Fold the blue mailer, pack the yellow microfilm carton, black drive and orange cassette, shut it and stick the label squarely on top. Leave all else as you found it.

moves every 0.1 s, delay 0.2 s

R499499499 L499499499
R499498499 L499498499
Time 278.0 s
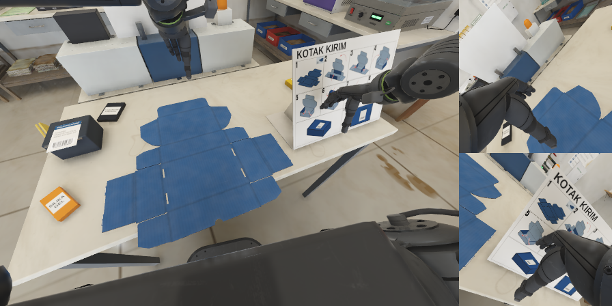C555 R575571332500600500480500598081t513490603i518589604m503590605r489590602l476588586e607494247 L474548356500600500520500402081t513510603i518411604m503410605r489410602l476412586e424500278 E489554

R499494499e500495501 L499495499e500496501
R500489499e500489501 L499489499e500490501
R500483499e500483501 L499483498e500484501
R500477498e500479501 L499478498e500479500
R499472499e501476500 L499473498e501476500
R499467499e502476498 L499467499e501473500
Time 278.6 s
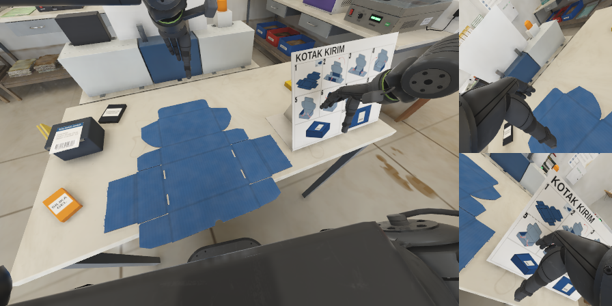C555 R575571332500600500480500598081t513490603i518589604m503590605r489590602l476588586e607493247 L474548356500600500520500402081t513510603i518411604m503410605r489410602l476412586e424499278 E489554

R499469499e501475499 L500468499e501473500
R500471499e501475500 L500471499e501474501
R499473499e500474501 L499473499e500475501
R499473499e500474501 L499473499e500475501
R499474498e500474501 L499474499e500475501
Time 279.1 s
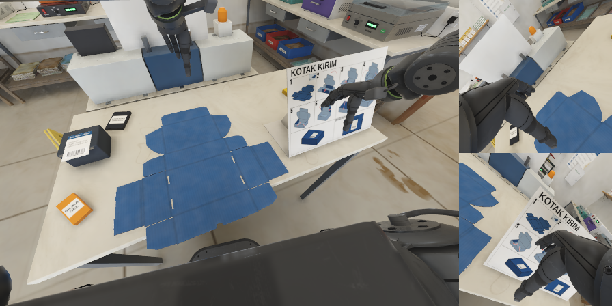C555 R575569332500600500480500598081t513490603i518589604m503590605r489590602l476588586e607494246 L474546356500600500520500402081t513510603i518411604m503410605r489410602l476412586e425499278 E489554

R499473498e500474501 L499473498e500474500
R499473498e500474501 L499474498e500474501
R499472499e500474501 L499473498e500474500
R499473499e500474502 L499474499e500475501
R500474499e500473502 L499474499e500475501
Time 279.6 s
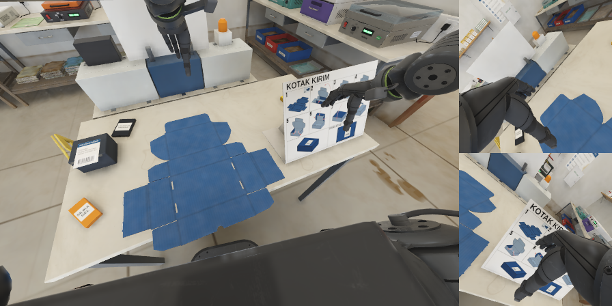C555 R575569332500600500480500598081t513490603i518589604m503590605r489590602l476588586e607494246 L474546356500600500520500402081t513510603i518411604m503410605r489410602l476412586e425499278 E489554

R500474499e500473502 L499473499e500474501
R499473499e500473501 L499472498e500473500
R499473498e500473502 L499474498e500474500
R499472498e500473501 L499472498e501474501
R499472498e500473501 L499473499e501474501
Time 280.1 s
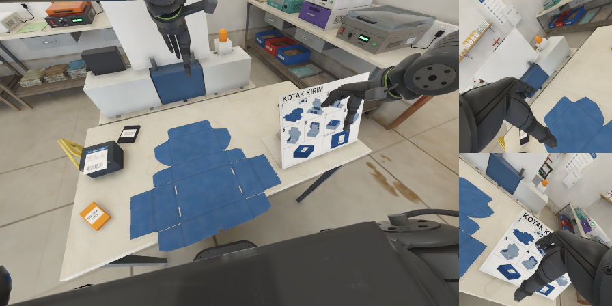C555 R575570332500600500480500598081t513490603i518589604m503590605r489590602l476588586e607494246 L474546356500600500520500402081t513510603i518411604m503410605r489410602l476412586e424499278 E489554

R499473499e500473502 L499473499e501474501
R499473499e500473502 L499474499e501474501
R499472499e500473502 L499473498e500474501
R499472499e500473501 L499472498e500474501
R500472499e500474501 L499472498e500474501
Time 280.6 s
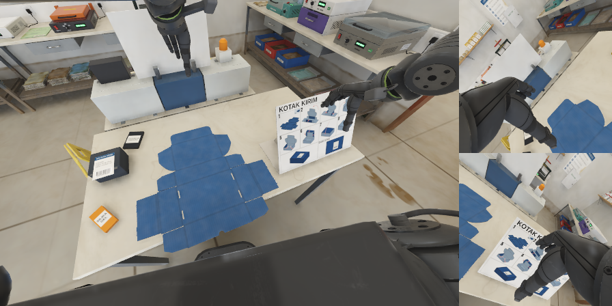C555 R575570332500600500480500598081t513490603i518589604m503590605r489590602l476588586e607494246 L474547356500600500520500402081t513510603i518411604m503410605r489410602l476412586e425499278 E489554

R500475498e500474502 L499475499e501475501
R499479498e498473504 L499479499e500476502
R499485498e498478505 L499485499e500481502
R499491499 L499491498
hold
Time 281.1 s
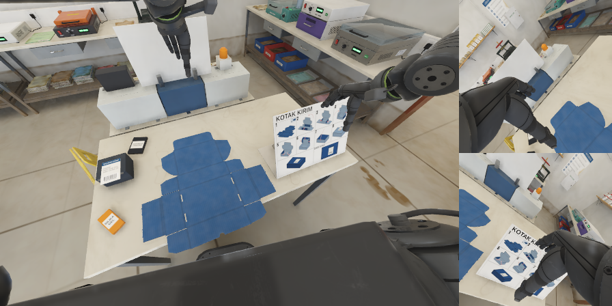C555 R575570332500600500480500598081t513490603i518589604m503590605r489590602l476588586e607493247 L474548356500600500520500402081t513510603i518411604m503410605r489410602l476412586e424500278 E489554

hold
hold
hold
L500500499
L502504498499502499500
L506511497498505498500
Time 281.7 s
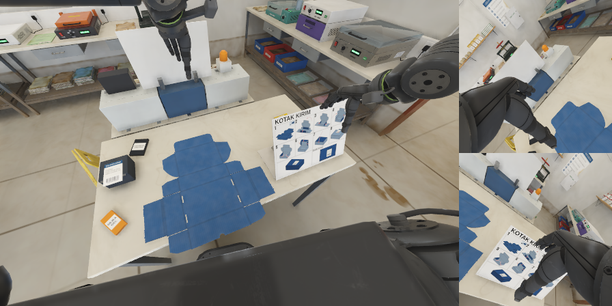C555 R575571332500600500480500598081t513490603i518589604m503590605r489590602l476588586e607494247 L474548356500600500520500402081t513510603i518411604m503410605r489410602l476412586e424500278 E489554

L510518496496508497500e494515510
L514526494494511495500e492523515
L518532492492513493500e489530517
L522538490491516491500e488537519
L525542487491518489500e486544520
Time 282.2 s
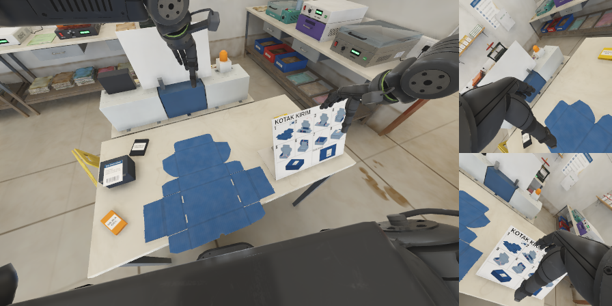C555 R575571332500600500480500598081t513490603i518589604m503590605r489590602l476588586e607494247 L479557354504600493508493401081t513510603i518411604m503410605r489410602l476412586e422507282 E489554

L527544484491520486500e484551519
L528545480492521484500e483558517
L527545478493521481500e481566513
L525543477494521479500e482572509
L521541476495520477500e481578503
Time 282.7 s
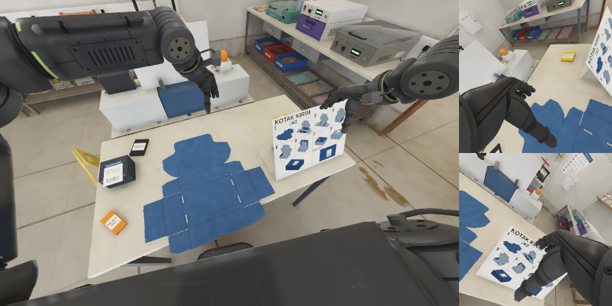C555 R575571332500600500480500598081t513490603i518589604m503590605r489590602l476588586e607494247 L491575347519596477477482404081t513510603i518411604m503410605r489410602l476412586e415528290 E489554

L517539477497518475500e482583495
L511537478500514474500e483584487
L504537479502510474500e483585477
L496536481504507475500e484584467
L487537482506503476500e486582458
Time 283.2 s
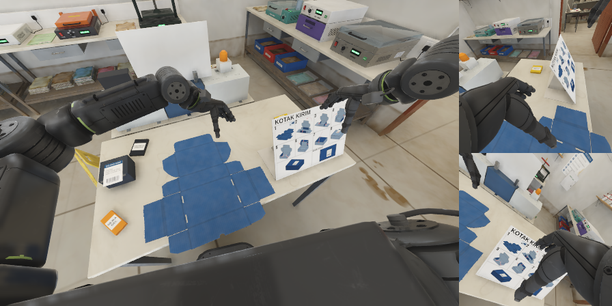C555 R575571331500600500480500598081t513490603i518589604m503590605r489590602l476588586e607494247 L499591338543584467449492414081t513510603i518411604m503410605r489410602l476412586e408562287 E489554

L478539484507499478500e487577448
L470542484509495481500e489570440
L463545483509491485500e490562433
L457548480510489490500e492553428
L452550477510487494500e493544425
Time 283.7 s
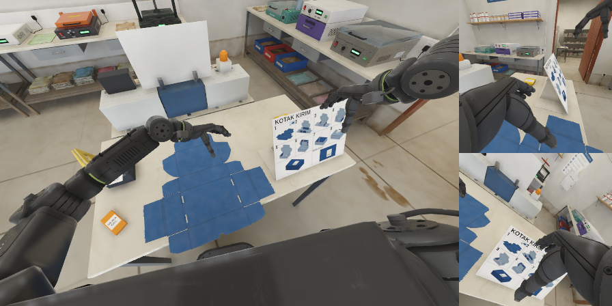C555 R575571332500600500480500598081t513490603i518589604m503590605r489590602l476588586e607494247 L491608332567570476451517414081t513510603i518411604m503410605r489410602l476412586e403593266 E489554

L449550473510486499500e494533424
L447550469509486503500e494524424
L446548465508487507500e495514426
L446546462508489510500e495506430
L448542460507490512500e495499435
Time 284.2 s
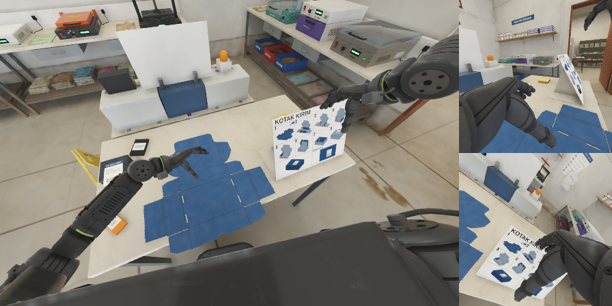C555 R575571332500600500480500598081t513490603i518589604m503590605r489590602l476588586e607494247 L470628322571571500469531410081t513510603i518411604m503410605r489410602l476412586e400607235 E489554

L451537460506492514500e496493440
L454532460505493515500e496489446
L458527462504495515500e496486453
L463523464503496515500e496485459
L468518468502498514500e496484466
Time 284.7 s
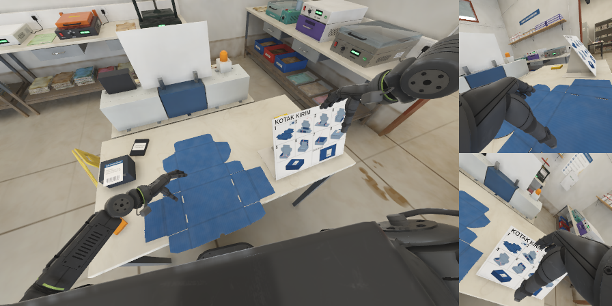C555 R575571332500600500480500598081t513490603i518589604m503590605r489590602l476588586e607494248 L449644307555582515474534409081t513510603i518411604m503410605r489410602l476412586e398604210 E489554

L473514471502499512500e497485472
L478510476502500510500e497486477
L483507481501500509500e497489483
L488505486e498492488
L493503492500500504500
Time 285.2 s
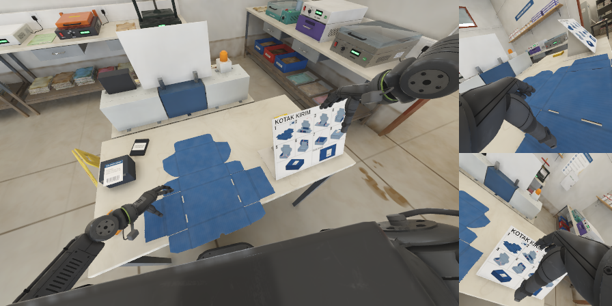C555 R575571332500600500480500598081t513490603i518589604m503590605r489590602l476588586e607494248 L438650295540590518470532410081t513510603i518411604m503410605r489410602l476412586e397598198 E489554

L496501496
hold
hold
hold
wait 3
L500499499
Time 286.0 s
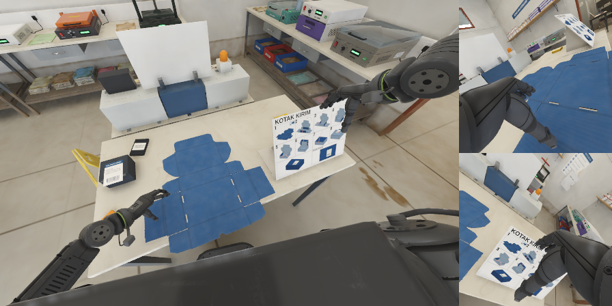C555 R575571332500600500480500598081t513490603i518589604m503590605r489590602l476588586e607494248 L436651293537591518469531410081t513510603i518411604m503410605r489410602l476412586e396597196 E489554

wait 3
Lt508496501i500497499m500499500
Lt533475500i501490495m500490498r500496499l500499500
Lt549450488i503477486m500480495r498486494l498496498
Lt539430470i504473480m500469486r497481490l494492494
Lt504427461m500473484r497479487l491486488
Lt484450471i502491491m500487490r498487491l492488488
Lt485478487m500493493r499491492l495491490
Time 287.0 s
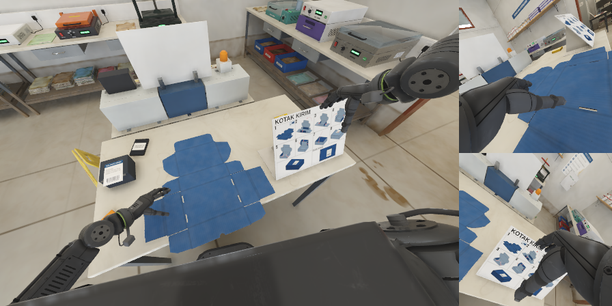C555 R575571332500600500480500598081t513490603i518589604m503590605r489590602l476588586e607494248 L436651293537591518469531410053t567451585i521387590m503383596r487393595l473408583e396597196 E489554

Lt491494498i499503503m500499499r499496496l498497496
Lt496506506i494522516m500520512r500509507l499499499
Lt492518510i492550521m500566514r502549515l503524513
Lt484530508i495565513m501584482r505578493l510557506
Lt475537499i499551503m502560462r505567464l514564480
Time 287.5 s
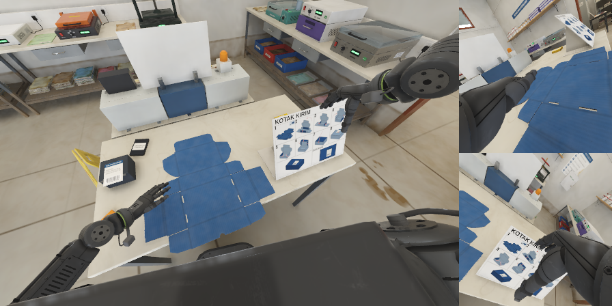C555 R575571332500600500480500598081t513490603i518589604m503590605r489590602l476588586e607494248 L436651293537591518469531410014t548419569i518397598m503387598r486389592l467400575e396597196 E489554

Lt479529494m501524467r503533457l509541465
Lt485518495l506512474
Lt492508497i500504499m501502494
Lt497502498i500504499r500500497l501500496
Lt498502499i500502500m500500497l501500496 B498502507
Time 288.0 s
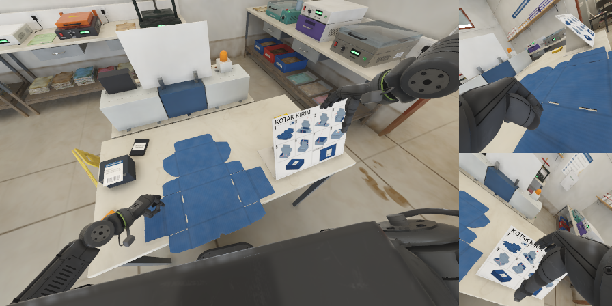C555 R575571332500600500480500598081t513490603i518589604m503590605r489590602l476588586e607494248 L436651293537591518469531410000t520461569i515457605m505463566r492467557l481468554e396597196 E489554

B493505523
L500500498 B488508540
B485509549
B485509546
B489507534
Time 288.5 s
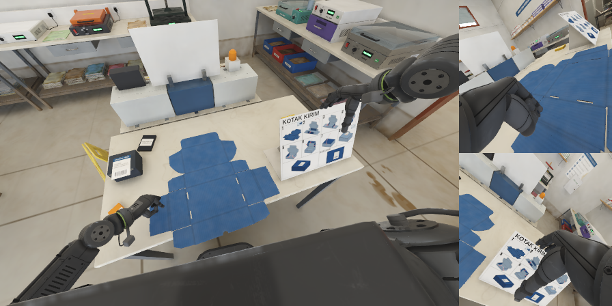C555 R575571332500600500480500598081t513490603i518589604m503590605r489590602l476588586e606494248 L436651293537591518469530410000t517463568i515461604m505464562r492467555l482468550e396596192 E489554

B495503516
hold
hold
hold
hold
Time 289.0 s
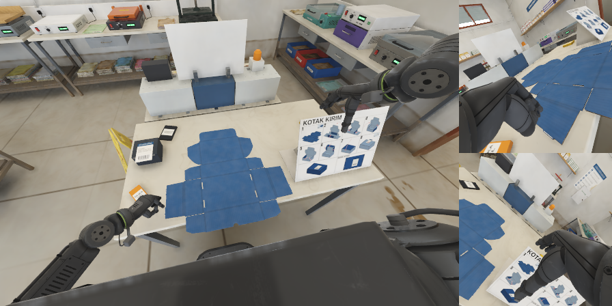C555 R575571332500600500480500598081t513490603i518589604m503590605r489590602l476588586e607494248 L436651293537591518469531410000t517463568i515461604m505464562r492467555l482468550e397597196 E489554

hold
hold
hold
hold
R500501500
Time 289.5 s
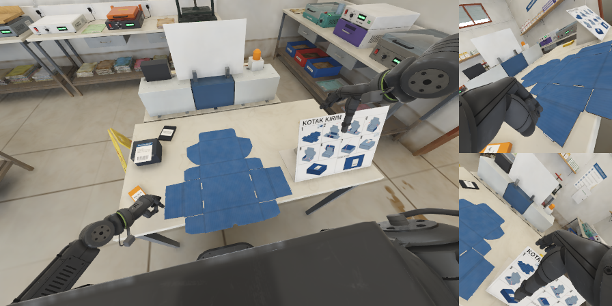C555 R575571332500600500480500598081t513490603i518589604m503590605r489590602l476588586e607494248 L436651293537591518469531410000t517463568i515461604m505464562r492467555l482468550e397597196 E489554

R498504500500498500500
R494511501499495501500
R490520503498492502500e516519517
R485531505498488504500e523530524
R480540505498485505500e528541530
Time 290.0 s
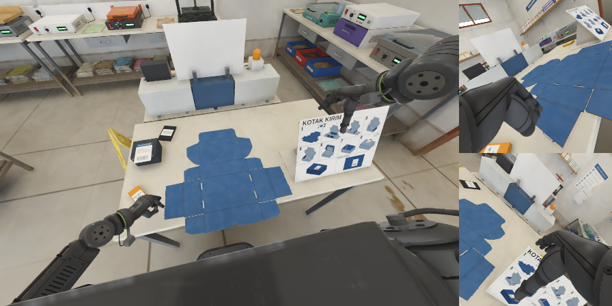C555 R574573333500600499477501597081t513490603i518589604m503590605r489590602l476588586e609497251 L436651293537591518469531410000t517463568i515461604m505464562r492467555l482468550e397597196 E489554

R475549504498483507500e530552534
R471555501499482509500e531564533
R468560498500482511500e529577530
R466564494502484513500e525587523
R465565490503486514500
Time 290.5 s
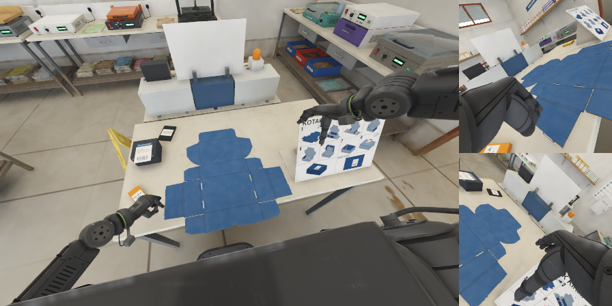C555 R564592334491599495455501590081t513490603i518589604m503590605r489590602l476588586e621519264 L436651293537591518469531410000t517463568i515461604m505464562r492467555l482468550e396597196 E489554

R466565486504490514500
R467564483505493514500e506601488
R470562479505497514500e497599476
R474559477505501512500e490593464
R480555474505505510500e483583454
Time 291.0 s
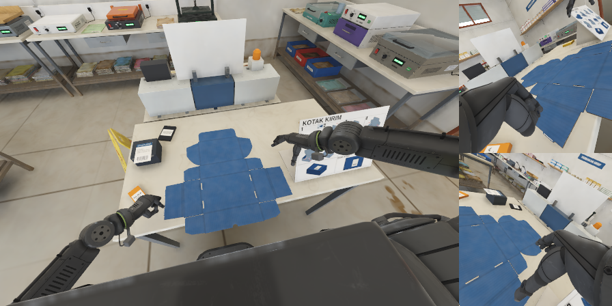C555 R549620330473596496442487580081t513490603i518589604m503590605r489590602l476588586e626560264 L436651293537591518469531410000t517463568i515461604m505464562r492467555l482468550e396597196 E489554

R484550473504507507500e478572449
R489544473503508505500e475560447
R492538475502508503500e474548450
R495532478501508502500e475536456
R497525481500507501500e478526464
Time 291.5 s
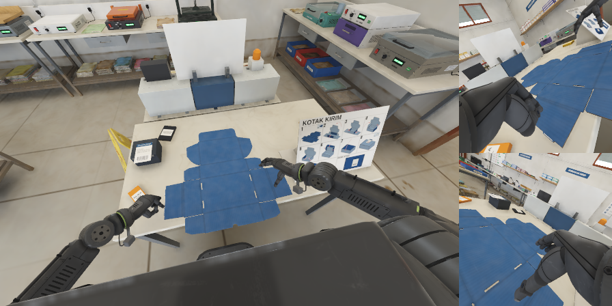C555 R541642320461592504450475583081t513490603i518589604m503590605r489590602l476588586e618590245 L436651293537591518469531410000t517463568i515461604m505464562r492467555l482468550e396597196 E489554

R498518486500505500500
R499511491
hold
hold
hold
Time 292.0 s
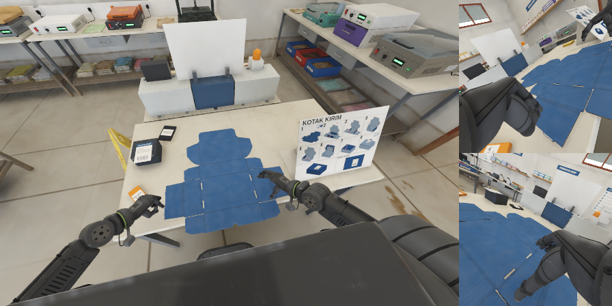C555 R540651314460591507457474586081t513490603i518589604m503590605r489590602l476588586e612597234 L436651293537591518469531410000t517463568i515461604m505464562r492467555l482468550e396597196 E489554

hold
Rt502501500i500501500
Rt523515502i501505498m500505499r500502500
Rt545540494i502519490m500516497r499509497l499502498
Rt546564477i504527482m500525492r498520490l496506496
Rt520574463i504522483m500530484r497522487l492512490
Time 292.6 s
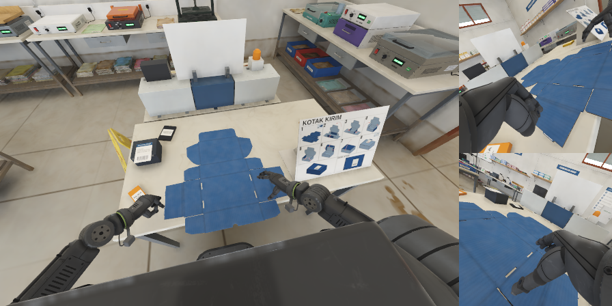C555 R540651313460591507457474586079t538505605i519596601m503597604r489593602l476588586e612597234 L436651293537591518469531410000t517463568i515461604m505464562r492467555l482468550e396597196 E489554

Rt490560465i502512489m500518488r497520485l492512489
Ri501505495m500509492
Rt491511493i500501499m500504496l497504495
Rt497498503i496487511m500490508r500497502
Rt495486509i492459522m500451517r501467517l500490507
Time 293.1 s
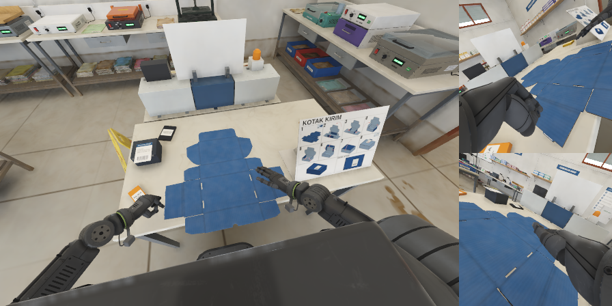C555 R540651313460591507457474586025t551584564i522618585m503626589r486620584l468599577e612597234 L436651293537591518469531410000t517463568i515461604m505464562r492467555l482468550e396597196 E489554

Rt486475510i493437519m501420496r504429506l506456510
Rt477466503i498439507m502430465r505425475l512437488
Rt476467495i500462498m502463461r504452456l511450464
Rr502484470l509481464
Rt490489497
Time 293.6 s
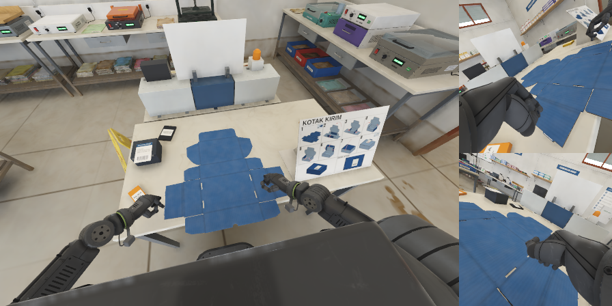C555 R540651313460591507457474586000t528550572i515546606m505538571r491536570l479535568e612597234 L436651293537591518469531410000t517463568i515461604m505464562r492467555l482468550e396597196 E489554

Rt496497499m500500496r500500495l501500495
Rt497498498i500498500 E505501
E521506
E539511
E546513
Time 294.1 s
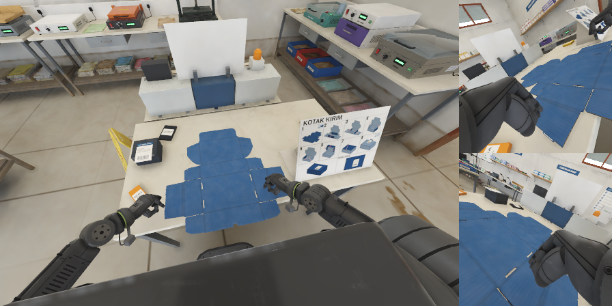C555 R542651313460591508459474587000t518538568i514540605m505537563r491534556l481533550e612597232 L437651295538591517467531411000t517463568i515461604m505464562r492467555l482468550e395596199 E490555

Ri500501500 E535510
hold
hold
hold
hold
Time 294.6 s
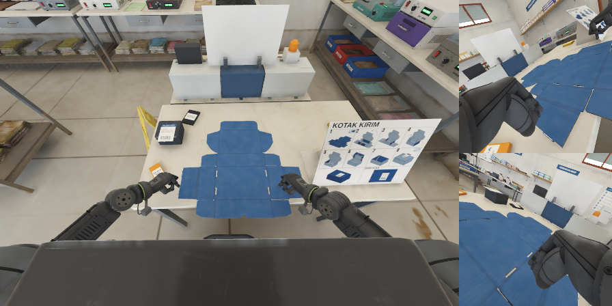C558 R555650306462591515474474593000t518537567i515538604m505537563r491534556l481533550e611596214 L449650306540591511453531417000t517463568i515461604m505464562r492467555l482468550e392596218 E500557

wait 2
R495503503 L520503503
R491506507500501500500 L541506507
R487509510 L556508510e543543507
R487510511 L561509512e551545507
R486510511 L562509511e555542508
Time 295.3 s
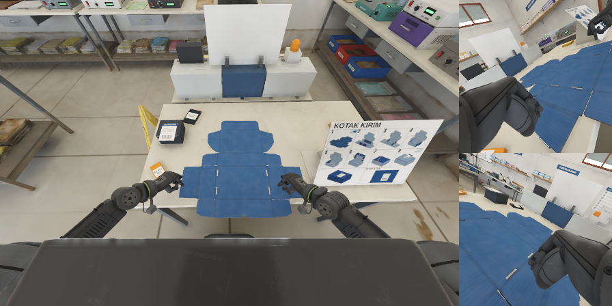C558 R553651307462591515475474593000t518537567i515538604m505537563r491534556l481533550e608600215 L457651307540591511452531418000t517463568i515461604m505464562r492467555l482468550e399603220 E500557

R486510510 L561509511e555536510
R487512510 L557512510e553530510
R488516509 L550516509
R492522506 L535521506
R496525503 L518524503
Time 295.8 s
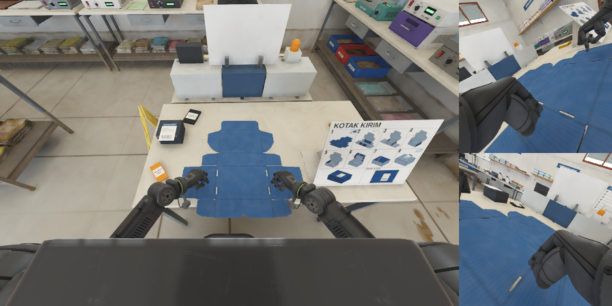C558 R547656312462591515475474593000t518537567i515538604m505537563r491534556l481533550e601607219 L482656312540591511453531417000t517463568i515461604m505464562r492467555l482468550e421618224 E500557

R498522500 L506522500
R498517500 L499517500
R492509506 L492510506
R486504513 L485504512
R480503518i499504502 L479504518
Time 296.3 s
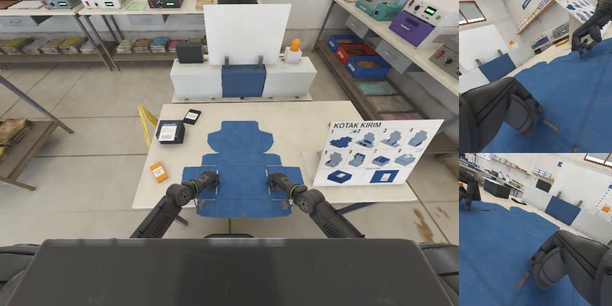C558 R546665313462591515475474593000t518537567i515538604m505537563r491534556l481533550e599609222 L489665314540591511453531418000t517463568i515461604m505464562r492467555l482468550e424620226 E500557

R477503521i499506502 L477504521
R477503522i499505502 L476504523i499498501
R477503521i499505502 L476504522i499498501
R477503521i499507503 L476504522
R478503521 L477504521i499497501
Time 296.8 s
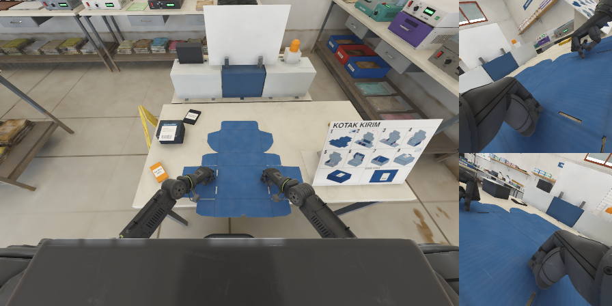C558 R538665321462591515475474593000t518537567i516534602m505537563r491534556l481533550e591615229 L481665321541591511453531418000t517463568i515461604m505464562r492467555l482468550e418618235 E500557

R484503515i499508503 L483504516
R490503509i498509503
L495504504
Ri498510503 Li499497501
hold
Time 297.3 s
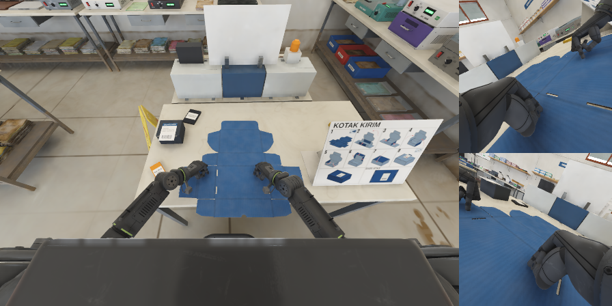C558 R531665327462591515475474593000t518537567i515537604m505537563r491534556l481533550e585619233 L475665327541591511453531418000t517463568i515460604m505464562r492467555l482468550e414616239 E500557

Ri498509503
R495503505 L494504505
R488504512i498510503 L486504512
R480504519 L479504519
R476504523 L475504523
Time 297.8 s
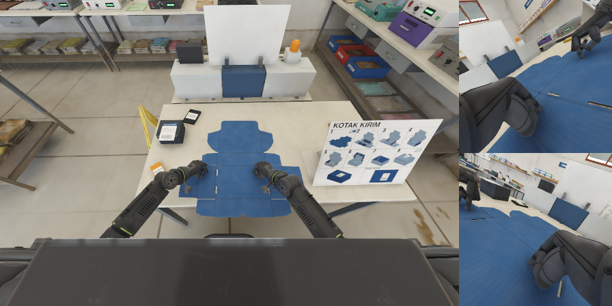C558 R530665329462591516475474593000t518537567i514540605m505537563r491534556l481533550e584619235 L473665329540591511453531418000t517463568i514459605m505464562r492467555l482468550e413616241 E500557

R475504524i499506501 L474504524
R475503524 L474504525
R475503525i499505501 L474504525i499499500
R474503525 L474504524
R474502524 L474503523
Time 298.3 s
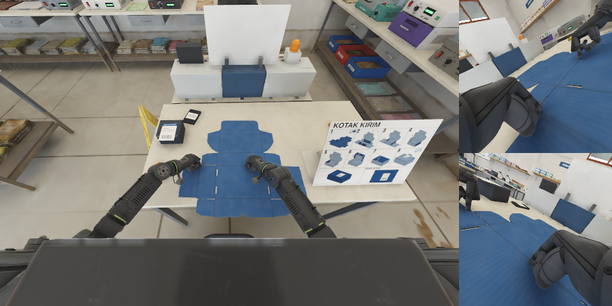C558 R520665338462591515475474593000t518537567i514541605m505537563r491534556l481533550e575622243 L463665338540591511453531418000t517463568i514459605m505464562r492467555l482468550e410613248 E500557

R475502523 L475503523i499500500
R475502523e482498527 L475501523
R475502523i498508502e485496529 L475501523i500501500
R476502524e484495528 L475501523500499500500
R476502524500499500500e480495526 L475501523i499500500
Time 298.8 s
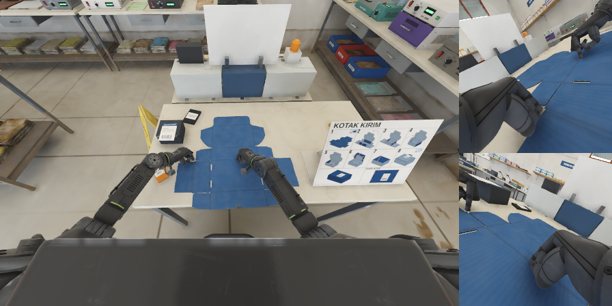C558 R510665348462591515475474593000t518537567i514540605m505537563r491534556l481533550e566622254 L453665347540591511452531418000t517463568i514459605m505464562r492467555l482468550e411612255 E500557

R481495518i499507502e487495521 L480495518i499499500
R490484509e502495514 L487483509
R506477494i499505501e521497499 L495476494
R526478475i500498499e537500480 L501477475i500498501
R541484460i501495499e546500465 L504484461i500499501
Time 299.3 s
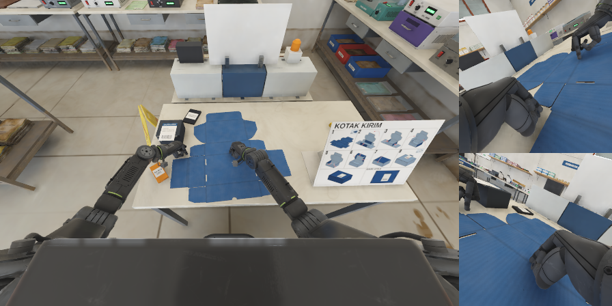C558 R505661353462591515474474593000t518537567i513547606m505537563r491534556l481533550e565620259 L446661352540591511453531417000t517463568i515461604m505464562r492467555l482468550e410609258 E500557

R549489453e550497457 L505488454
R552492452e551491455 L505491453
R552493452i500497499e552486454 L505493453
R552493452500500500500e552480454 L504493453
R552493451e552473455 L504493452500501500500e485488461
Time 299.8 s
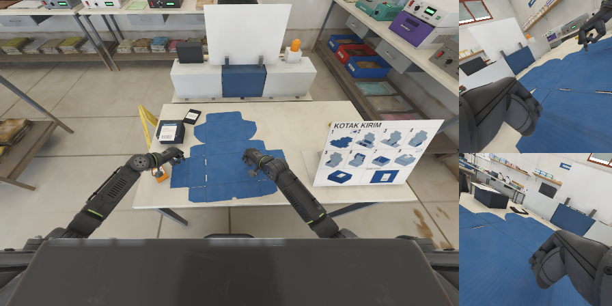C558 R523656336462591515475474593000t518537567i514542605m505537563r491534556l481533550e584619243 L447656335540591512453531417000t517463568i515460604m505464562r492467555l482468550e400606243 E500557

R552493450e552466456 L505492452
R552493450e551460458 L505492452
R552493451499500501500e549453461 L504493453
R551493453e546448464 L504493453
R541493461e536453473 L504494461
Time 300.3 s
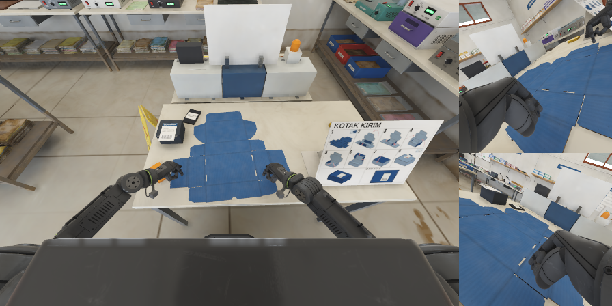C558 R545653316462591516475474593000t518537567i514540605m505537563r491534556l481533550e606605225 L449653316539591512453531417000t517463568i515460604m505464562r492467555l482468550e393600227 E500557

R525496475500500500500e522468485 L502496475
R512498488
L500500497
hold
hold
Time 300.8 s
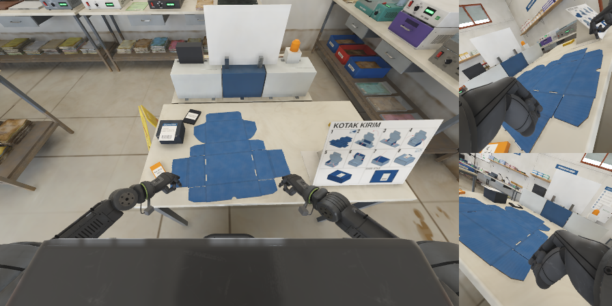C558 R556652305462591515475474593000t518537567i514540605m505537563r491534556l481533550e615592218 L450652306540591512453531418000t517463568i515460604m505464562r492467555l482468550e391595220 E500557

hold
hold
hold
R501508507500498500500 L503508499500498500500
R503516515500496500500 L505516498500496500500
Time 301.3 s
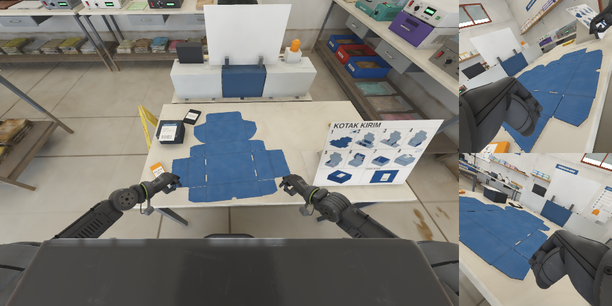C558 R556652305462591515475474593000t518537567i514540605m505537563r491534556l481533550e615592218 L450652306540591511453531418000t517463568i515460604m505464562r492467555l482468550e391595220 E500557

R504523520500494500500 L507523497500495499500
R506524522500493500500 L507524497500494500500
R506524522500493499500 L507524496500494500500
R507522520500494499500 L507523496500494500500
R506518513 L505519497
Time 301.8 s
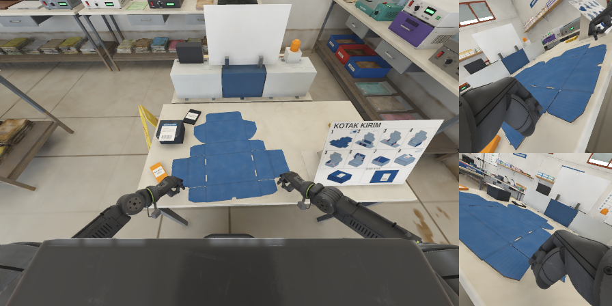C558 R557660313461591512468474591000t518537567i514540605m505537563r491534556l481533550e619590234 L452660305539591514459531414000t517463568i515460604m505464562r492467555l482468550e396600217 E500557

R504514506 L503515498
R501508500 L502509498
R499504497 L502504497
R498503494 L503503495i500501500
R497503494 L504503495499500500500
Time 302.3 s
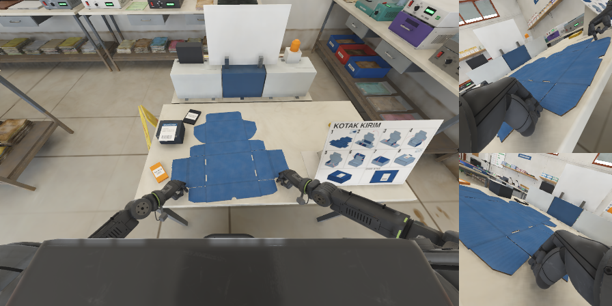C558 R558665317461591511465474590000t518537567i514541605m505537563r491534556l481533550e620589243 L453665305539591516462532413000t517463568i515460605m505464562r492467555l482468550e399603217 E500557

R496503494 L505503495i500502500
R496503493 L505503494
R496503493 L504503494
R495503492 L504502494i500499500
R495501493 L504500495i500499500
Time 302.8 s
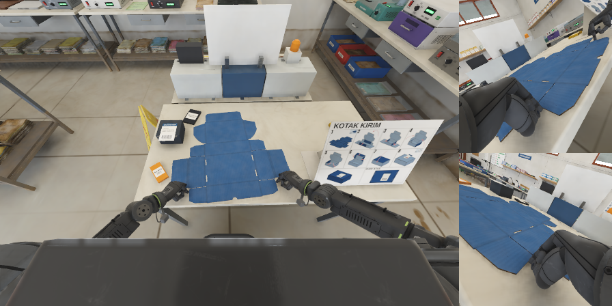C558 R558665315461591512465474590000t518537567i514544606m505537563r491534556l481533550e619589240 L454665303539591516462531413000t517463568i515461604m505464562r492467555l482468550e400603215 E500557

R495498495 L504498496
R495495496i501496499 L504495498i500499500
R495492498i501496499 L504492499i499497501
R494489498 L505488499i499495502
R493486498i500501500 L506486499
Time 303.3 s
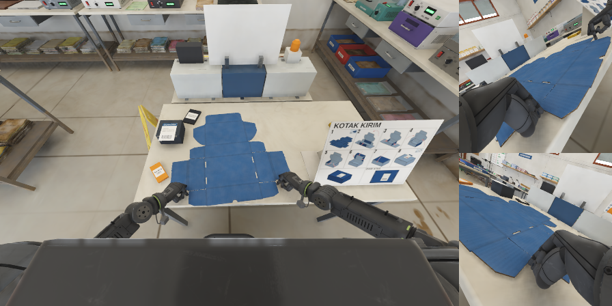C558 R558664314461592511465474590000t518537567i515537603m505537563r491534556l481533550e619590238 L455664302539591515462531413000t517464568i515466602m505464562r492467555l482468550e400603213 E500557

R491483498 L508483500
R489482497i499505502 L510482500i498492503
R485481497i499506503 L512480501
R482481496i499507503 L516480501i498489504
R478482496 L520482501i498488504
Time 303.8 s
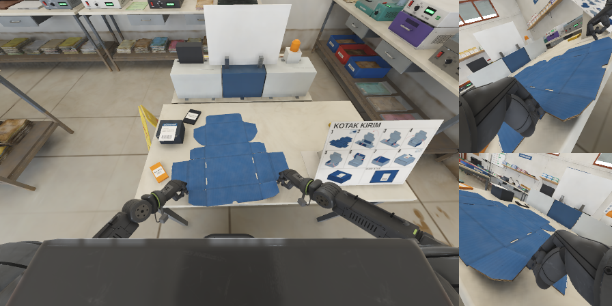C558 R556657314461592511465474590000t518537567i516534602m505537563r491534556l481533550e620589235 L457657302538591515462531413000t517464568i516468601m505464562r492467555l482468550e403604211 E500557

R475485496i498509503 L524484501i497487505
R471490496i498510503 L528489502i497486505
R468495496i498511504 L531493503i497485505
R466501496i498512504 L534500504
R464507497 L536506505i497484505
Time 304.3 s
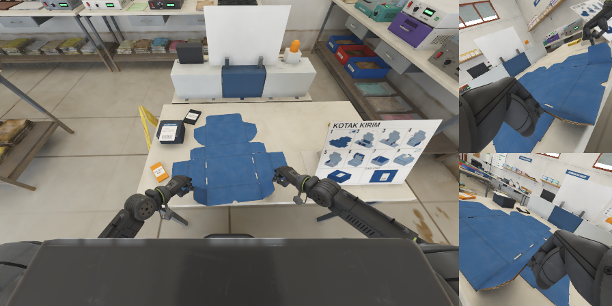C558 R547648313461591512465473590000t517536568i515535603m505537563r491534556l481533550e616595232 L466648304539591516462532413000t517464568i515466602m505464562r492467555l482468550e411609210 E500557

R464514497i498512504 L538513506i497483505e539521502
R464520498 L538519506e540520502
R466526499i498512503 L535526507i497484504
R468525502i498507502 L533525509
R473519498 L527519504i499498500
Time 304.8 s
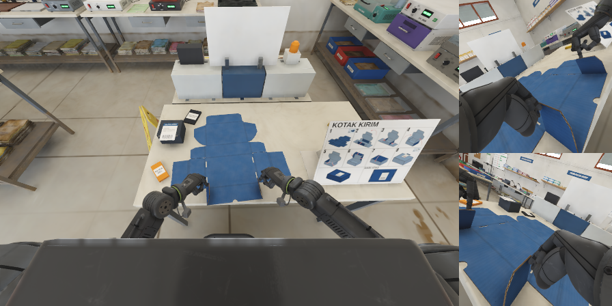C558 R532651311461591511465474590000t518537567i514545606m505537563r491534556l481533550e603607229 L481651305539591515462531413000t517463568i513450607m505464562r492467555l482468550e425617211 E500557

R477521494i500502500 L522520499i500501500
R482523495i500499500 L517522498i501506499
R489520497i501496499 L510520500i502511498
R500502500 L500503500
R511483501i500496499 L488483499i501511497
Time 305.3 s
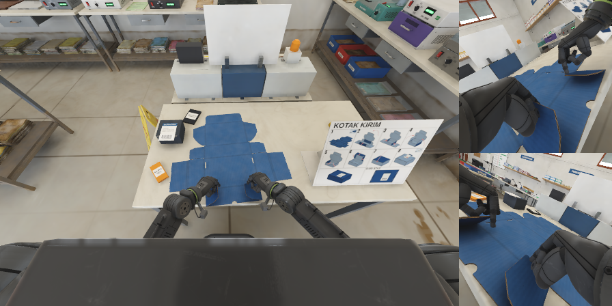C558 R523660310461591511465474590000t518537567i514546606m505537563r491534556l481533550e594614227 L490660306539591515462531413000t517463568i513450607m505464562r492467555l482468550e433619213 E500557

R523471502i500496499 L476472497t501499500i501509497
R532471503i500498499 L467471496i501507498
R540478506 L459478497i501504499
R545485510 L453485500i500501500e459482498
R546491520500501499500i500501500 L450492510500499500500i500499500e460483506
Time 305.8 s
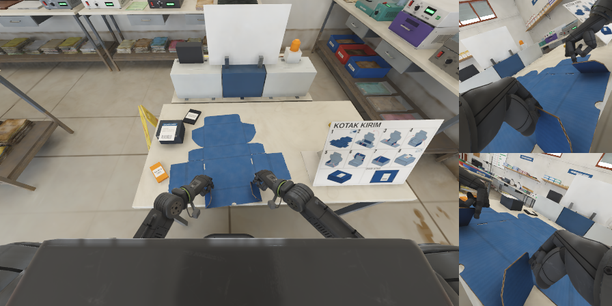C558 R532652311461591511465474590000t518537567i515540604m505537563r491534556l481533550e604607227 L480651305539591515462531413000t518463568i515461604m505464562r492467555l482468550e424616210 E500557

R544496531501503498500i500501500 L450496521499497500500
R533499544501506497500 L457500536499494500500
R522501554501509497500i500501500 L466501548498491499500
R513502560501511496500i500501500 L473503556498489499500i500499500
R509502562501511496500 L477502559498489499500
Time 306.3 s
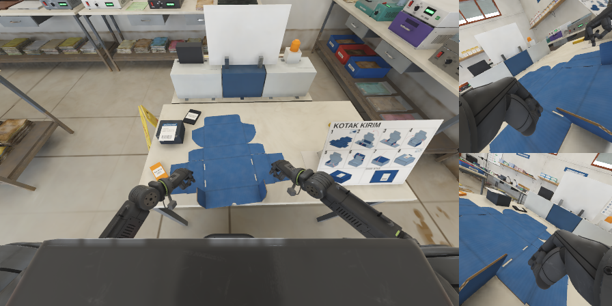C558 R549650325464592514469474592000t518537567i515538604m505537563r491534556l481533550e612600237 L461650315538591516467530410000t518463567i515462604m505464562r492467555l482468550e412613218 E500557

R507502562502511495500i500501500 L478503559498489500500
R506503561502511495500 L479503558498489500500i499497501
R504506559502510496500 L481507556498490500500
R503511556501508497500i500501500 L484511554498492500500i500499500
R501516552 L487516550i500499500
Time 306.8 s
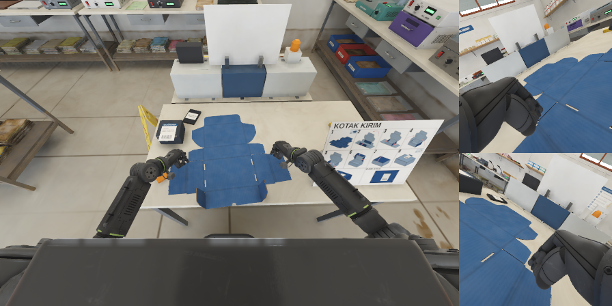C558 R553652351471594520482474595000t518537567i515538604m505537563r491534556l481533550e600608252 L451652340537591518481526405000t518463568i515461604m505464562r492467555l482468550e416617237 E500557

R499518546 L490518545e512499544
R499514531 L494515531
R499508516501501499500 Li500499500
hold
L500500500
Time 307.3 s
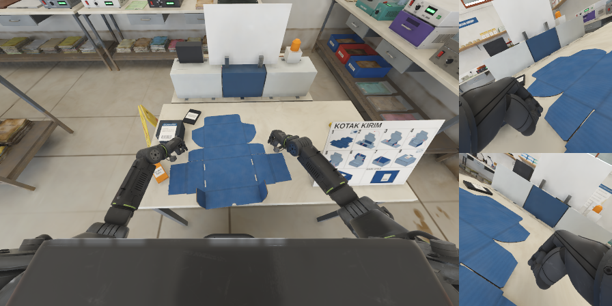C558 R553658368474594521486475596000t518537567i515538604m505537563r491534556l481533550e591608266 L447658356537591518485525404000t518463568i515462604m505464562r492467555l482468550e419616252 E500557

Li500499500
L500500500
hold
Li500499500
hold
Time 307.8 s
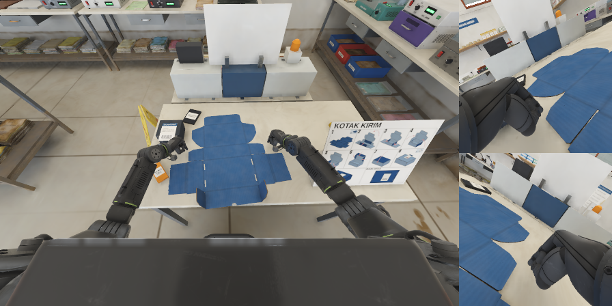C558 R553658368474594522486474596000t518537567i515538604m505537563r491534556l481533550e591608267 L447658357536591519485525404000t518463567i515462604m505464562r492467555l482468550e420617253 E500557

hold
R499499498
R499499498
hold
R500499498
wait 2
R500499499
R499503496 L499503495
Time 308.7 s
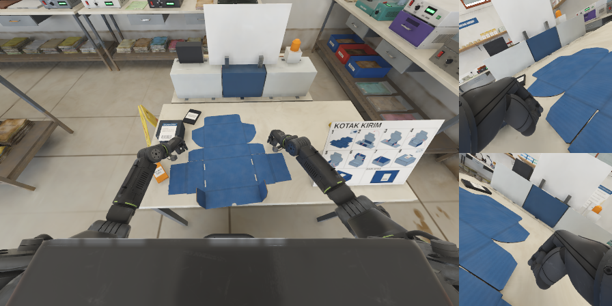C558 R553658368474594522486474596000t518537567i515538604m505537563r491534556l481533550e591608267 L447658357536591519485525404000t518463567i515462604m505464562r492467555l482468550e420617253 E500557

R497509490500499500500 L498509487501499500500
R496514486 L497514481501498500500
R496516484500498500500 L497516478
R496516486 L497515482
R497514491 L499513489500499500500
R497510496i499500500 L501510495
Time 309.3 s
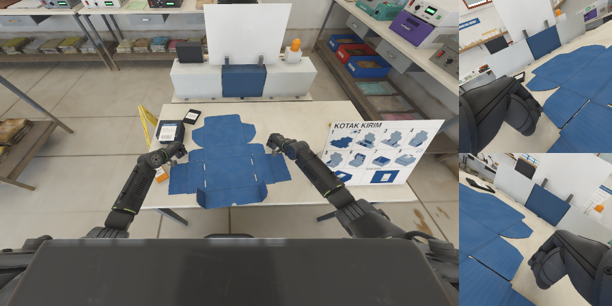C558 R552662364474594521485474595000t518537567i515538604m505537563r491534556l481533550e591610264 L446663351536591520487526404000t518463567i515463604m505464562r492467555l482468550e419618247 E500557

R497505499 L503505499
R496501499i500501501 L504502500i500499500
R495502499i500502501 L506502500
R495501499i499503501 L506501500i499499500
R496498499 L505499500i499498501
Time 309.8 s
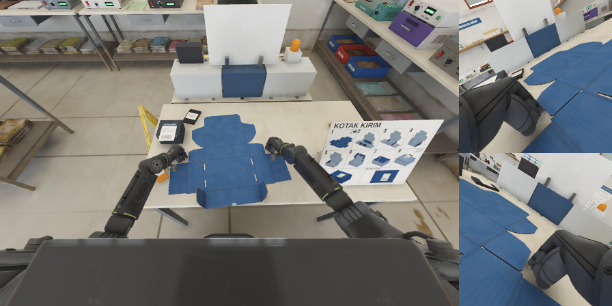C558 R550665363474594521484474595000t518537567i515538604m505537563r491534556l481533550e589611264 L447665350536591521488526404000t518463567i515463603m505464562r492467555l482468550e420618247 E500557

R497496499i499504501 L504496500
R496493499 L504493500i499496501
R496489498 L505489499i499495502
R494487497 L506486499
R492484497 L508485499
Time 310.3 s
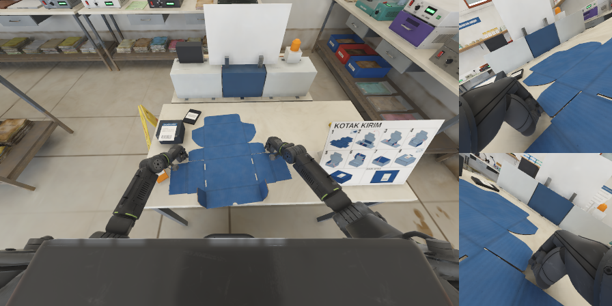C558 R550664362474594521484474595000t518537567i514540605m505537563r491534556l481533550e590611262 L447664350535591520488526404000t518463568i515463603m505464562r492467555l482468550e420618245 E500557

R490482498i500502501 L510483500i499495502
R487481498 L513481501i499494502
R484480498i500503501 L516481501i498493502
R480481497i500501500 L520481501t499500500
R476483497 L524484502i498493502
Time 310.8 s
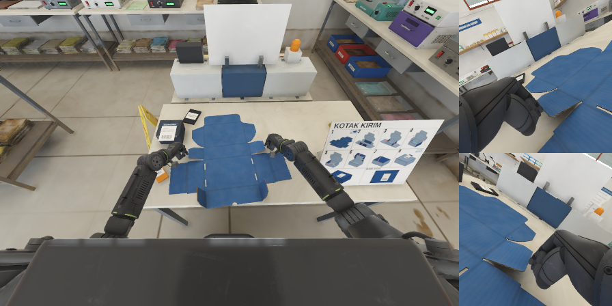C558 R548657363475594522484474595000t518537567i514541605m505537563r491534556l481533550e590611262 L449657350535591521488526404000t518463568i515462604m505464562r492467555l482468550e421619246 E500557

R473488497 L527487504i498493502
R469492496i500503501 L531492504
R467498496i499504501 L534497505i498492502
R464504496i500503501 L537503505
R463510497i500502501 L537510506
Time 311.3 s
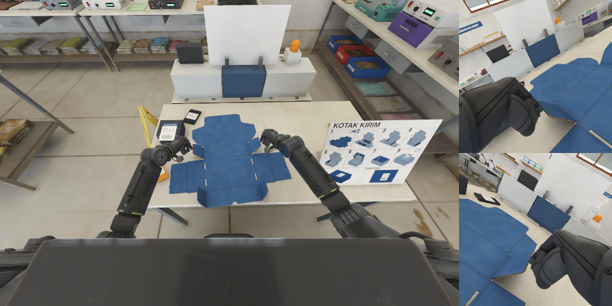C558 R539648362474594523485473595000t518537567i514542605m505537563r491534556l481533550e585614264 L458648352536591521488527405000t517463568i515461604m505464562r492467555l482468550e426620249 E500557

R463516497i500500501 L537516507i498492502
R465523498 L536522507i499494502e520504507
R467528499i500498499 L534528507e514502508
R472533499i500497499 L531525508i499497501e508500509
R475523497i500496499 L526521503i499497500e504497509
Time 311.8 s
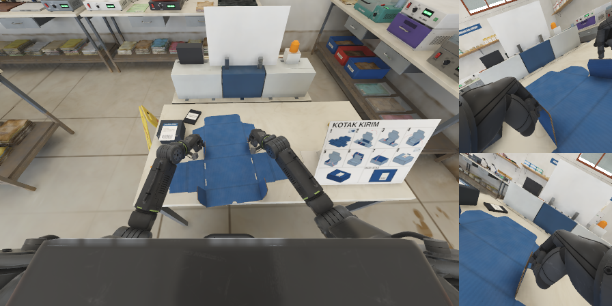C558 R524649360473594522484473595000t518537567i514544605m505537563r491534556l481533550e575618264 L473650354536591521488526404000t517463568i514455606m505464562r492467555l482468550e435622253 E500557

R480521493i500497499 L520520499i499498500e500496509
R485521494i500496499 L514521498i499500500e499497508
R494511497 L505512499i500502499e497498506
R505492501i500497499 L495492499e491498501
R518475502i500501500 L483475498i500503499
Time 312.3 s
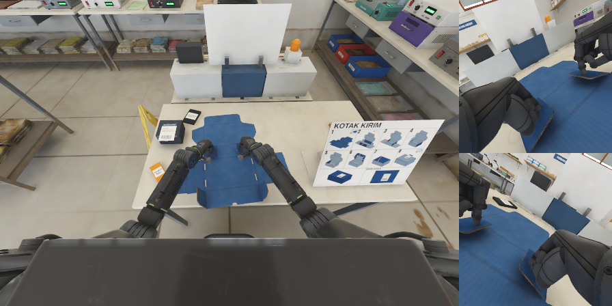C558 R515660358474594521484474595000t518537567i515539604m505537563r491534556l481533550e567620262 L482660354536591520487526404000t517463568i514455606m505464562r492467555l482468550e436621254 E500557

R528469503 L473469495
R537473503i500501500 L463474494i500502500
R544481505 L456481493i500502500
R551488503500501500500i499503501 L450489490
R556494499500503500500 L446494485
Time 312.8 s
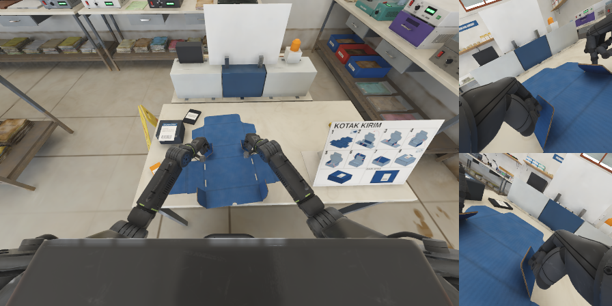C558 R525651359474594521484474595000t518537567i515538604m505537563r491534556l481533550e577617262 L473651353536591520488526404000t517463568i514458605m505464562r492467555l482468550e425619251 E500557

R558498490500506500500i500501501 L446498476
R558500480501509499500i500501500 L449501466
R556502471501512499500 L452502459
R554503467501514499500 L455503455
R553505466501514499500 L456504455
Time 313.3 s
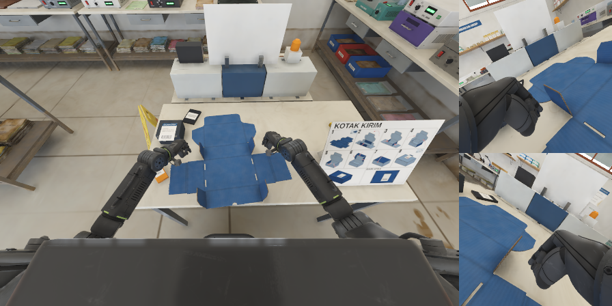C558 R548649356476594523491474596000t518537567i515539604m505537563r491534556l481533550e592613252 L451650344536591520488526404000t517463568i515461604m505464562r492467555l482468550e407612240 E500557

R551508466501514499500 L458507455
R547514467501511499500 L462513457
R541521468500507499500 L469521460
R530521474 L478522469
R518515484 L487515481
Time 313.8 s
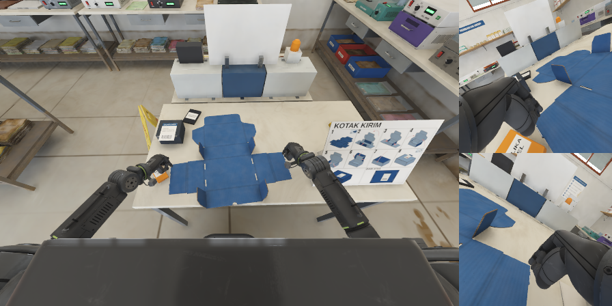C558 R570653343481594529509472596000t518537567i515540604m505537563r491534556l481533550e598612235 L433653325536591520487526404000t517463568i515461604m505464562r492467555l482468550e392597226 E500557

R508508492500501500500 L494507491
hold
hold
hold
hold
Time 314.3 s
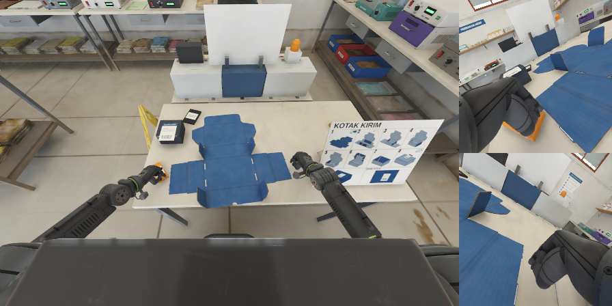C558 R576658338482594529511473596000t518537567i515540604m505537563r491534556l481533550e599611231 L428658319536591520488526404000t517463568i515461604m505464562r492467555l482468550e388593224 E500557

R502504494 L503504492
R503510489 L504510486
R503516489 L504516486500500501500
R501518493 L502518491
R500517497 L501517496
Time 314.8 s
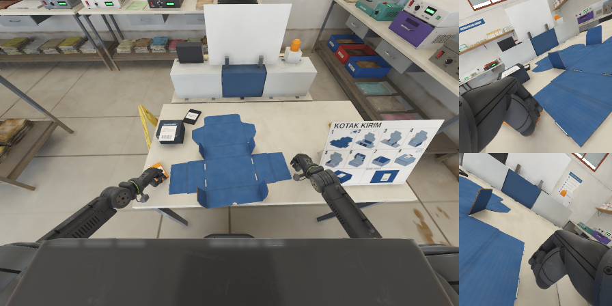C558 R577660335482594529511473596000t518537567i515540604m505537563r491534556l481533550e599611229 L429661316536591520487526404000t517463568i515461604m505464562r492467555l482468550e389594222 E500557

R499514499500500499500 L501513499
R498508499 L502508500
R496503499 L504504500
R495502498i499503501 L506503499
R494502499i499503501 L507503500
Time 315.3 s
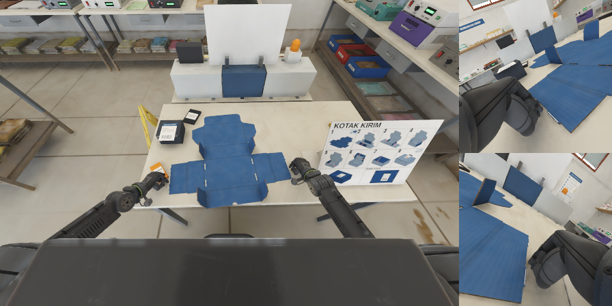C558 R576665335483594529511472595000t518537567i515541604m505537563r491534556l481533550e597612229 L430665316535591520487526404000t517463568i515461604m505464562r492467555l482468550e390595224 E500557

R495500499500500501500 L506500500500500499500
R496497500499500503500 L505497500500500498500i500498501
R497493500499500504500 L504494500500500496500
R496490499499500506500i500498500 L505490500501500494500i499497501
R493487498499500508500i501495499 L507487500501500492500
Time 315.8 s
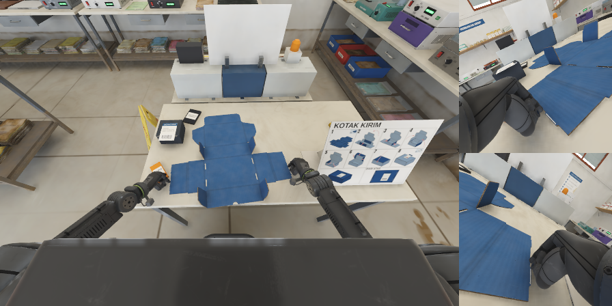C558 R575664335481594529511473596000t518537567i513546606m505537563r491534556l481533550e597612229 L431665316536591521488527404000t517463568i515462604m505464562r492467555l482468550e391596223 E500557

R490485497499500509500 L510485501501500491500i499495502
R486482497499499510500i502489497 L514483501501500490500
R486479498499500509500i500496499 L515480501501500491500i500499500
R482476497499500509500i500499500 L519476501501500491500i500501500
R478473496499500508500 L524472502501500492500
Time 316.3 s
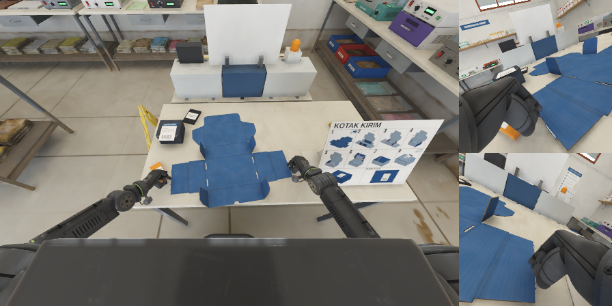C558 R571658334470591527515476596000t518537567i515539604m505537563r491534556l481533550e600610228 L436658316547585522491529405000t517463568i514459605m505464562r492467555l482468550e385589228 E500557

R474469495 L528469502
R471467495 L530467502
R469467495 L530466502
R468468496 L530467503
R467470496 L531470504
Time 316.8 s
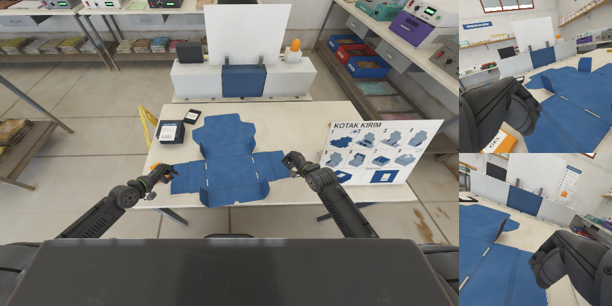C558 R559645332464589527516478596000t518537567i515540605m505537563r491534556l481533550e596612227 L447646318553582522493531405000t517463568i514460605m505464562r492467555l482468550e396600219 E500557

R471474496 L528475504
R491484498501500499500 L509484501500500501500
R514493501501499497500 L486493498500500503500
R531499503501499495500e525485501 L469499495500500505500
R538501504501500494500 L462500494500500506500
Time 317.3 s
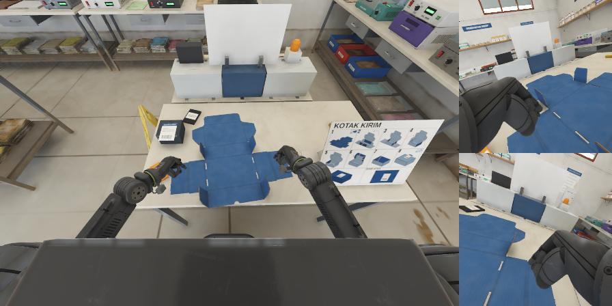C558 R552636331465590527516477596000t518537567i515540605m505537563r491534556l481533550e592615228 L454637319552583522493530405000t517463568i514460605m505464562r492467555l482468550e403606217 E500557

R540501504501500493500 L461500494499500507500
R538499504501500493500 L463500495499500507500
R527499503501500494500 L474499496499500506500
L486499498
R506500500
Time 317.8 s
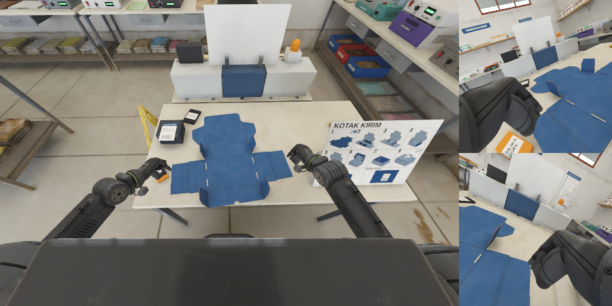C558 R567637334473592528513475596000t518537567i515540605m505537563r491534556l481533550e603608229 L439637317544587522490529405000t517463568i514460605m505464562r492467555l482468550e392595216 E500557

hold
L500500499
hold
hold
R507514504500499498500 L495514499500500502500
R514528508500499496500 L490528499499499504500
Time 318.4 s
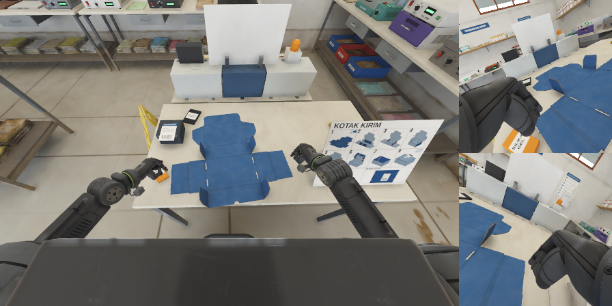C558 R569637334475593528513474596000t518537567i515540605m505537563r491534556l481533550e603607228 L437637316543588521490528405000t517463568i514460605m505464562r492467555l482468550e392595216 E500557

R520540512500499495500 L486539500499499505500
R520542512501499494500 L486542500499498506500
R516542509 L488542499
R512539505501499497500 L491539499500499504500
R507536502 L494537498e504507509
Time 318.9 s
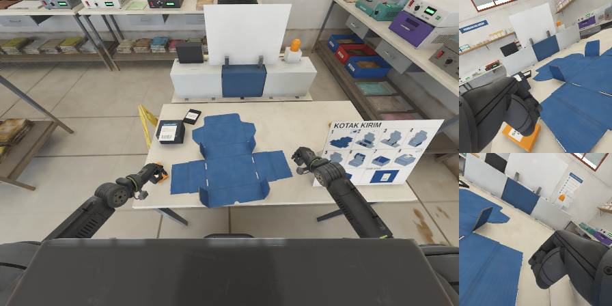C558 R576652338480594528510473596000t518537567i515540605m505537563r491534556l481533550e602608232 L433652317537591521490526404000t517463568i514460605m505464562r492467555l482468550e393597217 E500557

R504533500 L497533499e503507510
R502526499500500499500 L499526499e502505509
R500518499 L500518499e502504507
R498510499 L501510499
R497504499 L503504499
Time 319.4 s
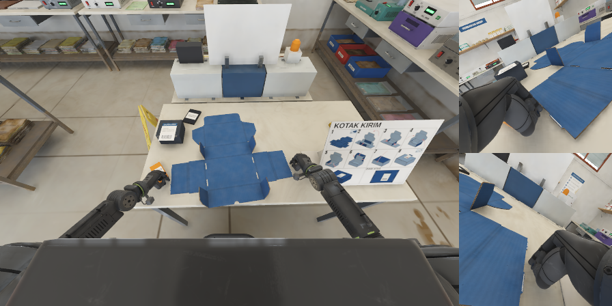C558 R578665339481594528509473596000t518537567i515540605m505537563r491534556l481533550e599611234 L431665317535591521490526404000t517463568i514460605m505464562r492467555l482468550e393599221 E500557

R496502498 L504503499
R495502499 L505503500
R495502499 L505503500
R496502499 L506503500
R497500499 L505501499
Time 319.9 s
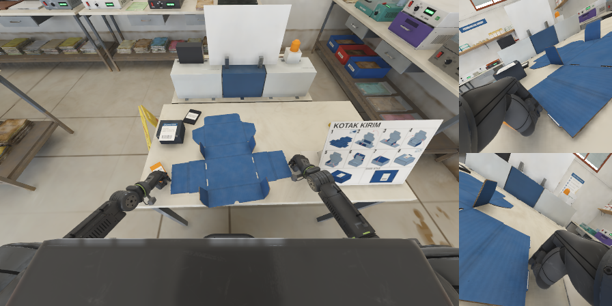C558 R576665339482594529509472596000t518537567i514541605m505537563r491534556l481533550e598612234 L432665317535591522490527404000t517463568i514460604m505464562r492467555l482468550e395600222 E500557

R497498499 L504499499
R497495500 L504496499
R497492500i501497499 L504493500
R497489499i501496499 L504489500
R495487498i501496499 L505487499
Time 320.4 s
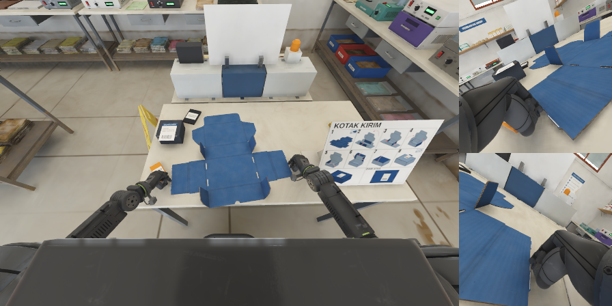C558 R576664339482594528509473596000t518537567i514544606m505537563r491534556l481533550e598612233 L433664317534591521490526404000t517463568i515462604m505464562r492467555l482468550e396601220 E500557

R493485497 L507485500
R491483498i501494498 L509483500i499497501
R489482498i501493498 L511482501i499496501
R487482498 L512482500i499495502
R489487497i502490497 L511487500i499494502
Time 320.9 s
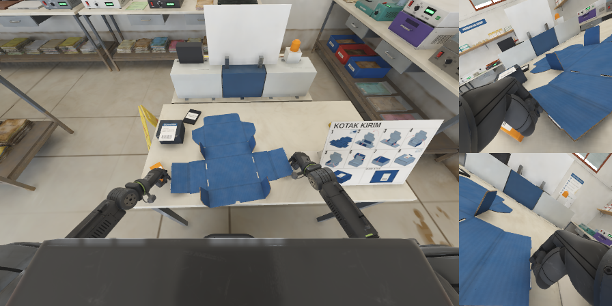C558 R574658339482594529509472596000t518537567i514545606m505537563r491534556l481533550e598611232 L434658317534592521489526404000t517463568i515463603m505464562r492467555l482468550e397602218 E500557

L508493500
Li499494502
Ri502489496
Ri502489496
Ri500501500 Li500501500
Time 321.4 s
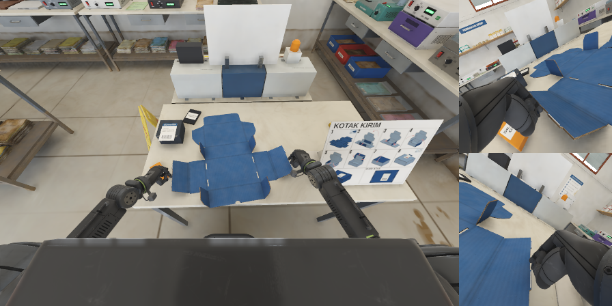C558 R572655338482594529509473596000t518537567i515537604m505537563r491534556l481533550e598612231 L437655317535591521490526404000t517463568i514458605m505464562r492467555l482468550e399603217 E500557

Ri499505502 Li500503499
R500499499i499505502
R505500501501504500500 L500500498i500501500
R514503505501512498500 L501503495500499500500
R523506507501518497500 L501506493500498500500
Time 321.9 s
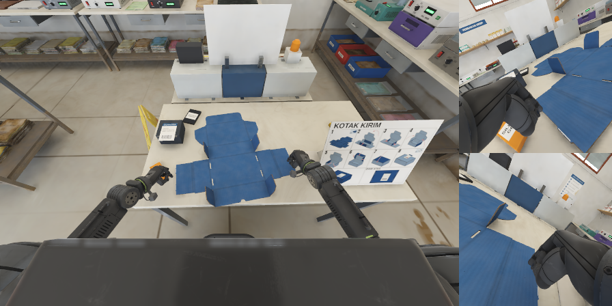C558 R572655338482594529509472596000t518537567i515540604m505537563r491534556l481533550e598612231 L437655317535591521490526404000t517463568i515460604m505464562r492467555l482468550e399603217 E500557

R528509508501522496500 L501508492500497500500
R525513507501520496500 L501513493
R517520504501514497500 L500519495
R509523502501508498500 L500523497500499500500
R504522500 L500522498
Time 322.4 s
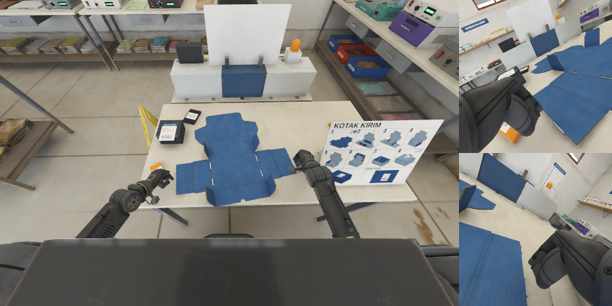C558 R582659342494594533532470590000t518537567i515540604m505537563r491534556l481533550e584619231 L438659315534591522492526404000t517463568i514459605m505464562r492467555l482468550e402605214 E500557

R500516499 L501516499
R498509499 L503509499
R496504499 L504503500
R496501498i500499500 L505502499
R496501496500501500500 L504502502499501500500
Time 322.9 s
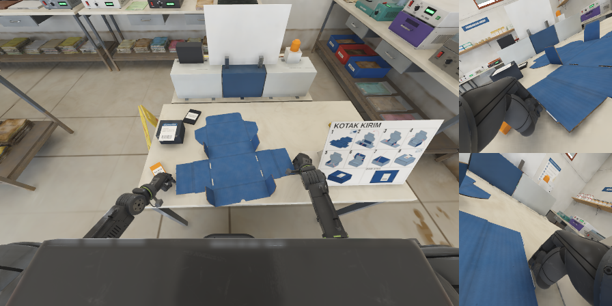C558 R582665342495594534535469589000t518537567i514540605m505537563r491534556l481533550e580621232 L438665315534591523493526404000t517463568i514460605m505464562r492467555l482468550e403606216 E500557

R497501493500502500500i500499500 L501502507499503500500
R497500488500504500500 L498502513500505500500
R496500481499504500500 L495502519500507500500i500498501
R496500476499503501500i501497499 L493502524500508500500
R495501474499501502500i501496499 L492502527500509500500i499495502e474481546
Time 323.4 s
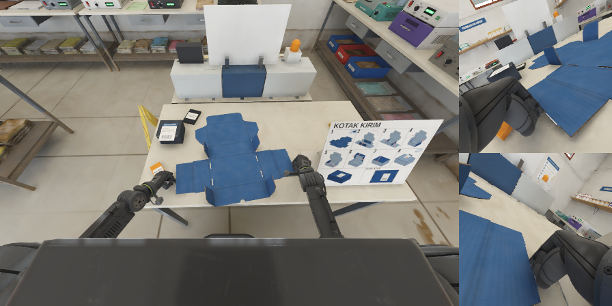C558 R581665338497594534538469587000t518537567i514543605m505537563r491534556l481533550e576622229 L438665319535591521488526404000t517463568i515465602m505464562r492467555l482468550e399604222 E500557

R495501473499498503500i501495498e508493474 L492502529500509501500i499494502e477480549
R495502472499494503500e518489474 L491502529499510501500i498491503e484483546
R495502472499490503500e528485475 L492502530499510501500i498489504e496493538
R494502473499487504500i501494498e536480478 L493502529500511500500i498490503e508506529
R494502474499484504500i501494498 L496502528500513500500i498490503
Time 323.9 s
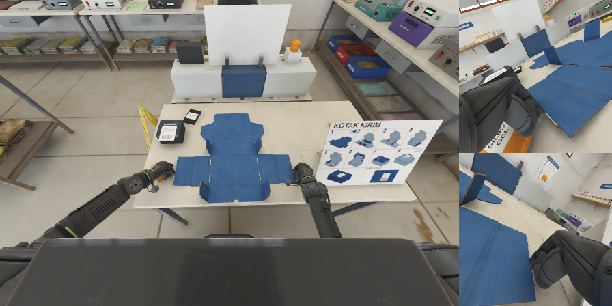C558 R579665327493594533535471589000t518537567i514543605m505537563r491534556l481533550e580619218 L435665330537592515475526407000t517464568i515464603m505464562r492467555l482468550e390597241 E500557

R494501476499480505500i501494498 L498502527501513499500i499492502
R494501479499477505500i501493498 L500502526501513499500
R494501481499476506500 L501502523501512499500i499492502
R494501483500476507500i501494498 L502502520500511500500
R495501484501477507500i500498499 L503502517500509500500i498491503
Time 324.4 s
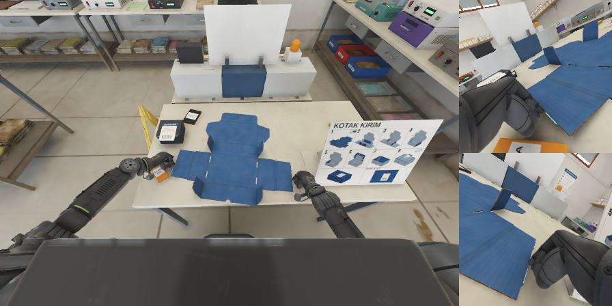C558 R576665317478593528510473596000t518537567i515538604m505537563r491534556l481533550e601605215 L433665341540591509459527413000t517463568i515463603m505464562r492467555l482468550e397602251 E500557

R496501486502477505500 L503502515500508500500i498491503
R496501487503477503500i500501500 L503502514501508500500i498490503
R498500490504479500500 L502501511501506500500i498488503
R503499493504481499500i499503501 L498500508i498489503
R506498495503486499500 L496500504i498490502
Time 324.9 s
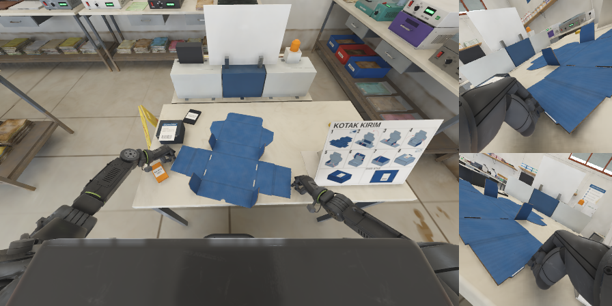C558 R574665311465591522480470593000t517537567i515536603m505537563r491534556l481533550e620588227 L433665347541591505449527419000t517463568i514460605m505464562r492467555l482468550e402603260 E500557

R506498497502491500500i499503501
Ri500501500 L498499500
hold
Ri500501500 Li499496501
Ri499503501 Li499500500
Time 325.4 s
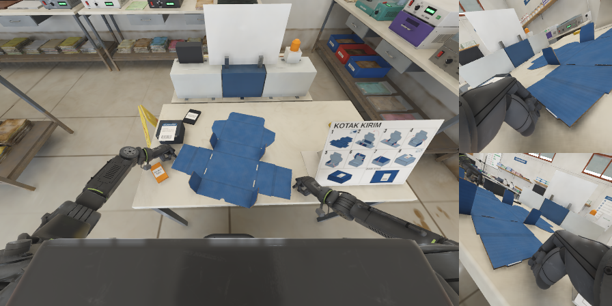C558 R576665310462590520468467589000t518537567i515538604m505537563r491534556l481533550e624582233 L432665348541591504448527419000t517463568i513454606m505464562r492467555l482468550e402603261 E500557

Li500503499
Ri500501501 Li501504499
Ri500501500 Li501503499
Ri500501500 Li501503499
R499500499 L501499499500501500500i500503499
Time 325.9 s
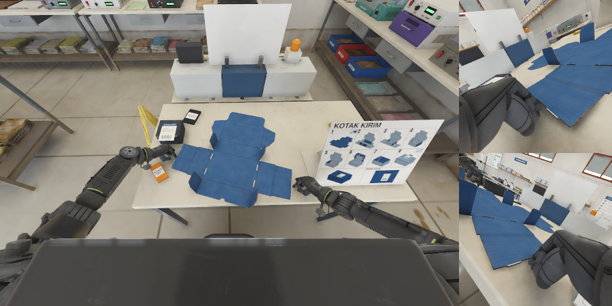C558 R576665310462590520468467589000t518537567i515539604m505537563r491534556l481533550e624582233 L432665348541591504448527419000t517463568i514456606m505464562r492467555l482468550e402603261 E500557

R498502498 L502498500i500504499
R497503499 L503498500i501505499
R496502499500501500500 L504498499i500501500
R495502500i499503501 L504499498
R493502500 L504500498
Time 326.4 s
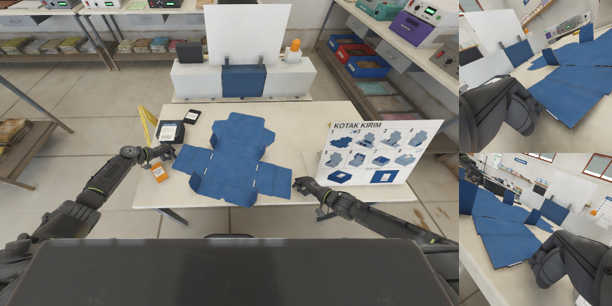C558 R575665310462590520468467589000t518537567i515540604m505537563r491534556l481533550e623583233 L433665348541591504447527420000t517463568i515461604m505464562r492467555l482468550e403603262 E500557

R494501500 L503499499
R495499500i499503501 L503497499
R495497499i499503501 L503496499
R496494499i499503501 L503494498i499497501
R496490500i499504501 L504493497
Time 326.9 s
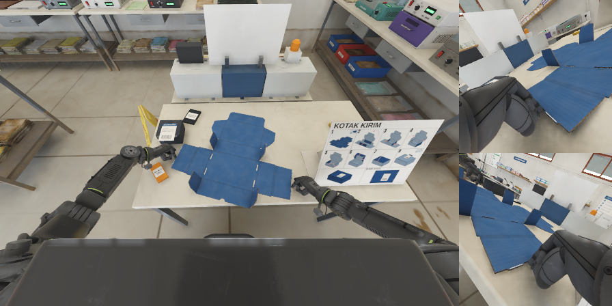C558 R574665310463591520469467589000t518537567i515537603m505537563r491534556l481533550e623583232 L433664348541591504447527420000t517463567i515462604m505464562r492467555l482468550e402603261 E500557

R495488500i499505502 L505491497i499496501
R494486500 L506489497i499496501
R493484501i499507503 L507486497
R491482501 L509485496
R488481502i498509503 L511484496
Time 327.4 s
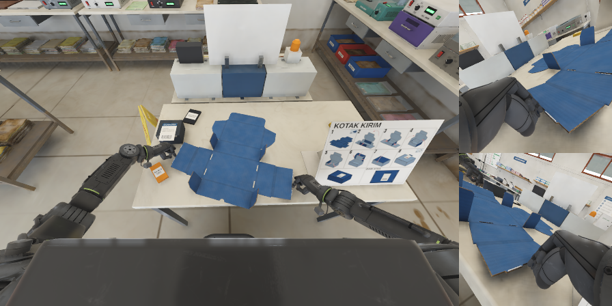C558 R573660310463591520469467589000t518537567i516534602m505537563r491534556l481533550e624581231 L434660348540591504447527420000t517463567i515462604m505464562r492467555l482468550e400601260 E500557

R489484502 L510487496
R491489502 L508491497i499495502
Ri500502501 Li499496501
Ri500501501 Li500499500
Li500501500
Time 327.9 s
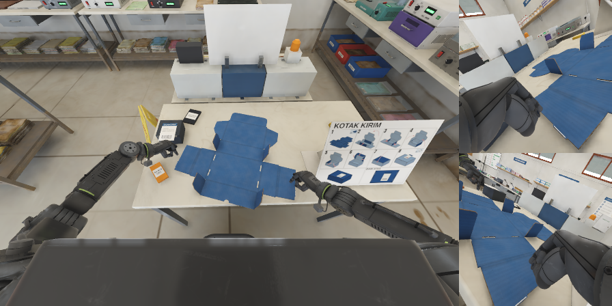C558 R569655311463591520469467589000t518537567i514543605m505537563r491534556l481533550e625580230 L438655347541591504447527420000t517463568i514458605m505464562r492467555l482468550e397600258 E500557

Ri500498500 Li500503499
Ri500497499 Li500502500
hold
L503499499
L522494496500498500500i500499500e496496500
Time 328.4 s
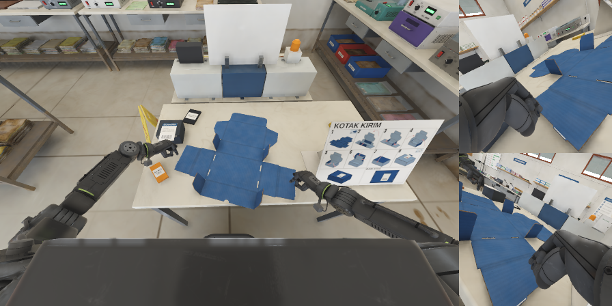C558 R569654311462590520469467589000t518537567i515539604m505537563r491534556l481533550e625580230 L438655347541591504447527420000t517463567i515461604m505464562r492467555l482468550e397600258 E500557

L543488493499496500500e495495500
L560485489499496500500e497496502
L567486487499496499500i500499501
L569492486500497499500
L570498486
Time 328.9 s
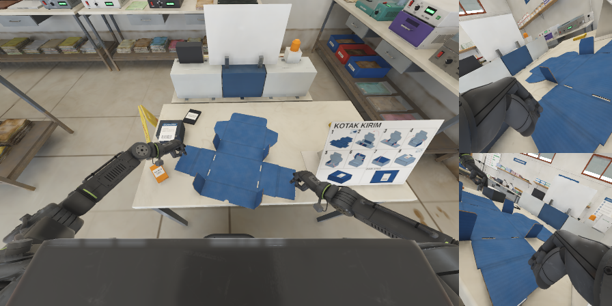C558 R569654311462590520469467589000t518537567i515539604m505537563r491534556l481533550e625580230 L455651345540592504450526417000t517463567i515461604m505464562r492467555l482468550e396598258 E500557

L570502485i500499500
R502500498500499500500 L570505485
R510503496501497500500 L569507485
R520507493502494500500 L568508485
R526511491502493500500 L564511485
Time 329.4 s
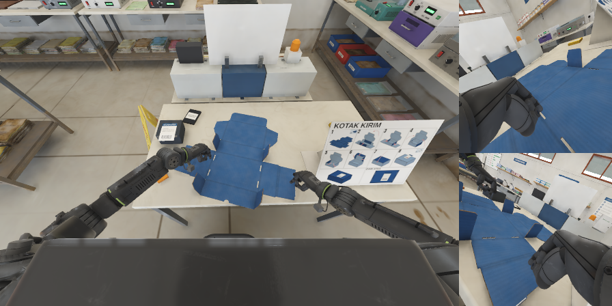C558 R570655311462590520468467589000t518537567i515539604m505537563r491534556l481533550e625579231 L484652339541591505452526416000t517463568i515460604m505464562r492467555l482468550e409609260 E500557

R526514491502493500500 L558515486
R518519493501495500500 L544522489
R510522495 L528529492
R503520497 L514527495
R499515499 L505521497
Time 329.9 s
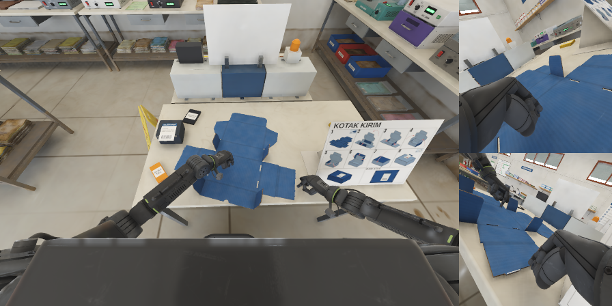C558 R579662308460590519461465585000t518537567i515539604m505537563r491534556l481533550e626576236 L506660334541591505452526416000t517463567i515460604m505464562r492467555l482468550e427618258 E500557

R497509500500500499500 L501512499
R496504500 L500506499
R496502500 Li499496502
R495502501
R495502501 Li499497501
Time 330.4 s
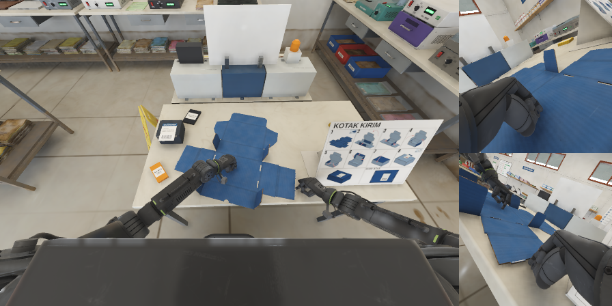C558 R579666309461590519460464584000t518537567i515539604m505537563r491534556l481533550e625580237 L508665334541591506452527416000t517463568i515461604m505464562r492467555l482468550e429619259 E500557

R495502501 Li499499500
hold
Li499498501
Li499496501
Li499498501
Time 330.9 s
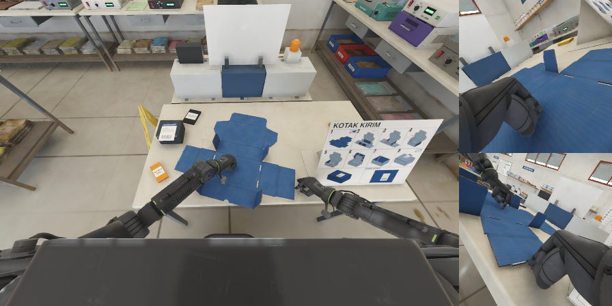C558 R578666309461590519460465585000t518537567i515537604m505537563r491534556l481533550e624580237 L508664334541591506452527416000t517463568i515461604m505464562r492467555l482468550e429619259 E500557

Ri499504501 L499505499
hold
Ri499505502
Li499497501
R496501499500500501500i499506502
R497499499501500504500i499506502 Li499496501
R497497499502500507500i499507502
R497495500502500509500i499508502
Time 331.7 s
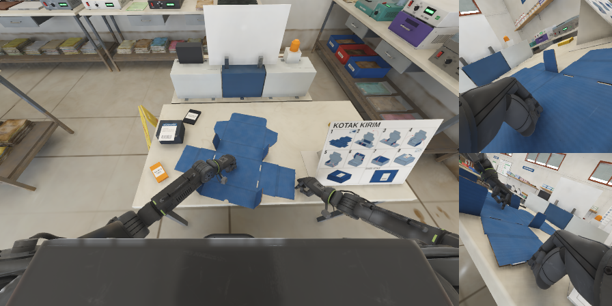C558 R578665309460589519460464584000t518537567i515538604m505537563r491534556l481533550e624580237 L508664334541591506452527416000t517463567i515461604m505464562r492467555l482468550e429619259 E500557

R497492500503500511500
R497490500503500513500
R496489500503500514500
R494487501503500513500i499508502
R492486502503500512500i499509502
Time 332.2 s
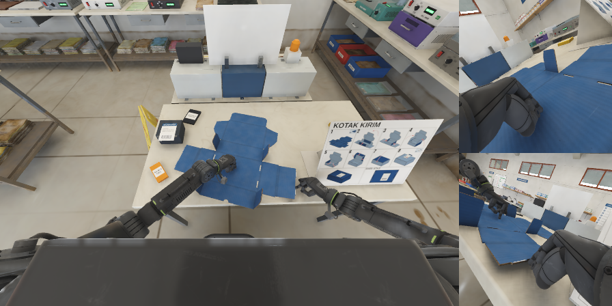C558 R577662309446581523467455583000t518537567i515538604m505537563r491534556l481533550e624581237 L508665334541591506452527416000t517463567i515462604m505464562r492467555l482468550e429619259 E500557

R490484502503500510500 Li499495502
R491487502502501507500i499508502
R494491501
R497496501501500502500 Li499494502
Ri499505501 Li499495501
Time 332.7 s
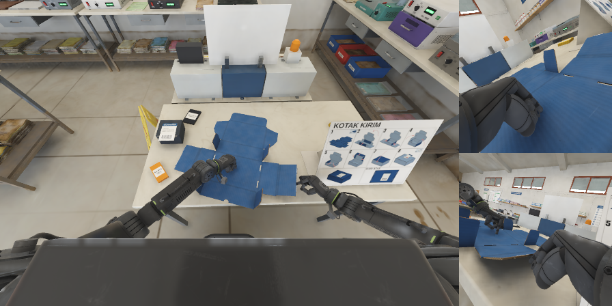C558 R574656309436573526474448581000t518537567i514543605m505537563r491534556l481533550e624581237 L508664334541591506452527416000t517463568i515461604m505464562r492467555l482468550e429619259 E500557

Ri499504501
Li499495502
Ri499503500
Li498491503
R497499500i500501500 Li499493502
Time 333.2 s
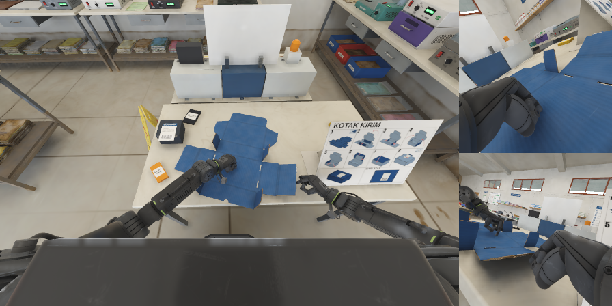C558 R574656310436572526474448581000t518537567i514544606m505537563r491534556l481533550e624581237 L508664334541591506452527416000t517463568i515461604m505464562r492467555l482468550e429619259 E500557

R491494501499500499500 Li499495501
R483488503499501498500i500501500 Li499494501
R477482505499501497500 Li498492502
R473477506499500496500 Li498491503
R471473507499500496500 Li499495502
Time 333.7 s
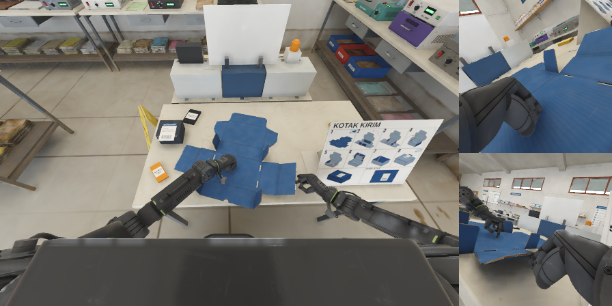C558 R570653310437573526474449582000t518537567i515540604m505537563r491534556l481533550e624580236 L508664334541591506452527416000t517463568i515460604m505464562r492467555l482468550e429619258 E500557

R470471507499500496500 Li499497501
R470471508499500496500 Li499498501
R470473508499499496500i499504501 Li500499501
R470475508499499496500i499505501m500499499 Li499495501
R473478507i499505501 Li500498500
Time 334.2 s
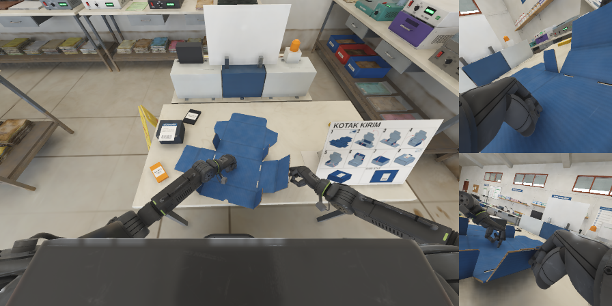C558 R558642314442577524471452583000t518537567i515540604m505537563r491534556l481533550e626577235 L508664334541591506452527416000t517463568i515461604m505464562r492467555l482468550e429619258 E500557

R492484501499500497500i499506501
R515489495499500495500i499506501 Li500501500
R534494490499500494500i499506501 Li500502500
R539495489498500493500i499506501m500501501 Li500504499
R529497492 Li501504499
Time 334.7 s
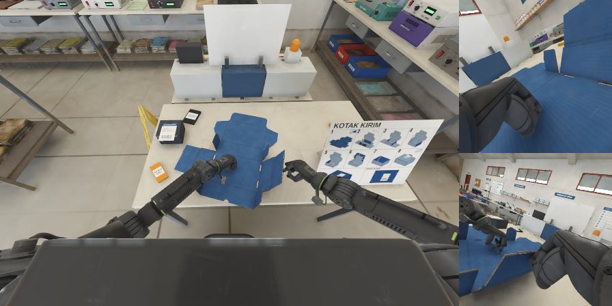C558 R558635313447581523467455583000t518537567i514541605m505536562r491534556l481533550e627573234 L509664334541591506452527416000t517463568i515461604m505464562r492467555l482468550e429619258 E500557

R514498495499500497500 Li501504498
R504499498i499502500 Li501506498
Ri500499500 Li501507497
Ri500498500
Li501504498
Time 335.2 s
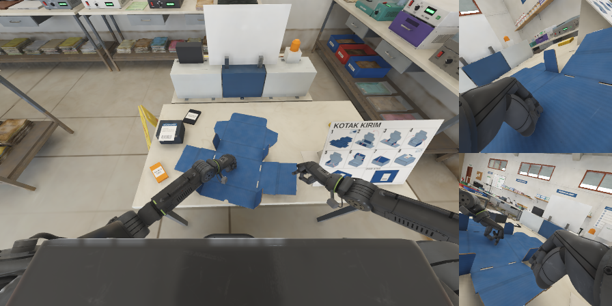C558 R566635311450584522465458584000t518537567i514541605m505537563r491534556l481533550e630565234 L509664334541591506452527416000t517463567i515463604m505464562r492467555l482468550e429619258 E500557

hold
Li501505498
R499500500
R499500500
Li500504498
hold
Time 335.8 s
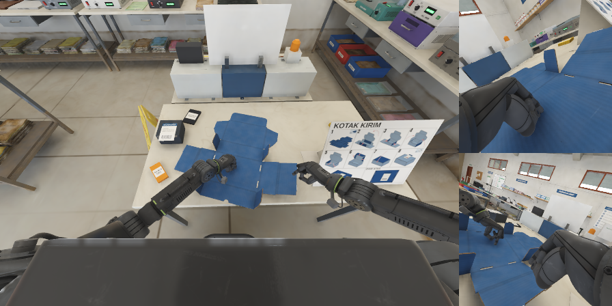C558 R566635311451584522465458584000t518537567i514541605m505537563r491534556l481533550e630565234 L508664334541591506452527416000t517463567i516463604m505464562r492467555l482468550e429619258 E500557

Li500503498
Li500502499
hold
R488500504499502498500 L495497498
R468500513497507496500 L489482500i500503498
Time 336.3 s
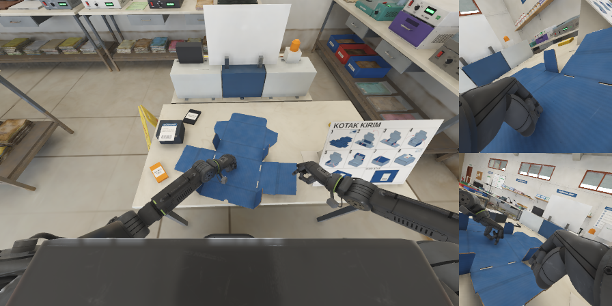C558 R565635312450584522465458584000t518537567i514541605m505537563r491534556l481533550e629565234 L509664334541591506452527416000t517463568i515462603m505464562r492467555l482468550e429619258 E500557

R448500522495510495500 L475472504
R437499526494512494500e452595494 L458470508i499498501
R434502527494512494500e438595506 L443478511500501500500i499495503
R435506528494513494500e427587515 L435485513
R438514529495513496500 L432489514
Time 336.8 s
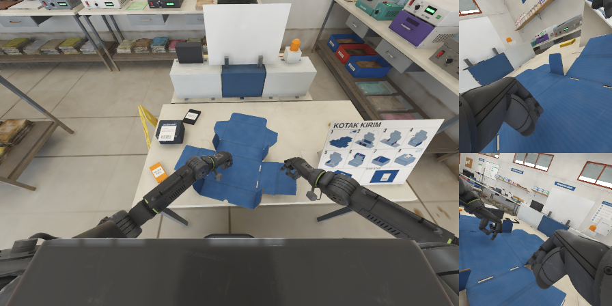C558 R549636319458588522473465590000t518537567i514541605m505537563r491534556l481533550e616594231 L499656336540591505452526416000t517463567i515463603m505464562r492467555l482468550e418615259 E500557

R440522528496512498500 L432490515
R443529526498511500500 L431491514i500499500
R445533524498511500500 L431492514
R452535521498509500500 L431496512
R461536517499507500500 L431502511
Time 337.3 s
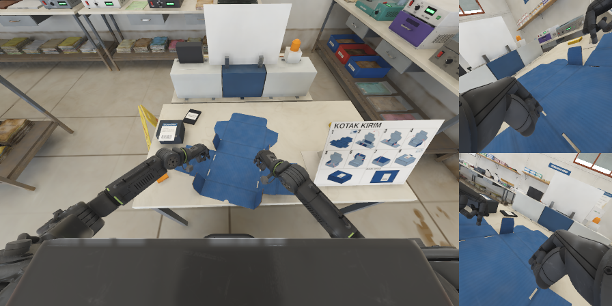C558 R525645330465591522488472595000t518537567i514541605m505537563r491534556l481533550e584619238 L471652342540591505451526417000t517463567i515461604m505464562r492467555l482468550e399600261 E500557

R471537512 L433509509i500499501
R480537508e474505507 L436515507
R488533505e487502508 L448521505
R494525502e496500508 L465527503i499499500
R498516500e500499506 L483527501
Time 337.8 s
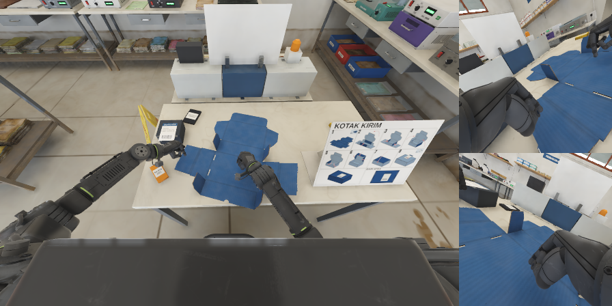C558 R511660337467591523495473596000t518537567i514541605m505537563r491534556l481533550e568624241 L443655346541591505451526417000t517463568i515461604m505464562r492467555l482468550e395597258 E500557

R500509499 L494523499i500499500
R501504499i500499500 L500516498i500501500
Ri500499500
L501503500i500501500
Ri500499500 Li500499500
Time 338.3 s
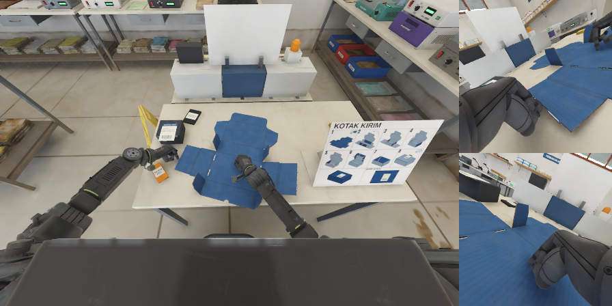C558 R510665338467591524495473596000t518537567i514540605m505537563r491534556l481533550e568624243 L436665347541591505451526417000t517463568i514460604m505464562r492467555l482468550e400602260 E500557

Ri500501500
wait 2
L502500499i500499500
L504500498
L506501497500499500500
L506500497i499496501
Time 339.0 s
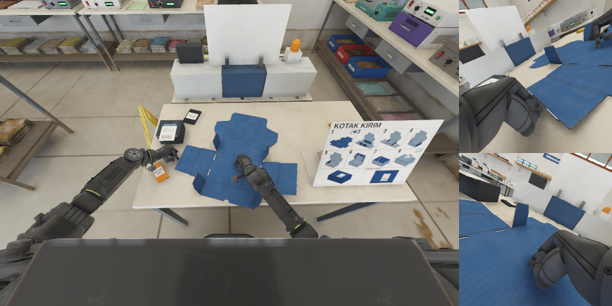C558 R510665338467591524495473596000t518537567i515539604m505537563r491534556l481533550e568624243 L436665347541591505451526417000t517463567i515462604m505464562r492467555l482468550e400602260 E500557

L505499497499500497500
Ri499502501 L502496498498500494500
L502493499497500490500i499497501
L502490500497500488500
L503488499497500486500i499496501
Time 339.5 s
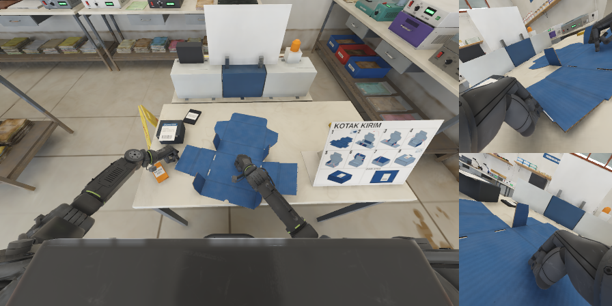C558 R510665338467591524495473596000t518537567i515539604m505537563r491534556l481533550e568624243 L438664346546589504454527416000t517463567i515461604m505464562r492467555l482468550e401602259 E500557

L505485499497500486500i499496501
L508483498497500487500
L511481497497500490500i499495501
Ri499502501 L515480496498500493500
L519479495499500497500i499495501
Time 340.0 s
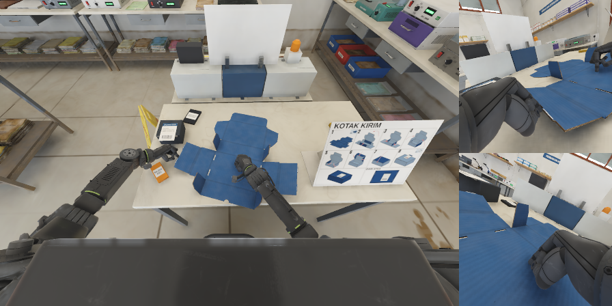C558 R510665338467591524495473596000t518537567i515540604m505537563r491534556l481533550e568624243 L440658345561579500459532414000t517463568i515461604m505464562r492467555l482468550e402603259 E500557

L523477494i499494501
L526475493500500501500
Ri500501500 L529473492501501502500
L530471491501501503500
L531471491501500503500
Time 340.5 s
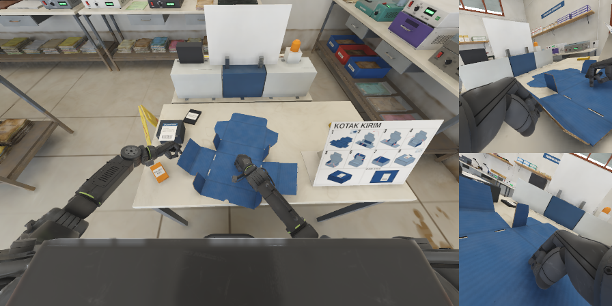C558 R510665338467591524495473596000t518537567i514540605m505537563r491534556l481533550e568624243 L449648343562578499460531414000t517463568i514460604m505464562r492467555l482468550e397600256 E500557

L532472491501500503500
L532475491i499495501
L528479492501500502500i499495501e491486508
L508486498501500503500e491486506
R501502499 L486491504501500505500
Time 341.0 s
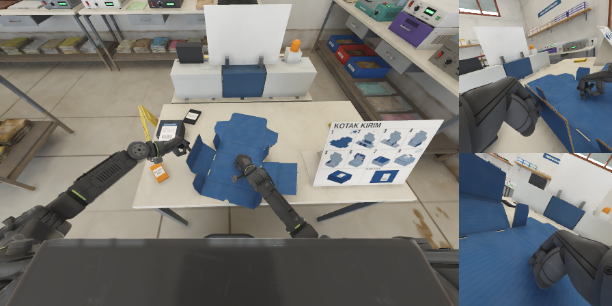C558 R510665338467591524495473596000t518537567i515541604m505537563r491534556l481533550e568624243 L461638340559581500458531414000t517463568i514459605m505464562r492467555l482468550e392594257 E500557

R502489498 L468494508502500506500
R506474496 L462495510502500507500
R515460493500498500500i500499500 L471497507
R526455488501496500500i500497499 L484497503i499497500
R536455485501494500500i500498499 Li500501500
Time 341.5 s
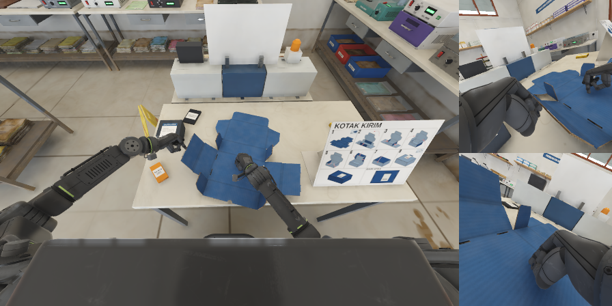C558 R512658337467591524495473596000t518537567i514541605m505537563r491534556l481533550e571623242 L451635342552585502456529415000t517463568i514458605m505464562r492467555l482468550e388589256 E500557

R542456483501493500500i500500501
R544457483501492500500i500499500 Li500501500
R542459484501493500500i500500501e560468498
R531471488501495500500e544474499
R517484492
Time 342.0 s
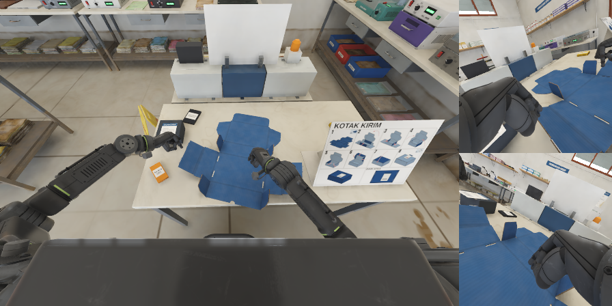C558 R528639331465591522486471595000t518537567i515539604m505537563r491534556l481533550e593614240 L449635343552586502456529415000t517463568i514460605m505464562r492467555l482468550e388588256 E500557

R507494496500498500500
hold
L500500499
hold
hold
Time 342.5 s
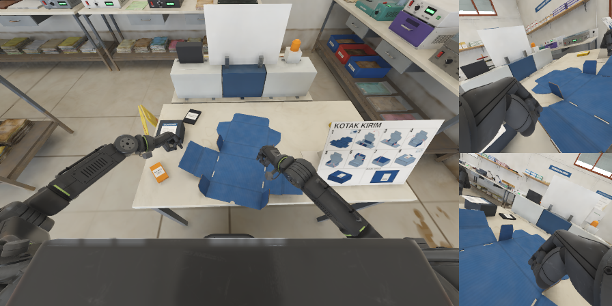C558 R532635329465591521483471594000t518537567i515539604m505537563r491534556l481533550e600610240 L449635343551586502456529415000t517463568i515460604m505464562r492467555l482468550e388588256 E500557

hold
hold
R502499499
hold
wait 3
Lt500500502i499495501
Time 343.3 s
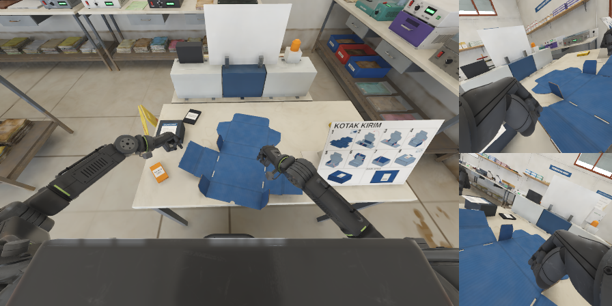C558 R532635329465591521483471594000t518537567i515539604m505537563r491534556l481533550e601610240 L449635343551586502456529415000t517463568i515460604m505464562r492467555l482468550e388588256 E500557

Lt499504518i498477504m500497511r500500505l500500501
Lt497521533i497453499m498477530r499492524l500500513
Lt497546530i501443490m498445532r497459541l496481535
Lt495562505i505452482m499433515r499436530l493447532
Lt498547490i503474486m499453499r499437507l492431507
Lt498525486i503488491m501479494l496450488
Lt500509492i502494494m501491496l500479486
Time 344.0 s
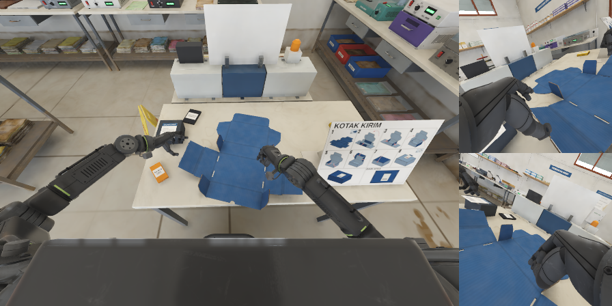C558 R532635329465591521483471594000t518537567i515539604m505537563r491534556l481533550e601610240 L449635343551586502456529415081t513515600i515398598m503404597r490417598l476433589e388588256 E500557

Lt501503497i502495495r500491495l501492492
Lt501501499i501498497l500495494
Li501497495m500499499r500496498
Li500499497
Ri500502501 Li500497496
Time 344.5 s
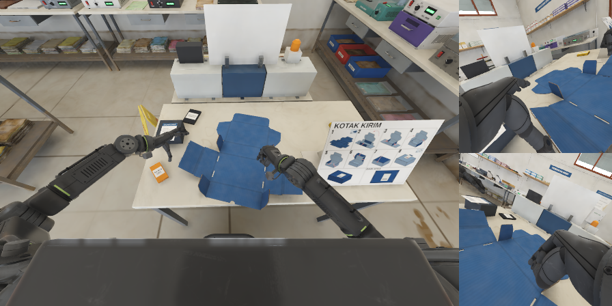C558 R532635329465591521483471594000t518537567i515539604m505537563r491534556l481533550e600610240 L449635343551586502456529415081t513531589i517393594m504389591r490389588l474395570e388588256 E500557

Rt499500507i498512503m500500504 Li500498498
Rt497490527i498536503m499510520r500499511l500499505
Rt497467535i501556493m498539533r498520535l499506525
Rt497443521i504555483m498565524r498553539l495536537
Rt496443497i503534484m499562505r498575516l493568517
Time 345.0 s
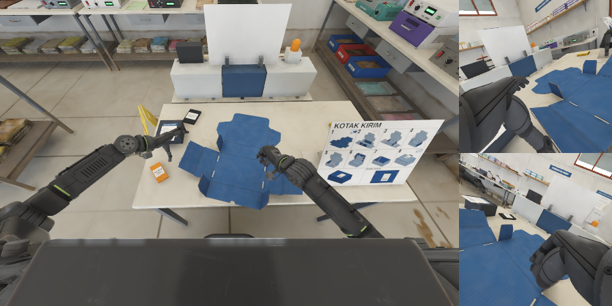C558 R532635329465591521483471594006t516534586i513564608m504542577r491533564l481531554e600610240 L449635343551586502456529415081t513531589i518390590m504389591r490389588l474395569e388588256 E500557

Rt498464489i503514490m500537493r500557496l494564493
Rt499484488i502505495
Rt501494494r500508495
R501500500501499499500t501500500i500497503m500498503r500498502l502498503 L501499498501501501500t500498502i500505503m500503502r500504503l501502503
R504500502502494496500t500509507i500491508m500492507r500491508l502491509 L506499495504506504500t500492507i500510508m500508507r500509507l502506507
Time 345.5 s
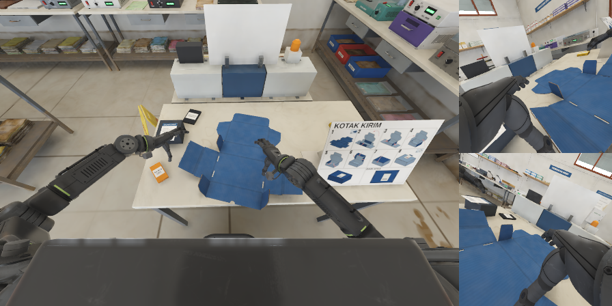C558 R532635329465591521483471594081t512470591i518609590m503610591r489609589l474603573e601610240 L449635343551586502456529415081t513531589i518390590m504389591r490389588l474395569e388588256 E500557

R507499505503488492500t500511508i500489508m500488509r500489509l502491509 L511499490508512507500t500489509i500513509m500512509r500513509l502509510
R510499508503484490500t500510506i500487508m500487508r500488508l501490508 L515499487511516510500t500491507i500512509m500512509r500512508l502510509
R512499509503482488500i500487507m500487507r500487507l501490507 L517499485512518511500t500494504i500513508m500512508r500512507l501510509
R512498509503481488500t500504502i500490506m500488505r500487505l500491506 L517499485512518511500t500496502i500514506m500512506r500511505l500510507
R512498508504481488500t500504503i500490504m500489503r500488502l500491505 L517499484512518510500t500495502i500515503m500513503r500511503l500510506
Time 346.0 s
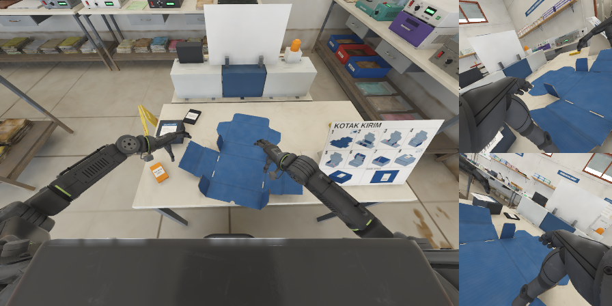C558 R534635331470593520468470590081t513481598i518595600m503597601r489597599l476591583e607604247 L452635340544590504442532425081t513520598i517404601m504402601r490403598l476405581e388588256 E500557

R512498508504481488500t500506504i500490502m500490501r500490501l500493504 L517500484512518510500t500494503m500513501r500510501l500509505
R512499508504481488500t500507503i500490500m500488500r500488500l500493503 L517500484512518510500t500492504i500510500m500512500r500512500
R512498508504481488500t500509503i500489500m500488500r500488500l500492503 L517500484512518511500t500492503i500511500m500512500r500512500
R512498508504482489500t500512502i500488500m500488500r500488500l500488502 L517499485512518511500t500488502i500512500m500512500r500513500l501502501
R512498508503482489500t500513501i500487500m500488500r500489500l500489500 L517500484512519511500t500490501i500511500m500512500r500512500l501506503
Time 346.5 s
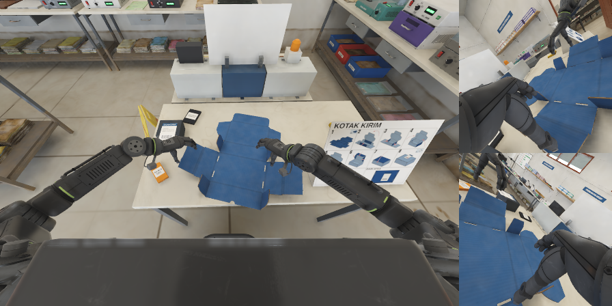C558 R540635335482597519439474575077t513489603i518578605m503578605r489577602l477578591e614592257 L459635334532594510420532449076t513511603i517424605m504422605r490422602l476418589e388589257 E500557

R512498508503482488500t500511500i500490500m500495500r500495500 L516500484512519510500t500490500i500505500m500505500r500505500l501511502
R512499509503481488500t500509499i500495500m500495500r500496500l500498499 L516500484512518510500t500488500i500503500m500505500r500505500l500510502
R511499509504481488500t500510500i500498500m500497500 L516500484512518510500t500488500
R511500509504481488500t500511500m500497500r500498500 L516500484512518511500t500488500l500505500
R511501510503481488500i500495499m500497499 L516500484512518511500i500506499m500503499l500505500
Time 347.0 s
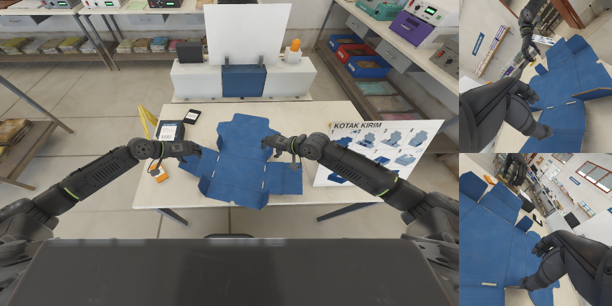C558 R545635339494598520418484554045t513507605i517563605m503565605r489565602l477565591e616585264 L465636328520596521406525478045t513494604i517436605m504436605r490435602l477430592e389589259 E500557

R513504513503481488500t500501500i500499500m500499500 L516500483513518511500t500499500i500501500m499500500l500501500
R513508517502482489500t500503499i500499500m500499500 L516501482513518510500t500498500i500501500m500501500l500501500
R513516523500486492500t500501500i500502501m500501501 L514504481514517509500t500499500i500498500m500499500l500501500
R511523528498490495500i500502500 L512506479516515508500
R507519522 L508511476518512506500
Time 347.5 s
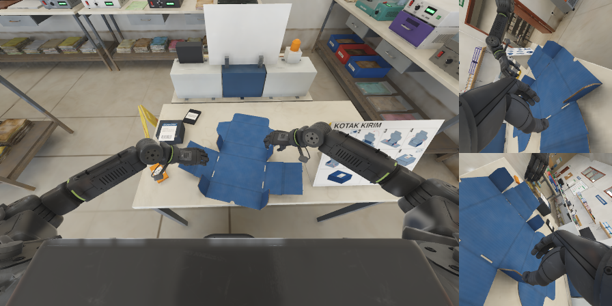C558 R550637345504597524404497529033t513516604i517561605m503562605r489563602l477565591e613584271 L472636322512593534401511507034t513485604i517439605m503438605r490437602l477434592e390590260 E500557

R503511513499498499500 L504515473520509504500
L500519471522506500500
L497520471521503497500
L497515478516502497500
R500500499 L498508487
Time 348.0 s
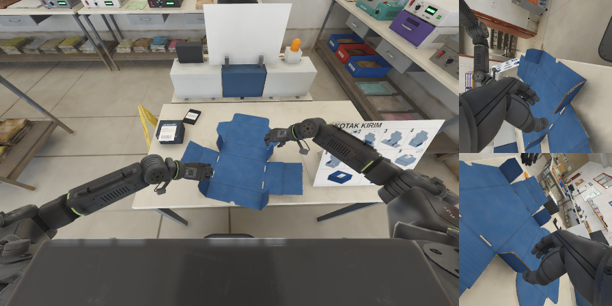C558 R553643352505597522403500523034t513516605i518563605m503563606r489563602l477565591e608586275 L474642312513581557403500523034t513484604i517438605m504437605r490437602l477435592e387590250 E500557

L499503495
hold
hold
hold
hold
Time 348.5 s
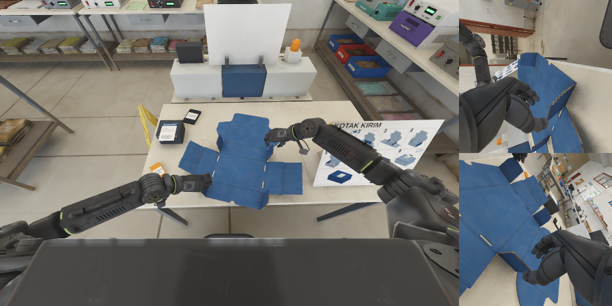C558 R553643352505597522403500523034t513516605i518563605m503563606r489563602l477565591e608586275 L474645309515574565403499524034t513484604i517438605m504437605r490437602l477435592e386590246 E500557

hold
R500508499498500501500t500504500i500496500m500496500r500496500l500496500 L500510497505499498500t500496500i500504500m500504500r500504500l500504500
R500516499497500501500t500510498m500497499 L500520495510499497500t500491499m500502500
R500523498496500501500t500502500i500499500m500498500r500498500 L499529492513499496500t500498500i500501500r500501500l500501500
R500523498496499501500t500505499i500498499m500498499r500499500 L499529491513500496500t500495499i500502500m500501500r500501500l500501500
R500516498t501513497i500492499m500495499 L499521493510500498500t501485496i500508498m500505499
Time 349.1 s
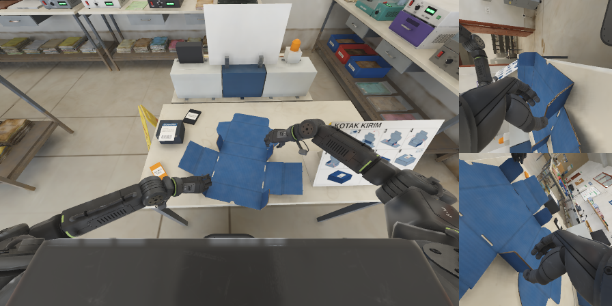C558 R553647352505598520403500523025t513522604i517560605m503560605r489560602l477562591e607588276 L474648308516569570403500523026t513479604i517441605m504440605r490440602l477438592e387593243 E500557

R499508499t500502500i500499500m500499500 Lt502476492i500513497m500507498
R500502499499500500500t499494501 Lt499506502i500498501m500500501
Rt499491502 Lt499514504
Lt499517504i500492502m500497501
Lt500507501i500497500
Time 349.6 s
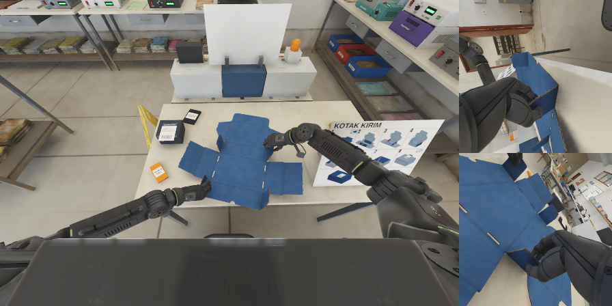C558 R553652352504599517403500522022t513523604i518558605m503558605r489559602l477561591e605590277 L473655307518561577403500523013t513470603i517446605m504443605r490440602l477439592e389595239 E500557

Lt500502500
hold
R499499500
hold
hold
hold
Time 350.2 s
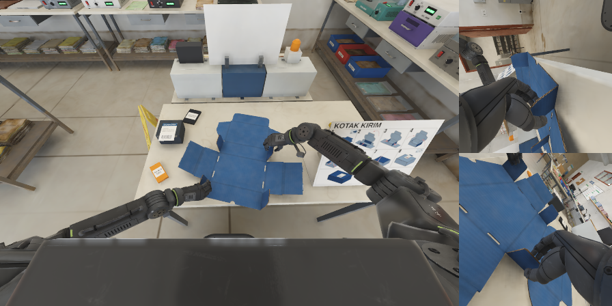C558 R553652352504599516403500522025t512520605i518558605m503558605r489559602l477561591e604590277 L473655307518561577403500523027t513480605i517441605m504441605r490440602l477439592e389596239 E500557

R499499499t500504500i500499500m500497500r500497500l500497500 L502499499t500496500i500502500m500502500r500502500l500503500
R498499499t500506500i500496500m500495500r500495500l500495500 L505499498t500494500i500504500m500505500r500504500l500505500
R497499500t500506500m500495500r500495500l500495500 L506498497i500504500r500504500l500505500
R496499500t500505500i500496500m500495500r500495500l500495500 L507498497t500495500i500504500m500505500r500505500l500505500
R496499500t500505500i500496500m500495500r500495500l500495500 L506498498t500495500i500504500m500505500r500505500l500505500
Rt500505500i500496500m500495500r500495500l500495500 L506499498t500495500i500504500m500505500r500505500l500506500
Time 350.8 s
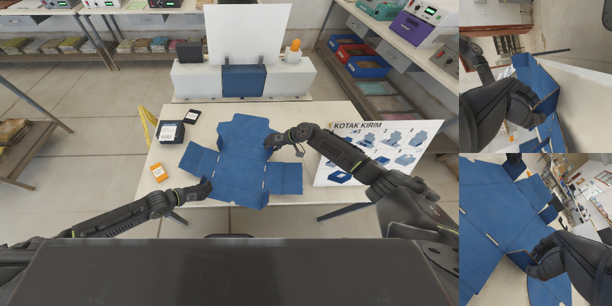C558 R552652352504599516403500522014t513527605i518554605m503553605r489554602l477556592e604590277 L475654306518561577403500523016t513475605i517446605m504447605r490445602l477445592e390597238 E500557

R498499499t500505500i500496500m500495500r500495500l500495500 L505499498t500495500i500505500m500505500r500505500l500506500
Rt500505500i500496500m500495500r500495500l500495500 Lt500495500i500505500m500505500r500505500l500506500
Rt500505500i500496500m500495500r500495500l501495500 Lt500494500i500505500m500505500r500505500l501506500
Rt500502500i500496501m500495500r500495500l501495500 Lt500494500i500505500m500505500r500505500
Rt500500499i500496500m500500499 Lt500499499i500505500m500501500r500505500
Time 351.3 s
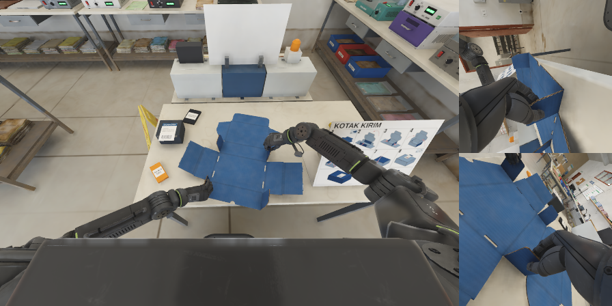C558 R551652352504599516403500523002t512533605i518548605m503546606r489546603l477547592e604590278 L477654306518561577403500523002t513468605i517453605m504454605r490453602l476454592e391598238 E500557

Ri500494500r500500499l500498500 Lt501491497i500503499m500502499r500506500l500503500
R500500500t501514496i500495498m500496499r500498499l500496500 Lt503476490i499509496m500505497r500504500
Rt503527489i499490495m500492497r501496498 Lt505465481i499515492m500509495r501504498
Rt505537480i499484491m501489495r501495498 Lt505463477i499517490m501510494r501506497
R500499498502500500500t506537478i499482490m501488493r501494497 L500499500498500500500t505464478i499518490l500501500
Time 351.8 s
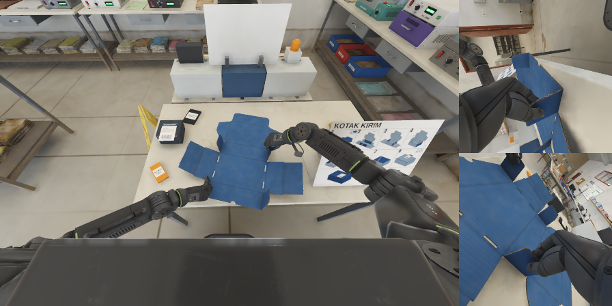C558 R551652352504599516403500522000t512533605i518544605m503544606r489545603l477542592e604590278 L477654306518561577403500523000t513466605i517455605m503456605r489457603l477458592e391598238 E500557

R499498494509501498500 L501496503492500501500
R498496489516501496500r501493497 L502494507484500503500
R496496485521500495500i500484491 L503492510479500505500t503464478i498518491
R496496484522500495500m497488493 L503492512477500505500
R496497484523500495500 L503493513476499505500
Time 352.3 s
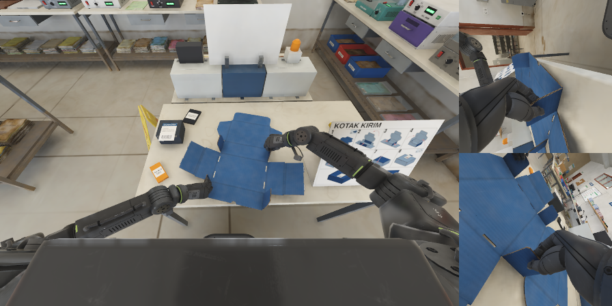C558 R551651350508595531403501523000t512534605i517543605m507544605r489545603l477541592e608590273 L477653308516572568403500523000t514465605i518455605m506456605r489458602l477459592e391596245 E500557

R495497484523500496500 L504493514476499505500
R494498483524499496500m502488494r502491496 L504494514476500505500
R494499483524499495500 L505494514476500505500
R494500483524500495500 L505496515476500505500
R495501483523500495500t507535479i500484492m497486492 L505497515476499506500
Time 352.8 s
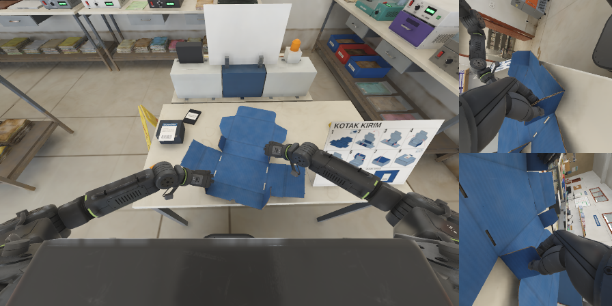C558 R549650345514579560403500523000t512535605i516544604m507544606r489546604l477541592e612594261 L478651312510591540403500523000t514466605i517456605m506457604r489458602l477459592e394595259 E500557

R495502484518500496500 L504499515476499506500i499516492m498509496r502507497
R496502484512500498500 L504500516477499505500
R495503483 L505502517480500504500
R495503483r501489494 L505503517485500503500m500508497r501506497
R496503487 L504503511490500502500
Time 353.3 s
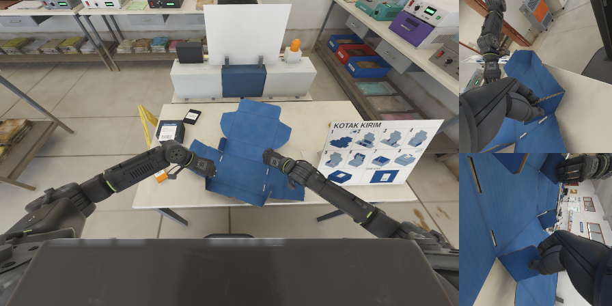C558 R548650340518562576403500522000t511535605i517544605m505545606r489546604l477541592e609602247 L479650318502600509403500523000t513466605i518456605m503457605r490457603l477459592e402596273 E500557

L502503506
R498503496500500500500
hold
Rt510535479i499484492
hold
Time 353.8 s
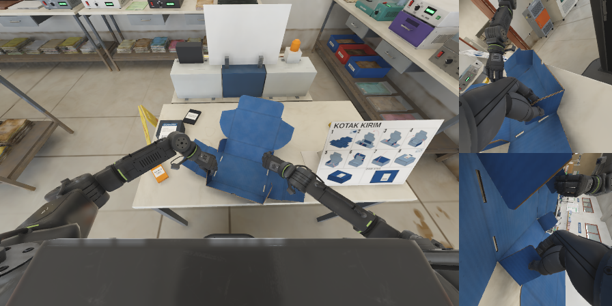C558 R547650337518561577403500522000t510534605i517544605m504544606r488545603l477541592e608603244 L480650321501600500403501523000t513466605i518456605m502456605r490457603l477459592e406596277 E500557

R499502495499503501500 L501503501501502501500
R499502492499508501500 L502503503501507502500
R500502488499510501500 L504504505501508503500t503464478i498516492m502509495r500508496
R502503484 L505505507501506503500
R505504482m500486491r503489495 L506506508501503503500
R506506481 L506507509501501503500r502509495
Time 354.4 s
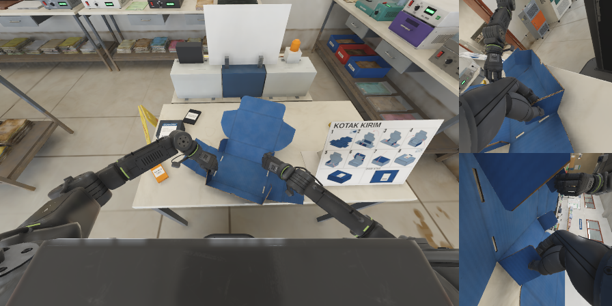C558 R548650335523562575404500529000t511534605i517544605m504544606r488546603l477541592e605606239 L481651322498600501405498530000t513466605i518456605m503456605r489457603l477459592e409596280 E500557

R506509482 L507508508502500504500
R505512481 L506509509502499504500i499515492r503511495
R503515482t508536478i499483491m501489494r502494497 L507511509502499504500
R501518483 L506512510502499504500
R500521485 L506513510502499504500t503464478i498514493r504512494
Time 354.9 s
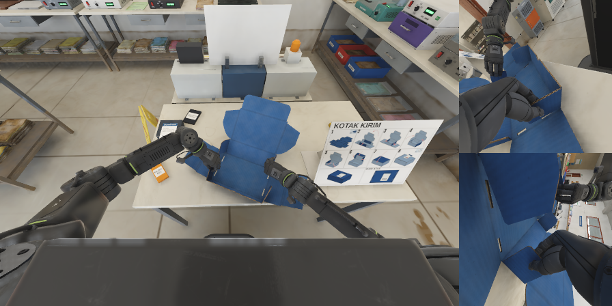C558 R550651328524561576405499531000t509535604i517544605m504544605r488544602l477541592e606606232 L483652326493600502405493532000t513466605i518457604m504456606r488456603l477459592e414596284 E500557

R499523488 L505514510502499505500
R498521492500501499500 L504513508502500504500
R496518498502503497500 Lt503463478i497513494r499508495
R494515503504504495500
R493512506505504494500r501495498
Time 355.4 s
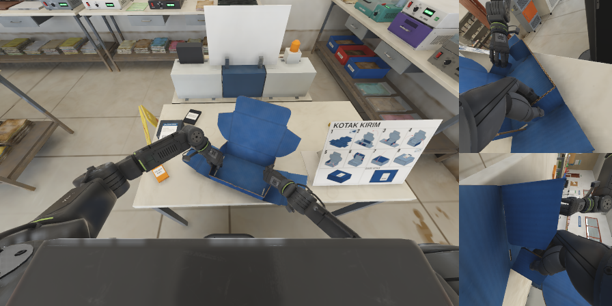C558 R548655323524559577405499531000t508535604i517545605m507545606r489544602l474540592e601609225 L485655330488599504406487531000t513466605i520457604m504456605r493457603l477459592e419597288 E500557

R495511505503504495500 L501505502
hold
hold
hold
R503508502499500500500
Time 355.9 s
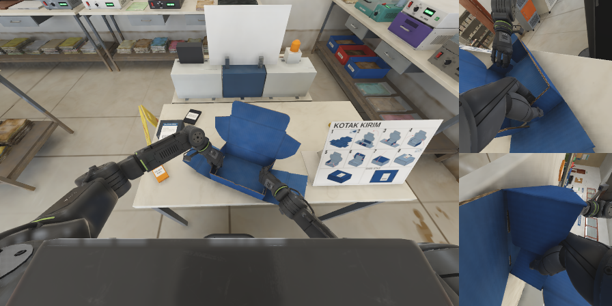C558 R545656323531552580407502535000t509536604i517546606m507545606r489544602l474541592e593614221 L485656330487599504406486531000t511466605i515456604m504456606r490457603l477459592e419597287 E500557

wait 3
Lt504473487i502512495m500507497r500506497
Lt501492497i501503499m500502499r500502499
Lt500501500i499500500m500499500r500499500l500499500
Lt499501500i497499500r500498500l500498500
Lt499501500i499498500m500498500r500497500l500497500
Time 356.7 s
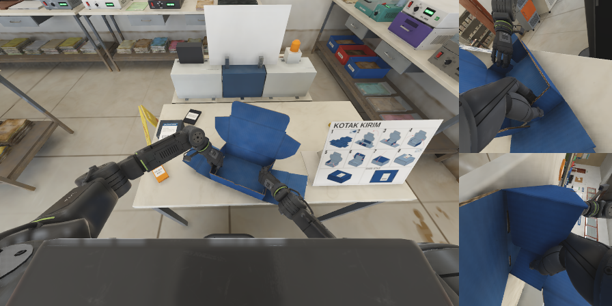C558 R545656323531551580407502535000t509536604i517546606m507545606r489544602l474541592e592614221 L485656330487599505406486531000t512467605i517456605m504456606r490457603l477459592e419597287 E500557

Lt500501500i499497500m500497500r501497500l500497500
Lt500506499i499493500m500493500r501493500l500494500
Lt501511499i501487500m500489500r500488500l500485500
Lt501514499i501485500m500485500r499486500l499482500
Lt501516500i501483501m500484500r499484500l500483500
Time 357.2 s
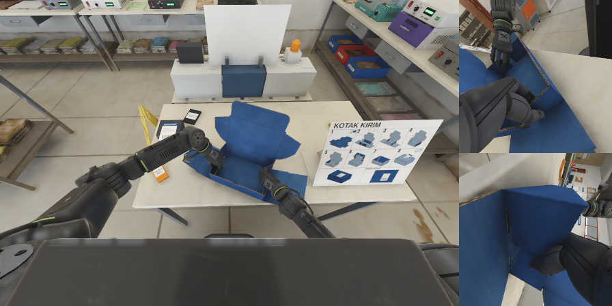C558 R545656323531552580407502536000t509536604i517546606m507545606r489544602l474541592e592614221 L485657330487599505406486531010t511472605i514450605m504450606r491450602l477453592e419597287 E500557

Lt500517500i502481501m500485500r500483500l500481499
Lt500513500i502487500m500488499r500486500
Li502494500l501492499
Lm500496500l501497499
hold
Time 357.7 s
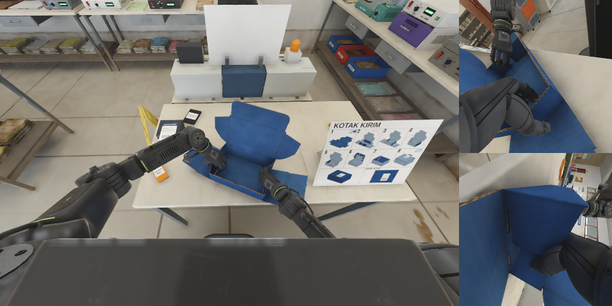C558 R545656323531552580407502536000t509536604i517546606m507545606r489544602l474541592e592614221 L485657330487599505406486531056t512495605i517425606m504427605r490426603l476425592e419597287 E500557

hold
hold
hold
L501497501
L501485501e493489506
L501471502500500499500e488481510
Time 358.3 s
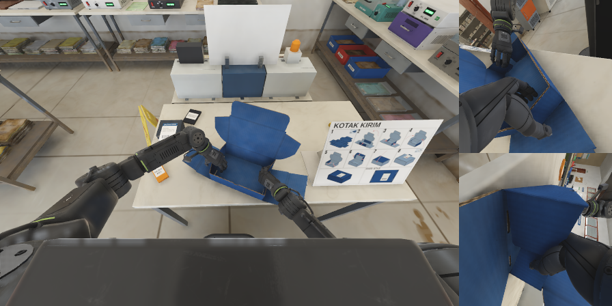C558 R545656323531552580407502536000t509536604i517546606m507545606r489544602l474541592e592614221 L485657330487599505406486531060t512497604i518425606m504425606r490424603l478426592e419597287 E500557

L500458508498501496500e487472515
L498453515497502492500e488468517
L492456522495499488500e487471513
L484465525494494486500
L475480523494487487500
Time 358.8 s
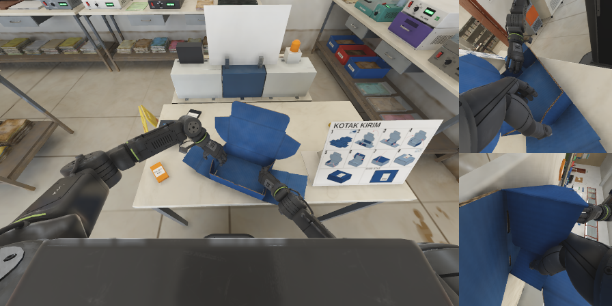C558 R545656323531552580407502535000t509536604i517546606m507545606r489544602l474541592e592614221 L484641334495600503406494532060t512497604i518425606m504425606r490424603l478426592e414587292 E500557

L469494518495482489500
L467504514495479491500
L466508513495479492500
L466510512495479492500
L466510512495478492500
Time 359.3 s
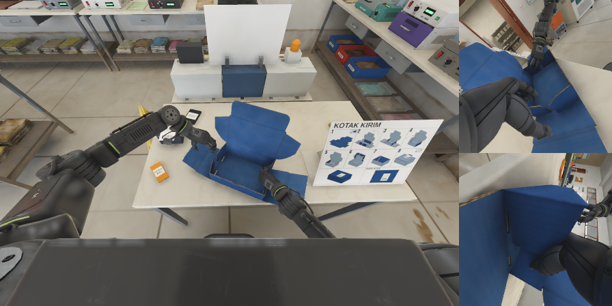C558 R545656323531552580407502535000t509536604i517546606m507545606r489544602l474541592e592614221 L473637341512599496401512509060t512497604i518425606m504425606r490424603l478426592e406585287 E500557

L466510511495478492500
L466510511496478492500
L466510511496478492500
L466510511496478493500
L466510511495479493500
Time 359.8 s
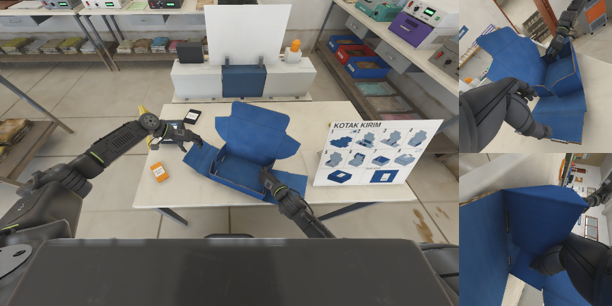C558 R545656323531552580407502535000t509536604i517546606m507545606r489544602l474541592e592614221 L458641346525597495406524476060t512497604i518425606m504425606r490424603l478426592e399588278 E500557

L467512511495479493500
L470519510496480493500
L475528508496482493500
L488537504498490495500
L503537500500499498500
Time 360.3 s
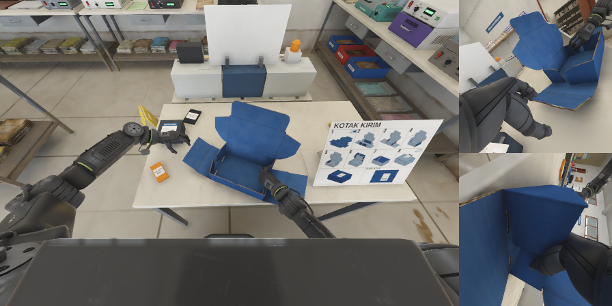C558 R545656323531552580407502536000t509536604i517546606m507545606r489544602l474541592e593614221 L445647350537593498420531448060t512497604i518425606m504425606r490424603l478426592e397591273 E500557

L519520496503509499500
L530498493504515499500
L536482492505519499500
L538477491506521499500
L538476491506522499500i500500499e506494513
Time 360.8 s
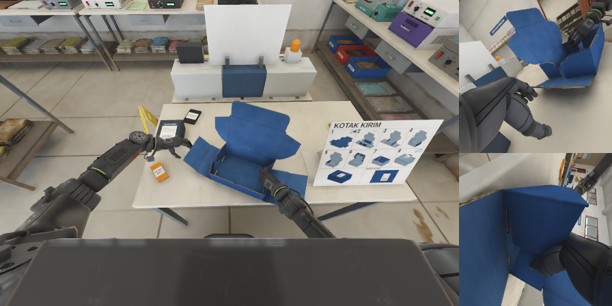C558 R545656323531552580407502536000t509536604i517546606m507545606r490544602l474541592e593614221 L451653348540592497417535457059t512497604i517425606m504425606r490424603l478426592e403596275 E500557

L535478492506522499500e507493515
L530482493506522499500e509492518
L526486494506522500500i501498500e512494519
R504508502 L524490495506523500500e516495520
L523491495506523500500i501498500e518495520
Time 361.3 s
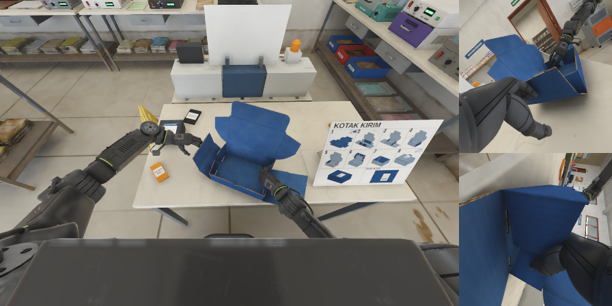C558 R545656323531552579407502536000t509536604i517547606m507545606r490544602l474541592e593614221 L465644344539592493408539489059t512497604i517426605m504425606r490424603l478426592e406593281 E500557

L525492493506523501500e517493521
L528493492506522502500e515489520
L532494490506520503500i500498500e513487520
L534496488505517502500e513490517
L535500487503512502500
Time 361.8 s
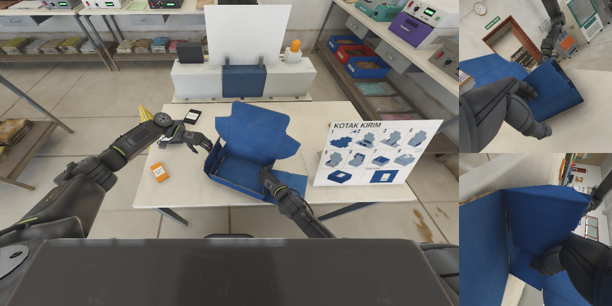C558 R545656323531552580407502536000t509536604i517547606m507545606r490544602l474541592e593614221 L475641341535593489410536523059t512497604i518425605m504425606r490424603l478425592e413590289 E500557

L534505486502507501500
L530510488
L525515490500501501500i501496500
L520518492502500505500
L516520494504500509500
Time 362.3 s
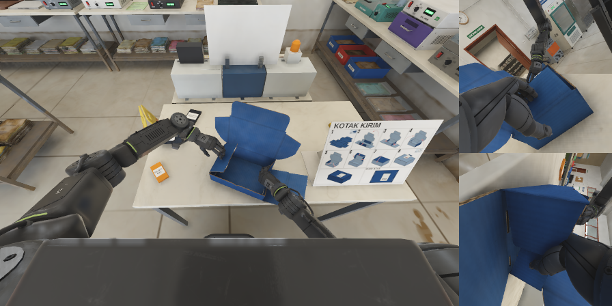C558 R545656323531552580407502536000t509536604i517547606m507545606r490544602l474541592e593614221 L488643336532594488412534534059t512497604i518425605m504426605r490424603l478425592e418590292 E500557

L512519496506500515500i500501500m500497500
L509519498507500519500i499502500
L505521499508500521500
L503522500508500519500
L499521501506500513500m499501501
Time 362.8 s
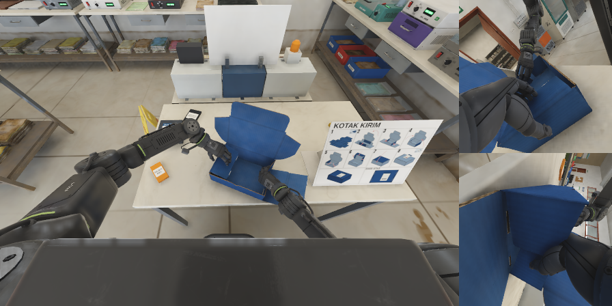C558 R545656323531552579407502536000t509536604i517547606m507545606r490544602l474541592e592614221 L492651334512599496408513536060t512497604i518424605m504423605r490424603l478425592e421590294 E500557

L497519502506500506500
L494515502510499499500
L494511501516500494500
L493509500520500492500m500502500
L493508500522500491500i500503500
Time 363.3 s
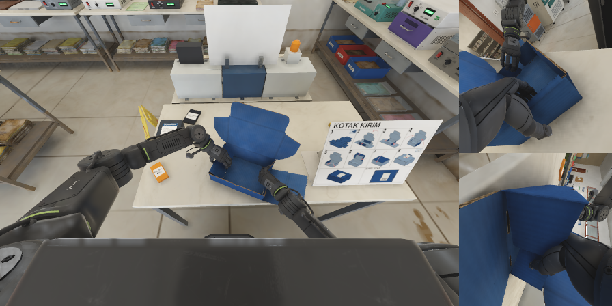C558 R545657323531552579407502536000t510537604i517547606m507546606r490544602l474541592e592614221 L490658335505600509407501536061t512497604i517423605m503423605r490424603l478425592e419591292 E500557

L493508500522500491500m501503500
L493508501520500492500i501505501
L495507501514500495500i501506501m501504500
Li501508501m501505500
Li501509501
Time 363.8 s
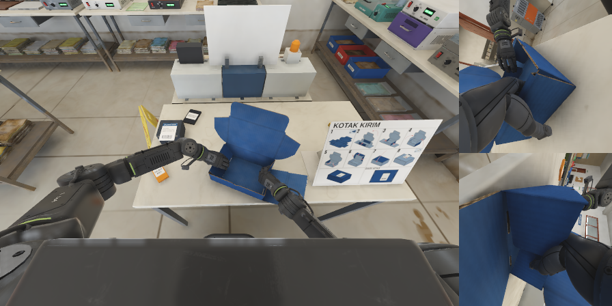C558 R545657323531552579407502536000t510537604i517547606m507546606r490544602l474541592e592614221 L489660335517592537407502537063t512497604i517420604m503422605r490424603l478425591e410594284 E500557

Li501510502m501506500
Li501511502
Lt500499500i501507501m500502500l499500500
Lt502486500i500499500m500499500r500513500l496500500
L497505503500499501500t503477501r498512501l498513503
Lt503474499i500505501m500504500r498515498l498514503
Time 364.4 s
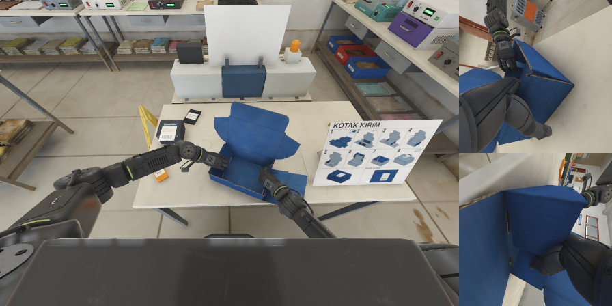C558 R545657323531552579407502536000t510537604i517547606m507546606r490544602l474541592e592613222 L489660335518590539407503537062t512496604i517421605m503423605r490425603l477425592e409595283 E500557

Lt503476497i501514501m500513500r497515498l499514502
Lt503479495i501513501r498515498l499510500
Lt503472491r498515497l500511500
Lm501508500r501515497l501513499
Lt501472490i500508500l502514499
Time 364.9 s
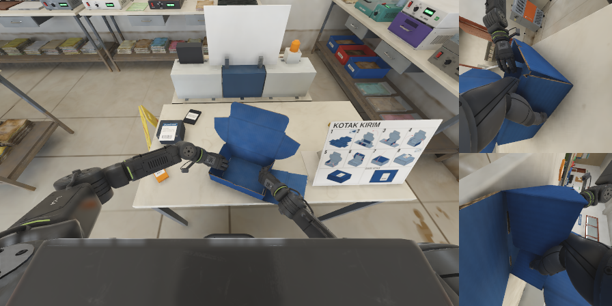C558 R545657323531552579407502536000t510537604i517547606m507546606r490544602l474541592e592613222 L489660335518590539407502537038t515475606i517423605m503426606r485433603l474440595e409595283 E500557

Lt501471490r503513498
Lt500471490
Lm500507499
L497503504
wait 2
Lt499483494r506506500l500497499
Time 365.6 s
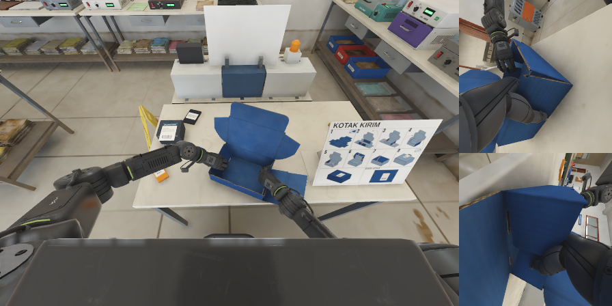C558 R545657323531552579407502535000t510537604i517547606m507546606r490544602l474541592e592613222 L488660335517590539408501538037t514474607i517424605m503427606r484434602l472442595e409595283 E500557

Lt500475490i501514500m501513499r506509500l500498499
hold
Lt500477491r502512499l500501500
Lr502513499l501500500
hold
Ll501498499
hold
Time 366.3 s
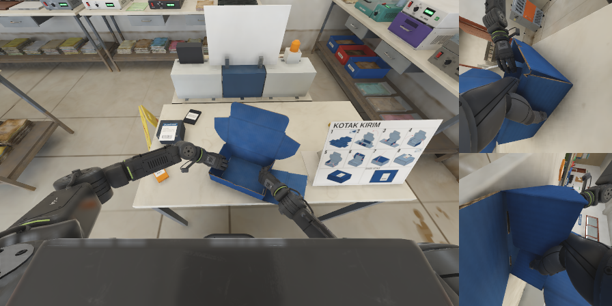C558 R545657323531552579407502536000t510537604i517547606m507546606r490544602l474541592e592613221 L488660335518590539407502537035t515474606i518425605m503427607r487433604l473439594e409595283 E500557

hold
Lt497509498i499517499m500514498r502507498l503500498
Lt497511498i499520499m500517497r503507498
L497502503t498496498i500503500m500504498r503499498l502493499
Lt501481496m500500498r502495500
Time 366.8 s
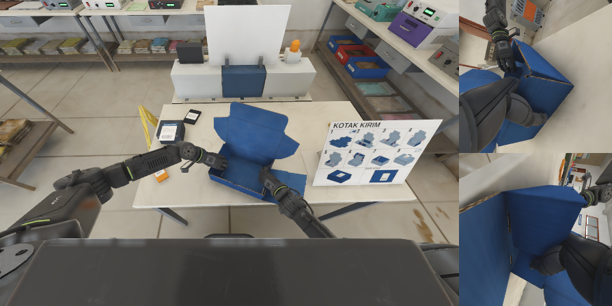C558 R545656323531553579407502535000t510537604i517547606m507546606r489545602l474541592e593613222 L489660335518590539407502537038t513481605i517429606m503432607r488437603l477438592e409595282 E500557

Lt504467491i500504500m501501499r500494500
Lt506461482i500515499m501508498r499498500
L501501501t506463481i500520499m500512498r500506499
Lt506466482m500513497
Lt505469484m500513498
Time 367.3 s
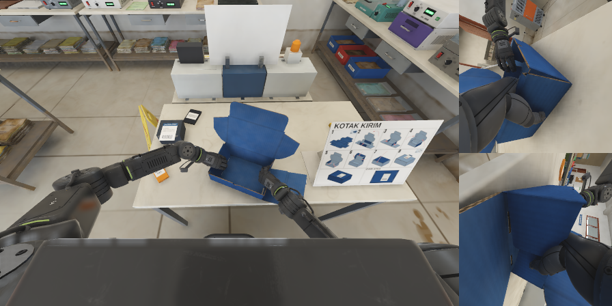C558 R545656323531553579407502535000t510537604i517547606m507546606r489545602l474541592e594613221 L488660335517590539407502536032t513471604i518425605m503427606r489431602l477431592e410595282 E500557

Lt505470485i499517499m500511498r500505500
L503501500500500500500t505471487i499515499m500509499r499503500
Lt501491499i500506500m500507500r500506500l500505500
Lt502483496i500514500m500510501r499508502l499514501
L502501500i500513500r500514497l499514500
Li500511500m500508500r499515497l500514499
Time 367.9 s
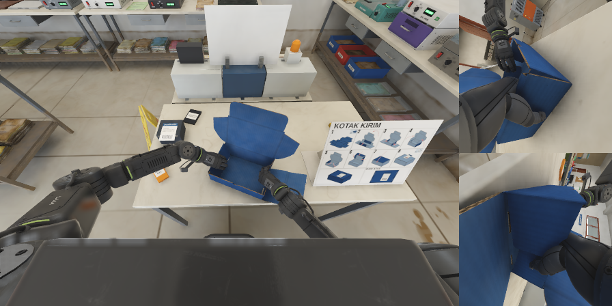C558 R545656323531553579407502535000t510537604i517547606m507546606r489545602l474541592e593613221 L488660335517590539407502537034t513474605i518427606m503430606r489434602l477434592e410595282 E500557

Li500508499r500512497l502513498
Lr500509498l502512497
Lt502480495i500507500m500506500l503512497
Lt502481496i500507500m500507500r501507498l503512496
hold
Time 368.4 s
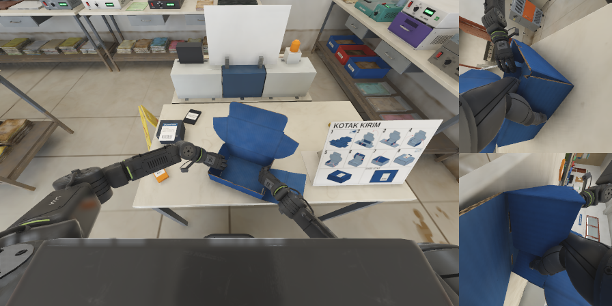C558 R545657323531553579407502535000t510537604i517546606m507546606r489545602l474541592e593613222 L488660335517590539407501537032t513477607i518432606m503434608r486440602l475448592e409595283 E500557

hold
hold
Lt501483495m501504497r503505500l503505499
Lt503474491i500512499m501512497r502506502l506510496
Lr502507501l505511496
Lt502475492m500511499
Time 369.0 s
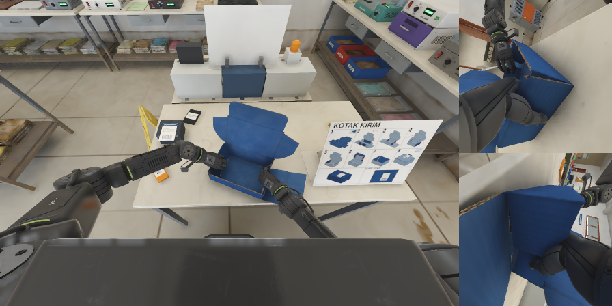C558 R545657323531553579406502535000t510537604i517546606m507546606r489545602l474541592e593613222 L488660335517590539407501538031t513477606i518433606m503435607r487440603l476448592e409595283 E500557

Li500510499m500509498r501507499
Lm500508498
Li500509499
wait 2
L498504502t501487497i500505500m500504499r501503500l502504499
L498506502t499500500i499500500m500501500r500501500l500500501
L498508502t500501500i500499500m500499500r500499500l500499500
L498509503t500501500i500499500m500499500r500499500l500499500
Lt501502500i501499500m500498500r500499499l500498500
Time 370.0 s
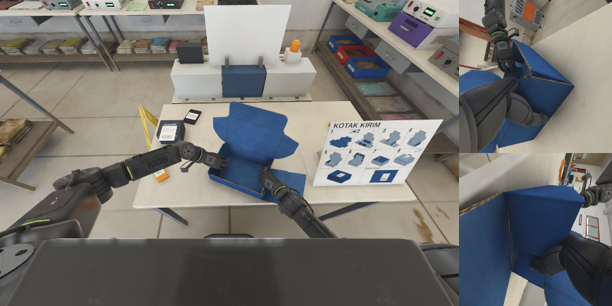C558 R545657323531553579407502535000t510537604i517546606m507546606r489545602l474541592e593613222 L488660335518590540407502537033t513479607i518432607m503435608r487440605l476447593e409595282 E500557

Lt501502500i500498500m500498500r500499499l501498500
Lt500507498i500498499m501499498r501496499l501493499
Li500501499m501501498r502499498l502494499
Lt499503498i499503499m501504498r502502498l501494499
Lt500486497i499500499m500505498r502500499l501492500
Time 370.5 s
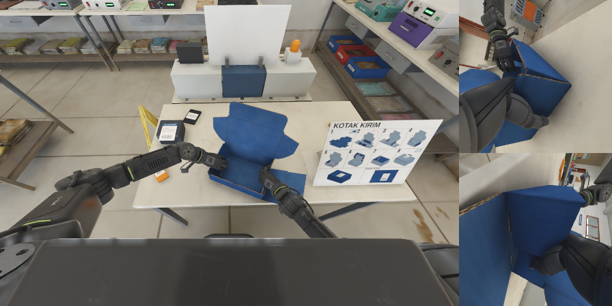C558 R545656323531553579406502535000t510537604i517546606m507546606r489545602l474541592e593613222 L488662335518590539407502537043t513485605i518428606m503430606r488434603l476440592e410595282 E500557

L499502501t502472493i499507500m500508498r501501500
Lt504463486i500514499m501511497r501502500l500497500
Lt504467485i500517499m501513498r501505499
Lt499492499i500507500m500507500r500507500l500508500
Lt500482497i501508501m499507502r500509501l499513500
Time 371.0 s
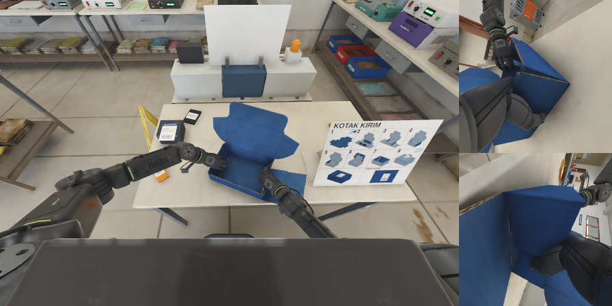C558 R545657323531553579407502535000t510537604i517547606m507546606r489545602l474541592e593613221 L488662335517590539407502536029t513473603i518431605m503433605r489435602l477433592e410595282 E500557

Lt500482497i501515498m500514496l500514499
Lt500480496l501513498
Lt500479495r500506499l502512497
Lt501478494i500510498m500509497l502512497
Lm500508498r500504499l503512496
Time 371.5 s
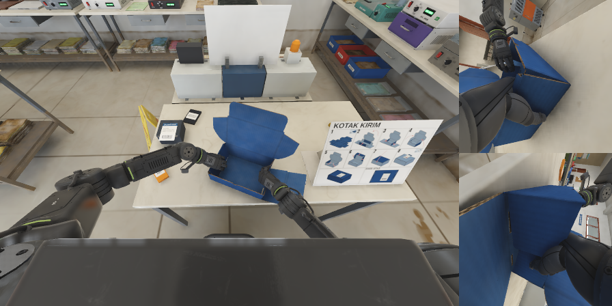C558 R545657323531553579406502535000t510537604i517547606m508546606r489545602l474541592e593613222 L488662335517590539407501537027t512476606i519436606m503438605r489440604l475447591e410595282 E500557

Li500508499m501507498r500503499
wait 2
Lt500483495i498508500m501507501r501506499l504507499
Lt502475491i499507501m500507502r501510499l505510496
hold
Lm500508499r500508499
hold
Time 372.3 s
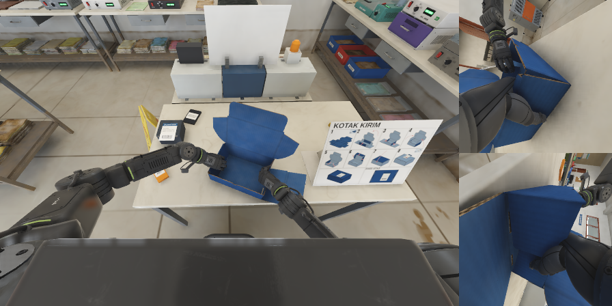C558 R545657323531553579406502535000t510537604i517547606m508546606r489545602l474541592e593613222 L488662335517590539407502538026t512476606i519437607m502439607r489442604l476449591e410595282 E500557

Li499507500
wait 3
R502506501497500501500 L499501503t501487497i500503500m500504500r500504499l502504499
R501504500494500503500 L499500503t500499500i501500500m500501500r500500501l500499500
R500502499491500504500 L499499503t500501500i500499500m500499500r500499500
R499502498490500504500 L498498502t500501500i500499500m500499500r500499499l500499500
R499503498489500505500 L498497501t500501499i499499499m500498499r500499499l500499500
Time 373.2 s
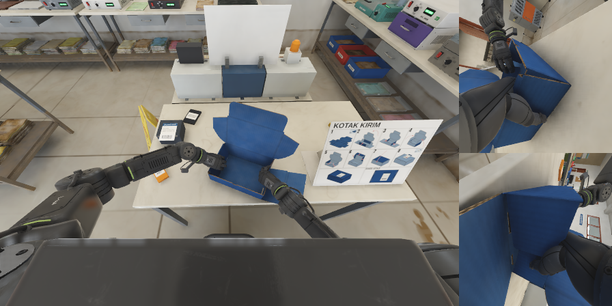C558 R545656323530556577406502535000t510536604i517546606m507546606r489545602l474541592e596612224 L488661335517590539407502538029t512478606i519435608m502438608r488441605l476447591e410595282 E500557

R499505497489500504500 Lt500502499i500498499m500498499r500498499l500498500
R499506496491500503500 L499499500t500508498i499498498m501495498r501495499l501494500
L499503499t501511498i499498498m501493498r501495498l500490500
Rr501496498l505497499 L500506499500499500500t501506499i499501498r501497499l501490500
L500507499t501501500i500504499m501500500r501500499
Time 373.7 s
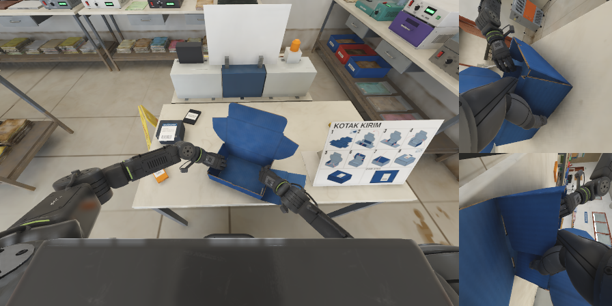C558 R544657321527567570406501535000t510536604i517547606m507545606r490544602l473542592e600610228 L487661335517590539407502537039t512483605i518431606m503432606r488436603l476442591e409595281 E500557

L500508499t500498500i500506499m500504500l501498500
Rt507534479r500498499 L500508499t500498500i501506499m500505500r500502500
Lt500498500i501500500r500501500
R500503499 Lt500493500i500502501r500503500l500502500
Lt501481496i500509500m500504499
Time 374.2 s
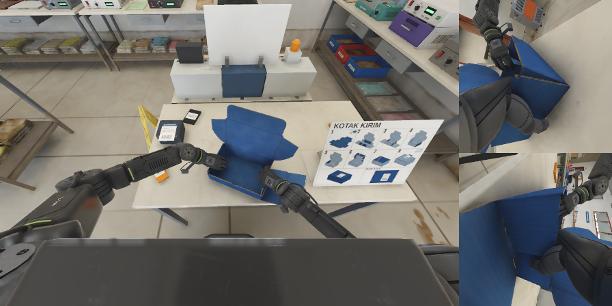C558 R544657321527567569406501535000t510536604i517546606m507545606r490544602l474542592e600610228 L488663335517591539407502536040t513486604i518435604m503433605r489435602l477434591e410596281 E500557

Lt502473491i499516497m500507498
Lt501485496i500510498m500504499
L500505499t501490498i500507499m500504500r500504500l500504500
Lt501494499i500502500m500501501l500505500
L500503499t501499500i500500501m500499501
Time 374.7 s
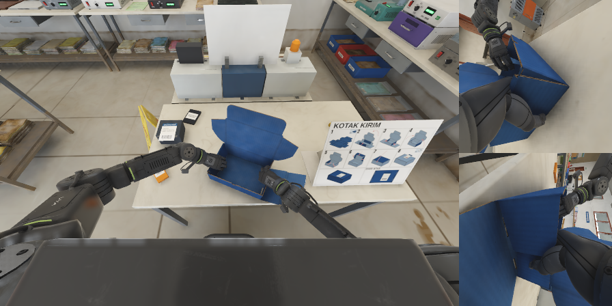C558 R544657322527568569406501535000t510536604i517547606m507545606r490544602l474542592e600610229 L487663335515591539406501535024t513476603i517442604m503439604r489438602l477436591e410596282 E500557

L499500499t501500500i500499500
L499498500t500501500i500499500m500498500r500501500
Lt500502500m500498500
hold
Lt500502500i500501500
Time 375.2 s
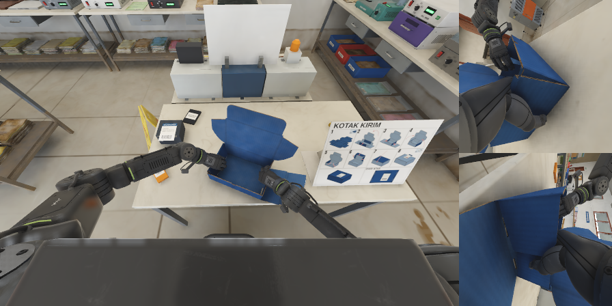C558 R544657321526568569406501535000t510536604i517547606m507545606r490544602l475542592e600610228 L487663335516591539407501536028t513479604i518439605m503438605r489441602l477441591e410596281 E500557

Li499500500
Li499500500
Lt500496501i500507500m500506500r500506500l500506500
Lt501489501i501507501m500508501r500509500l501513498
Lm500514495l501513497
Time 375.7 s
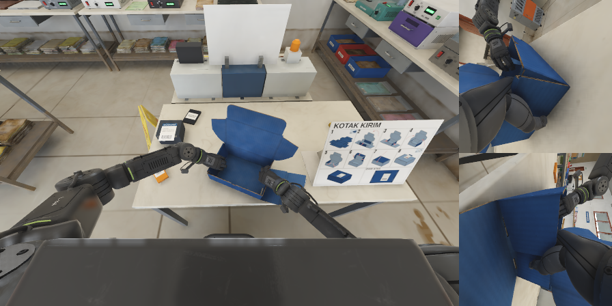C558 R544657321527568569406501535000t510536604i517547606m507545606r490544602l475542592e600610228 L487662335517591539407502536031t513481604i517438605m503437605r489441602l477441591e410596281 E500557

Lm501514494l503512496
Lt501492499m501513493r500503499l503511495
Lm501513493r500501500l504511495
Lm500512492r500502500l504510495
Lm500512492l504509495
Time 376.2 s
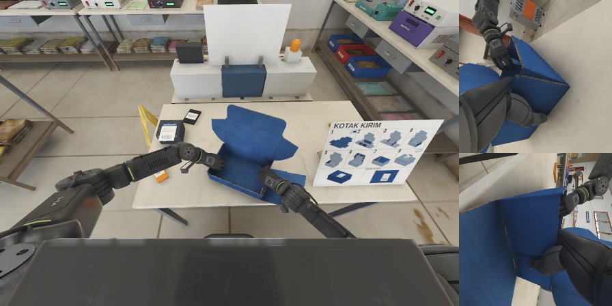C558 R544657321526568569406501535000t510536604i517547606m507545606r490544602l475542592e600610228 L487663335516591539407501536017t513477606i518445606m504452601r489449602l478455589e410596281 E500557

hold
Rt506534479m497488494r500499500l503496498
hold
hold
L499502499502499499500
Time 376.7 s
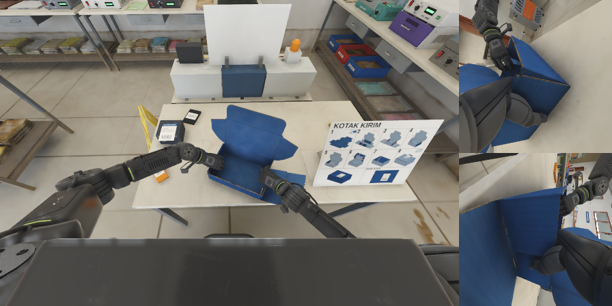C558 R544657321526568569406501535000t510536604i517547606m507545606r489545602l474542592e600610228 L487663335516591539407501536013t513478606i518445606m504459597r489451603l480459587e410596281 E500557

L499503499504499498500
L499505498505500497500
L499506498506500497500
L498508498506500497500
L498509498507499496500l502506496
Ll503507496
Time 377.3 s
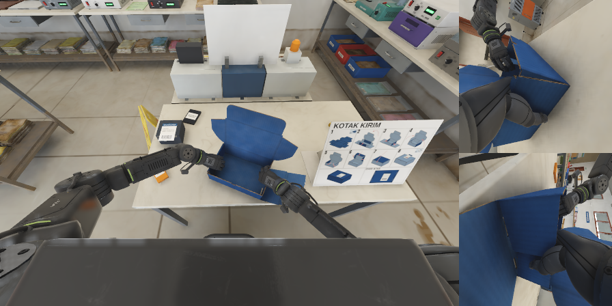C558 R544657321526568569406501535000t510536604i517547606m507546606r489545602l474542592e600610229 L488663335518589543407501536014t514478606i518445606m504459597r489451603l480460587e409596280 E500557

hold
Rr500497499l505496498 L498510497
hold
Ll502506495
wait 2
Rt503519492i500490496m497493497r500499500l502498499
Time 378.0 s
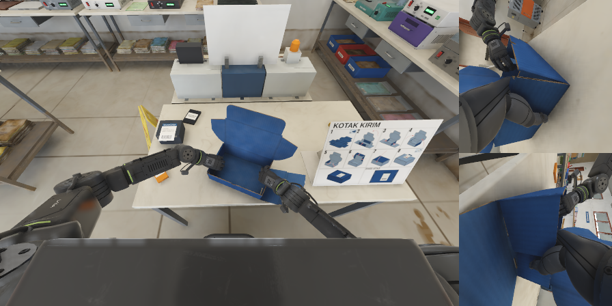C558 R544657322526568569406501535000t510536604i517546606m507546606r489544602l474542592e600610229 L487663336518588544407501536013t514478606i518445606m504460597r489451603l480460586e409596280 E500557

R500502500t501500500i500500499m500499500r501500500l500499500
R500501500t500499500i500501500m501501500r500501500l500501500
R500500500t500499500i499502500m501502500r500502500l500502500
Rt500500499i500502500m501502499r500503500l501502500
R499499499499500501500t501498500i500503500m501503500r500504500l501503500
R496497493495501502500t502491500i500508500m500508500r500507500l503512499
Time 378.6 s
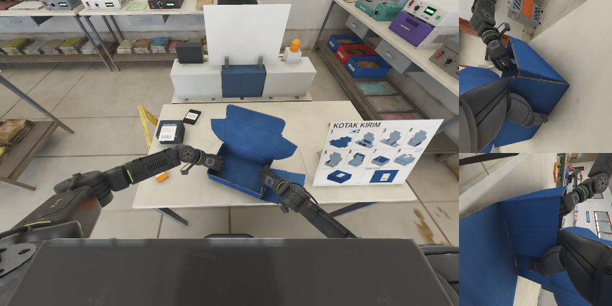C558 R544657321526568568406501535003t509533604i518549605m507548606r489546602l473545592e600609229 L487663336518588544407501536014t514478606i518445606m504460596r489451603l480461586e408596280 E500557

R494496487490502504500t503487500i500511500m498511500r500508499l502515499
R493495482487502506500i500507500m498508499r500508500l502511500
R493495480486502506500m497504499r500507500l501506500
R492495480485502507500r500504500
R492496480485502507500l501501500
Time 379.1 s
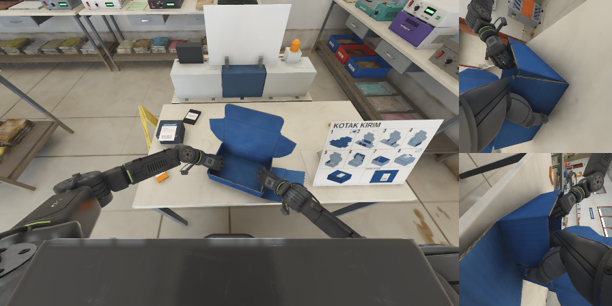C558 R542656316523578558407500537025t512520604i518558605m505558605r489557602l476560592e603607230 L487663336518588544407501536014t514479606i518445606m504461596r489451603l480462585e409596280 E500557

R492496481485502507500m499500500
R493496482486502506500
R495497487490501504500
R497498493494501502500
hold
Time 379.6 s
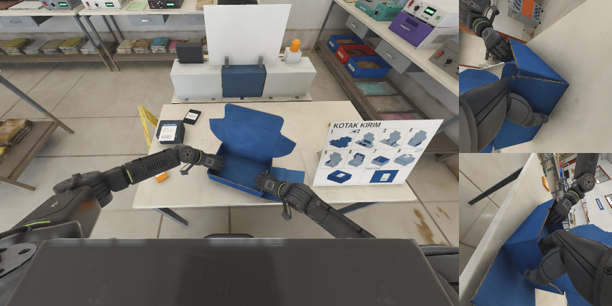C558 R539655308517590541408500539026t512520604i518558605m503559605r489559602l477561592e606605231 L487663336518588544407501536014t514479606i518445606m504461596r489451603l480462585e408596280 E500557

hold
hold
R499500500
hold
hold
R498501500
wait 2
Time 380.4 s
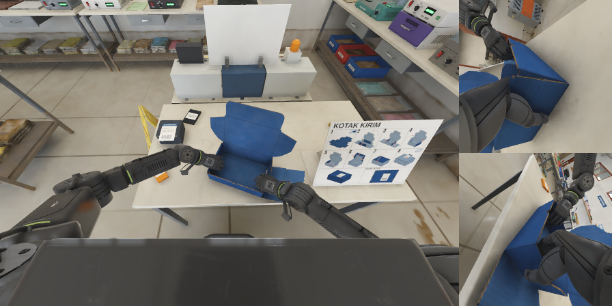C558 R539655307517591538408500540026t512520604i518558605m503559605r489559602l477561592e606605231 L487663336518588544407501536014t514479606i518445606m504461596r489451603l480462585e408596280 E500557

hold
R500500501500499500500t500502500i500497500m500497500r500498500l500497500
R501500502t500504500i500495500m500495500r500495500l500495500
R501500503500498500500i500494500m500495500l500495500
R501500503500498500500t500504500i500494500m500495500r500495500l500495500
R501500503500498500500t500503500i500494500m500495500r500495500l500495500
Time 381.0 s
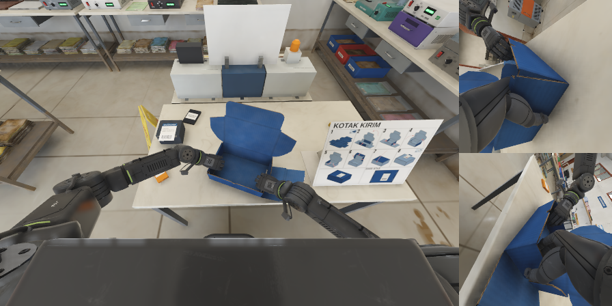C558 R539655307516591539408500539019t512523604i518554606m503554605r489555602l477556592e607605232 L487663336518588544407501536014t515479606i518445606m504461596r489451603l480462585e408596280 E500557

R501500503500498500500t500503500i500494500m500495500r500495500l500495500
R501500503500498500500t500503500i500494500m500495500r500495500l500495500
R501500503500498500500t500504500i500494500m500495500r500495500l500495500
R501501503499498500500t500504500i500495499m500495500r500495500l500495500
R500502503498499501500t500504500m500495500r500495500l500495500
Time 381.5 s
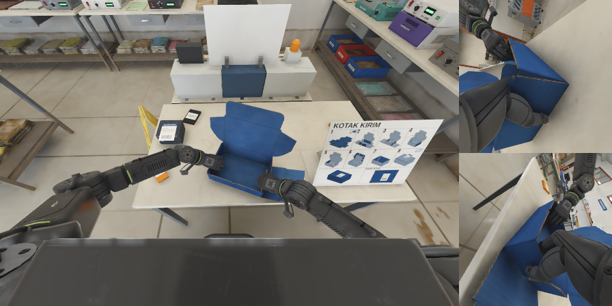C558 R540655309515591539407500536006t513527604i518545606m503547605r489548602l477548592e608603234 L487663336518588544407501536014t515479606i518445606m504461596r489451603l480462585e408596280 E500557

R500503504497500501500t500504500
R501504504496500501500t501512496i499493497m500498498r500494500l500494500
R501505503496500501500t503524489i498486494m501495496 Lm500505496l503505496
R501504503496500501500t505532481i497480490m501492494 Lm500506494l504505495
R500504502t504531482r502493497 Lm500507493l504506495
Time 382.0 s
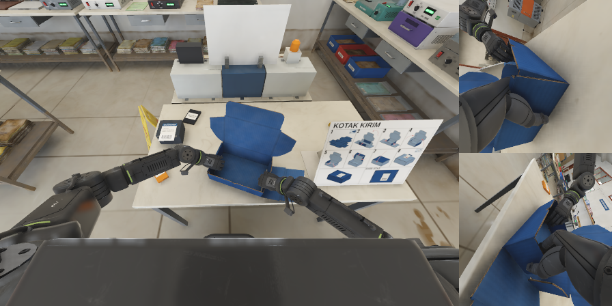C558 R540656310513593536406500535000t513532604i518542605m504542604r489541603l476541592e609603237 L487663336517588545406501535014t515480606i518445606m504462595r489451603l481463584e408596280 E500557

Ri497479489m500491496r502492496 Lm500508493
Rm500492496
Rt504531482
hold
hold
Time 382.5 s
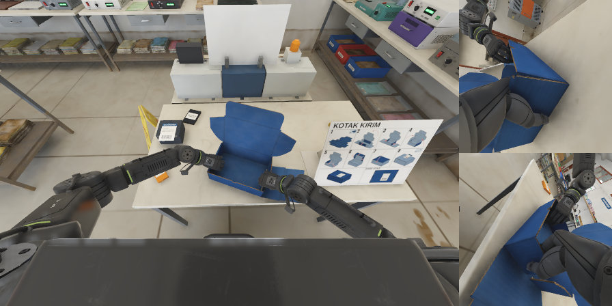C558 R540657310513593533406500535000t513531604i518541605m506541604r488539603l476539592e609603238 L487663336518588544407501536015t515481606i518445606m504462594r489451603l481463584e409596280 E500557

L499507498e497503495
L499505498
L499503498
L499501498
Ri498481490r503493496
L499501498
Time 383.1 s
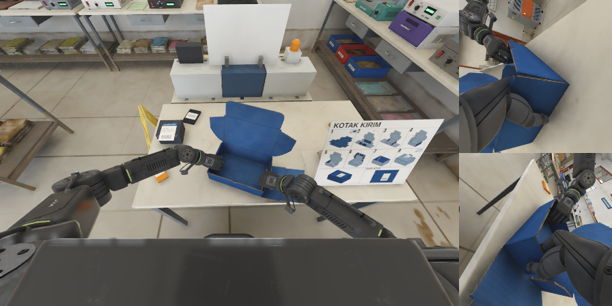C558 R540656310513593533406500535000t513531604i518541605m507541604r488539602l476539592e609602238 L487662335518588544407501537015t515481606i518445606m504463594r489451603l481464584e408595280 E500557

hold
hold
R499502500 L500502499
hold
Lt502467489i500509499m501508491r502513493l502504495
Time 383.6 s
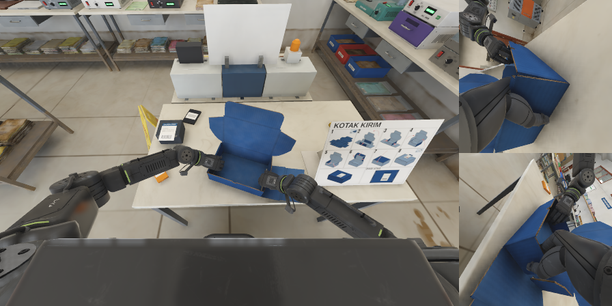C558 R541656310513593533406500535000t513531604i517541605m507541604r488539602l476539592e609602238 L487662335519587546407501536015t515481607i518445606m504463594r489451603l482464584e407595279 E500557

Rt504532481m498492496r503492496 Lt502466488i500515495m501510490l503505495
Li499514495m502510490r501511493l503507493
Li499510495m502510490r501506495l503508492
Li499507495m501510490r501507494
Li500505496r501509492l502509492
Li500506495m500510490r501510491
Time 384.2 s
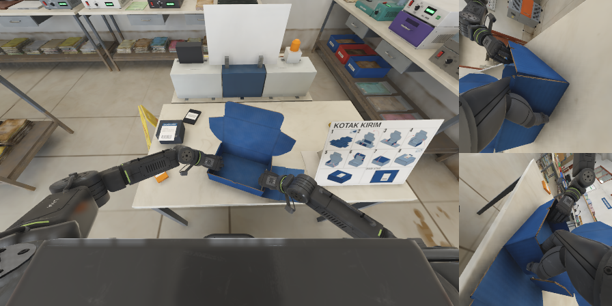C558 R541656310513593533406500535000t513531604i517541605m507540604r488539602l476539592e609602238 L487662335518587546407501536005t516480606i517462600m504462594r491463595l483464583e407595280 E500557

Ri498482490r503492495
hold
Li501505496m501508493l501503496
Li501505497m501509490l501504495
Ll502505494
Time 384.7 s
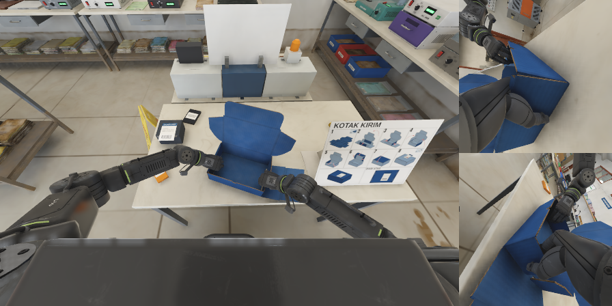C558 R541656310513593533406500535000t513531604i518540605m506540604r488538602l476539592e609602238 L487662335519587546407501537005t516480606i516463598m504463594r491464594l483465582e407595279 E500557

Ll503508492
Ri498483491r503491495
hold
Rr501493496 L500504499
Rt505533482r498499497 L500507499
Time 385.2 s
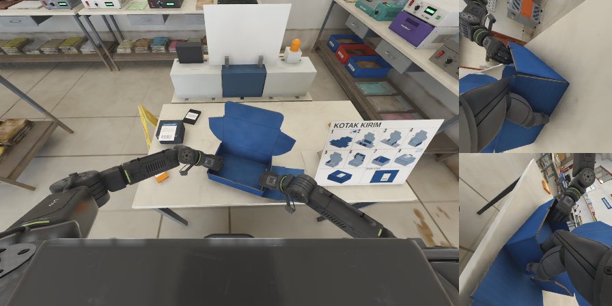C558 R541656310513593533406500535000t513531604i518540605m506540604r493538602l476539592e609602238 L487662335519587546407501537005t516480606i516463598m504463593r491464594l483464582e407595279 E500557

Rr499496497 L500509499
Rt505533481r501493496 L500511499
Rm498492495r501495497 L500513498
Rr502494496 L500515498503499497500
Rm499495497r502493496
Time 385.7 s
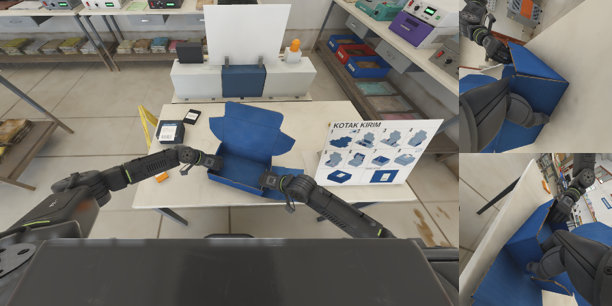C558 R541657311513593534406500535000t513531604i518541605m505540604r489539601l476539592e609603239 L487662336518587545407500537005t516480606i516463598m504463593r491465594l483465581e408596280 E500557

Rm501502501r500496497
hold
Ri498482490m500498499r502494497 L500515498
Rt506531482i498481490m500495498
hold
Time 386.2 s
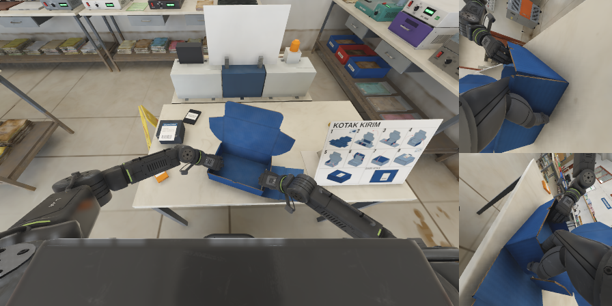C558 R541657311513593534406500535000t513532603i518542605m503542605r490540601l476539592e609603239 L487663336518587545407500537005t516480606i516463598m504463593r491465594l483465581e408596281 E500557

R499500501m501497499r500495497 L499501501500500500500
hold
hold
Rm500496497r501494497
hold
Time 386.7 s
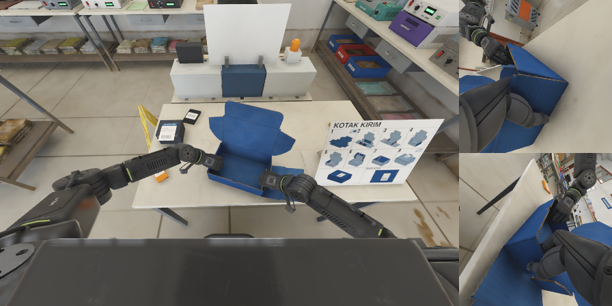C558 R541656311513593533406500535000t513532603i518542605m504542605r490540601l476539592e609602238 L487662335517588544408499539004t516480606i516463598m504463592r491465593l483465581e408595281 E500557

R499501499
L500504501
Rm501497499 L500506501
L500507501
L500509501
Rm500495498 L500511501
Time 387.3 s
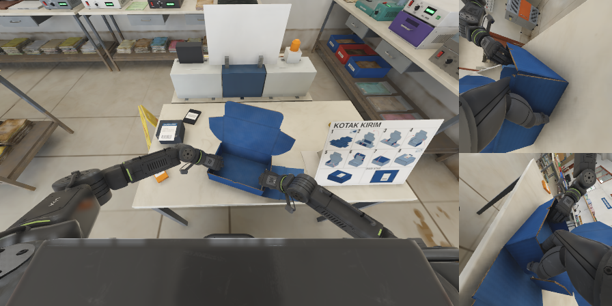C558 R541657311513593533406500535000t513532603i518542605m503542605r490540601l476539592e609602239 L487662335517588544408499538005t516480606i516463598m504463592r491465593l483465581e409595281 E500557

L500512501
hold
hold
hold
Lt501479495i500503499m500504498r501505496l501501499
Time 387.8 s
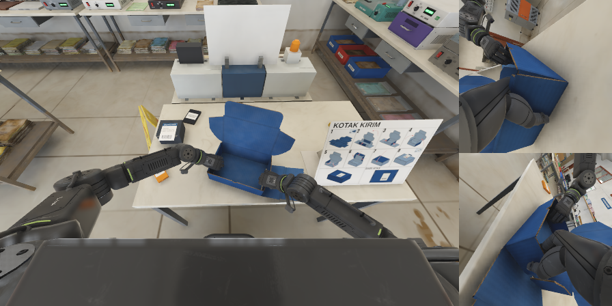C558 R541656311513593534406500535000t513532603i518542605m503541605r490540601l476539592e609603239 L487663336517588544408498539004t516480606i516463598m504463592r491465593l483465580e409595282 E500557

L499513501t500496500i500501500m500501500r500501499l500501500
Lt500501500i500499500m500499500r500499500l500499500
Lt500501500i500498500m500498500r500499500l500499500
Lt500501499i500498500m500498500r500498500l500499500
Lt501502499i500497500m500498500r500498500l499498501
Lt499505498i499487504m499490506r499486505l497487507
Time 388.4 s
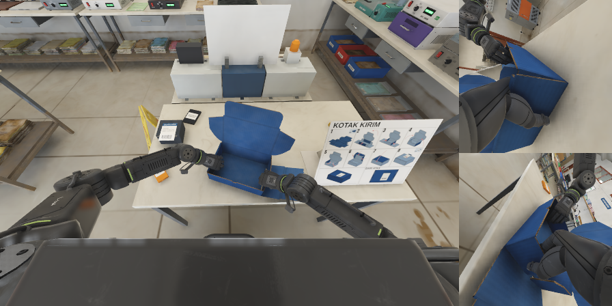C558 R541656311513593534406500535000t513532603i518542605m503541605r490540601l476539592e609603239 L487663336517589543407499538009t515483606i516462599m504461593r491463594l482464581e409595282 E500557

Lt498503499i500481506m499485509r499480507l496482509
L500511501t497500498i501483505m499487508l497485507
Lt497497499m500490506r500490503l499489503
Rt505531482m501497498r501496498 Lt498496499i502497501m500493504r500495502l499492501
Lt498496500i501499501r500497501l499493501
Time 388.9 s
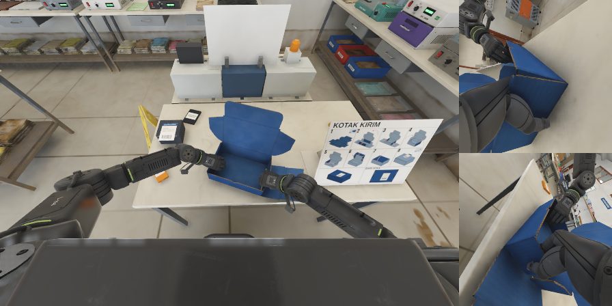C558 R541656311513593534406500535000t513532603i518542605m503541605r490540601l476539592e609603239 L487663336516589543407499537029t513486604i516442604m503446602r490443601l478446590e409596282 E500557

Li501499501m500497501
Rm500495497 Lt500497500r500499500
hold
L500512501i500498500
Rm500496498 Lt501497500
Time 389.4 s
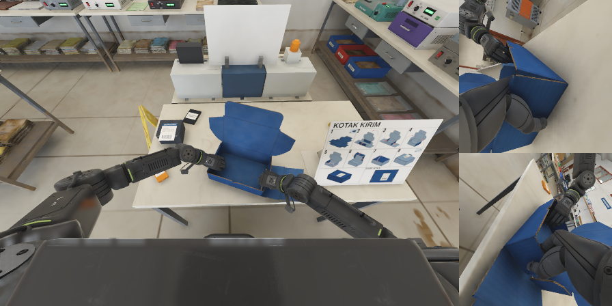C558 R541656311513593534406500535000t513532603i518542605m503541605r490540601l476539592e609603239 L487663336517589543407499537030t512483604i518441605m503440605r490439602l477438592e409596282 E500557

hold
L499513501i500497500
Rm501497499r500496498 Lt501497500
hold
Lt501497501i501498501
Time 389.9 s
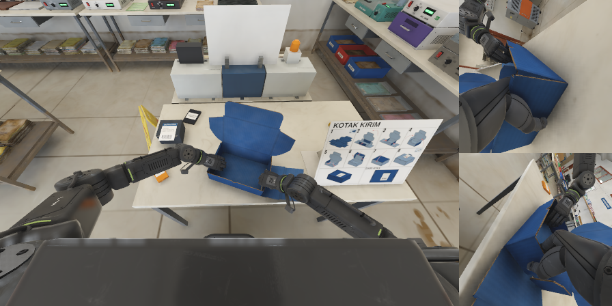C558 R541656311513593534406500535000t513532603i518542605m503542605r490540601l476539592e609603239 L487663336516589543407499537030t512482604i517440605m503440605r490439602l477438592e409596282 E500557

Rt505531483m501496498
Li501498501
Rt504527486i498483491
Rt501512496i499492497m500498499r500498499 Li501497501
Rt500499500i500501500m499500500r500501500 Lt501496499
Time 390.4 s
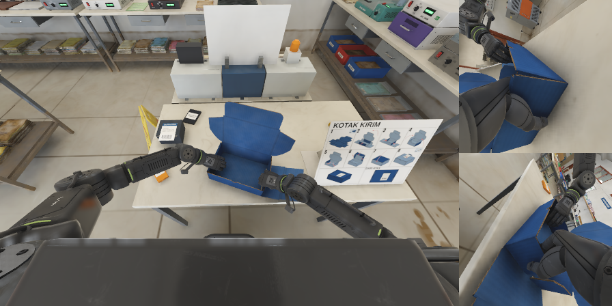C558 R541657311513593534406500535000t513532603i518542605m504542605r489540601l476539592e609603239 L487663336517589543407499537030t512482605i518440605m503440605r490439602l477438592e409596282 E500557

Ri500501500m500501500l500501500
Rt500499499i500503500m500502500r500502500l500503500
Rt501499499i500504500m500503500r500503500
Rt501498500i500507500m500506500r500506500l500505500
Rt501491500i500517499m500511500r500514501l500516500
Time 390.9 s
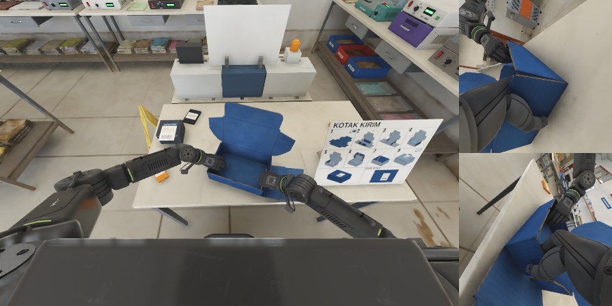C558 R541657311513593533406500535003t512528604i517542605m503544605r489542601l477542592e609603239 L487663336517589543407499537030t513482605i518440605m503440605r490439602l477438592e409596282 E500557

Rt500486501i500518499m500515500r500517501l500520500
Rt500483501i500518500m500517501r500519500l500518500
Rt500483500i500517500m500518500r500518500l499519500
Rt500487500i500514500m500515500l500515499
Rt500494500r500509500l501509499 Li501496501
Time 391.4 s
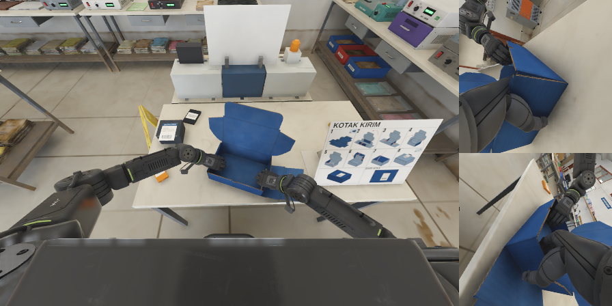C558 R541657311513593534406500535044t513509605i517566605m503565606r489567602l476567593e609603239 L487663336517589543407499537030t513482605i518440605m503440605r490439602l477438592e409596282 E500557

Rl502503499
Rm500502500
hold
R500500502 L500512500
R500489502
R500475502 L500511500
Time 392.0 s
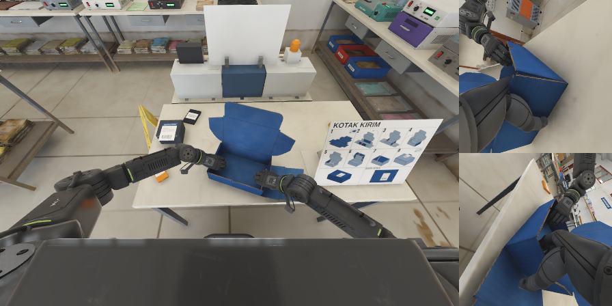C558 R541657311513593534406500535059t513503605i517575605m503575605r489575602l477577591e609603239 L487663336517589543407499537030t513482605i518440605m503440605r490439602l477438592e409596282 E500557

R501466503496500501500 L500510500t501497499
R503464506492500503500 L500509500
R507467509486501505500
R510469511482501507500
R516472510479501509500 L500509500t500497500i501495500
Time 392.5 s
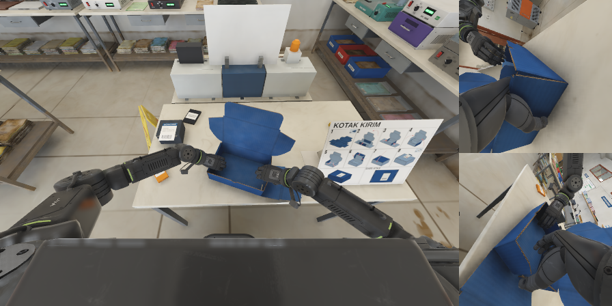C558 R542644312510596526407500536059t513503605i517575605m503575605r489575602l477577591e613598244 L487663336517588544407499537030t513482604i518440605m503440605r490439602l477438592e409596281 E500557

R525475507479501510500
R538485499485501510500
R551497489492500509500 Lt500497500
R559507482498500508500e530449469
R563512478501500507500e526444471
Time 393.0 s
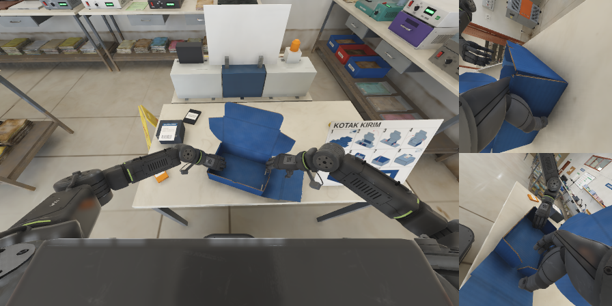C558 R554636312497600502407497537059t513503605i517575605m503575605r489575602l477577591e621585246 L487663336517588544407499537031t513482604i518438605m503440605r490439602l477438592e409596281 E500557

R564514478502500506500e521443476 Li500497501
R564515478502501506500e515448483 Li500498501
R560519480503500507500e507473481
R556524481504500509500e498504472
R542533486506500513500 Lt499497500i500498501
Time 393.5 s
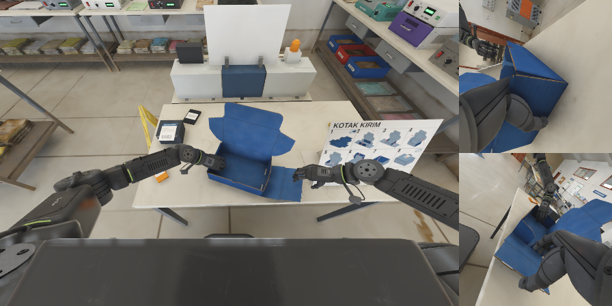C558 R580642303487599505408486536059t513503605i517575605m503575605r489575602l477577591e630564236 L487663336517588544407500537031t513482604i518438606m503440605r490439602l477438592e409596281 E500557

R524541491507501517500
R499536499507500517500
R480524506505500514500 Li500498500
R468505510503500509500 Lt500496500i500498500
R464490512
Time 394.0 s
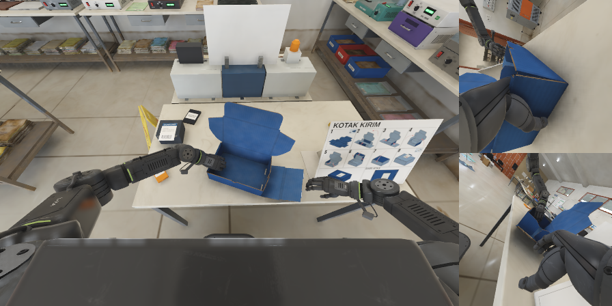C558 R588655300466593514414463534059t513503605i517575605m503575605r489575602l477577591e622583227 L487663336517588543407500537031t512483605i518439606m503440605r490439602l477438592e409596281 E500557

R461481513e503496507
R459479514m500506501
R459478514i501502500
R458478515499499498500m500505500
R457479516499500497500 Lt500496499i501499500
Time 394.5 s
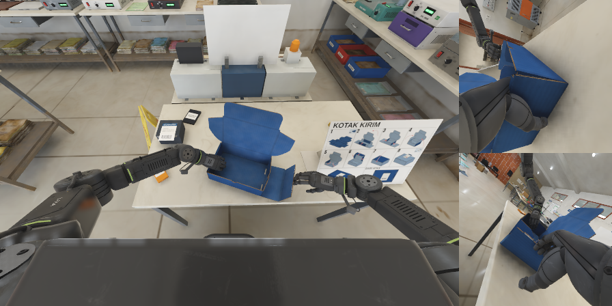C558 R573648306462591515415459534059t513503605i517575605m503575605r489575602l477577591e622584230 L487663336517589543407500537031t512482605i517439606m503440605r490439602l477438592e409596281 E500557

R455481516499500496500
R453485517498500496500
R453489517498500496500m501500500
R455496517m500498500 Li501500500
R459502515i499500500
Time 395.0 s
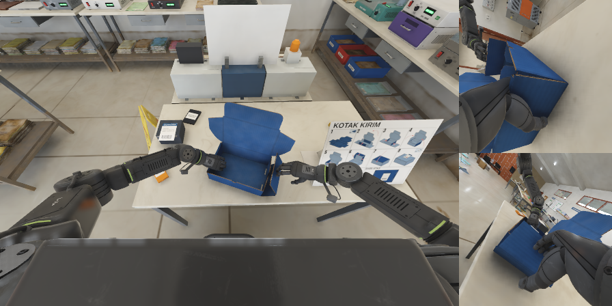C558 R555641312467594513413465535060t513503605i518575605m503577605r489575602l477577591e622584240 L487663336517588544407499537031t512482604i518438605m503440605r490439602l477438592e409596281 E500557

R466508513 Li500501500
R473513510
R480517508499500496500
R484519506497500492500
R487519504495500487500
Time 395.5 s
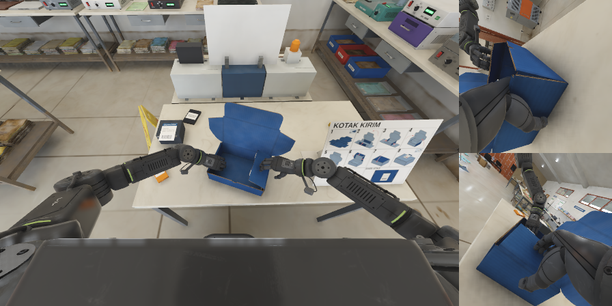C558 R541644317469594512412467535059t513503605i517575605m503574605r489575602l477577591e616593247 L487663336517588544407499537031t512482604i518438605m503440605r490439602l477438592e409596281 E500557

R490519503493500482500m500501501 Li500501500
R494520503492500480500
R497521503492500479500 Li500502500
R500520501495500484500i501500500
R503518499499500490500
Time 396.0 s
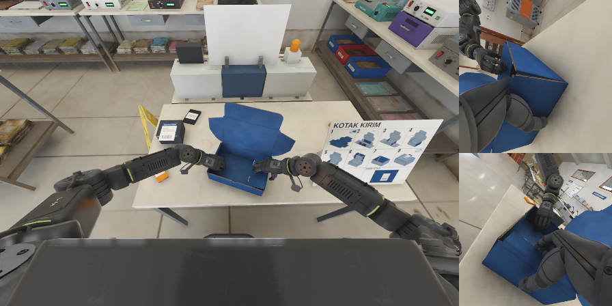C558 R538653318492600503407491537060t513503605i517575605m503576605r489575602l477577591e611598255 L487663336517589543407499537031t512482604i517438605m503440605r490439602l477438592e409596281 E500557

R505515497506501493500m500499500
R505511496513500493500 Lt501496500
R504508496519500493500
R503506496522500492500 Li501503500
R503506495522500492500m501499500
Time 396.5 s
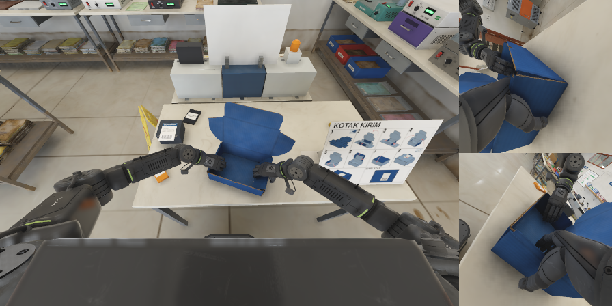C558 R540659317505599513407500537060t513503605i518576605m503576605r489575602l477577591e610599252 L487663336517588543407499537031t513482605i517439605m503440605r490439602l477438592e409596281 E500557

R503506495522500492500
R502505496516500494500i499498500m500499500
R501503498510500496500 Lt500496499i500503499
hold
Ri500498501
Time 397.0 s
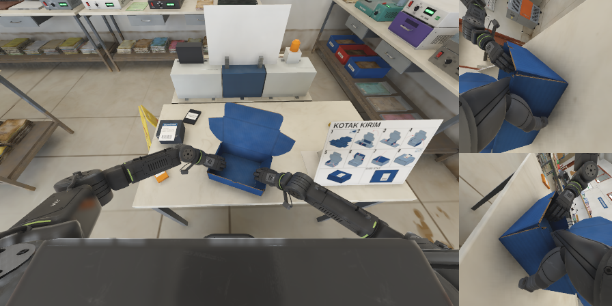C558 R542660316514591539407498537060t513503605i517576605m504575605r489575602l477577591e609602243 L487663336517588544407500537030t513482605i518439606m503440605r490439602l477438592e409596281 E500557

Li500499500
Ri500497501
Rt501510500i501500500m500490500r500491500l497501500 Li500498501
Rt502523500m499490501r499489501l496491503 Lt500497500
Rt502527499i500501500m500501500r499485498l498486503
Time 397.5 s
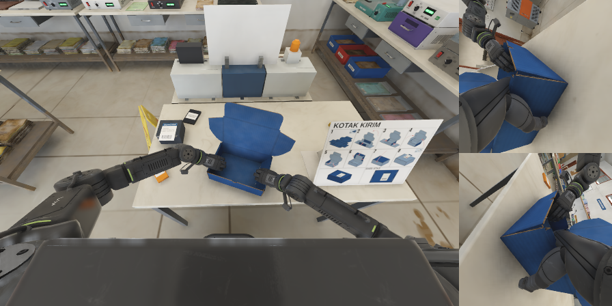C558 R542660316515590540407499537057t513506605i518576606m503573606r489573602l476577591e609602242 L487663336516589544407499537029t513482604i518441605m503440605r490439602l477438592e409596281 E500557

Rt502524497i500487500m500490499r500486497l499486503 Li500498500
Rt503520496i501489501m500491501r500486497l500486501 Li500497500
Rt503518495i501485499m500485496r500486496l502487500
Rt503527490i501485498m500486496r500486496l502492500
R500500501t502527489i501485497m500486495r501486495l503491499
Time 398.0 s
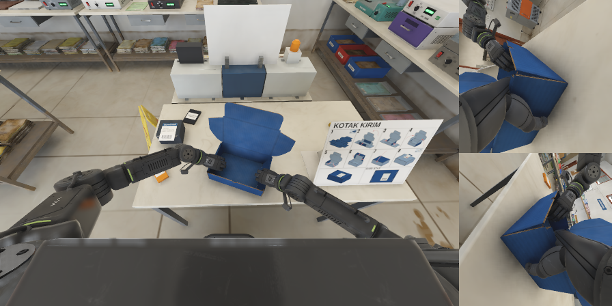C558 R542660316515590540407499537022t516530605i519565606m503564606r487560601l474557595e609602242 L487663336516589544407499537030t513482604i518440605m503440605r490439602l477438592e409596281 E500557

Rt501528489i500485497m500486495r502487495l503491499
Rt500528488i499486496m500486494r503488495
Ri498486496m501487494l502493499
Li500498501
hold
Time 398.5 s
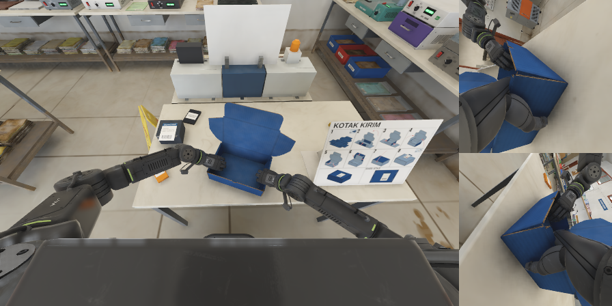C558 R542660316515591539407500536012t515531606i521556605m502556604r487554600l475552595e609602243 L487663336516589544407499537030t513482604i518439605m503440605r490439602l477438592e409596281 E500557

hold
Rt499520492i498495500m501494500r502493500l501501500
Rt500522488i498490498m501488495r503488494l501499499
Rm501488495 Lt500497500
Rt500522489i498491498r502487493
Ri499494500r501489495
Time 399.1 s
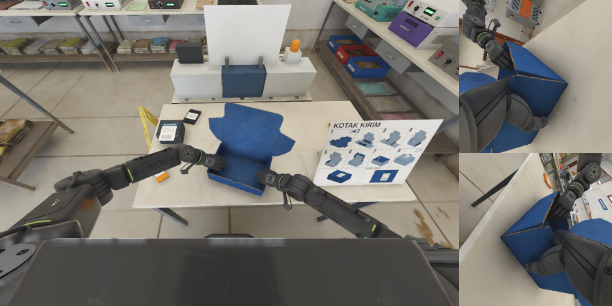C558 R542661316515591540407500536010t515531604i519554605m503553604r489552599l476552594e609602242 L487663336517589543407499537030t513482605i517440606m503440605r490439602l477438592e409596281 E500557

Rt500521490i499496500m500492497r501490495 Lt500497500
Rt501521489i499495499
hold
Li501497500
hold
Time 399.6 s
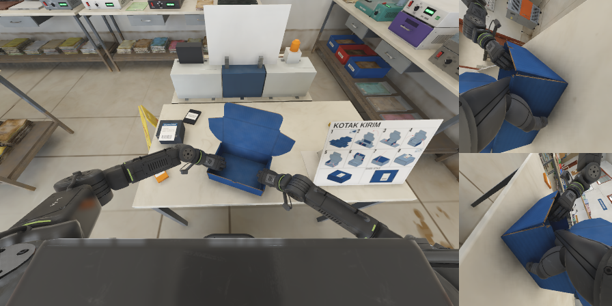C558 R542661316515591540407499536008t515531603i518552606m503551604r490551598l476552594e609602242 L487663336517589543407500537030t512482605i517440606m503440605r490439602l477438592e409596281 E500557

hold
Rt499515496i499487495m501487493r501488493l502494498
Rt500516495
Rt500517494r501489494 Lt500498499
Rt501520493i500491497m502491495
Rr501492496l501498500
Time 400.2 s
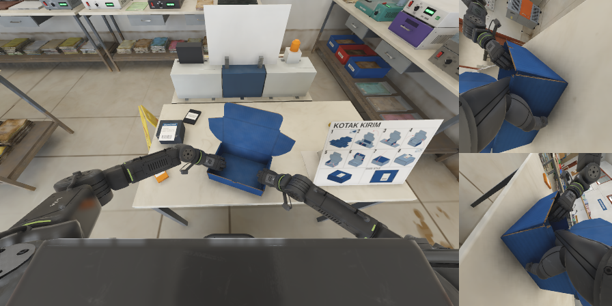C558 R542660316515591540407499536007t514529605i518549605m502549603r489548597l476548593e609602242 L487663336517588544407499537030t513482605i518439605m503440605r490439602l477438592e409596281 E500557

Lt500498500
hold
hold
Li500498500
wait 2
R501502500 Li501499501
R501505500
R501507501
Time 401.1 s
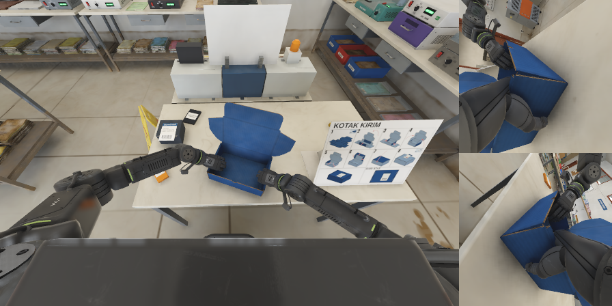C558 R542661316515591540407499536007t515530605i519549605m504549603r489548597l477549593e609602242 L487663336516589544407499537030t513482604i518439605m503440605r490439602l477438592e409596281 E500557

R501507501
R501507501
Li500499500
R501506500
hold
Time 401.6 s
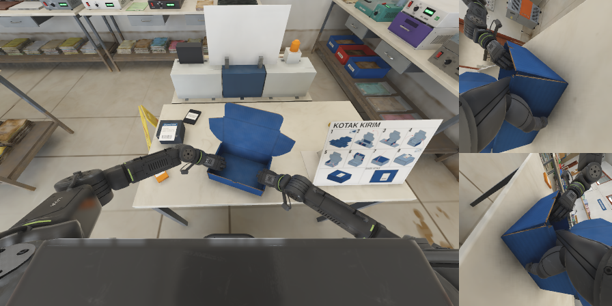C558 R542661316515590540407499536005t514529605i518547605m504547602r490547597l477548593e609603243 L487663336517588544407499537030t513482604i518439606m503440605r490439602l477438592e409596282 E500557

hold
L499507501501500498500t500499500i500505500m500505500r500505500l500505500
L498506501501499498500
L497505501500498498500t501500500i500506500m500505500r500505500l500505500
L496504502500497498500i500506500m500505500r500505500l500505500
L496503502500497498500i500506500m500505500r500505500l500505500
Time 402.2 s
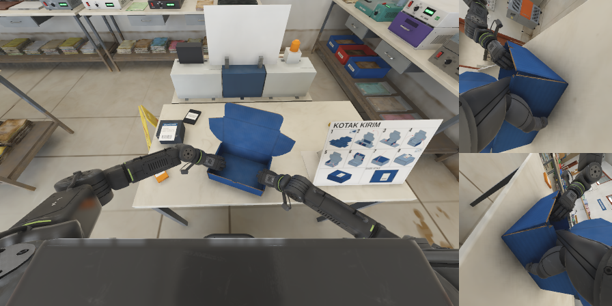C558 R541661316515590540407499537005t514530605i518547605m504547602r490547596l477548593e608603242 L487663336517589543407500536027t512482604i517443606m503444605r490444602l477442592e409596281 E500557

L495502502500498498500i500506500m500505500r500505500l500505500
L495500502499498498500t499500500i500506500m500505500r500505500l500505500
L494499503499498498500i500506500m500505500r500505500l500505500
L494499503498498498500i500507500m500505500r500505500l500505500
L495499502i500506499m500505500r500505500l500505500
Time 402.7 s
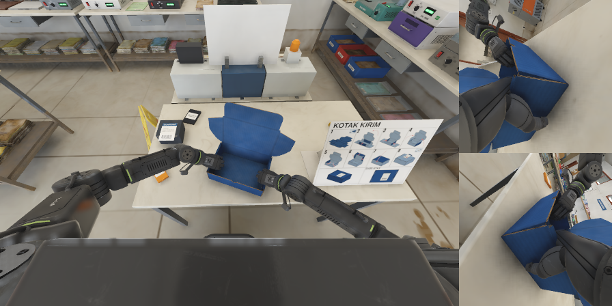C558 R541661316515590540407499537005t514530605i518547605m504547602r490547596l477548593e608603242 L486663336514589542405500531019t513483604i517451606m503451605r490451602l477450592e408595281 E500557

L496499501499499498500t501491499i500505498m500502499r500507500l500506500
Lt502478494i499511495m500505497r500503499l500505500
L497500501t504467487i498517491m501508495r501506497l501503499
Lt504470486i498518490m501509495r501508496l501504498
Lt504470486i498520490m501511495r501507497
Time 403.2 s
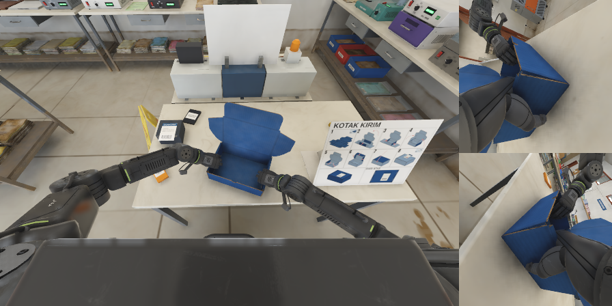C558 R541661316515590540407499537004t514530605i518546605m504547601r490547596l477548593e608603242 L485662336514590541404502530005t513474603i518457605m503455605r489455603l476455593e407595280 E500557

Lt503470485i497521490
R502504499
R502502499
R499501502 L494500502
R493501506500499500500 L488500505500499499500
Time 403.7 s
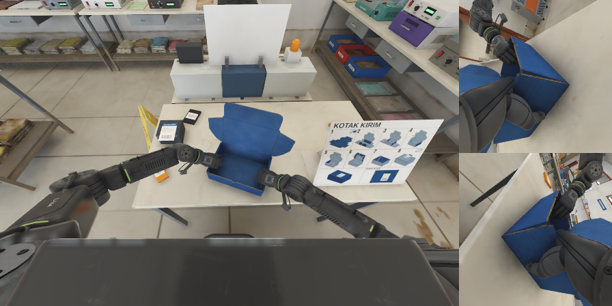C558 R541661316515590540407499537004t514530605i518547605m504547601r490547596l477548593e608603242 L485662336515590541405502530004t513473603i518457606m505456605r489455603l476455592e408595280 E500557

R488501510 L483501508500498499500
R485501512500498501500 L480501509500497499500
R484501512500498501500 L478501509500497499500
R484501513 L478501509500497499500
R484501513500498500500 L478501509500497499500
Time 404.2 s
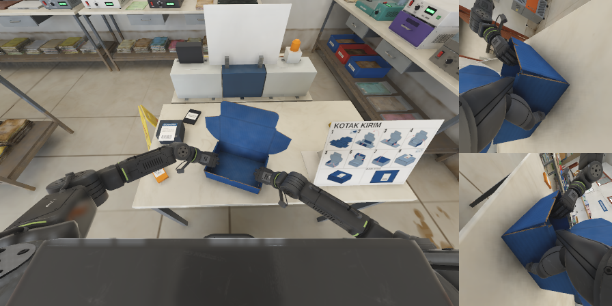C558 R537661319514591540406499535004t514530605i518547605m504547602r490547597l477548593e605605246 L480662338514590541404502528004t513473603i518458606m505456605r489456603l476456592e406594279 E500557

R484501513 L478501510500497499500
R487501511500499500500 L481501508
hold
hold
L496501501
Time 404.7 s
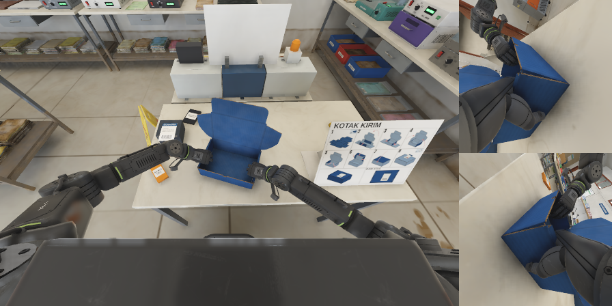C558 R530661325513591540405499532004t514530605i518547605m504547602r490547597l477548593e600608252 L473662342513590541403502526004t513473603i518458606m505456605r489456603l476456592e404594278 E500557

Lt505469485i498521489m500511494l502503499
hold
R501502500
R501504499 L497502501m502510495
R501507499 L497504501
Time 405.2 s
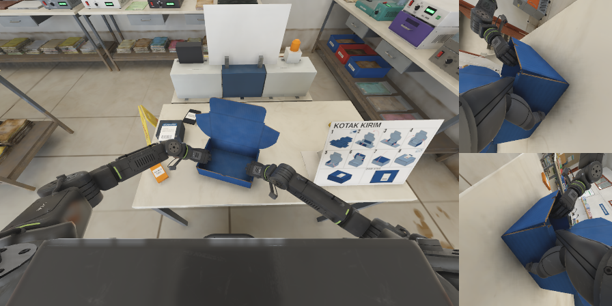C558 R530661325513591540405499532004t514530605i518547605m504547602r490547597l477548593e600608252 L472662342513590541403502525004t513473603i517458606m502456605r489456603l477455592e404594278 E500557

R502510499 L497506501
R502513499 L497508501
R502516499 L497509501
R502518499 L497510501
R502518500499500500500 L497511501
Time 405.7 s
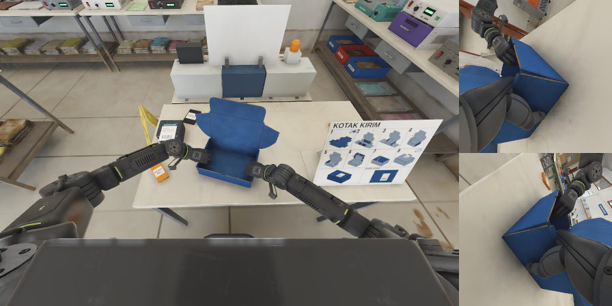C558 R529662326512590541405499532004t513530605i518546604m504547601r490547596l477548593e599609253 L472663343513590541403502525004t513473603i517458606m503456605r489456603l476455592e405594279 E500557

hold
R503516500
hold
Lt504469484l501503499
hold
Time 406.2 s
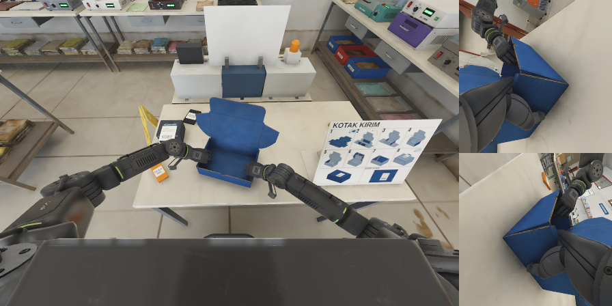C558 R529663327512591540405499532004t511529605i518546604m504546601r490546596l477548593e599609254 L472663344513590541403502525004t512473603i517458606m503457605r489456603l476456592e405594280 E500557

hold
hold
hold
Rt502511497i500497499m500497499r500497499l500499500 Lt502483494i499511495m501505497r501503499l501501500
Rt500501500i500499500m500499500r500499500l500500501 Lt500499500i500501500m500501500r500501500l500500501
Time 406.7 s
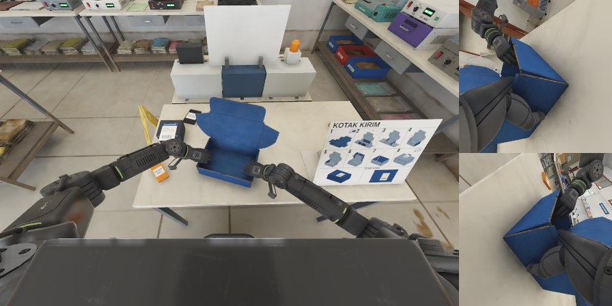C558 R529663327512591540405499532004t511529605i518546604m504546601r490546596l477548593e599609254 L472663344513590541403502525003t512473603i517458606m503457605r489456603l476456592e405594280 E500557

Rt500499500i500501500m500501500r500501500l500501500 Lt500501500i500499500m500499500r500499500l500499500
Rt501499500i500502500m500502500r500502500l500502500 Lt500501500i501499500m500498500r500498500l500498500
Rt501499500i500503500m500503500r500502500l501503499 L497509502501500499500t501501500i500496501m500498500r500498500l499496500
Rt501498499i500503500m500503500r500503500l501504500 Lt501502500i500496500m500497500r500497500l500497500
Rt501491499i500509500m500510502r500511503l501512499 Lt501508500i500487499m500489500r500488500l501491499
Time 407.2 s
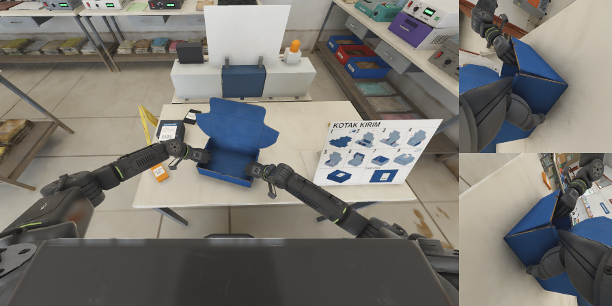C558 R529663326512591538405499532010t511526605i518548604m504548601r489548596l477549593e598609254 L472663343512591541403502524008t512476604i517456606m503454606r489453603l475453593e405594280 E500557

Ri500511501m500512503r500513504l500509499 Lt500510501i500480497m500486500r501489499l501488499
Rl501506499 Lt500506501r501493499
Rt501498500i499505501m499504502r500505503l499505499 Lt500501500i500493499r500494499l501492500
Rm499500501 Lt500498500i500500501r500496500
Rr500499501
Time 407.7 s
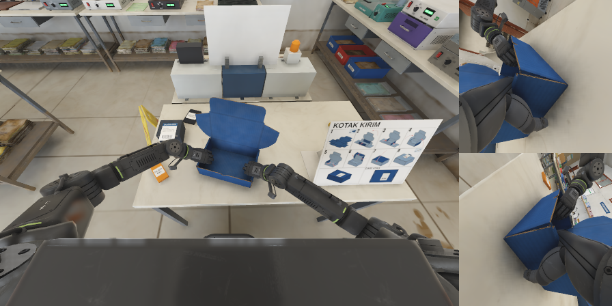C558 R529663326512592538405499532030t512518604i518560605m504561604r489562601l478560592e599609254 L472663343511591541403502524033t512484604i517437604m503440606r490442602l476439592e405594280 E500557

Li501502501
hold
Li500501500
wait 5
R504507500 L498505501
R504502500 L498501501
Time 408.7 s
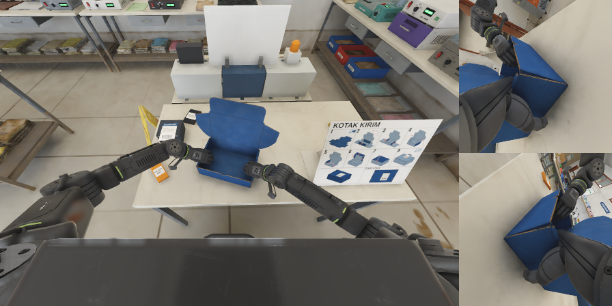C558 R529663326512592538405499532030t513518605i517560606m503560605r489561602l477563591e599609254 L472663343511591541403502524030t512482604i517440605m503439606r489439602l477437592e405594280 E500557

R504496501 L498498501
R503490500 L498492501
R502478499 L497481501e490489500
R501466498501500501500 L497468500
R501458498496500502500r500500501 L497459499496500500500
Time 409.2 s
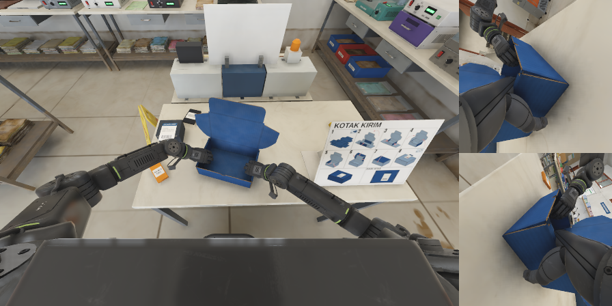C558 R530660325513591539405500532030t513518605i517560606m503560605r489561602l477563591e600608252 L471660342512590541403502524030t512482604i517440605m503439606r490439602l477437592e403592277 E500557

R502456499491500503500 L498456499490500502500
R502457500485500505500 L498456501484500504500
R502459501483500506500 L499459502482500505500
R502471501486500504500 L500470502486500504500
R501483500 L500483501
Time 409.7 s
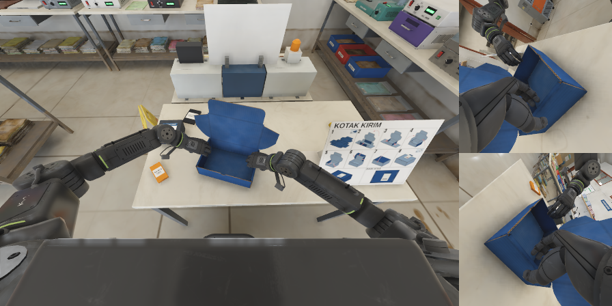C558 R531642325509596527405499533030t513518605i517560606m503560605r489561603l477563591e605602258 L470643342509596528403502524030t512482604i517440605m503439606r490439602l477437592e400583282 E500557

L500493499
R500498498499500501500
hold
hold
hold
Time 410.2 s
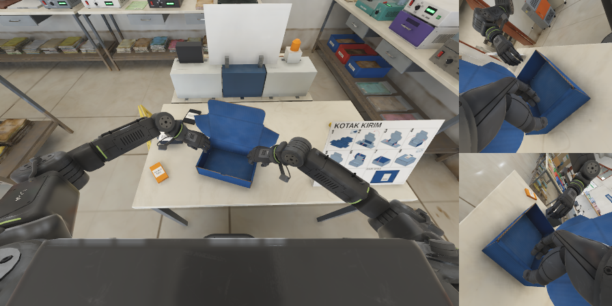C558 R531638324506598520405499533030t513518605i517560606m503560605r489561603l477563591e606600261 L470639342507597522403502524030t512482604i517440605m503439606r490439602l477437592e400581284 E500557

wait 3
R501500498
hold
hold
R500500499
hold
hold
R517495490 L500477499t500505500i500494500m501494499r500494500l500495500
R534491480 L500454499t500511500i500488500m501489499r500489500l500489500
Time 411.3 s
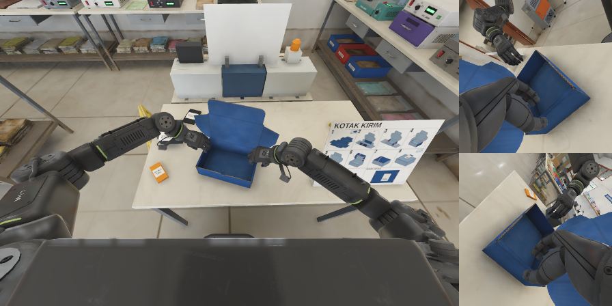C558 R531638324506598520405499533030t513518605i517560606m503560605r489561603l477563591e606600261 L470639342507597522403502524030t512482604i517440605m503439606r490439602l477437592e400581284 E500557

R547488472 L501435499t500516500i500484500m500484500r500486500l500488499e490472506
R551487470 L501430499t500518500i500483500m500483500r500485500l500488497
R553488471 L501429499t501518499i500484499m500483500r500485500l500488495
R554491473 L499430500t501517496i500484496m500483497r500482497l499486492
R554493474 L499431500t500516493i500484493m500483494r500481493l500485490
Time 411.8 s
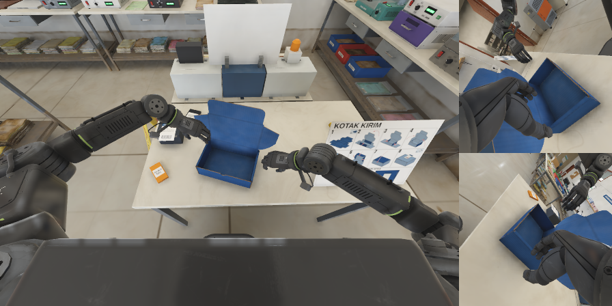C558 R548634315506598520406499533030t513518605i517560606m503560605r489561603l477563591e621584249 L470615343507597522403502524075t512505605i517417605m503417605r489418603l477419589e396571286 E500557

R555496475 L500430499t501516491i500483490m500484491r500484492l499486489e500471510
R555497476499499500500 L500430499t499512492i500487492m500489493l499489491e499460510
R553498478 L500434499m500492494r500492494e499456508
R539499486500500499500 L499453499t500504497i500497498m500496497r500495496e499464505
R522499493500501499500 L499475499i500499499l499496496e501482503
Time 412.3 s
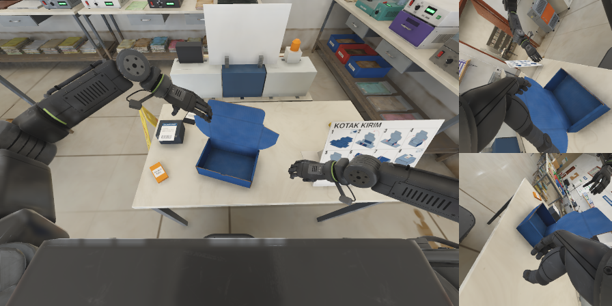C558 R571632304505598520405499531030t513518605i517560606m503560605r489561603l477563591e631550242 L470586343507597522403502524081t512526594i518395594m503395596r489396593l476401577e395557289 E500557

Le501493502
hold
hold
hold
hold
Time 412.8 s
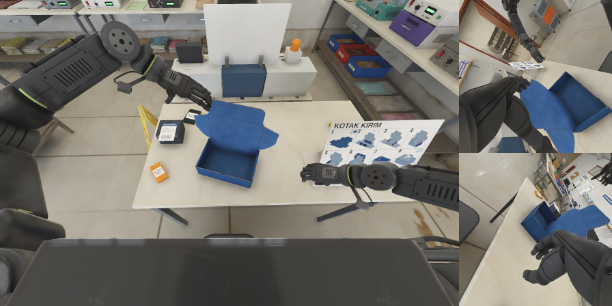C558 R577632303506598520405499532030t513518605i517560606m503560605r489561603l477563591e631542242 L470579343507597522403502524081t513528593i518394593m503393594r489393591l475398573e395552289 E500557

hold
hold
R499499499
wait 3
B501499498
B504496491
B508492482
B512488473
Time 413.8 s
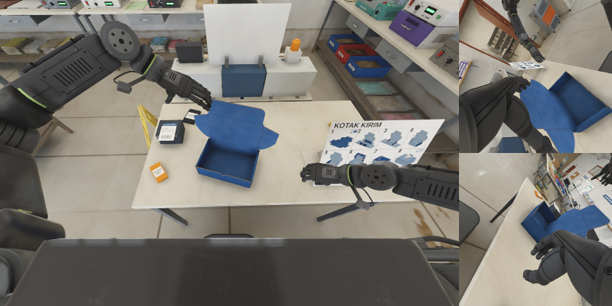C558 R577631303506598520405500532030t513518605i517560606m503560605r489561603l477563591e632542242 L470579343507597522403502524081t513528593i518394593m503393594r489393591l475398573e396552291 E500557

B516484463
B520480454
B523477447
B525474440
B528471434
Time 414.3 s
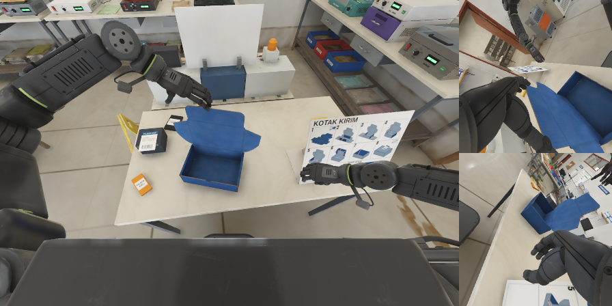C558 R577631303506598520405500532030t513518605i517560606m503560605r489561603l477563591e633543241 L470579343507597522403502524081t513528593i518394593m503393594r489393591l475398573e398552293 E500557

B530468428
B531466424
B533465421
B534464420
B533463419
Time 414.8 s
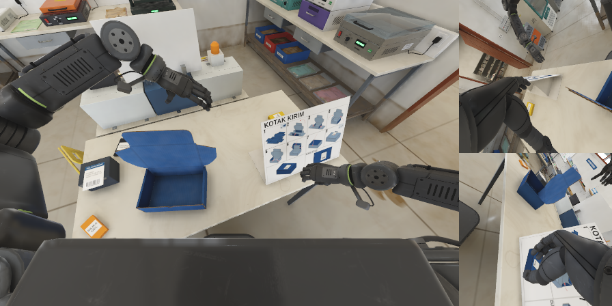C558 R577631303506598520405500532030t513518605i517560606m503560605r489561603l477563591e634542240 L470579343507597521403502524081t513528593i518394593m503393594r489393591l475398573e399552294 E500557

B533464420
L501498497500500500500 B533465421
B532466424
B530468429
B527471434
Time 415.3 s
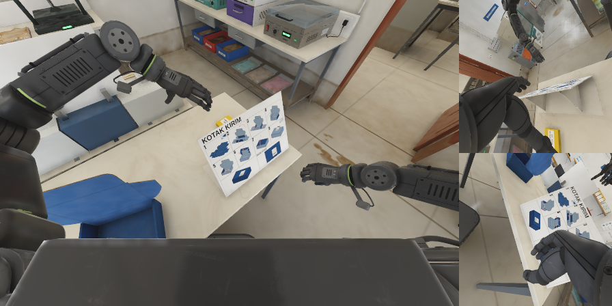C558 R577632302506598520405499532030t513518605i517560606m503560605r489561603l477563591e634542240 L470579342507597521403502524081t513528593i518394593m503393594r489393591l475398573e399552294 E500557

B525473440
L498499497 B523476446
B520480454
B516484463
B512488472
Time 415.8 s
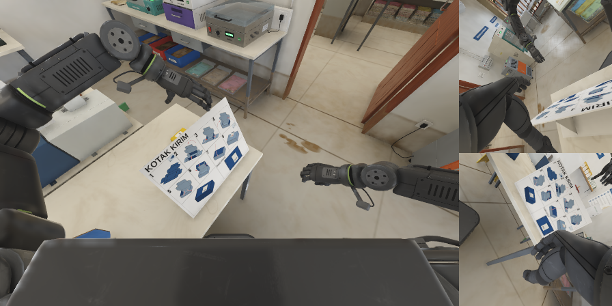C558 R577632302506598520405499532030t513518605i517560606m503560605r489561603l477563591e632542240 L470579342507597521403502524081t513528593i518394593m503393594r489393591l475398573e396552291 E500557

B508492482
B504497491
hold
hold
hold
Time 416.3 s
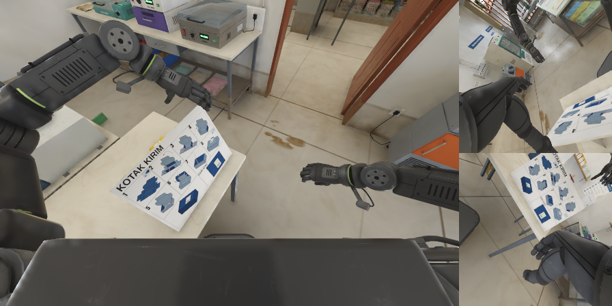C558 R576632302506598520405499532030t513518605i517560606m503560605r489561603l477563591e630542241 L470579342507597521403502524081t513528593i518394593m503393594r489393591l475398573e394552289 E500557

hold
hold
hold
hold
hold
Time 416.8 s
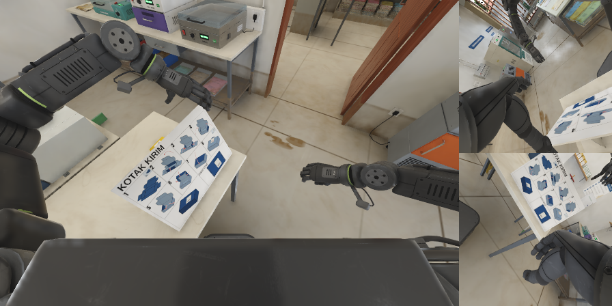C558 R577632303506598520405499532030t513518605i517560606m503560605r489561603l477563591e631542242 L470579343507597521403502524081t513528593i518394593m503393594r489393591l475398573e395552289 E500557

L489501502499493499500
L479504506498485499500
L471505509497479499500
L467506510496477499500
L467505509496477498500
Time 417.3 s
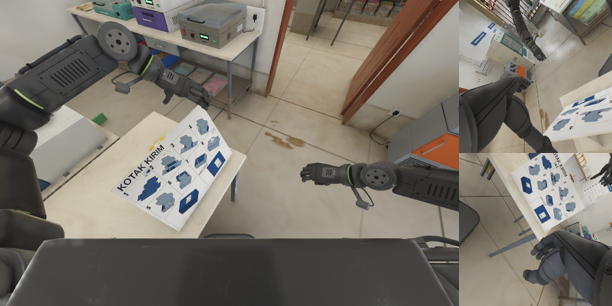C558 R577632303506598520405499532030t513518605i517560606m503560605r489561603l477563591e631542242 L466580344506598520401503514081t513528593i518394593m503393594r489393591l475398573e392552286 E500557

L467506510497477498500
L468505510497477498500
L468506510497477499500
L468506510496477499500
L468506510496477499500
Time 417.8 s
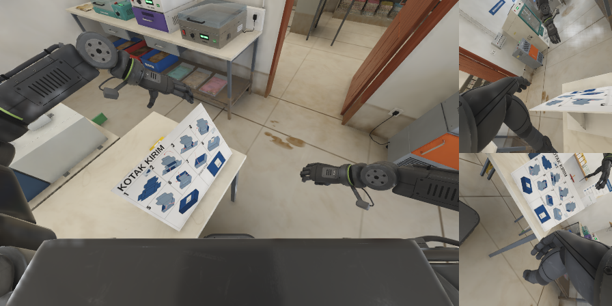C558 R577632303506598520405499532030t513518605i517560606m503560605r489561603l477563591e631542242 L452583349502599516402506480081t513528593i518394593m503393594r489393591l475398573e386553279 E500557

L468505510497477499500
L468505509497477499500e492497487
L468505509497477499500e493494489
L468506510497477499500e494495490
L468506510497477499500
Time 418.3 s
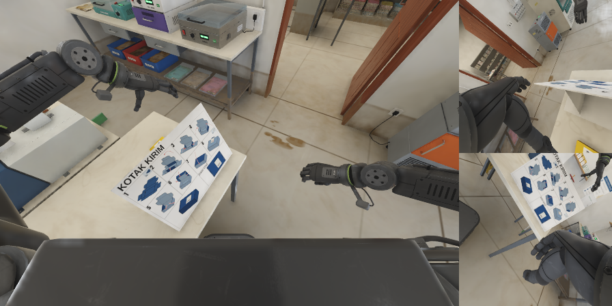C558 R577632303506598520405499532030t513518605i517560606m503560605r489561603l477563591e631543242 L439585353499599511415505448081t513528593i518394593m503393594r489393591l475398573e383552273 E500557

L467507510497477499500
L468509510497478499500
L468513510496478498500
L468520510496477498500
L469528510497478499500
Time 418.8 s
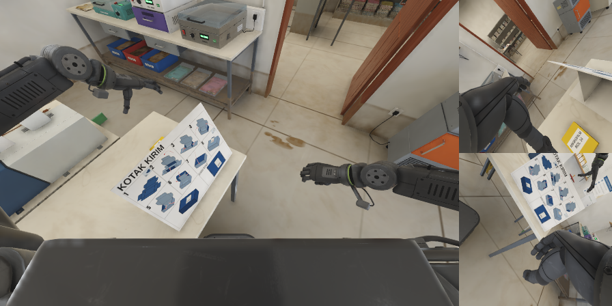C558 R577631303506598520405499532030t513518605i517560606m503560605r489561603l477563591e631542242 L425589358499600505437503423081t513528593i518394593m503393594r489393591l475398573e381551270 E500557

L473541508498481500500
L479553506498485500500
L487562503499491500500
L494566501
L498567499
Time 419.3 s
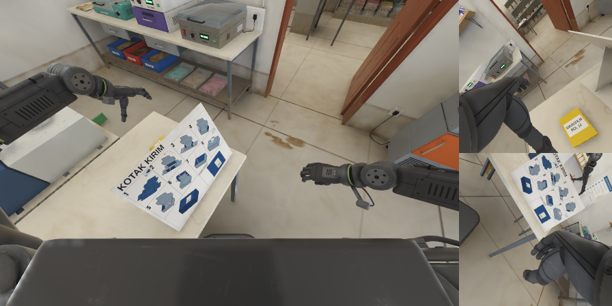C558 R577631303506598520405499532030t513518605i517560606m503560605r489561603l477563591e631542242 L414604362500600500461500408081t513528593i518394593m503393594r489393591l475398573e381556270 E500557

L500567498e509521509
L501567498e511522510
L501565498e513524511
L501561498e515526513
L501553498
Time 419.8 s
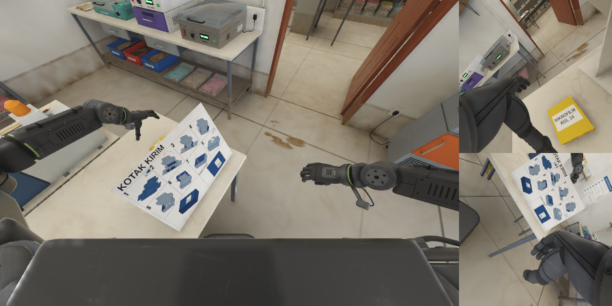C558 R577631303506598520405499532030t513518605i517560606m503560605r489561603l477563591e631542242 L413633362500600500463500407081t513528593i518394593m503393594r489393591l475398573e385565273 E500557

L501537498
L501520499
hold
hold
hold
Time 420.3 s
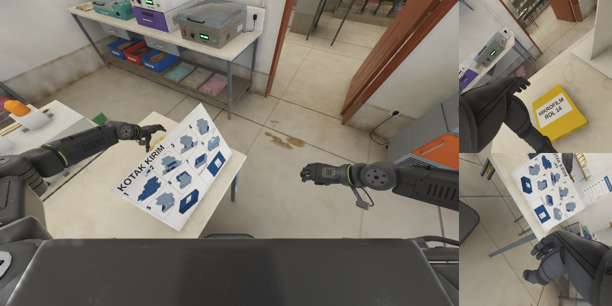C558 R577632303506598520405499532030t513518605i517560606m503560605r489561603l477563591e631542242 L413650362500600500463500407081t513528593i518394593m503393594r489393591l475398573e389572276 E500557

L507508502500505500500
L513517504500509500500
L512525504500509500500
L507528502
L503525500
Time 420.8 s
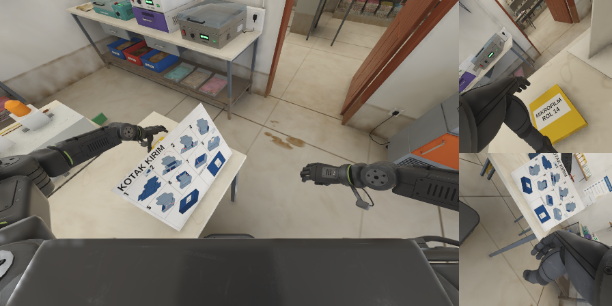C558 R577632303506598520405499532030t513518605i517560606m503560605r489561603l477563591e631543242 L415654363500600500457500410081t513528593i518394593m503393594r489393591l475398573e393576279 E500557

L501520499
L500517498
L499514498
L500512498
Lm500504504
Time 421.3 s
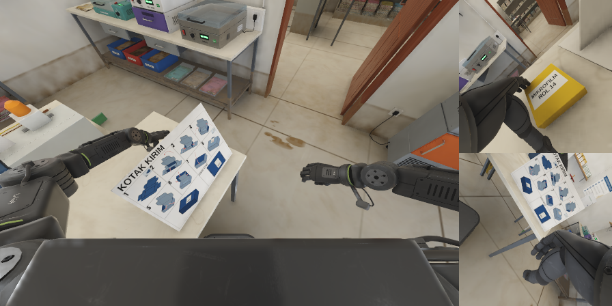C558 R577632303506598520405499532030t513518605i517560606m503560605r489561603l477563591e631543242 L416663364501600501454501411081t513528593i518393593m504390592r489393591l475398573e397582280 E500557

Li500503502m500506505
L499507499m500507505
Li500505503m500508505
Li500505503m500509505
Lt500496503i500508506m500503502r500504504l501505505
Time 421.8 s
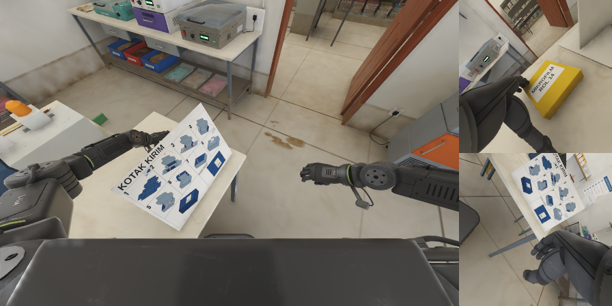C558 R577632303506598520405499532030t513518605i517560606m503560605r489561603l477563591e631543243 L416664364501600504455504411081t513528593i518391591m503389592r489393591l475398573e397583280 E500557

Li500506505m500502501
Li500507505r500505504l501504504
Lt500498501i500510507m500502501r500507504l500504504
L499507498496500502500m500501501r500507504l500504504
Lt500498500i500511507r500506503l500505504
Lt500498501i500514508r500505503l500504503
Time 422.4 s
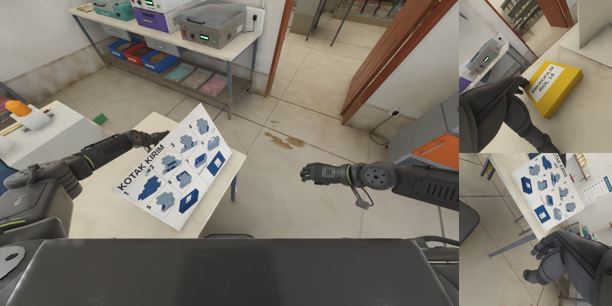C558 R577632303506598520405499532030t513518605i517560606m503560605r489561603l477563591e631543243 L416664364502600504455504411081t513524596i518391592m503389591r489401597l476404580e397583280 E500557

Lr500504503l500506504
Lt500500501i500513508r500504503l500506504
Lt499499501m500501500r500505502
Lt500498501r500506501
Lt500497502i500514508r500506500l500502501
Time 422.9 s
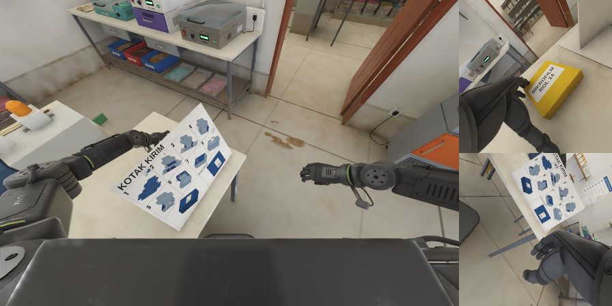C558 R577632303506598520405499532030t513518605i517560606m503560605r489561603l477563591e631543243 L416664364501600504455504411081t513522597i518391593m503389591r490408602l476412586e397583280 E500557

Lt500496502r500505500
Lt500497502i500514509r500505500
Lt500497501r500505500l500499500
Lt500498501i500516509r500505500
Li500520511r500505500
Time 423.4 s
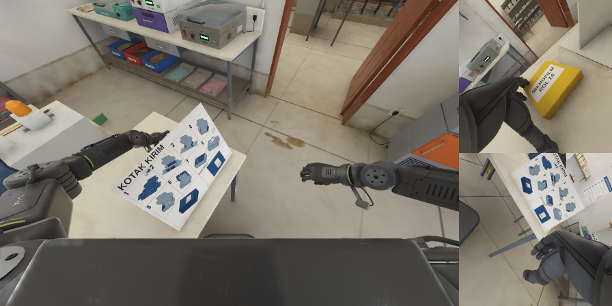C558 R577632303506598520405499532030t513518605i517560606m503560605r489561603l477563591e631543243 L416664364501600504455504411081t513517600i517391593m503389591r490417602l476415587e397583280 E500557

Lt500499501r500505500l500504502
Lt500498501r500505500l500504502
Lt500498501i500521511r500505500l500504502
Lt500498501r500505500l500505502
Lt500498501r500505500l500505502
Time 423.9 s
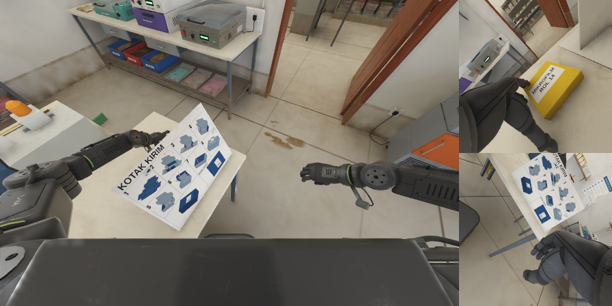C558 R577632303506598520405499532030t513518605i517560606m503560605r489561603l477563591e631543243 L416663365502600504455504411081t513515601i517393594m503390591r490425602l477419589e396583280 E500557

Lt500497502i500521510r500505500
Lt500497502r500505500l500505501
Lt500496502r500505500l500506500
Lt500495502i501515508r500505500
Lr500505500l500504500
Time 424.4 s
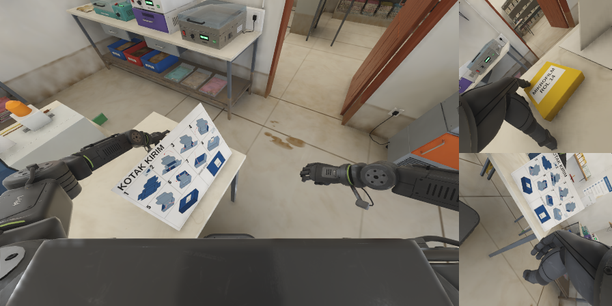C558 R577632303506598520405499532030t513518605i517560606m503560605r489561603l477563591e631543243 L417663365502600504455505411081t512511603i517394595m503390591r490433602l477427592e396583280 E500557

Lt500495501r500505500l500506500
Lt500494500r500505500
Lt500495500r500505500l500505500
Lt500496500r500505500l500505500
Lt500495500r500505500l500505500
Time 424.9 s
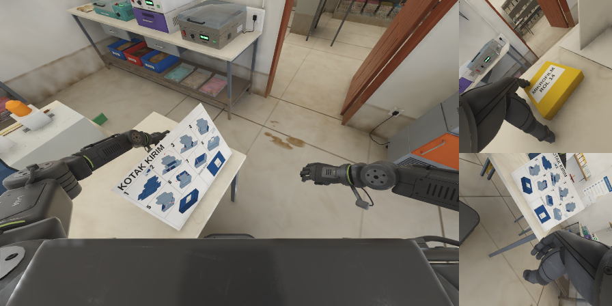C558 R577632303506598520405499532030t513518605i517560606m503560605r489561603l477563591e631543243 L416663365502600504455504411081t513503605i518393594m503390591r490441602l477435592e397583280 E500557

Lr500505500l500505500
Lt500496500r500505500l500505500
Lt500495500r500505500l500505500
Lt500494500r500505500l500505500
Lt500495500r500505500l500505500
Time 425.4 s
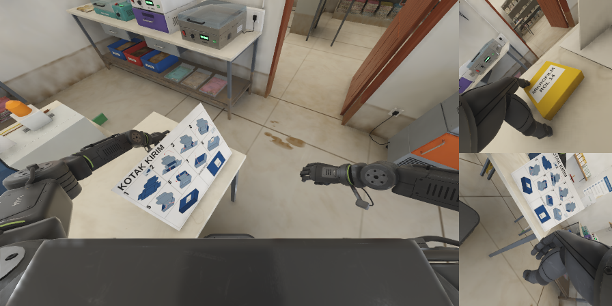C558 R577632303506598520405499532030t513518605i517560606m503560605r489561603l477563591e631543243 L416663365502600504455504411081t513496605i518393594m503390591r490449602l477443592e397583280 E500557

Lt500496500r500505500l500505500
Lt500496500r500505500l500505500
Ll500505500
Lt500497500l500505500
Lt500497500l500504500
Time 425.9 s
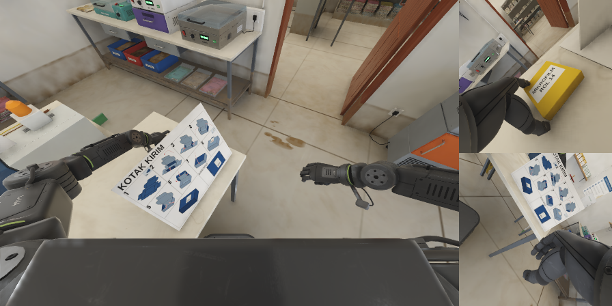C558 R577632303506598520405499532030t513518605i517560606m503560605r489561603l477563591e631543243 L416663365502600504455504411081t513489605i518393594m503390591r490457602l477451592e397583280 E500557

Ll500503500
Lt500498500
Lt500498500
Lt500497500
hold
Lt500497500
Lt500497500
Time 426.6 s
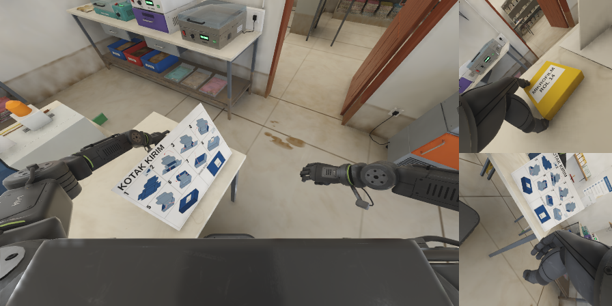C558 R577632303506598520405499532030t513518605i517560606m503560605r489561603l477563591e631543243 L416663365502600504455504411080t512484605i518393594m503390591r490458602l477456592e397583280 E500557

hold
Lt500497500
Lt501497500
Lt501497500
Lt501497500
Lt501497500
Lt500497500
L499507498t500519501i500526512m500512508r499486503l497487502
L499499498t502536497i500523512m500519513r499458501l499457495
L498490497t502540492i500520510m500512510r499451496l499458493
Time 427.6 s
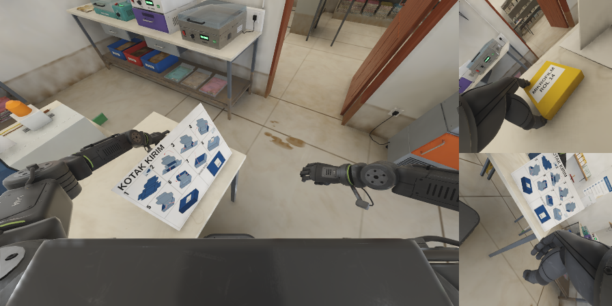C558 R577632303506598520405499532030t513518605i517560606m503560605r489561603l477563591e631543243 L417663365502600504455504411078t512483606i518393595m503391592r489455603l476453593e397583280 E500557

L498484496t501526491i500511504m500509505r501462492l500467487
L501480497496499502500t501516491i500502498m500501498r501474488l499478484e491480503
L507481500498496501500t500509493i500496494m500494494r501487492l501486488
L513485503499494500500t498505495i500488492m500493494r500491494l501492492
L517492503499492500500t499502498i500489494m500495497l501497496
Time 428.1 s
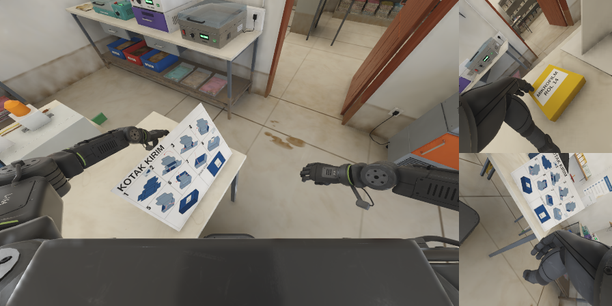C558 R577631303506598520405500532030t513518605i517560606m503560605r489561603l477563591e632542242 L418657363500600501456501410081t514526595i518406599m503398598r489397594l474400577e394577279 E500557

L519496504499492500500i500492496r500497498
L518498503499492500500l500499499
L517499503500492500500
L517498503500492500500i500499500
L517498504501493500500
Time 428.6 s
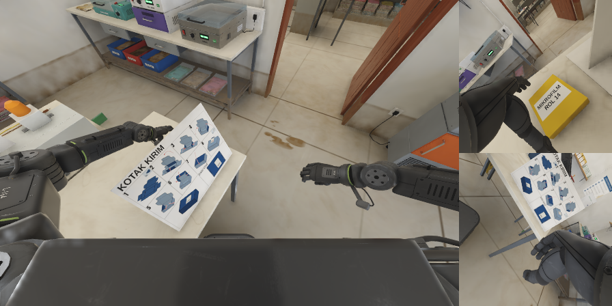C558 R577631303506598520405499532030t513518605i517560606m503560605r489561603l477563591e631542242 L424655365500600499467499406081t513528593i518395593m503393595r489393591l475397573e395575282 E500557

L517498504500493500500
L516499503500493500500e507501506
L511499502
L506499500501497500500
hold
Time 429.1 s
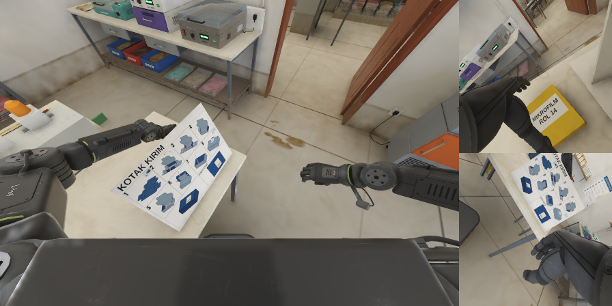C558 R577631303506598520405499532030t513518605i517560606m503560605r489561603l477563591e631542242 L431654367500600499476499403081t513528593i518394593m503393595r489393591l475397573e397576284 E500557

hold
hold
hold
L499509499
L499518499
L499522499
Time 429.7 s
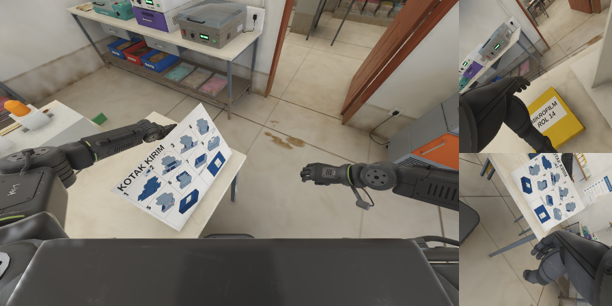C558 R577631303506598520405499532030t513518605i517560606m503560605r489561603l477563591e631542242 L432654367500600500478500403081t513528593i518394593m503393595r489393591l475397573e398576284 E500557

L499521499
L499518499500500500500
L500516499
L500511499
hold
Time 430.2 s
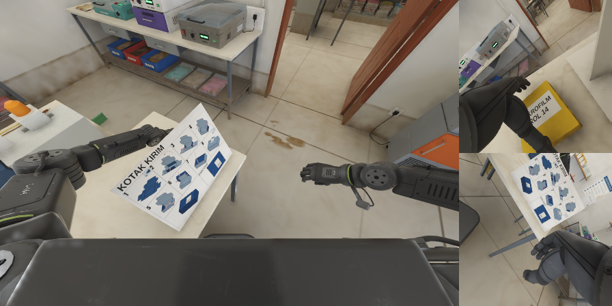C558 R577631303506598520405499532030t513518605i517560606m503560605r489561603l477563591e631542242 L432663367500600500477500403081t513528593i518394593m503393595r489393591l475397573e401581286 E500557

hold
Lt499500500
hold
Lt499500499
Lt500495503i500505504m500506504r500505504l501503504
hold
Lt500499501i500505504m500506504r500505504l501504504
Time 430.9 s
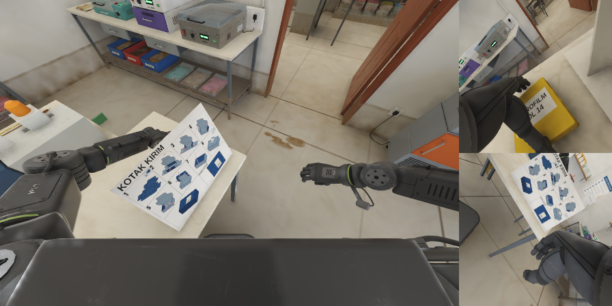C558 R577632303506598520405499532030t513518605i517560606m503560605r489561603l477563591e631542242 L431665367500600500477500403081t512527593i518395594m503394596r489394592l475398574e402581286 E500557

Lt500502499i500506504m500505504r500505504l500504504
Lt500502498i500506504m500505503r500506504l500504504
Li500507504m500506504r500506504l500504504
Li500506504m500506503r500506503l500505504
Li500505503m500506503r500506503
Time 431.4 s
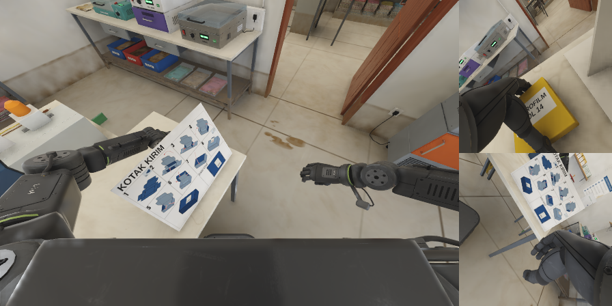C558 R577632303506598520405499532030t513518605i517560606m503560605r489561603l477563591e631542242 L432665367500600500477500403081t512528592i518404601m503404602r490403599l476405580e402581286 E500557

Li500501500m500507502r500506502l500505504
Lm500506502r500505502l500506504
Lm500506501r500504501
Lr500506500l500504502
Lt500500501i500500499
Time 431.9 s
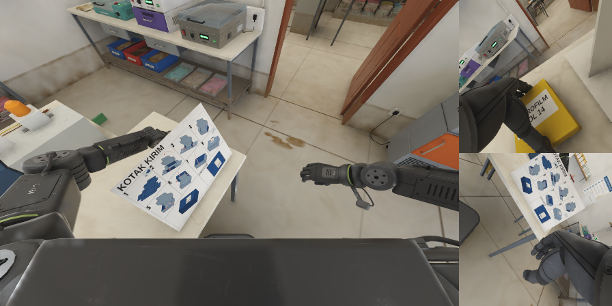C558 R577632303506598520405499532030t513518605i517560606m503560605r489561603l477563591e631542242 L432665368500600500477500403081t512529591i518406602m503409604r490412602l476413586e402581286 E500557

Lr500505500
Lr500499500l500499500
Lt500500499
Lm500507501
Lt500500499l500502501
Ll500503502
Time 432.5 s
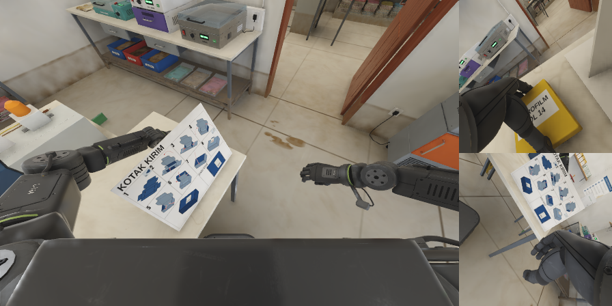C558 R577632303506598520405499532030t513518605i517560606m503560605r489561603l477563591e631542242 L431664368500600500477500403081t512530591i517407603m503411605r490414602l476414587e402581286 E500557

Lm500506501
Lm500506501l500503501
Ll500499500
Lm500506500
Lt501500500l500498499
Lm500506500
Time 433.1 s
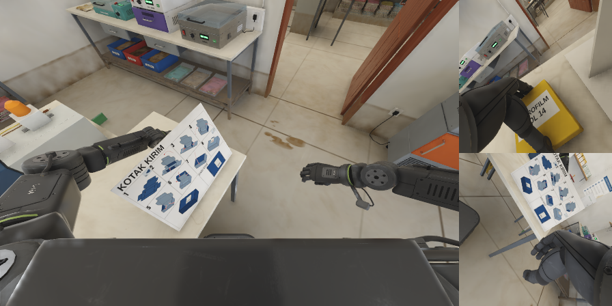C558 R577632303506598520405499532030t513518605i517560606m503560605r489561603l477563591e631542242 L431664368500600501477501403081t512531589i517408603m503415605r490414602l476417588e402581286 E500557

Lt500497502i500505502m500502501r500502500l500501500
Lt500491506i500510503m500504501r500503501
Lt500485510i500514504m500507501r500504501l500502501
Lt500485509i500512503r500504501
Lt500488508i500509502r500502500l500502501
Lt500493505i500505502m500504500r500501500l500501501
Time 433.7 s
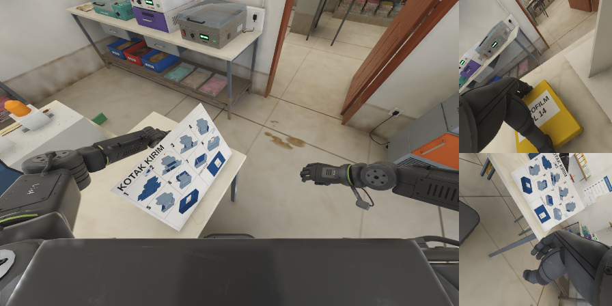C558 R577632303506598520405499532030t513518605i517560606m503560605r489561603l477563591e631542242 L431664368500600500477500403081t512529591i517413605m503417605r490417603l477418589e402581286 E500557

Lt500497502i500501500m500502500r500499500
Lr500500499
hold
L499501498
L499495498i500502501r500502501
L499488498
L497478500t500496503m500503500
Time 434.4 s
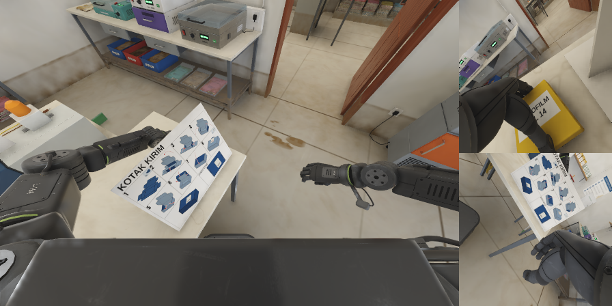C558 R577632303506598520405499532030t513518605i517560606m503560605r489561603l477563591e631542242 L431664368500600500477500403081t512530591i517414605m503417605r489417601l477418589e402581286 E500557

L494469502t500497502i500502501
L489461505t500497502i500502501
L485454508t500497502m500501500
L484449508t500496502i500502500m500501500
L486445508t500502499i500500499m500505500r500504500l500505502e486472497
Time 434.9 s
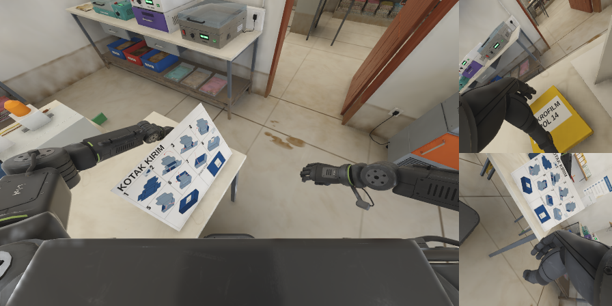C558 R577631303506598520405499532030t513518605i517560606m503560605r489561603l477563591e631542242 L429653369500600500478500403081t513525594i517417606m503420605r490419603l477420590e396574284 E500557

L490442506i500501499e487471497
L493439503t500504498i500502499m500505500l500505501
L497436501i500504500m500505500r500504500l500505500
L498438500i500505500m500505500l500504500
L499456499i500505500m500505500r500504500l499505500
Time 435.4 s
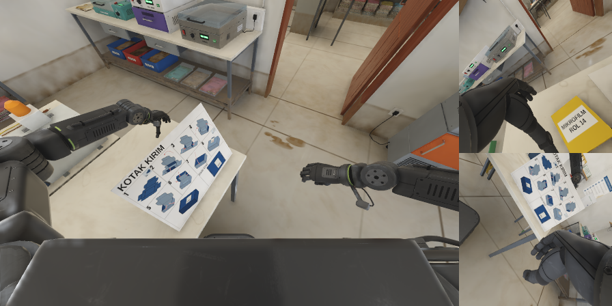C558 R577632303506598520405499532030t513518605i517560606m503560605r489561603l477563591e631542242 L424629372500600500478500403081t513526594i517420605m503426605r490423603l477427592e391563282 E500557

L500477499t500504496i500505500m500505500r500504500l499505500
Li500505500m500505500r500504500l500505500
Li500505500m500505500r500504500l500505500
Li500505500m500505500r500505500l500505500
Lt500501499i501505500m500505500r500505500l500505500
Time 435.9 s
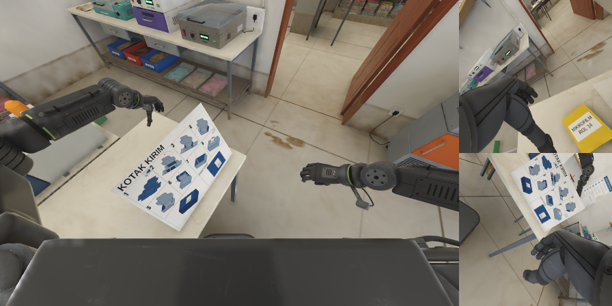C558 R577632303506598520405499532030t513518605i517560606m503560605r489561603l477563591e631543242 L424616372500600500477500403081t513530590i517428605m503434605r490429603l477434592e389559281 E500557

Li501505500m500505500r500505500l500505500
Li500505500m500505500r500505500l500505500
Li500505500m500505500r500506500l500505500
Li500505500m500505500r500506499l500505500
Li500505500m500505500r500506499l500505500
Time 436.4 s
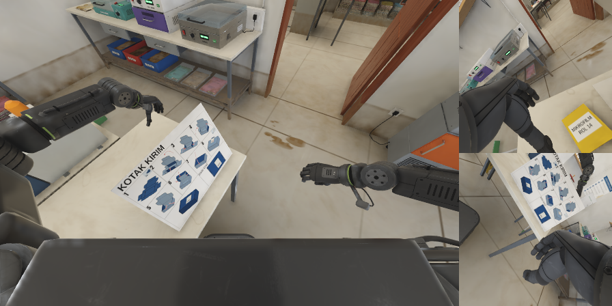C558 R577632303506598520405499532030t513518605i517560606m503560605r489561603l477563591e631542242 L424616372500600500477500403080t513531589i518436605m503442605r490437603l477443592e389559281 E500557

Li500505500m500505500r500506500l500505500
Li500505500m500505500l500505500
Li500505500m500505500r500505500l500505500
Li500505500m500505500r500505500l500505500
Li500505500m500505500r500505500l500505500
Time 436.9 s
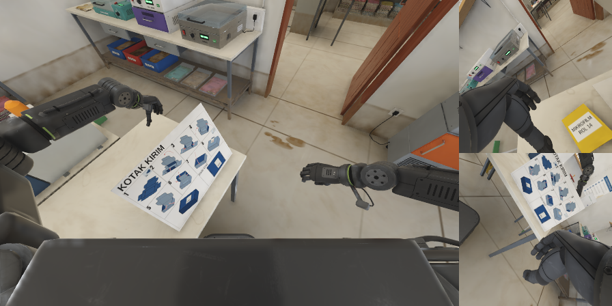C558 R577632303506598520405499532030t513518605i517560606m503560605r489561603l477563591e631542242 L424616372500600500477500403072t513531589i518444605m503450605r490446602l477450592e389559281 E500557

Li500505500m500505500r500505500
Li500505500m500505500r500505500
Li500506500r500505500
Li500506500r500505500
Li500506500
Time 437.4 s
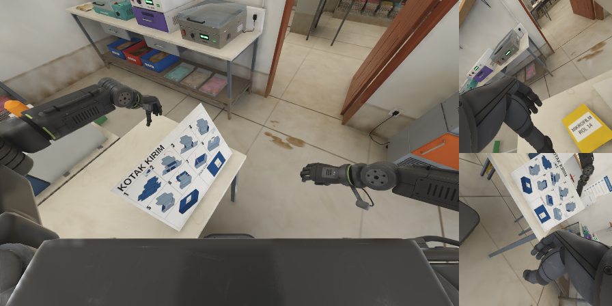C558 R577632303506598520405499532030t513518605i517560606m503560605r489561603l477563591e631543242 L424616372500600500477500403064t513531589i518452606m503457606r490454602l477456592e389559281 E500557

Lt500494505i499504498m500502499
Lt500500501i500499500m500500499
Lt500497503i500501500m500499500
hold
Li500502500
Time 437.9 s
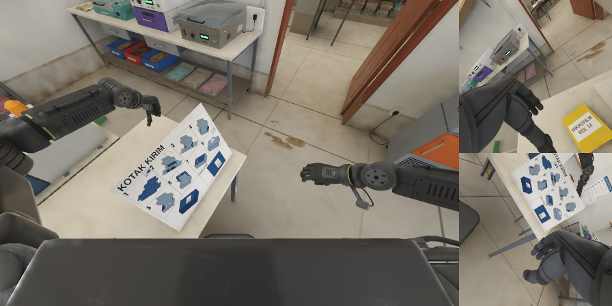C558 R577632303506598520405499532030t513518605i517560606m503560605r489561603l477563591e631543242 L424616372500600500477500403059t513529591i517457605m503459605r490458602l477456592e389559281 E500557

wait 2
Li500501500
Lt500498501i500505498m500502499
Lt500491504i499509496m501505497
Lt500487506i499510495m501506497
Lt500489506
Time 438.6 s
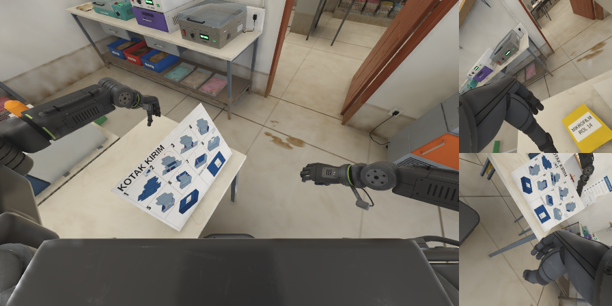C558 R577632303506598520405499532030t513518605i517560606m503560605r489561603l477563591e631543242 L424616372500600500477500403053t513526594i518462604m503459605r490458602l477456592e389559281 E500557

Li500503499
Lt500496502
hold
Lt500517489i501489505m499494503
Lt500514493
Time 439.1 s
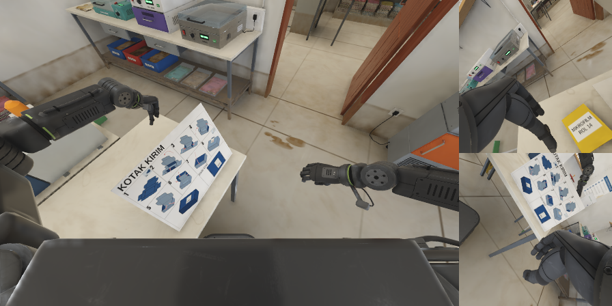C558 R577632303506598520405499532030t513518605i517560606m503560605r489561603l477563591e631543242 L424616372500600500477500403034t512513600i516470601m504464602r490458602l477456592e389559281 E500557

hold
hold
hold
hold
Lt500501499
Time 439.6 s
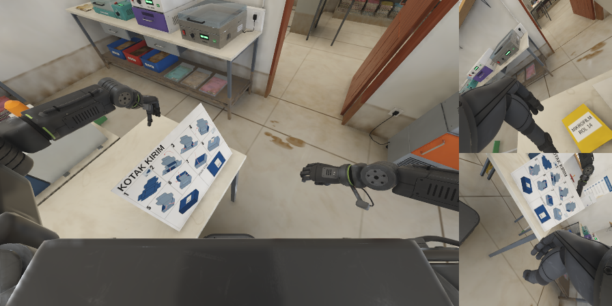C558 R577632303506598520405499532030t513518605i517560606m503560605r489561603l477563591e631543242 L424616372500600500477500403055t512526594i517460605m503458605r490458602l477456592e389559281 E500557

Lt500498500i500503499m500502499
Lt500492504i500508497m501504498
Lt500487506i499510495m501505497
Lt500507495i500495502m500498501
Lt500507497
hold
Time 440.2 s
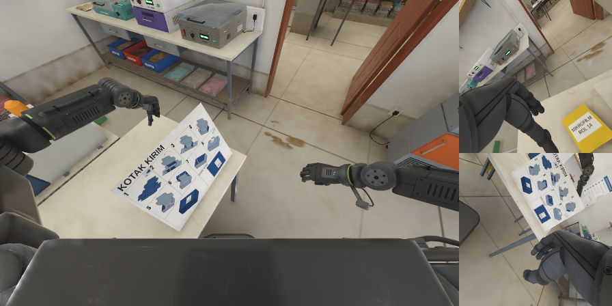C558 R577632303506598520405499532030t513518605i517560606m503560605r489561603l477563591e631543242 L424616372500600500477500403040t512518597i517469601m504463603r490458602l477456592e389559281 E500557

hold
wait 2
Lt500501499
Lt500498500i500505498m500502499
Lt500492504i499509496m500504498
Lt500487507i499511495m500505497
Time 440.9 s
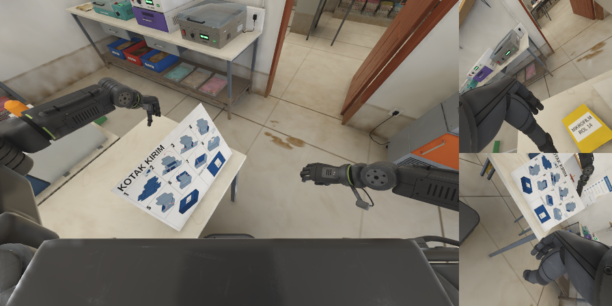C558 R577632303506598520405499532030t513518605i517560606m503560605r489561603l477563591e631543242 L424616372500600500477500403056t512527593i517459605m503459605r490458602l477456592e389559281 E500557

Li499507497
Lt500493503
Lt500496502
Lt499498501i501493503m500493503r499494502l498495501
Lt501507497i503469508m499467506r498468502l493473501
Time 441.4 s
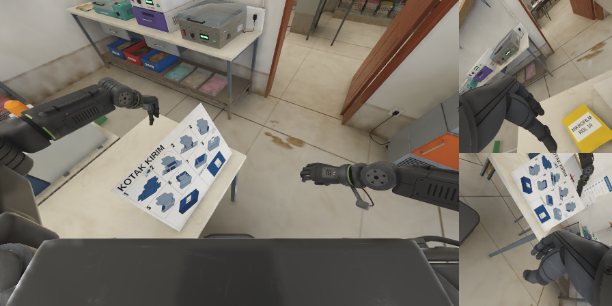C558 R577632303506598520405499532030t513518605i517560606m503560605r489561603l477563591e631543242 L424616372500600500477500403035t512514600i516470600m503464602r490458602l477456592e389559281 E500557

Lt500515491i503443503m498441498r499441491l495448487
Lt500517489i503429486m501437485r499443484l500449478
Li499447482r502465484l503469479
Lt500505496i498476486l502488488
Li498492493m500495496r501495496l501495494
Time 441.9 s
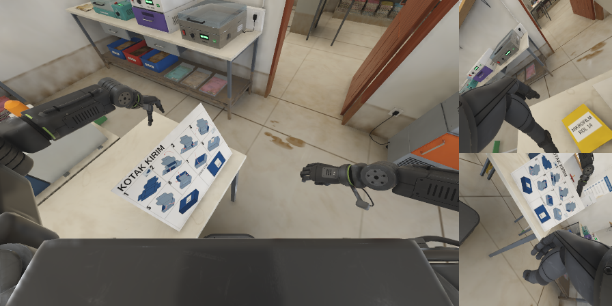C558 R577632303506598520405499532030t513518605i517560606m503560605r489561603l477563591e631543242 L424616372500600500477500403081t512528592i520405601m503399598r488397594l472402578e389559281 E500557

Ll501497496
Lr500499499
L501509497t500499501i500502501m500501500r500503502l501502502
L502527494t500494504i500505503m500503501
L504543491500499500500t500498502i500501501m500500501
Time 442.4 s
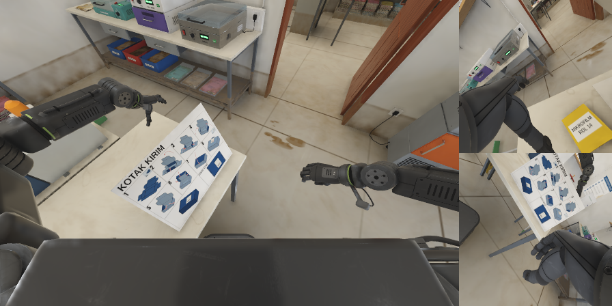C558 R577632303506598520405499532030t513518605i517560606m503560605r489561603l477563591e631542242 L424616372500600500477500403081t512531589i518390590m503389591r489389588l474395570e389559281 E500557

L505552490t500494505i500503502m500502501
L506552490t500488508i499506504m500504502
L508550490t500501499i499500500m500501500
L508545490t500498501i500502501m500502501
L510541491t500508495i501496498m500499501l500500501
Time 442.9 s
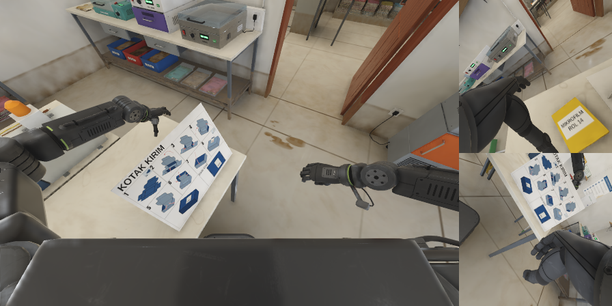C558 R577632303506598520405499532030t513518605i517560606m503560605r489561603l477563591e631543242 L426634369500600500478500402081t512521597i517397594m503393593r489392590l475397572e391568281 E500557

L510537491m500499501e510516504
L510534492m500499500l500499500e510515504
L508527493e509512504
L505517496
hold
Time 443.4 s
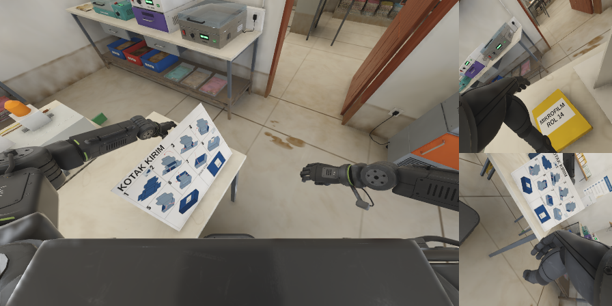C558 R577632303506598520405499532030t513518605i517560606m503560605r489561603l477563591e631542242 L430651366500600500478500402081t512528592i518393593m503392593r489392590l475397573e395575283 E500557

hold
hold
hold
L500508498500499500500t500498501i500502501r500503503l500501501
L500516498t500494504i500504503m500502501
L500521498t500498501i500503502m500502502r500501501l500501501
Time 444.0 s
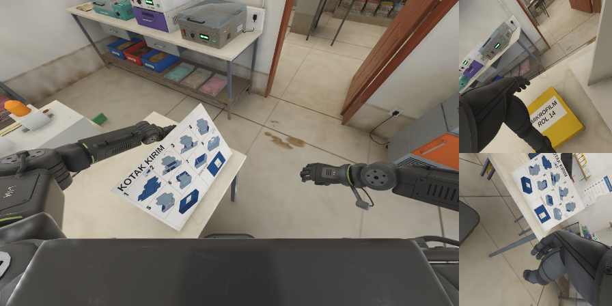C558 R577632303506598520405499532030t513518605i517560606m503560605r489561603l477563591e631543242 L431654365500600500478500402081t512529592i518393592m503392593r489392590l475398573e396576283 E500557

L500519499501499500500t500496502i500502501m500502501r500501500
L499518499t500489506i499506503m500504502
L500516499t500501500i500501500m500501500
Lt500497502i500503502m500502501
L500505499t500506496i500496498m500499500
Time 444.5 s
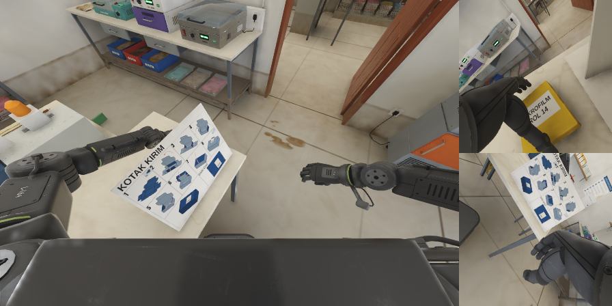C558 R577632303506598520405499532030t513518605i517560606m503560605r489561603l477563591e631543242 L431663365500600500480500402081t512520597i518399596m503396595r489395592l476400576e399581284 E500557

Lt500505497
hold
Lt500501499
hold
Lt500496503i500505504m500504504r500504503l501505505
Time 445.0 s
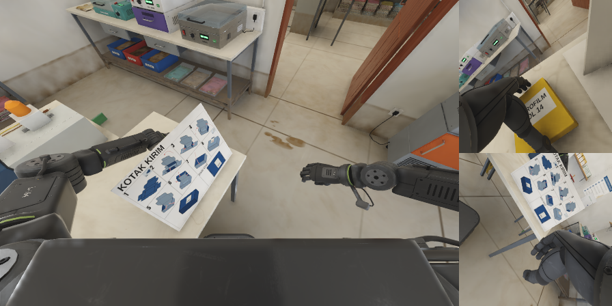C558 R577632303506598520405499532030t513518605i517560606m503560605r489561603l477563591e631543242 L431665365500600500480500402081t512526593i518396594m503396596r489395592l476400576e400581284 E500557

hold
Li500505504m500505504r500504503l500505504
Lt500502498i500506504m500506504r500504503l500504503
Lt500503497i500507504m500506503r500504503l500506504
Lt500503498i500508504m500506503r500504503l500507505
Lt500502499i500504502m500506503r500504503
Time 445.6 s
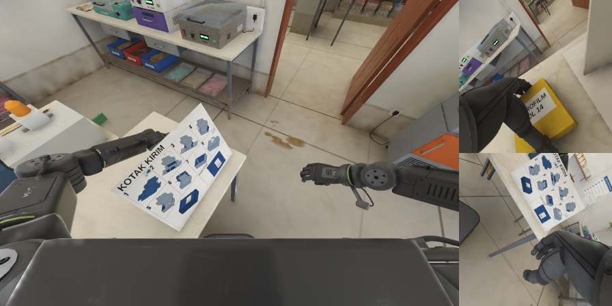C558 R577632303506598520405499532030t513518605i517560606m503560605r489561603l477563591e631543242 L431665365500600500480500402081t512526594i517404601m503404602r489401597l477411585e400581284 E500557

Li500501500m500505503r500505503l499500500
Lt500501499i500499499m500505501r500505503
Lm500505500r500506502l500498499
Lm500505500r500505501l500498499
Lt500497502i500501501m500502501r500505501
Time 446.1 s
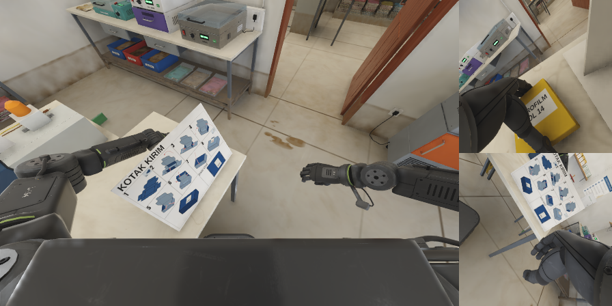C558 R577632303506598520405499532030t513518605i517560606m503560605r489561603l477563591e631543242 L431665365500600501480500402081t513528593i517407602m503411605r489409602l476412586e400581284 E500557

Lt500491506i500505502m500504501l500501500
Lt500484508i500510503m500506501l500502501
Lt500484507i500510502m500508501r500504501l499500500
Li500511503m500513500r500506501l500498499
Lt498487504i500513504m500514500
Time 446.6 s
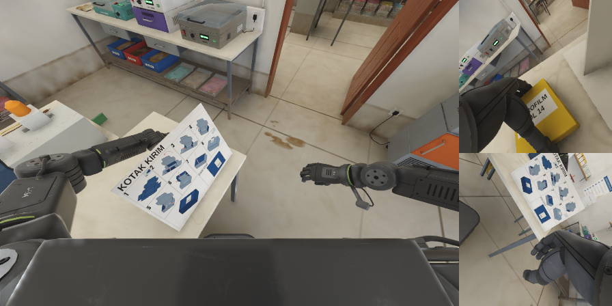C558 R577632303506598520405499532030t513518605i517560606m503560605r489561603l477563591e631543242 L431664365500600501480500402081t514519599i517410603m503412605r489412602l476412586e400581284 E500557

Lt497488504r501507501
Li500514504l500501501
Lt496489503
L500500499
L500494499
L499486499t495490503r500507502l500501501
L496475501
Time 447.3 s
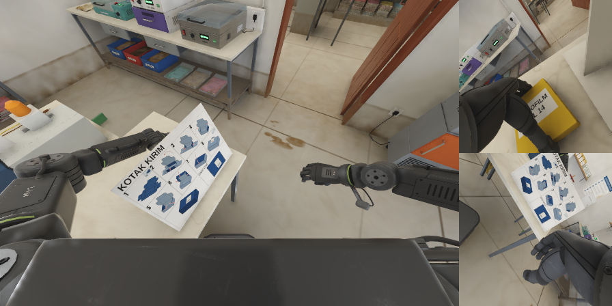C558 R577632303506598520405499532030t513518605i517560606m503560605r489561603l477563591e631543242 L431664365500600500480500402081t514519599i517410603m503412605r490412602l477412586e400581284 E500557

L492467503t495491502
L489459505
L485453507
L485448508e486472499
L486446507
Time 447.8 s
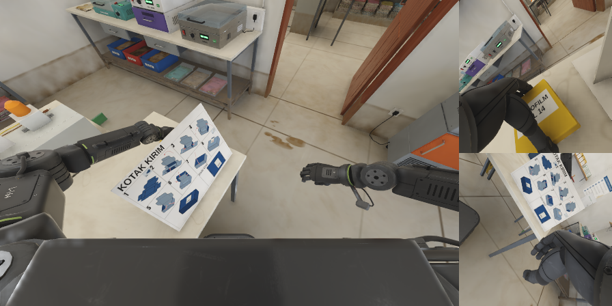C558 R577632303506598520405499532030t513518605i517560606m503560605r489561603l477563591e631543242 L428650367500600501480501402081t513520598i518411604m503413605r489413603l477413586e394574282 E500557

L490442505i500514504m501514501r501506501
L493439502
L497436500
L499435499
L500436499e493475497
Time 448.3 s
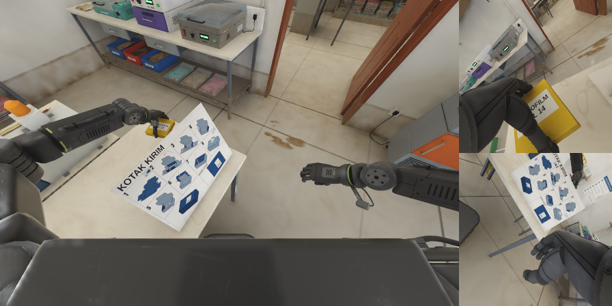C558 R577631303506598520405499532030t513518605i517560606m503560605r489561603l477563591e631542242 L424626369500600501480501402081t513520598i518409604m503413606r490413603l477413586e389563280 E500557

L500440499i499516504r501507501
L500456499
L500475499
hold
hold
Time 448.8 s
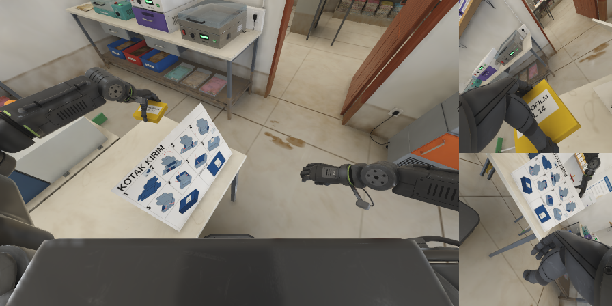C558 R577632303506598520405499532030t513518605i517560606m503560605r489561603l477563591e631542242 L424605369500600501480501402081t513520598i518410604m503413606r490413602l477413586e386555278 E500557

hold
hold
B499501503
B496504510
Lt497490503m501513500 B491508521
L497499498500500499500 B486512532
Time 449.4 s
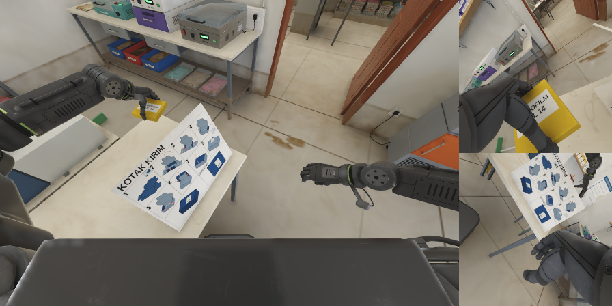C558 R577632303506598520405499532030t513518605i517560606m503560605r489561603l477563591e630542242 L424604369500600500480500402081t513520598i518410604m503413606r490413602l477413586e385555277 E500557

B481515543
L497499497 B477518552
B473521561
B470524567
B467525572
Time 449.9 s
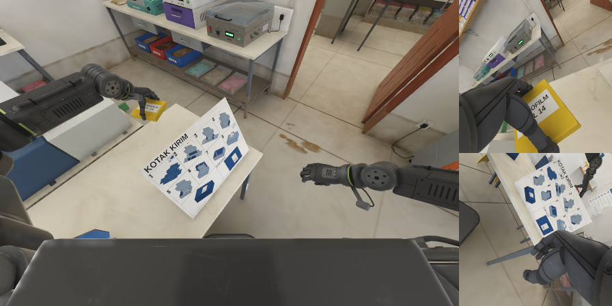C558 R577632302506598520405499532030t513518605i517560606m503560605r489561603l477563591e629542243 L424604369500600500480500402081t513520598i518410604m504413606r490413602l477413586e383555273 E500557

B466526576
L500498498 B465527578
B465527578
B466526577
B467525574
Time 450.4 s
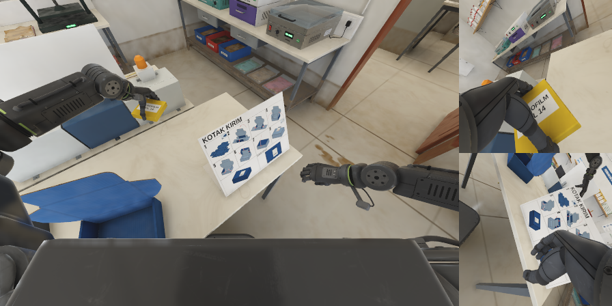C558 R577631302506598520405500532030t513518605i517560606m503560605r489561603l477563591e629542243 L424604369501600500480500402081t513520598i518410604m504413606r490413602l477413586e383555272 E500557

B469523568
B472521562
B476519554
B481516545
B485512535
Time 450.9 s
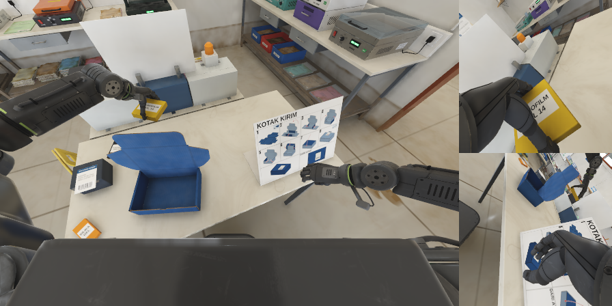C558 R577631303506598520405500532030t513518605i517560606m503560605r489561603l477563591e630542243 L424604369501600500480500402081t513520598i518410604m504413606r490413602l477413586e385555275 E500557

B490509525
B495505513
hold
hold
hold
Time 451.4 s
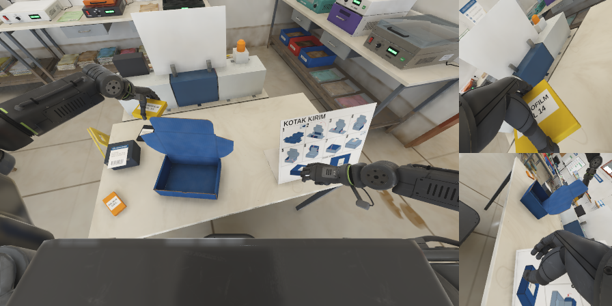C558 R577631303506598520405500532030t513518605i517560606m503560605r489561603l477563591e632543242 L424604369501600500480500402081t513520598i518410604m504413606r490413602l477413586e387555279 E500557

hold
hold
hold
hold
hold
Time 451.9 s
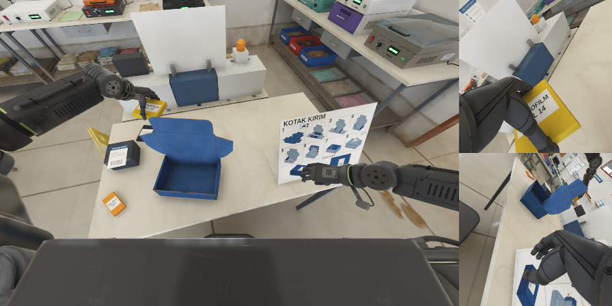C558 R577631303506598520405499532030t513518605i517560606m503560605r489561603l477563591e631542242 L424604369500600500480500402081t513520598i518410604m504413606r490413602l477413586e386555278 E500557

L500476499
L501454498500501500500i498517504
L504439492500505500500
L509441485500510500500
L514454478500516500500
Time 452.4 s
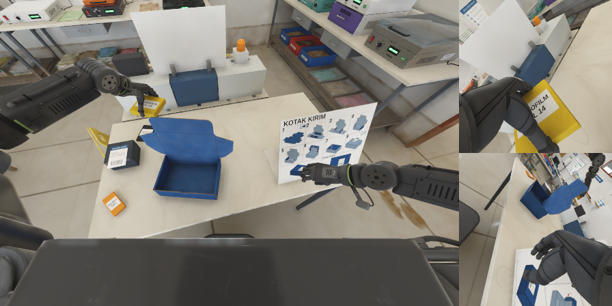C558 R577632303506598520405499532030t513518605i517560606m503560605r489561603l477563591e631542242 L424596369500600500479500402081t514520598i518410604m504413606r490413602l477413586e386551278 E500557

L517468473500521500500
L519481470500523500500
L520490469500524500500
L520495469499524500500
L520497469499525500500e494499492
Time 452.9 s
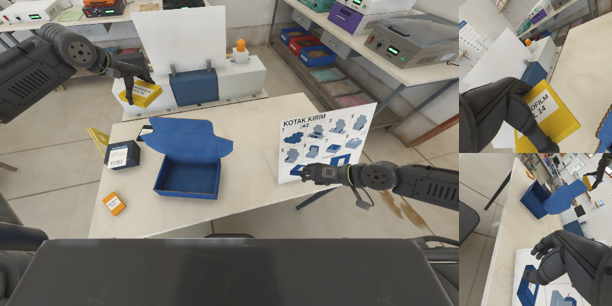C558 R577632303506598520405499532030t513518605i517560606m503560605r489561603l477563591e631542242 L430580360500600501455501410081t514520598i517410604m503414606r490413602l477413586e383548274 E500557

L520499469499525500500e496499494
L520499469500525500500e496499493
L521500468499524500500
L520499468499524500500
L520500468499524499500
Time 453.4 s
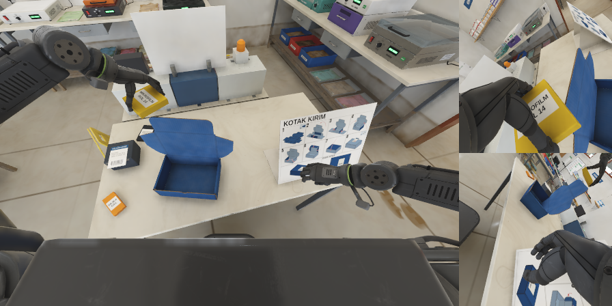C558 R577632303506598520405499532030t513518605i517560606m503560605r489561603l477563591e631543242 L439579347500600501427500432081t514520598i517410604m503414606r490413602l477413586e381548270 E500557

L520500469499524499500
L521500469500525499500
L521501469500525500500
L521502468500525500500
L521504468499524500500
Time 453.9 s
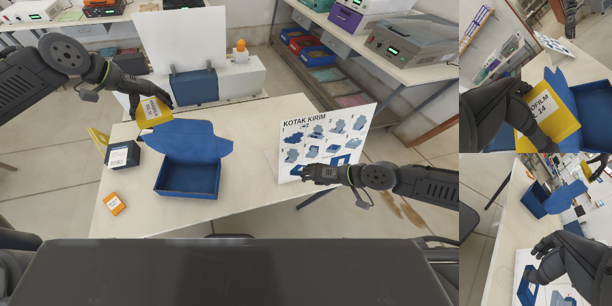C558 R577632303506598520405499532030t513518605i517560606m503560605r489561603l477563591e631543242 L447579334500600501408500461081t514520598i517410604m503414606r490413602l477413586e381549269 E500557

L520511469499524500500
L520520470499524500500
L517536473499521500500e503509505
L514550477499517500500
L509560484500511500500
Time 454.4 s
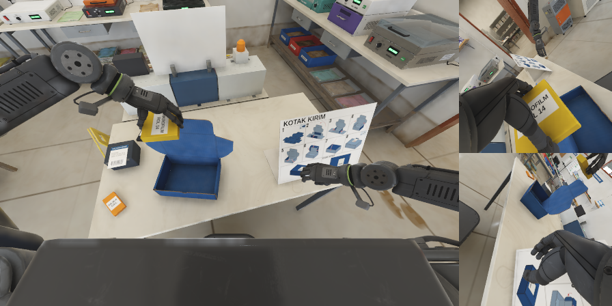C558 R577632303506598520405499532030t513518605i517560606m503560605r489561603l477563591e631543242 L456584322500600500400500495081t514520598i517410604m503414606r490413602l477413586e381552271 E500557

L504565491
L501568496
L500568498
L500568498
L500568498e508523504
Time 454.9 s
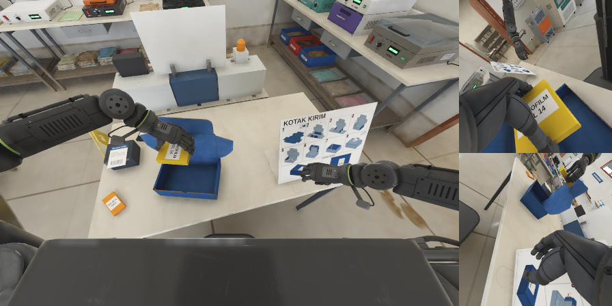C558 R577631303506598520405499532030t513518605i517560606m503560605r489561603l477563591e631542242 L459610317500600500400500508081t514520598i517410604m503414606r490413602l477413586e383560272 E500557

L500566498i500517504r500506501e510523506
L499563499e511523506
L500558499e512524506
L501553499501500500500e513524506
L501550499e513523506
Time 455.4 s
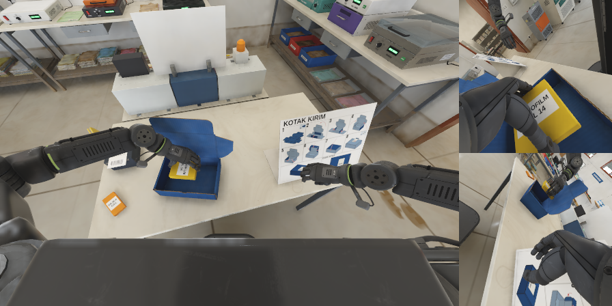C558 R577632303506598520405499532030t513518605i517560606m503560605r489561603l477563591e631542242 L459638317500600499400500508081t514520598i518410604m503414606r489413602l477413586e387570274 E500557

L501547499
L501538499
L501528499
L500520499
L500514499
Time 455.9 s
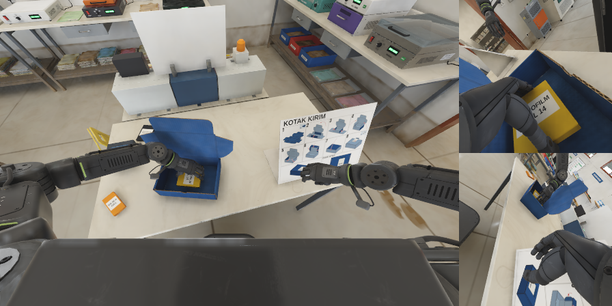C558 R577631303506598520405499532030t513518605i517560606m503560605r489561603l477563591e631542242 L460658317500600500400500508081t514520598i518411604m503414606r489413602l477413586e392579276 E500557

L499508499
L500504499
hold
hold
hold
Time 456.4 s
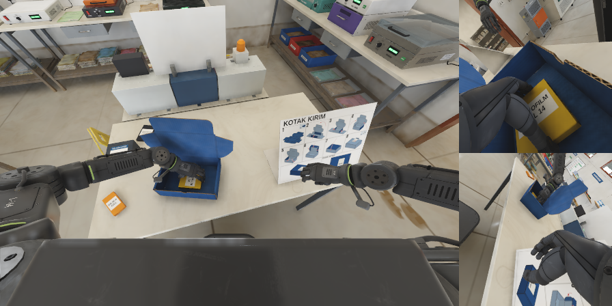C558 R577631303506598520405499532030t513518605i517560606m503560605r489561603l477563591e631542242 L460663317501600500400501508081t514520598i517411604m504414606r489413602l477413586e393581276 E500557

Re501504496
hold
Re501510493
hold
Re501510494
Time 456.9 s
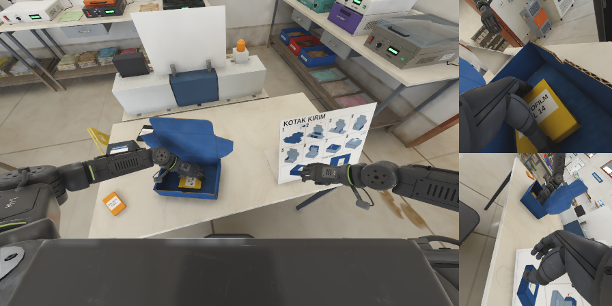C558 R577632303506598520405499532030t513518605i517560606m503560605r489561603l477563591e631544241 L460663317501600500400501508081t514520598i517411604m504414606r489413602l477413586e393581276 E500557

hold
Re500507495 Le501501501
hold
Re500507495 Le502500502
hold
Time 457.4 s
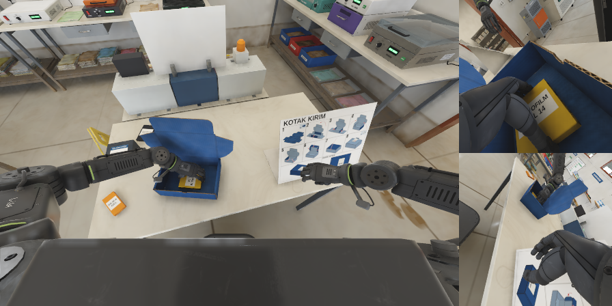C558 R577631303506598520405499532030t513518605i517560606m503560605r489561603l477563591e632547239 L460663317501600500400501508081t514520598i517411604m504414606r489413602l477413586e393581276 E500557

hold
Re500506496 Le501500501
hold
hold
Re500505497 Le501500501
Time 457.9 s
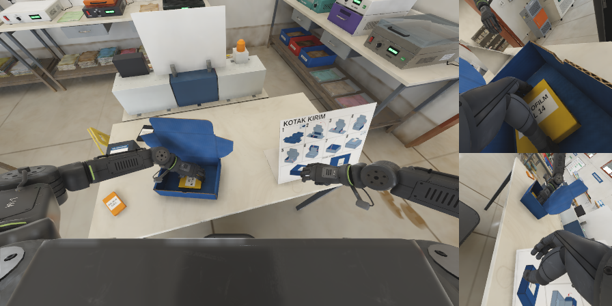C558 R577632303506598520405499532030t513518605i517560606m503560605r489561603l477563591e632549237 L460663317501600500400501508081t514520598i517411604m504414606r489413602l477413586e393581276 E500557

hold
hold
hold
hold
hold
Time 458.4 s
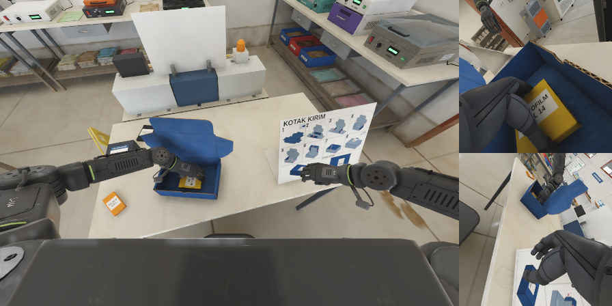C558 R577632303506598520405499532030t513518605i517560606m503560605r489561603l477563591e632550236 L460663317501600500400501508081t514520598i517411604m504414606r489413602l477413586e393581276 E500557

R500479499t500497500i500503500m500504501r500503500l500503500 Lt498492504i500510503m500509501r501504501
R500459499t500492500i500509500m500509501r500508500l501506500 Lt499498501i500503501m500503500r500501500
R499444499t500487500i500514500m500514500r500512500l500513500 Lt500499500i500499500m500499500r500499500l500499500
R499440499t500483500i500516500m500516500r500515500l500515498 L499500498t500499500i500499499m500498500r500498500l500498499
R499438499t500482499i500517499m500517499r500517499l500514495 L500486499t499501499i500500499m500498500r500498500l500498498
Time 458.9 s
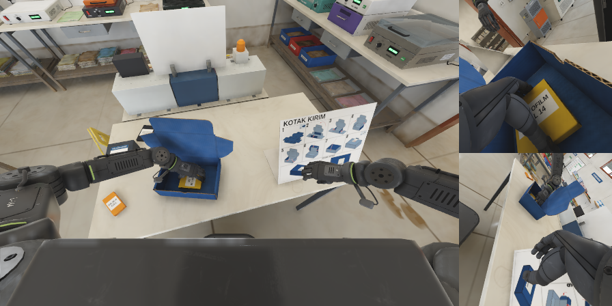C558 R577624303506598520405499532041t513513605i517566606m503566606r489567603l477568592e631548231 L460663317501600500400501508081t514522598i518409603m504413605r490413602l477413586e393581276 E500557

R500438499t500482497i500516497m500517498r500518498l500511495 L500469499t498503498i500499499m500498500r500498500
R500438499t500485495i500515495m500516496r500516496l500511494 L500456499t501506496i500493495m500492496r500492496l500493494
R500438498t500490496 L499451499t500508493i500486491m500485490r500487492l499488491
R499438498e500503498 L495451499t499504496i500488492
R499441499l500503498 L488452498t499500500i501492494m500491494r500492495
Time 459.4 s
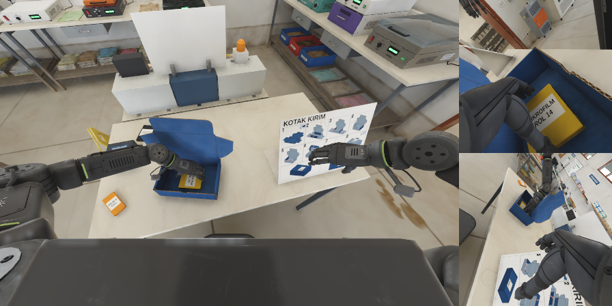C558 R577598303506598520405500532081t513487601i518592602m503593603r489593600l477589585e631546223 L460653317500600500400500508081t514526595i517405602m504406603r490406600l477409584e389575275 E500557

R499458499l500503498 L474460496t499498502i501493495r500495496l499496497
R499477499 L460469494t500498501i501494495l499497496
L450476493i500495495l499497497
L448480493i500496496
L462487495i500497496
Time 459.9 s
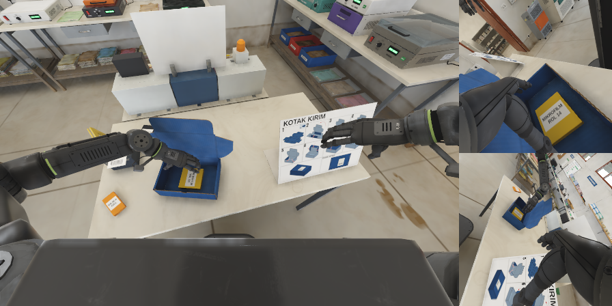C558 R577579303506598520405499532081t513483600i518595601m503596602r489596599l477593582e631547224 L451636316500600501400500508081t513527593i518396596m504394595r490395592l476400575e381566266 E500557

L479493497i500497497
hold
Li500502500
hold
hold
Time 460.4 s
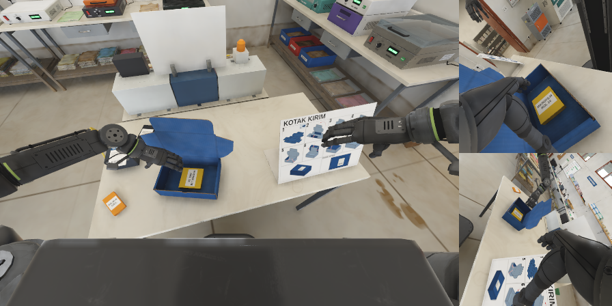C558 R577579303506598520405499532081t513483600i518595601m503596602r489596599l477593582e631547224 L439631315500600500400500508081t513527593i518393593m504394595r490394592l475398574e378563261 E500557

B500500502
B501501507
B502502514
B503503521
B504504529
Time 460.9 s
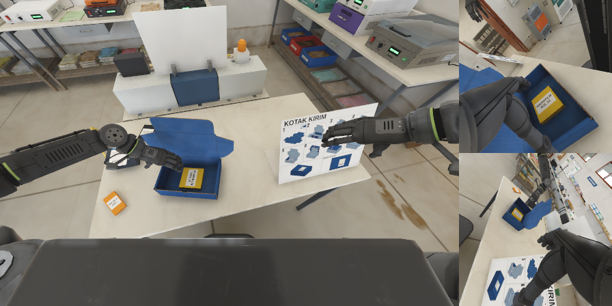C558 R577579303506598520405499532081t513483600i518595601m503596602r489596599l477593582e630547226 L439631315500600500400500508081t513527593i518395594m504394595r490394592l475398574e378563260 E500557

B505504536
B506505543
B507506549
B508507555
B508508560
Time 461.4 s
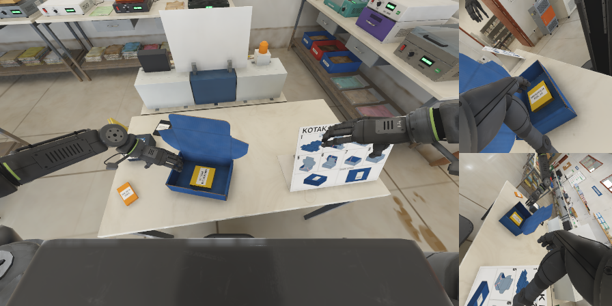C558 R577579303506598520405499532081t513483600i518595601m503596602r489596599l477593582e630547227 L439631315500600500400500508081t513527593i518395594m504394595r490394592l475398574e377563259 E500557

B509509565
B509509570
B510510574
B510510577
B511510579
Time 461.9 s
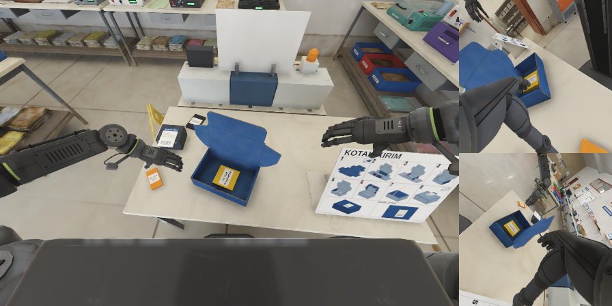C558 R577579303506598520405499532081t513483600i518595601m503596602r489596599l477593582e630547229 L439631315500600500400500508081t513527593i518395594m504394595r490394592l475398574e376562258 E500557

B511511581
B511511583
B511511584
B511511584
B511511583
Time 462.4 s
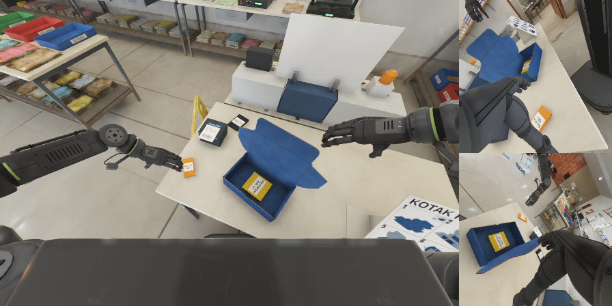C558 R577579303506598520405499532081t513483600i518595601m503596602r489596599l477593582e630547229 L439632315500600500400500508081t513527593i518395594m504394595r490394592l475398574e376562257 E500557

B511511581
B511511579
B510510576
B510509573
B510509569
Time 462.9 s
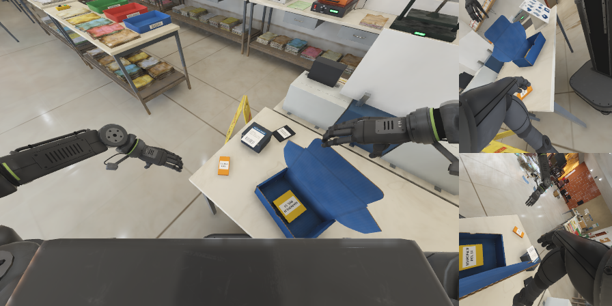C558 R577579303506598520405499532081t513483600i518595601m503596602r489596599l477593582e630547228 L439631315500600500400500508081t513527593i518395594m504394595r490394592l475398574e377562258 E500557

B509509564
B508508559
B507507554
B506506548
B506505542
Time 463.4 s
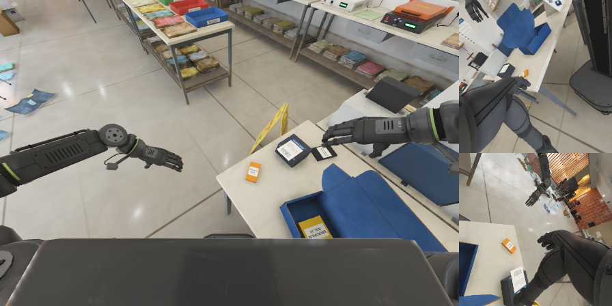C558 R577579303506598520405500532081t513483600i518595601m503596602r489596599l477593582e631547227 L439632314500600500400500508081t513527593i518395594m504394595r490394592l475398574e377562258 E500557

B505504535
B504504527
B503503520
B502502513
hold
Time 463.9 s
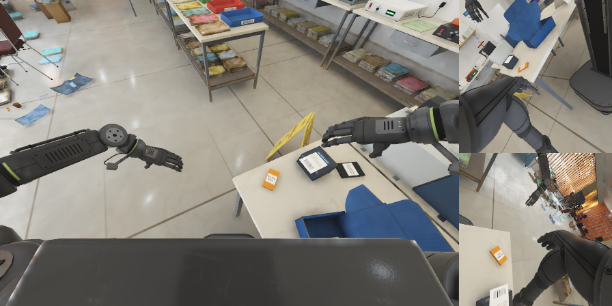C558 R577579303506598520405500532081t513483600i518595601m503596602r489596599l477593582e631547225 L439632315500600500400500508081t513527593i518395594m504394595r490394592l475398574e378562260 E500557

hold
hold
hold
hold
hold
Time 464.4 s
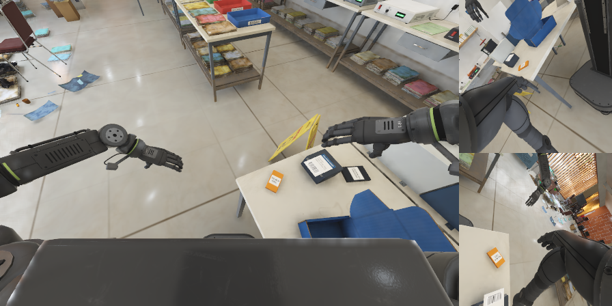C558 R577579303506598520405499532081t513483600i518595601m503596602r489596599l477593582e631547224 L439631315500600500400500508081t513527593i518395594m504394595r490394592l475398574e378563261 E500557

R515513504499507501500
R531526509498514502500
R543536512498520503500
R547539513498522503500
R548540514498522503500
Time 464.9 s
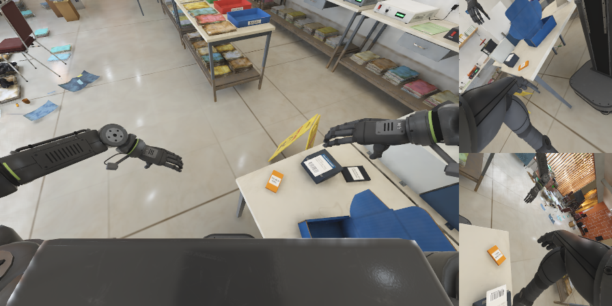C558 R583584305506598517409498541081t513483600i518595601m503596602r489596599l477593582e631546221 L439632315500600500400500508081t513527593i518395594m504394595r490394592l475398574e379562261 E500557

R548540514498522502500
R547541514498522502500
R547541514498522502500
R548541514498522502500
R548540514498522502500
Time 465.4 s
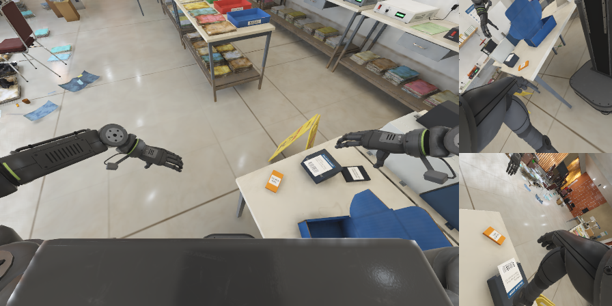C558 R602602311506599512426496568081t513483600i518595601m503596602r489596599l477593582e630546221 L439631315500600500400500508081t513527593i518395594m504394595r490394592l475398574e378563261 E500557

R548540514498523502500
R548540515498523502500
R548540515498522502500
R548540515498522502500
R548540514498522502500
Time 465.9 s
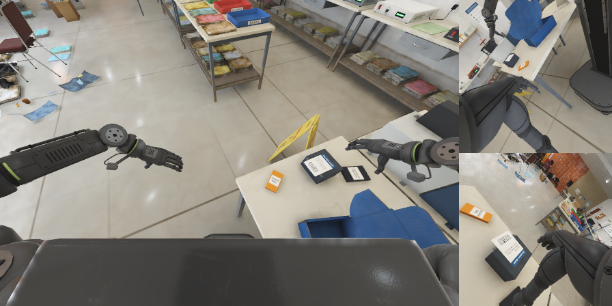C558 R622619318504600506452497588081t513483600i518595601m503596602r489596599l477593582e631547229 L439631315500600500400500508081t513527593i518395594m504394595r490394592l475398574e378562261 E500557

R547541514498522502500
R545541514498522502500
R542542513498520502500
R532543509499515501500
R520542505500509500500
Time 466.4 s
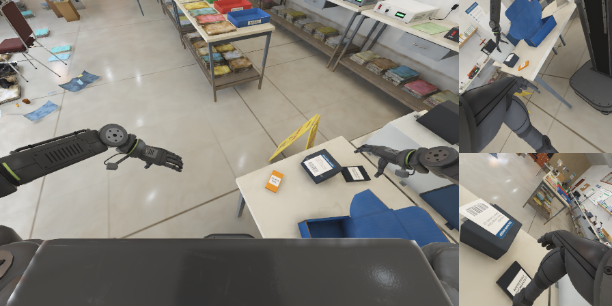C558 R642636324500600501481499598081t513483600i518595601m503596602r489596599l477593582e631553243 L439631315500600500400500508081t513527593i518395594m504394595r490394592l475398574e378562261 E500557

R509531502500505499500
R503518500
hold
hold
hold
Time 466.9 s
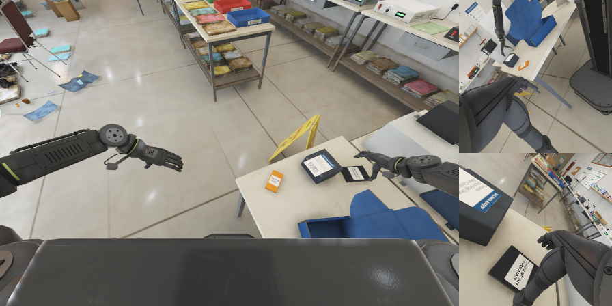C558 R649650326499600500492500600081t513483600i518595601m503596602r489596599l477593582e629559251 L439631314500600500400500508081t513527593i518395594m504394595r490394592l475398574e378562260 E500557

hold
R500499500
R500501500
R500512500
R500524500
R501529499
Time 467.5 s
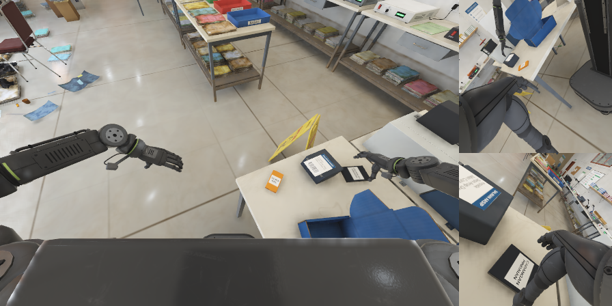C558 R649651326500600500493500600081t513483600i518595601m503596602r489596599l477593582e629559252 L439631315500600500400500508081t513527593i518395594m504394595r490394592l475398574e378562261 E500557

R501528499e492527507
R500524499e492525504
R500520498e493522502
R500512498
hold
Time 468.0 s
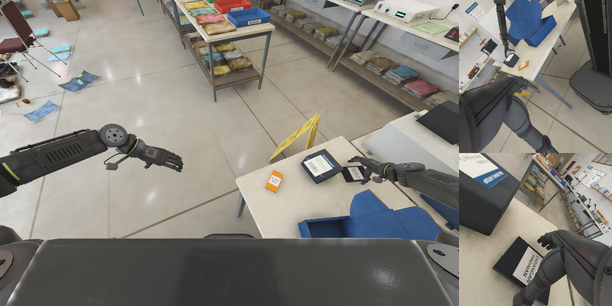C558 R649663326500600500492500600081t513483600i518595601m503596602r489596599l477593582e626569255 L439631314500600500400500508081t513527593i518395594m504394595r490394592l475398574e378562260 E500557

R500501499
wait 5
R499499500
hold
hold
hold
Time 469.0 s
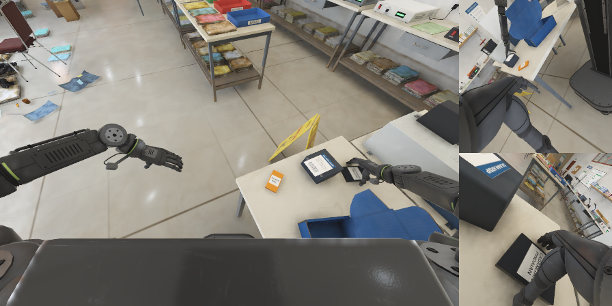C558 R649664326500600500493500600081t513483600i518595601m503596602r489596599l477593582e625571256 L439631314500600500400500508081t513527593i518395594m504394595r490394592l475398574e378562261 E500557

Rt500503501i500496502m500498501r500498501l500493505
Rt500505503i500494503m500496503r500496503l500492505
Ri500494503m500496503l500493504
Rt500504502i500495502m500495502r500496502
Rt500506502i500496502m500494501r500494501l500501500
Rm500495501r500494501
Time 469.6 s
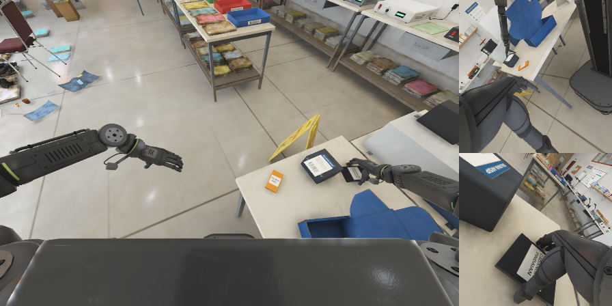C558 R649664326500600500493500600081t512488603i517589604m503591605r489592602l477585587e625571256 L439631314500600500400500508081t513527593i518395594m504394595r490394592l475398574e378562261 E500557

Ri500496501m500495501r500494500
Ri500495500m500494500r500495500l500498501
Rt500504500i500495500r500495500l500497502
Rt500507500i500496500m500495500r500495500
Rt500503500m500494500r500495500l500499500
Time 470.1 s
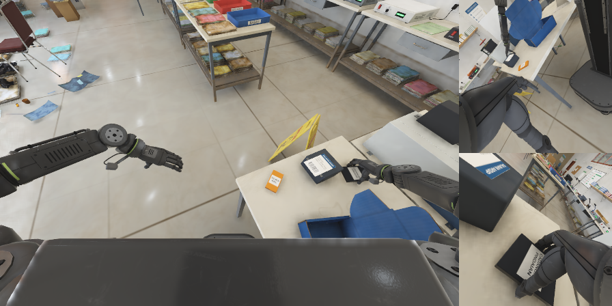C558 R649664326500600500493500600077t513493604i517582605m503584605r489582602l477585587e625571256 L439631314500600500400500508081t513527593i518395594m504394595r490394592l475398574e378562261 E500557

Rt500500501i501500500r501500500l500496502
Rm500494500r500501500l500495502
Rt500508501i500498500m500499500r500499500l500495502
Rt500519501i499493501m500498500
Rt501526500i499489501m500495500r500497500
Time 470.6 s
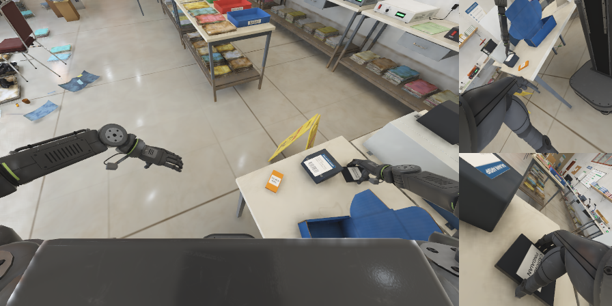C558 R649664326500600500493500600075t513494604i518581605m503580605r490581602l477578590e625571256 L439631314500600500400500508081t513527593i518395594m504394595r490394592l475398574e378562261 E500557

Rt500526500i500486501m500492500r500495501
hold
hold
R499492499r500496500
R499484499
R500472499e508482488
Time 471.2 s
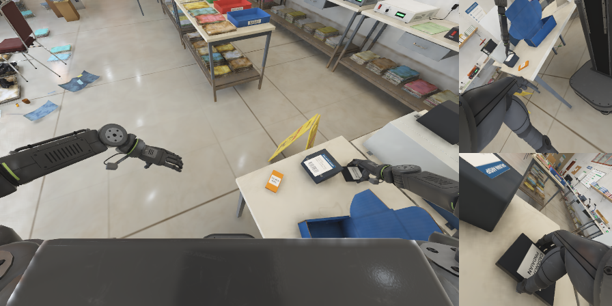C558 R649664326500600500493500600071t514498604i518581605m503581605r489581602l477577591e625571255 L439631314500600500400500508081t513527593i518395594m504394595r490394592l475398574e378562260 E500557

R500463499
R500454499
R500448499
R500444499t498524500r501495501
R499441499
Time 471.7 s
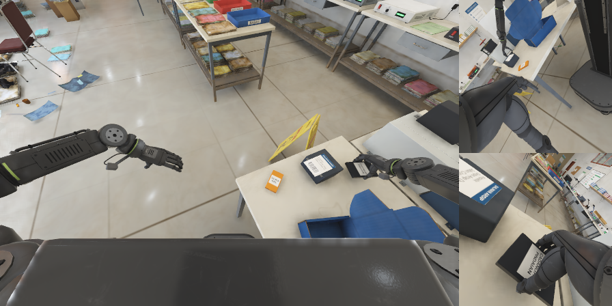C558 R649649326500600500493500600071t514498604i518581605m503581605r489581602l477577591e629560249 L439631314500600500400500508081t513527593i518395594m504394595r490394592l475398574e378562261 E500557

R499438499
R499436498
R499434499r500496500
R500433499
R500433499
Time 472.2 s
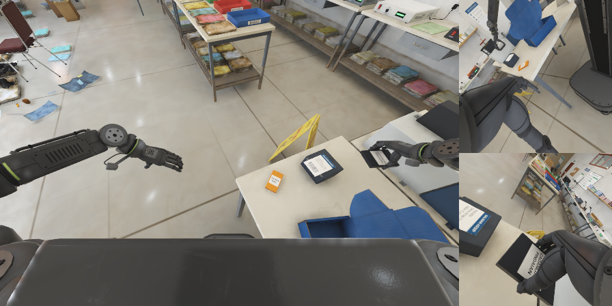C558 R649623326500600500493500600071t513498604i518581605m503581605r490581602l477577591e631549239 L439631314500600500400500508081t513527593i518395594m504394595r490394592l475398574e378562261 E500557

R500433499
R499433499
R499433499
R499434499
R499438499
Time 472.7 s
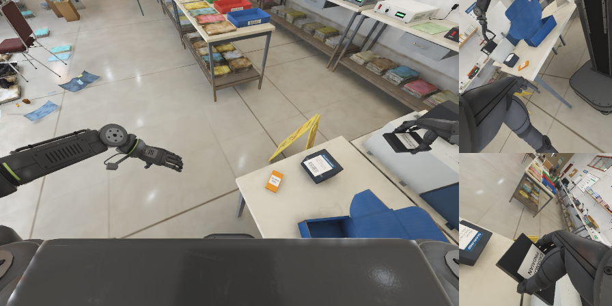C558 R649596326500600500493500600071t513498604i518581605m503581605r490581602l477577591e631543233 L439631315500600500400500508081t513527593i518395594m504394595r490394592l475398574e378562261 E500557

R499455499
R499475499
R499490499
hold
hold
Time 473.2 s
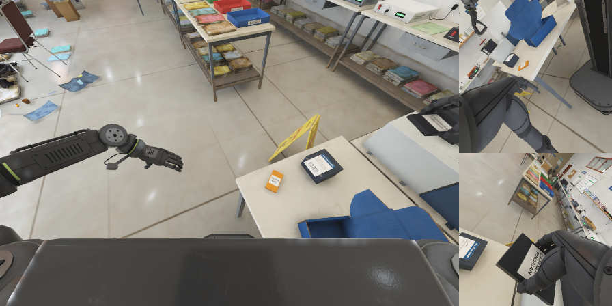C558 R649579326500600500493500600071t513498604i518581605m503581605r490581602l477577591e631542233 L439631315500600500400500508081t513527593i518395594m504394595r490394592l475398574e378562261 E500557

hold
hold
hold
R498499498
Rt500523500m501491500r500495501
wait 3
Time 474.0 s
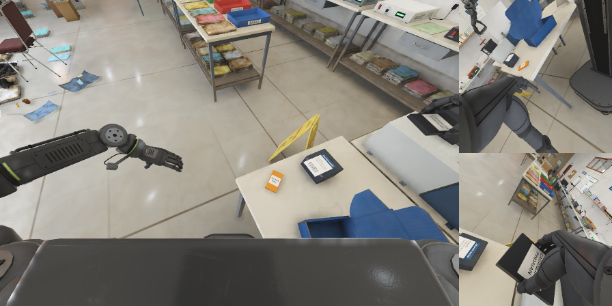C558 R649579326500600500493500600071t513497604i518581605m503581605r489581602l477576591e631542232 L439631315500600500400500508081t513527593i518395594m504394595r490394592l475398574e378562261 E500557

R478505499500494500500
R456512498501488500500
R440518498500483500500
R434519497500482500500e500502495
R432520497500481500500
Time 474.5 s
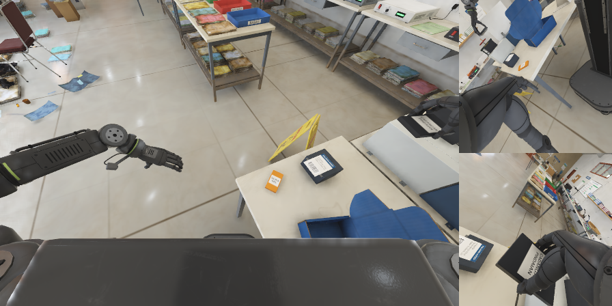C558 R638583326500600500482500598071t513497604i518580605m503581605r489581602l477576591e631541230 L439631315500600500400500508081t513527593i518395594m504394595r490394592l475398574e378562261 E500557

R432520498500481500500
R433521498500481501500
R433520498500481501500t501524500m500492500r500497500
R433520497500481501500
R433520497500481501500
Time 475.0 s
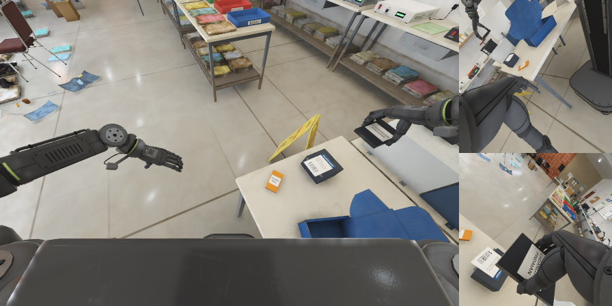C558 R610592326501600500456500590071t513497604i518580605m503581605r489581602l477576591e631542232 L439631315500600500400500508081t513527593i518395594m504394595r490394592l475398574e378562261 E500557

R433520497500481501500
R433520498500481501500
R433520498500482500500
R433520498500482500500
R433520497500482501500
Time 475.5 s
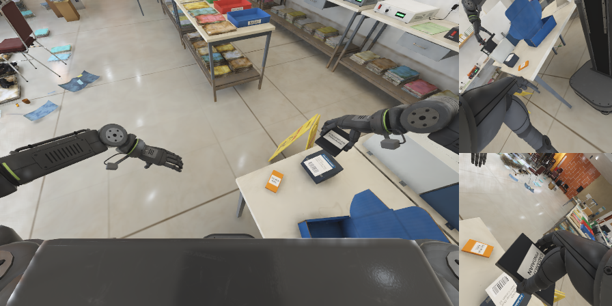C558 R582601325501600500433500575071t513497604i518580605m503581605r489581602l477576591e631548243 L439631315500600500400500508081t513527593i518395594m504394595r490394592l475398574e378562261 E500557

R434520497500481501500
R434520497500481501500e485526546
R437518498500482500500
R455512498501488500500
R476506498
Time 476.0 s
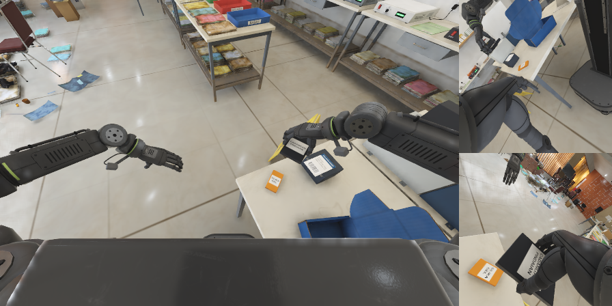C558 R555610324500600499416501554071t513497604i518580605m503581605r489581602l477576591e627560261 L439631314500600500400500508081t513527593i518395594m504394595r490394592l475398574e378562260 E500557

hold
hold
hold
hold
hold
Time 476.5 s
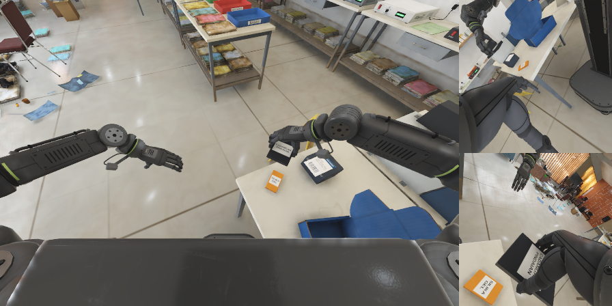C558 R549611324500600500413500549071t513497604i518580605m503581605r489581602l477576591e625562265 L439631314500600500400500508081t513527593i518395594m504394595r490394592l475398574e378562260 E500557

hold
R501499499
hold
hold
hold
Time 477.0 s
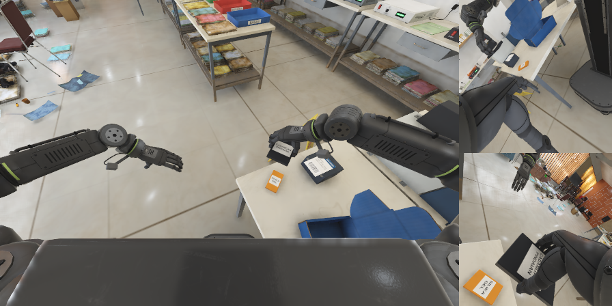C558 R549611324500600500413500550071t513497604i518580605m503581605r489581602l477576591e625562264 L439631314500600500400500508081t513527593i518395594m504394595r490394592l475398574e378562260 E500557

hold
R500499499500499500500 B500501497
Rt499523500r500496500 B500502490
R500499499 B499502483
R500499499500500500500 B499503476
B499505469
B499506462
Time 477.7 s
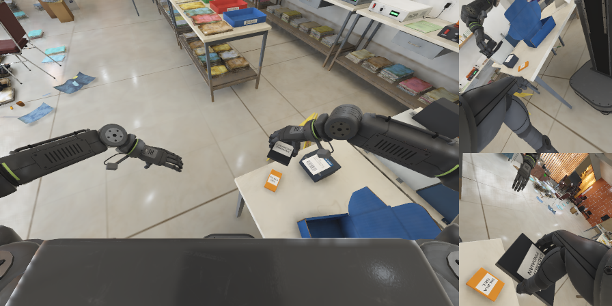C558 R549611324500600500413500549071t513497604i518580605m503581605r489581602l477577591e625562263 L439631314500600500400500508081t513527593i518395594m504394595r490394592l475398574e379562261 E500557

B499507456
R500499499 B499508451
B498509445
B498509439
B498510435
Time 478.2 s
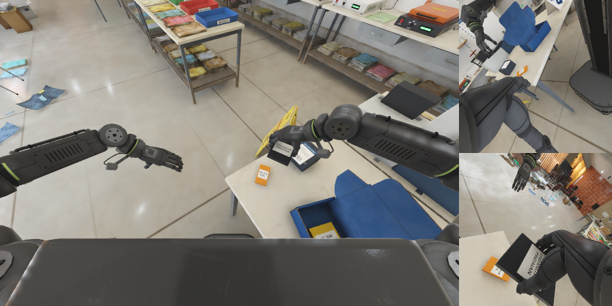C558 R549611324500600500413500549071t513497604i518580605m503581605r489581602l477577591e625562261 L439631314500600500400500508081t513527593i518395594m504394595r490394592l475398574e379562263 E500557

B499511431
B499512427
B498512423
B498512420
B498513418
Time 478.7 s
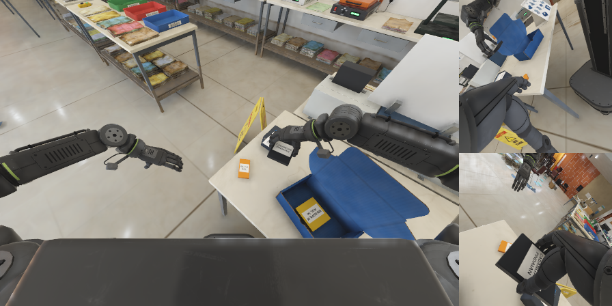C558 R549611324500600500413500549071t513497604i518580605m503581605r489581602l477576591e625562260 L439631314500600500400500508081t513527593i518395594m504394595r490394592l475398574e379562264 E500557

B498513417
B498513416
B498513416
B498514416
B498513417
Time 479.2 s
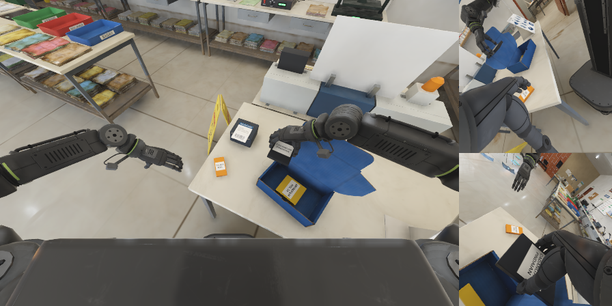C558 R549611324500600500413500549071t513497604i518580605m503581605r489581602l477576591e625562260 L439631314500600500400500508081t513527593i518395594m504394595r490394592l475398574e379562264 E500557

B498513419
B498512421
B498512423
B498512427
B498511431
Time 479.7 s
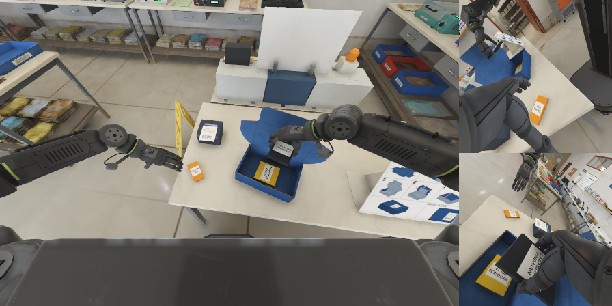C558 R549611324500600500413500549071t513497604i518580605m503581605r489581602l477576591e626562261 L439631314500600500400500508081t513527593i518395594m504394595r490394592l475398574e379562264 E500557

B499510435
B499510439
B499509444
B498508450
B499507456
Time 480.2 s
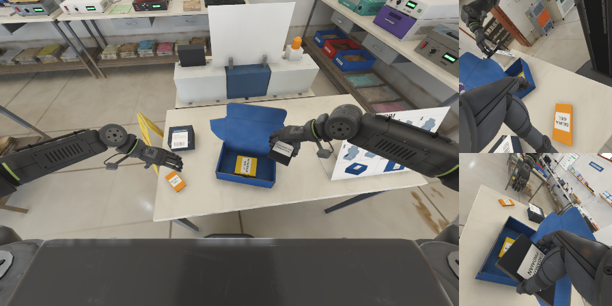C558 R549611324500600500413500549071t513497604i518580605m503581605r489581602l477576591e625562262 L439631314500600500400500508081t513527593i518395594m504394595r490394592l475398574e379562263 E500557

B499506463
B499504469
Ri500486501m500492500r501495501 B499503476
B500503483
B500502490
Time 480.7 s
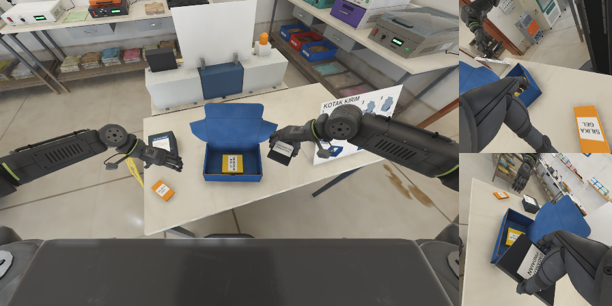C558 R549611324500600500413500549071t513497604i518580605m503581605r489581602l477576591e625562264 L439631314500600500400500508081t513527593i518395594m504394595r490394592l475398574e379562261 E500557

Rr500497500
hold
hold
R483509503500494500500
R464519508500488500500
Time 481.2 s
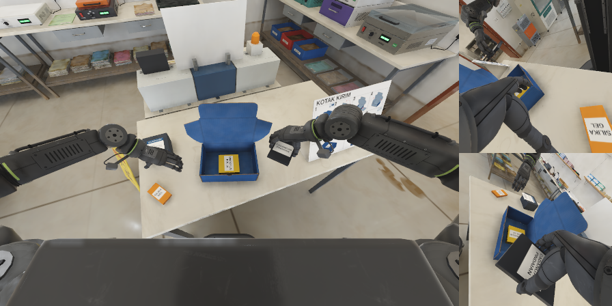C558 R549611324500600500413500549071t513497604i518580605m503580605r490581602l477576591e625562264 L439631314500600500400500508081t513527593i518395594m504394595r490394592l475398574e378562260 E500557

R450527512500484500500
R446529513500483500500
R445529512501482500500
R445529511501482500500
R445529511501482500500
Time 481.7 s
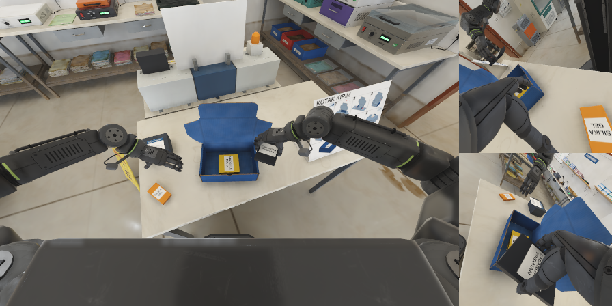C558 R533621328500600499405500532071t513497604i518580605m503580605r490581602l477577591e613572280 L439631314500600500400500508081t513527593i518395594m504394595r490394592l475398574e378562260 E500557

R446529512501482500500e449521535
R447530512501483500500e447519532
R450532511501484500500e447518526
R462536508501488501500e455519517
R475540505501492501500
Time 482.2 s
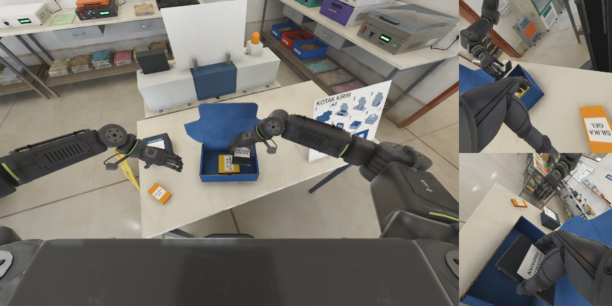C558 R510634334501600499400501507071t513497604i518580605m503580605r490581602l477576591e592582294 L439631314500600500400500508081t513527593i518395594m504394595r490394592l475398574e379562260 E500557

R489543501
R497543499501498500500
R500534499
R501524499
R501515499
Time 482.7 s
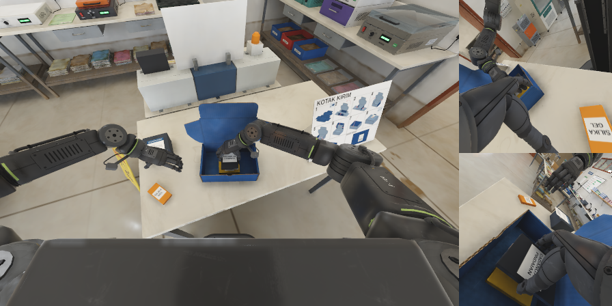C558 R502651336500600499400500497071t513497604i518580605m503580605r490581602l477576591e581590295 L439631314500600500400500508081t513527593i518395594m504394595r490394592l475398574e379562260 E500557

R501511499
R501507499
hold
Rt501523500r500496500
hold
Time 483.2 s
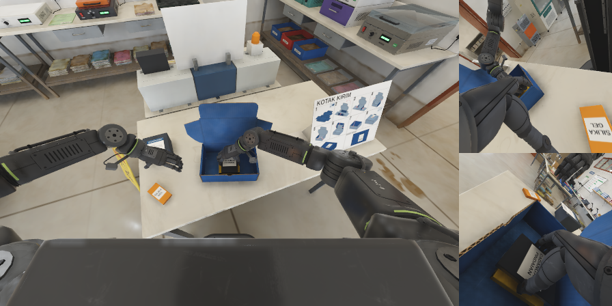C558 R502657336500600500400500497071t513497604i518580605m503580605r490581602l477576591e579592294 L439631314500600500400500508081t513527593i518395594m504394595r490394592l475398574e379562260 E500557

hold
hold
hold
R502498499
hold
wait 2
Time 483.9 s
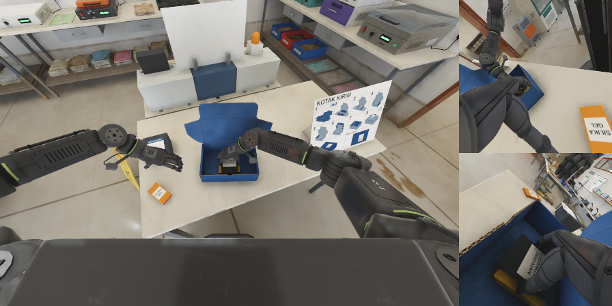C558 R502657336500600500400500497071t514497604i518580605m503580605r490580602l477576591e580592294 L439631314500600500400500508081t513527593i518395594m504394595r490394592l475398574e379562260 E500557

R501499499t500518501i499490501m500494500 L498502496500492500500t500498502i500502502m499503503r500502502l501503503
Rt500506501i500497501m500498500r500499500 L494504492500484500500t500493505i500507506m499509506r500507506l501508507
Rt500499500i500501500m500501500r500501500 L492506489500479500500t500489507i500512508m500513508r500511508l501511509
R501496498t500499500i500501500r500502500l500502500 L491507488500477500500t500490506i500514508m500514507r500513508l500510508
R501482498t500499500i500502500m500502500r500502500l500502499 L491507489500477500500i500515506m500513504r500514505l500510507
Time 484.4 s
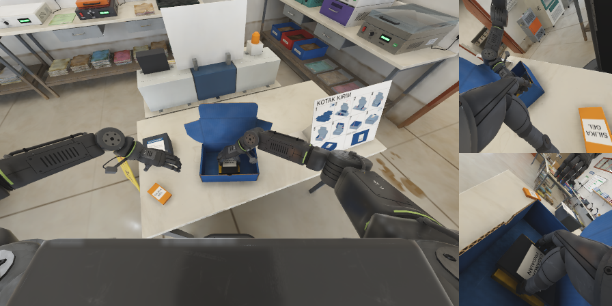C558 R502657336500600500400500497073t514495604i518581606m503581605r489581602l477576591e580592293 L437633312500600500400500494081t513521598i518402599m503402601r490401597l476406581e377561256 E500557

R501465499t500499500i500502500m500503500r500503500l500503499 L491507489500476500500t500496502i500512503m500511502r500513502l500509506
R504454499t500496500i500504500m500506500r500506500l500506497e515479508 L491507489501476500500t500495502m500504500r500504500
R509451498t500492497i500509497m500510498r500510498l499514493e519477506 L491507488501476500500t500494502m500504500r500504500l501500500
R525461495t499492496i500509496m500510497r500510497l500512493e528479498 L491507489500477500500t500491502m500502500r500502500l501501501
R541473492t499494497 L491507489500477500500t500497501i500503501
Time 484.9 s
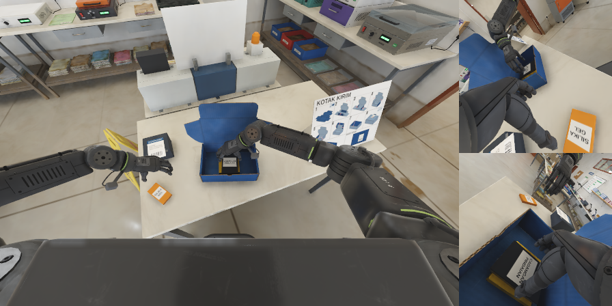C558 R503644336500600501400500497081t514489603i518588605m503588605r489588602l477583589e585586295 L433636308500600500409500460080t513510603i517419605m503417605r490416602l476417588e374557247 E500557

R555484489i500505497l500503498 L491508489500477500500t500496501i500500501
R561490488 L492508488500476500500i500499500
R563493488 L492510489500476500500
R563495488l499502498 L492514489500477500500
R564495488t500501500 L493522491501481500500
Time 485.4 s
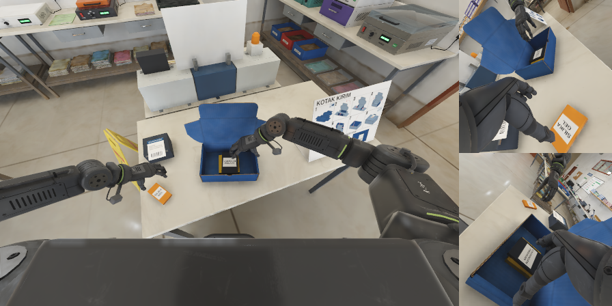C558 R523636332500600501400500497081t513484601i518591604m503595602r489595599l477589585e602580287 L429640304500600500428499431073t513504605i518419606m503418605r490418602l477418589e373554241 E500557

R564495488t500501500 L495529493501486499500
R564495489l500502499e532481469 L497525495501491499500
R563495488
R562495488i500503498 L500505498
R558495489i500503498l499503498
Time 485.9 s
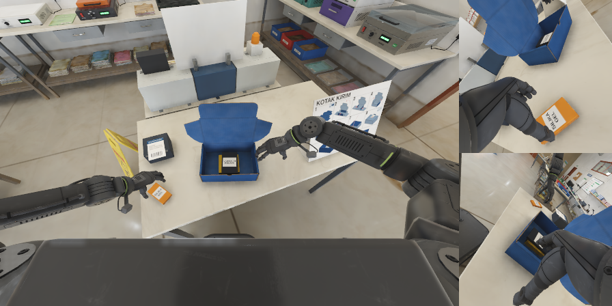C558 R550634328500600501400500497081t513485601i518591603m503595602r489595599l477590584e617573274 L426650302501600500443501418073t513504605i518418605m503418605r490418602l477418589e374557242 E500557

R542496492i500503498
R524498495 L500500500500500501500
hold
hold
hold
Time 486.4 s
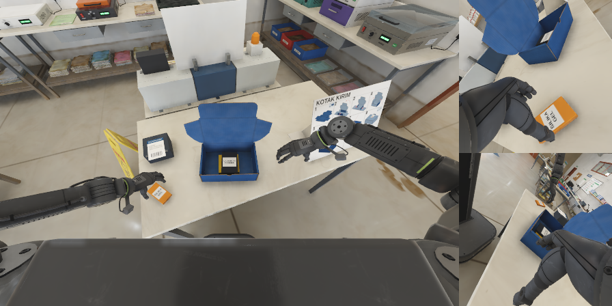C558 R566633325500600500400500497081t513485601i518591604m503595602r489595599l476593582e622569266 L426650302500600500443500418073t513504605i518418605m503418605r490418602l477418589e373557243 E500557

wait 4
R499500499
hold
hold
Ri500503498
Ri500503498
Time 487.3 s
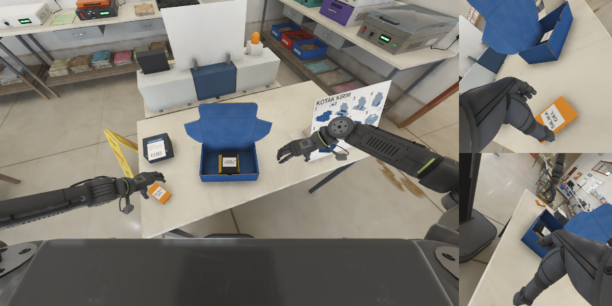C558 R566633325500600500400500497081t513485601i518591604m503595602r489595599l476593582e622569266 L426650302500600500443500418073t513504605i518418605m503418605r490418602l477418589e374557243 E500557

Ri500503498
hold
L500506498
L501519496500499500500
L501528496
L501529496499498499500
L501525497
L500522498500499500500
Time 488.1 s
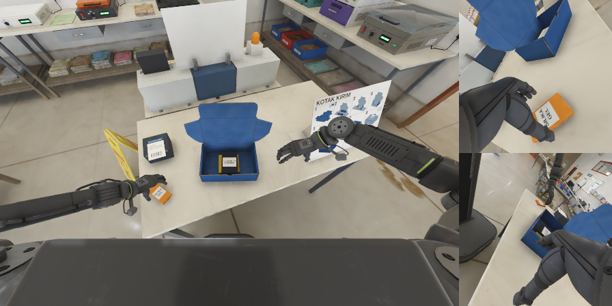C558 R566633325500600500400500497081t513485601i518591604m503595602r489595599l476593582e622569266 L426658301500600500444500417073t513504605i518418605m503418605r490418602l477418589e374562245 E500557

L500516498
hold
hold
hold
L500500499
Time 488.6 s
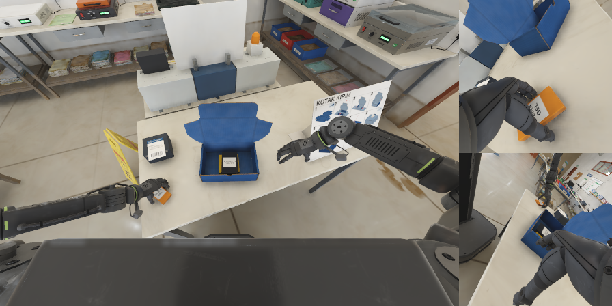C558 R566633325500600500400500497081t513485601i518591604m503595602r489595599l476593582e623569266 L426664301500600500445500416073t513504605i518418605m503418605r490418602l477418589e376566246 E500557

hold
R500499499i500503498 Lt500497500i500503500m500503500r500503500
Ri500503498 Lt500495500i500505500m500505500r500506500l500501501
Ri500503498 Li500505500m500505500
Lt500496500i500505500m500505500r500506500l500503501
Ri500504498 Lt500496500i500505500m500505500r500506500l500505502
Lt500496500i500505500m500505500r500505500l499505502
Lt500496500i500505500m500505500r500505500l499505501
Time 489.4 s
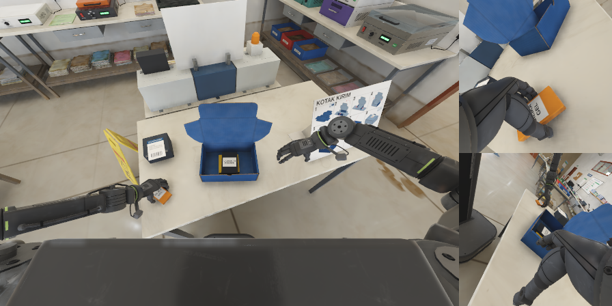C558 R566633325500600500400500497081t513485601i517591604m503595602r489595599l476593582e622569266 L426664301500600500445500416061t513498605i517425605m503425605r490425602l478422590e376566246 E500557

Lt500496500i500505500m500505500r500505500l500505500
Lt500496500i500505500m500505500r500505500l500503500
Lt500501500i500505500m500505500r500505500l499500499
Li500499500m500502500r500499500l499498498
Lt500490500i500503500r500501500l499503498
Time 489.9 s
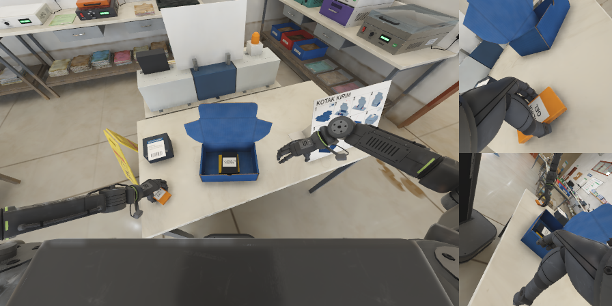C558 R566633325500600500400500497081t513485601i517591603m503595602r489595599l476593582e622569266 L426664301500600500445500416050t513494605i517432605m503432605r490432602l478432593e376566246 E500557

Lt500479498i500507499m500502499r500502500
Lt501474496i500512498m500504499
Lt501477497m500506499r500504500
Lt501477496i500514498m500508499l500502500
Lt500477496
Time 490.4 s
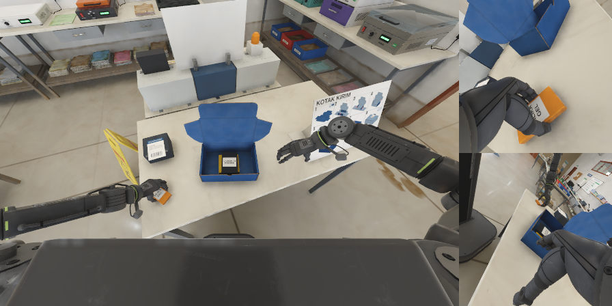C558 R566633325500600500400500497081t513485601i517591603m503595602r489595599l476593582e623569266 L426664301500600500445500416047t514492605i517432605m503432605r489432602l477435592e376566246 E500557

hold
hold
L500492499
L500483499
L500470500
L500460499
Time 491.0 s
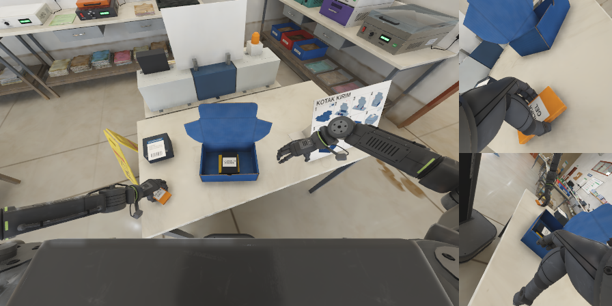C558 R566633325500600500400500497081t513485601i517591603m503595602r489595599l476593582e623569266 L426663301500600500445500416047t514492605i518433605m503433605r489433602l477437592e375565245 E500557

L500450499
L501444499
L500440499
L502438500
L510439504500504500500
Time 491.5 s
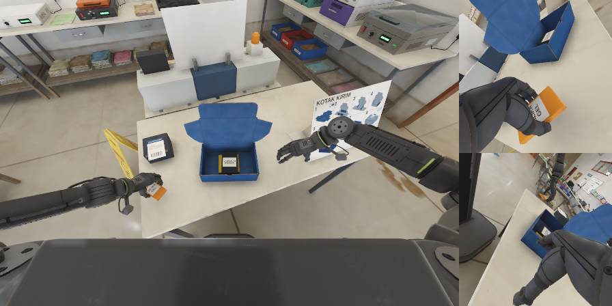C558 R566633325500600500400500497081t513485601i517592603m503595602r489595599l476593582e623569266 L426644301500600500445500416047t514492605i518433605m503433605r489433602l477437592e373552239 E500557

L522443509500508500500
L538457516500514499500
L551472522500519499500
L559486526500522499500e507539553
L562494528500523500500
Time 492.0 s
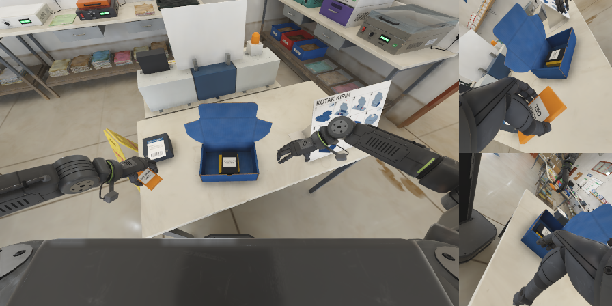C558 R566633325500600500400500497081t513485601i517592603m503595602r489595599l476593582e622569266 L434621305500600500437500422047t514492605i518433605m503433605r489433602l477437592e373549239 E500557

L563497528500523500500t499476496
L564498528500523500500
L564498527501523499500
L564499528501523499500
L564499528501523500500
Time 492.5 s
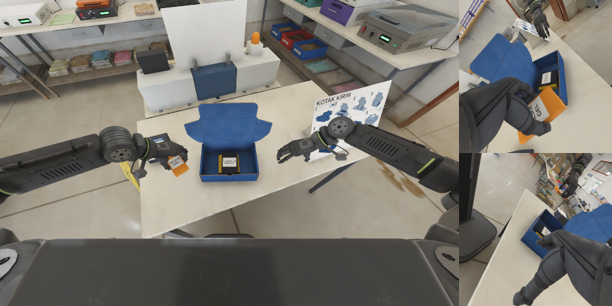C558 R566633325500600500400500497081t513485601i517592603m503595602r489595599l476593582e623569266 L460619317500600499415499448047t513492605i518433605m503433605r489433602l477437592e382566266 E500557

L564500528501523500500e552516560
L564502528501523500500
L561507527501522499500
L554520523501520499500
L543535519501516499500
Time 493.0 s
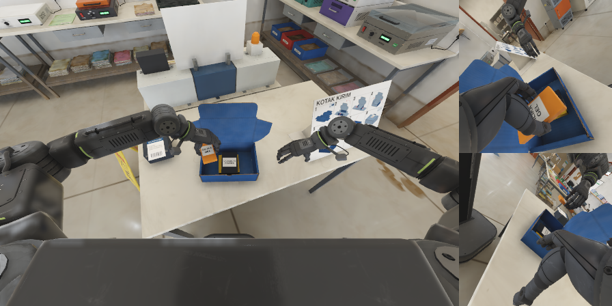C558 R566633325500600500400500497081t513485601i517593603m503595602r489595599l476593582e622569265 L487620329500600499402499480047t513492605i518433605m503433605r489433602l477437592e403574291 E500557

L527549511
L513558505501504500500
L503559501
L499555499
L498544499
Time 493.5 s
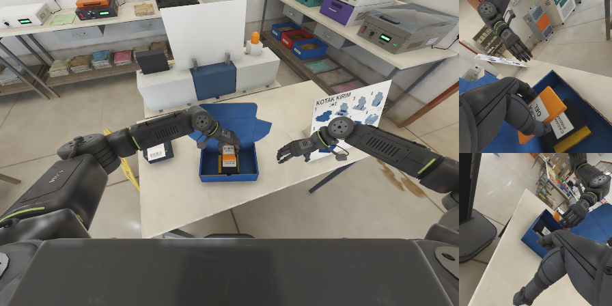C558 R565633325500600500400500497081t513485601i517593603m503595602r489595599l476593582e622569265 L502637335500600499400500498047t513492605i518433605m503433605r489433603l477437592e419584296 E500557

L498533498e507512496
L498523498
L498516499
L498509499
hold
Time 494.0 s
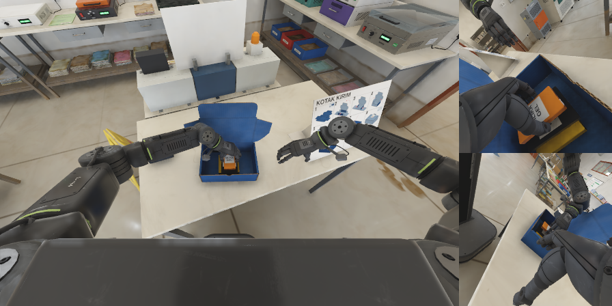C558 R566633325500600500400500497081t513485601i517593603m503595602r489595599l476593582e622569265 L502652335500600499400500498047t513492605i518433605m503433605r489433603l477437592e422589294 E500557

L499501499
hold
hold
hold
Re498506499
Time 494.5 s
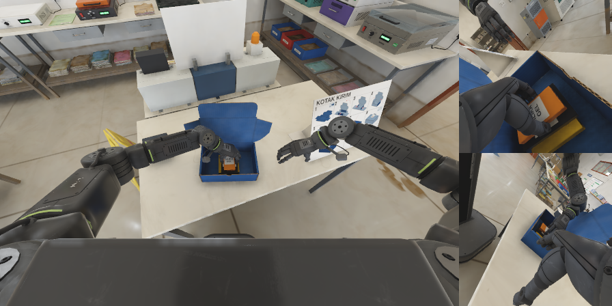C558 R566633325500600500400500497081t513485601i517593603m503595602r489595599l476593582e622569265 L502654336500600499400500497047t513492605i518433605m503433605r489433602l477437592e422589294 E500557

Re497512497
Re496518495
Re495521494
Re494522494
hold
Lm501507498r501505499
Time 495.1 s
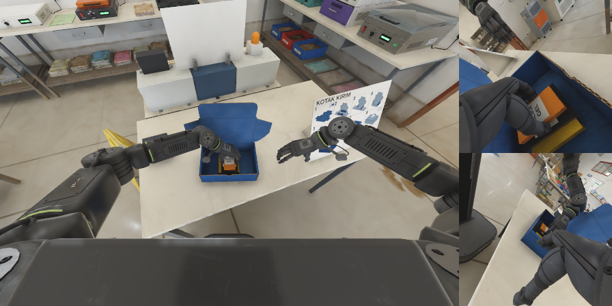C558 R566633325500600500400500497081t513485601i517593603m503595602r489595599l476593582e621575263 L502654336500600499400500497047t513492605i518433605m503433605r489433602l477437592e422589294 E500557

hold
hold
hold
R490494500501506505500t500504503i500492503m501496503r500496502l500492505 Lt499487499i499507499m500504499r500502500
R481488500502511510500t500510504i500486503m501490503r500491503l501488507 Lt500499500i500501500m500501500r500501500
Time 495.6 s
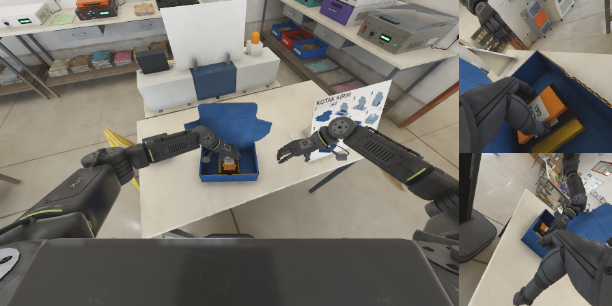C558 R566633325500600500400500497081t513485601i517593603m503595602r489595599l476593582e620577262 L502654336500600499400500497047t513492605i518433605m504433605r490433602l477437592e422589294 E500557

R474484501502515514500t500512503i500487501m500488502r500490503l501489506 Lt500501500i500499500m500499500r500499500l500499500
R472483501503517516500t500512502i500491500m500489501r500491501 L499496499t500501500i500498500m500498500r500498500l500498500
R471483501503517516500i500498499m500494500r500489500 L499480499t500501500i500498500m500497500r500497500l500497500
R471483501503517516500t500501500i500499500m500495500r500495500l500497501 L497463499t500502500i500497500m500497500r500497500l500497500
R471484501503517516500m500495500r500495500l500497501 L487455496t500506500i500492500m500492500r500491500l500490500
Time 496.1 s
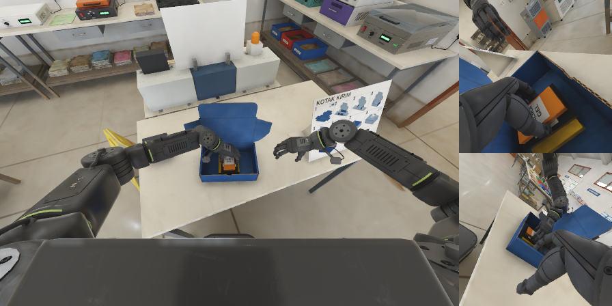C558 R555627326483598505403482517067t513499605i517576605m503580605r489581602l477580590e622577258 L502652336500600500400500497052t513495605i517431605m504430605r490431602l477435592e422589294 E500557

R471484501503517516500t500503500r500498500 L473457493t500507500i500490500m500490500r500489500l500487498
R471484500503517516500t500505500i500497500m500499500 L455469489i500492500l500490498
R470483500503517516500t500501500i500499500m500499500 L442481486
R470484500503517516500t500501500i500499500 L434490485e451484470
R470484500503517516500i500501500 L432493484l500499500e453483467
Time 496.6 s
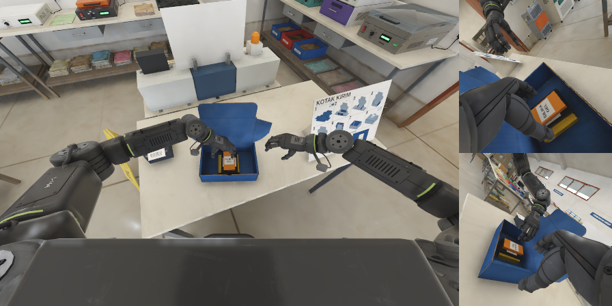C558 R543620327463592515417460539060t513502605i517574605m503576605r489576602l477577591e623578254 L490637333500600500400500497070t513502605i518420605m504420605r490419602l477421590e408581291 E500557

R471484500503517516500e496510498 L431494484l500499500e456482465
R470484500503516516500 L431494484l500498499e459481463
R468483499503516517500 L431494484
R468482499503516517500 L431494484
R470483500503517516500 L431495484
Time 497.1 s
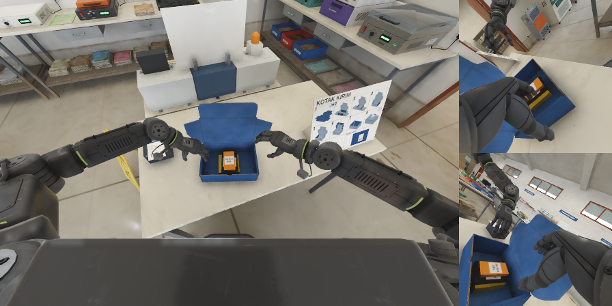C558 R530613328449581529439442554060t513503605i517575605m503575605r489576602l477577591e620584252 L462634327500600500400500497070t513502605i518419605m504420605r490419602l477420590e389574275 E500557

R472484501503518516500 L435495484
R473485501503519515500 L453496489
R473485502503519515500 L475498493
R473485503503518515500 L491499498500500500500
R474484507505517515500
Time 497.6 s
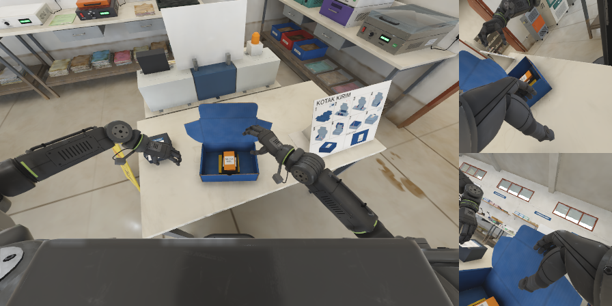C558 R517606329441566546469429563060t513503605i517575605m503575605r489576602l477577591e596613239 L439633322500600500400500497070t513502605i518419605m504420605r490419602l478421590e381567263 E500557

R476481515508515514500
R479478524512513512500
R485476536517508509500 L501499499
R492476544520504505500
R498481550520502502500
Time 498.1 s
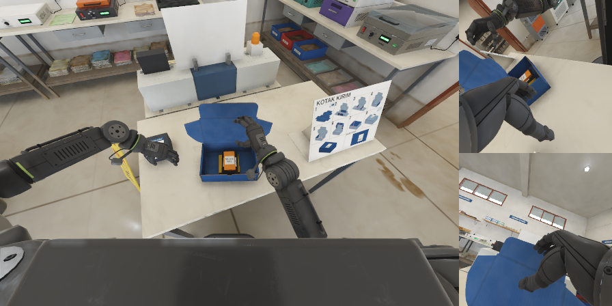C558 R507597338441547565497417556060t513503605i517575605m503575605r489576602l477577591e567624235 L438633322500600500400500497070t513502605i518419605m504420605r490419602l478421590e381567263 E500557

R501487551516501501500
R501495548511500501500
R501501542
R501502528
R502502514
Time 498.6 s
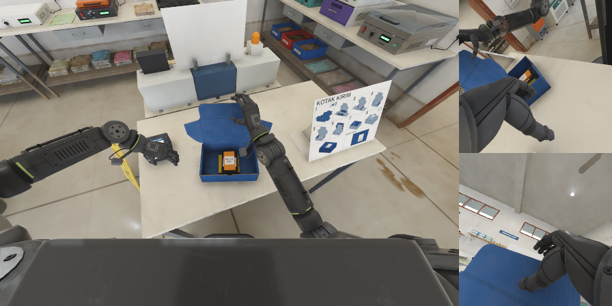C558 R506592358441531574500407538060t513503605i517575605m503575605r489576602l477577591e568621255 L438633321500600500400500497070t513502605i518419605m504420605r490419602l478421590e380567262 E500557

hold
hold
hold
hold
hold
hold
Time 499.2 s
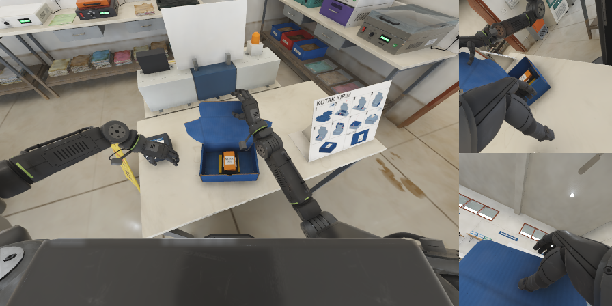C558 R506593362441530574500407538060t513503605i517575605m503575605r489576602l477577591e569620259 L438633322500600500400500497070t513502605i518419605m504420605r490419602l478421590e381567262 E500557

R502499499 L502499499
Rt499501499
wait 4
R501509499t500500501
R500516498500500499500
R500518492
R501513485
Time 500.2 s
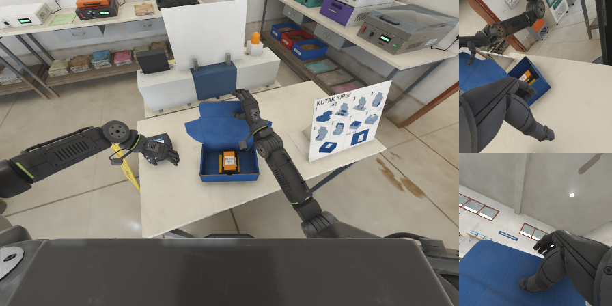C558 R506594362441531574499407538060t513503604i517575605m503575605r489576602l477577591e569620258 L439633322500600500400500497070t513502605i518419605m504420605r490419602l478421590e381567262 E500557

R501508478l499502499
R501506474l499497502
R501506474l499494503
R501506476
R501509479l499490504
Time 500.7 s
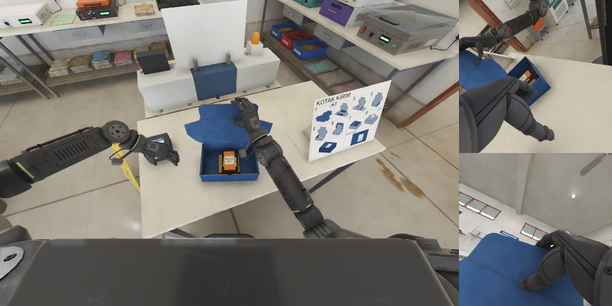C558 R506598355441531575498407537060t513503605i517576605m503575605r489576602l477584588e570622251 L439633322500600500400500497070t513502605i518419605m504420605r490419602l478421590e381567263 E500557

R500512481l499489504
R500516482l498489504
R501519483l497489504
R502523485l497488505
R504527487495499503500l497486505
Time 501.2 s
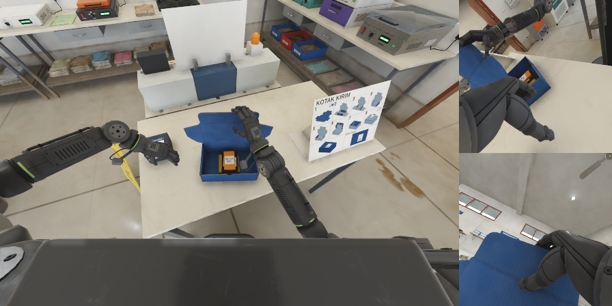C558 R507600346442531575497407536061t513503605i517577605m503575605r490576602l478584588e571623243 L439633322500600500400500497070t513502605i518419605m504420605r490419602l478421590e381568264 E500557

R508529490492499503500i501498500l497486505
R510526490490499503500l496493502
R509525489487500502500l496495501
R506525490485500502500i500501500l496496501
R503525493482500501500l496496501
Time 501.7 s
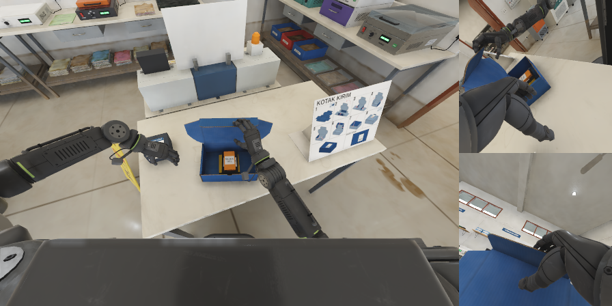C558 R509610340442536572498410543060t513503605i518575605m503575605r489576602l477573592e574623234 L439633322500600500400500497070t513502605i518419605m504420605r490419602l478421590e381567263 E500557

R502524497480500500500
R502517499484500500500l496494501
Rr500497500l497494501
Rr499496500l498492502
Rl497494501
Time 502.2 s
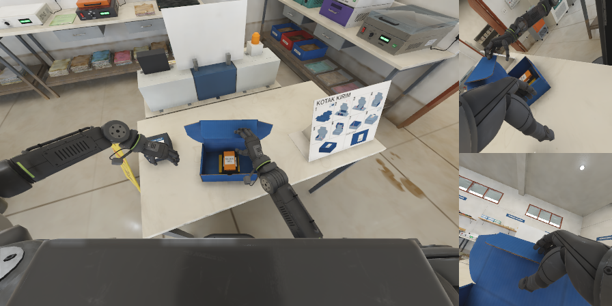C558 R510619338442552562497422563060t513503605i518576605m503575605r490578602l475572592e571623231 L439633322500600500400500497070t513502605i518419605m504420605r490419602l478421590e381567263 E500557

Rl499494501
Rr500501500l499494501
hold
R503495495499500501500t500503499i500494500m500494500r501494500l502497500 L501499501498497498500t500495500i500505500m500506500r500505500l499506502
R506486487497500501500t500509499i500489500m500489500r500494500l502501499 L502497504494491495500t500489500i500511500m500511500r500511500l499512502
R515482486492499502500t500510500i500494500m500495500r500495500l501502498 L503495507491486492500t499489500i500511500m500512500r500511500
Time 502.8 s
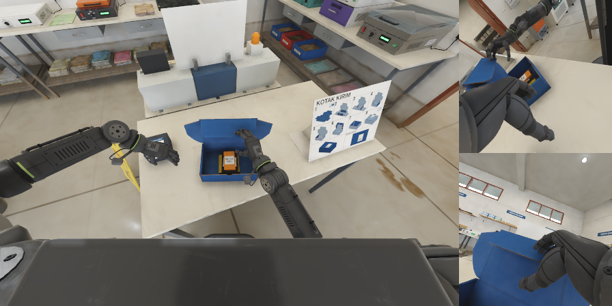C558 R510619338442553562498423564060t513503605i518576605m503575605r489575602l475567594e571623231 L439633322500600500400500497070t513502605i518420605m504420605r490419602l478421590e381567263 E500557

R526487492486498503500t500505500i500495500m500495500r500495500l500501499 L504494508490483490500t499489500i500510500m500507500r500511500l500502499
R536495501481497505500t500502500m500499500r500494500 L504493508490482489500t500497500i500505500m500505500r500505500l500501499
R541500506479497505500t501512498i499492499m500495499l500499500 L504493509490482489500t500497500i500504500m500504500r500503500
R542503509478497505500t502524495i499487498m500493498 L503494509489482489500t500501500i500501500m499500500
R542504509478497505500t502523494i499487497m500492498 L503495508489482489500t500491499i500505499m500502499
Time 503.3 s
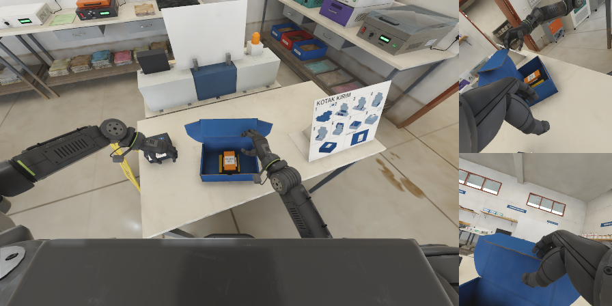C558 R519615335438560551499435576040t513513604i518565605m503566605r490568602l477567592e580621231 L440631325514598488404511476043t513489605i517434605m504433605r490434602l477432592e381569263 E500557

R542504509478497505500t499491502i500506501m500502501 L503494508489482489500t500499500i500501500m500501500
R542503509478497504500t498482504 L503494507489482489500t500495499i500503500m500503500
R542503509478497504500 L503494507489481489500t500501500i500498500m500500501
R542503509478497504500 L502494507489481489500t500501500
R542503510478497504500 L502494508490481489500m500499500e499500497
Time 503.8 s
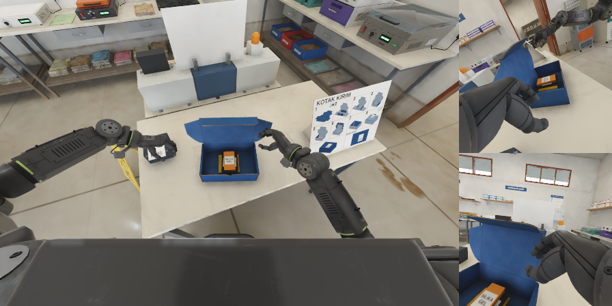C558 R535617338432568526498462593033t513518604i517563605m503563605r490565602l477567592e599611239 L442628328534591479416520449035t513484604i517438605m503436605r490434602l477433592e381570262 E500557

R542504511478497504500 L502495507490482489500e499500497
R538503518480497504500 L503495507490482489500e499500497
R529502529484498504500 L503495506489482489500e499501496
R517500538489498502500 L502495507489482489500e499501496
R506500544 L502495507489482489500e498500494
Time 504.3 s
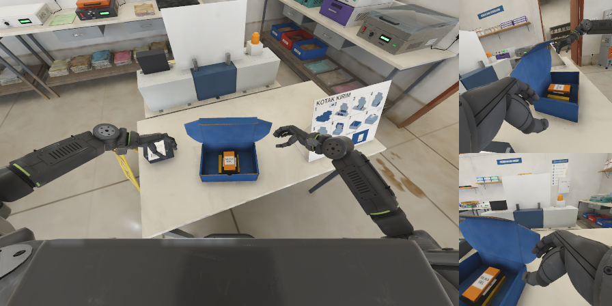C558 R552620343427568501495493600038t512514605i517565605m503564605r490565602l477567592e608601250 L443626331555581478437522425038t512486604i517435605m503435605r490434602l477433592e380570260 E500557

R494499539498500500500 L502495507489482488500
R483499527 L503495506489482488500
R475499514 L503494506490482489500e500508492
R471499504 L503494507490481489500e500509491
R475499500 L503495508489481489500e501511491
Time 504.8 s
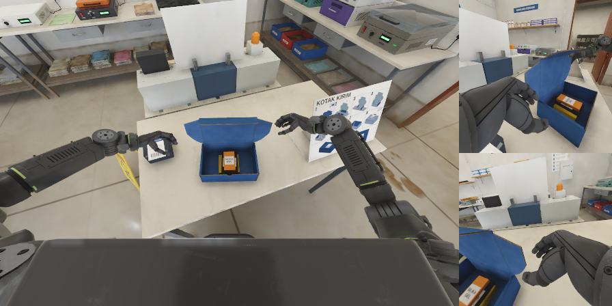C558 R552620358426567495494501600038t512514605i517565605m503564605r490565602l477567592e602601265 L445623334572567482462516409038t512486604i517435605m503435605r490434602l477433592e380571257 E500557

R485499499 L503495510489482489500e502512493
L504495515490483489500e504512499
L504495523491484490500e506510507
L504496533493487492500e510510517
L504497541
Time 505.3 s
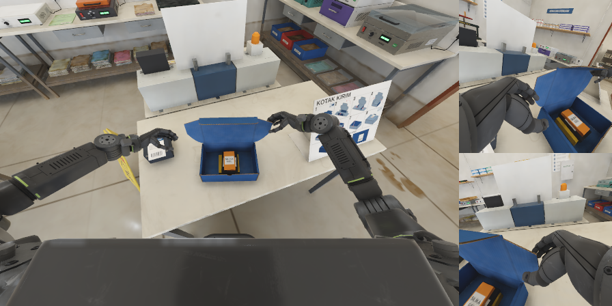C558 R544619359426567496494500600038t512514605i517565605m503564605r490565602l477567592e600603266 L446621340585552493489505401038t512486604i517435605m503435605r490434602l477433592e381575256 E500557

L508498540498496498500
L517499530
L525499518
L530499508
L526499502
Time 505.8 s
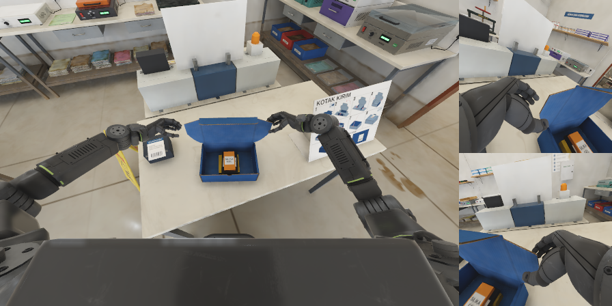C558 R544620359426567496494500600038t512514605i517565605m503564605r490565602l477567592e600603266 L450620355589546499499499400038t512486604i517435605m503435605r490434602l477433592e387579266 E500557

L516499499
hold
hold
hold
hold
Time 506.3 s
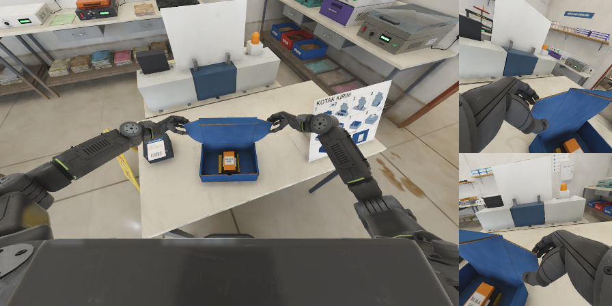C558 R544620359426567496494500600038t512514605i517565605m503564605r490565602l477567592e599603266 L458620357588547499499500400038t512486604i517435605m503435605r490434602l477433592e388579269 E500557

hold
hold
R499499499
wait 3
R500500501t500504500i500497500m500497500r500498500l500498500 L501499501t500497500i500502500m500503500r500503500l500503500
R501500502500499500500t500506500i500495500m500495500r500495500l500496500 L501499502t500495500i500504500m500505500r500505500l500505500
R501500502m500495500 Li500504500m500505500r500505500l500505500
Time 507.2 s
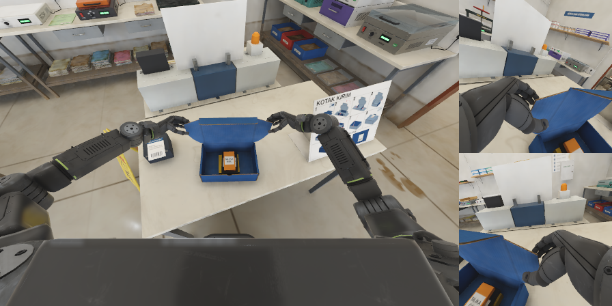C558 R544619359426567496494500600038t512514605i517565605m503564605r490565602l477566592e599603266 L458620357588547499499500400038t512486604i517435605m503435605r490434602l477433592e388579269 E500557

Rt500505500i500495500m500495500r500496500l500496500 Lt500496500i500504500m500505500r500505500l500505500
Rt500504500i500495500m500495500r500496500l500496500 Lt500496500i500504500m500505500r500505500l500505500
Rt500504500i500495500m500495500r500496500l500496500 Lt500496500i500504500m500505500r500505500l500505500
Rt500504500i500495500m500495500r500496500l500495500 Lt500496500i500504500m500505500r500506500l500505500
Rt500504500i500495500m500495500r500496500l500495500 Lt500496500i500504500m500505500r500506500l500505500
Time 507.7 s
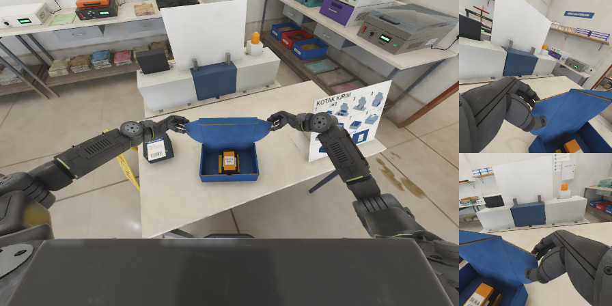C558 R544620360426567495493500600022t513522605i517557605m504556605r490559602l477560592e599603267 L458620357588547499499500400024t513479604i517442605m503443605r490443602l477442592e389580269 E500557

Rt500505500i500495500m500495500r500496500l500495500 Lt500496500i500504500m500505500r500506500l500505500
Rt500505500i500495500m500495500r500496500l500495500 Lt500496500i500504500m500505500r500506500l500505500
Rt500505500i500495500m500495500r500496500l500495500 L500499499t500496500i500504500m500505500r500506500l500505500
R500499498501501500500t500505500i500494500m500495500r500496500l500495500 L500499498500498501500t500495500i500504500m500505500r500506500l500505500
R500500494500507500500t500505500i500494500m500495500r500496500l500494500 L501499494500493501500t500495500i500504500m500505500r500505500l500505500
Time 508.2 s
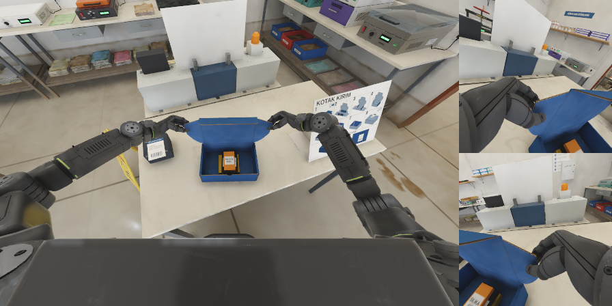C558 R544620360426567495494500600007t513529605i517549605m504548605r490552602l477552592e599603267 L458620357588547499499500400011t513473604i517448605m503451605r490452603l477449592e389580269 E500557

R499500489500513500500t500505500i500495500m500496500r500496500l500494500 L502499489501487501500t500495500i500504500m500505500l500504500
R498499485500518500500t500506498i500497499m500498499r500493500l500492500 L504498485501482500500t500495500i500505500l500503500
R496499483501520500500t501516493i500492496m500496497r500491500 L505497483501480499500t500500499i500505500m500501499
R495499484501520500500t503525488i499488494m500493496 L505498483501479499500t500498499i500504500m500502499r500502499
R494499485501520500500t504527486i499488493m501492495r500497498 L504499484500479499500t502487496i500504498m500504498r500503498l500504500
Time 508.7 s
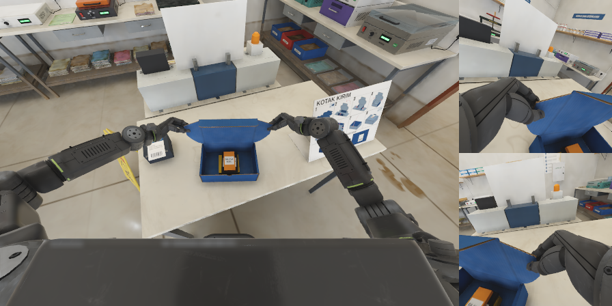C558 R544620357426567506509500600000t512532605i517544606m503545606r490544602l477543592e600605260 L459620355587548513514500401002t512469605i517454605m503456606r490456603l477456592e385570270 E500557

R493499485500521501500i499489494r501496498 L504501485499479500500t504476491i499507496m501506497r500505498
R492499485500521501500t505526487 L507501485499479500500t505471486i499510494m501508496r501506497
R490499486500521501500t505524488i502487494r501496498 L510501485499479501500t505473487i499511494m501509495l501502499
R489499487500521501500 L512501486499479500500r501507497l502502499
R487500488500521501500 L514501487499480500500i501512494m500510495r501505498
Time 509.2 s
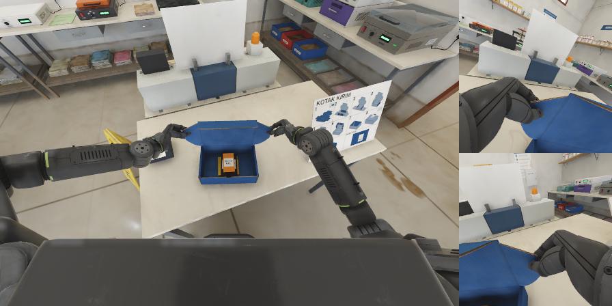C558 R542619352432567528538499593000t512534604i514544605m504545605r489543603l477540592e592614250 L460619350579547539544501410000t512467604i516457604m504456606r489456603l476459592e385563273 E500557

R487500489500520501500 L514501489499481499500l501500500
R490500492500514501500 L511501492499486500500i500513494
Ri493485493m499493497r500499500 Lt502474487i496512494m501507496r500501499
R496499497501503500500 L506499498500498500500
hold
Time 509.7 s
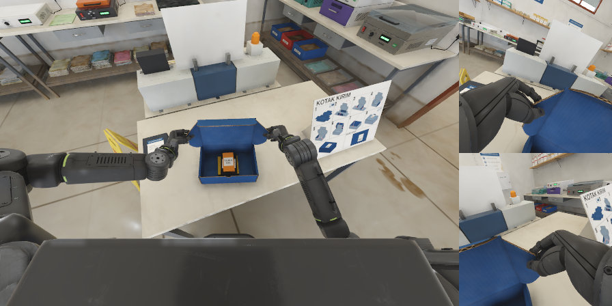C558 R539620348441567545561500579000t515534604i523544606m504544604r490540601l477540592e578621245 L463620346566547558566500425000t515467605i523457604m502459605r490460601l477461591e389567278 E500557

hold
hold
Lt500473487i493513494
R498500497500499501500t501512495i499491496m501496498 L503500496t499486495i495508497m501504499
R496501493500497501500t500501500i500499500m500499500r500501500 L504501491t501500500i501500500m500501500
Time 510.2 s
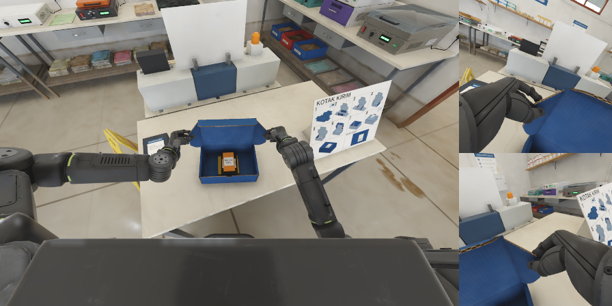C558 R539619348442567547562499578000t513535604i518545606m502544605r489541601l477540592e577621244 L464619346565547559567500426000t515467605i523457604m502458605r490459601l477460591e389567279 E500557

R495502489500496501500t500499500i500501500m500501500l500501500 L504502487500502500500t500501500i501499500m500499500r500499500l500499500
R495502487500495500500t500499500i500502500m500502500r500502500l500502500 L504503484500503500500t500501499i501498499m500498499r500498500l500498500
R493502486500493500500t500498500m500502500r500503500l500503500 L506503485500506500500t500501499i501499499m500498499r500497500l500497500
R490501486500489500500t500498500i500502500m500502500r500503500l500504500 L510501486500510500500t500502500i501498500m500497500r500496500l500496500
R487501487500485500500t500492500i500508499m500509499r499511500l500512500 L514500488500515500500t499508500i499491501m500488500r500490501l499487501
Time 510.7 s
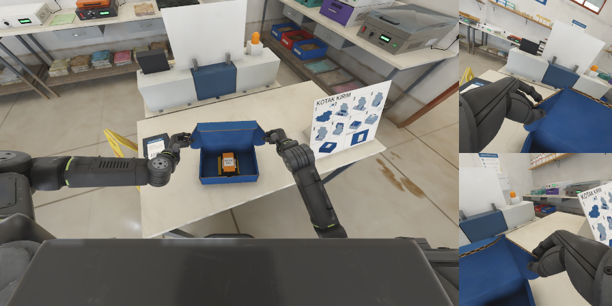C558 R537620344440567544558499581003t513532604i517549606m502547606r489543601l477542592e579621241 L464621341567547557565500424003t515469604i524454604m502455605r490457601l477459591e388568277 E500557

R486500488499483500500t500486500i500513498m500512499r500513500l499516500 L517500489500517500500t498513500i496485500m501484500r500487501l499482501
R485500489499482500500t500484500i500517497m501514500r501515501l500519500 L518500491500518500500t498514500i494480499m501484500r500485501l499483501
R484500492500482500500t500489500i501514497m501510500r501510501l499513500e523489511 L519500493500518500500i492483498l500490500
R483500494500482500500r500508500l500508499e522488514 L518500496500519500500i493491499r500491500l501492499
R483500498500482500500i501502500m500502500r500505500 L518500499500519500500i494496499m500499500
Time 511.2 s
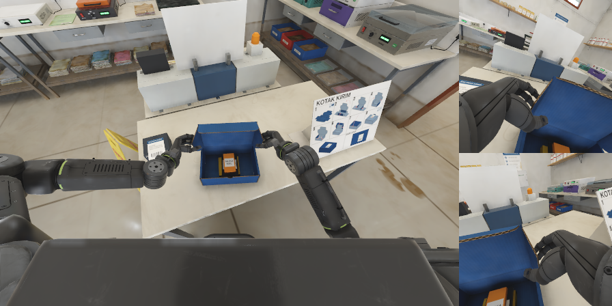C558 R531620339432567528538499593037t513516604i517570603m503563605r490560602l477564592e587618243 L471621337578547541546500411039t513484605i518430604m503436605r490440602l476438593e386567275 E500557

R492500499500480501500i501498501l500501500 L508499500500519501500i498503501
R508500500500479501500i501495502 L493499500500520503500i501507502l500499500
R524500502500478501500i501493502 L479498501499522504500i501510502
R533499506500478501500i501494501 L471497504499522505500i501509501
R535499509500479501500i501495501 L468498507499522506500i501507500
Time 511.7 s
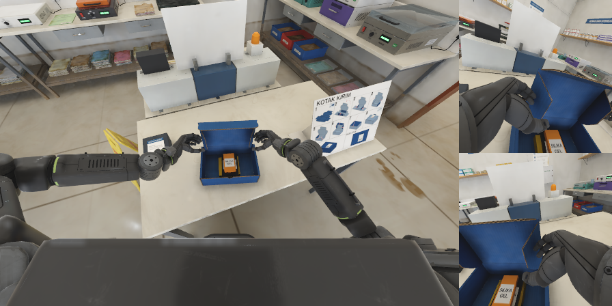C558 R529621338426567508510500600040t513514604i518569604m503565605r490565602l477567592e600609249 L472621336585549517519501402042t513486605i514430605m503435605r489435602l477433592e384564272 E500557

R535498512499481501500 L466500508499520507500i501505500
R534498514499482501500i500498500 L464501510499519508500i503502500
R531498517500481502500i499500500 L465500513500519508500i503500500
R524498522500481502500 L473498519501519507500i502499500
R510498529500482502500 L488497528501518505500i501499500
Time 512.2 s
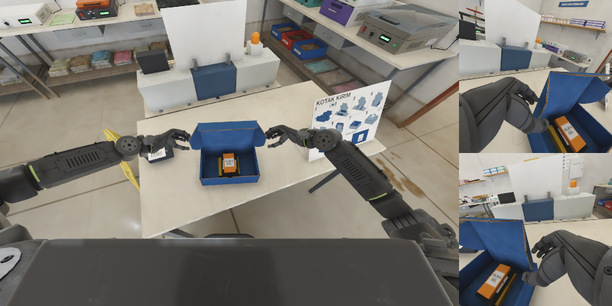C558 R544621343427566485481501598038t513514604i518564605m503565605r490565602l477567592e610597258 L458621339581557491489500401038t513486605i517437605m503435605r489435602l477433592e381570262 E500557

R497499536500484501500 L501498536501516505500
R488500540499486501500 L509498541501514504500
R486499536499488500500 L511498538501512504500
R489498523500492500500 L508498524501508503500
hold
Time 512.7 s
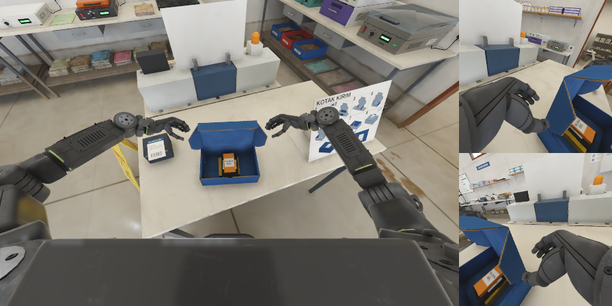C558 R544621357430564467459501591038t513514604i518565605m503565605r490565602l477567592e598596277 L456621353573563473466499406038t513486605i518436605m503435605r489435602l477433592e391576275 E500557

L502498501
hold
hold
L500500500
hold
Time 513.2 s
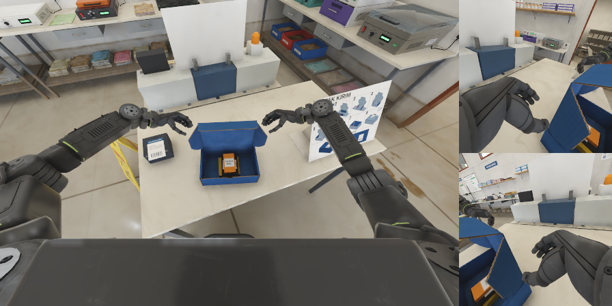C558 R542621359432564465455501589038t513514604i518565605m503565605r490565602l477567592e595595281 L457620356571564471463499407038t513486605i518436605m503435605r489435602l477433592e393577279 E500557

hold
L499499499
hold
hold
L500500499
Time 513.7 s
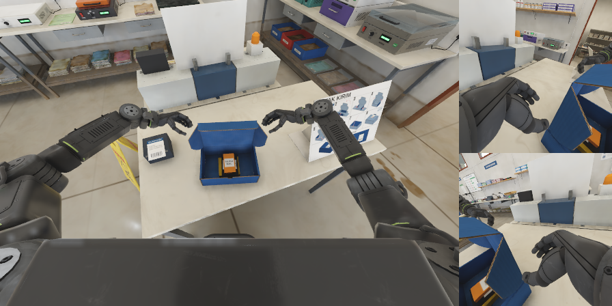C558 R542621359432564466455501590038t513514604i518565605m503565605r490565602l477567592e596595280 L457621356571564471463499407038t513486605i518436605m503435605r489435602l477433592e393577279 E500557

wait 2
R494499494501498500500 L508499490501499500500e495496496
R488498490502497500500 L516498483502498500500
R480498490 L523498483502498500500
R476498492 L525498489
R476499493 L525499494
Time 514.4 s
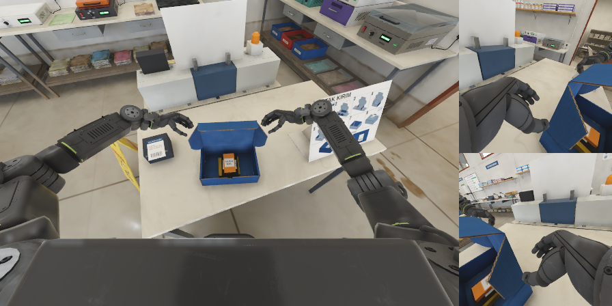C558 R540620358432565465454500589038t513514604i518565605m503565605r490565602l477567592e595596279 L460620353571565473465500407038t513486605i518436605m503435605r489435602l477433592e391575276 E500557

R478500492 L523500494
R480500491 L522500493
R483499488501500501500 L519500491501500500500
R488500485503500501500 L515500487503500500500
R494501482506500501500 L509501483506499500500t501499500
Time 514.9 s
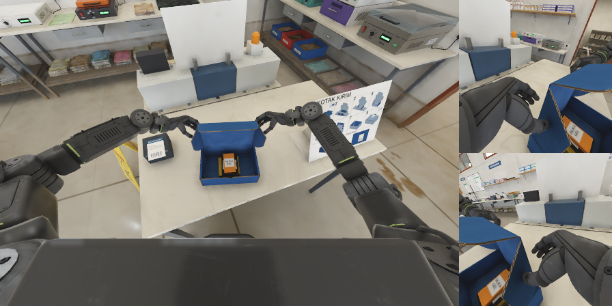C558 R531620355433565465453499588039t512514604i518565605m503565605r490565602l477567592e594598278 L470620350572565474465501406039t512487604i518436605m503435605r489435602l477433592e392576278 E500557

R498503478509500501500t502501500 L505503479509499501500
R500506475513500501500t503501500 L503506475512500501500
R501510472516500501500 L503509472515500501500t502499500
R501513471517500502500 L503512471518500501500t502499500
R502516471518500502500t503500501 L503516471519500501500t503499500
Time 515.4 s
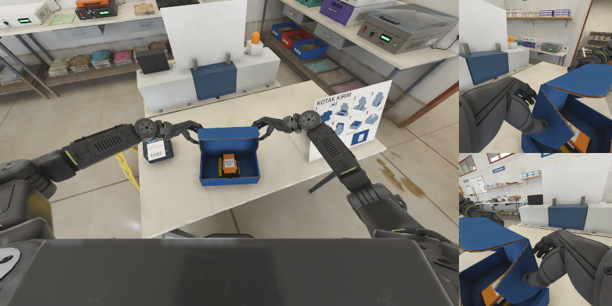C558 R529622347432568473453488588038t512514604i518565605m503565605r490565602l477567592e598602268 L473622343571568482465511407038t511486604i518436605m503435605r489435602l477433592e388576272 E500557

R502519472519500502500 L503519471519501501500
R502523474519500501500 L504522474519501501500
R501525476519500501500i500499500 L503525476519501501500
R501527479520500501500 L503527479520500501500i500502500
R500527483519500501500t501500500 L501528482519500501500i500503500m500501500
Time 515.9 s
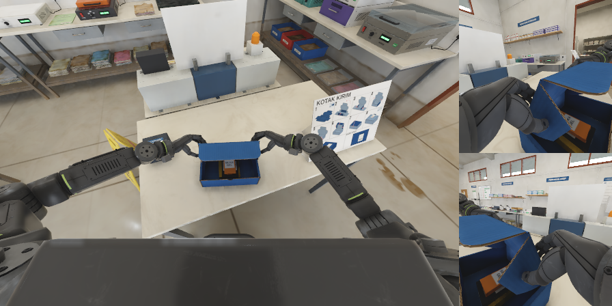C558 R529629337430571492454464581038t513514605i518566605m503565605r490565602l477567592e600608252 L474629333570572501464536414039t513486604i518434605m503435605r489435602l477433592e387586259 E500557

R500521488513500501500i500498500 L500522487513499501500
R500512494507500501500 Lm501501500
Li499503500m501502500
Rt501501500m501499501
Rt501501499 L499502500500500500500m500503500
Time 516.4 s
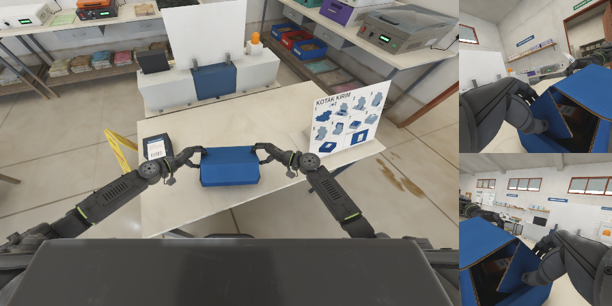C558 R529638332429570507455447572039t513513605i518565605m503565605r490565602l477567592e595613244 L474637328569571516464552423040t512487604i518435605m504434605r490434602l477433592e394600246 E500557

Rt500502499 Lr500501500
Rm500499500 Lm499503500
hold
Rt501503500 Lt502497501
R504495497t501497500i500506500m500505500r500506500l500506500 L500500500501502502500
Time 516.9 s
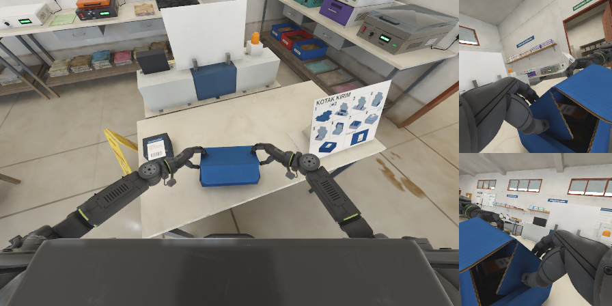C558 R529638332429570507455447572040t512512604i518564605m504565606r490565602l477567592e595613244 L474638328569571516464553423040t513487604i517436606m504434605r490435602l477433592e394600246 E500557

R513486494t501490500i500512500m499513499r500511500l500511499e515490495 L499499501503507507500m499504500
R517473489500501500500t501482500i500516500m499518499r500515500l500514497 L498499502506512511500t502497500
R513459485t500482499i500513500m500516499r500515500l500512496 L498498502507515513500e492485522
R500456481498503498500t500490500m500509500 L498497502507515514500t500496499
R484461479495506494500i500505500 L498497502507515514500m500502499
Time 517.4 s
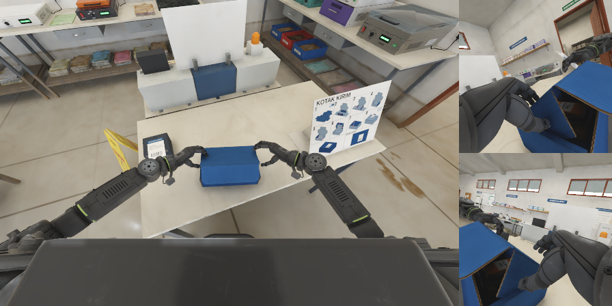C558 R534631329430571508455447572073t513496604i518581606m503583605r490581603l477582589e601609241 L474638329563576513450553431038t514486605i517436606m503436606r490435602l477433592e393598250 E500557

R471473478494510492500e515486499 L498497502507515514500t499499499
R463486480493513490500t500501500e489509496 L497496502508516514500t499502500m501499500
R461496482493515490500e463531491 L498496502508516514500i501501499m501498500
R461502486492517489500 L498496502508516514500t499502500
R462505488492517488500 L499496502508516515500
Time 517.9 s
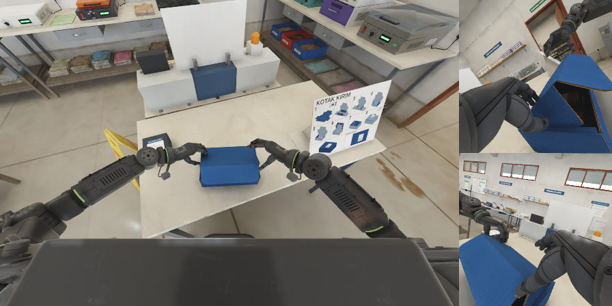C558 R523621321440579509459460582080t513493604i518586605m503586605r490586602l477585587e604607239 L473637330549587509427547451036t513485605i517435605m503437605r490435602l477433592e391592258 E500557

R463506488491517487500 L500495502508516515500
R465507488492517488500 L501495502508515514500i500503500
R467507489492516489500 L501495502507515514500
R474509493494512491500 L501495502507516514500
R484513499 L501495502508516514500i500504500
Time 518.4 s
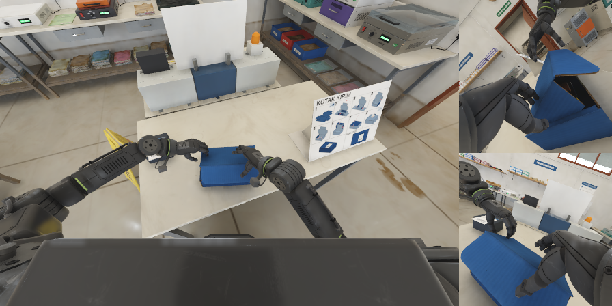C558 R508624316457589511476476594080t513493604i518586605m503586605r490586602l477585587e577622236 L472635331532594511409534474038t513486604i518434605m504436605r490435602l477433592e392589265 E500557

R494517504 L502495501508516514500
R499519507 L503495501508515514500
R501516505 L503496501506513512500
R501510503 L501498500504508508500i501502500
Rt499500500
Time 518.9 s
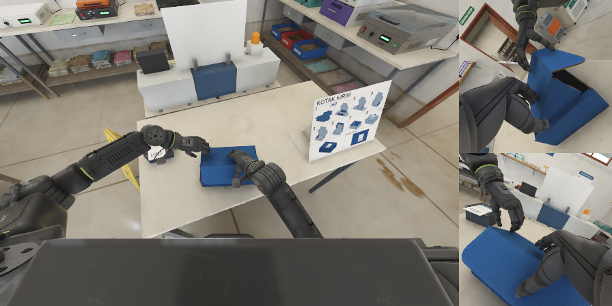C558 R504631317462592511480480596080t513493604i518586605m503586605r490586602l477585587e571623236 L472633332516597516401516498037t513486604i517437605m504436605r490435602l477433592e394586272 E500557

hold
R500500499 L501499499i500500501
hold
L503500502
Rt499501500 L509501517i500499500
R501500500501500500500 L516503534
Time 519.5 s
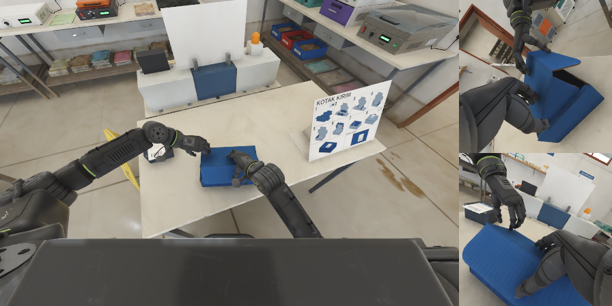C558 R504632318462592511480480596081t513493604i518586605m503586605r490586602l477585587e571623236 L472633333513598517401513502037t513486604i518438606m504436605r490435602l477433592e395586273 E500557

R501501500 L523509545i500498499
R501501500502501500500 L526514548
R501501500 L527519547
L525522543
R500501500501500500500t499502500 L519527530
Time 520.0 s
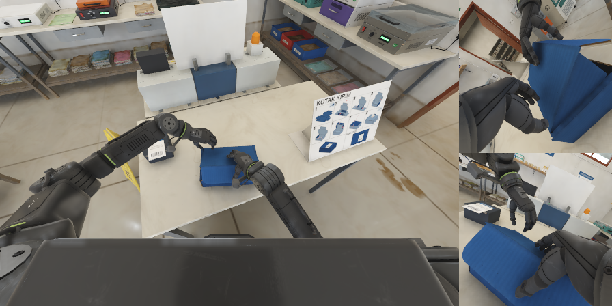C558 R504633318462592512480479596081t513493604i518586605m503586605r490586602l477585587e571623235 L479637348513598516401513502038t513486604i518435605m504436605r490435602l477433592e410590285 E500557

R500501500502500500500t499503500 L512531515
Rt499504500 L505528501e514507501
R500501500502500500500 L502520493
R499504503503500500500 L500511492
R499507506505500500500
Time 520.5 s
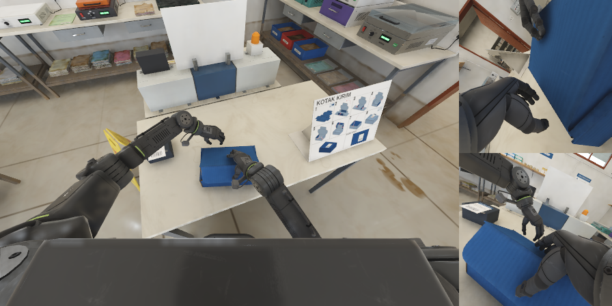C558 R504633318462592514481477596078t513495604i518586605m503586605r490586602l477585587e570623234 L485649357513598516401513502038t513486604i518435605m504436605r490435602l477433592e421594290 E500557

R500509509505500501500
R500509510504500501500
R500509511
R500508511
R500508507501500500500
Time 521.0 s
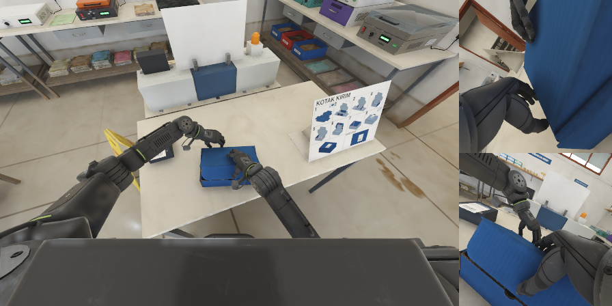C558 R504636322462590519481472594077t513496604i518586605m503586605r490586602l477585587e571623235 L485651356513598517401513502038t513486604i518435605m504436605r490435602l477433592e420594289 E500557

R500508503502500500500
R500508499503500500500
R500507497m500499500
hold
hold
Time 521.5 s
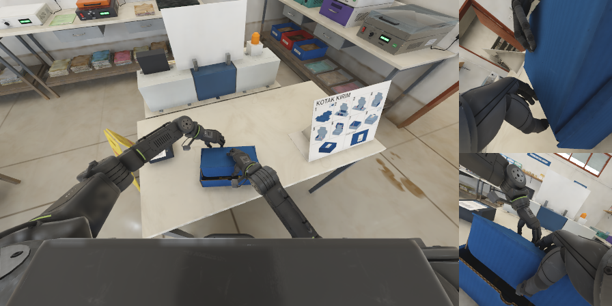C558 R504639324462590521481470593078t513496604i518586605m503587605r490587602l477585587e571623235 L485651356513598517401513502038t513486604i518435605m504436605r490435602l477433592e420594289 E500557

R500502499
hold
Rm500497501r499498500
hold
R500503499r499497500
R500506500
R500507499
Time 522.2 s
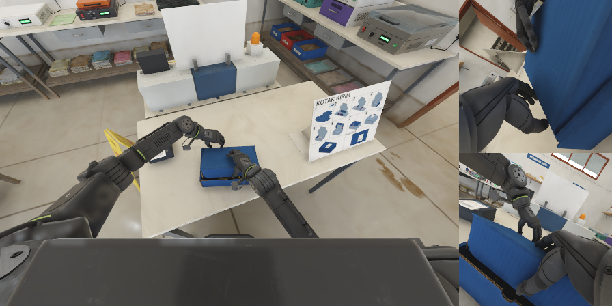C558 R504640324462590522481469593078t513495604i518586605m503587605r489587602l477585587e571623234 L485651356513598517401513502038t513486604i518435605m504436605r490435602l477433592e420594289 E500557

Rm500496501
Rr500497501
R500503500
hold
Rr499497502
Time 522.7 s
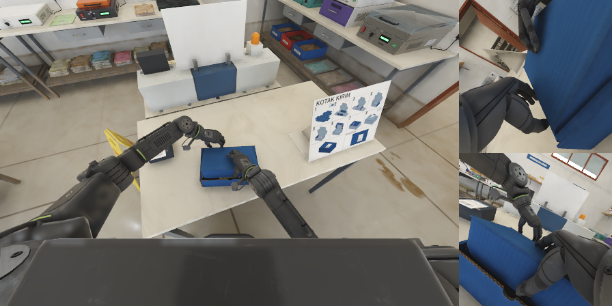C558 R504641324462589523481468593079t513495604i518586605m504587605r490586601l477585587e571623234 L485651356513598517401513502038t513486604i518435605m504436605r490435602l477433592e420594289 E500557

R500502500498500500500i500501499r499498502l500501500 L500499500
R500500499493500499500t499496499i500506497m499503499r499505500l500505497 L496494503
R500499498487499499500t499495499i500508496m499506498r499507498l500506496 L492486505
R500501496486499499500m499506498r499507498l500506496 L486475504
R501503493489499500500m499504499r499504498l499505497 L482465500
R501506491493500500500i500507497m499502499r499502499 L477460495
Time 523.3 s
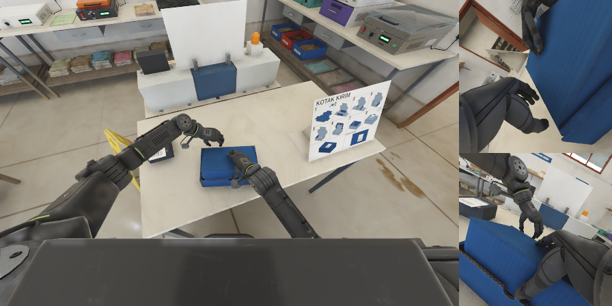C558 R504641323462592514480477595081t513489603i518589604m504593603r489594600l477589585e570623237 L483647357513598517401513501038t513486604i518435605m504436605r490435602l477433592e419593290 E500557

R501509490495500500500t500497499i500507497l500501499 L473459490
R500510491t501496499i500505497m499498501r499498501 L464468482
R501511493i500499500m499496502r500495502l500499500 L456477474
R501512494m499494502r500494503 L450486467
R500512495m500493502r500493503 L447490464e456484463
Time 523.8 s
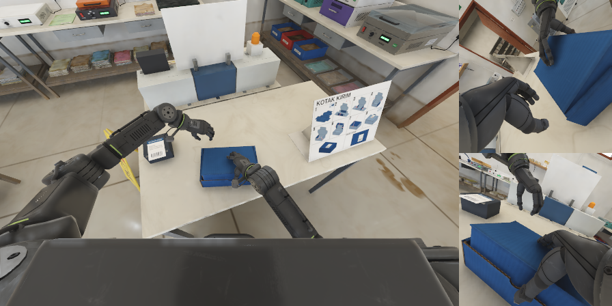C558 R504644320462592509480483597081t513486602i518594602m503599601r489600598l477592583e571623235 L470633352513598518401513501038t513486604i518435605m504436605r490435602l477433592e404587283 E500557

R500509495m500492502r500492503 L446492463499500500500
Rm500493502 L449493465
Rm500494502r500493502 L464495475
Rm500494502r500493502
hold
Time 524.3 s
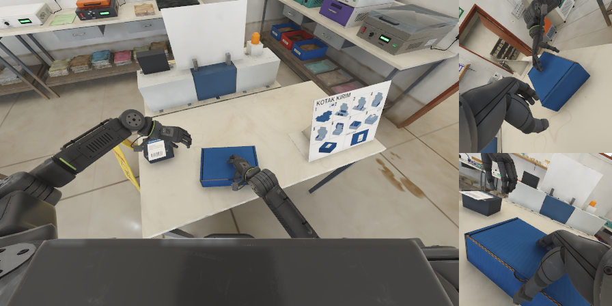C558 R504647319462592509480483597081t513486602i518590604m503594603r490595600l476591583e571623234 L449629338513598518401513501038t513486604i518435605m504436605r490435602l477433592e388580268 E500557

hold
Rm499496501r499495502
hold
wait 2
Rm499497500 L501499498
hold
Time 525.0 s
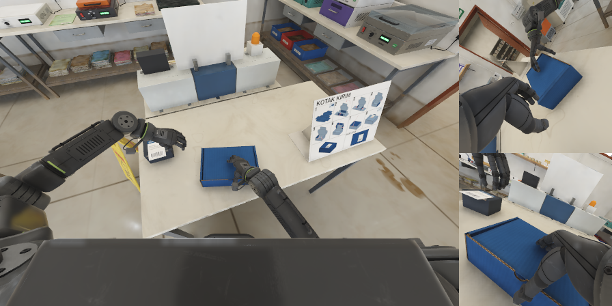C558 R504647319462592509480483597081t513486602i518590604m503593604r490594600l476591583e571623234 L448629337513598517401513501038t513486604i518435605m504436605r490435602l477433592e387579267 E500557

Rm500498500
hold
Rm500499501r499496501
hold
Rm500500501
R501492497
R501476493
R501459491m500501499r499499501
R501450488r500503499
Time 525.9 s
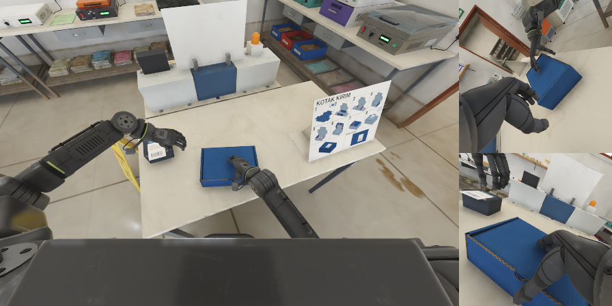C558 R504646319463592508480483597081t513486602i518590604m503592604r489591601l476591583e571623234 L448629337513598517401513501038t513486604i518435605m504436605r490435602l477433592e387579267 E500557

R501456489r501504499
R501472493m500501500
hold
Ri500503498
R501499499
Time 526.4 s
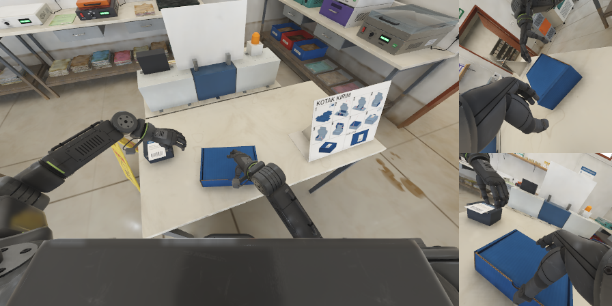C558 R504630315462592508480484597081t513486602i518591604m503594603r489594600l476591583e570623236 L448629337513598517401513501038t513486604i518435605m504436605r490435602l477433592e387579267 E500557

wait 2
Lt500503500i500497501m500498500
Lt500510501i501489502m500492501r500510496l501505500
Lt500518500i501484501m501483501r501527480l503521493
Lt500520499i502481498m502479500r502529463l506534475
Lt500515498m502483499r501517462l504526464
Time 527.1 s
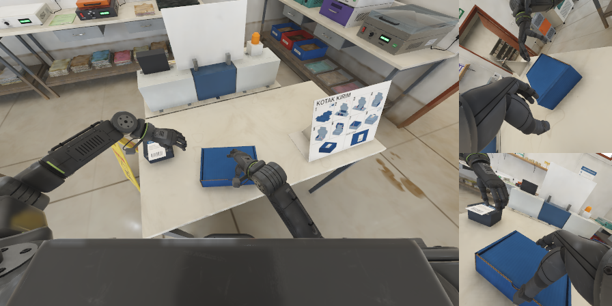C558 R504629315462592508480484597081t513486602i517590604m503594603r490594600l476591583e570623236 L448629337513598517401513501058t513496605i518424607m504427606r490449595l478442591e387579267 E500557

Li501493498m501491499r500505476l502511470
Lr500500490
Lr500499497
Lr501500499l501500498 B499500500
B491499504
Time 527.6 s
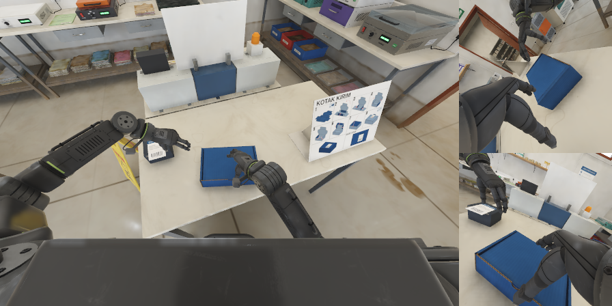C558 R504629315462592508480484597081t513486602i517590604m503594603r490594600l476591583e570623236 L448629337513598517401513501081t512510603i520411604m506410605r491466556l482468553e387579267 E500557

Ll500500498 B476497512
B462495520
B454494523
Ll500499499 B455494522
B465495518
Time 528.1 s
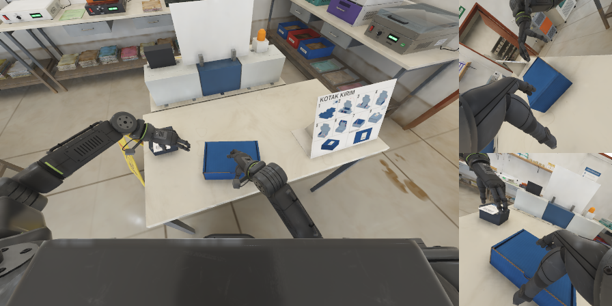C558 R505629314462592508480484597081t513486602i517590604m503594603r490594600l476591583e571623235 L448629336513598517401513501081t512511603i520411604m506410605r492467556l482468551e387579265 E500557

R501502505499500500500 B481497510
hold
hold
hold
hold
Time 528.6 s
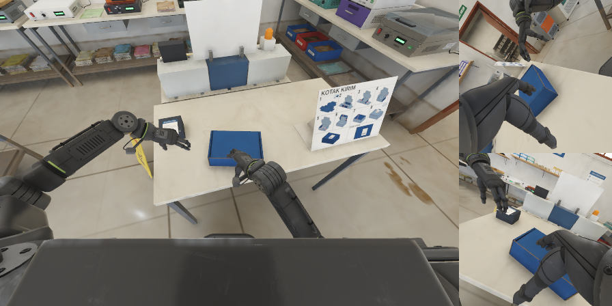C558 R504629315462592507480485597081t513486602i517590604m503594603r490594600l476591583e570623236 L448629337513598517401513501081t513511603i520411604m506410605r492467556l482467550e387579267 E500557

hold
hold
hold
hold
hold
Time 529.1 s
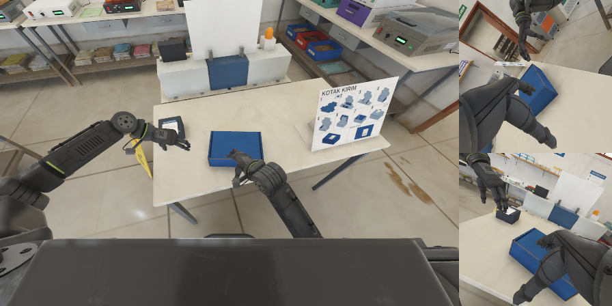C558 R504629315463592507480484597081t513486602i517590604m503594603r490594600l476591583e570624237 L448629337513598517401513501081t513511603i520411604m506410605r492467556l482467550e387579267 E500557

R501499499
hold
hold
L501499500501499500500i500502501
L499500501503494497500t500494501i500509501m500506500
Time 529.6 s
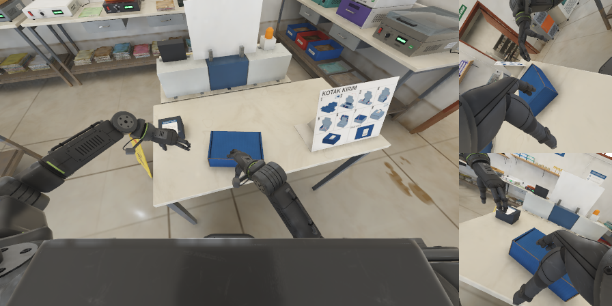C558 R504629315463592507480484597081t513486602i517590604m503594603r490594600l476591583e570623237 L448629337513598517401513501081t513511603i520411604m506410605r492467556l482467550e387579267 E500557

L496501503506488494500t500489501i500514501m500512500
L494501504508483491500t500488501i500512500m500512500
L493501505509481491500t500488500i500510500m500512500
L494501505509481491500t500488500i500511500m500512500
L494501505510481491500t500488500i500511500m500512500
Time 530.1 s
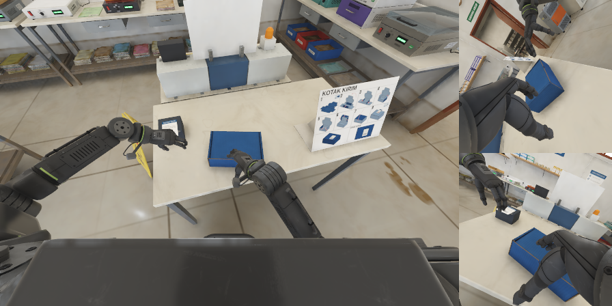C558 R504629315463592507480484597081t513486602i517590604m503594603r490594600l476591583e570623237 L446629339517595527403521486059t513497605i520427605m506424605r492467556l482467550e384579261 E500557

L495502505510481490500i500503500
L494502505510480490500t500490499i500504499m500504499r500500499
L494502505509480490500t500501500i500503500m500502500
L494502505509480491500t500497500i500504500m500503500
L495502505509481491500t501490498i500505499m500506499l500500499
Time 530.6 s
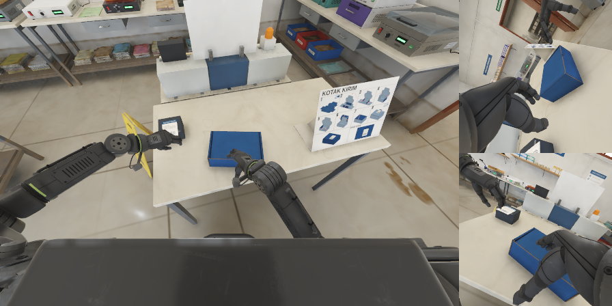C558 R504629315463592507480484597081t513486602i517590604m503594603r490594600l476591583e570623237 L443630342520587545415538464034t513483604i520438605m505436605r492467555l482467550e382579253 E500557

L495501505510481491500t500499500i500501500m500502500l501500500
L495502505510481491500t500494499i500504499m500504499
L495502505510481491500t499504501i500498501m500499501l500500501
L495502505509481491500e509520487
L495502505509480491500e511523487
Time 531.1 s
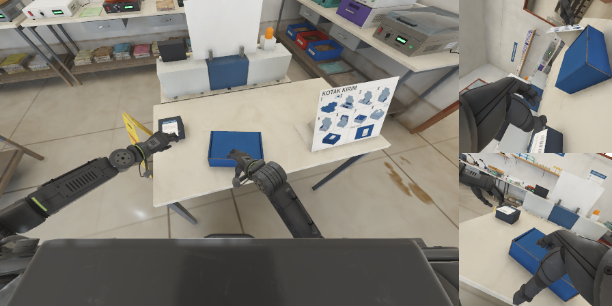C558 R504629315463592507480484597081t513486602i517590604m503594603r490594600l476591583e570623237 L441631345516578561434554448025t513479604i520442605m505441605r492467555l483467550e383583247 E500557

L495502505509480491500t500501500e513524488
L495502505510480491500e515525490
L495502506510480491500
L496502506510480491500
L496502506510481491500
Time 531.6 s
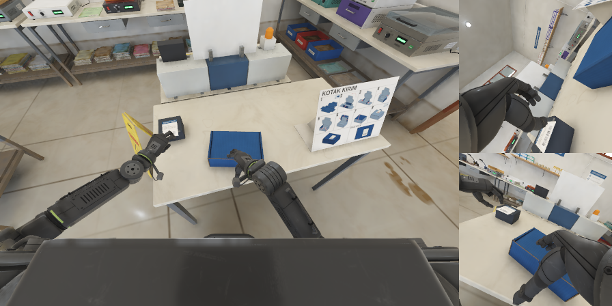C558 R504629315463592507480484597081t513486602i517590604m503594603r490594600l476591583e570623237 L438631349507567574459569441030t512482604i520439606m505440605r492467555l482467550e388593243 E500557

L496502505509481490500
L496502505509481491500
L496502506509480491500
L496502506510480491500
L496502506510480491500
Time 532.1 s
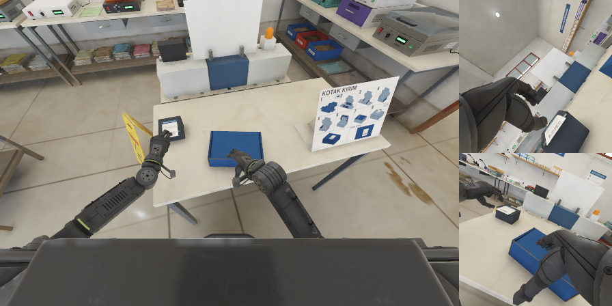C558 R504629315463592507480484597081t513486602i517590604m503594603r490594600l476591583e570623237 L435632352493556582486581443030t512482604i520439606m505440605r492467555l482467550e398604240 E500557

L496502506509481491500
L497501506508482491500
L499500504506487494500
L500500502
L500500500502497499500
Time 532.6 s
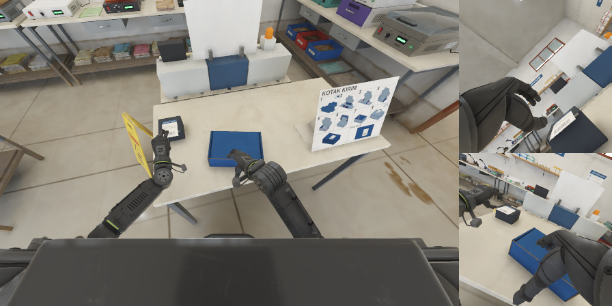C558 R504629315463592507480484597081t513486602i517590604m503594603r490594600l476591583e570623237 L432633355478548585511588453030t512482604i520439606m505440605r492467555l482467550e410614242 E500557

hold
hold
hold
L500511504
L499524508
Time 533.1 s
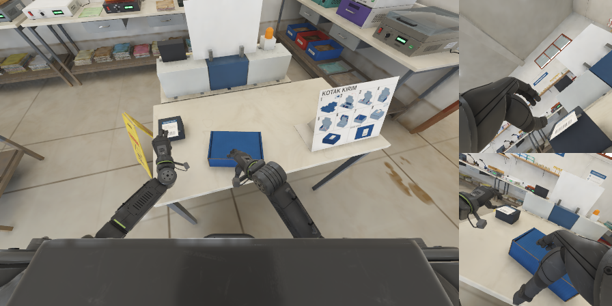C558 R504629315463592507480484597081t513486602i517590604m503594603r490594600l476591583e570623237 L432633355476547585513588455030t512482604i520439606m505440605r492467555l482467550e412615242 E500557

L498532512499499500500
L497532514
L497526516
L496518517
L496509517
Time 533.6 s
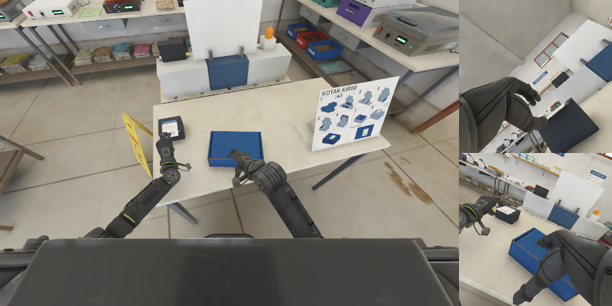C558 R504629315463592507480484597081t513486602i517590604m503594603r490594600l476591583e570623237 L431644360476547585513588455030t512482604i520439606m505440605r492467555l482467550e417616248 E500557

L495504516
L496501515
L496501514
L498500510
hold
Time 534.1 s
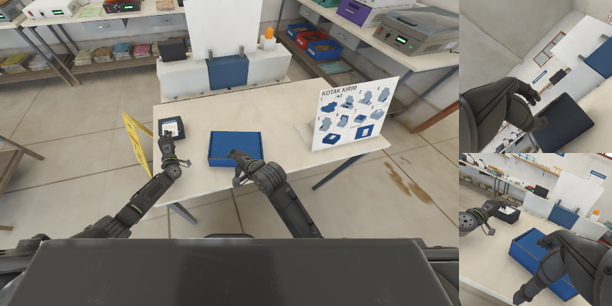C558 R504629315463592507480484597081t513486602i517590604m503594603r490594600l476591583e570623237 L429647367476547585513588455030t512482604i520439606m505440605r492467555l482467550e419616255 E500557

L500499501
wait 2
L500499499t500495500i500506500m500506500
hold
Li500507499m500506499
Lt500496500i500507499m500506499
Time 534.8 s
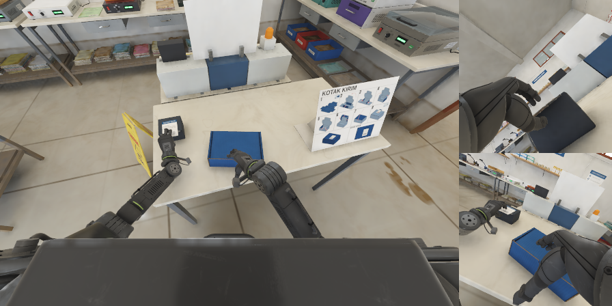C558 R504629315462592507480484597081t513486602i517590604m503594603r490594600l476591583e570623237 L429647369476547585513588454024t512479604i520442606m506443606r492467555l482467550e420616257 E500557

Li500506500m500505500
Lt500496500m500504500
Lt500496500i500505500m500504500
Lt500496500i500506500m500505500
Lt500496500i500506500m500505500
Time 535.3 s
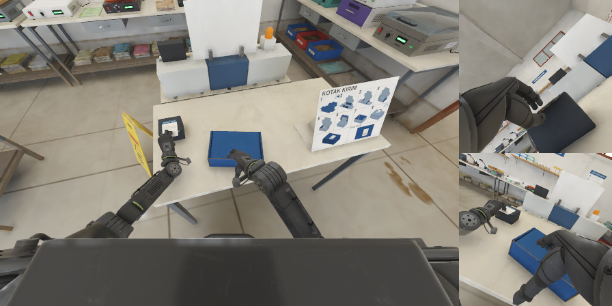C558 R504629315462592507480484597081t513486602i517590604m503594603r490594600l476591583e570623237 L429647369476547585513588454010t512474604i520451606m505451605r492467555l482467550e420616257 E500557

Lt500495500i500505500m500505500
Lt500495500i500502499m500504500
Lt500494500m500501500
Lt500496499i499504499m499502499
Lt501491496i499505498m499504497r500499499l500500499
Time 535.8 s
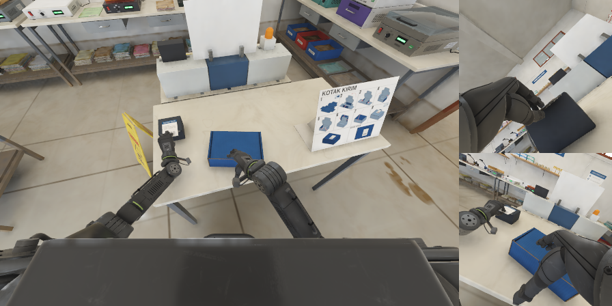C558 R504629315462592507480484597081t513486602i517590604m503594603r490594600l476591583e570623237 L429647369476547585513588455001t512470605i520457606m506456606r492467555l482467550e420616257 E500557

Lt501487495i498507498m499506497r500500497l500500498
Lt502486495i498508497l501500498
Lt501488496m500506497r500500498l501500498
Lr500500498l501500498
Li497508497r500500498l500500498
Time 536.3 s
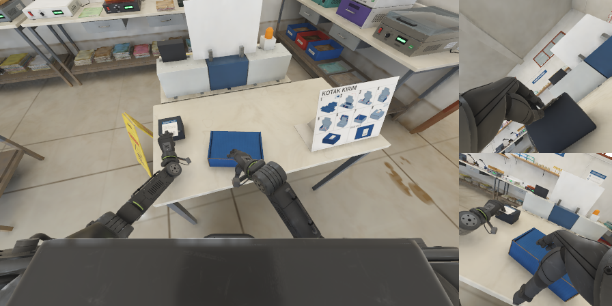C558 R504629315462592507480484597081t513486602i517590604m503594603r490594600l476591583e570623237 L429647369476547585513588455000t512468604i521457606m505457605r492467553l482467548e420616257 E500557

Lr500500498l500500498
Lr500500498l500500498
hold
R503499501501499500500t500503501i500496501m500497501r500496502l500497503 L501500499r500499498l500499498
R517497513504496498500t500506503i500494502m500494502r500494502l500495504 L501496499
R533495526509492496500i500495501 L501492499
R545494535512490494500t500505502i500498500m500496501r500495500l500496502 L501489499
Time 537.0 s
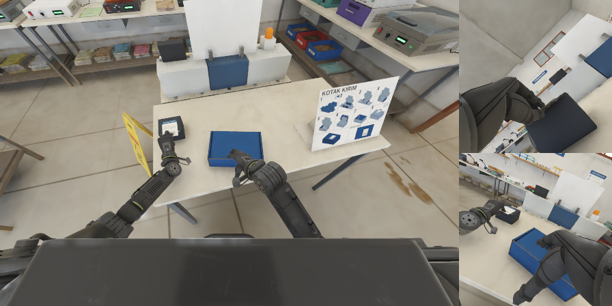C558 R505629316463592508480484597081t513487602i517586605m503592604r490592601l476590584e572623238 L429647369476547585513588455000t513468604i521458606m506457605r492466548l482466544e420616257 E500557

R551493539513489494500i500500499m500494500r500495500l500497501 L501485498r499499499l500499499
R552492540514488493500i500502499r500495500l500499501 L502476494e489497491
R552492540514488493500t499505500i501503498m500495500r500494500l500502499 L503466490
R551492539514488493500t499505500i501504498m500495500r500495500 L504459488
R551492540514488494500t500505500i500507498m500495500r500495500l501500500 L505456487
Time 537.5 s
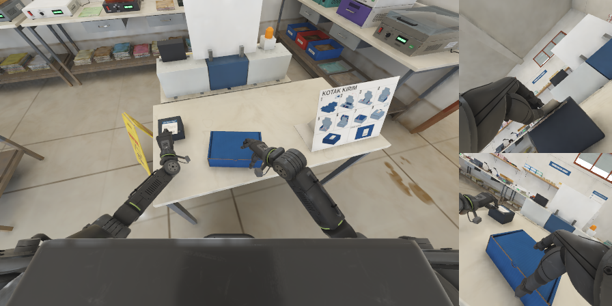C558 R523627331469593518463471588075t513493604i517579607m503583605r490583602l476585587e592614247 L429641368475548584513588454000t512468604i520460605m506458604r491465547l482465543e416615253 E500557

R551492540514488494500t500504500i500508498m500495500r500495500l500500501 L509458481501501500500
R550493539513489494500t500505500m500495500r500495500 L515462473501502500500
R536494527509493496500t500504500m500495500r500495500l500498501 L525473462502503500500
R520496514t500504500m500495500r500495500l500495502 L532484454502504500500t502488496i498504498r500499500
Rt500504500m500495500r500495500l500495502 L537494448502504500500
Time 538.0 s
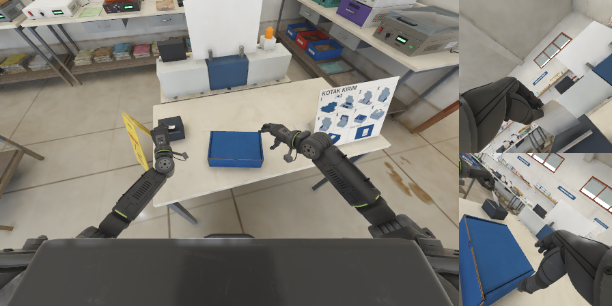C558 R544624349473591531445459573067t513502605i518586605m503576605r490575602l477585587e608599256 L433624360477548585513588454000t512468604i520460605m506458605r491465547l482465543e412615243 E500557

Rt500504500m500495500r500495500l500495502 L539498446502504500500e501502467
Rt500504500m500495500r500495500l500494501 L540500445502504500500
Rt500504500m500495500r500495500l499495501 L540500445503504500500
Rt500504500m500495500r500495500l499497500 L542500446503505500500
Rt500504500m500495500r500495500l499500499 L544500449503505500500
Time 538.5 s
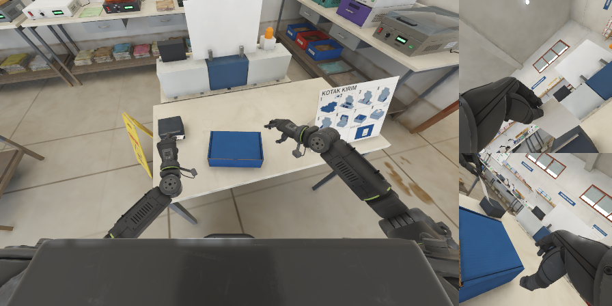C558 R547623351473591533443458571058t513507605i518587605m503568605r490567602l478572592e609598257 L449621339482546587510589455000t512467604i520458605m506458605r492464547l482465543e413615229 E500557

Rt500504500m500495500r500495500l499502499 L549501456502506500500
Rt500504500m500495500r500495500l499502498 L555501466502506500500
Rt500504500m500495500r500495500 L559501486503507500500
Rt500504500m500495500r500495500 L560500506503507500500e537517519
Rt500504500m500495500r500495500l500497499 L558500524503507500500
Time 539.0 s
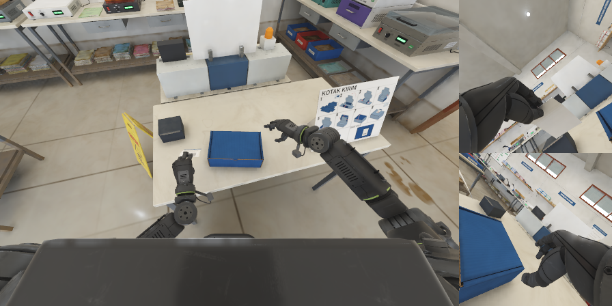C558 R547623351473591533444458571048t513513605i518587605m503560605r490559602l477569593e609598257 L469621321488543589506590457000t512467604i520458605m506458605r492464547l482465543e421618221 E500557

Rt500504500m500495500r500495500l500495500 L555500535502507500500
Rt500504500m500495500r500495500l500494500 L552500541502507500500
Rt500504500m500495500r500495500l500494500 L551500544502507500500
Rt500504500m500495500r500495500l500494500 L550500545502507500500
Rt500504500m500495500r500495500l500494500 L547501544502506500500
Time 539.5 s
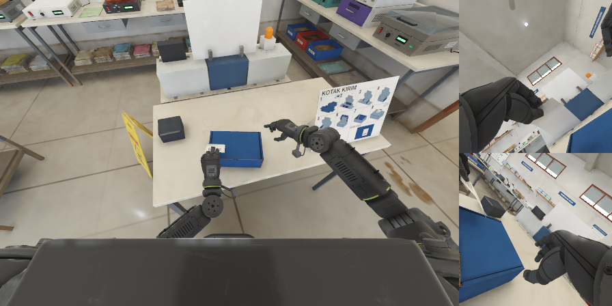C558 R547624351473591533444458571038t513519605i518587605m503552605r490551602l477564591e609598256 L492622333495540592502592460000t512467604i520458605m506458605r492464547l482465543e438624236 E500557

Rt500504500m500495500r500495500l500495500 L537510536501505500500
Rt500504500m500495500r500495500l500495500 L525518526
Rt500504500m500495500l500495500 L513516514
Rt500505500l500495500 L505509506500502500500
Rt500505500l500495500
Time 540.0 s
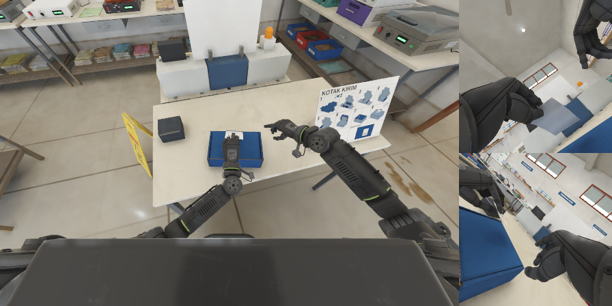C558 R547624351473591533444458571028t513525605i518587605m503544605r490543602l477555592e608598256 L508625348501538593500593462000t512467604i520458605m506458605r492464547l482465543e450623250 E500557

Rt500505500l500495500
Rt500505500l500495500
Rt500505500l500495500
Rt500505500l500496500
Rt500504498i500498500m500499499r500515500l500508501
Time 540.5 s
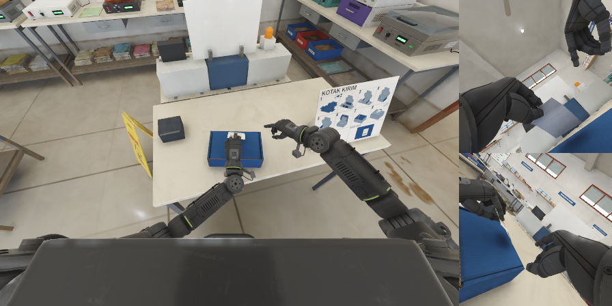C558 R547624351473591533444458571020t513532605i518587605m503542605r490542602l477547592e609598256 L509627349502538593499593462000t512467604i520458605m506458605r492464547l482465543e450623251 E500557

R498498499t501515493i500490502m500496497l500514500 L498499499
Rt499502500i500497500m500501500r500496500l500498500
Ri500497500m500501501r500495500l501493499
R498499499i500499499r500494499l501493499 L498500499
Rt499497501i500497499r500495499l501495500
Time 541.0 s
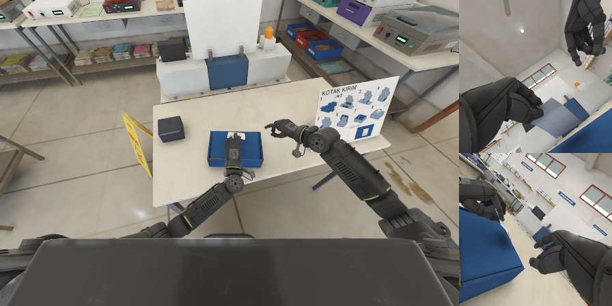C558 R547623351473591533444458571008t514541603i518581606m503541605r489549603l476551592e609599256 L509627349502538593499593462000t512467604i520458605m506458605r492464547l482465543e450623251 E500557

Ri500497500r500495500l500497500
Ri500495500 L499499499
Ri500495500
Ri500496500
Ri500495500
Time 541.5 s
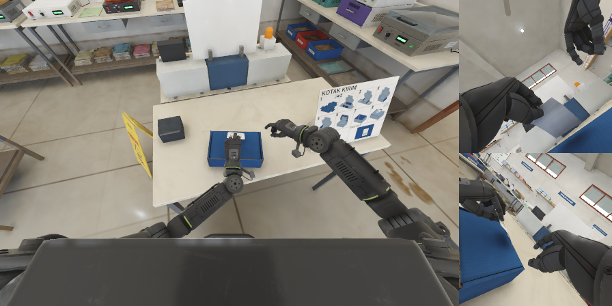C558 R547623351473591533444458571007t514539604i517575605m503541605r489542602l477544592e608599256 L509627349502538593499593462000t512467604i520458605m506458605r492464547l482465543e450623251 E500557

Ri500495500
Ri500495500
Ri500495500
R497500501i500495500 L499500499500499500500
R485502508i500495500 L500506499500497500500e504499504
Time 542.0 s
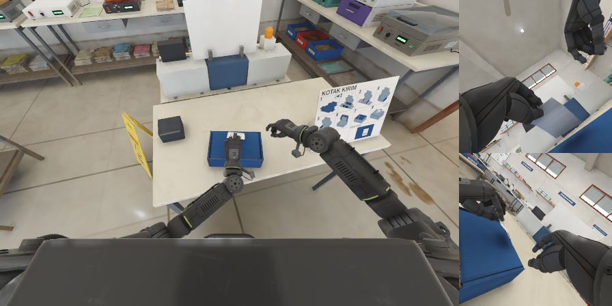C558 R547623351473591533444458571003t514538604i517567605m503541605r490542602l477544592e608599256 L509627349502538593499593462000t512467604i520458605m506458605r492464547l482465543e450623251 E500557

R471504515i500495500 L500512498500494500500
R460505521501500499500i500495500 L500515497
R455506523i500495500 L499516495
R454506523i500495500 L499515493
R454507520i500495500 L499515492
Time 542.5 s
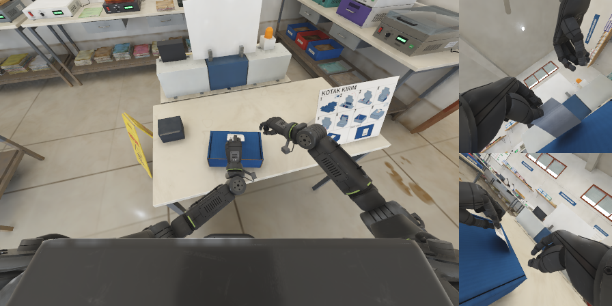C558 R536625358474591533443458571000t514538604i517559605m503541605r490542602l477544592e599604264 L509631349497538593501593462000t512467604i520458605m506458605r492464547l482465543e452623252 E500557

R456510515501501500500i500495500 L499514492
R457513509i500495500 L499513493
R459514504i500494500 L499512494
R462516501i500494500 L499511495
R471520500i500494500 L499508497
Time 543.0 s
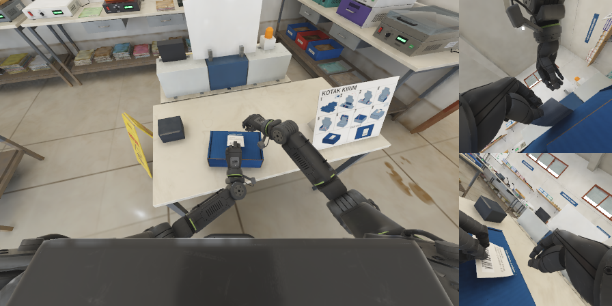C558 R518630364474591533444458571000t514538604i517551606m503541605r490542602l477544592e583610272 L509638346497538593501593462000t512467604i520458605m506458605r492464547l482465543e453623251 E500557

R481523499i500494500
R490525499t499503499i500494499m500499499 L500501499
R496524499i500497499
R499520499t500503499
R500516499t500503499i500498499
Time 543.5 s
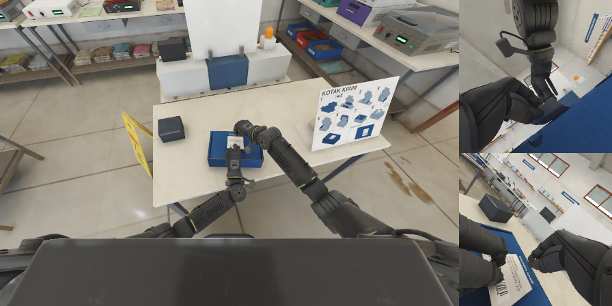C558 R510640364474590534444457571000t513537604i518546606m503541605r490542602l477544592e576613272 L509640345497538593501593462000t512467604i520458605m506458605r492464547l482465543e453623251 E500557

R500512499t500503499
R500509499t500504499
R500506499
Rt501513494i499491496m501497498
Rt502522488i498484493m501493497
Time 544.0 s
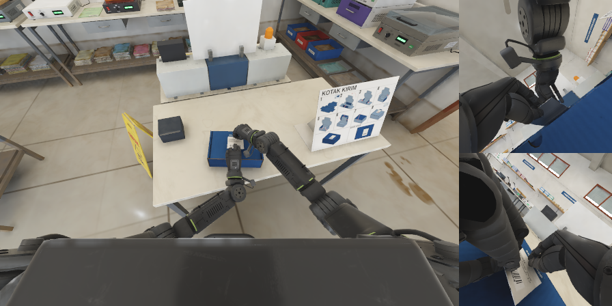C558 R510644365474590534444457571000t513540604i518547606m503542605r490542602l477544592e575613272 L509640346497538593501593462000t512467604i520458605m506458605r492464547l482465543e453623251 E500557

Rt504529481i498480490m501491495
R499503499t505529480i500479489
Rt505528481
Rm501492496 Lt501495498i499503499m499503499
Ri498480490 Lt500499500i500501500m500501500
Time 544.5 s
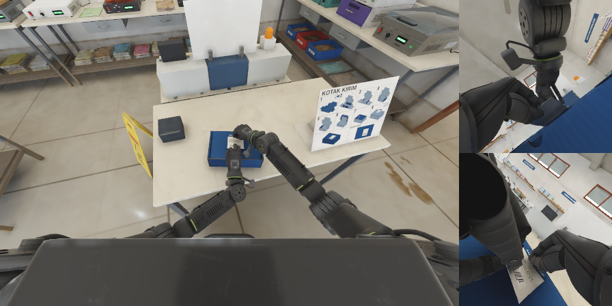C558 R510645365474590534444457571000t512545601i518546605m503540604r490542602l477544592e575613272 L509640346497538593501593462000t512467604i520458605m506458605r492464547l482465543e454623251 E500557

Lt500501500i500499500m500499500
Rt506524483 Lt500502500i500498500m500498500
Rt506518488i498486493 Lt500502500i501495501m500497500
Rt504508495i499492495m502495498 Lt500502500i500496500m500497500
Rt502500501i500497498m501497500 Lt500508500i500491499m500491500r500500501l500500502
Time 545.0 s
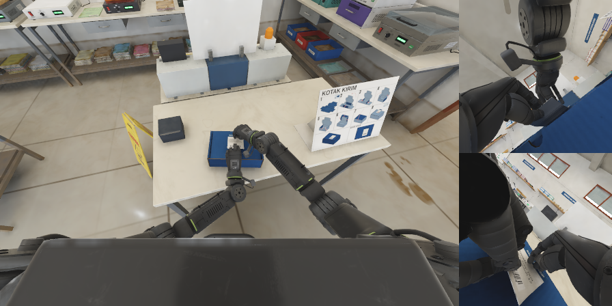C558 R510645365474590534444457571000t511554597i518539603m503539603r490542602l477544592e575613272 L509640346497538593501593462000t512469604i520458605m505455605r492464547l482465543e454623251 E500557

Rt500493505i500502500m500499501 Lt500509500i500489500r500502505l500501503
Rt498487507i499507502m499501501 Lt500509499i501489500r500501504l501503503
Li500495500l500501504
Rt499487505m500502501 Lt500503500r500500502
Ri500502501m500502502 Ll500500503
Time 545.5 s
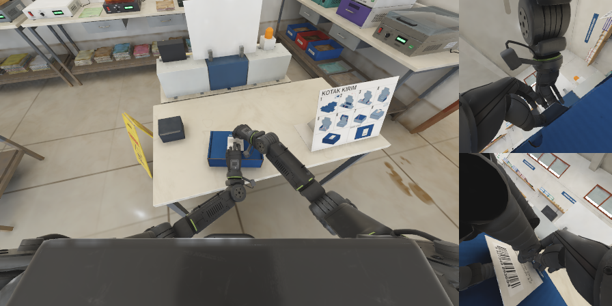C558 R510645365474590534444457571000t512551600i519543603m503539603r490542602l477544592e575613272 L509640346497538593501593462021t512480604i520446606m506447605r492465551l482467547e454623251 E500557

Rt498488504i501502501 Lt501500500r500500502
Lt501498500r500500502
Rt498487504i501502501 Lt501497500
Lr500500501
Rt497490503i501501501 Lt500497500
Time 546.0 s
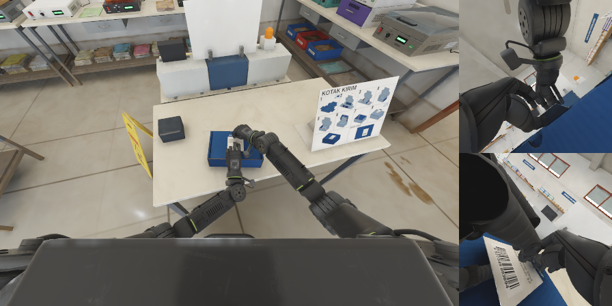C558 R510645365474590534444457571000t512550600i520543603m503539603r490542602l477544592e575613272 L509640346497538593501593462020t513480604i520447605m506447605r492466554l482467550e453623251 E500557

Rm500501501 Lr500501501
hold
hold
hold
Ri501502501 Lt501499501
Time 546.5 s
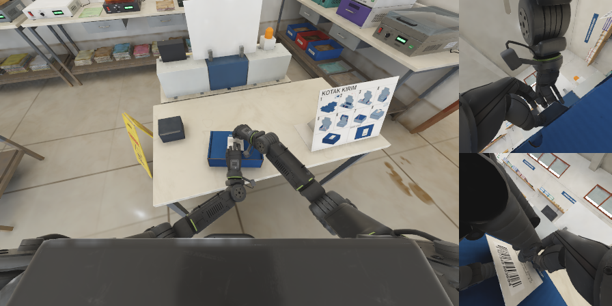C558 R510645365474590534444457571000t512550600i521542604m503539603r490542602l477544592e575613272 L509640346497538593501593462018t512477604i520447605m506447605r492466555l482467550e454623251 E500557

L499500496
L499500490
L499500484
Rt496491503m500502502 L500499480
R500499498 L498496473t499499499
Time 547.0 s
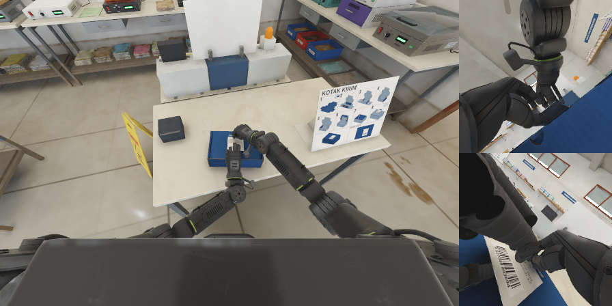C558 R510645364474590534444457571000t513549600i521543604m503538603r490542602l477544592e575613271 L509640343497538592501593462017t514476605i520447605m506446605r492466555l482467550e453624249 E500557

R500493498 L496491465t499499499e486503475
R500488492i501502501 L485485462e476502470
R499485482 L469480466e463500470
R498489474 L452476475e452496472
R498498474 L441475483e446492477
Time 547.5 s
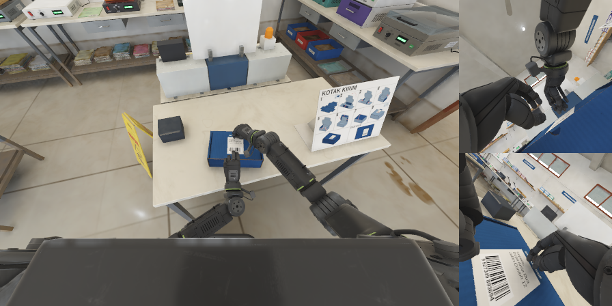C558 R510642362474590534444457571000t513548600i521543604m503538604r490542602l477544592e576614269 L505636330497538592501592462016t513475604i520447605m506446605r492466555l482467550e445625238 E500557

R499506481t496492502 L436474488501499500500e443487480
R499511489 L435474491
R500511495 L446478493
R500510497 L467486496
R500504498
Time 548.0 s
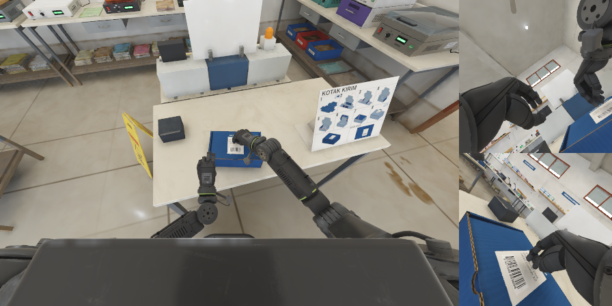C558 R510644355474590534444457571000t513547599i521543604m504538604r490542602l477544592e578616264 L480626324497539592501592461016t513475604i520447605m506446605r492466555l482467550e422620229 E500557

R501494498
R500488492 L499499499
R500485481
R499490474
R499498474
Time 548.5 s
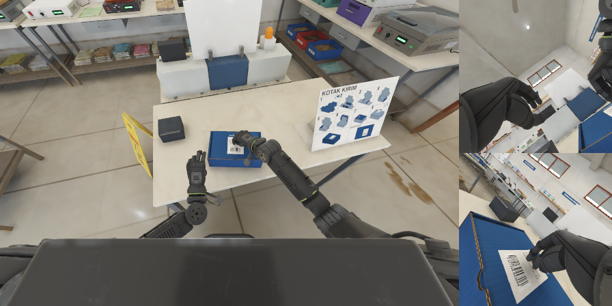C558 R510642353474590534444457571000t513547599i521543604m504538603r490542602l477544592e578617262 L476624324497538592501592462016t513475604i520447605m506446605r492466555l482467550e419618228 E500557

R499506481i501502501
R500510489
R500511495
R500510497
R500508498
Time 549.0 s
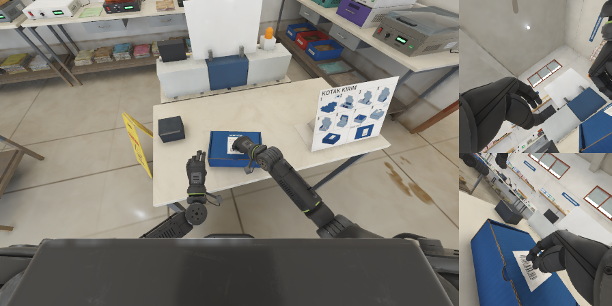C558 R510644346474590534444457571000t513547600i522543605m504538603r490542602l477544592e579618256 L476624324497538592501593462016t513475604i520447605m506446605r492466555l482467550e419618228 E500557

hold
R500502499
hold
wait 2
R500489499t495492503
R502476499t495484504i501506501m500510503r499507501l498507502
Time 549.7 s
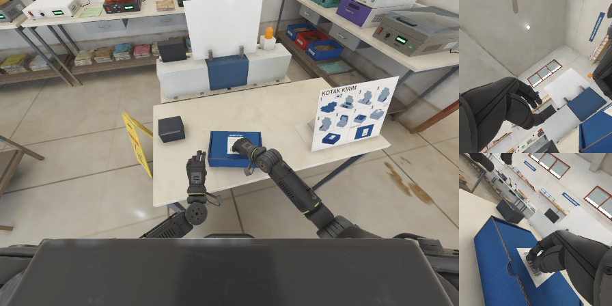C558 R510645346474590534444457571000t513547600i522543605m504538603r490542602l477544592e579618255 L476624324497538592501593462016t513475604i520447605m506446605r492466555l482467550e419618228 E500557

R510465497t495470505i501519502m499522503r499518501l498517502
R520463493t495465504i501525501m499532503r499527500l500524500
R534467489t497470502i500520500m500522501r501520499l501519499e531489493
R545472486t501484500i499511499m501513499r501511499l501512498e540484487
R551475484i498504499r501504499l501506499
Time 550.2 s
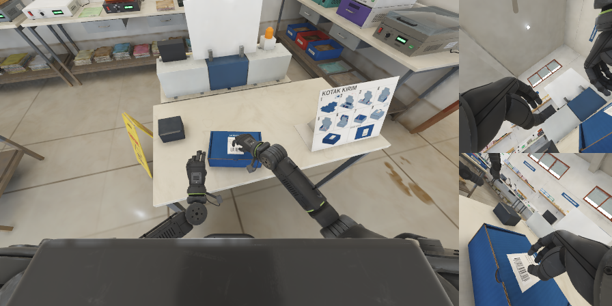C558 R514635344474590534444457571033t508518604i523564607m503563607r488564603l475564593e585616255 L476624324497538592501593462016t513475604i520447605m506446605r492466555l482467550e419618228 E500557

R554476484t502498499i497502499
R554477484t502500500i497501500r500501500
R555477484i498500500
R555477484
R552478484t501500500i499499500
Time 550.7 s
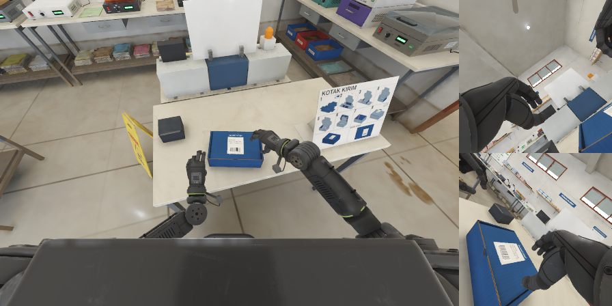C558 R535624338474590534444457571051t511508604i520572606m504571605r489571602l477573592e605605247 L476624324497538592501593462016t513475604i520447605m506446605r492466555l482467550e419618228 E500557

R537484489
R519491494
Rt501500500i499500500
hold
hold
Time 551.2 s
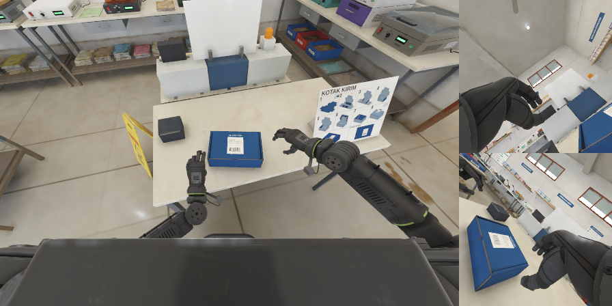C558 R551618334474590534444457571051t512508604i518571606m504571605r489571602l477573592e618591242 L476624324497538593501593462016t513475604i520447605m506446605r492466555l482467550e419618228 E500557

hold
hold
hold
hold
hold
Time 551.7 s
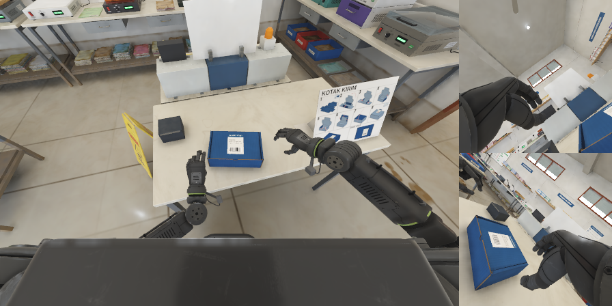C558 R551618334474590534444457571051t512508604i518571606m504571605r489571602l477573592e618591242 L476624324497538592501593462016t513475604i520447605m506446605r492466555l482467550e419618228 E500557

hold
hold
hold
hold
hold
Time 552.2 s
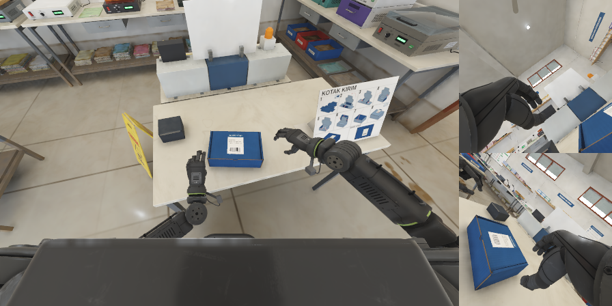C558 R551618334474590534444457571051t512508604i518571606m504571605r489571602l477573592e618591242 L476624324497538592501593462016t513475604i520447605m506446605r492466555l482467550e419618228 E500557

done
